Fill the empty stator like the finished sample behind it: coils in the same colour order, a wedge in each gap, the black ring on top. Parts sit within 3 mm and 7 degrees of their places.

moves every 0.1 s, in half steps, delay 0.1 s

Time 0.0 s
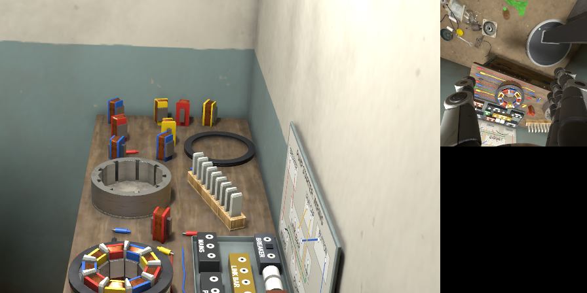C527 R397654528500600500460500592153t500408676i530590678m500590678r470590678e386545618

hold
Ri500503499r500503499
Ri500513494r500513494
Ri500520490r500520490
Ri500527483r500527483
Ri500521485r500521485
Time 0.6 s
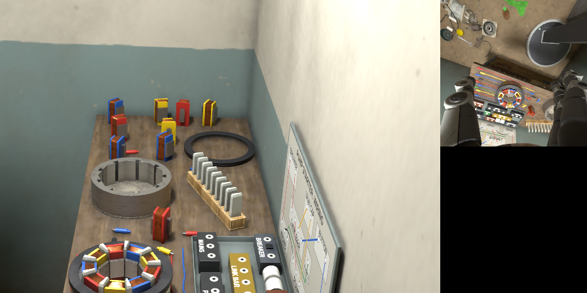C527 R397654528500600500460500592153t500407676i530611668m500590678r470611668e386545618

Ri500513490r500513490
Ri500507494r500507494
hold
hold
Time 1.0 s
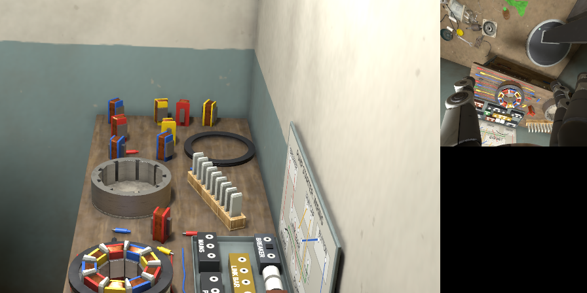C527 R397654528500600500460500592153t500407676i530624657m500590678r470624657e386545618

B500500503
B500500512
B500500524
B500500536
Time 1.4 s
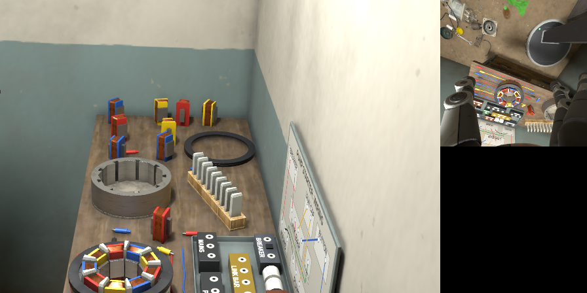C527 R402654532500600500456500590153t500407676i530625657m500590678r470625657e387545620

R501500503 B500500546
B500500556
R502500501 B500500563
B500500569
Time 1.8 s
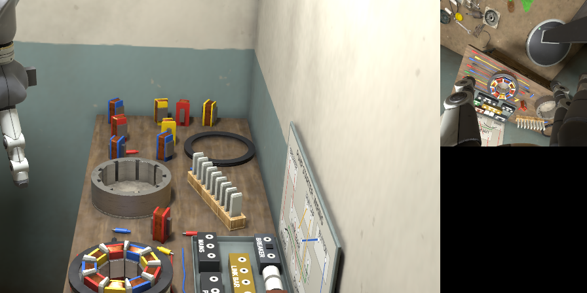C527 R419654545500600500441500580153t500407676i530625657m500590678r470625657e388545629

B500500573
B500500576
B500500576
B500500575
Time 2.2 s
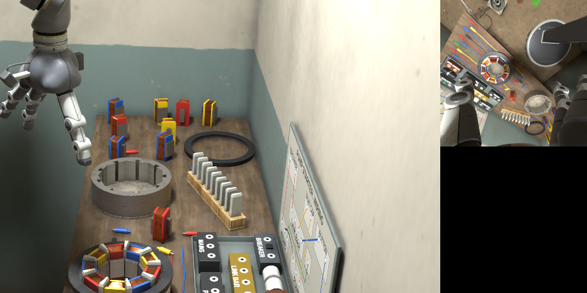C527 R435654564500600500425500567153t500407676i530625657m500590678r470625657e387545641

B500500572
B500500567
B500500560
B500500552
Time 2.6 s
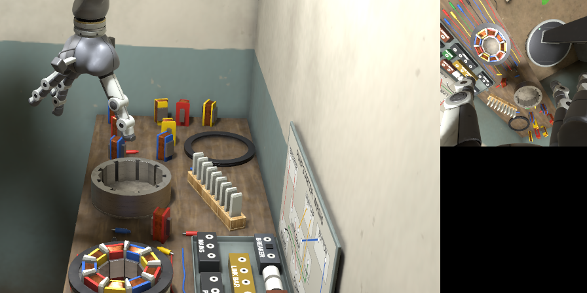C527 R446654586500600500413500550153t500407676i530625657m500590678r470625657e384545651

B500500542
B500500531
R499500498 B500500520
B501500509
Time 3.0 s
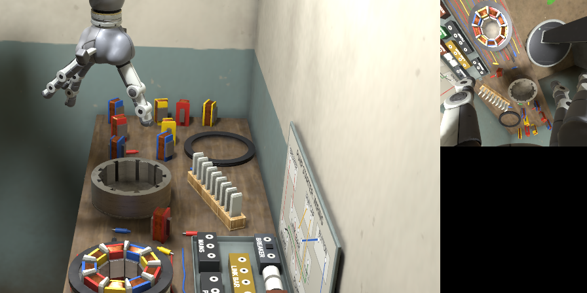C527 R450654598500600500408500540153t500407676i530625657m500590678r470625657e381545656

R499498498 B508500501
B523500499
R502500503 B538500499
B546500500
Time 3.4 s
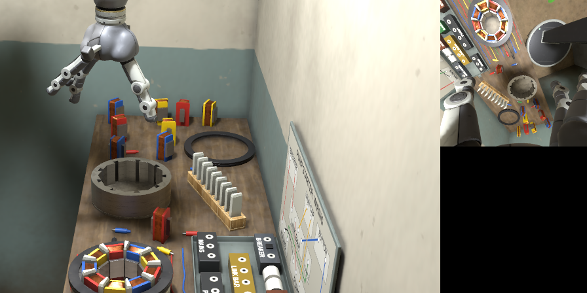C527 R454654605500600501409500540153t500407676i530625657m500590678r470625657e385545664

B545500500
B536500500
B520500500
hold
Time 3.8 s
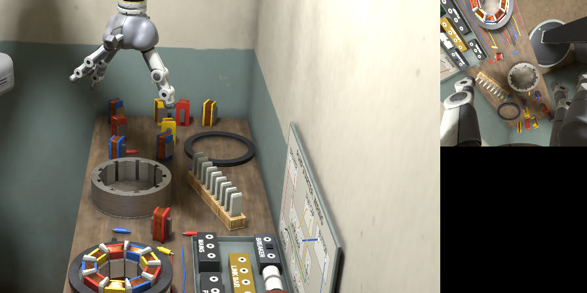C527 R461654621500600500408500540153t500407676i530625657m500590678r470625657e391545679

hold
hold
hold
hold
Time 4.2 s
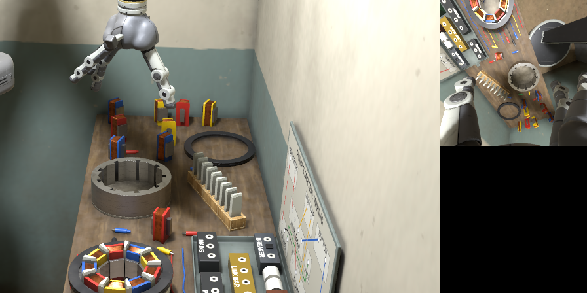C527 R460654620500600500408500540153t500407676i530625657m500590678r470625657e391545678

hold
hold
R498496515500492500500t500508500m500492500
R494492536498480501500t500512500m500488500
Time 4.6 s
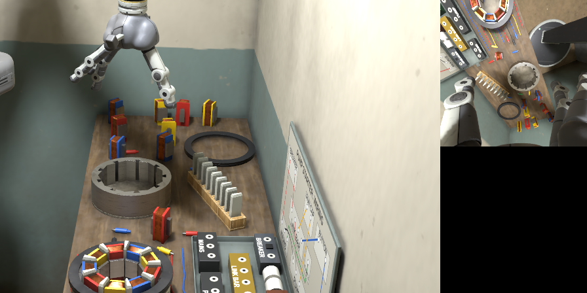C527 R460654621500600500408500538153t500410676i530625657m500588679r470625657e390544678

R487492567497464502500t500511500m500489500
R483496593494448501500t500509499m500490499
R480498611494438501500t500507499m500490499
R478500620494434501500t500507499m500489499
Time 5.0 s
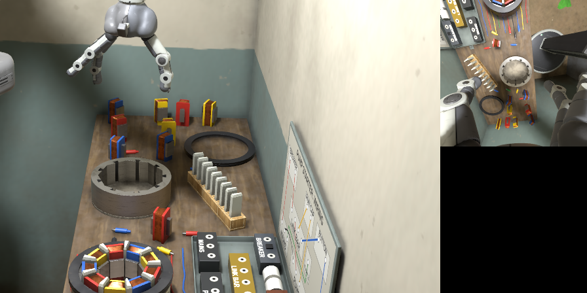C527 R456653644500600495400500495123t500424676i530625657m500570678r470625657e375539677

R477500623494432501500t500507500m500488500
R477500622493432500500t500507500m500487500
R477500623493432500500t500508500m500487500
R477500623494432499500t500509500m500487500
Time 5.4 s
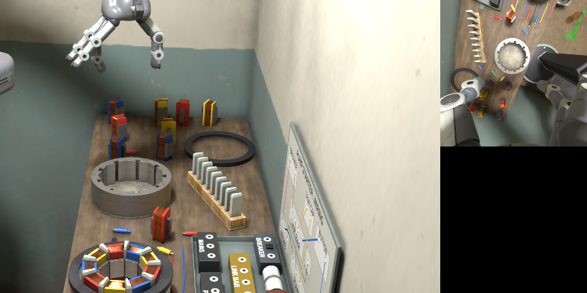C527 R451653671505599490416499445100t500432676i530625657m500555678r470625657e362536669

R477500623495432496500t500509500m500487500
R475502622495432496500t500509500m500488500
R475514622495432496500t500509500m500488500
R476530621497432495500t500510500m500488500
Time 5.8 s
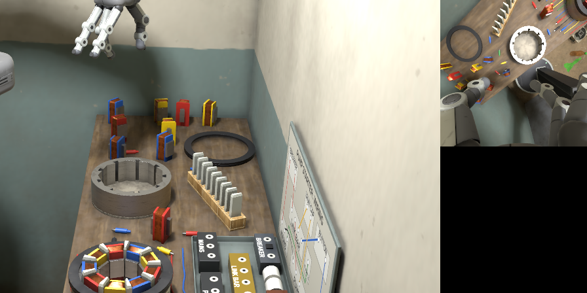C527 R445655698514599490456497410075t500442676i530625657m500540678r470625657e359536667

R477558623499432494500t500510500m500488500
R476582621500432496500t500510500m500495500
R478598620501432494500t500512500m500495500
R478606620502432492500t500512500
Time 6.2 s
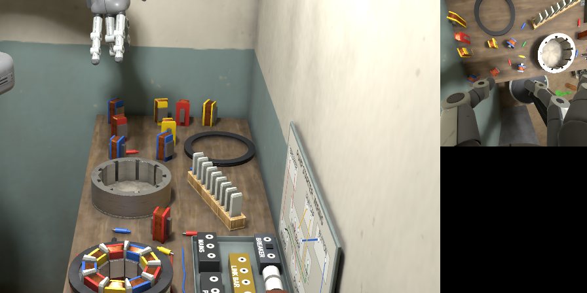C527 R441671722520598496501496400057t500452676i530625657m500532678r470625657e363538685

R477608618504432491500t500512500
R479608617505432492500t500512499
R480608616506432494500t500503499i500499501m500495499r500499501
R481608613506434494500t500509498i500495505m500484496r500495505
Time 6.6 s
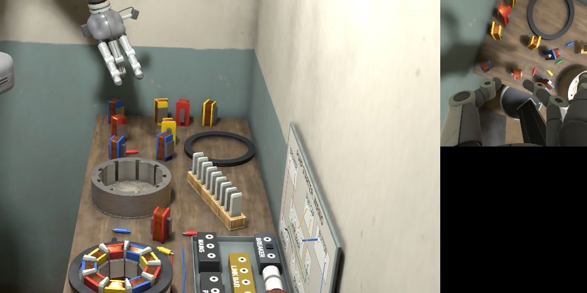C527 R435698752524597511556495418039t500464675i530624657m500527677r470624657e373548708

R485602597507444496500t500501500i500500501m500500501r500500501
R488590576507458496500t500508499i500498502m500494498r500498502
R496564543506476499500t500502501i500502498m500509502r500502498
R499540517504490500500
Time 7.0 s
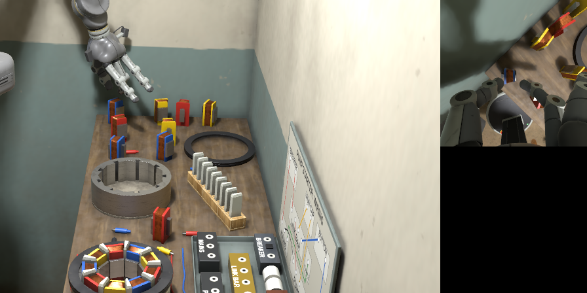C527 R432715766522596519577495436032t500469675i530622659m500524677r470622659e385560720

R504518502m500507502
Ri500503497r500503497
hold
R502500499500500500500
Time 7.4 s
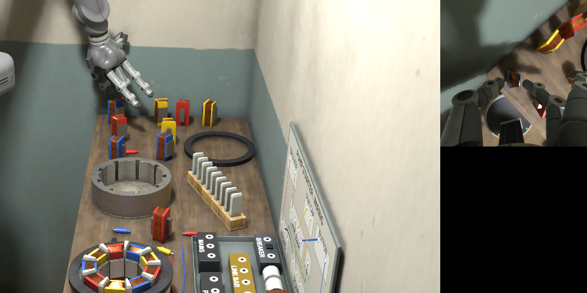C527 R432716766522595520577496436037t500469676i530622659m500529678r470622659e387561721

R502504499i500504496r500504496
R502516499
R503528501500498500500t500504500i500503497m500495500r500503497
R503528501t500510500
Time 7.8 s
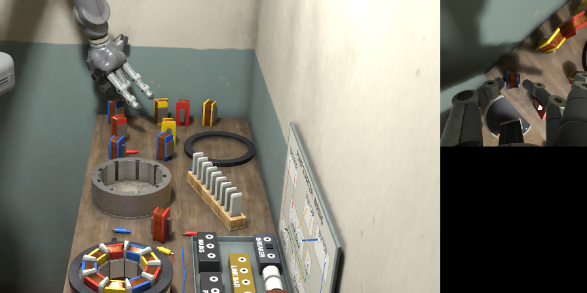C527 R432719766521596520578496437035t500470676i530622659m500528678r470622659e389563723

R502522499t500505500m500494500
R499512498t500499500i500503497m500495500r500503497
Rt500501499m500498499
Rt500511497i500501499m500486495r500501499
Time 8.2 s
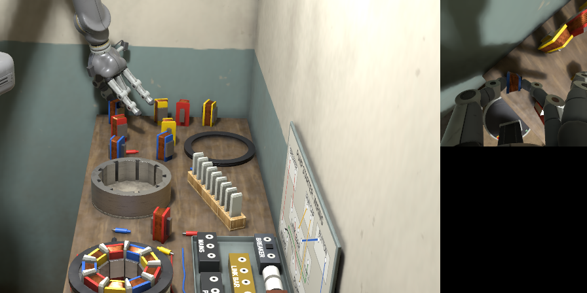C527 R433722766521596520578496437027t500473676i530621660m500523678r470621660e391565724

Rt500520493i500498501m500473488r500498502
Rt500525490i500495504m500464483r500495504
R500498500t500523490i500494505m500465483r500493506
R500486500t500518493i500494504m500471488r500492506
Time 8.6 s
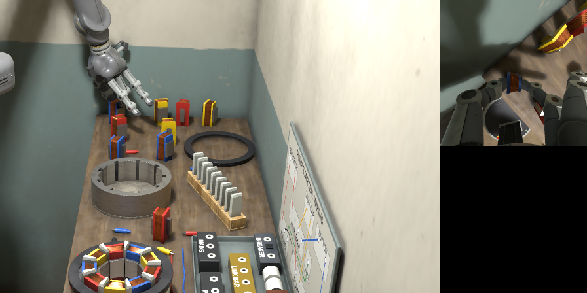C527 R433722766521596520578496437023t500477675i530613667m500522678r470615665e391566724

R501468497t500512496i500494504m500480493r500491506
R502438487502496499500t500511496m500482493
R503416475500490500500t500513495i500494503m500478491
R507422455500482500500t500515495i500496502m500476490r500503498
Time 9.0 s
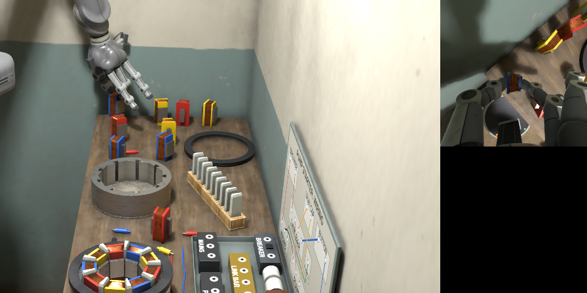C527 R433711764521595521580496440023t500476675i530606671m500522678r470602674e388557715

R509440443500476500500t500517494i500496502m500473489
R510450437500474500500t500520492i500495503m500469486
R510462437501474502500e517474414
R509478438499476503500t500519493i500496502m500470487e522486425
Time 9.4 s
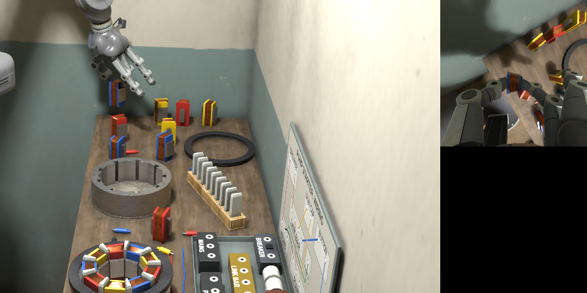C527 R435699749516595526591496458023t500476675i530600675m500522678r470603673e390549695

R510488440498474501500m500471487e524492429
R511490439500474500500e519494432
R509492438501476502500e516496436
R508496434501474502500t500518493i500498500r500504497e516500436
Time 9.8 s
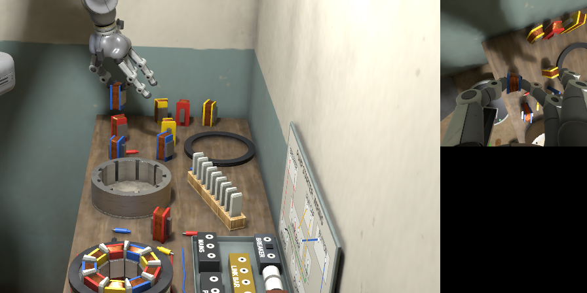C527 R437698735511595528597496476023t500476675i530598675m500522678r470604673e395547681

R510498430500470500500e515500437
R509498428500470500500i500498501m500472488e511502442
R510498421500468500500e506502445
R512498410500464500500e503504448
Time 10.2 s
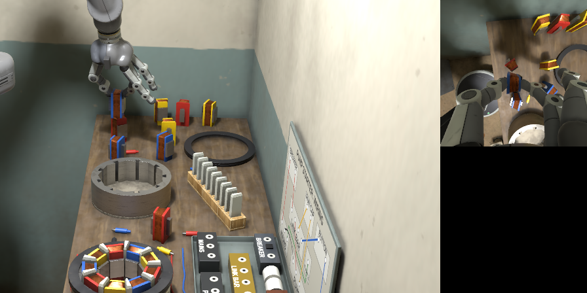C527 R439698721505595530600496497023t500476675i530596676m500522678r470602674e397547667

R515498403500460500500e504506446
R518498390498454501500e505510436
R519498375498448501500e506514430
R519498368500446500500e506516435
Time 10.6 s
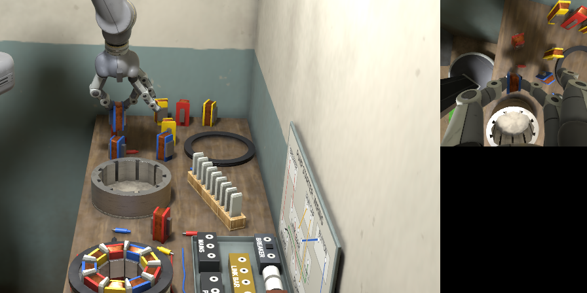C527 R443698697494595530595496531023t500476675i530595676m500522678r470602674e398549653

R520498370500446500500e507518439
R518500371497446499500e510518456
R518500371497446499500e513516475
R518498371498446501500e518516487
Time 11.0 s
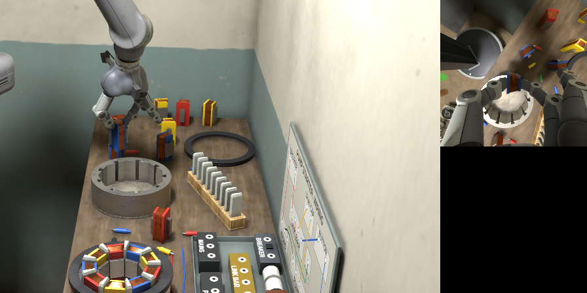C527 R447698668483595526574495567023t500476675i530595676m500522678r470602674e400553642

R519498372498446501500e522518491
R518500392497454499500
R513506419496464500500e520516490
R507524451496478500500e529520501
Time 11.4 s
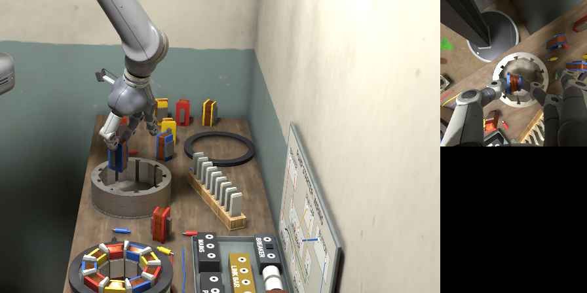C527 R450699643475595518546495589023t500476675i530595676m500522678r470602674e404557638

R505542478497490499500e533524500
R503544493
R502532499
R498516501
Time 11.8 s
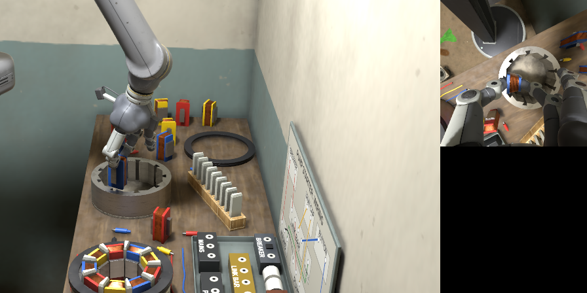C527 R451708641475595517543496590023t500476675i530595676m500522678r470602674e411562637

hold
hold
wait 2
R501500497
R497502492502500499500
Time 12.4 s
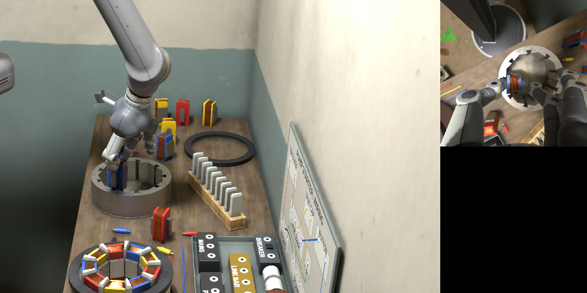C527 R451708641475596516543496590023t500476675i530595676m500522678r470602674e411562637

R497504492
R498504497
R501506502
R501508502
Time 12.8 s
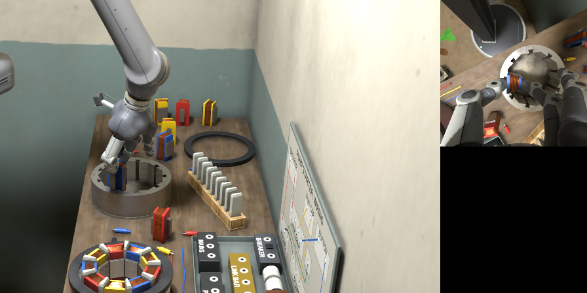C527 R450710640476595517543495590023t500476675i530595676m500522678r470602674e411563635

R500508500
R500508500
R500508500
R500508500
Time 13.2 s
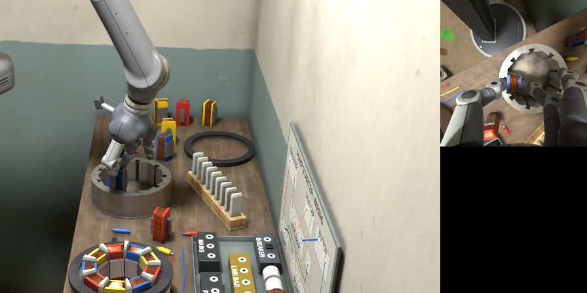C527 R450712640475595517543495590023t500476675i530595676m500522678r470602674e413564635

R500508500
R500510500
R500510500
R500508500
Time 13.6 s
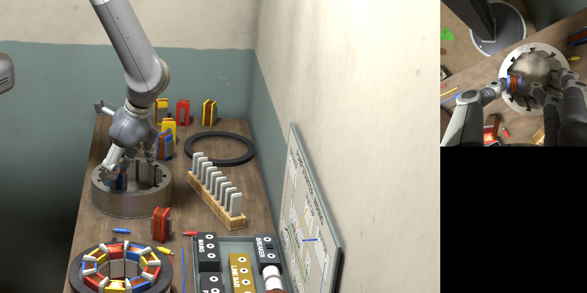C527 R451715640475595517543495590023t500476675i530595676m500522678r470602674e414566634

R499508498
R499508498
R500508500
R500508500
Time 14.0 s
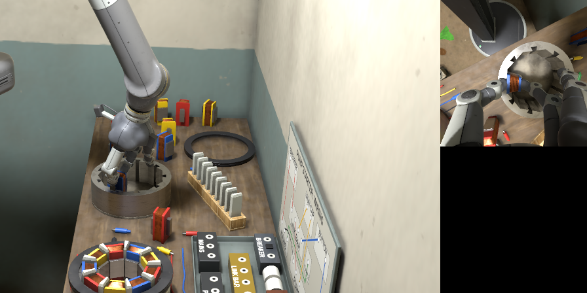C527 R450717640475595517544495590023t500476675i530595676m500522678r470601674e416568634

R498510501
R498510501
R500508500t500509497m500485495r500503498
R500504500t500499500m500499500r500501500
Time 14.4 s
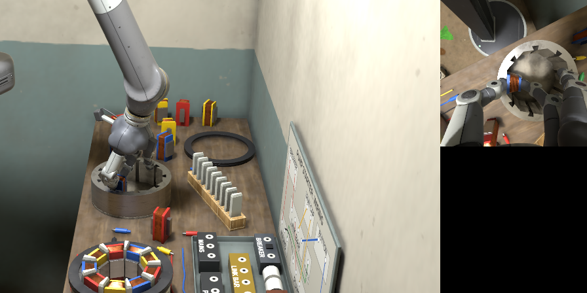C527 R450720640475595517544495590023t500476675i530595676m500522678r470601674e417569634

R500504500t500498500m500501500
Rt500497500m500502499
Rt500495500m500502499
Rt500493501i500508496m500504500r500507496
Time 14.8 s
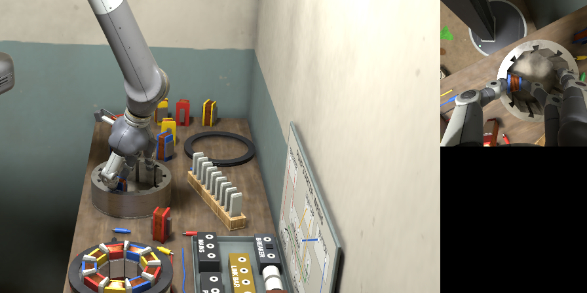C527 R450720640475595517544496590028t500475675i530595676m500526678r470602674e417569634

Rt500492501i500517490r500513491
Rt500491502i500517490m500502500r500511492
Rt500492502i500516489r500510492
R500496500t500492502i500514490r500512491
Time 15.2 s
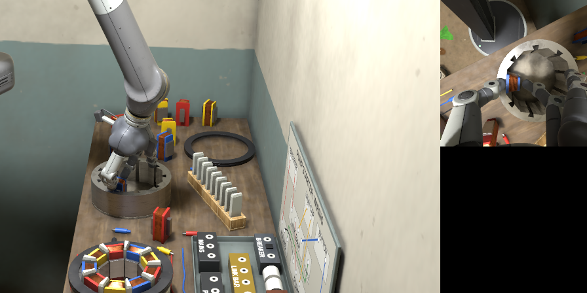C527 R450720640476596517543496590035t500471675i530614666m500529678r470614666e417569634

R500484500i500510492r500510492
R500468512501494497500t500498501i500506495
R502454534498484497500t500502500
R507460564497470495500t500496499m500508500r500502499
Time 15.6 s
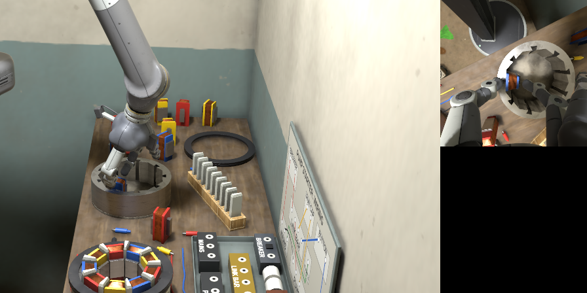C527 R451715642476596516540495591041t500465677i530623658m500529678r470623658e414564637

R512480594497456492500i500501499
R515494611498448489500
R515498618499444487500m500503500
R514498621499442487500
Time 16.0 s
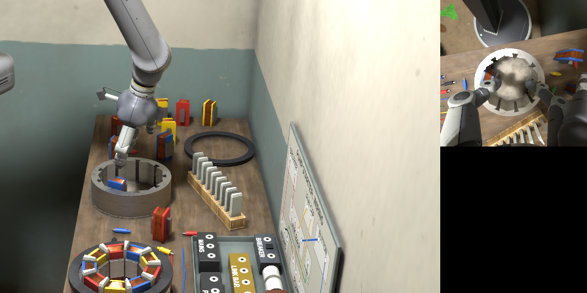C527 R453711663479598506506495600052t500462676i530624657m500536678r470624658e414560651

R512498622502442487500r500501499
R514500621504442488500
R514500621504442488500
R514500621507442489500r500502498
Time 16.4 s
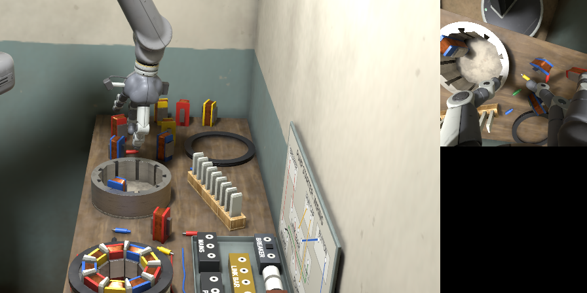C527 R457711693489599499456496590053t500461676i530624657m500537678r470623658e417561664

R513500619507442489500
R516500617510444489500
R515498618511444491500
R515500618511442491500
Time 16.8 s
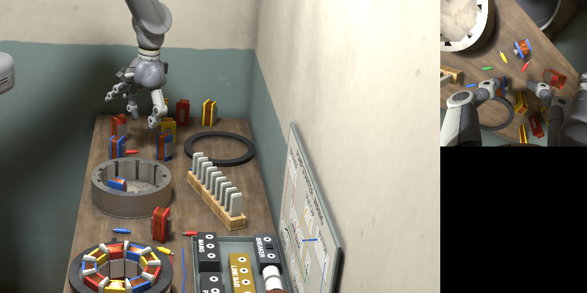C527 R460711719496600502421495562053t500461676i530624657m500537678r470623659e420564674

R515500618512442493500
R515500618513442494500
R516500617514442496500e537546517
R516500617514444496500e539554518
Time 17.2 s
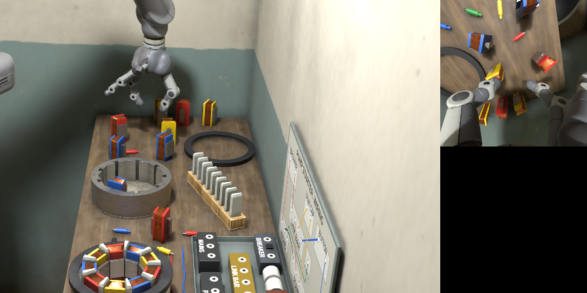C527 R463711743498600508403495526053t500461676i530624657m500537678r470623659e427573680

R518500616515444498500e538560523
R516504605513448499500
R513514586512458500500
R508522559507472500500
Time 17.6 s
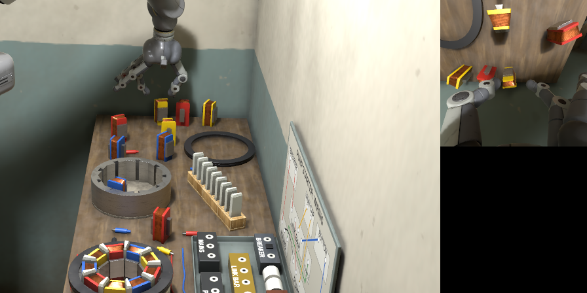C527 R466712769492598516402495481053t500461676i530624657m500537678r470623659e434587687

R505528530504486500500
R500522512
R500510500502500499500
R499502498
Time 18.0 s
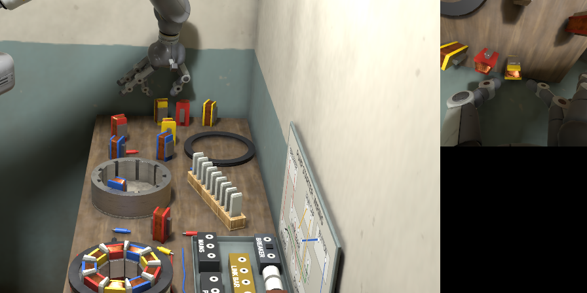C527 R467716774491598518403496474053t500461676i530624657m500537678r470623659e437592689

hold
hold
R498514501
R497526502503500501500t500504500m500496500r500502498
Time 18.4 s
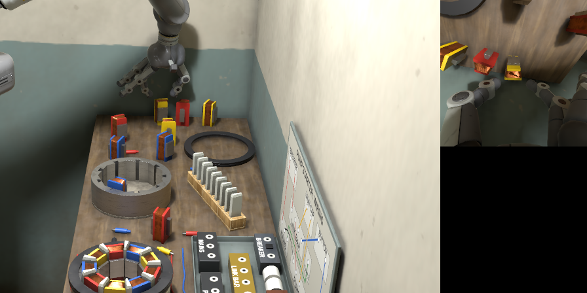C527 R467718774491598518403496474053t500461676i530624657m500537678r470623659e437592690

R498528501t500512500m500488500
R500520500t500506499i500498501m500491498r500501499
R500512500t500502500i500501500m500498500r500502498
Rt500505499i500500501m500491498
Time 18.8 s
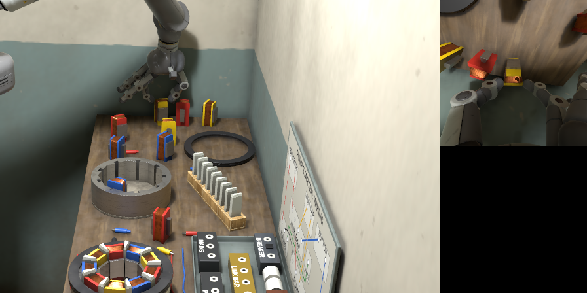C527 R466722774491598519403496474040t500467676i530623658m500530678r470622660e438595690

Rt500515496i500496504m500477493r500499501
Rt500524492i500493506m500465486r500495504
Rt500525491i500490508m500464484r500492506
Ri500492506m500464484r500492506
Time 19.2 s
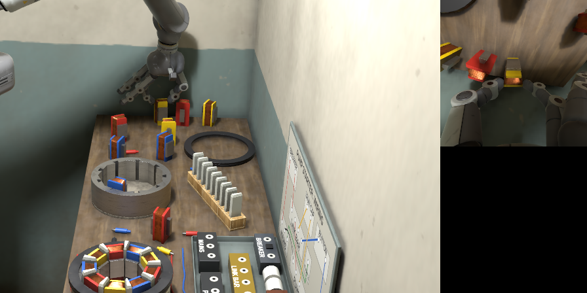C527 R466723774491598519403496474036t500469675i530617664m500528677r470618663e438595690

Ri500495503m500464485r500492506
R497496499i500498501m500465485r500492505
R497486499r500494504
R499468498500502500500
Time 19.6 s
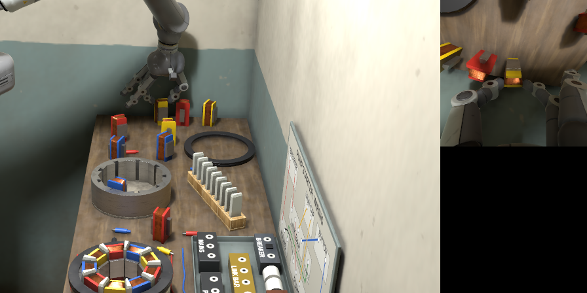C527 R466722774491598519403496474036t500469675i530604672m500528677r470607670e438595690

R501440490500506500500t500523492i500504497m500465486r500495503
R500414474500514500500r500496502
R500408443500530500500
R501420415498544501500m500466486r500498501
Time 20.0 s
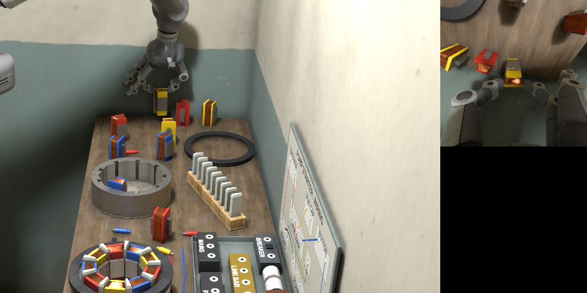C527 R466708770493598520402496483036t500469675i530602674m500528678r470603673e432581682

R502446393498556501500r500497501
R503470383498562501500
R500488380498564501500t500522493m500467487r500497501
R502496379498566501500r500496502
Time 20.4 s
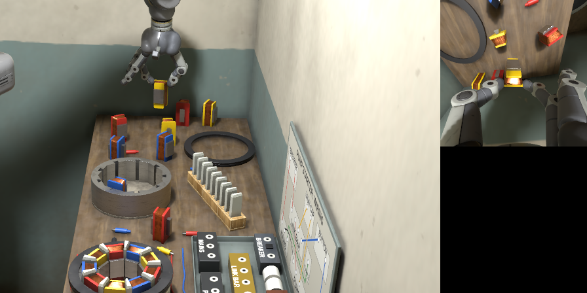C527 R467698743503598521406496533036t500469675i530602674m500528678r470599674e420565670

R502498379498566501500r500496502
R500498380498564501500
R500498380498564501500
R501498381500566500500
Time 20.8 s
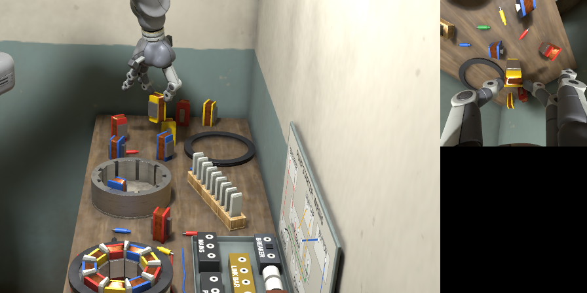C527 R468698719511598517429496570036t500469675i530602674m500528678r470596676e410555664

R503498380500566500500t500521493m500468487r500499500
R501498381498564501500
R501498381498564501500
R501498381498564501500
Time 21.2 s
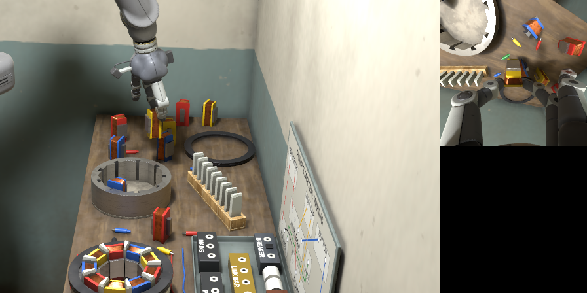C527 R469698692518598510472495596036t500469675i530602674m500528678r470594676e402550661

R503496380498564501500
R503496380498566501500
R501498381498566501500
R503498387498562501500
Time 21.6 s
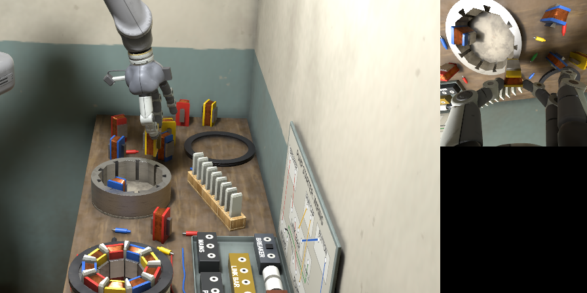C527 R470698665521598500523495597036t500469675i530602674m500528678r470594676e400549659

R504500404498552501500
R502506428498540501500
R501524460498522501500
R499542484497508499500
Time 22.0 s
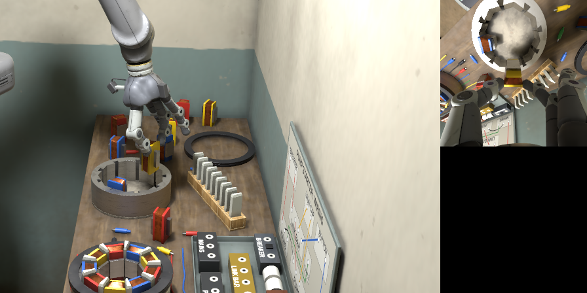C527 R470700646519598493556495583036t500469675i530602674m500528678r470594676e403551658

R501544497497502499500
R501532502
R498514501
hold
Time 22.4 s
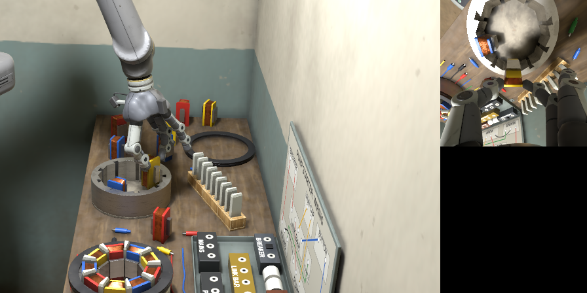C527 R470709645519598491558496582036t500469675i530602674m500528678r470594676e409555659

hold
hold
hold
R503498498501502502500
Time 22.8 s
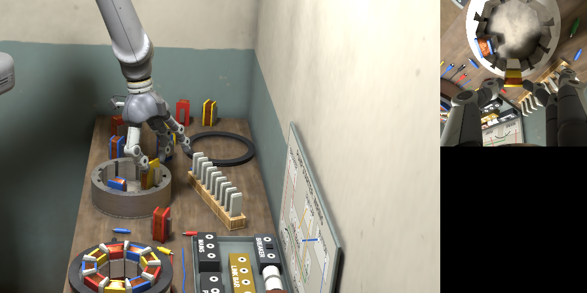C527 R470709645519598491558496582036t500469675i530602674m500528678r470594676e409555659

R507500496502504499500
R507502496
R501504497
R498506501
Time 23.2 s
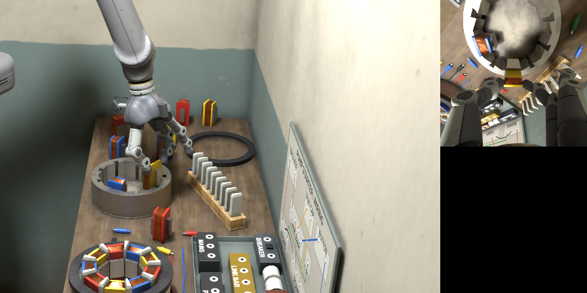C527 R472710644519598492559495581036t500469675i530602674m500528678r470594676e410556658

R498510501
R498510501
R500508500
R498508501
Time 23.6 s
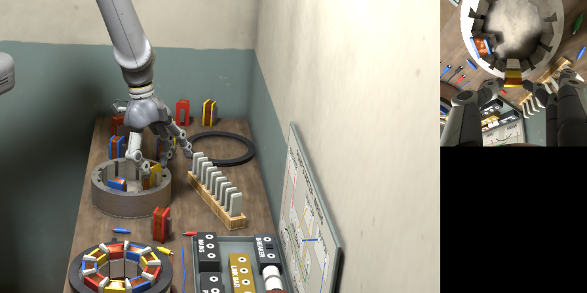C527 R472712644519598492559495581036t500469675i530602674m500528678r470594676e412557658

R498508501
R498508501
R500508500
R500508500
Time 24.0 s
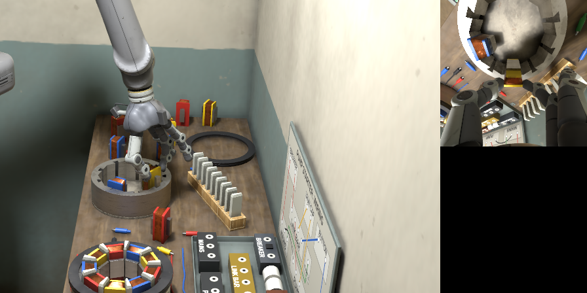C527 R471715644519598492559495581036t500469675i530602674m500528678r470594676e414559658

R500508500
R500510500
R498510501
R498508501
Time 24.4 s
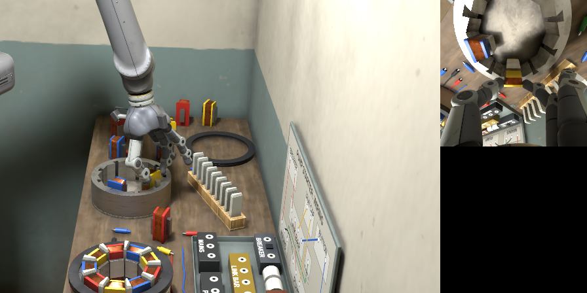C527 R471718644519598492559495581036t500469675i530602674m500528678r470594676e416561658

R500508500
R500508500
R500510500t500513497i500504498m500480494
R500506500t500502499i500501500m500496499
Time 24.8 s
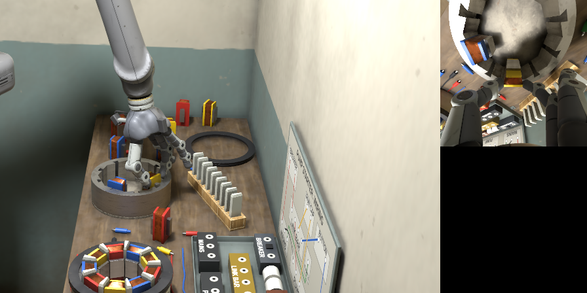C527 R471720644519598492559495581037t500469676i530603673m500528678r470594676e418562658

R500502500t500499500m500501500
Rt500498500m500502500
Rt500496500m500503500
Rt500493500i500505497m500506499r500506497
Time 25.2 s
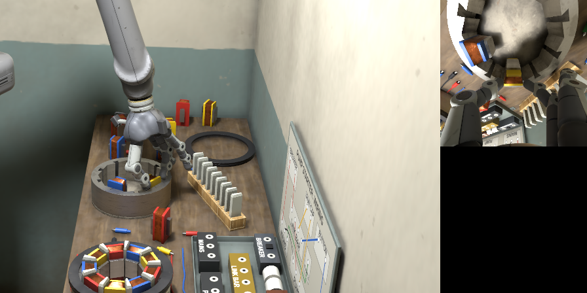C527 R471720644519598492559495581043t500466675i530601675m500532678r470595676e418562659

Rt500492500i500513491m500506499r500516491
Rt500492501i500518487m500504500r500517491
Rt500493500i500513491r500516490
R497498499t500502501i500516487m500495501r500517488
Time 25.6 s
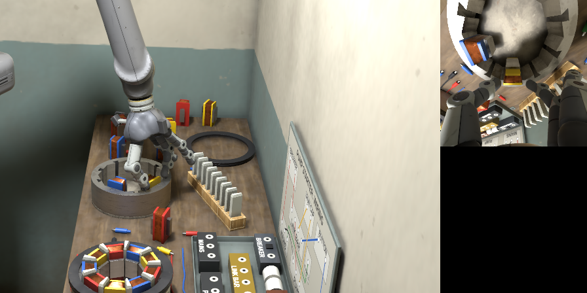C527 R472720644519598492559495581053t500460675i530614666m500537678r470612667e418562659

R498478501t500511500m500488500
R498458501i500507494
R497450499t500506500m500494500
R496454500t500505500m500498500r500501499
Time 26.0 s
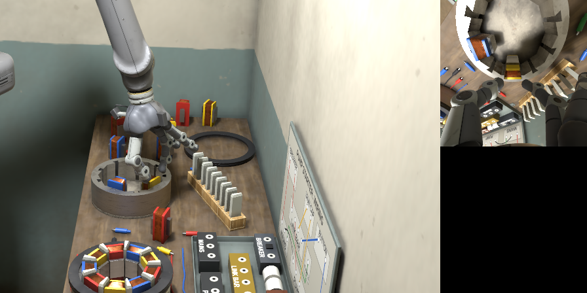C527 R471711644519598492559495581033t500470676i530625657m500526678r470624658e412557658

R499474503501500502500t500502500m500496499
R501492502t500505499i500497503m500490497r500498501
Rt500501500i500499500m500497499r500501499
Rt500501500i500500499m500503501r500504496
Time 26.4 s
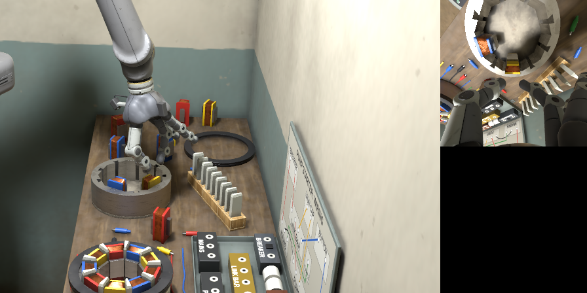C527 R471709644519598492559495581024t500473675i530623659m500520677r470620661e409555658

R499500503500498500500t500495501i500502498m500511502r500503497
R505496516500492500500t500494500m500510501r500505496
R509492534499484498500t500495500r500503497
R517492565499470498500r500505496
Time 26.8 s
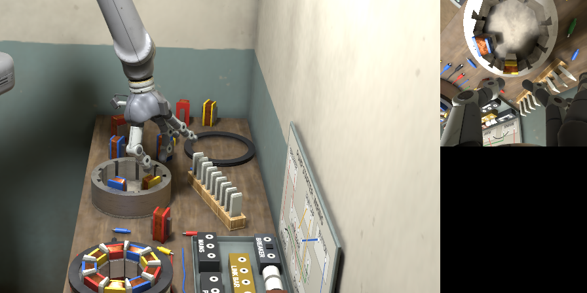C527 R472708648520598493554495584039t500468676i530625657m500530678r470621660e409555659

R522496592499458498500r500504496
R529500607499450498500r500503497
R531502615499446498500
R531500617501446497500
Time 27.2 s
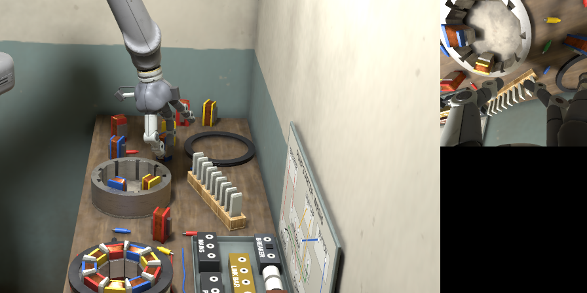C527 R479708674522598501514496599041t500467676i530625657m500531678r470625657e411556664

R529500619501444497500
R531498615501444497500
R531500615502446496500
R532500616502446496500
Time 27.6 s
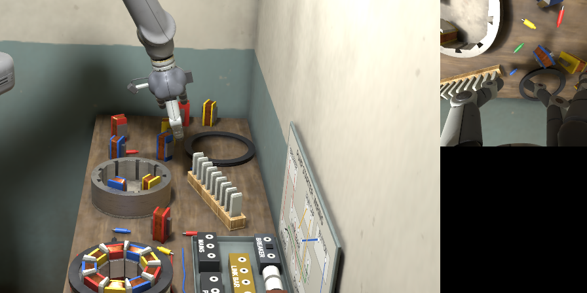C527 R485708700522597510472496596041t500467676i530625657m500531678r470625657e416561667

R531500617502444496500
R531500617503444498500
R531500615503446498500
R534500615503446498500
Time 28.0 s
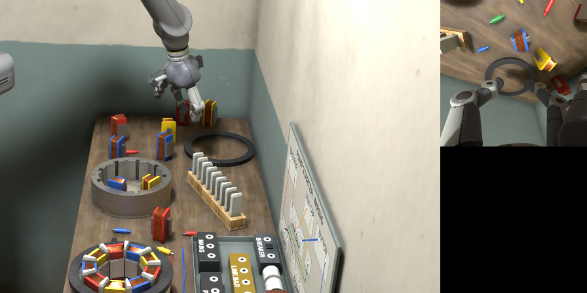C527 R491708723517597519438496579041t500467676i530625657m500531678r470625657e425570668

R534500618503446498500
R532500616503446498500
R532500616505444497500
R532500616505444497500
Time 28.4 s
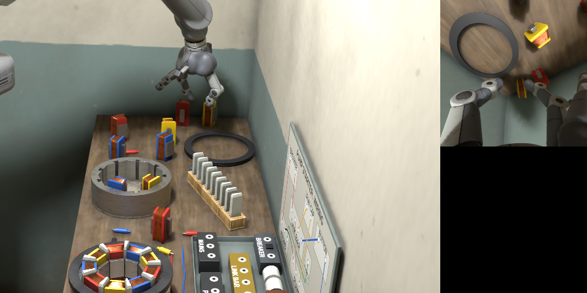C527 R498708750508596526411495546041t500467676i530625657m500531678r470625657e436585673

R531506610503448498500
R526522595503458498500
R521538572503468498500
R514538541502480496500
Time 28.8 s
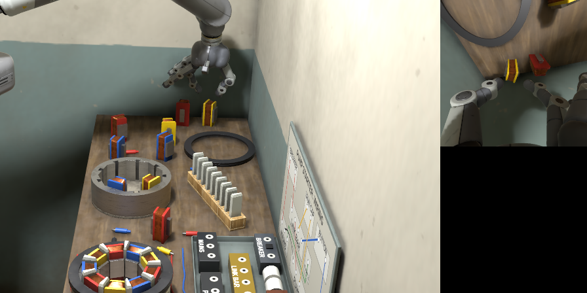C527 R503712771499596529401495514041t500467676i530625657m500531678r470625657e442604685

R506530517501492497500
R500514504
R500504500502500499500
R501500497
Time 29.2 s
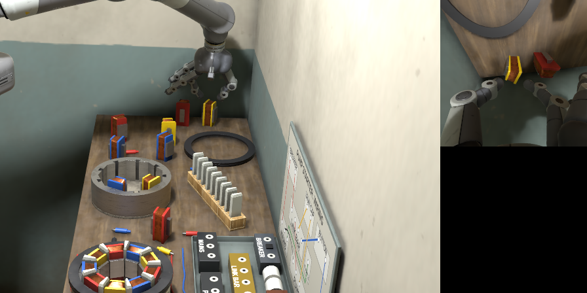C527 R504716773499595530401496510041t500467676i530625657m500531678r470625657e443609688

hold
hold
R498502501
R498512501
R498524501t500504500m500496500
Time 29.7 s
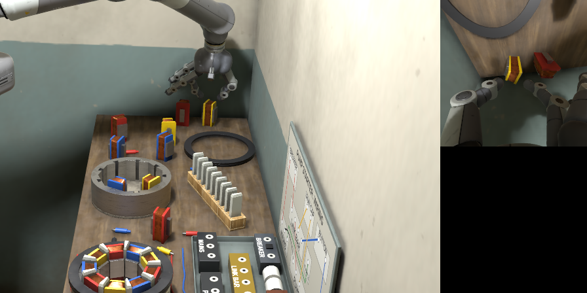C527 R504717773499595530401496510041t500467676i530625657m500531678r470625657e443609688

R501528502499500498500t500512500m500488500
R501522502t500508500m500492500
R500510500t500506498i500498502m500490497r500498502
Rt500512495i500493506m500480491r500493506
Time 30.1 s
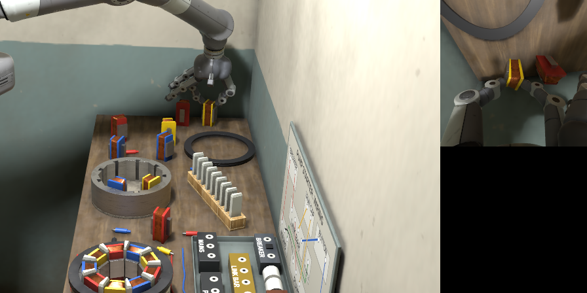C527 R504722773499596530401496510027t500474676i530625657m500524678r470625657e444612689

Rt500521491i500493506m500468485r500493506
Rt500522491i500492506m500468485r500492506
Rt500523491i500492506m500467485r500492506
Ri500492506r500492506
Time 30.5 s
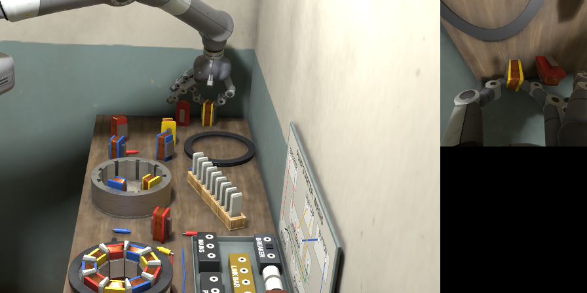C527 R504722773499596530401496510023t500475675i530616664m500522677r470616664e444612689

Ri500492505r500492505
R500496500i500492505r500492505
R500486500i500492505r500492505
R500468500i500492505r500492505
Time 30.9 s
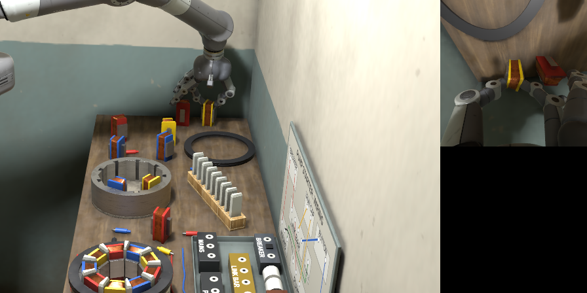C527 R504721773499596529401496510023t500475675i530607670m500522677r470605671e444611689

R500438500i500492505r500493504
R499408498
R499394498
R498392497
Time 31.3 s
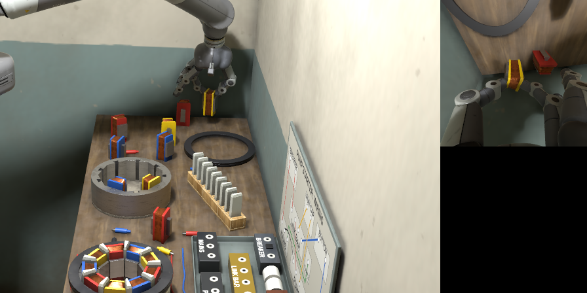C527 R504707773500595530401497510023t500475675i530600675m500522677r470599675e441601687

R494400487500504500500
R488414472501512502500
R473442441501522502500
R458468413498532501500
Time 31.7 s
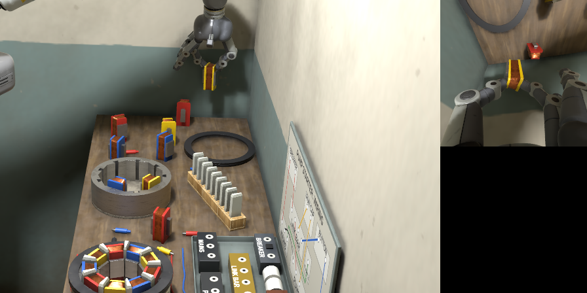C527 R501686766503595530402497519023t500475675i530599675m500522677r470599675e435585679

R447486392498540501500e450414423
R444494384501544502500e440416427
R444498380501546502500e431420442
R444498380499546503500
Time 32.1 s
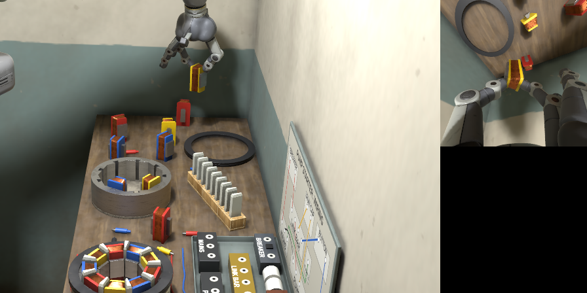C527 R491685745511595528412496547023t500475675i530599675m500522677r470599675e422566664

R440498382499544503500
R442498381498544501500
R442498381498546501500
R443498382499546503500
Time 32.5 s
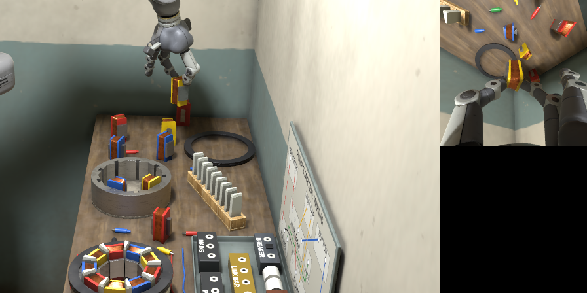C527 R478685714521595522437496577023t500475675i530599675m500522677r470599675e404552657

R443498382499546503500
R445500381498544501500
R445504381498544501500
R445512386498544501500
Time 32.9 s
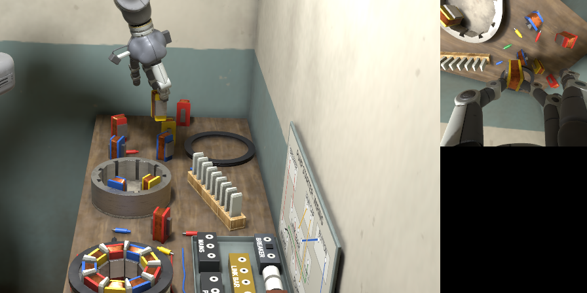C527 R467685691527595515463496593023t500475675i530599675m500522677r470599675e388544656

R453538402498538501500
R464562423499530503500
R479576454499518503500
R490580480498508501500
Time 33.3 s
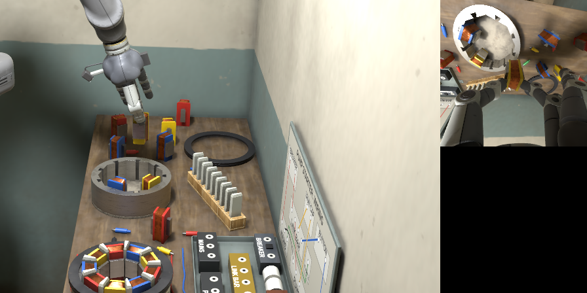C527 R458698670529595508490495599023t500475675i530599675m500522677r470598675e391545655

R495564496
R501540502
R501518502
hold
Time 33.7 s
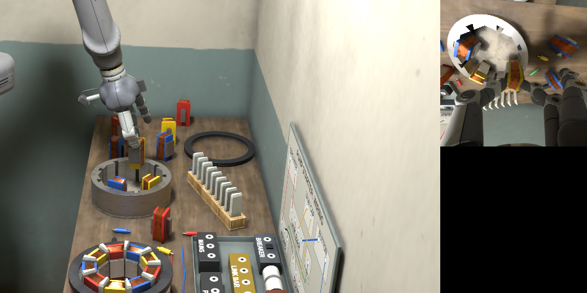C527 R457708670529596507491495600023t500475675i530599675m500522677r470598675e402550660

R498498501
hold
R500498500
R501500502500498500500
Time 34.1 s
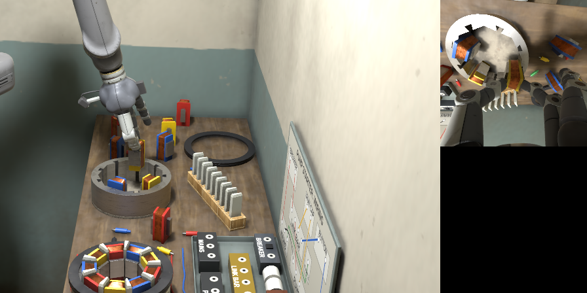C527 R457708670529596507491496600023t500475675i530599675m500522677r470598675e402550660

R503500505500496500500
R502502503500496500500
R500506500
R498508501
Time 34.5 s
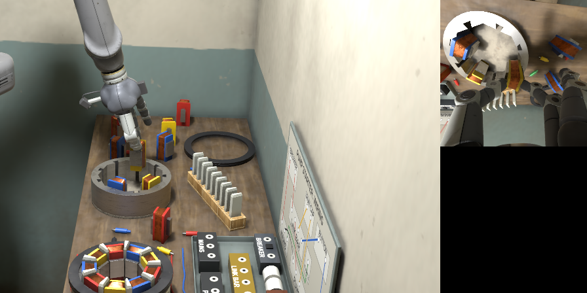C527 R458710670529596507489496599023t500475675i530599675m500522677r470598675e403551660

R498508501
R500508500
R500508500
R500508500
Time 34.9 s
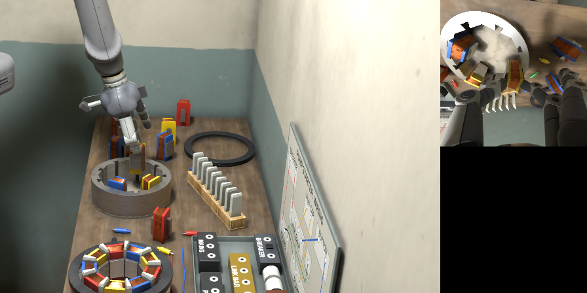C527 R458712670529596507489496599023t500475675i530599675m500522677r470598675e406553661

R499508498
R499508498
R498508501
R498510501
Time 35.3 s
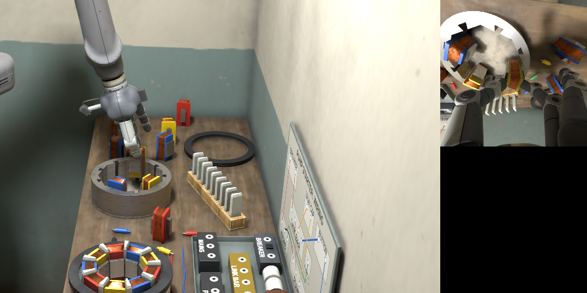C527 R458714670529596507489496599023t500475675i530599675m500522677r470598675e408554661

R500510500
R500508500
R500508500
R500508500
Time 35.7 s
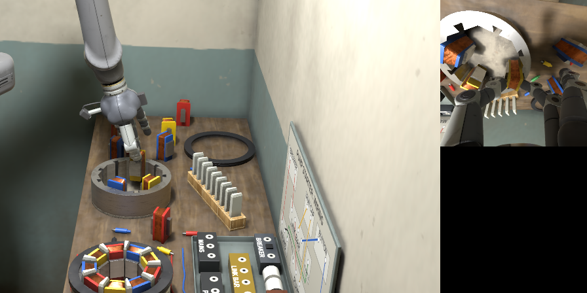C527 R458717670529596507489496599023t500475675i530599675m500522677r470598675e410556662

R500508500
R500508500
R498508501
R498510501t500517494m500474490r500499500
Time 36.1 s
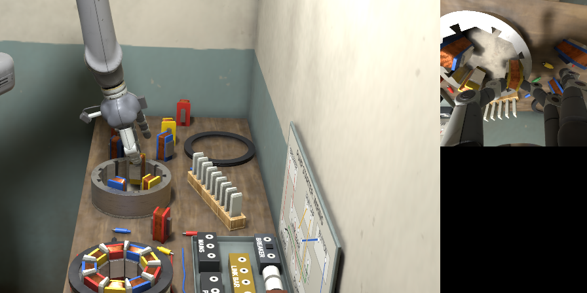C527 R458719670529596507489496599023t500475675i530599675m500522677r470598675e413558663

R499508498t500506498m500491497
R500504500t500499500m500501500r500501500
Rt500498500m500502500r500501500
Rt500497500m500503500
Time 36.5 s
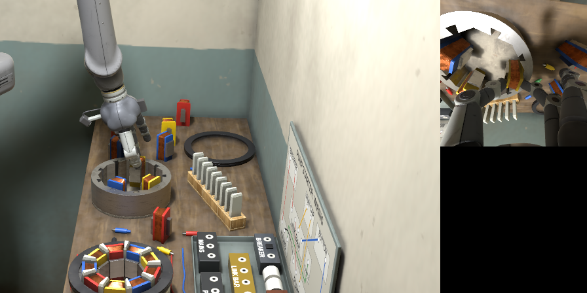C527 R458721670529595507489496599027t500474675i530599675m500524677r470599675e414559664

R500500500t500496500m500503500
Rt500494500i500512492m500505500r500512492
Ri500519488m500505500r500519488
R500498500t500497501i500519487m500505501r500520487
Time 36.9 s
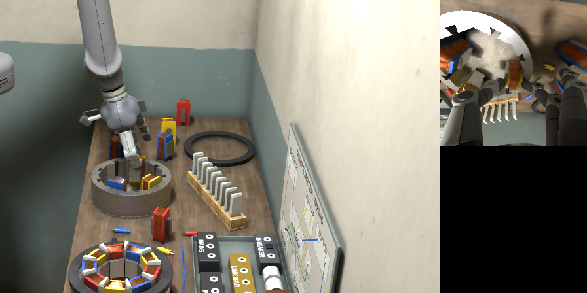C527 R458721670529596507489496599035t500469675i530605671m500527677r470605672e414559664

R500488500i500513490r500514490
R500472504500498500500r500507494
R506454525499490503500i500505496r500504496
R513444548499480503500t500496500m500504500r500503497
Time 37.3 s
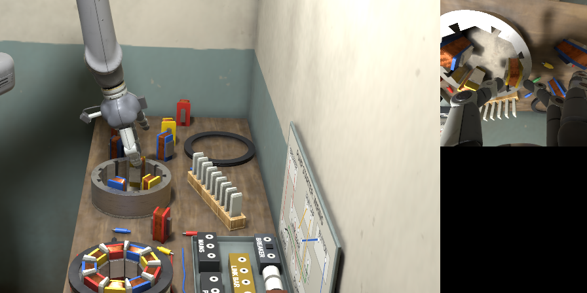C527 R458716671528596508487496599041t500467676i530618663m500531678r470622659e409555662

R524456580499470506500t500494500i500505496m500506500
R530478604497460507500i500504496
R535492620497452507500
R536498626500450507500
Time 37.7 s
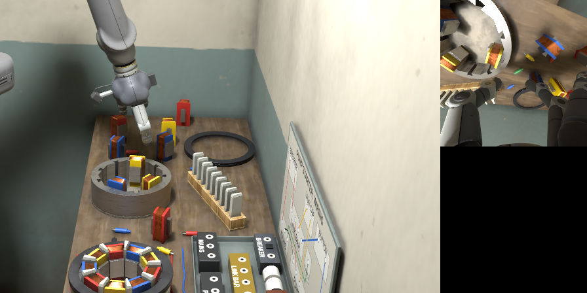C527 R463708690522597512462497592051t500462676i530623658m500536678r470624657e408554663

R535500624500452507500
R535500624497452507500
R535500629496450505500
R534500630496450505500
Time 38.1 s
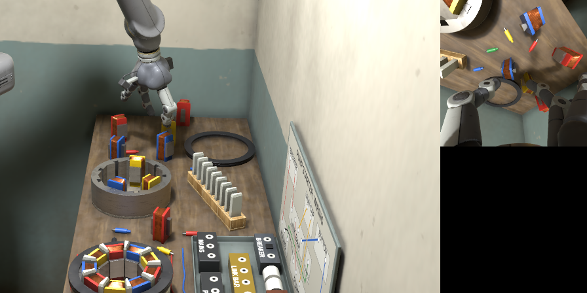C527 R470708719511598516430496572053t500461676i530624657m500537678r470624657e420564667

R533500625495450503500
R535500624495452503500
R534500627497452502500
R534504623496454500500
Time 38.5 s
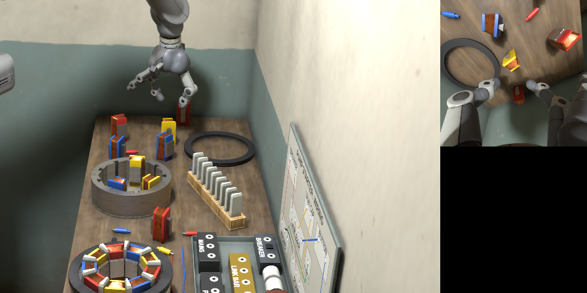C527 R478708747501599514409495541053t500461676i530624657m500537678r470624657e431579679

R528518602496460500500
R521534579496470500500
R512536546499482498500
R505530520501492497500
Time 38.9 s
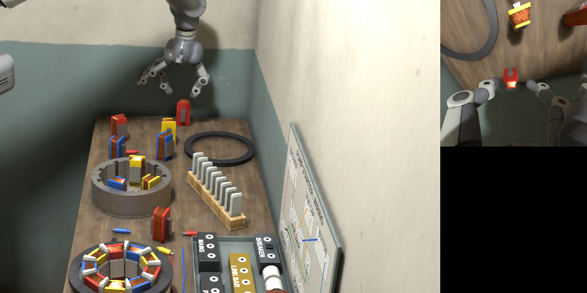C527 R483714768496599510401495514053t500461676i530624657m500537678r470624657e436594693

R503516505
hold
hold
hold
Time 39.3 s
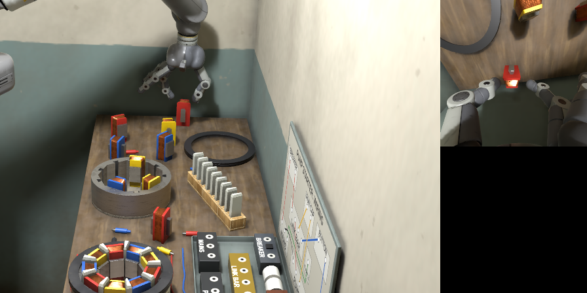C527 R483717769497599510401496512053t500461676i530624657m500537678r470624657e437595694

hold
hold
R502506499500492500500
R502514499500486500500
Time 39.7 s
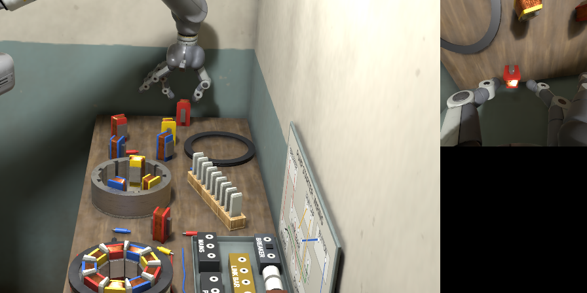C527 R483717769497599511401496510053t500461676i530624657m500537678r470624657e437596694

R502520499
R503520501t500504500m500496500
R500518500t500512500m500488500
R498516501t500507499i500498502m500490498r500498502
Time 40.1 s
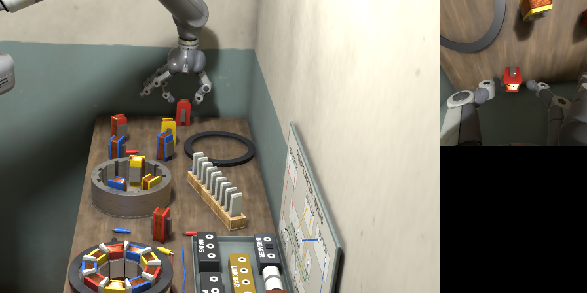C527 R484721769496599510400496506049t500463676i530624657m500535678r470624657e438599694

R500508500t500502500i500501500m500498500r500501500
Rt500505498i500500501m500493498r500500501
Rt500515496i500496504m500479494r500496503
Rt500524492i500493506m500466487r500493506
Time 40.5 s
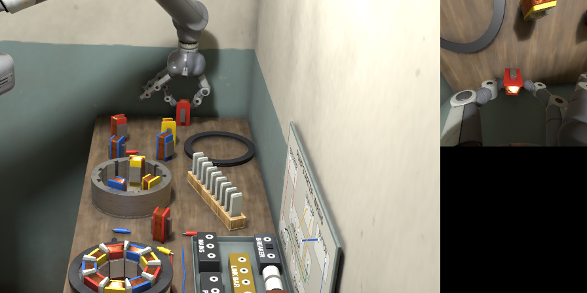C527 R484722769497599510400496506037t500468676i530623658m500528677r470622659e438599695

Rt500526491i500493506m500464485r500492506
Ri500492506r500492506
Rt500524491i500492506m500466485r500492506
Rt500523492i500492506m500466486r500492505
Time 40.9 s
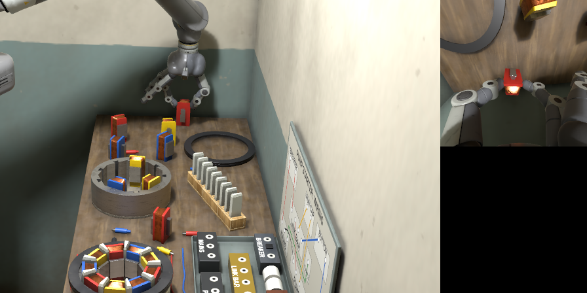C527 R484722769497599510400496506035t500469675i530614666m500527677r470613666e438599695

R500486500i500492505m500467486r500492505
R499470498r500492505
R496438490500504500500m500467487r500492505
R489414474500512500500i500495503r500492505
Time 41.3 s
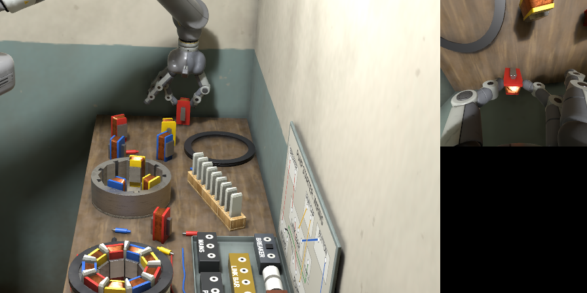C527 R484718769497599510400496506035t500469675i530606671m500527677r470604672e437595693

R479408447500524500500i500494503m500468487r500494503
R466420420500536500500t500522493r500497501e460406435
R458444402500546500500i500496502e454410430
R453470390499552503500i500496502r500498501e449420437
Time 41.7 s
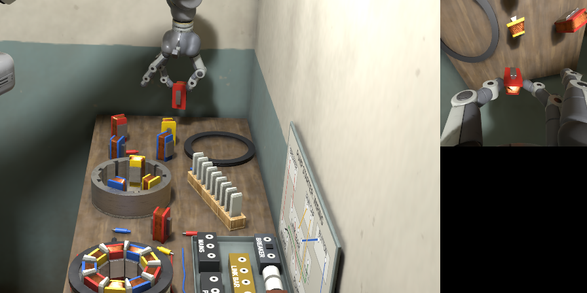C527 R478701755500599511404497528035t500469675i530600674m500527678r470597675e428574680

R451488384499552503500e447430446
R452496386501552502500
R451498384500554500500
R451496384498554501500
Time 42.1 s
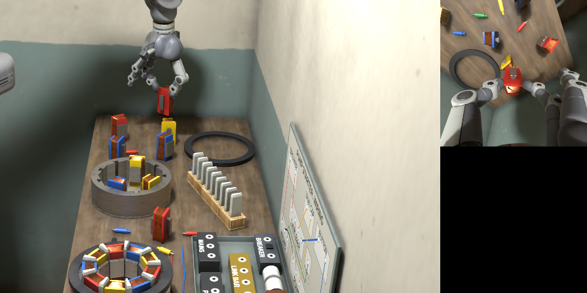C527 R467699727505599511427496568035t500469675i530596676m500527678r470596676e415560669

R451496387499552503500t500521493i500499500m500469488r500499500
R452498389499552503500
R452498386498552501500
R452498386498552501500
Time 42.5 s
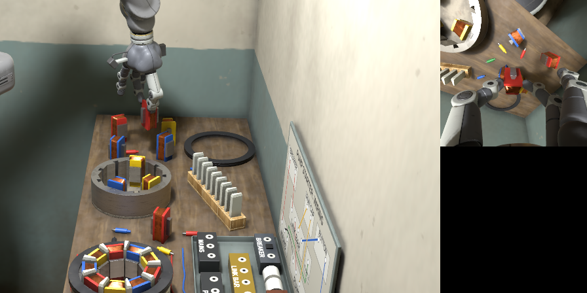C527 R456698701508599508460496592035t500469675i530595676m500528678r470594676e402550663

R452498386498554501500
R452498386498554501500
R454498388498552501500
R454498392498550501500
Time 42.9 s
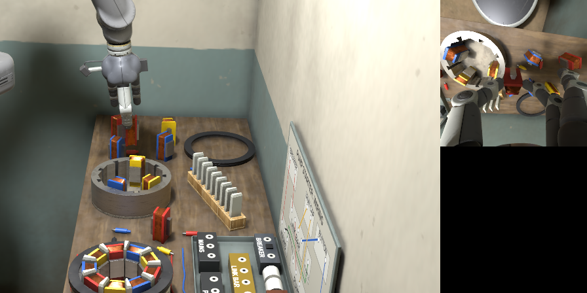C527 R446699676510599504500496600035t500469675i530595676m500528678r470594676e391545658

R463500410500542500500
R472506433500532500500
R483524461498518501500
R492542484498508501500
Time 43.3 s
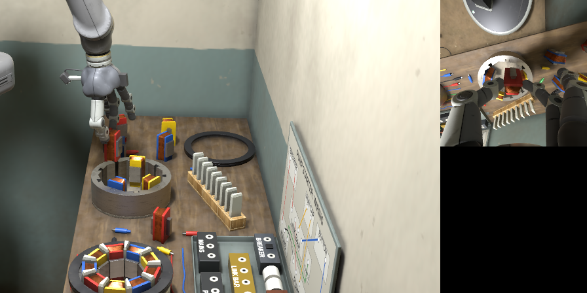C527 R440701660511599502525495597035t500469675i530595676m500528678r470594676e389544655

R498542497498502501500
R500532500
R500514500
hold
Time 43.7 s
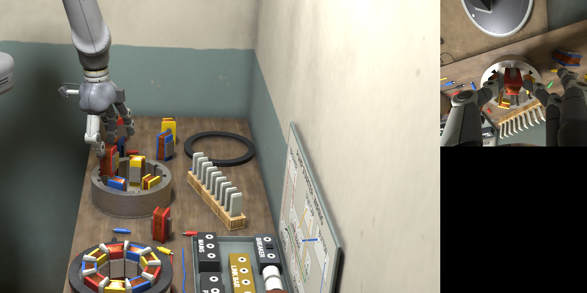C527 R439709659510599502527496596035t500469675i530595676m500528678r470594676e397548655

hold
R498498501
hold
R495498503499496498500
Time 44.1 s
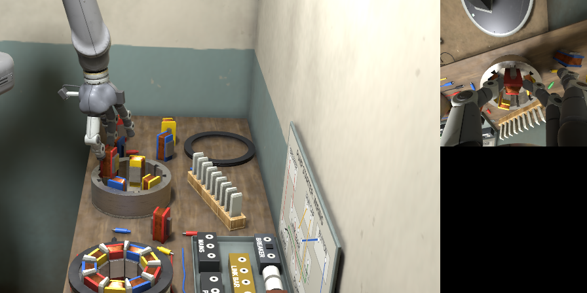C527 R439709660510599501526496596035t500469675i530595676m500528678r470594676e397548655

R492498503500494496500
R494502501501496497500
R497504499
R500508500
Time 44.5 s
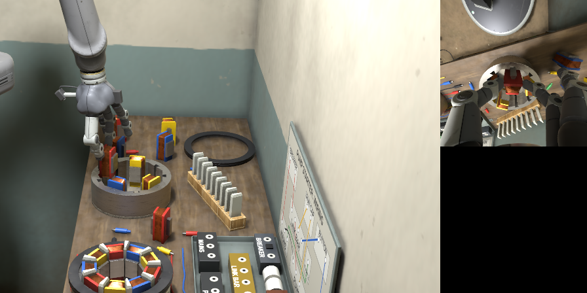C527 R438709660512599502523495597035t500469675i530595676m500528678r470594676e397548655

R500508500
R500508500
R500508500
R498508501
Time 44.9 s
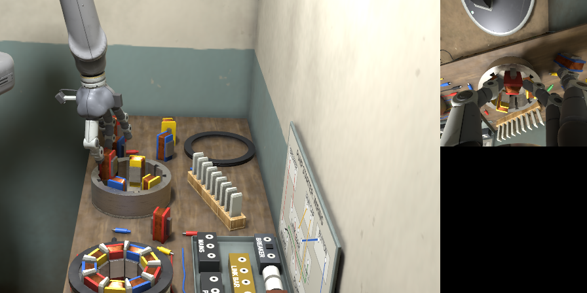C527 R438712660512599502523495597035t500469675i530595676m500528678r470594676e400549656

R500508500
R499508498
R500508500
R498510501
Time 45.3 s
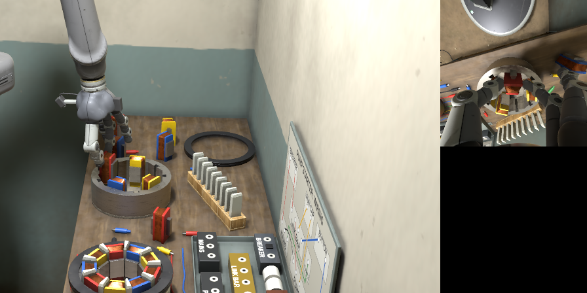C527 R438714660512599502523495597035t500469675i530595676m500528678r470594676e403551656

R498510501
R500508500
R500508500
R500508500
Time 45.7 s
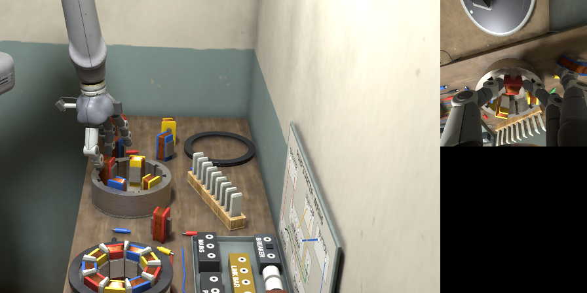C527 R438717660512599502524495597035t500469675i530595676m500528678r470594676e406553657

R500508500
R499508498
R497510499t500513497i500499500m500481494
R498506501t500502499i500499500m500497499
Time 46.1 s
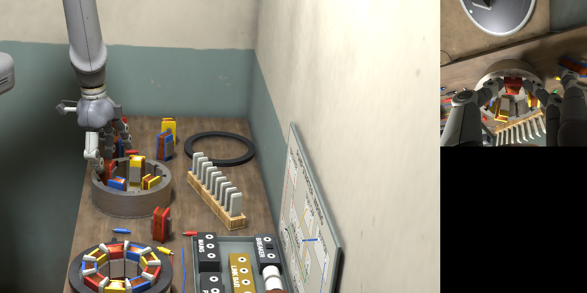C527 R438719660512599502524495597036t500469675i530595676m500528678r470594676e408555658

R501502502t500499500i500501500m500501500
R500500500t500498500i500501500m500502500
Rt500496500m500502500
Rt500494500i500505498m500506500r500506497
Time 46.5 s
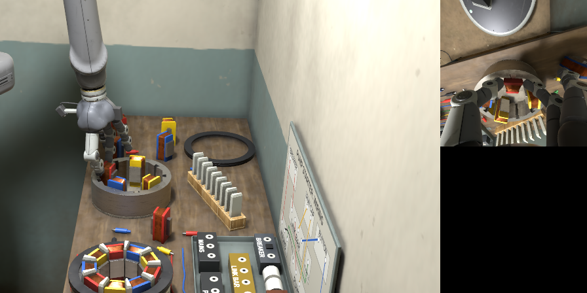C527 R438720660512599502523496597040t500467676i530596676m500530678r470594676e409555658

Rt500492500i500516491m500506500r500516491
Rt500493500i500521487r500520488
Rt500494500i500519487r500519487
R500496500i500513490r500515490
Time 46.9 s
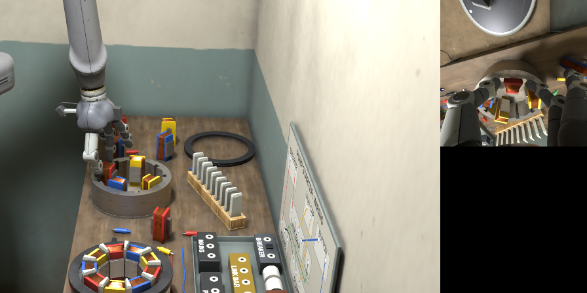C527 R438720660512599502523495597054t500459676i530616664m500536678r470614665e408555658

R499484503500498500500i500508493r500508494
R505468508500494500500t500502501i500505496r500505496
R514458522501486502500t500503500r500503498
R530460540499474503500t500506500m500495500
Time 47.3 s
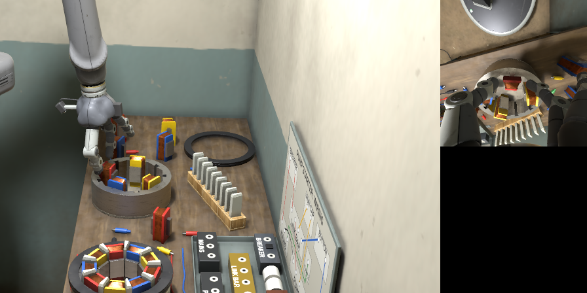C527 R439715661512599502520496598055t500458676i530624657m500537678r470623658e402551656

R547476565500460504500t500505500r500501499
R559492583501450506500t500505500m500495500
R565500589500446507500t500505500m500496500
R564500592499444506500t500505500
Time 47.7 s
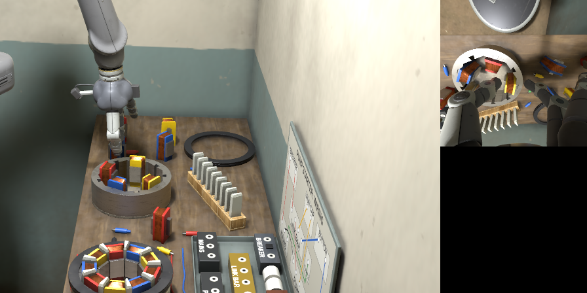C527 R450710676507600505488496599045t500464676i530624657m500531678r470624657e407553657

R564500595499444506500t500502500m500497500
R565500594498444504500t500505499i500498502m500491498r500497503
R565500594499444503500t500501500i500500499m500498500r500501500
R558504586499448503500t500501500m500502500
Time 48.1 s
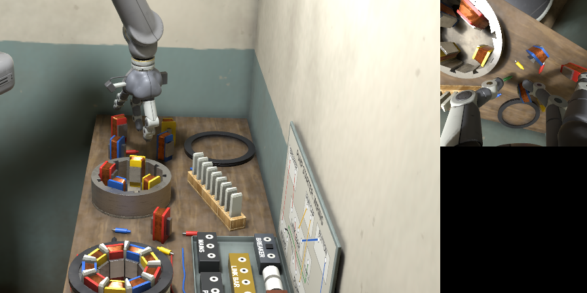C527 R464710697500600504447496585034t500468675i530624658m500525677r470624658e418562661

R549512571498456504500i500502498r500501499
R536520551498468501500i500503497
R521526529500482500500i500503497
R506524510i500505496r500502498
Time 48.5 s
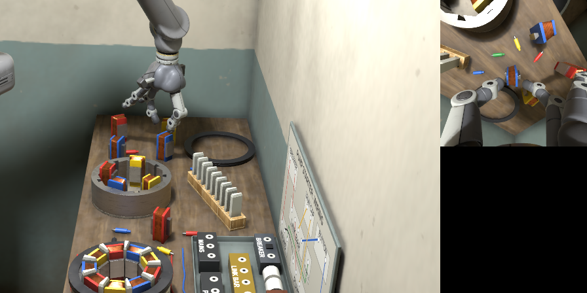C527 R473714711496600503424496565037t500468676i530621660m500529678r470623659e427572666

R501512502i500503497
R500502500501500497500
Ri500505496
Ri500503497
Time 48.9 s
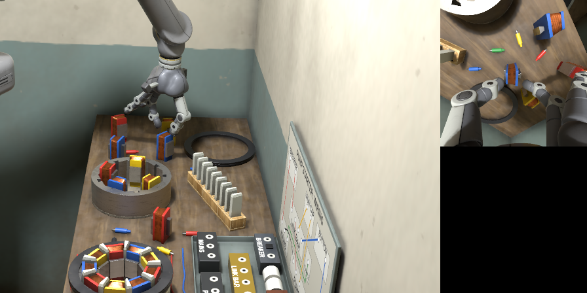C527 R474716712497600503423496564038t500468676i530620661m500529678r470623659e428573667

R499506498500500500500i500505496
R501520497500498500500i500505496
R501528497500496500500t500506500i500504496m500494500r500502498
R501526497t500502500i500502498m500498500
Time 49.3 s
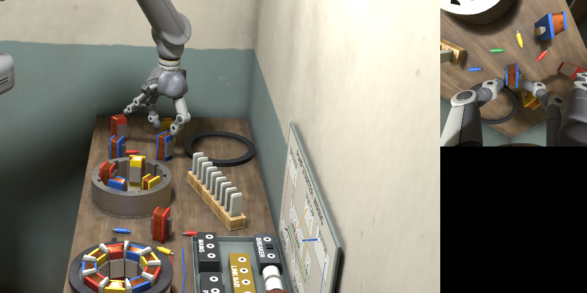C527 R474719712497600503423496563037t500468676i530624658m500529678r470623659e429575667

R499518498t500508498i500497502m500488497r500500499
Rt500504500i500501500m500496500r500502498
Rm500497501
Rt500505499i500500501m500492498r500504497
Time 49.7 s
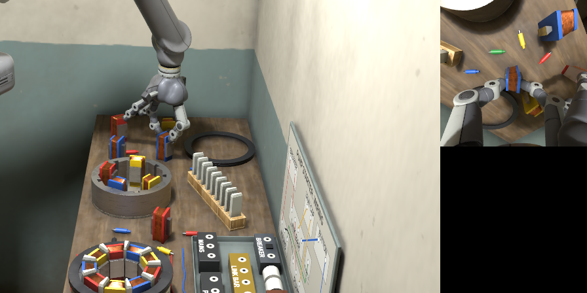C527 R474722711497600503422496563026t500473675i530623658m500523677r470620661e430576667

Rt500514495i500494505m500477490r500499500
Rt500523490i500493506m500466482r500495504
R501496502i500492506m500467484r500492506
R500482500t500523491i500492506m500466484r500492506
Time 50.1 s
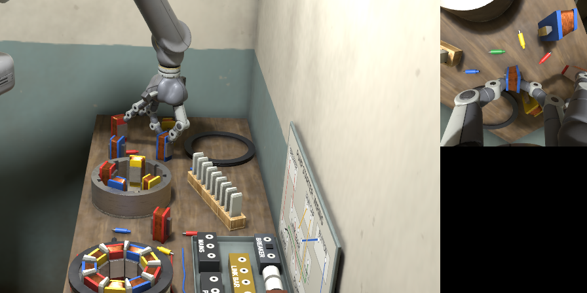C527 R474722712497600503422496563023t500475675i530618662m500520677r470618662e430576668

R498460497i500492506r500492506
R494432490i500492505r500492505
R484412475500504500500i500492505m500466483r500492505
R471410450500510500500i500492505r500493504
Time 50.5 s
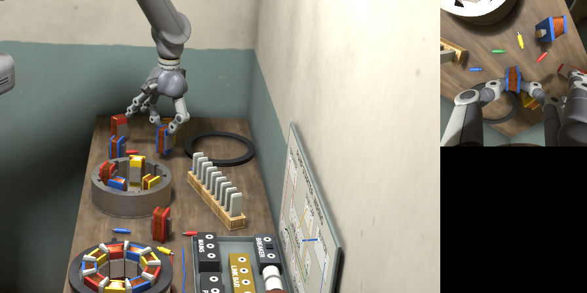C527 R473712710497600503422496563022t500475675i530608669m500521677r470608670e423567664

R458426429499514503500i500492505r500493504
R450454416499516503500i500493504r500494503
R446478409500516500500
R444492406500518500500r500496502
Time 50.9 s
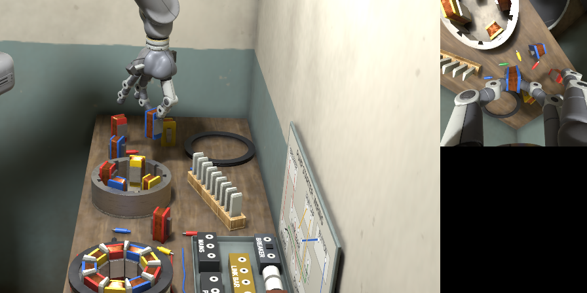C527 R464698694498600503429496571022t500475675i530599675m500521677r470600674e408555655

R443496408499518503500
R446498413499516503500i500498500r500496501
R454500423498514501500
R467502443500510500500i500498501
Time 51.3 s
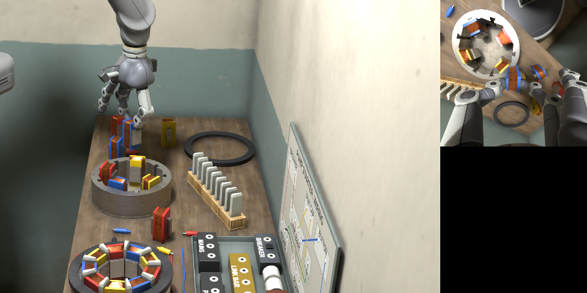C527 R451698672498600503440496580022t500475675i530596675m500521677r470595676e397549649

R479512466500506500500
R490532485
R498544497
R501538502
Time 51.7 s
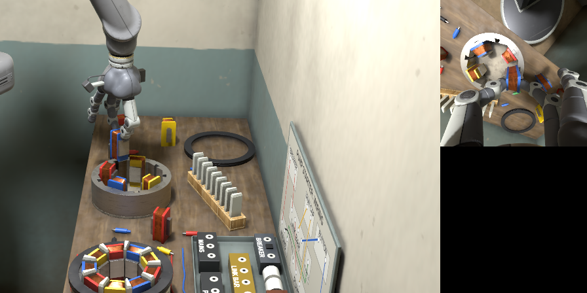C527 R448703667498600504442496582022t500475675i530596676m500521677r470595676e401551647

R501524502
R498510501
hold
hold
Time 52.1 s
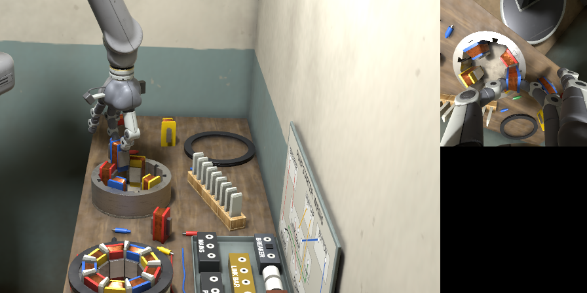C527 R448708668498600503442496582022t500475675i530596676m500521677r470595676e404553647

hold
R497498499500502500500
R496500500500506500500
R497502502
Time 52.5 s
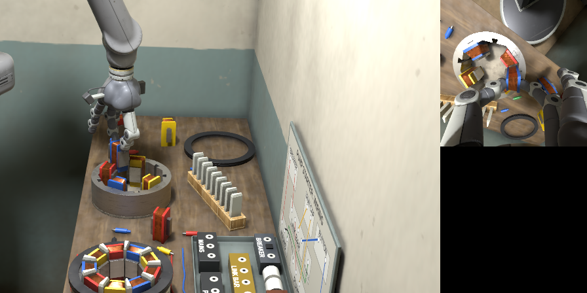C527 R447709667498600503444496583022t500475675i530596676m500521677r470595676e404553647

R499506503
R500508500
R500508500
R500508500
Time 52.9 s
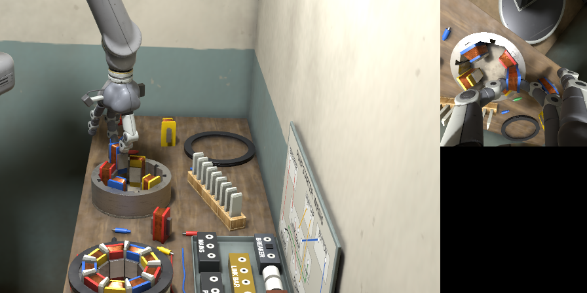C527 R447711668498600503444496583022t500475675i530596676m500521677r470595676e406554648

R500508500
R500508500
R500508500
R498508501
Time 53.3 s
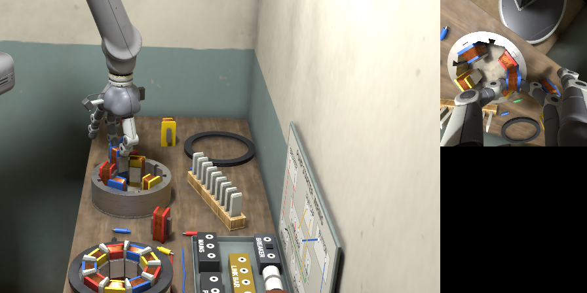C527 R447713668498600503445496583022t500475675i530596676m500521677r470595676e408556648

R498508501
R499508498
R499508498
R500508500
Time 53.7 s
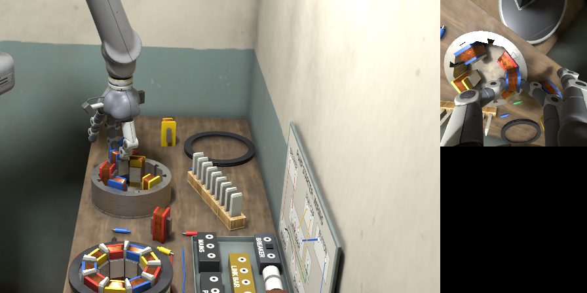C527 R447716668498600504445496583022t500475675i530596676m500521677r470595676e410557648

R500510500
R500510500
R500508500
R500508500
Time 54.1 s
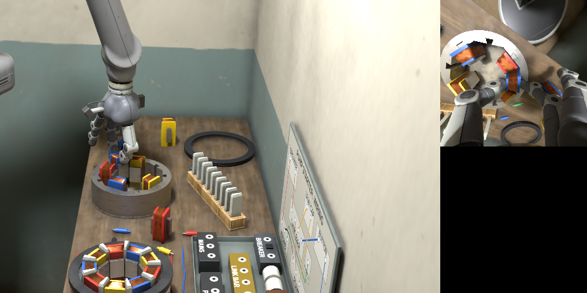C527 R447718668498600503444496583022t500475675i530596676m500521677r470595676e412559649

R498508501
R498510501t500517494i500499500m500473488
R500508500t500506498i500499500m500490497
Rt500499500i500501500m500501500
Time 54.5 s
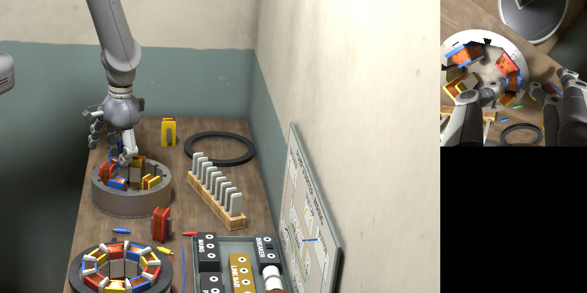C527 R447721668498600503445496583023t500475675i530594676m500521677r470595676e414561649

Rt500498500i500501500m500502500
R500500500t500497500m500503500
Rt500497500
Ri500502499m500503500r500502499
R500498500t500499500i500512493m500503500r500512494
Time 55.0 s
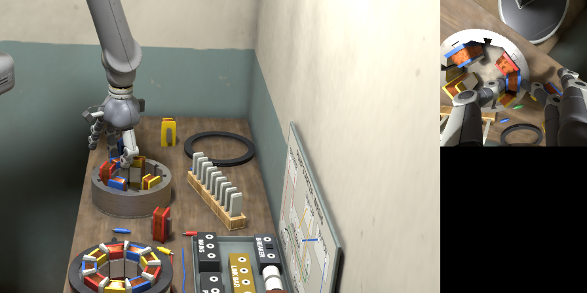C527 R447721668498600503444496583032t500470675i530597676m500525678r470596675e414560649

R498486501t500499500i500520488m500503500r500520489
R498472504i500520487m500503500r500517490
R495458522501498502500t500499500i500515489r500514491
R495454548t500498500i500510492r500511492
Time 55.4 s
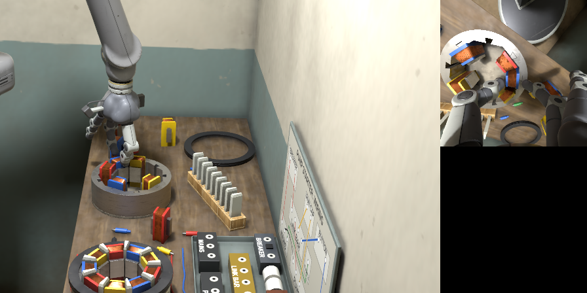C527 R447715670498600504444496583036t500470675i530618663m500528678r470615664e409557649

R490468579500496500500r500509493
R488486606500494500500i500504497
R487496619500492500500e514502560
R486500622500492500500
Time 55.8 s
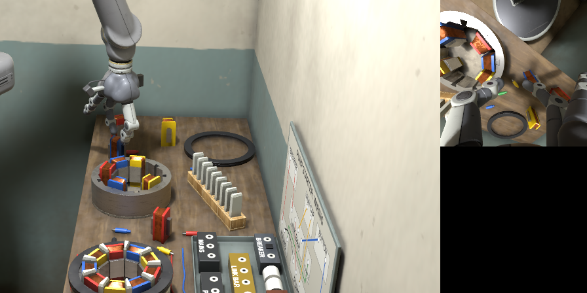C527 R444710691498600503441496580038t500468675i530625657m500529678r470624657e408554661

R485500623500492500500
R484500625500492500500
R486500624500494500500i500501499
R487502619501494502500
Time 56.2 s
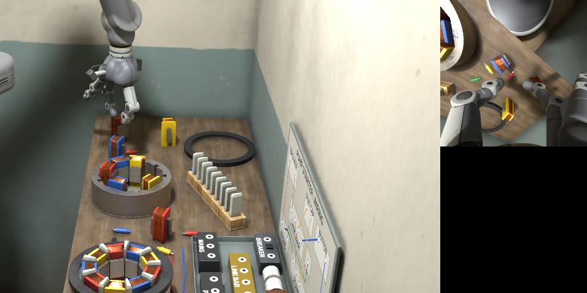C527 R441710719498600502436497577038t500468675i530624658m500529678r470624657e411557677

R489508599503494501500
R491518576502494499500i500502498
R494524546
R497526521
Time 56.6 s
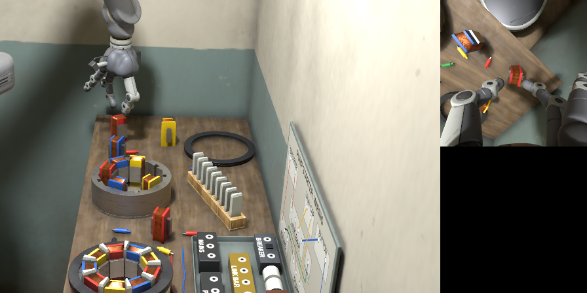C527 R439714736497600502434496575038t500468675i530623659m500529678r470624657e414562688

R500516504
hold
R499500498
hold
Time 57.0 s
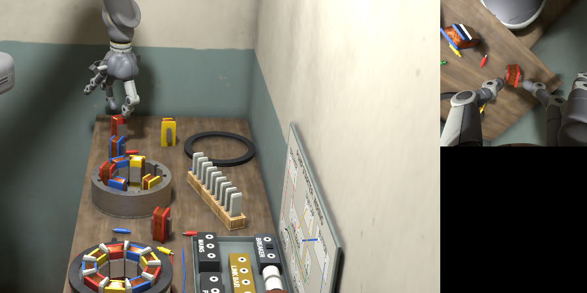C527 R439716737498600503434496575038t500468675i530623659m500529678r470624657e415563690

R502502499
R502514499
R502528499t500503500i500502498m500497500
R502528499t500511500m500490500
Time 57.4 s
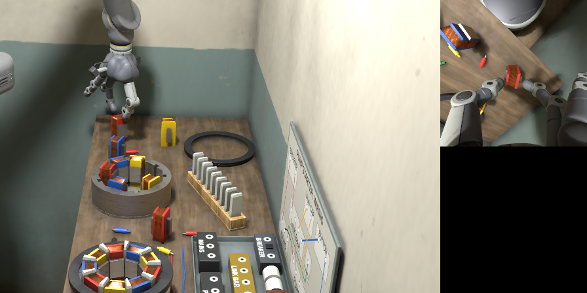C527 R439720737497600503434496575035t500470675i530623659m500527678r470624657e417565691

R500520500t500505499i500501499m500492498r500499501
R500510500t500501500i500502498m500499500r500500499
R500504500t500504499i500502498m500493498r500499500
Rt500515495i500499501m500480493r500497502
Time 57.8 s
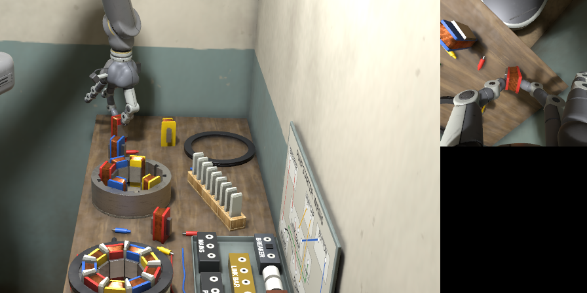C527 R439722737498600503434496575027t500473675i530621660m500523677r470621660e418567692

Rt500523491i500495504m500468485r500496503
Rt500524490i500492506m500467484r500495504
R500498500t500523491i500492506r500495503
R500486500i500492506m500467484r500497502
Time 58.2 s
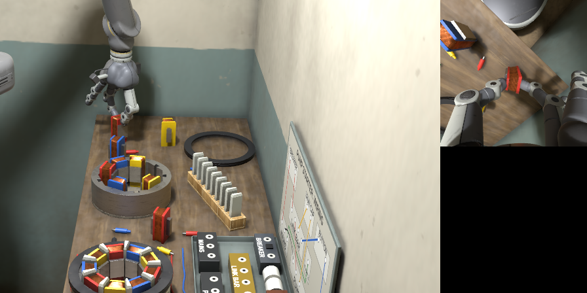C527 R439722736498600503434496575023t500475675i530614666m500521677r470611668e418567692

R500468500i500492505r500498501
R504440491500506500500
R509414476500514500500
R521398447500530500500i500494503r500504498
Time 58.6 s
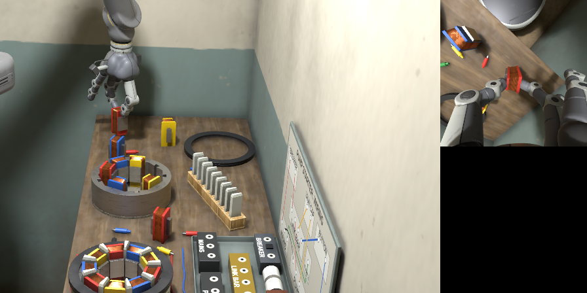C527 R441707733498600503440496580023t500475675i530605671m500521677r470604673e412559686

R532396419501546502500i500493504
R540412397501558502500
R544434385498566501500i500495502
R545464383498570501500r500499501
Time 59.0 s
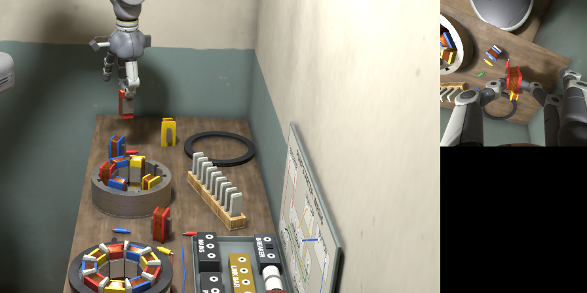C527 R450691710500600504481496598023t500475675i530598675m500521677r470608670e398547671

R546484384500568500500
R546494382498568501500i500498501r500499500
R546496382498568501500
R544500385500566500500
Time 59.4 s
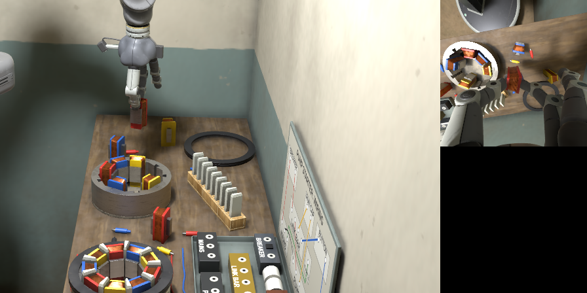C527 R459690687501600504527496596023t500475675i530596676m500521677r470603673e396546664

R541504392500562500500
R535520412497552499500
R524540436497538499500
R514562465499520498500
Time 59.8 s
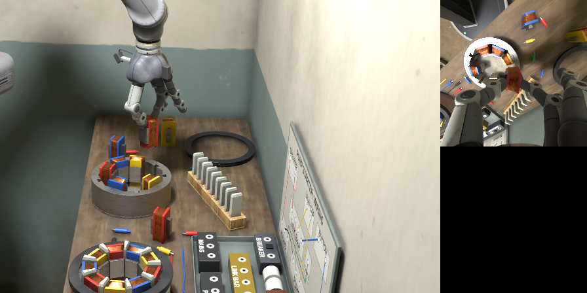C527 R466695667502600504563496578023t500475675i530595676m500521677r470601675e402550660

R504572488499506498500e551536487
R500558500
R499536503500500500500
R497516502
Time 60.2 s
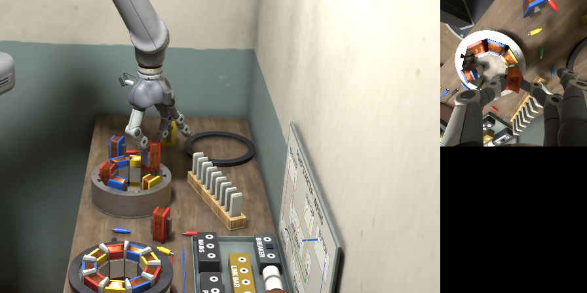C527 R467708666502600503566496575023t500475675i530595676m500521677r470601675e411557658

R498502501
hold
hold
hold
R501500502499498498500
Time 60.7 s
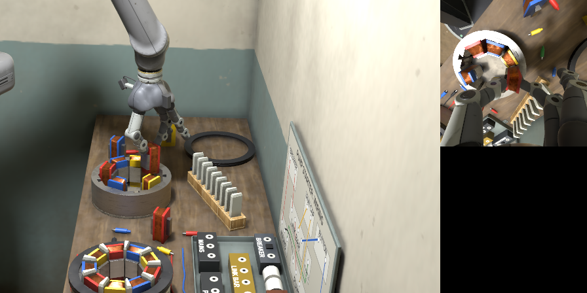C527 R467708666502600503566496575023t500475675i530595676m500521677r470601675e411557658

R504502502
R501504502
R501504502
R500506500
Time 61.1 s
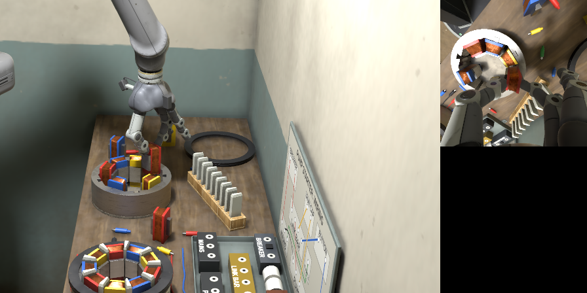C527 R468710666503600503565496576023t500475675i530595676m500521677r470601675e412558658

R500508500
R498510501
R498508501
R500508500
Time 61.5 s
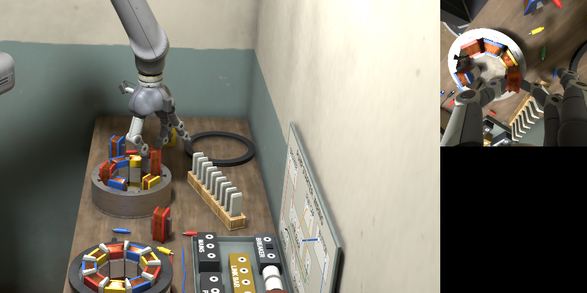C527 R468712666503600503565496576023t500475675i530595676m500521677r470601675e414559658

R499508498
R499508498
R500508500
R500508500
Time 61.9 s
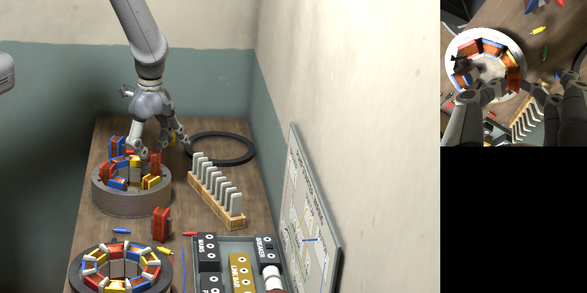C527 R468715666503600503565496576023t500475675i530595676m500521677r470601675e416560658

R500508500
R500508500
R500508500
R498508501
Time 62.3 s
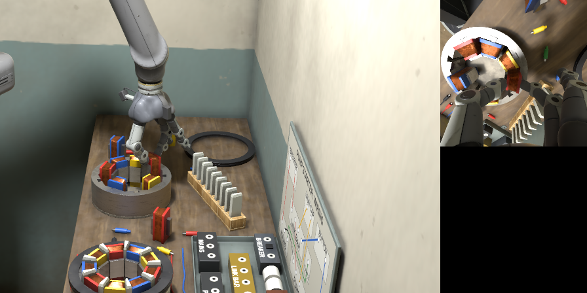C527 R468717666503600503565496576023t500475675i530595676m500521677r470601675e417562658

R498508501
R499508498
R500508500
R500510500t500515494m500477491r500505497
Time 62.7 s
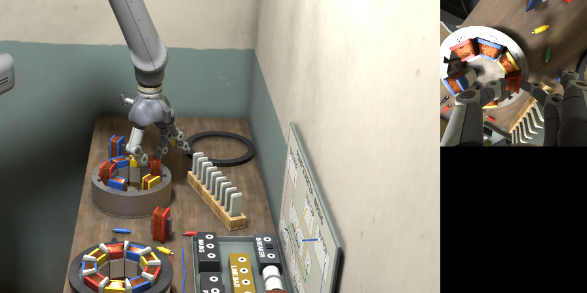C527 R468719666503600503565496576023t500475675i530595676m500521677r470601675e419563658

R498508501t500504499m500494499r500501499
Rt500499500m500501500r500501500
R498500501t500498500m500502500
Rt500497500m500503500r500502499
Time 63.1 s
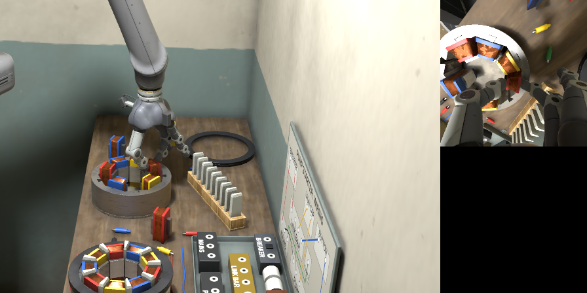C527 R468721666503600503565496576027t500473675i530595676m500523677r470600675e420564658

Rt500497500m500503500
Rt500497500i500507497m500503500r500506497
R500496500
R500484500i500513493m500502500r500510494
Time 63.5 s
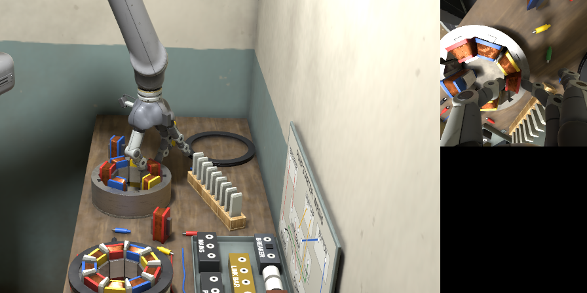C527 R468720666503600503565496576033t500470675i530600674m500526677r470604673e420564658

R494470506503506501500i500515491m500502500r500512492
R482456523505522504500t500499500i500517488m500502500r500508494
R466454544507542507500r500510492
R447470571514564510500i500509493m500501501r500510492
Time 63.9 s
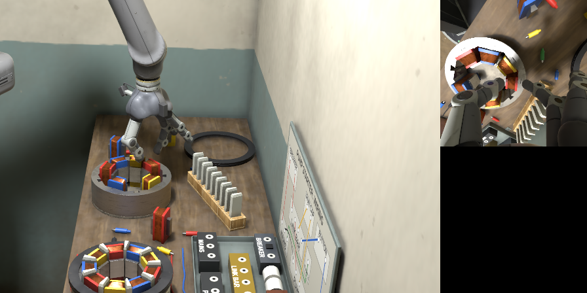C527 R462711674501600507581495558037t500469675i530619662m500529677r470617663e413558660

R433488589521582511500t500500501i500506495r500509493
R429498594524590509500i500504496
R428502592525586506500i500502498
R436510580523574502500r500502498
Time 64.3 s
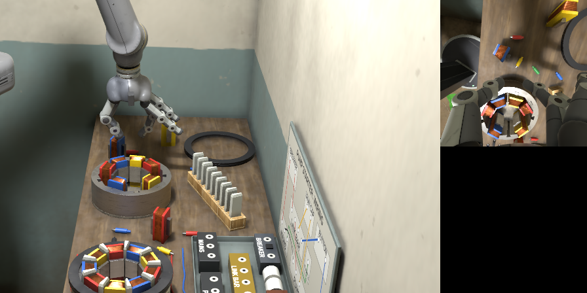C527 R448711692504598521600495503037t500469676i530623658m500529678r470623659e407553663

R451520561519558500500i500501499
R473526536512534500500
R488526515504514500500
R497516507
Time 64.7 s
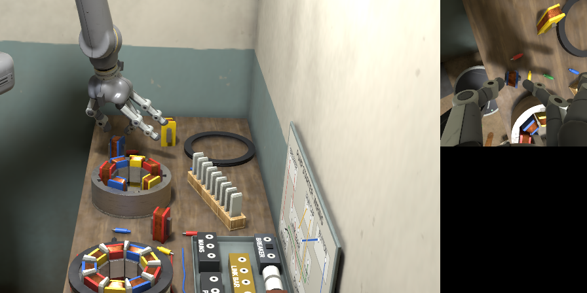C527 R441716701511596527596496473037t500469676i530624657m500529678r470623659e411557656

R499504503502500499500
hold
hold
R502516499501502502500
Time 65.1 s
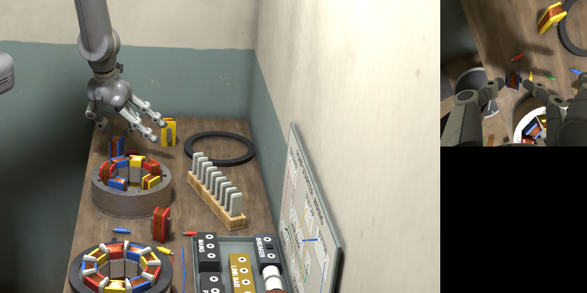C527 R441716701512595527596496473037t500469676i530624657m500529678r470623659e412558654

R502530496t500505500m500495500r500502498
R502530496500502500500t500506500m500494500
R502520499t500506500m500494500
R498510501t500501500m500494500
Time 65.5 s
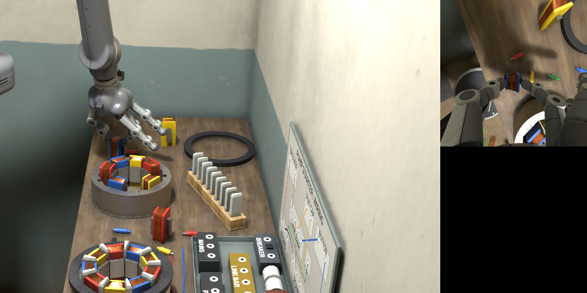C527 R442722701512595527596497471028t500473676i530624657m500524678r470622660e418563651

Rt500503499m500496499
Rt500511496i500496504m500484494r500500499
Rt500519493i500493506m500474488r500497503
Rt500522491i500493506m500469485r500493505
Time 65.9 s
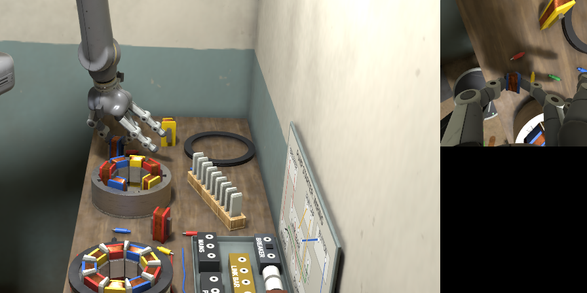C527 R441722701512595527596496471025t500475675i530621660m500523679r470619662e418564651

R500498500t500521492i500492506m500468485r500493505
R500488500i500492506r500492506
R502470499t500519493i500492506m500468485r500492505
R507442493500498500500t500518493i500492505r500492505
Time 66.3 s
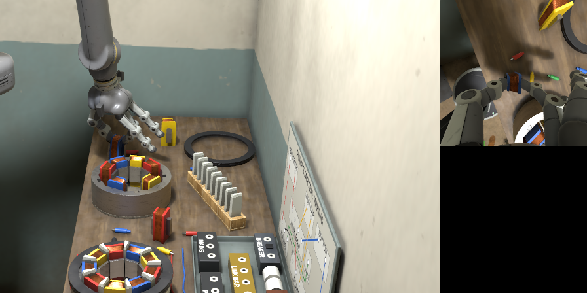C527 R442718700512596527596496472023t500477675i530611668m500523678r470608670e415561653

R518414479500494500500i500492505m500469486r500495503
R539402457500490500500i500492505r500494503
R560404434500484500500t500518494i500492505
R573426417500480500500
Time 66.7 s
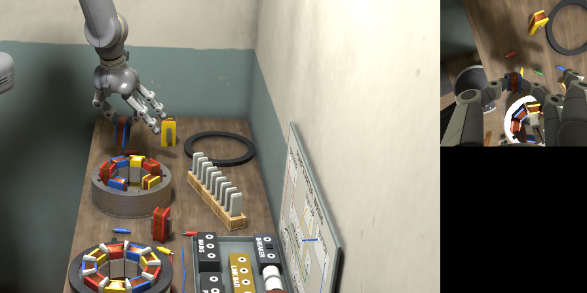C527 R452698690510595528598496481023t500477675i530601674m500522678r470601674e397548658

R576450406501478502500i500497501m500470486r500495502
R568476401501478502500
R561492401500478500500t500517494i500499500m500471487r500495502
R551498407499480498500t500516494i500497501m500472487
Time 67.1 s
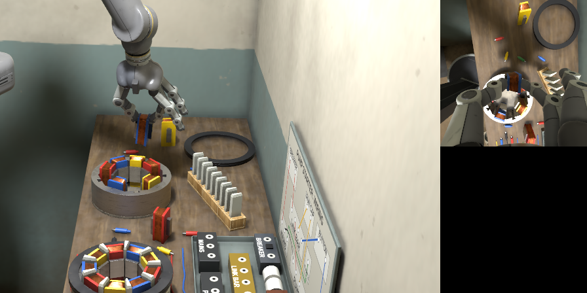C527 R466694668504595530600496498023t500477675i530598675m500522678r470596676e400550650

R541500415499482498500i500496501m500472488
R528510435500486500500t500515494i500497501m500473488e522526460
R516524457500490500500
R507544481
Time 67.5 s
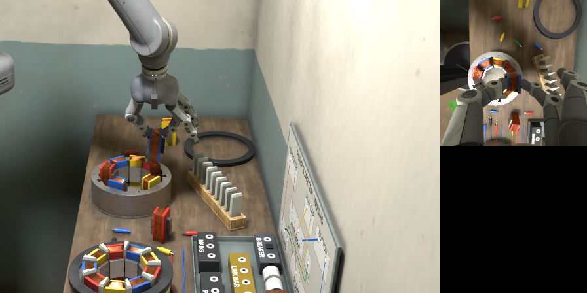C527 R472697656501595531600496508023t500477675i530595676m500522678r470595676e406557641

R502560496
R498554501
R498534501
R498514501499500498500
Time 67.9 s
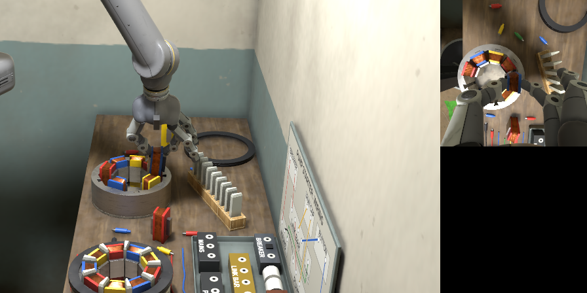C527 R472708656501595530600497508023t500477675i530595676m500522678r470595676e412563638

hold
hold
hold
R499498498500500496500
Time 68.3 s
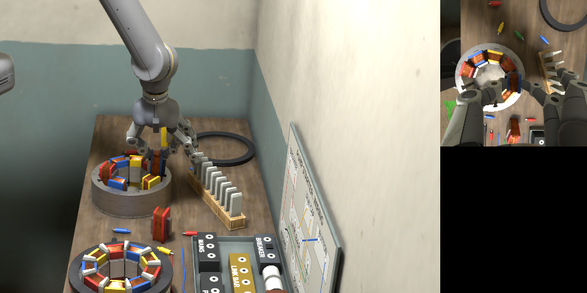C527 R472709656502595530600496508023t500477675i530595676m500522678r470595676e412563638

R499498498497500488500
R498500497497500488500
R498502497
R500508500
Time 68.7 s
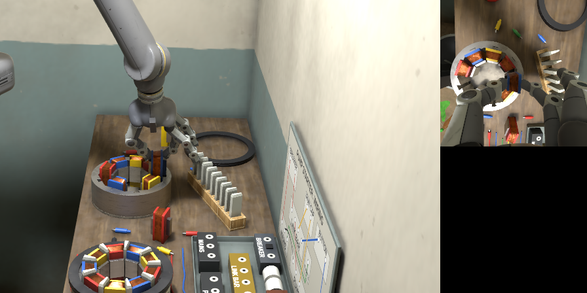C527 R472709655508595529599489508023t500477675i530595676m500522678r470595676e410562637

R501510502502500499500
R500508500
R499506498
R500508500
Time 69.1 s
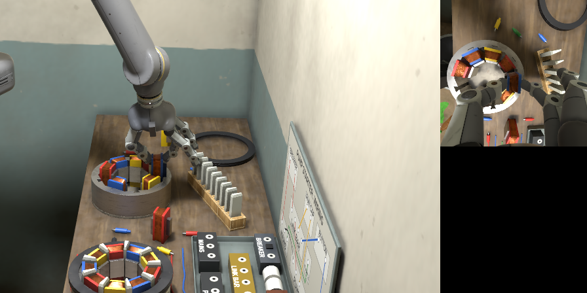C527 R472712655508595529599489508023t500477675i530595676m500522678r470595676e412563635

R500510500
R500508500
R499508498
R499508498
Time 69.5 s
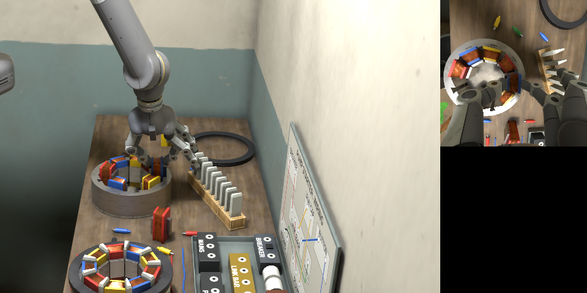C527 R472714655508595529599489508023t500477675i530595676m500522678r470595676e413565634

R500508500
R498508501
R498508501
R500510500
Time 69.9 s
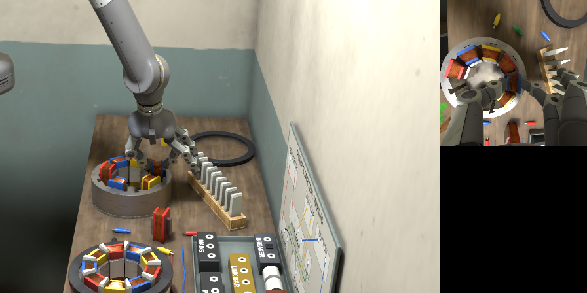C527 R472717655508595529599489508023t500477675i530595676m500522678r470595676e414567634

R500508500
R500508500
R498508501
R498512501t500513495m500475489
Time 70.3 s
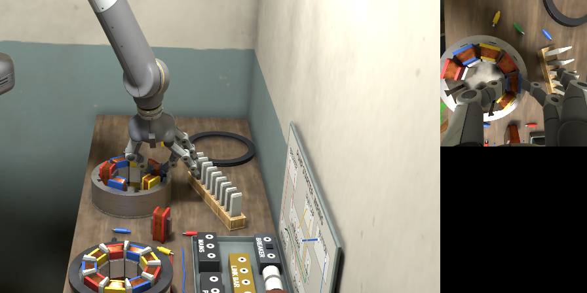C527 R472719655508595529599489508023t500477675i530595676m500522678r470595676e416568633

R500508500t500506498m500488496
R500504500t500499500m500501500
Rt500499500m500502500
Rt500498500m500503500
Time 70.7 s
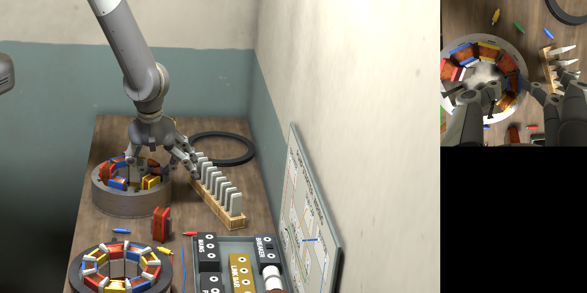C527 R472721655508595529599489508027t500475676i530595676m500525679r470595676e417569633

Rt500496500m500503500
Rt500494500i500511494m500505500r500511494
Ri500520489m500503500r500517491
Rt500497500i500520488r500517490
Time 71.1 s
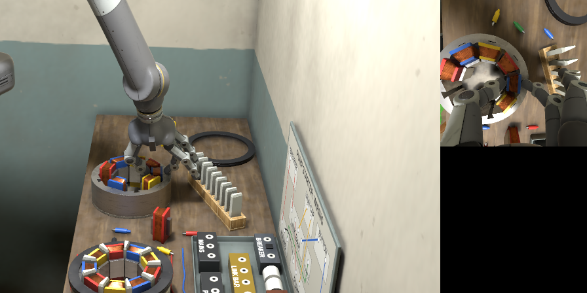C527 R472721655508595529599489508037t500469676i530609669m500529679r470607670e417569633

R499492498t500499500i500517488m500500499r500515490
R499478498i500511491r500513491
R501462483496504500500i500508494r500510492
R505452459492510503500r500506495
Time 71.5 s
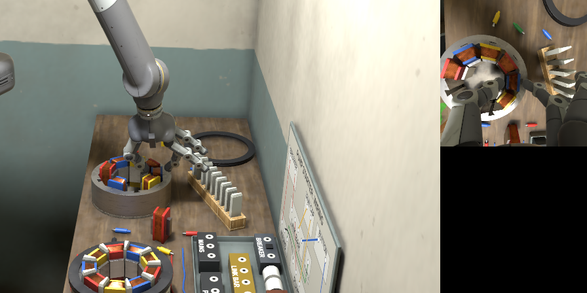C527 R472715653509596527599489506037t500469676i530624658m500529678r470622659e414566634

R510460430488518503500i500502499
R516480401482526504500
R518494381476530508500
R521498374476530510500i500501499
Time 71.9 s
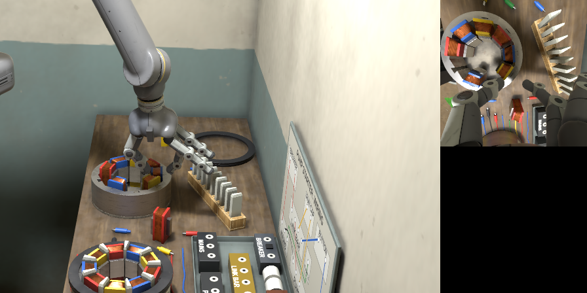C527 R475710633509599514599492490037t500469676i530623658m500529678r470624657e413563640

R519506387479528508500i500502498
R516514405481522507500
R509524435487514506500
R506530468493508504500
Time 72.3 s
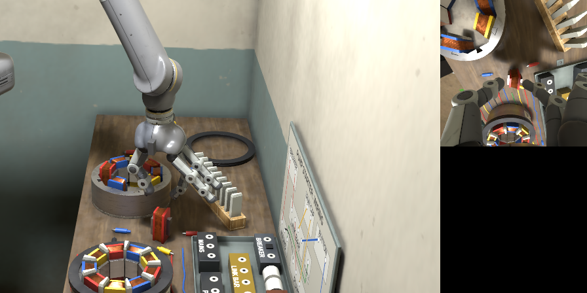C527 R479714611504600500596496474037t500469676i530623659m500529678r470624657e419568641

R502524487
hold
R498502501
hold
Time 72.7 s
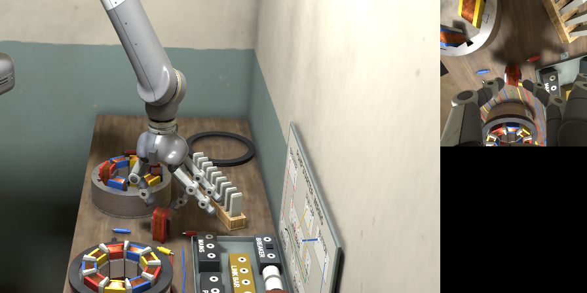C527 R479716610504600499596496473037t500469676i530623659m500529678r470624657e422571641

hold
R500508500499500498500
R499522498497502499500t500501500i500502498
R499530498t500509500m500491500
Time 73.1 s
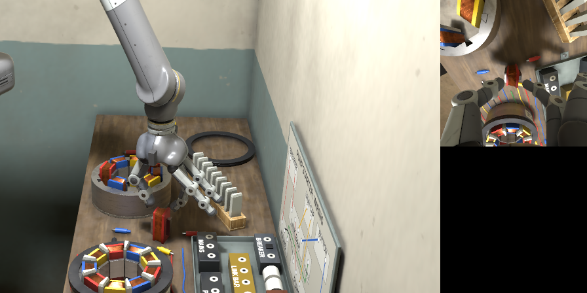C527 R479718610504600498596496472037t500469676i530623659m500529678r470624657e423572641

R500526500t500503499m500496499
R500514500t500511497i500499500m500484495r500495504
R500504500t500499500i500503497m500496500r500501500
Rt500503499i500503497m500496499r500501500
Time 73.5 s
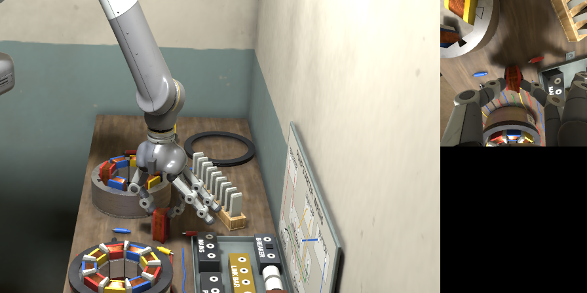C527 R479722610504600498596496472025t500474675i530619662m500522677r470622659e424574641

Rt500513496i500502498m500483494r500497503
Rt500522491i500497502m500470486r500493506
Rt500524490i500494504m500468484r500490508
R500492500i500495504m500467484r500492506
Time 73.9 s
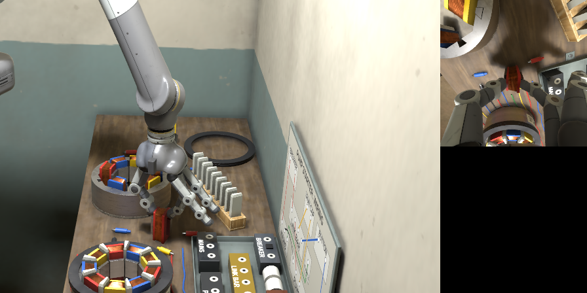C527 R479722610504600498596496472023t500475675i530613667m500521677r470615665e424574641

R500478500t500523491i500497502r500495504
R496450505500506500500r500498501
R489422516500514500500i500499501e460448523
R477410538500534500500i500496502r500499501e453436546
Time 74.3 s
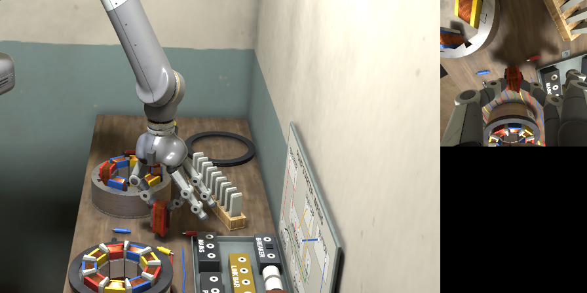C527 R477710613504600498593495464022t500476675i530609669m500521677r470608670e419567644

R461414562500560500500r500495503
R453436583500578500500
R448462594501588502500i500495503r500498501
R448484587501584502500i500494503r500498501
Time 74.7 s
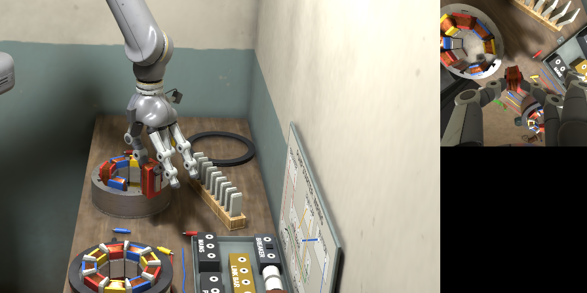C527 R466698631503600496556495418022t500476675i530603673m500521677r470604672e409555661

R457496574501572502500
R467512553501552502500r500497501
R483534529501528502500i500497501r500497501
R495546510501510502500i500496501r500497502
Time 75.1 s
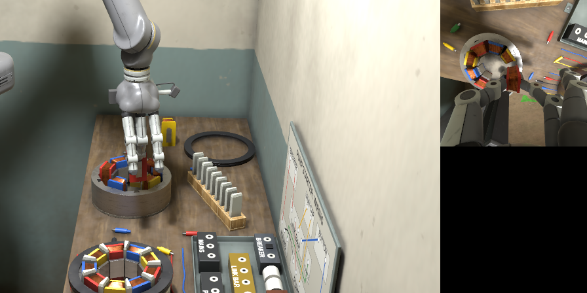C527 R461702640501600496527496404022t500476675i530598675m500521677r470601674e408554672

R498540501500502500500i500496501r500495502
R499524498
R498508501r500498501
Rr500498501
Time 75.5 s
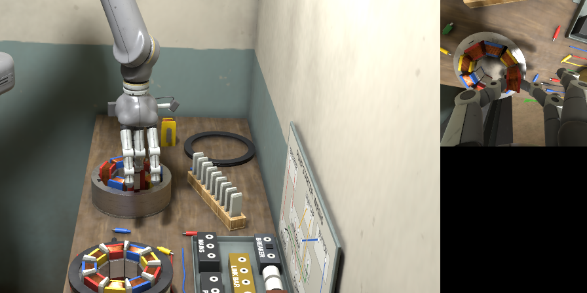C527 R460708640501600496526496404022t500476675i530594676m500521677r470596676e412557671

R500498500
hold
R499498498
R500500496498502501500
R500502496498504501500
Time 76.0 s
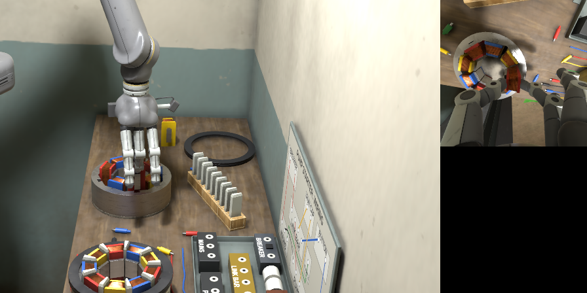C527 R461708640501600496526496404022t500476675i530594676m500521677r470595676e413557671

R499504498
R500506500
R500508500
R500508500
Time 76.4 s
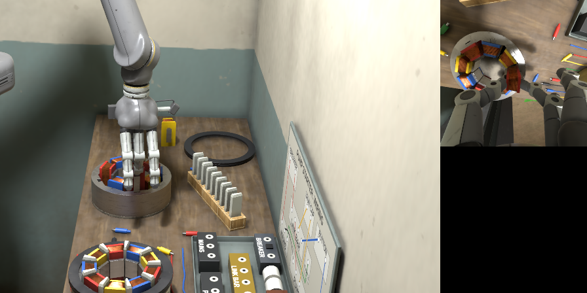C527 R461710640501600495524495403022t500476675i530594676m500521677r470595676e414559671

R500508500
R500508500
R500508500
R500508500
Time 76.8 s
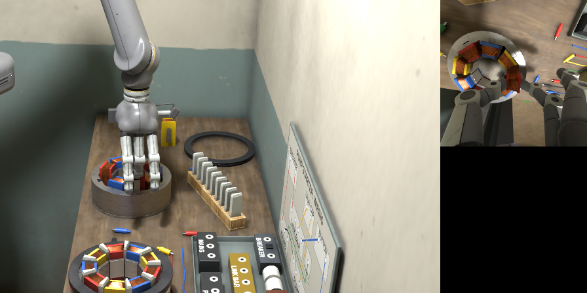C527 R461713640500600495525495403022t500476675i530594676m500521677r470595676e416560671

R500508500
R498508501
R498508501
R500510500
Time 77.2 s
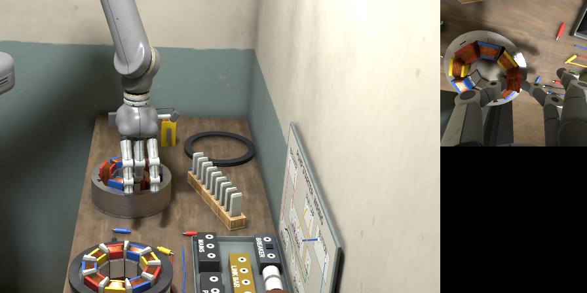C527 R461715640501600495524495403022t500476675i530594676m500521677r470595676e417561670

R500510500
R500508500
R500506500
R499508498
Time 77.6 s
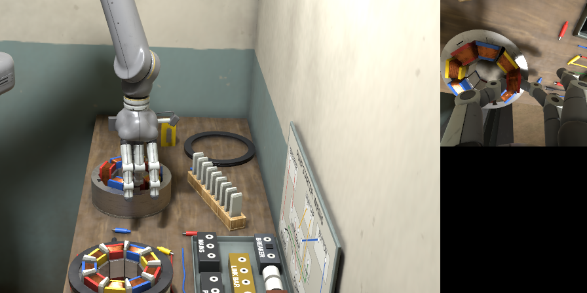C527 R461718640501600495524495403022t500476675i530594676m500521677r470595676e419563670

R499508498
R500508500t500521492m500468485
R499508503t500510497m500484494
R498506501t500499500m500500501
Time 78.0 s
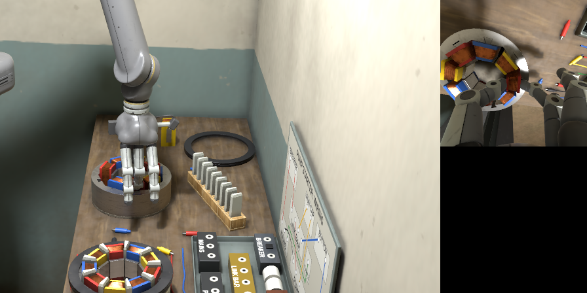C527 R461720640501600495524495403023t500475675i530594676m500521677r470595676e421565669

Rt500499500m500501500
R500500500t500498500m500503500
Rt500498499m500503499
Rt500498500i500502499m500503500r500502499
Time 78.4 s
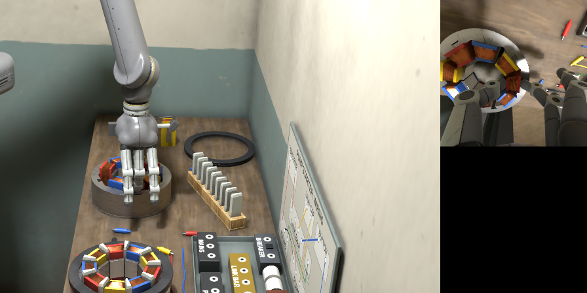C527 R461721640501600495524495403030t500472675i530594676m500525677r470595676e421565669

Rt500498500
R500492500
R499478503
R501466516i500512494m500502500r500512494
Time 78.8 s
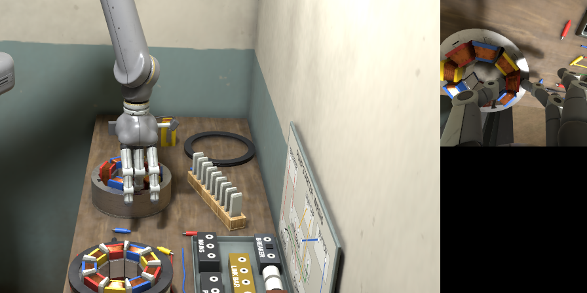C527 R461719640501600495524495403032t500471675i530596675m500526677r470596676e419563670

R503462536i500516491r500517490
R510470565t500499501i500520488m500502501r500520487
R514486595500502500500t500498501i500517489m500502501r500514490
R517496614i500512491r500511491
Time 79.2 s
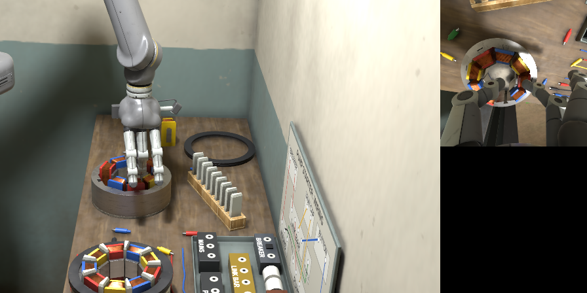C527 R463712657501600495523495403036t500469676i530620661m500529678r470619662e414560680

R518500620i500506495r500507494e488506568
R517500622501502502500i500502498e489510566
R518500623i500505496e487512567
R518502623500502500500
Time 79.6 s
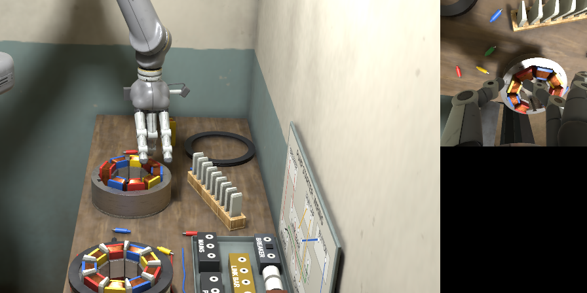C527 R466712681500600495522495403037t500469676i530622660m500529678r470624658e411562695

R518500623i500503497
R517500621502502499500
R518500620
R518500620
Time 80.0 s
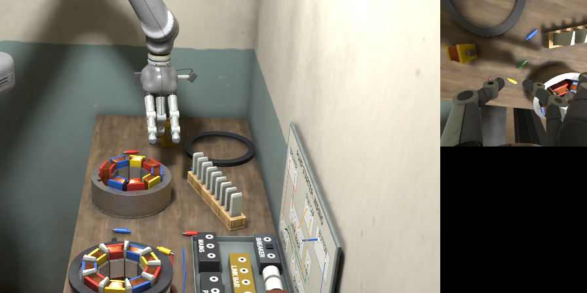C527 R470712708500600495521495402037t500469676i530625657m500529678r470624657e407567711

R518500620502502499500
R516502608
R512504587
R510512557
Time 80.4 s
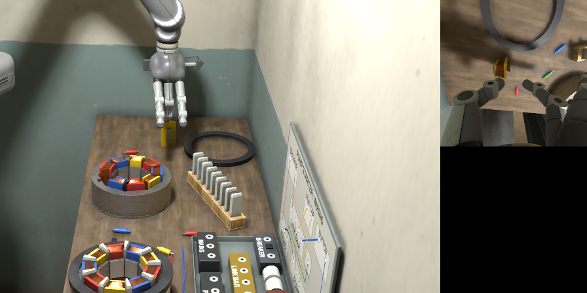C527 R474713733501600495520495402037t500469676i530625657m500529678r470624657e405573722

R505520527
R501518509
R501508502
hold
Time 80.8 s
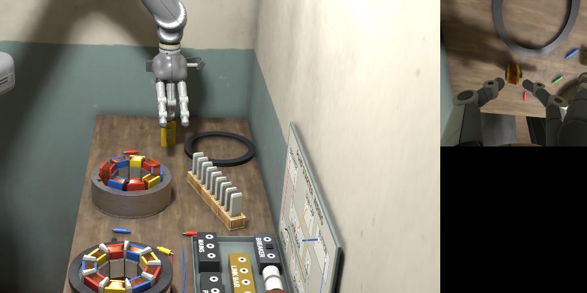C527 R474716736501600496520496402037t500469676i530625657m500529678r470624657e406577724

hold
R502514499500502500500
R503526498t500504500m500496500
R502528499t500505500m500495500
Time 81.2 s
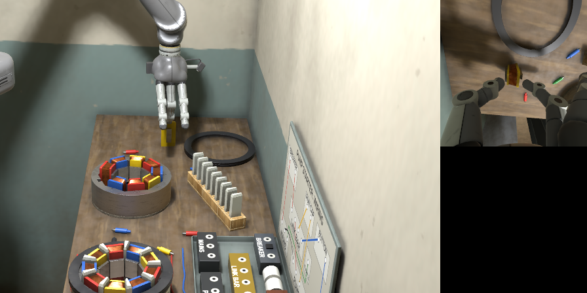C527 R474719735500600496519496402035t500470676i530625657m500528678r470624657e407579725

R500520500502500499500t500505500m500495500
R499512498t500505500m500495500
Rt500501500m500495500
Rt500504499i500499501m500493498
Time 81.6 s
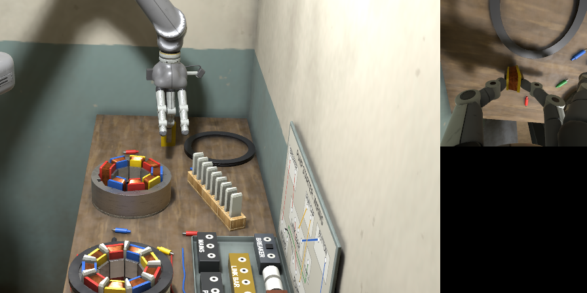C527 R474722735501600496519496402026t500474676i530625657m500523679r470624657e408580725

Rt500513495i500494505m500480492r500495505
R500500500t500522491i500493506m500469485r500493506
R500496500t500523491i500492506m500469485r500492506
R500484500i500492506m500469485r500492506
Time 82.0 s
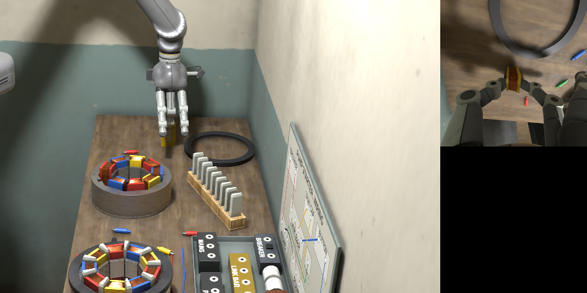C527 R474722735501600496519496402023t500475675i530617663m500521677r470616664e408580725

R499468498i500492506m500468485r500492506
R496440490500504500500i500492505r500492505e478460480
R492414476500510500500i500492505r500492505
R483406450500522500500i500492505r500492505
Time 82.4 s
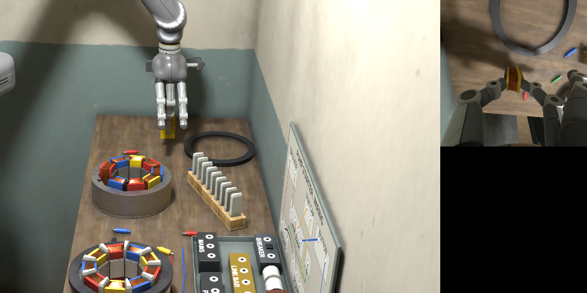C527 R474710733501600497515496401022t500475675i530608669m500521677r470607670e403572721

R470412425500534500500i500492505m500469486r500492505
R464436405498542501500i500492505r500492504
R461462392499548503500i500493503r500495502
R459484389499550503500
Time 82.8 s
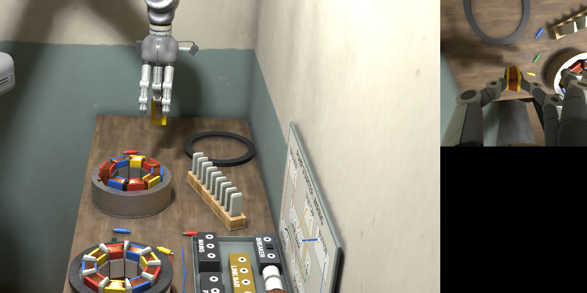C527 R465696710500600497480497402023t500476675i530597675m500521678r470598675e395559712

R458496387498548501500t500521492i500497501r500496501
R457498390498548501500
R459498389498548501500
R461498388498548501500e503484463
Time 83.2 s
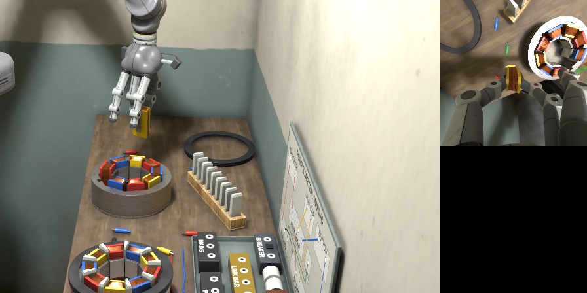C527 R456696685498600497445497416023t500476675i530596676m500521678r470594676e393554705

R459498389498548501500
R459496389498548501500
R458498392498548501500
R462498401498544501500
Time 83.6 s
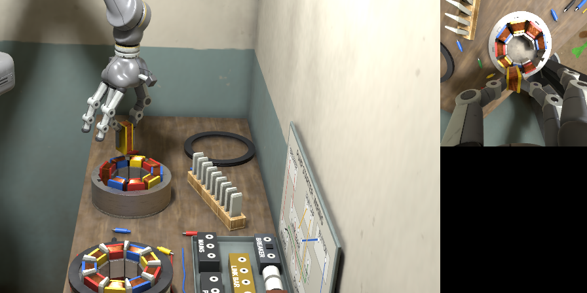C527 R448696664497600498421497438023t500476675i530596676m500521678r470594676e395551697

R467500412498538501500
R475504438498528501500
R487512464498516501500
R496534486
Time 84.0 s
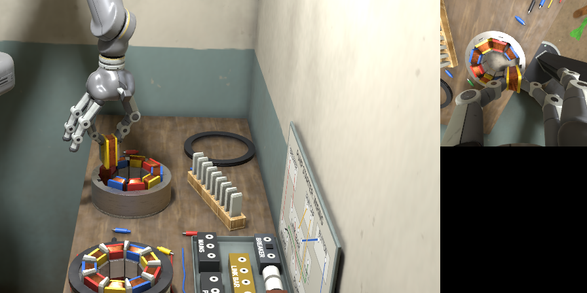C527 R443698649496600499410496457023t500476675i530596676m500521678r470594676e399552692

R498552497
R500548500500500500500
R500532500
R498514501
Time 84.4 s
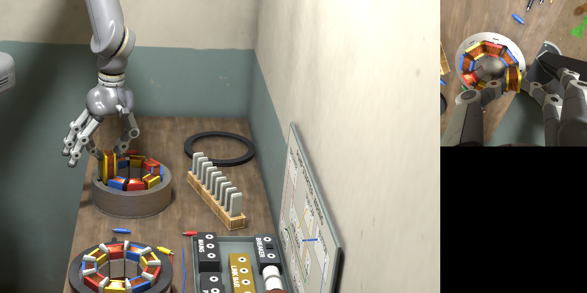C527 R443708649496600499409496458023t500476675i530596676m500521678r470594676e408558691

hold
hold
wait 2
R499498498
R497500499498500501500
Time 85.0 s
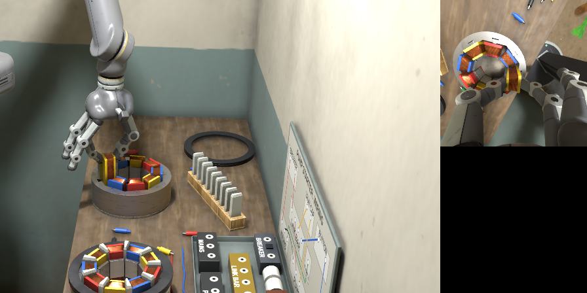C527 R443708649496600498409496458023t500476675i530596676m500521678r470594676e408558691

R497504499
R500506500
R500508500
R500508500
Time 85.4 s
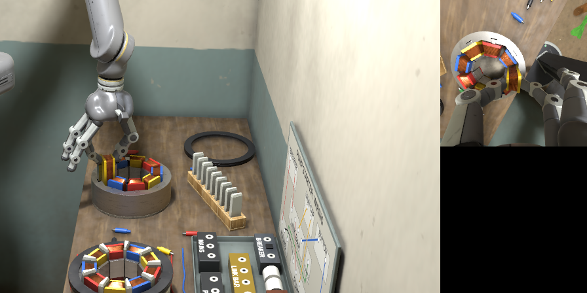C527 R443710649496600498410495458023t500476675i530596676m500521678r470594676e409559692

R500508500
R500508500
R499508498
R499508498e508504490
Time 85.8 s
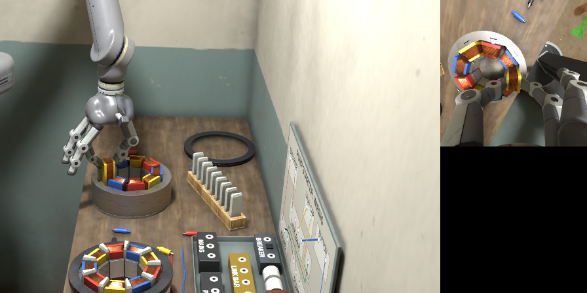C527 R442713648496600498410495458023t500476675i530596676m500521678r470594676e411561691

R500508500e508504490
R500508500e507506496
R500508500e507506496
R500508500
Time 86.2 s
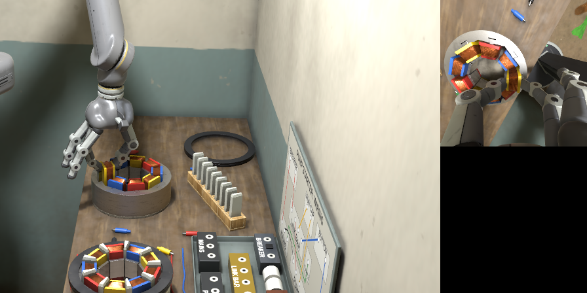C527 R442715648496600498409495458023t500476675i530596676m500521678r470594676e413562690

R500508500
R500508500
R500508500
R500510500
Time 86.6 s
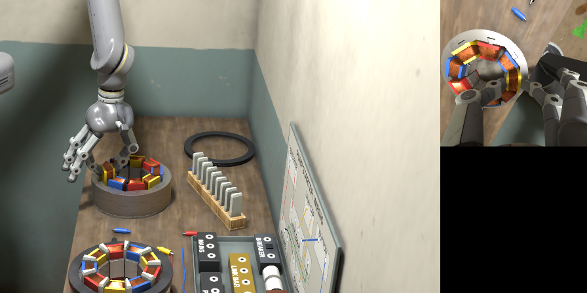C527 R443717648496600498409495458023t500476675i530596676m500521678r470594676e415563689

R500510500
R500508500
R500508500t500513495i500499500m500480492
R500506500t500503499i500499500m500495499
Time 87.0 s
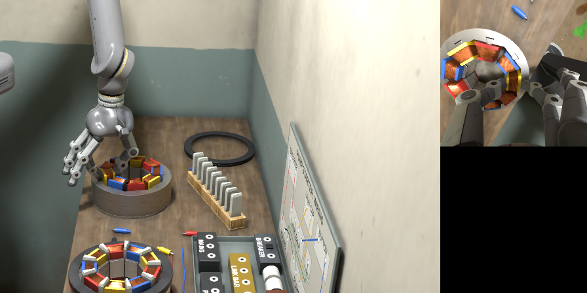C527 R443720648496600498410495458023t500476675i530596676m500521678r470594676e417565688

R500502500t500499500i500501500m500501500
Rt500498500i500501500m500502500
Rt500497500m500503500
Rt500495500i500503498m500505500r500504498
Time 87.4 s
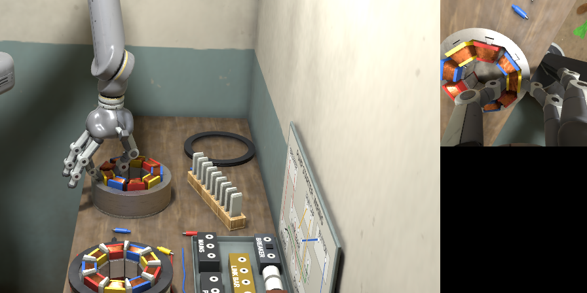C527 R443720648496600498409495458028t500473676i530596676m500524678r470594676e417565688

Rt500495500i500516491r500515493
Rt500497500i500520489r500522488
R500498500t500499500i500519488r500519488
R500486500i500513490r500515489
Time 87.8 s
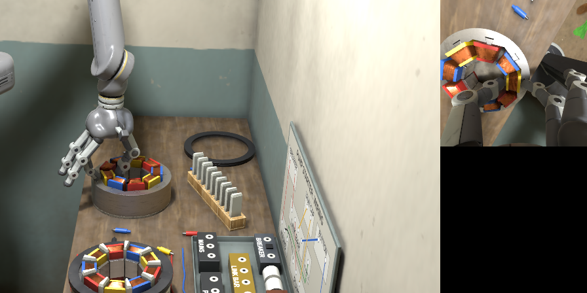C527 R443720648496600498410495458037t500469676i530616664m500528678r470614665e417565688

R506470499i500505495r500510492
R526456493i500505496
R551454487t500501500i500505496m500499500r500503497
R581470478
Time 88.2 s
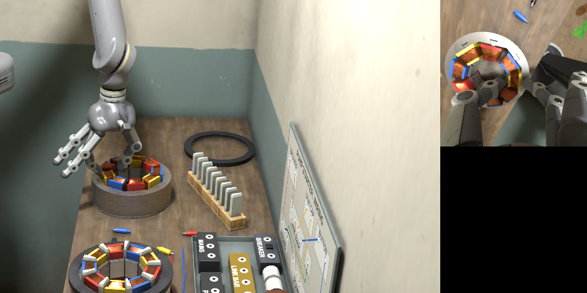C527 R447713647496600498409496458037t500469676i530619662m500529678r470623658e413562691

R603488473i500505496
R616498470
R619502468e552552482
R616500468i500502498e552554474
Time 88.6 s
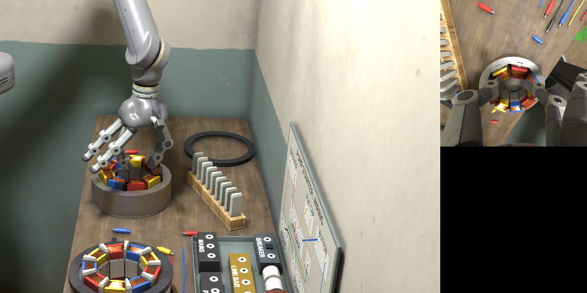C527 R470710642495600498410494458035t500470676i530623658m500528678r470625657e424573690

R617500469501498497500
R620500470
R619502471
R617500469
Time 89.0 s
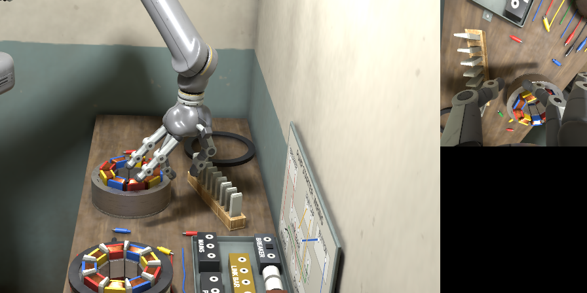C527 R496710635495600498410494457035t500470676i530623659m500528678r470625657e436587684

R611500471
R593500475502500496500
R568504481
R538508488
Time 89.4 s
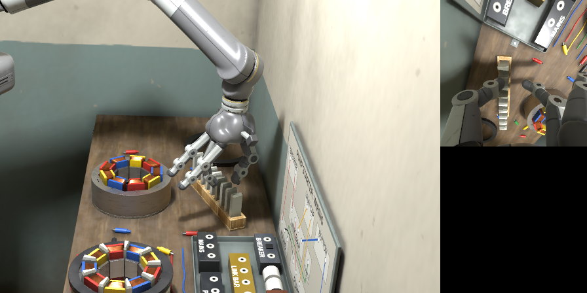C527 R518710629495600498410495457035t500470676i530623659m500528678r470625657e444603675

R517512497
hold
R500502500
hold
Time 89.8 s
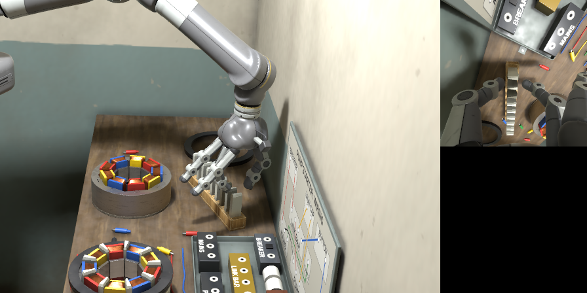C527 R522712629496600499410496457035t500470676i530623659m500528678r470625657e444605673

hold
R502516499
R501530497499500498500t500504500i500502498m500495500
R500532496
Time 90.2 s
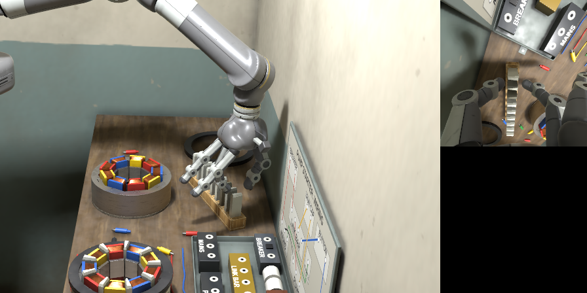C527 R522715628496600499410496457035t500470676i530623659m500528678r470625657e445607673

R499522498t500504500m500494500
R498510501t500504500m500495500
Rt500504500
R500500500t500503499i500502498m500493498r500499501
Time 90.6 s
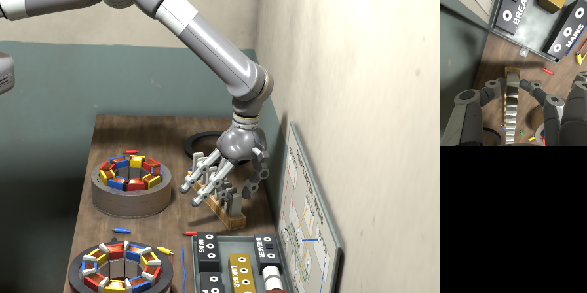C527 R522719628497600498410496457025t500474676i530622659m500522679r470625657e445608673

R500498500t500511496i500499501m500480492r500495504
R500488500t500519492i500495504m500469485r500493506
R500470500t500518493i500492506m500473487r500492506
R498442501500498500500i500492506m500474489r500492506
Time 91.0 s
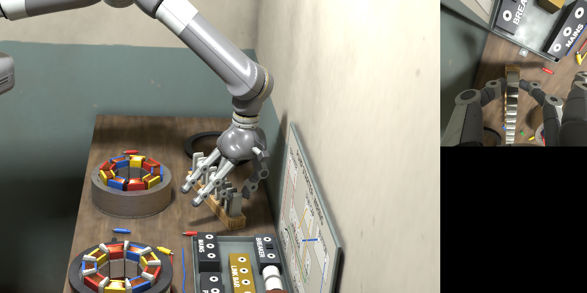C527 R522717628497600498410496457021t500475675i530618663m500519678r470619661e445607673

R497418502500496500500t500517494i500492506r500492506
R487406506500484500500i500492505r500492505
R476406510500466500500i500493504r500492505
R459424518499444503500i500495503r500492505
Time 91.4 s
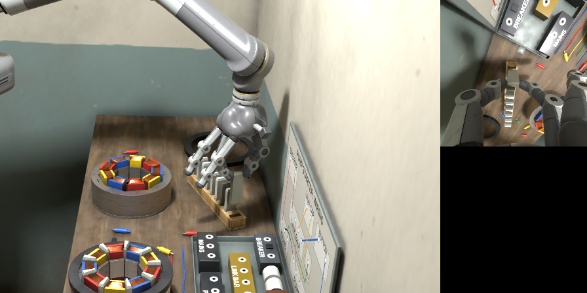C527 R520699629498600498414497449021t500475675i530607670m500520678r470609668e440593676

R446450527499424503500i500494503m500475489r500492504
R441476530501414502500i500494503r500492504
R436492530501412502500t500516494r500493504
R436498530498412501500i500495502r500495503
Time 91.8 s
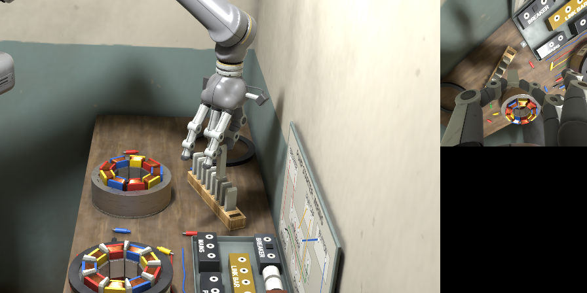C527 R506690635499600497465497406021t500475675i530600674m500520678r470599674e429575678

R437500532498410501500i500495502r500496502
R436500530499410503500e451444479
R437500527501410502500
R437498527501412502500
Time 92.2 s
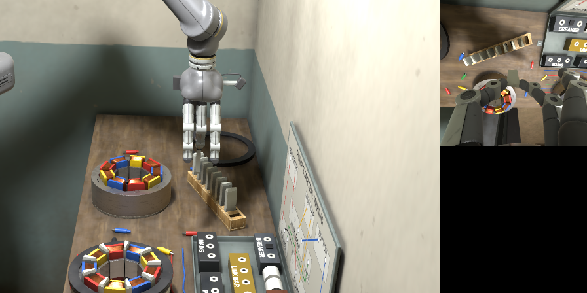C527 R493690642502600496533496406021t500475675i530596676m500520678r470595676e417562674

R436498530499412503500
R437500532501412502500
R440504528501414502500
R448518523500428500500
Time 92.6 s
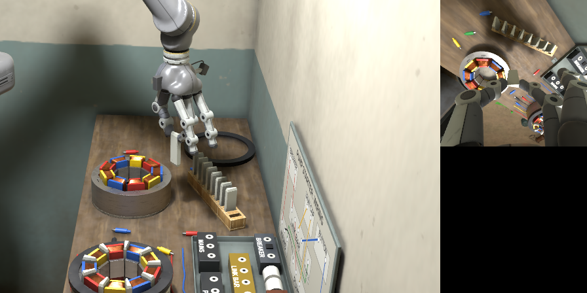C527 R480690648504600498581496441021t500475675i530596676m500520678r470595676e407553669

R461532520501444502500
R477536512501466502500
R490532504501486502500
R496518500
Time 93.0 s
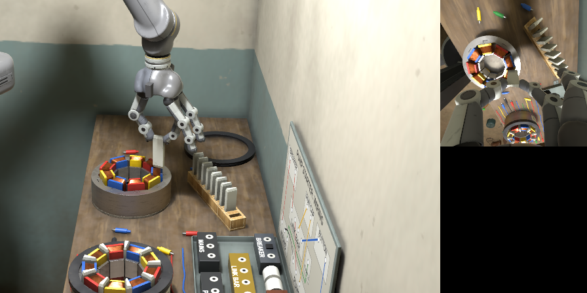C527 R473697651504600499597496475021t500475675i530596676m500520678r470595676e407553667

hold
hold
hold
R503504498498500501500
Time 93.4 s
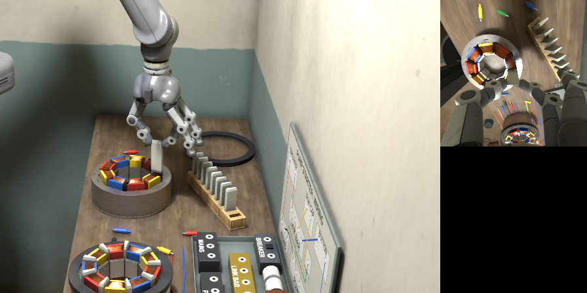C527 R473698651504600499597496474021t500475675i530596676m500520678r470595676e408554667

R505510497498500504500
R503512498
R500516500
R498522501
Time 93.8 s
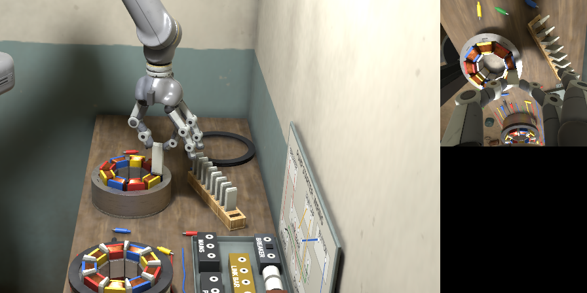C527 R473701651502600499597498474021t500475675i530596676m500520678r470595676e410556667

R500532500
R502542499
R500550500
R500550500
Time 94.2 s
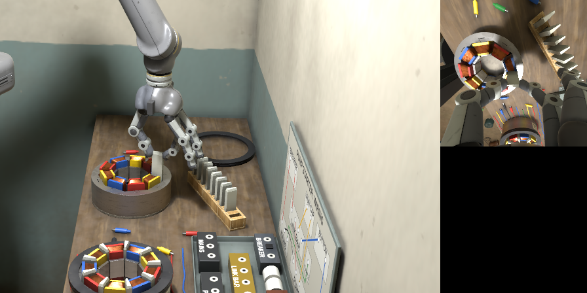C527 R473708650502600498597498474021t500475675i530596676m500520678r470595676e416561666

R501546502
R500534500
R500524500t500513496m500481493
R500514500t500504499m500493498
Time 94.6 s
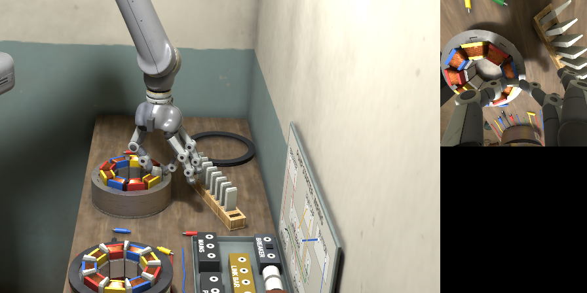C527 R473717651502600498597498474021t500475675i530596676m500520678r470595676e421565666

R500506500t500499500m500501500
Rt500498500m500502500
R500504500t500497500m500503500
Rt500496500m500503500
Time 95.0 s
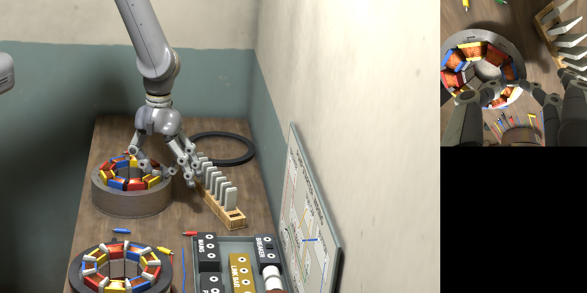C527 R473719651502600498597498474027t500473675i530596676m500522678r470595676e422566666

Rt500496500
hold
R500498500
R500486500t500501500i500514493m500503499r500514493
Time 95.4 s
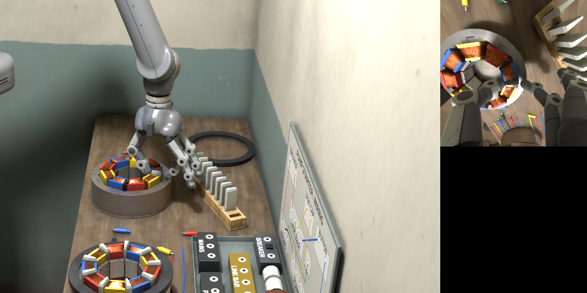C527 R473719651502600498597498474032t500469675i530596676m500525678r470595676e422566666

R502474503500498500500i500520489m500503500r500517491
R512464516501488497500t500501500i500519488r500516490
R527462532500476496500i500514490r500516489
R545476554499462491500i500510492r500513491
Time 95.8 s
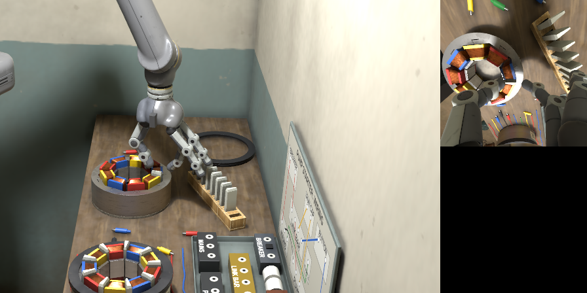C527 R476712654504600499599496484034t500470675i530617663m500527678r470615665e418562667

R562492572500450488500i500507494r500509493
R568500578502442487500
R568502578503442486500i500503497r500503498
R557500566503450489500i500504496
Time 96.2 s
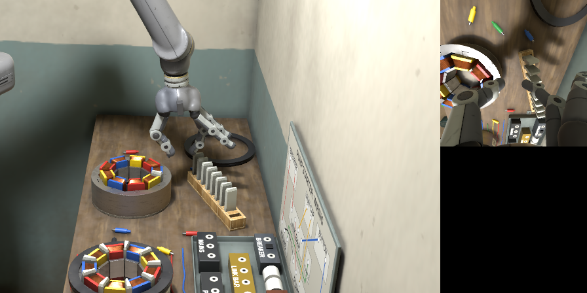C527 R492711673514599504595486529034t500470675i530622660m500527678r470623658e421565668

R544500552504462491500
R527508532503478493500
R512514511502490496500
R502510503i500503497
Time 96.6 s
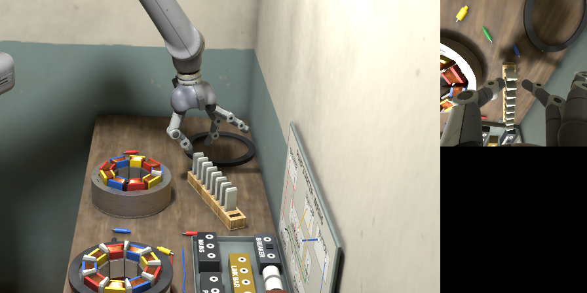C527 R497713679516598508588482543034t500470675i530622660m500527678r470625657e424568667

hold
Ri500505496
hold
R502502499i500503497
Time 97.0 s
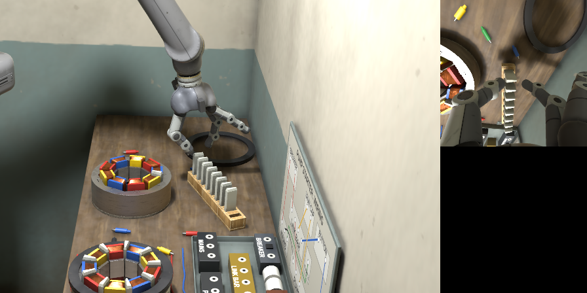C527 R497713679517598508588482543034t500470675i530625657m500527678r470625657e424568667

R502508496
R502516496501502502500
R502522496
R502522499t500503501m500496500
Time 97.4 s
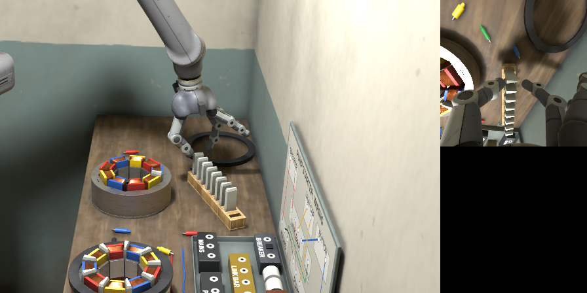C527 R498716678516598508589482542034t500470675i530625657m500527678r470625657e426571666

R500518500t500504501m500495500
R498514501t500504500m500495500
R500508500t500505500m500495500
Rt500505500m500496500
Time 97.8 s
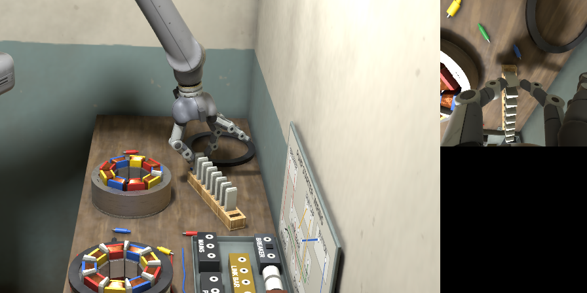C527 R498719678516598508589482542025t500474676i530625657m500523679r470625657e428573666

Rt500508498i500497503m500488496r500497503
Rt500515494i500493506m500476489r500494505
R500488500t500517493i500493506m500472487r500493506
R500470500t500515494i500492506m500476490r500492506
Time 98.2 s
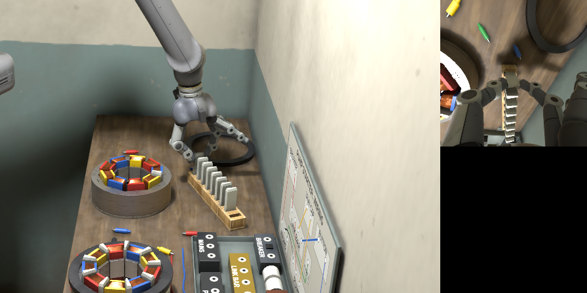C527 R498718678516598508589482542022t500476676i530619662m500521678r470619662e427572666

R497442499500502500500t500514494i500492506m500477490r500492506
R489420497500506500500i500492506r500492506
R468416494500516500500i500492505m500478491r500492505
R442428487500530500500t500515494i500492505m500477490r500492505
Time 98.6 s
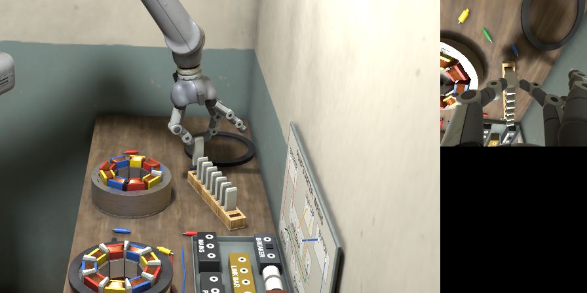C527 R495703678517598507591482537022t500476675i530610668m500520677r470610668e417562667

R415454480498546501500t500516494i500492505m500475489r500492505
R394478477498558501500t500517494i500492505m500474489r500492505
R384492476498564501500i500493504r500492504
R382498472499564503500
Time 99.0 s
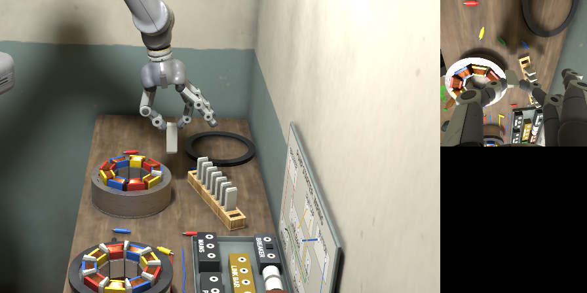C527 R473696672519598500598481497022t500476675i530601674m500520677r470600674e401550674

R383502471501564502500r500496502
R386502472498562501500r500497501
R404502478498552501500
R427502484498540501500
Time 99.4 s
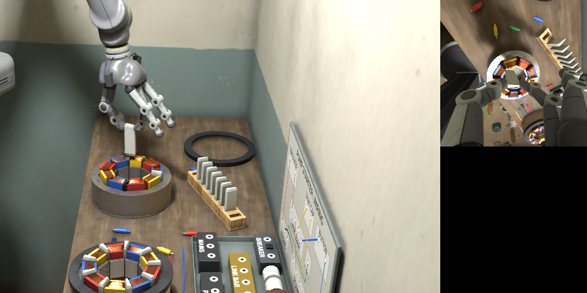C527 R447696666517598492585481451022t500476675i530599675m500520677r470595676e387544679

R458508489499526503500
R481514493499512503500
R493512497
hold
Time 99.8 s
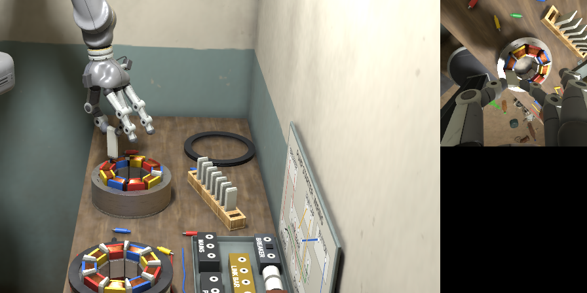C527 R443699665515598490580482443022t500476675i530599675m500520677r470595676e386544681

R500500500
hold
hold
R500504500501500502500
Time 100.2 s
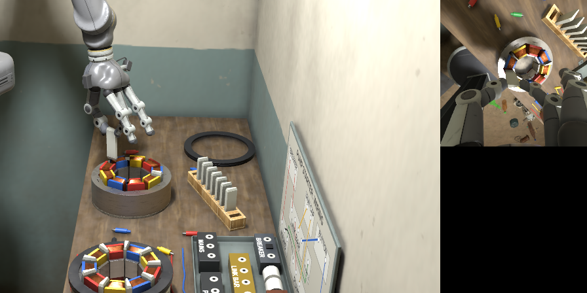C527 R443699665515598490581482444022t500476675i530599675m500520677r470595676e387544681

R500510500502502503500
R502514499
R500516500
R497522499
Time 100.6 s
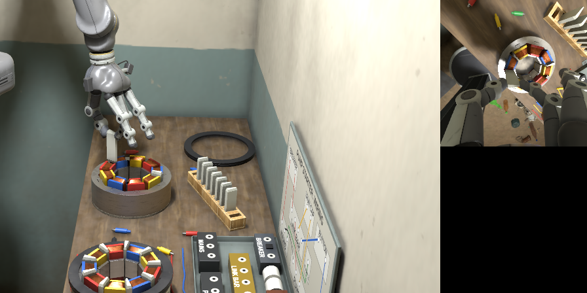C527 R443702665513599491580484443022t500476675i530599675m500520677r470595676e390545681

R498530501
R500542500
R500550500
R500548500
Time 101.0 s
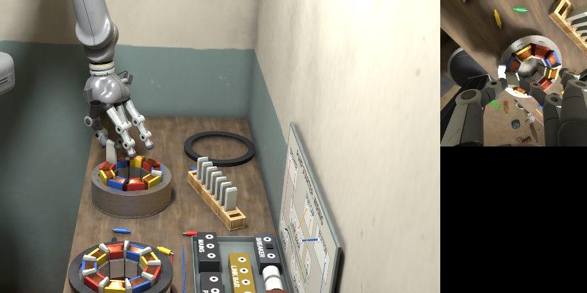C527 R443711665513599491580484443022t500476675i530599675m500520677r470595676e400550681

R500542500502500499500
R500534500
R500524500t500513495i500499500m500481492
R500514500t500504499m500493498
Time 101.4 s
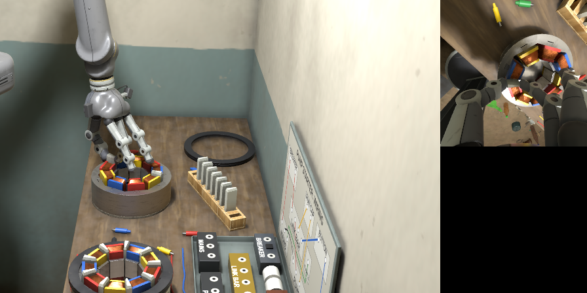C527 R443718665513599491580484443022t500476675i530598675m500520677r470595676e408555679

R500506500t500499500i500501500m500501500
Rt500498500i500501500m500502500
Rt500497500m500503500
Rt500496500m500503500
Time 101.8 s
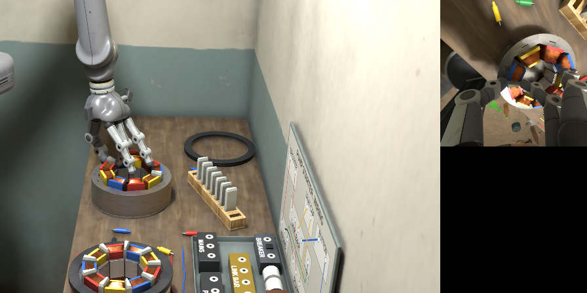C527 R443719665513599491580484443027t500474675i530599675m500524678r470595676e409556679

Rt500496500
hold
R498498501t500497500
R498488501
R502474499t500499500i500508495m500501500r500510495
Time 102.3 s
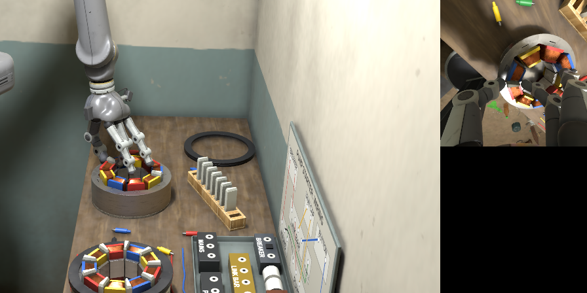C527 R443719665513599491580484443033t500470675i530599675m500526678r470595676e408555679

R510464501500494500500i500514491m500502500r500517491
R524462504500486500500i500519487r500517490
R552474508500474500500i500516489r500516489
R578492508498460501500i500512491r500513491
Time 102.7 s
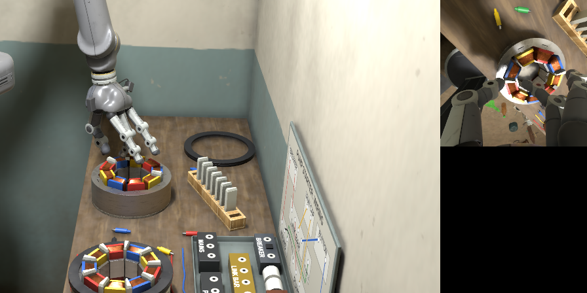C527 R447711665514599492585484449035t500469675i530615665m500527678r470611667e403551678

R598500510498450501500r500509493
R607500513499444498500i500503497r500505495
R610500514501440497500r500502498
R613500515501440497500i500503497
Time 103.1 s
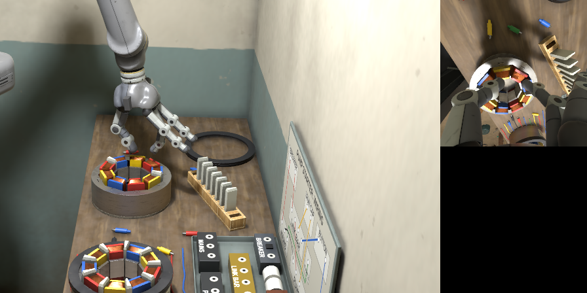C527 R471711669516599498598484492035t500469675i530622660m500528678r470620661e412557671

R614500514501442497500i500504496e546540438
R610500514503444498500r500505496e545544436
R591498509503452498500e539542450
R571500508501462497500i500503497r500502498e530536465
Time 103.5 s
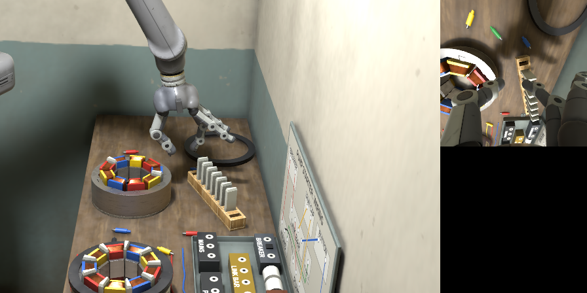C527 R493711671516599505594483529035t500469675i530622660m500528678r470623658e422566660

R542508507501478497500r500501499e522526479
R518514503501492497500
R506508501501498497500
Ri500503497
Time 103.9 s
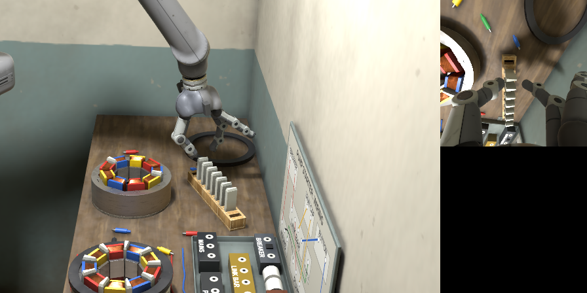C527 R501713672516598507589483543035t500469675i530621661m500528678r470625657e425570657

R498500501
hold
R500504500i500503497
R501516497
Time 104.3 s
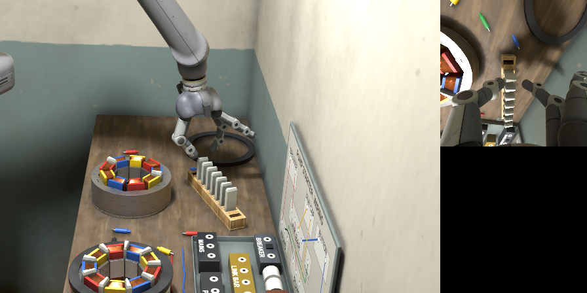C527 R501713673516598508589482543035t500469675i530620662m500528678r470625657e425571657

R500530496501502502500t500503500i500505495m500496500
R501532497t500509500m500495500
R499524498t500506500
R498510501m500495500
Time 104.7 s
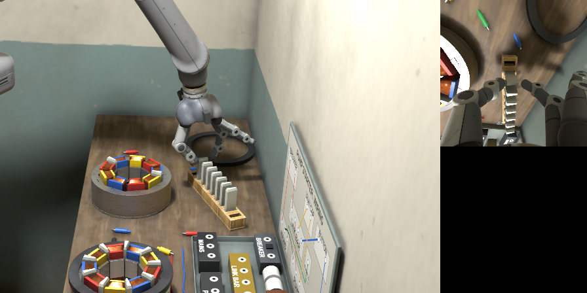C527 R501719672515598508589483542027t500474675i530619662m500524678r470625657e429574657

Rt500499500m500499500
R500500500t500508497i500504497m500486495r500497503
R500498500t500518493i500501500m500473488r500493506
R500486500t500523491i500496503m500467484r500493506
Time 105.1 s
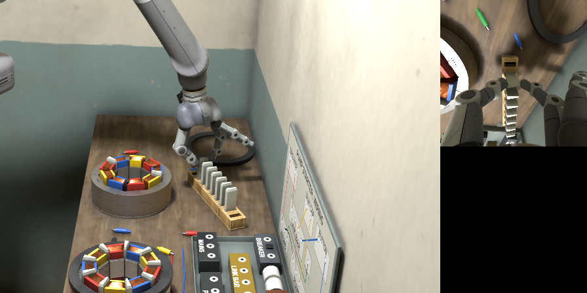C527 R501720672516598508589482542023t500475675i530620661m500521677r470623658e429574657

R500470500i500492507m500469485r500492506
R499442498500502500500t500522491i500492506m500468485r500492506
R496420500500508500500i500495504m500469486r500492506
R484416501500528500500t500521492i500495503r500492505
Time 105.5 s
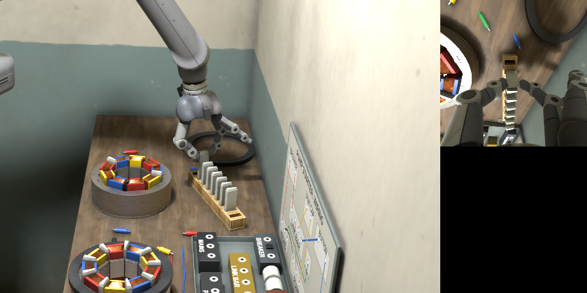C527 R501710672516598508590482540021t500477675i530612668m500521677r470613666e423567658

R472430501500548500500i500497502m500470486r500492505
R462454500500568500500t500520492r500493504
R455478500500584500500m500470487r500493504
R453492501498590501500
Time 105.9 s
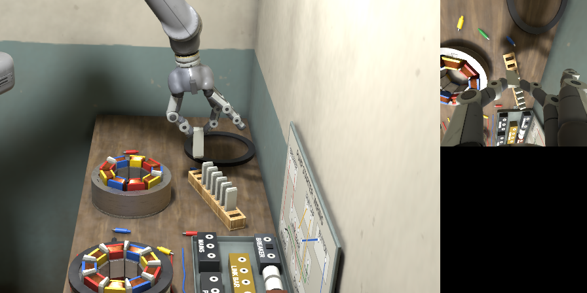C527 R493697672518598499598482491021t500477675i530605672m500521677r470603673e412557670

R453498501498592501500m500471487r500495502
R451500500498594501500r500496502
R448502499498598501500r500496501
R448502499498602501500i500502498r500496502e484504562
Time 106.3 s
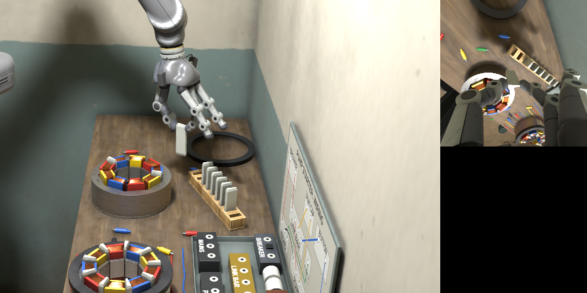C527 R483696671514598489574482435021t500477675i530605672m500521677r470598675e407555686

R450502498498602501500r500497501e486506553
R447502495499600503500
R448500497499600503500
R454500498498588501500
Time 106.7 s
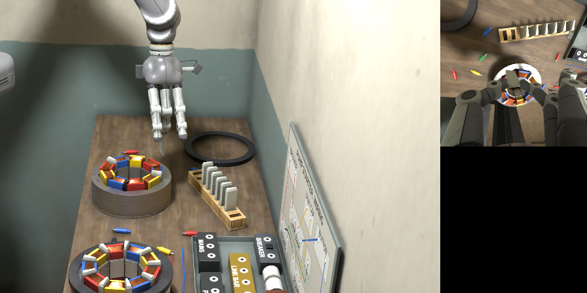C527 R470696670500598483497483402021t500477675i530602674m500521677r470594676e404556696

R464502499498572501500
R476506499500550500500
R487512498500524500500
R494512499499508503500
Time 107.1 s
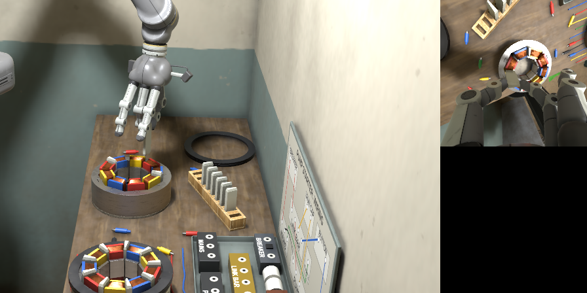C527 R464697670493598484460483410021t500477675i530602674m500521677r470594676e403558701

hold
hold
R500500500
hold
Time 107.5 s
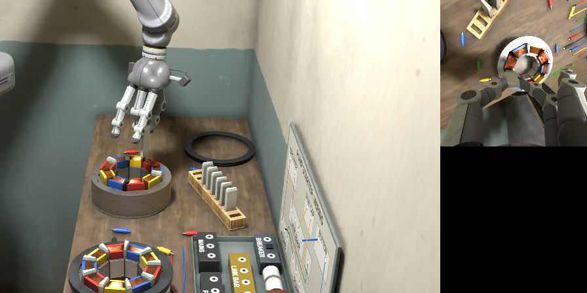C527 R464699670492598484458482411021t500477675i530602674m500521677r470594676e404559701

R500504500502500496500
R498508501505500492500
R497510499
R500512500503500498500
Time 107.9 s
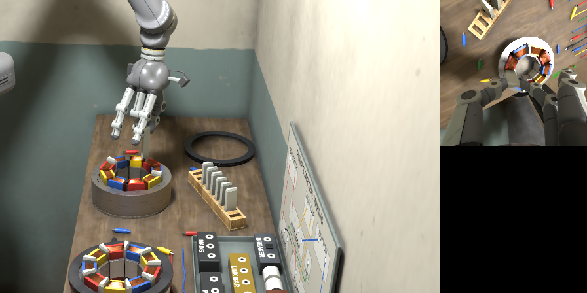C527 R463700670495599486458485411021t500477675i530601674m500521677r470594676e404558700

R501520502
R500528500
R500538500
R501548502
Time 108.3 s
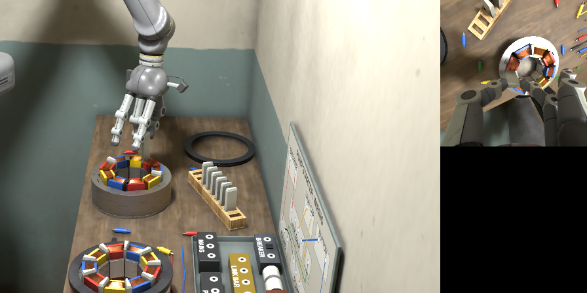C527 R464706670495599487458486410021t500477675i530601674m500521677r470594676e408561700

R500550500
R500546500
R500538500
R500528500t500519493i500506497m500473489
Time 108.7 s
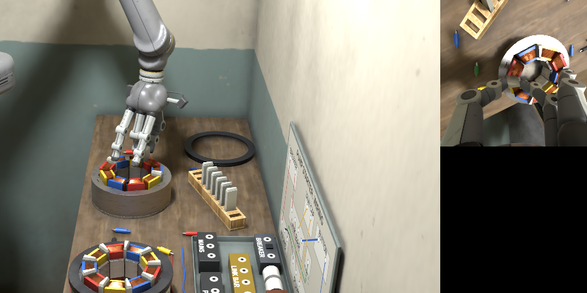C527 R464716671495599487458486410021t500477675i530601674m500521677r470594676e414567701

R500518500t500509497i500503498m500486495
Rt500499500i500499500m500499500
R498502501t500498500i500496503m500501500
Rt500497500i500499501m500502500
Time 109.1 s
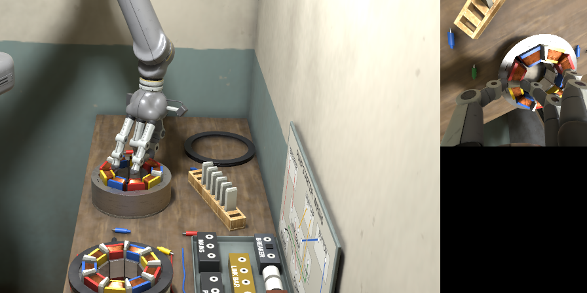C527 R464719670496599487458486410025t500475675i530602674m500523678r470594676e416569701

Rt500497500m500503500
Ri500502499m500503500r500504498
Ri500503498r500506497
R501492502500502500500r500505498
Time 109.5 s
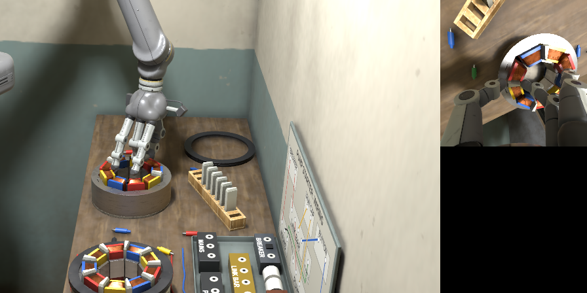C527 R464719670495599487458486410030t500473675i530603673m500526678r470596675e416569701

R503478501
R515466498500508500500t500498500i500508494m500501500r500511494
R535458495502516499500i500510493r500516490e494490490
R565466490503530498500i500517488m500501500r500516489
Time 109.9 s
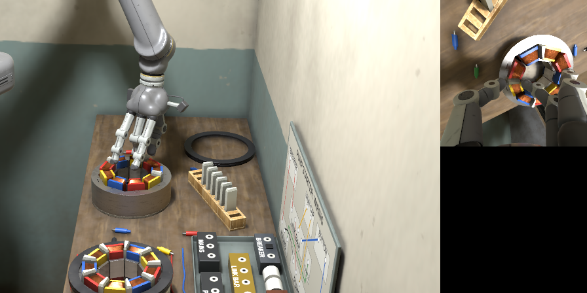C527 R466714670495599487453486413032t500471675i530604673m500527678r470605671e414566700

R593484487505544497500i500514490r500514490
R609496486507552496500r500510492
R616500486508556495500i500505496r500506495
R605500487507552493500i500505495
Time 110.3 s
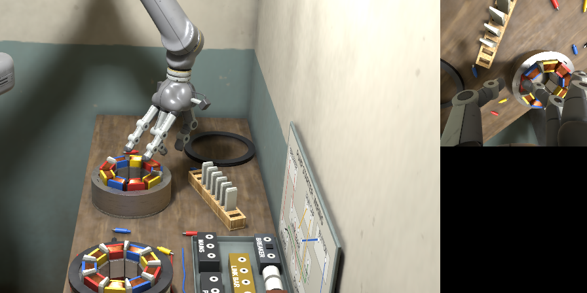C527 R490710668494600494422492437034t500470675i530619662m500527678r470623658e424577699

R585502489506542494500i500505495
R555506494504526495500i500505496r500501499
R527512497502512496500i500503497
R508512497501504497500i500503497
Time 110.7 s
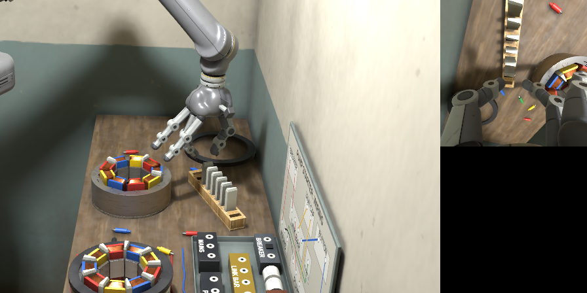C527 R503711666495600498411495455034t500470675i530620661m500527678r470624657e431586697

R502504499499502498500i500505496
hold
hold
R500504500i500505496
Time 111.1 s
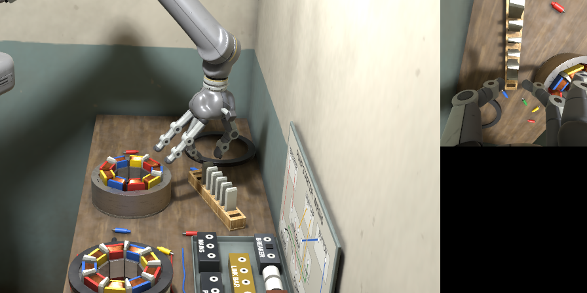C527 R504712666496600498410496457034t500470675i530621660m500527678r470624657e431587697

R500518500
R502532499502502499500t500503500i500502498m500497500
R501530497t500504500m500496500
R499520498
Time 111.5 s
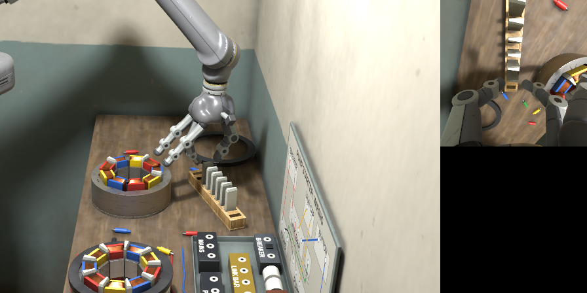C527 R504718666496600499409496458030t500472675i530625657m500525678r470624657e433590697

R498510501t500504501m500496501
Rt500504501m500496501
R500500500t500504500m500496500
R500498500t500507497i500497503m500487495r500497502
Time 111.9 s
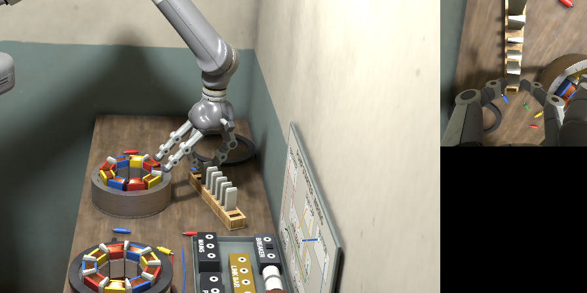C527 R504719666497600499409496458024t500475676i530625657m500523679r470624657e433590697

R500488500t500515494i500493506m500475489r500493506
R500470500t500517493i500493506m500473488r500492506e491480496
R496440498t500515494i500492506m500476489r500492506e479460497
R488416496500498500500t500516494i500492506m500475489r500492506e467446497
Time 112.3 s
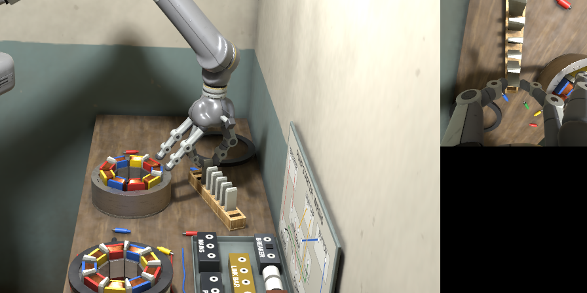C527 R504712666497600499409497458021t500477675i530617663m500521678r470616663e431586697

R464412487498494501500i500492506r500492505e455432495
R436422476498490501500i500492505m500474489r500492505e445422492
R408446466500484500500i500492505r500492505
R386472458501480502500i500492505r500493504
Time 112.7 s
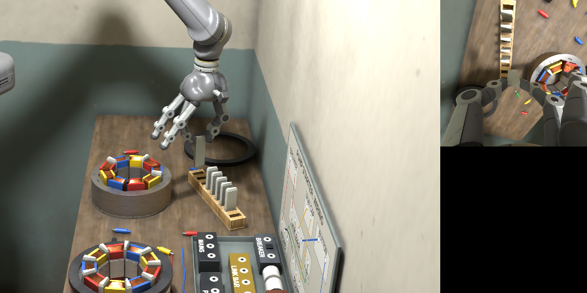C527 R494696662498600498412497452021t500477675i530608669m500521677r470608669e419568694

R376490452499480503500i500492505r500492504
R374496453499480503500i500494503r500493504
R374500453499480503500
R379500453499480503500m500475490r500495503
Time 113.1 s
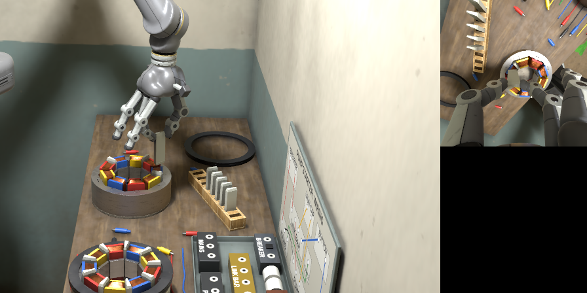C527 R463694651498600498422497438021t500477675i530599675m500521677r470598674e405554687

R396502461499482503500i500497501
R420508470499486503500
R453516482499492503500i500496501
R479522492
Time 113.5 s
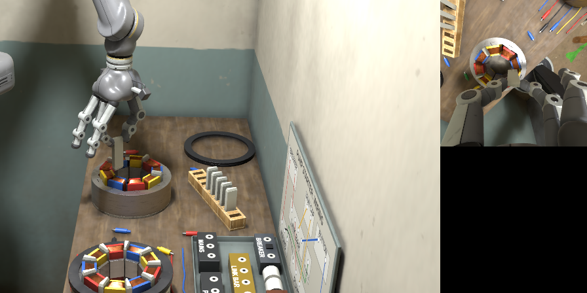C527 R446695644498600498429497430021t500477675i530596676m500521678r470595676e398549681

R494516499
R498506501498500501500
hold
hold
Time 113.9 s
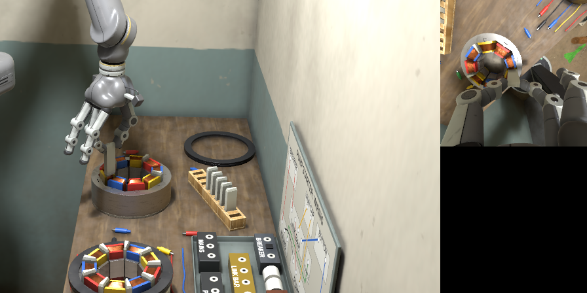C527 R444698644497600497429496429021t500477675i530594676m500521678r470595676e399550681

R502504499
R503510498501502502500
R502514499
R500516500
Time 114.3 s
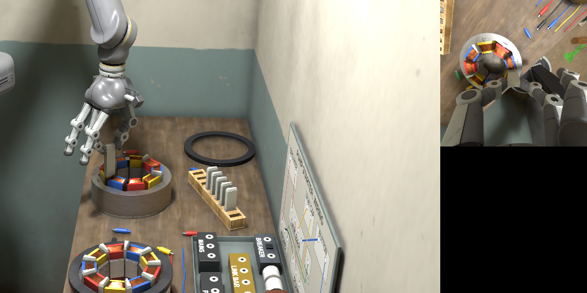C527 R445700643496600497429495430021t500477675i530594676m500521678r470595676e402551681

R500522500
R499530498
R499542498
R498550501
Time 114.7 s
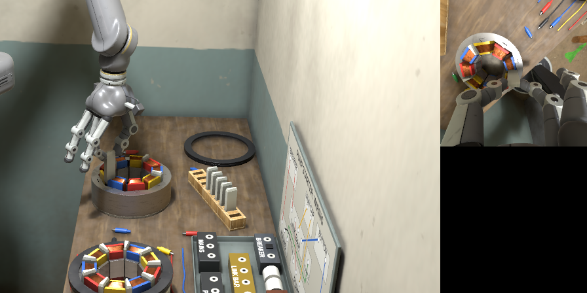C527 R445706643496600497429495430021t500477675i530594676m500521678r470595676e408555680

R500550500e535524481
R500546500499500498500
R500536500
R500524500t500512496m500481493
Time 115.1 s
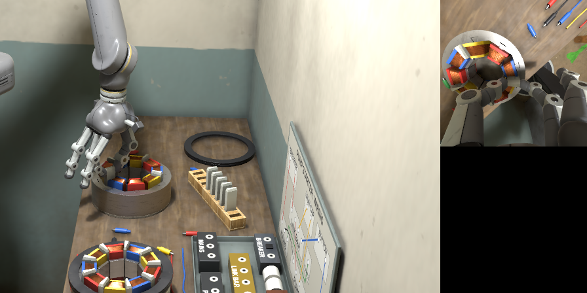C527 R445716643496600497429495430021t500477675i530594676m500521678r470595676e415560677

R500512500t500504499m500493498
R497506499t500499500m500501500
R497504499t500498500m500502500
Rt500497500m500503500
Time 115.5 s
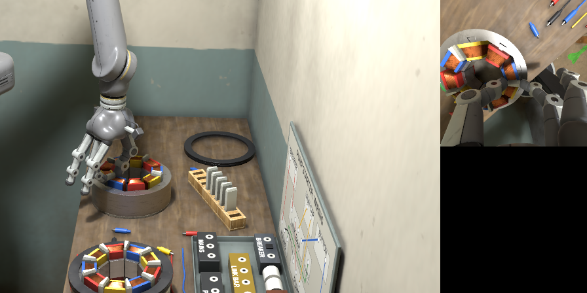C527 R445719643497600497429496430025t500475675i530594676m500523678r470595676e416561676

Rt500496500m500504500
Rt500496500i500502499r500502499
hold
R500498500
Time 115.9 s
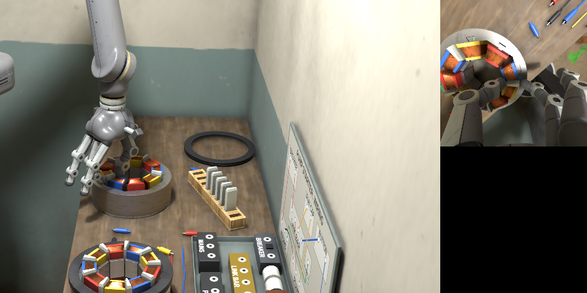C527 R445719643497600497429495430033t500471676i530595675m500527678r470596676e416561676

R502486499i500513494m500501500r500513493
R506472499i500516491r500517490
R527462497500504500500i500519488r500516490
R552460496500508500500i500517488r500515490
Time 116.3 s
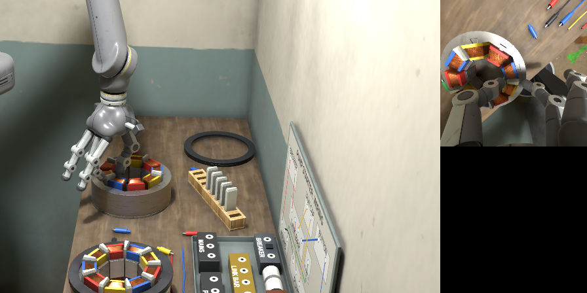C527 R447714643497600497428496431034t500470676i530611667m500528678r470611667e413559678

R584474490500510500500i500513491r500511492
R612492487500514500500r500508493
R627500484500516500500i500503498
R631502484500516500500r500505496e559562501
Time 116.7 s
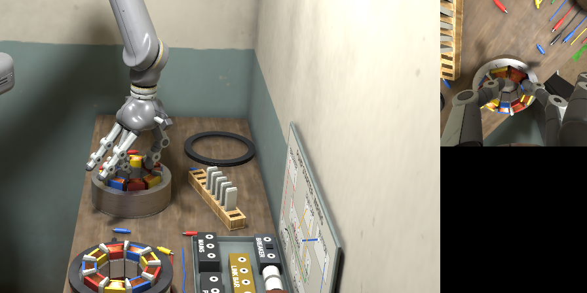C527 R474710640496600497420495440034t500470676i530624658m500528678r470619662e421567683

R631500484502516499500r500505496
R631500484501516497500i500502498
R629500483499516498500i500502498r500503497
R624500487501516497500
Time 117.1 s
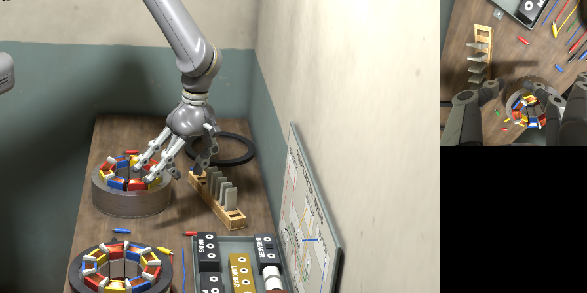C527 R499710637495600498414494449034t500470676i530623659m500528678r470624658e434584681

R608500487500514496500
R586502487500512496500i500503497
R554508492
R524514497501502497500
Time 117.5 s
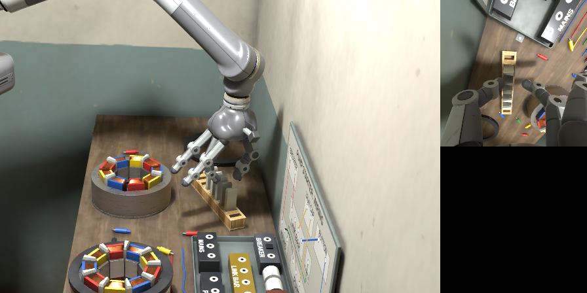C527 R518711635495600498410495457034t500470676i530622659m500528678r470625657e442599677

R506510499
R502502499
hold
hold
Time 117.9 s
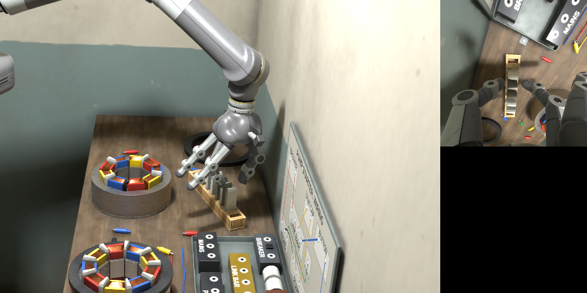C527 R519712635496600498410496457034t500470676i530622659m500528678r470625657e442600676

R499516498499502498500
R500530496t500503500i500502498m500495500
R501530497500502500500t500504500
R500522500t500504500m500495500
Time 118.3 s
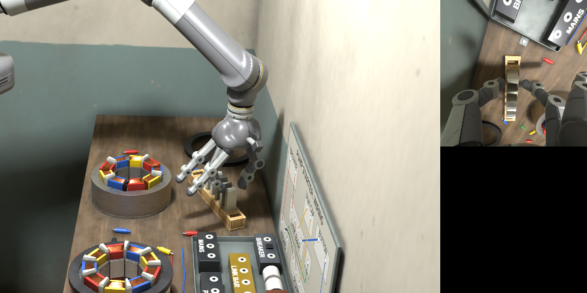C527 R519717634496600498409496458029t500472675i530622660m500524678r470625657e443603676

Rt500504501i500503497m500495500
Rt500504501
R499500498t500503499i500503497m500493498r500499501
R499498498t500512495i500500499m500480492r500494505
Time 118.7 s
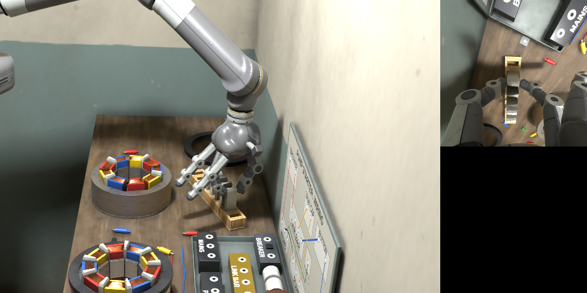C527 R519719634497600498409496458024t500475676i530621661m500522679r470625657e444603676

R500488500t500518492i500496503m500471486r500493506
R500470500t500516494i500494505m500475489r500492506
R498442501500498500500t500516494i500495504r500492506
R497416502500492500500i500496503r500492506
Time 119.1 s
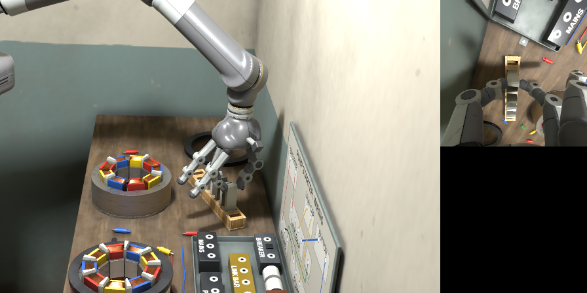C527 R519712634497600498409496458021t500476675i530613667m500520678r470615664e442599676

R486402508500472500500i500496502r500492505
R475400516500452500500i500497502r500492505
R462414522501430502500i500498501r500492505e449412501
R451434528499412503500i500495503r500492505e445414494
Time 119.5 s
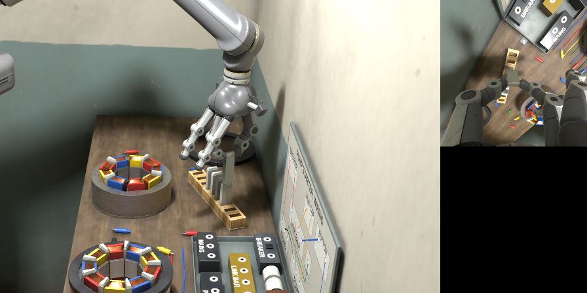C527 R512690638499600497436497423021t500476675i530608670m500520678r470604672e433582678

R449462532499404503500i500496503r500492504
R448484534501400502500i500496502r500494503
R447496533501400502500i500498501r500495502
R448498530501402502500i500501499r500496502
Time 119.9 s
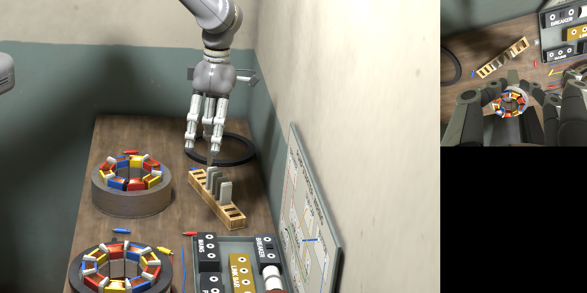C527 R502686644501600496498496400021t500476675i530603673m500520678r470597675e422566676

R448498530501402502500i500498501
R448500530500402500500
R448500530498402501500
R447498533498402501500
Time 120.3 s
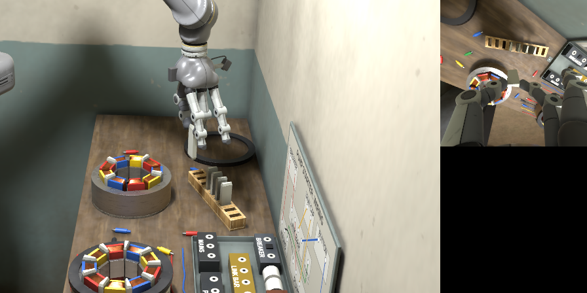C527 R489686652504600497575495434021t500476675i530602674m500520678r470595676e412557671

R449498532501402502500i500498501m500476490
R448500530501402502500
R449506527501402502500
R451514528501406502500
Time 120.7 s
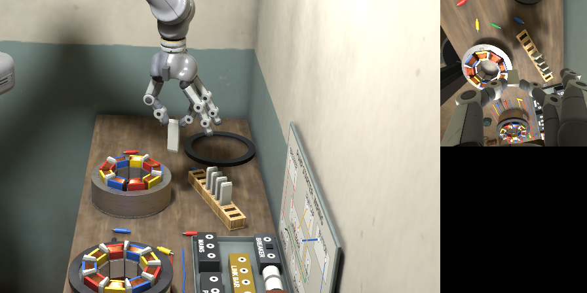C527 R478687659504600500600496503021t500476675i530600674m500520678r470595676e403551666

R459534525500420500500e494496475
R468552520500438500500e514508477
R481550512501464502500
R492536505501486502500
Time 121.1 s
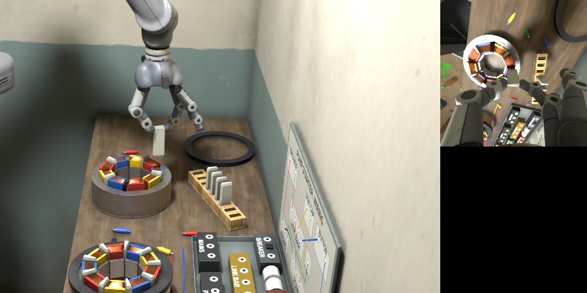C527 R472697662504600502591496542021t500476675i530600674m500520678r470595676e405552662

R497516502500496500500
R497504499
hold
hold
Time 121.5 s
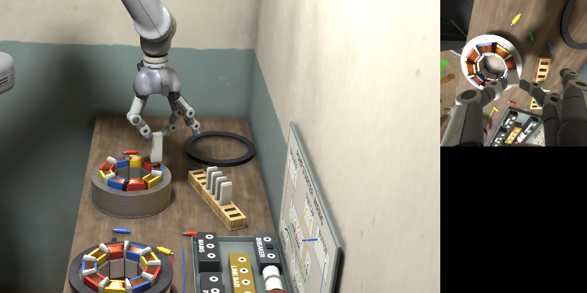C527 R471698662504600502590496542021t500476675i530600674m500520678r470595676e406553662

R503504498
R505508497500502500500
R502512496
R501516497
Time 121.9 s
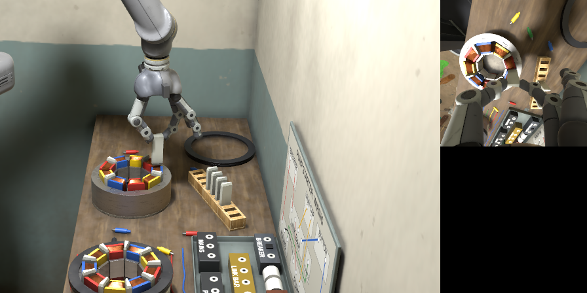C527 R472700662504600502591496542021t500476675i530600674m500520678r470595676e408554662

R500524500
R501532502
R501542502
R498550501
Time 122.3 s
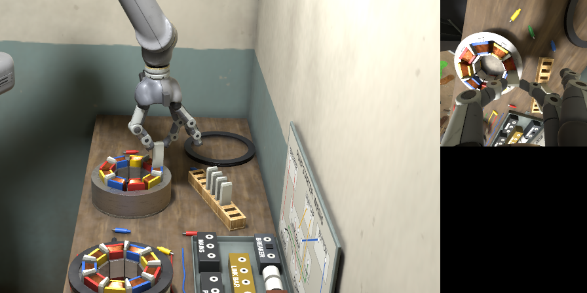C527 R472707662503600502591496542021t500476675i530600674m500520678r470595676e413557661

R500550500
R500544500
R500536500
R500526500t500512496i500499500m500482493
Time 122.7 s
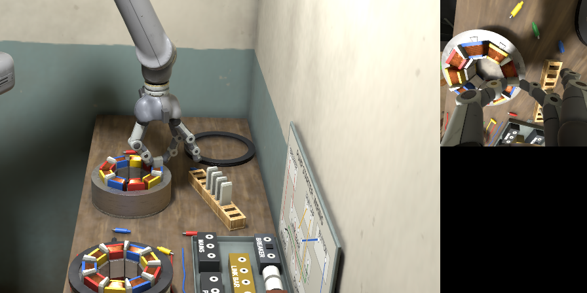C527 R472718662503600502591496542021t500476675i530600674m500520678r470595676e419563661

R500514500t500504499m500494498
Rt500499500i500501500m500501500
R501504502t500498500m500502500
Rt500497500m500503500
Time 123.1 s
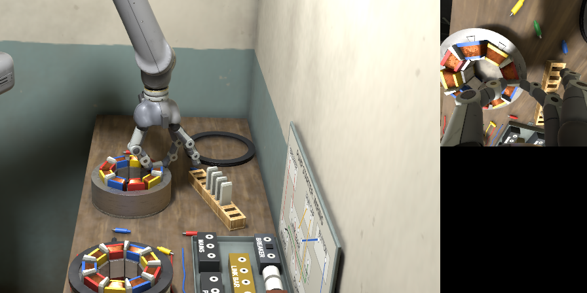C527 R472719662503600502591496542025t500474675i530601674m500522678r470595676e420564661

Rt500496500i500499500m500504500
Rt500496500m500503500
hold
R500496500t500498500
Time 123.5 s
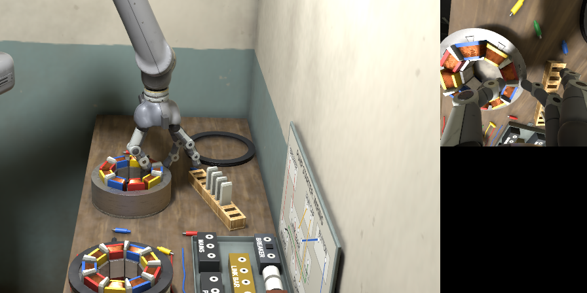C527 R472719662504600502591496542033t500470675i530600674m500526678r470595676e420564661

R500486500t500499500
R504472500t500501500i500511494m500502500r500512494
R518460498502500499500i500516490r500517491
R538454497502500496500t500501500i500518487r500520487
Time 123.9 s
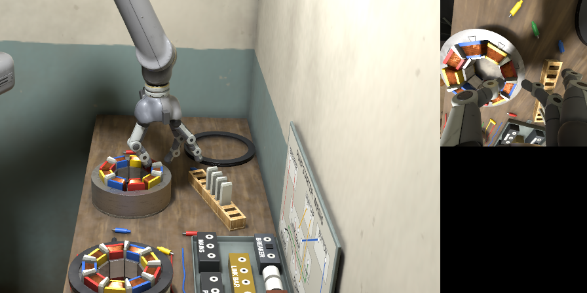C527 R475712662505600502591495542034t500470675i530612667m500527678r470608670e417562661

R565468495503500493500i500511491r500515490
R587488495504498491500i500509492r500513490
R598500495505498490500i500506495r500508493
R597500494505498490500r500504496
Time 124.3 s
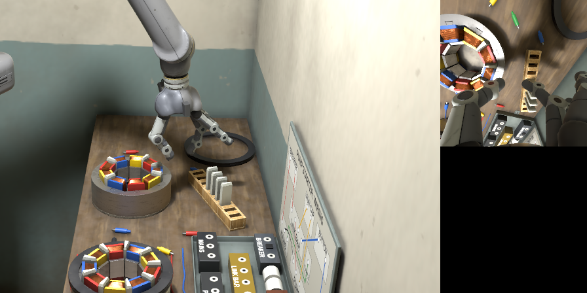C527 R495709661511599506590488542035t500470675i530623658m500528678r470620661e421565658

R581502494504500491500i500503498r500505496
R562506497504500491500r500503497
R539516499r500504496
R518522498r500502498
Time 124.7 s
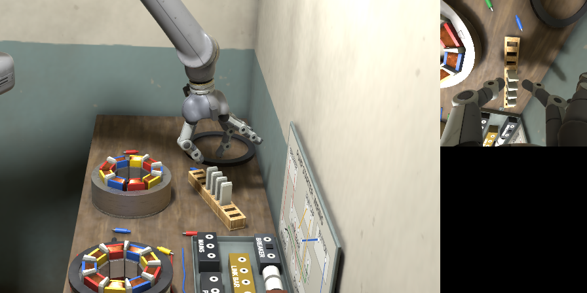C527 R507712660515599508589483542035t500470675i530625656m500528678r470624658e427572655

R504514500
R498504501
hold
hold
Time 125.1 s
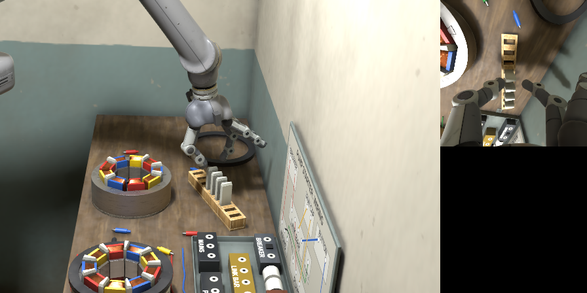C527 R507713660516598508589482542035t500470675i530625657m500528678r470625657e428573655

R502510499
R502520496
R501524494499502498500
R501522497t500503500m500496500
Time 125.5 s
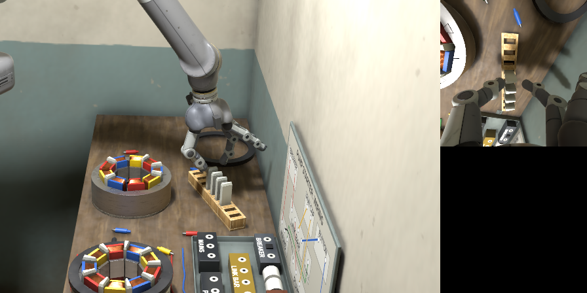C527 R507717659516598507589482542034t500470675i530625657m500528678r470625657e429575655

R498518501t500504500m500495500
R498514501m500495500
R500508500t500504500m500495500
Rt500504500m500496500
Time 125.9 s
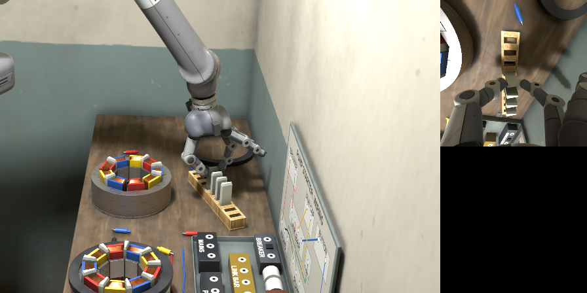C527 R507720660517598507589482542026t500474675i530625657m500523678r470625657e430577655

Rt500503499i500499501m500494498r500499501
R498498501t500512496i500496503m500480492r500494505
R500488500t500519492i500492507m500468485r500493506
R500470500t500520492i500493506r500492506
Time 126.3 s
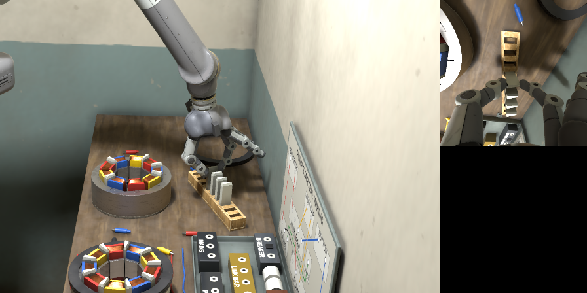C527 R507719660517598507589482542022t500475675i530621660m500520677r470620660e430577655

R498442501502502499500t500521492i500492506r500492506
R492420503502506499500t500520493i500492506m500471487r500492506
R473412505500522500500t500519493i500492506r500492505
R452420511499542503500i500492505m500472487r500492505
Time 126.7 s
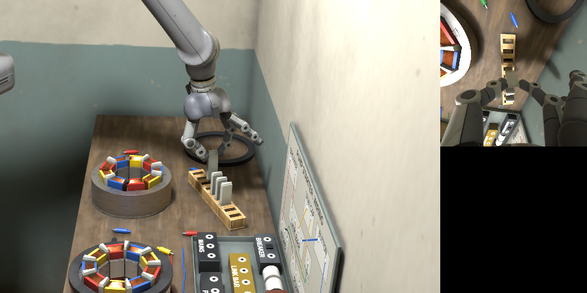C527 R503701660518598505593481530021t500476675i530611668m500520677r470609668e421566658

R431446517499562503500t500518493i500494504m500472488r500492505
R417472521500576500500m500473488r500492505
R412488522500582500500i500496502r500492505
R411496520499582503500i500497502r500493504
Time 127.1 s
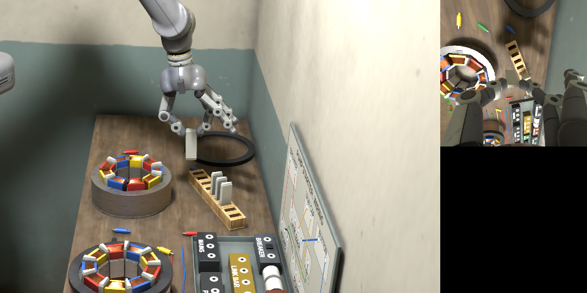C527 R485695664518598496595481474021t500476675i530604672m500520677r470600674e408554673

R413500519499580503500
R416502520498580501500i500497501r500498501
R414502521498580501500i500499500r500499500e457488560
R412500522499580503500e456490554
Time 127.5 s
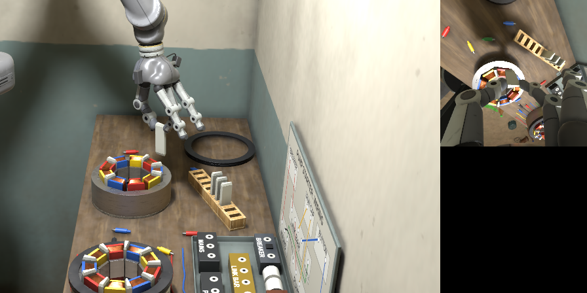C527 R468695668513598488568482429021t500476675i530601674m500520677r470597676e398550687

R419502517499574503500i500497501m500474489r500499500
R434506515498562501500r500498501
R454512510498544501500i500495502
R474520504498522501500i500495502
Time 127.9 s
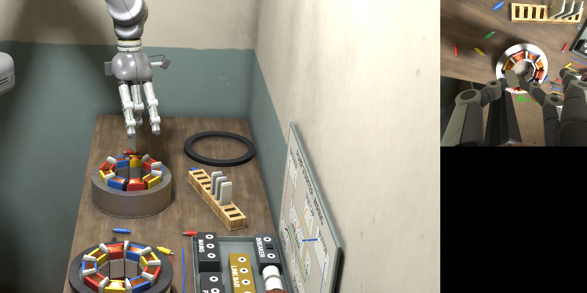C527 R453696671506598483529482406021t500476675i530598675m500520677r470595676e391549696

R491520501499508503500
hold
R500502500
hold
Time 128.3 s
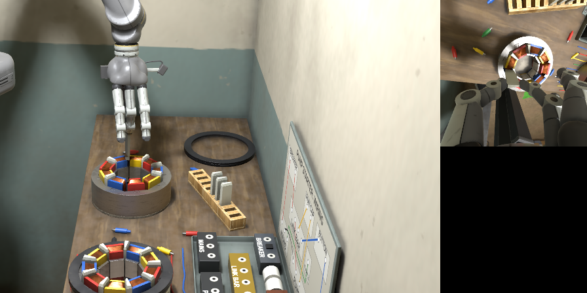C527 R452699671504598483526482405021t500476675i530595676m500520677r470594677e393551697

hold
R500504500504500500500
R500510500506502499500
R501514497
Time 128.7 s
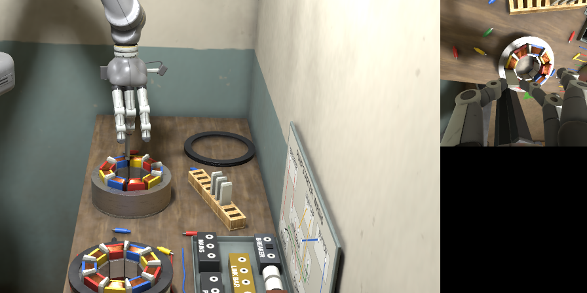C527 R452700671505599485525484404021t500476675i530595676m500520677r470594677e394551696

R500516500
R499522503
R498532501
R500542500
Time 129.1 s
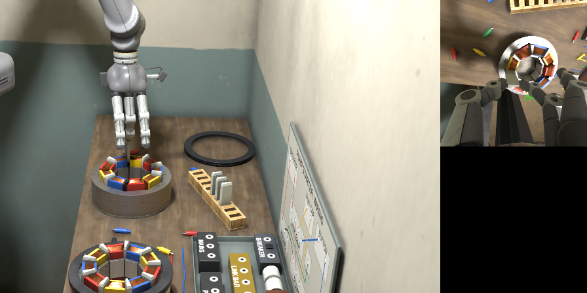C527 R452705671505599485525484404021t500476675i530595676m500520677r470594677e398553697

R500548500
R500548500
R500544500
R500534500
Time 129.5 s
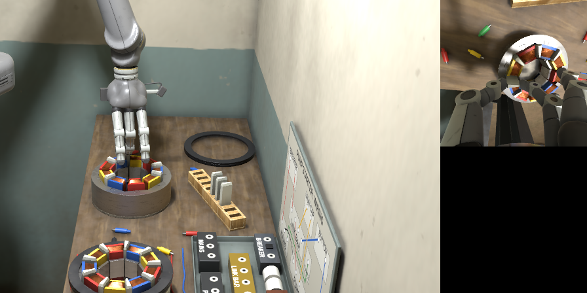C527 R452716671504599485525484404021t500476675i530595676m500520677r470594677e407559698

R500524500t500513495m500480492
R500514500t500505499m500493498
Rt500499500m500501500
R498502501t500498500m500502500
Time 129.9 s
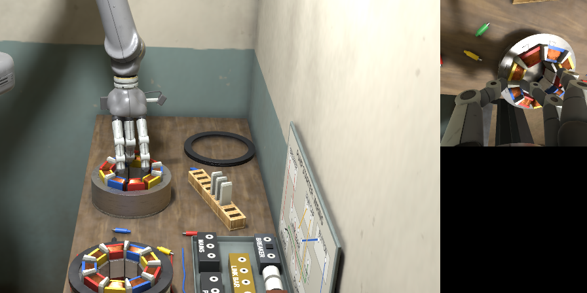C527 R452719671505599485525484404025t500474676i530595676m500522678r470594677e410562698

R498502501501500502500t500497500m500502500
Rt500496500m500503500
R500500500t500496500
Rt500496500
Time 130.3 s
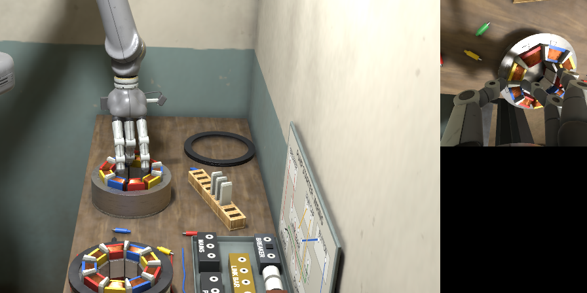C527 R452719671504599485525485404031t500471675i530595676m500525678r470594677e410562697

R500498500
R500488500t500497500
R502474499t500500501i500510495m500502500r500510495
R510462496500508500500t500501500i500519489r500517491
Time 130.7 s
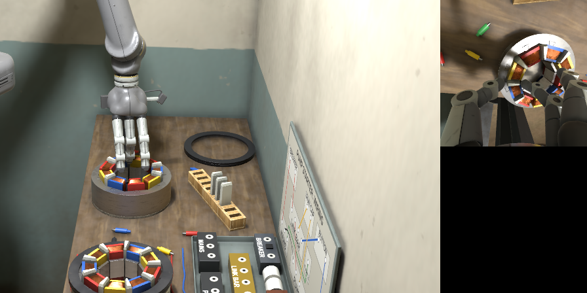C527 R452715671504599485524485404034t500469676i530600674m500526678r470600674e408560697

R524458492502518499500t500501500i500520488m500502500r500521487
R552472484503534501500i500518488r500518487
R578490475503552501500i500512491r500513490
R599500469506566501500i500508494r500508493e560550502
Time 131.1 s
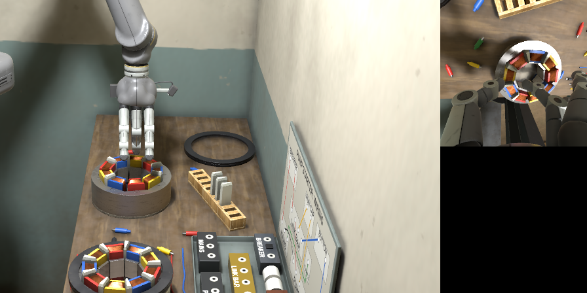C527 R466710667499599487493487401035t500470675i530621660m500528678r470621660e409562698

R611500466506574499500r500504496e568558495
R613500462505576497500i500502498r500502498
R612500463505576497500r500502499
R610500465507576496500i500501499
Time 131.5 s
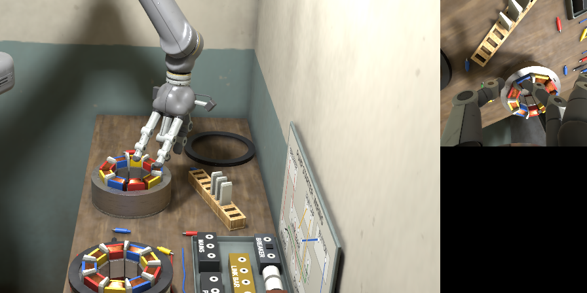C527 R487710661495600492444491418035t500470675i530622659m500528678r470625657e424576698

R608500466506572494500i500504496
R591500469503562493500
R569502478501548494500
R540508489501528494500i500503498
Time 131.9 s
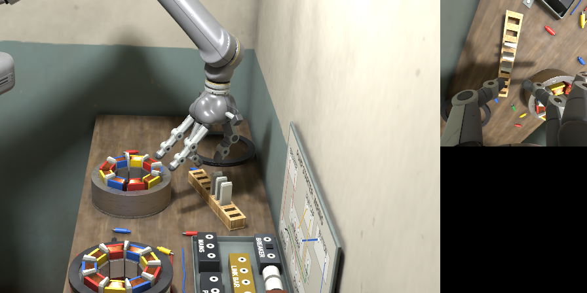C527 R508711655495600498412494453035t500470675i530622659m500528678r470625657e435591694

R517512494502512496500
R506508499501502497500
hold
R498500501
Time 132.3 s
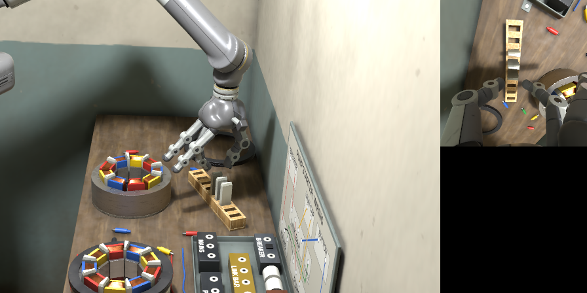C527 R510712654496600498410496457035t500470675i530624657m500528678r470625657e436594693

hold
hold
hold
R500516500
R501532497t500503500m500496500
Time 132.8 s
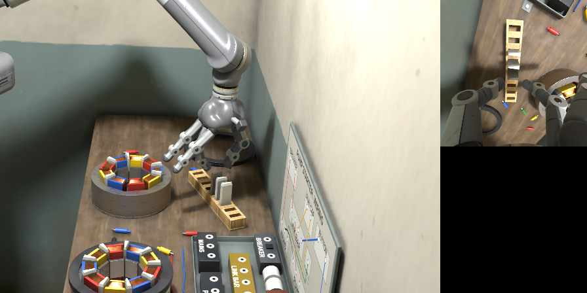C527 R510713654497600498410496457035t500470675i530625657m500528678r470625657e437594693

R501534497500502500500t500504500m500495500
R499522498
R498510501500500500500t500504500m500495500
Rt500504500m500496500
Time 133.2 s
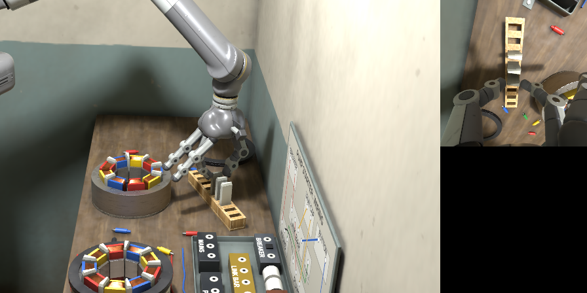C527 R510719653496600498409496458026t500474675i530625657m500523678r470625657e438598693

R500500500t500499500m500499500
R500498500t500507497i500497503m500487495r500498502
R500486500t500516494i500493506m500474489r500495505
R500470500t500522491i500493506m500468484r500492507
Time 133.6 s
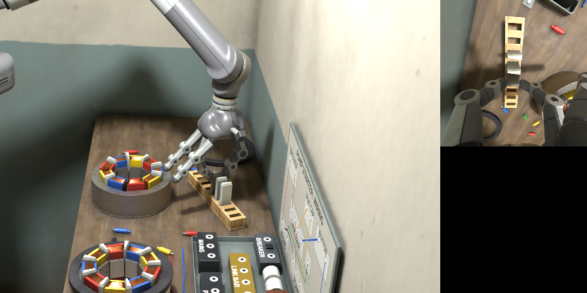C527 R510718654496600499409496458022t500475675i530622659m500520677r470623659e438597693

R496442498500498500500i500492506m500469485r500492507
R489420497500494500500i500492506r500492506
R467418492500484500500t500521492i500492506r500492506
R441430485498470501500i500492505m500470486r500493505
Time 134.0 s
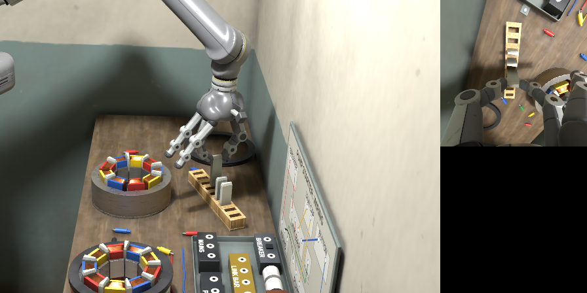C527 R507703653497600498412496452021t500476675i530612667m500520677r470613667e432586694

R415452477498454501500i500492505r500494504e444412483
R395476471501442502500i500492505r500497502e440412471
R385490470501438502500t500520492i500492505r500498501e439420467
R382496470499436503500i500494503r500498501
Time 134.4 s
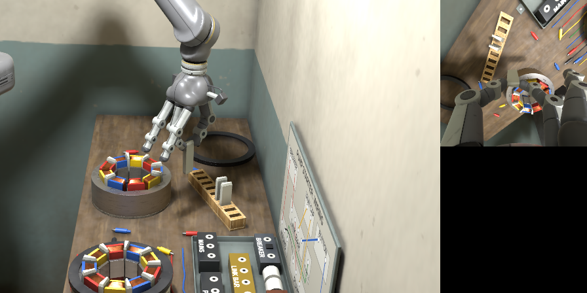C527 R485696646499600497439497421021t500476675i530602673m500520677r470607671e419566688

R382500470499436503500
R386500472501440502500t500520493r500497502
R404500475501450502500i500497501r500496502
R426502483499460503500
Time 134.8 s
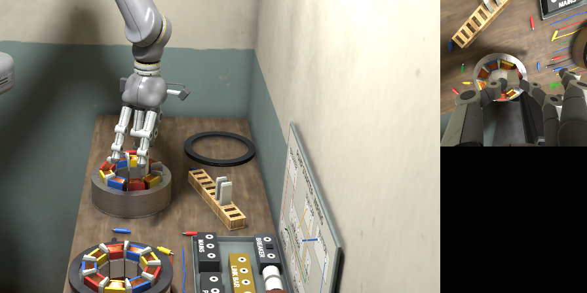C527 R461696640500600497479497402021t500476675i530598675m500520677r470604673e406553679

R456508490499476503500i500497501m500471487
R482512494499490503500t500519493r500497501
R496510498
Rm500472487r500497501
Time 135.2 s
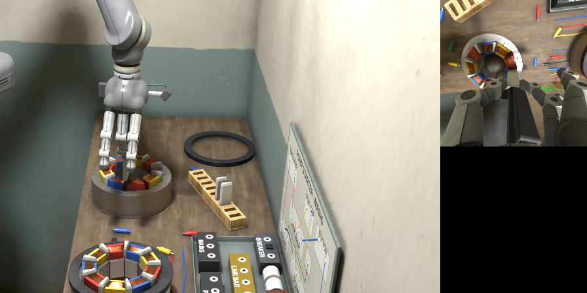C527 R455698639499600496492496400021t500476675i530595676m500520677r470599674e404552676

R500500500t500518493m500472488r500496502
Rr500496502
Rm500473488r500497501
R499504498
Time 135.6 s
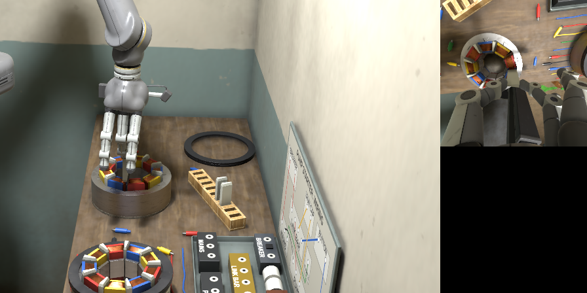C527 R455698638499600496491496400021t500476675i530595676m500520677r470595676e404552676

R499510498499502498500
R499514498
R500516500
R500522500
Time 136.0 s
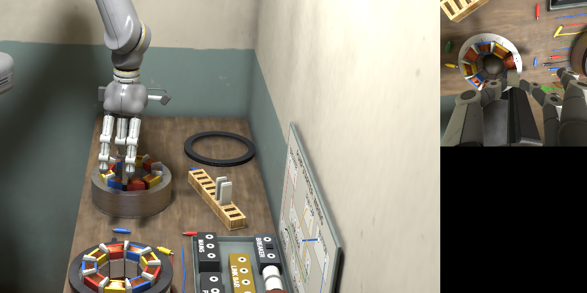C527 R455702638500600496490496401021t500476675i530595676m500520677r470594676e406553676

R499530498
R501542497502500499500
R500550500
R500550500
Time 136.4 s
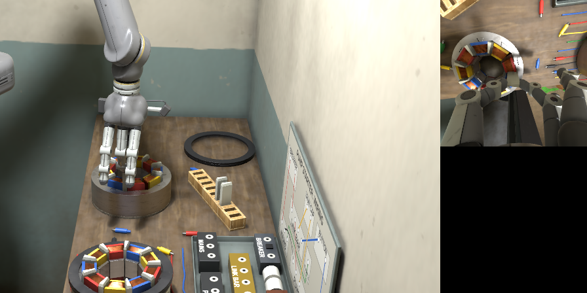C527 R455710638500600496490496401021t500476675i530595676m500520677r470594676e413558674

R500544500
R500536500
R500526500t500513496m500480492
R500514500t500504499m500493498
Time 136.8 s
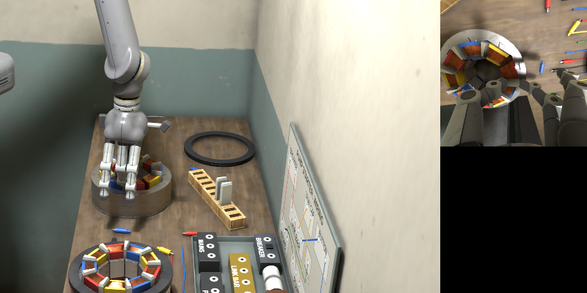C527 R455718638500600496490496401021t500476675i530595676m500520677r470594676e418563672

R500506500t500499500m500501500
Rt500498500m500502500
Rt500497500m500503500
Rt500497500m500503500
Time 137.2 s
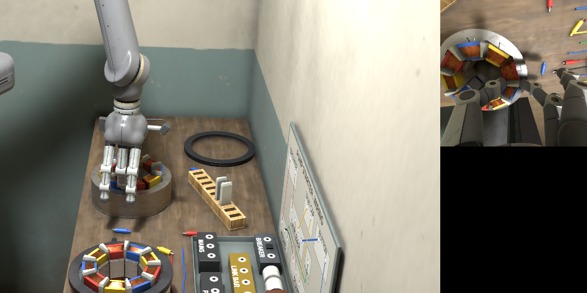C527 R455719638500600496490496401027t500473675i530595676m500523678r470594676e419563671

Rt500497500
hold
R500498500t500498500
R500486500t500499500
R504472500500502500500t500501500i500510495m500502500r500510495
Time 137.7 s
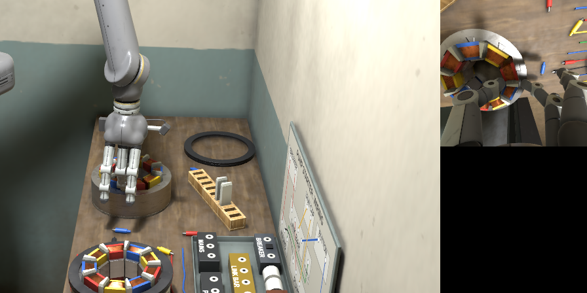C527 R455719638500600496490496401032t500470675i530595676m500525678r470594676e418563672

R527462502500514500500t500501500i500519489m500503500r500519489
R554460504500526500500i500520488r500520488
R589474506498542501500t500499500i500518488r500518488
R616492505498556501500i500511492r500512491e550556542
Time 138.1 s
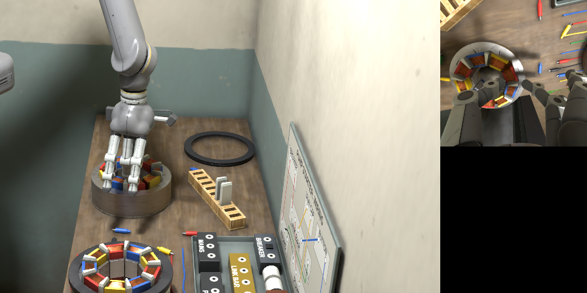C527 R463711638500600496476496403034t500471675i530614665m500528678r470614665e419564679

R631500506501562502500i500507494r500508494e559572534
R632502505500564500500e561584530
R632500505499564498500i500503497r500502498
R630500508501562497500
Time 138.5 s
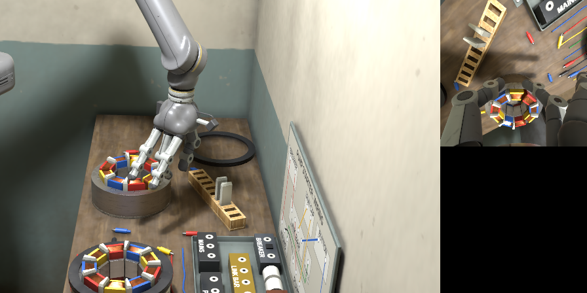C527 R492710640496600497433495426035t500470675i530623658m500528678r470624657e432582686

R612500506501552497500i500501499r500501499
R588502502501540497500r500503497
R552508501501526497500r500505496
R523514500501512497500
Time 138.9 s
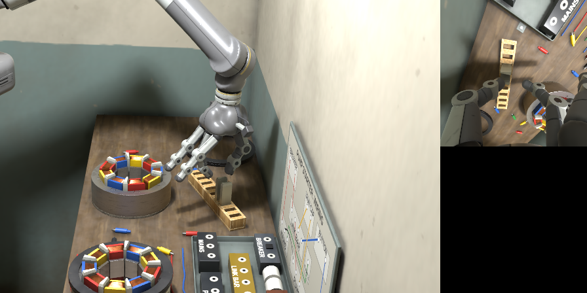C527 R514711641495600498411495455035t500470675i530624657m500528678r470622660e440598685

Rr500502498
hold
hold
hold
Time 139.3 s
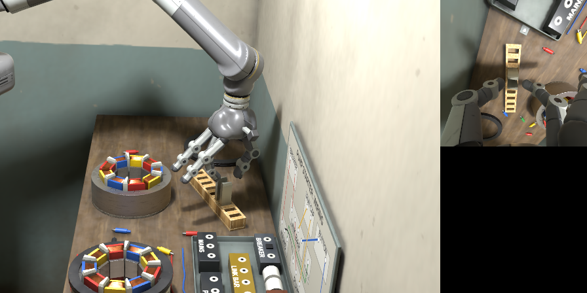C527 R516712641496600498410496457035t500470675i530624657m500528678r470624657e441599685

R499518498499500498500
R500534496t500503500m500496500
R500534496t500509500m500495500
R500522500t500504500m500495500
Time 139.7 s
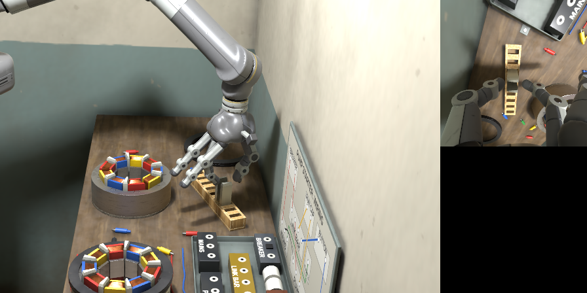C527 R516718641497600498410496457030t500472675i530624657m500525678r470624657e442602684

R498510501t500504500m500495500
Rt500499500m500499500
Rt500508497i500497503m500487495r500497503
R500498500t500517494i500494505m500474489r500493506
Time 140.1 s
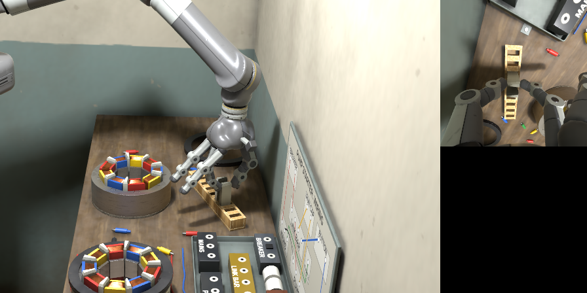C527 R516719641497600498410496457025t500474675i530624657m500523678r470624657e442603685

R500486500t500523491i500493506m500467484r500493506
R500470500i500492506r500492506
R497442499500498500500t500522491i500492506m500468485r500492506
R493418500500494500500t500521492i500492506m500469486r500492506
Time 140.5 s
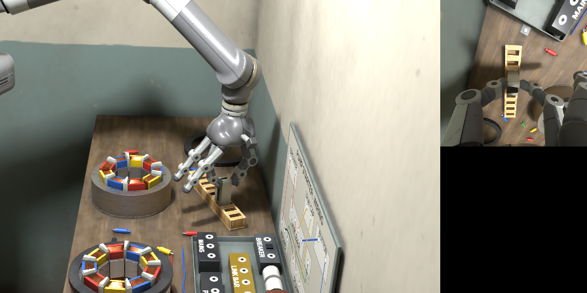C527 R516714641497600498410496457021t500477675i530616664m500521677r470616665e440599685

R477406500500478500500t500520492i500492505m500470486r500492505
R458406500501458502500i500492505r500492505
R438424503501438502500i500492505m500471487
R422450504499422503500t500519492i500492505r500494504
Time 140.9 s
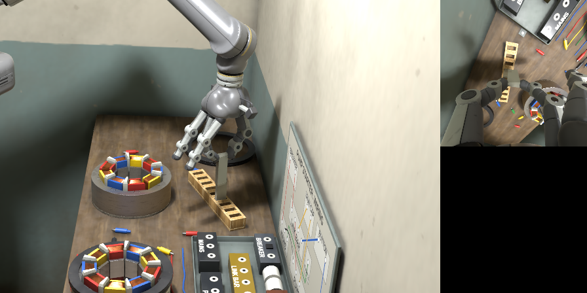C527 R507693641498600497427497432021t500477675i530605671m500521677r470605672e431580686

R415476503499416503500i500492504
R414490502501414502500t500519493r500497501
R414498502501414502500i500496502r500500499
R414500502498414501500i500497501m500472488r500500499
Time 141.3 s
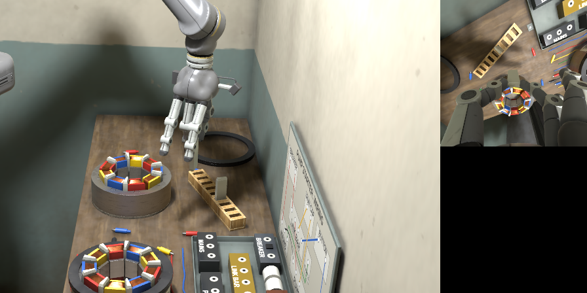C527 R488690641500600496484497401021t500477675i530597675m500521677r470600674e417563681

R414500502498416501500r500496502
R417502502499418503500r500494503
R430518501499430503500
R446534501501446502500
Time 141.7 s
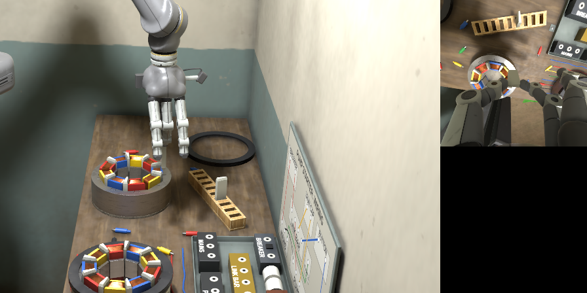C527 R472690641503600496539495408021t500477675i530595676m500521677r470597676e406553675

R468538501501468502500
R486530500501488502500
R496516500
R500504500500500500500t500518493m500473488r500499500
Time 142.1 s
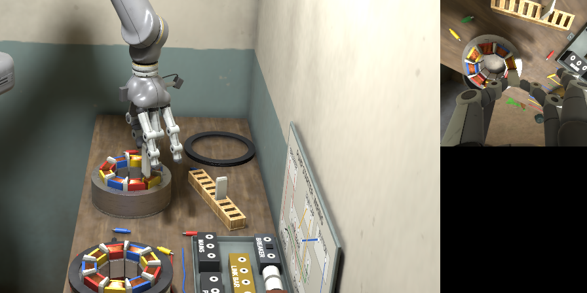C527 R466698641502600497557496418021t500477675i530595676m500521677r470595676e407553672

R500500500
hold
hold
R500506500498500501500
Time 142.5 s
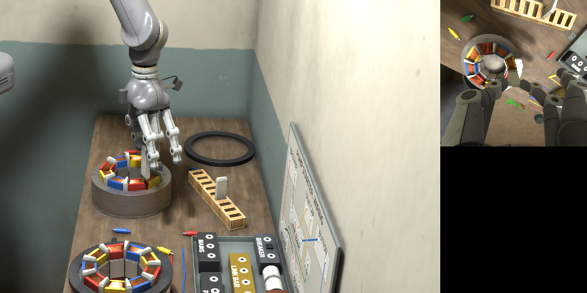C527 R466698642503600497557496418021t500477675i530595676m500521677r470594676e407553672

R500512500
R500514500
R500516500
R499522498e514510489
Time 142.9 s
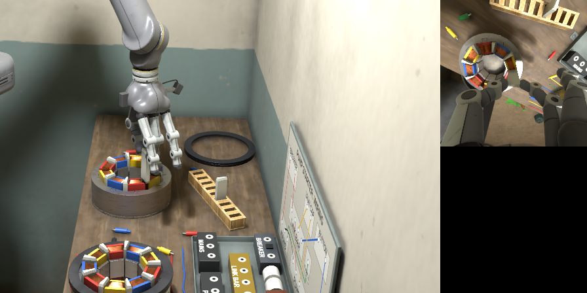C527 R466702641502600496557496418021t500477675i530595676m500521677r470594676e409555672

R499532498
R500542500
R500548500
R500550500
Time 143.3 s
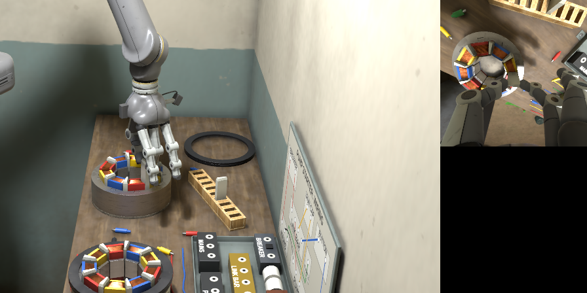C527 R466710641502600496557496418021t500477675i530595676m500521677r470594676e415560670

R500546500
R500536500
R500524500t500514495m500479492
R498514501t500505499m500493498
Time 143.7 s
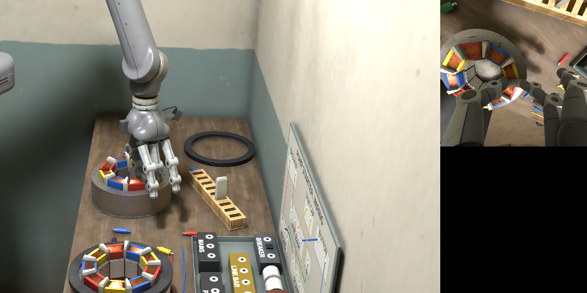C527 R466719641502600496557496418021t500477675i530595676m500521677r470594676e421565669

R500506500t500499500m500501500
Rt500498500m500502500
Rt500497500m500503500
Rt500497500m500503500
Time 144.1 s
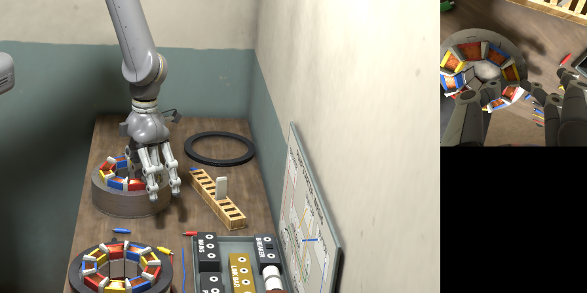C527 R466719641502600496557496418027t500474675i530595676m500524678r470594676e421565668

Rt500497500
hold
R500498500
R500486500i500511494m500501500r500511494
R503472501500502500500t500499500i500520489m500502500r500517491
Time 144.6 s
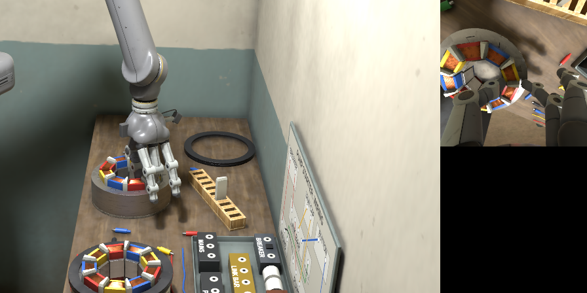C527 R466719641502600496557496418032t500471675i530595676m500526678r470595676e420564669

R515462502500516500500i500520488r500517490
R531460504500534500500i500517488r500515490
R555472508500556500500t500499500i500511491r500513491
R572490509500576500500i500508494r500510493
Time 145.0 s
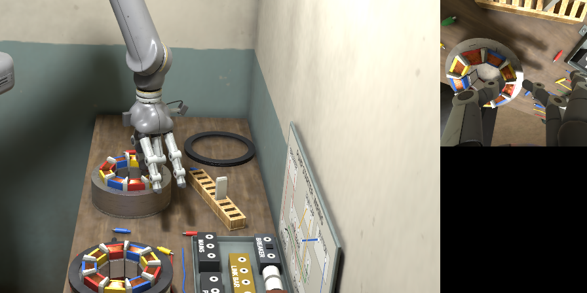C527 R471711642502600496541496409034t500471675i530618662m500528678r470615664e419564675

R580500511500584500500r500506495
R583500512500588500500i500502499
R584500509500590500500r500502498
R584502509499588498500r500504496e540568534
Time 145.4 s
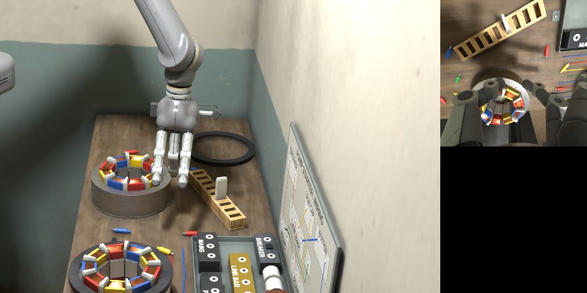C527 R491710645498600496468496405035t500470675i530624658m500528678r470621660e429577687

R585502511499588498500i500501499e537570526
R582500510499586498500e536570520
R568500507499572498500e529562513
R551502506501556497500
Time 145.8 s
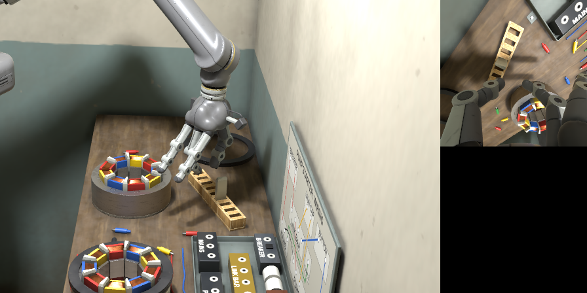C527 R509710647496600497418495443035t500470675i530623658m500528678r470622659e436593691

R531508504501534497500
R513512502499514498500
R503510498
hold
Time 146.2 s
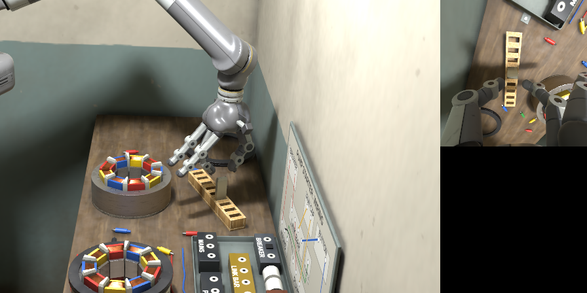C527 R513712648496600498410495457035t500470675i530623658m500528678r470622659e439598692

R500498500502500499500
hold
R499502498
R499516498
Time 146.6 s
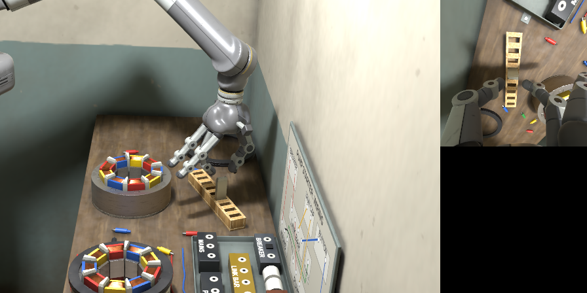C527 R513712648496600499410496457035t500470675i530623658m500528678r470622659e439598691

R500530496500502500500t500503500m500496500r500503497
R501530497t500504500m500495500
R499524498
R498512501t500504500m500495500
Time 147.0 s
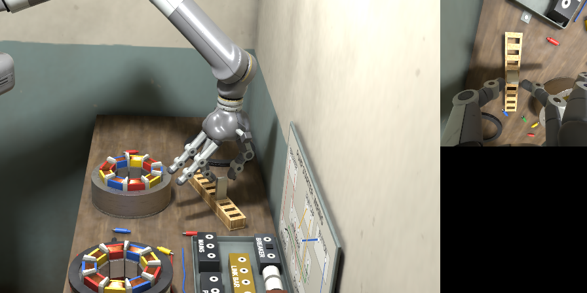C527 R513718647496600499409496458029t500473675i530623658m500524678r470621660e440601691

Rt500504500m500495500
Rt500499500m500499500
R500498500t500507497i500499500m500487495r500502498
R500486500t500516494i500496503m500475489r500498502
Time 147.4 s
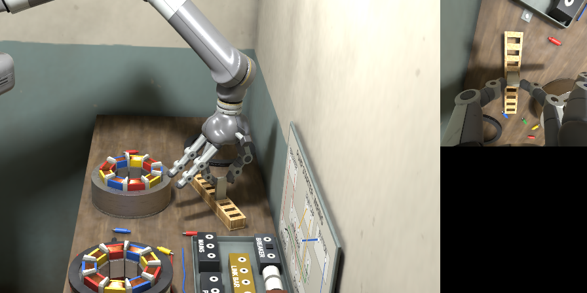C527 R513719647496600499409496458024t500474675i530622659m500521678r470621660e440602691

R500470500t500522492i500493506m500469485r500494505
R496442500t500521492i500493505r500492506
R488420500t500521492i500495504m500469486r500492506
R466412502500504500500i500495503r500494504
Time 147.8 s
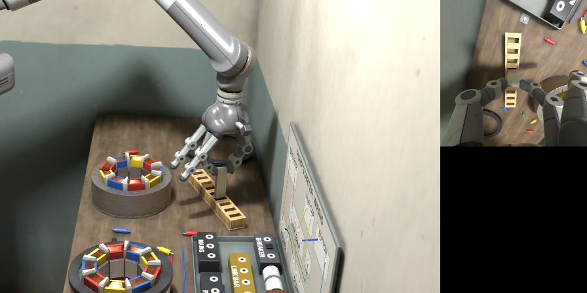C527 R512707647497600499409497458021t500476675i530612667m500520677r470613667e437594692

R439422508500510500500t500520492i500494504m500470486r500494504
R409444509500514500500
R387470511499514503500t500519493i500494503m500471487r500495503
R375488512499516503500
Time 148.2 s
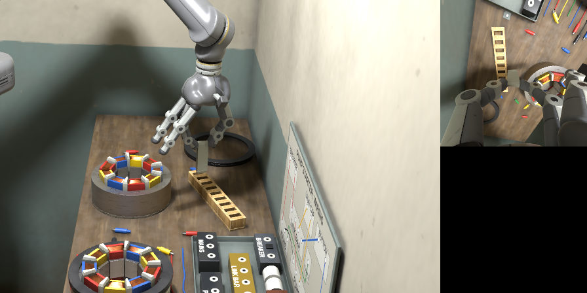C527 R493694649498600499406497466021t500476675i530606671m500520677r470607671e424577698

R374498513499518503500i500496502r500496502
R373500511499518503500i500494503r500496502
R374500513499518503500
R374502513499516503500t500518493m500472487r500496502
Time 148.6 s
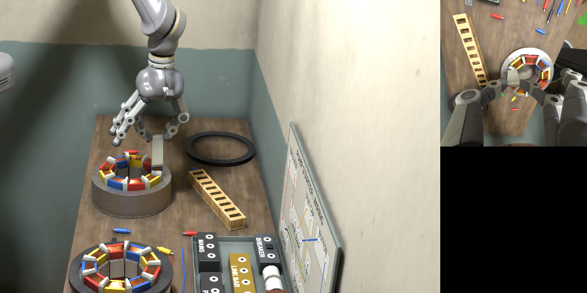C527 R466694651498600499402497480021t500476675i530599675m500520677r470602673e409564704

R377502511499516503500i500497501e437454504
R397504508499514503500i500497501r500497501e447462498
R420508508499512503500r500497501
R454516505
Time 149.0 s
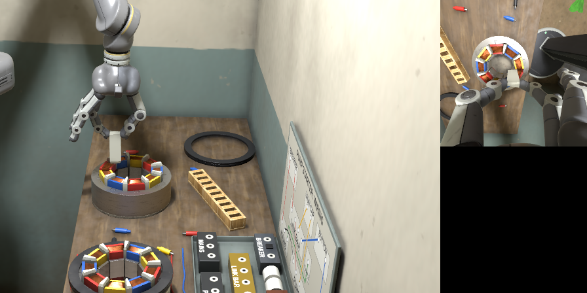C527 R441696654497600500400497491021t500476675i530595676m500520677r470597675e397555704

R480520503i500499500r500497501
R494516499
hold
R500500500501502502500
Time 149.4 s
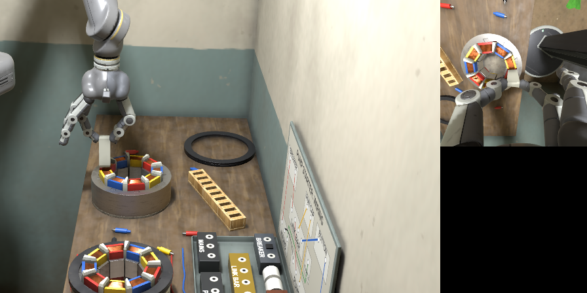C527 R440698654496600499401496491021t500476675i530594676m500520677r470595676e398556704

hold
R500500500500500500500
hold
hold
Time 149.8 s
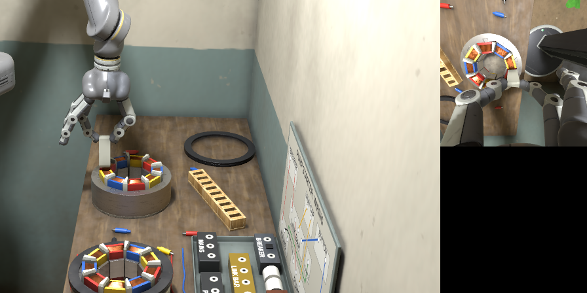C527 R440698654496600500400496491021t500476675i530594676m500520677r470595676e398556704

R500504500
R501510502
R499514503497500499500
R498516501
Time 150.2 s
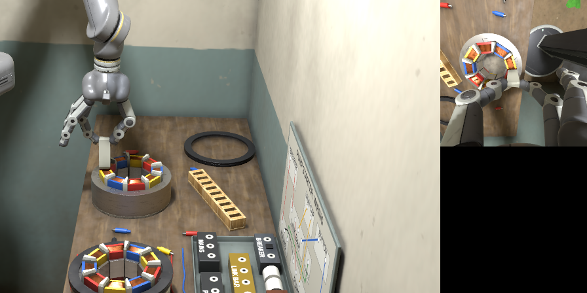C527 R440701654496600499400496491021t500476675i530594676m500520677r470595676e399557705

R498524501500500500500
R500532500
R499542498
R500548500
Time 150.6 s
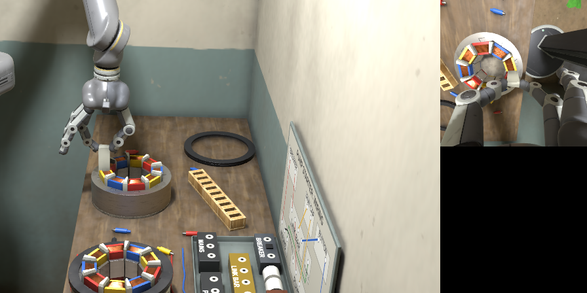C527 R440709654496600499400496491021t500476675i530594676m500520677r470595676e405561704

R500550500
R500546500
R498536501
R498524501t500514495m500478491
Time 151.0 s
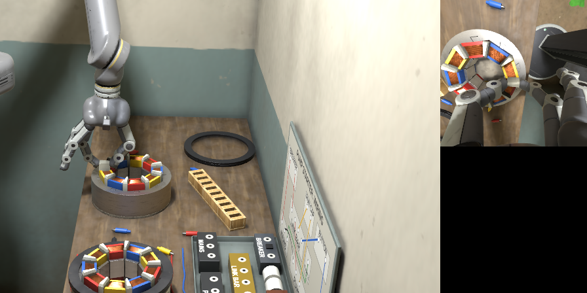C527 R440717654496600499400496492021t500476675i530594676m500520677r470595676e413568703

R498512501t500505499m500492498
R497506499t500499500m500501500
Rt500498500m500502500
R498502501t500497500m500503500
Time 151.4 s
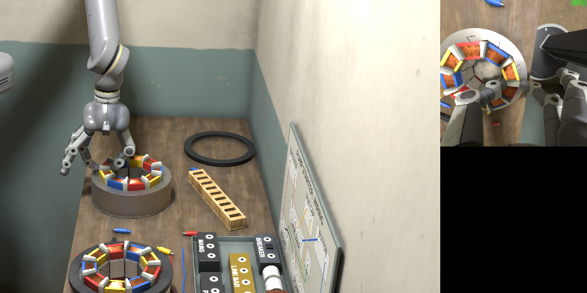C527 R440719654496600499400496491026t500474675i530594676m500522678r470595676e414568703

Rt500497500m500503500
Ri500502499m500503500r500502499
Rt500498500
R500498500
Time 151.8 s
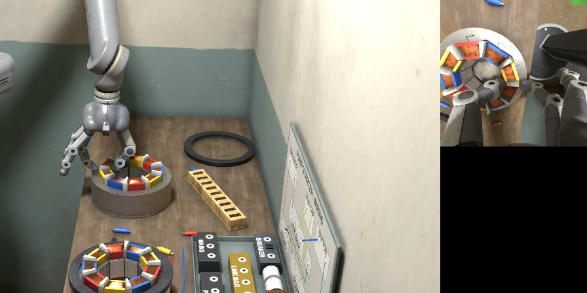C527 R440719654496600499400496491032t500471675i530595675m500525678r470596675e414569703

R500486500
R501474502i500504498m500501500r500504498
R508462509500498500500i500514493m500502500r500514492
R522460524500492500500i500517491r500517490
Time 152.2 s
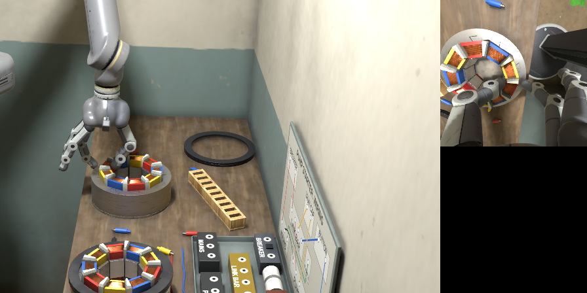C527 R440714655496600499401496491033t500470675i530601673m500526678r470601673e410565704

R546474547500486500500i500519488r500516490
R568490568500480500500t500495500i500514490m500505500r500512492
R580500582500474500500t500487500i500510492m500513500r500510493
R587502590500470500500t500479500i500506495m500521500r500508494e501526535
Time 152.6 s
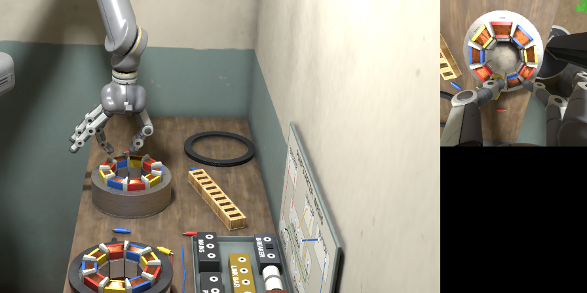C527 R456711671496600498404496473050t500463676i530622659m500536678r470622660e406568713

R589500590502470499500t500475500m500525500
R590500592502472499500t500472500i500502498m500527500r500502498
R589500593501472497500t500474500m500527500
R588500596501470497500t500471500m500527500
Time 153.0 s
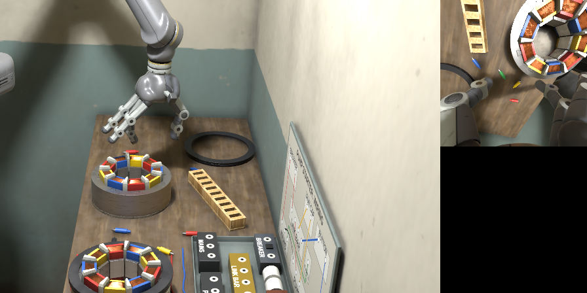C527 R473711689497600498411496455106t500436676i530624657m500565679r470623659e408575720

R589500593503470498500t500470499m500526499r500502498
R589502590503472498500t500480500m500517499r500503497
R591504589503472498500
R590510592503472498500
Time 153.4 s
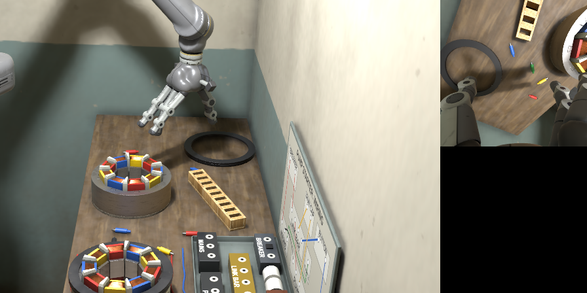C527 R496711713497600498425497434153t500408676i530624657m500591678r470622659e414587724

R586530588501472497500
R579554581501474497500
R560574562503480498500t500499499
R540582538503488498500
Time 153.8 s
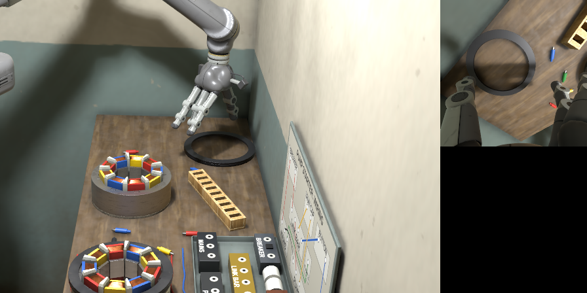C527 R509721728497600497437496422153t500408676i530624657m500591678r470622659e424606725

R519564516
R508540505502498496500
R502518499
hold
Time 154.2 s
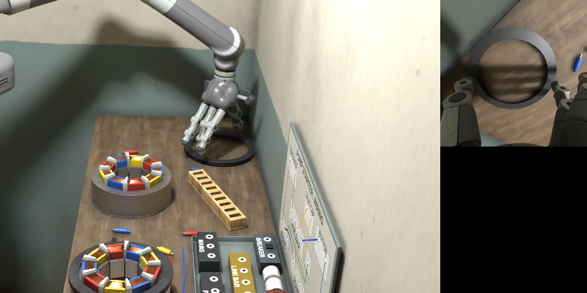C527 R512731731498600498439497421153t500407676i530624657m500591678r470622659e427615725

hold
hold
Rt500499499m500501499
Rt500492495i500499501m500509496r500503497
Rt500482488i500497502m500519489
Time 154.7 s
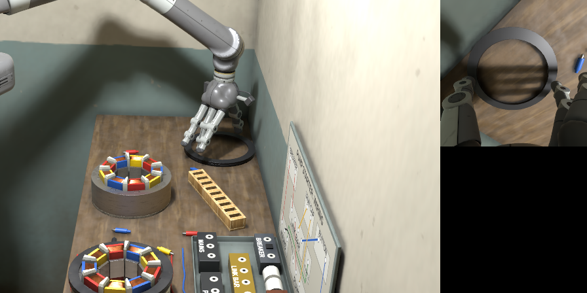C527 R512732730499600498439498421153t500403673i530624657m500596675r470622660e427614725

Rt500476483i500495503m500521487r500501498
Rt500479484m500519487r500502497
Rt500488489m500512491
Rt500495495i500499500r500502497
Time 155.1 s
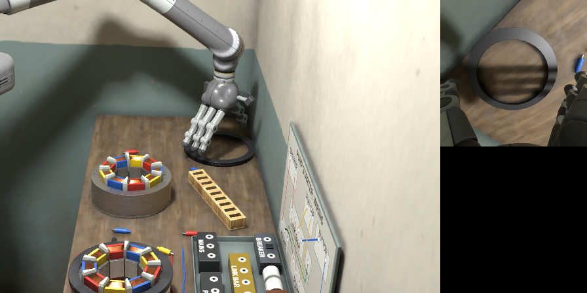C527 R512732730499600498439498421153t500382657i530619660m500617661r470619662e427614725

hold
Rr500503496
hold
Rr500504495
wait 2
Rr500505495
Rr500505495
Rr500505494
R501512497500502500500r500505495
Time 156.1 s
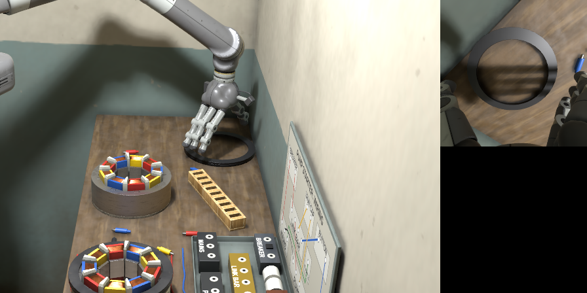C527 R512732730499600498439498421153t500381656i530618660m500619660r470616665e427614725

R502526496r500506494
R503534498r500505495
R503534501r500506494
R500530500r500505495
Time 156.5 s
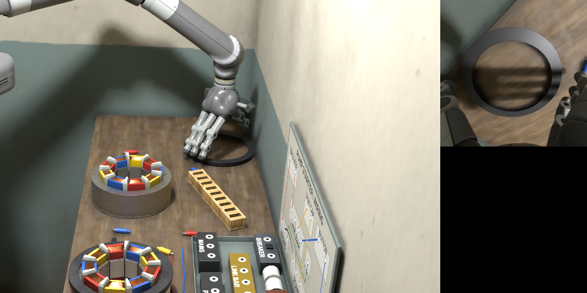C527 R513739730499600498438498421153t500381656i530618660m500619660r470616665e428619724

R498524501t500503503i500496502m500496502r500493502
R500516500t500505505i500494503m500494503
R500512500i500494503m500494503
R500508500t500506505i500495503m500495503r500500497
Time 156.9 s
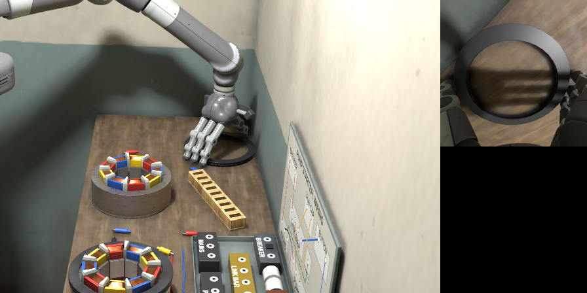C527 R513742730499600498438498421153t500383658i530613663m500613663r470612665e429622724

Rt500502501i500496503m500499500r500500499
R499510498r500497501
Rt500505503i500499500m500498501r500499500
Rt500514509i500495503m500495503r500495503
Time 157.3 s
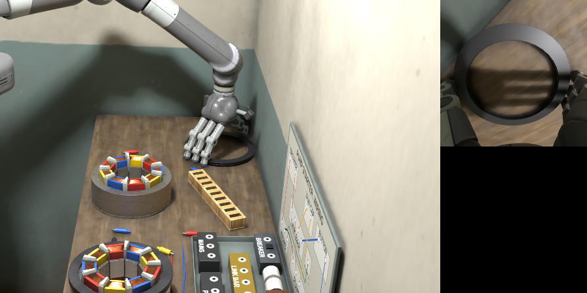C527 R513742730499600498439498421153t500382658i530612664m500612663r470612663e429622724

Rt500522513i500490505m500491505r500491505
R499506498t500525515i500488507m500488507r500489507
R496506498r500491505
R496504498m500487507
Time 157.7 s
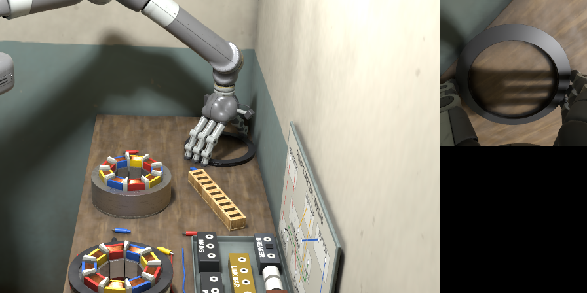C527 R513741730500600499438499421153t500387661i530609665m500612663r470609665e429621724

R496500498t500521511i500490505
R497490499t500519511i500491505r500494504
R496476498t500518510i500492504r500495503
R491446489t500517510m500488507
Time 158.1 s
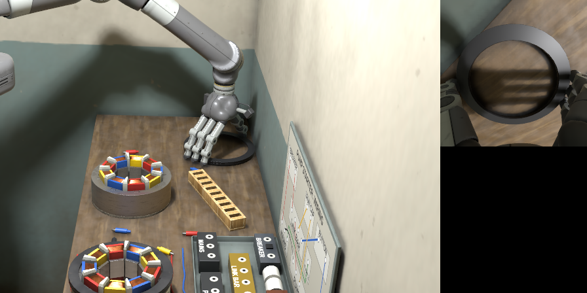C527 R512739730499600499438498421153t500387661i530609665m500612663r470609665e428619724

R481418474t500516509i500493504
R461406449t500515509r500495503
R443412424
R431436411t500514508i500493504r500496502
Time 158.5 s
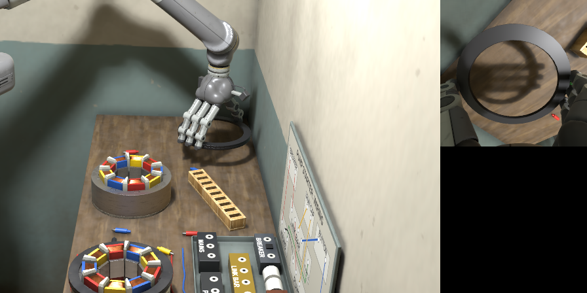C527 R503719717500600499438499421153t500387661i530609665m500612663r470609665e422598724

R425462406
R424482401t500513508
R424494401
R423498399499500503500t500514508m500487507
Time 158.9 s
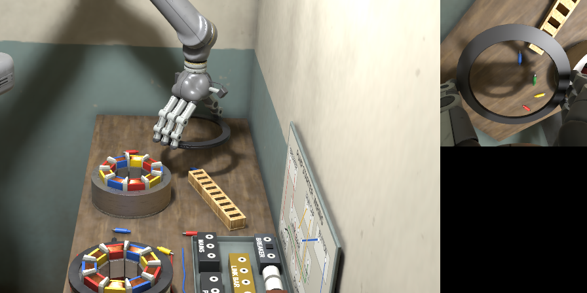C527 R488716698500600499438499421153t500387661i530609665m500612663r470609665e416582717

R424500401t500514508e494448449
R424500401e497452446
R424500401
R424498404
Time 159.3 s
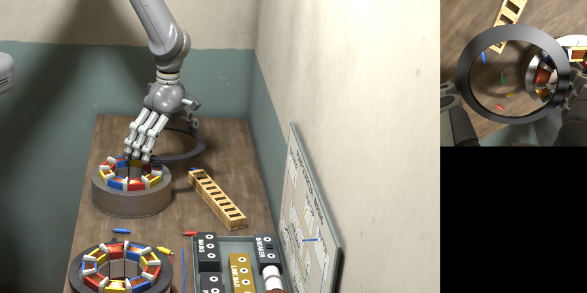C527 R470716673499600499439499421153t500387661i530609665m500612663r470609665e415571705

R426498407500500500500
R438500419
R451500436m500486507
R471506461
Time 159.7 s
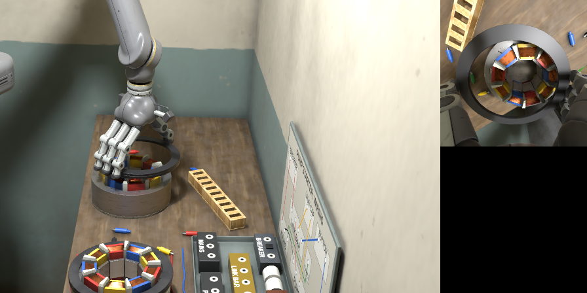C527 R457716656500600500439500421153t500387661i530609665m500612663r470609665e415564693

R487514482
R495510496
R499504498
hold
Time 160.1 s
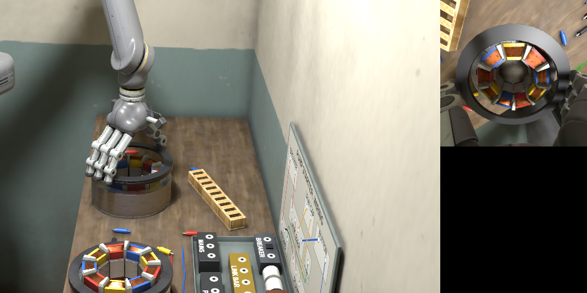C527 R456718655499600499439499421153t500386661i530609665m500612663r470609665e417565691

hold
hold
R502502499
R502504499t500513508m500486508r500497502
R502508499
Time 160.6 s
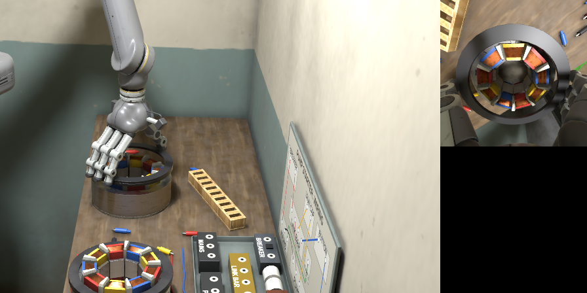C527 R456718655499600499439499421153t500386661i530609665m500612663r470609665e417566691

R502510499
R500510500
R500510500
R500510500
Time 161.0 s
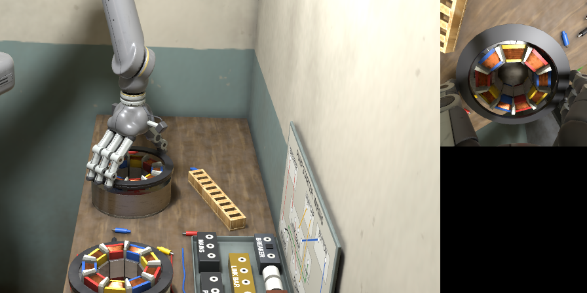C527 R457721655499600499439499421153t500386661i530609665m500612664r470609665e419567691

R500510500t500512507i500494503m500485508
R498510501
R498510501
R500510500
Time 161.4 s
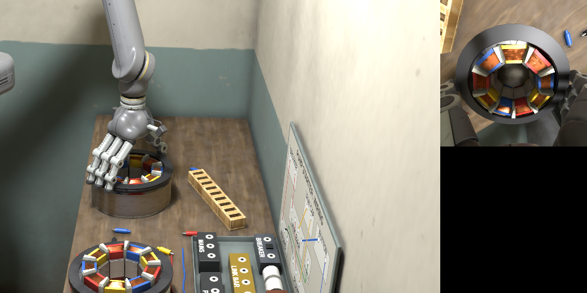C527 R457723655499600499439499421153t500386661i530609665m500611664r470609666e421569690

R500510500
R500510500t500513508m500485508
R500510500
R500510500
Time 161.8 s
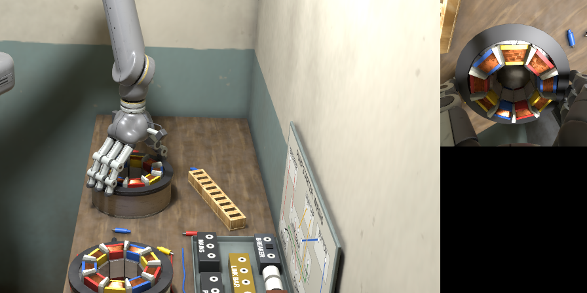C527 R457726655499600499439499421153t500386661i530609665m500611664r470609666e422570689

R500508500
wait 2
Rt500509506i500496502m500489506r500499501
R500498500t500503502i500499501m500497502r500499500
Rt500499499i500501499m500501499r500501499
Rt500498498i500503499m500503499r500503499
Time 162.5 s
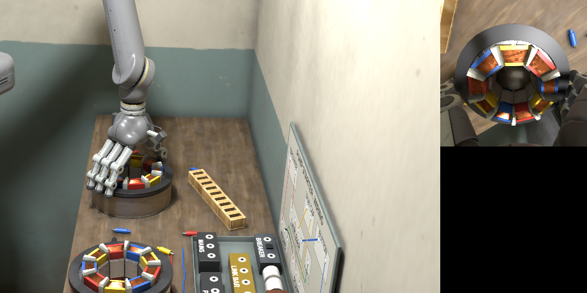C527 R457726655499600499439499421153t500385660i530610665m500613663r470609665e423571689

Rt500497497i500504498m500504498r500504498
R500498500i500505498m500504498r500504498
R500486500t500498498i500505498m500504498r500506497
R500470500i500504498r500505497
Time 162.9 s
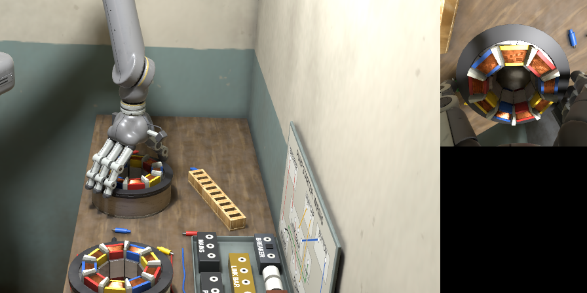C527 R457724655500600499439499421153t500382657i530616662m500618660r470617662e422570690

R498444501t500499499i500503498r500503498
R497420502t500499499
R491406501r500501499
R479406501
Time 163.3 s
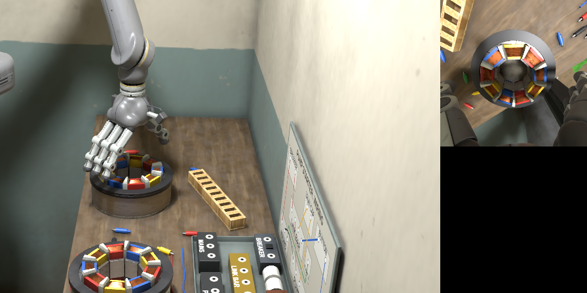C527 R456709655500600499438499421153t500381656i530618661m500619660r470618660e410560693

R467426504
R458450505
R465474505
R476492503
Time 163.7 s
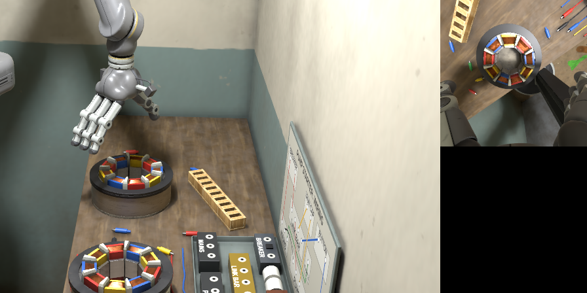C527 R448697656500600499438500421153t500381656i530618660m500619660r470618660e397551692

hold
R497500499
hold
hold
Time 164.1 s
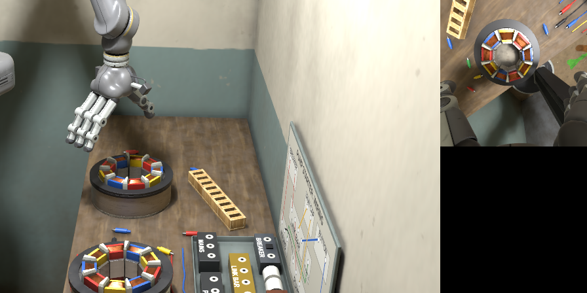C527 R447697656500600499439499421153t500381656i530618660m500619660r470618660e396551692

hold
hold
hold
hold
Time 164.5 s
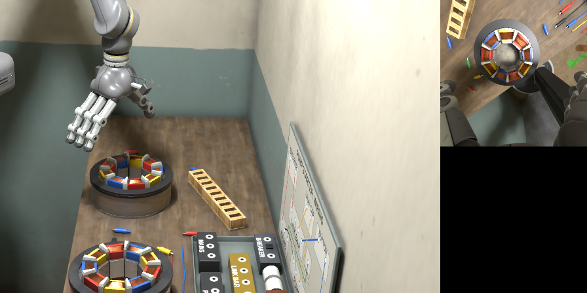C527 R447697656499600499439499421153t500381656i530618660m500619660r470618660e396551692

hold
hold
hold
hold
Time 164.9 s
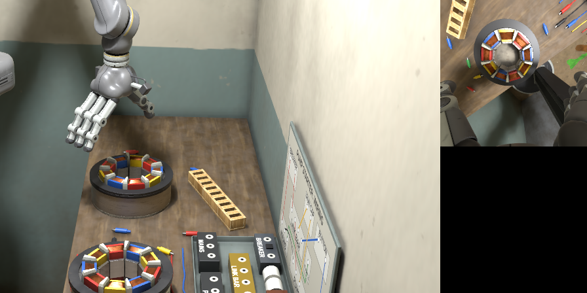C527 R447697656499600499439499421153t500381656i530618660m500619660r470618660e396551692

done
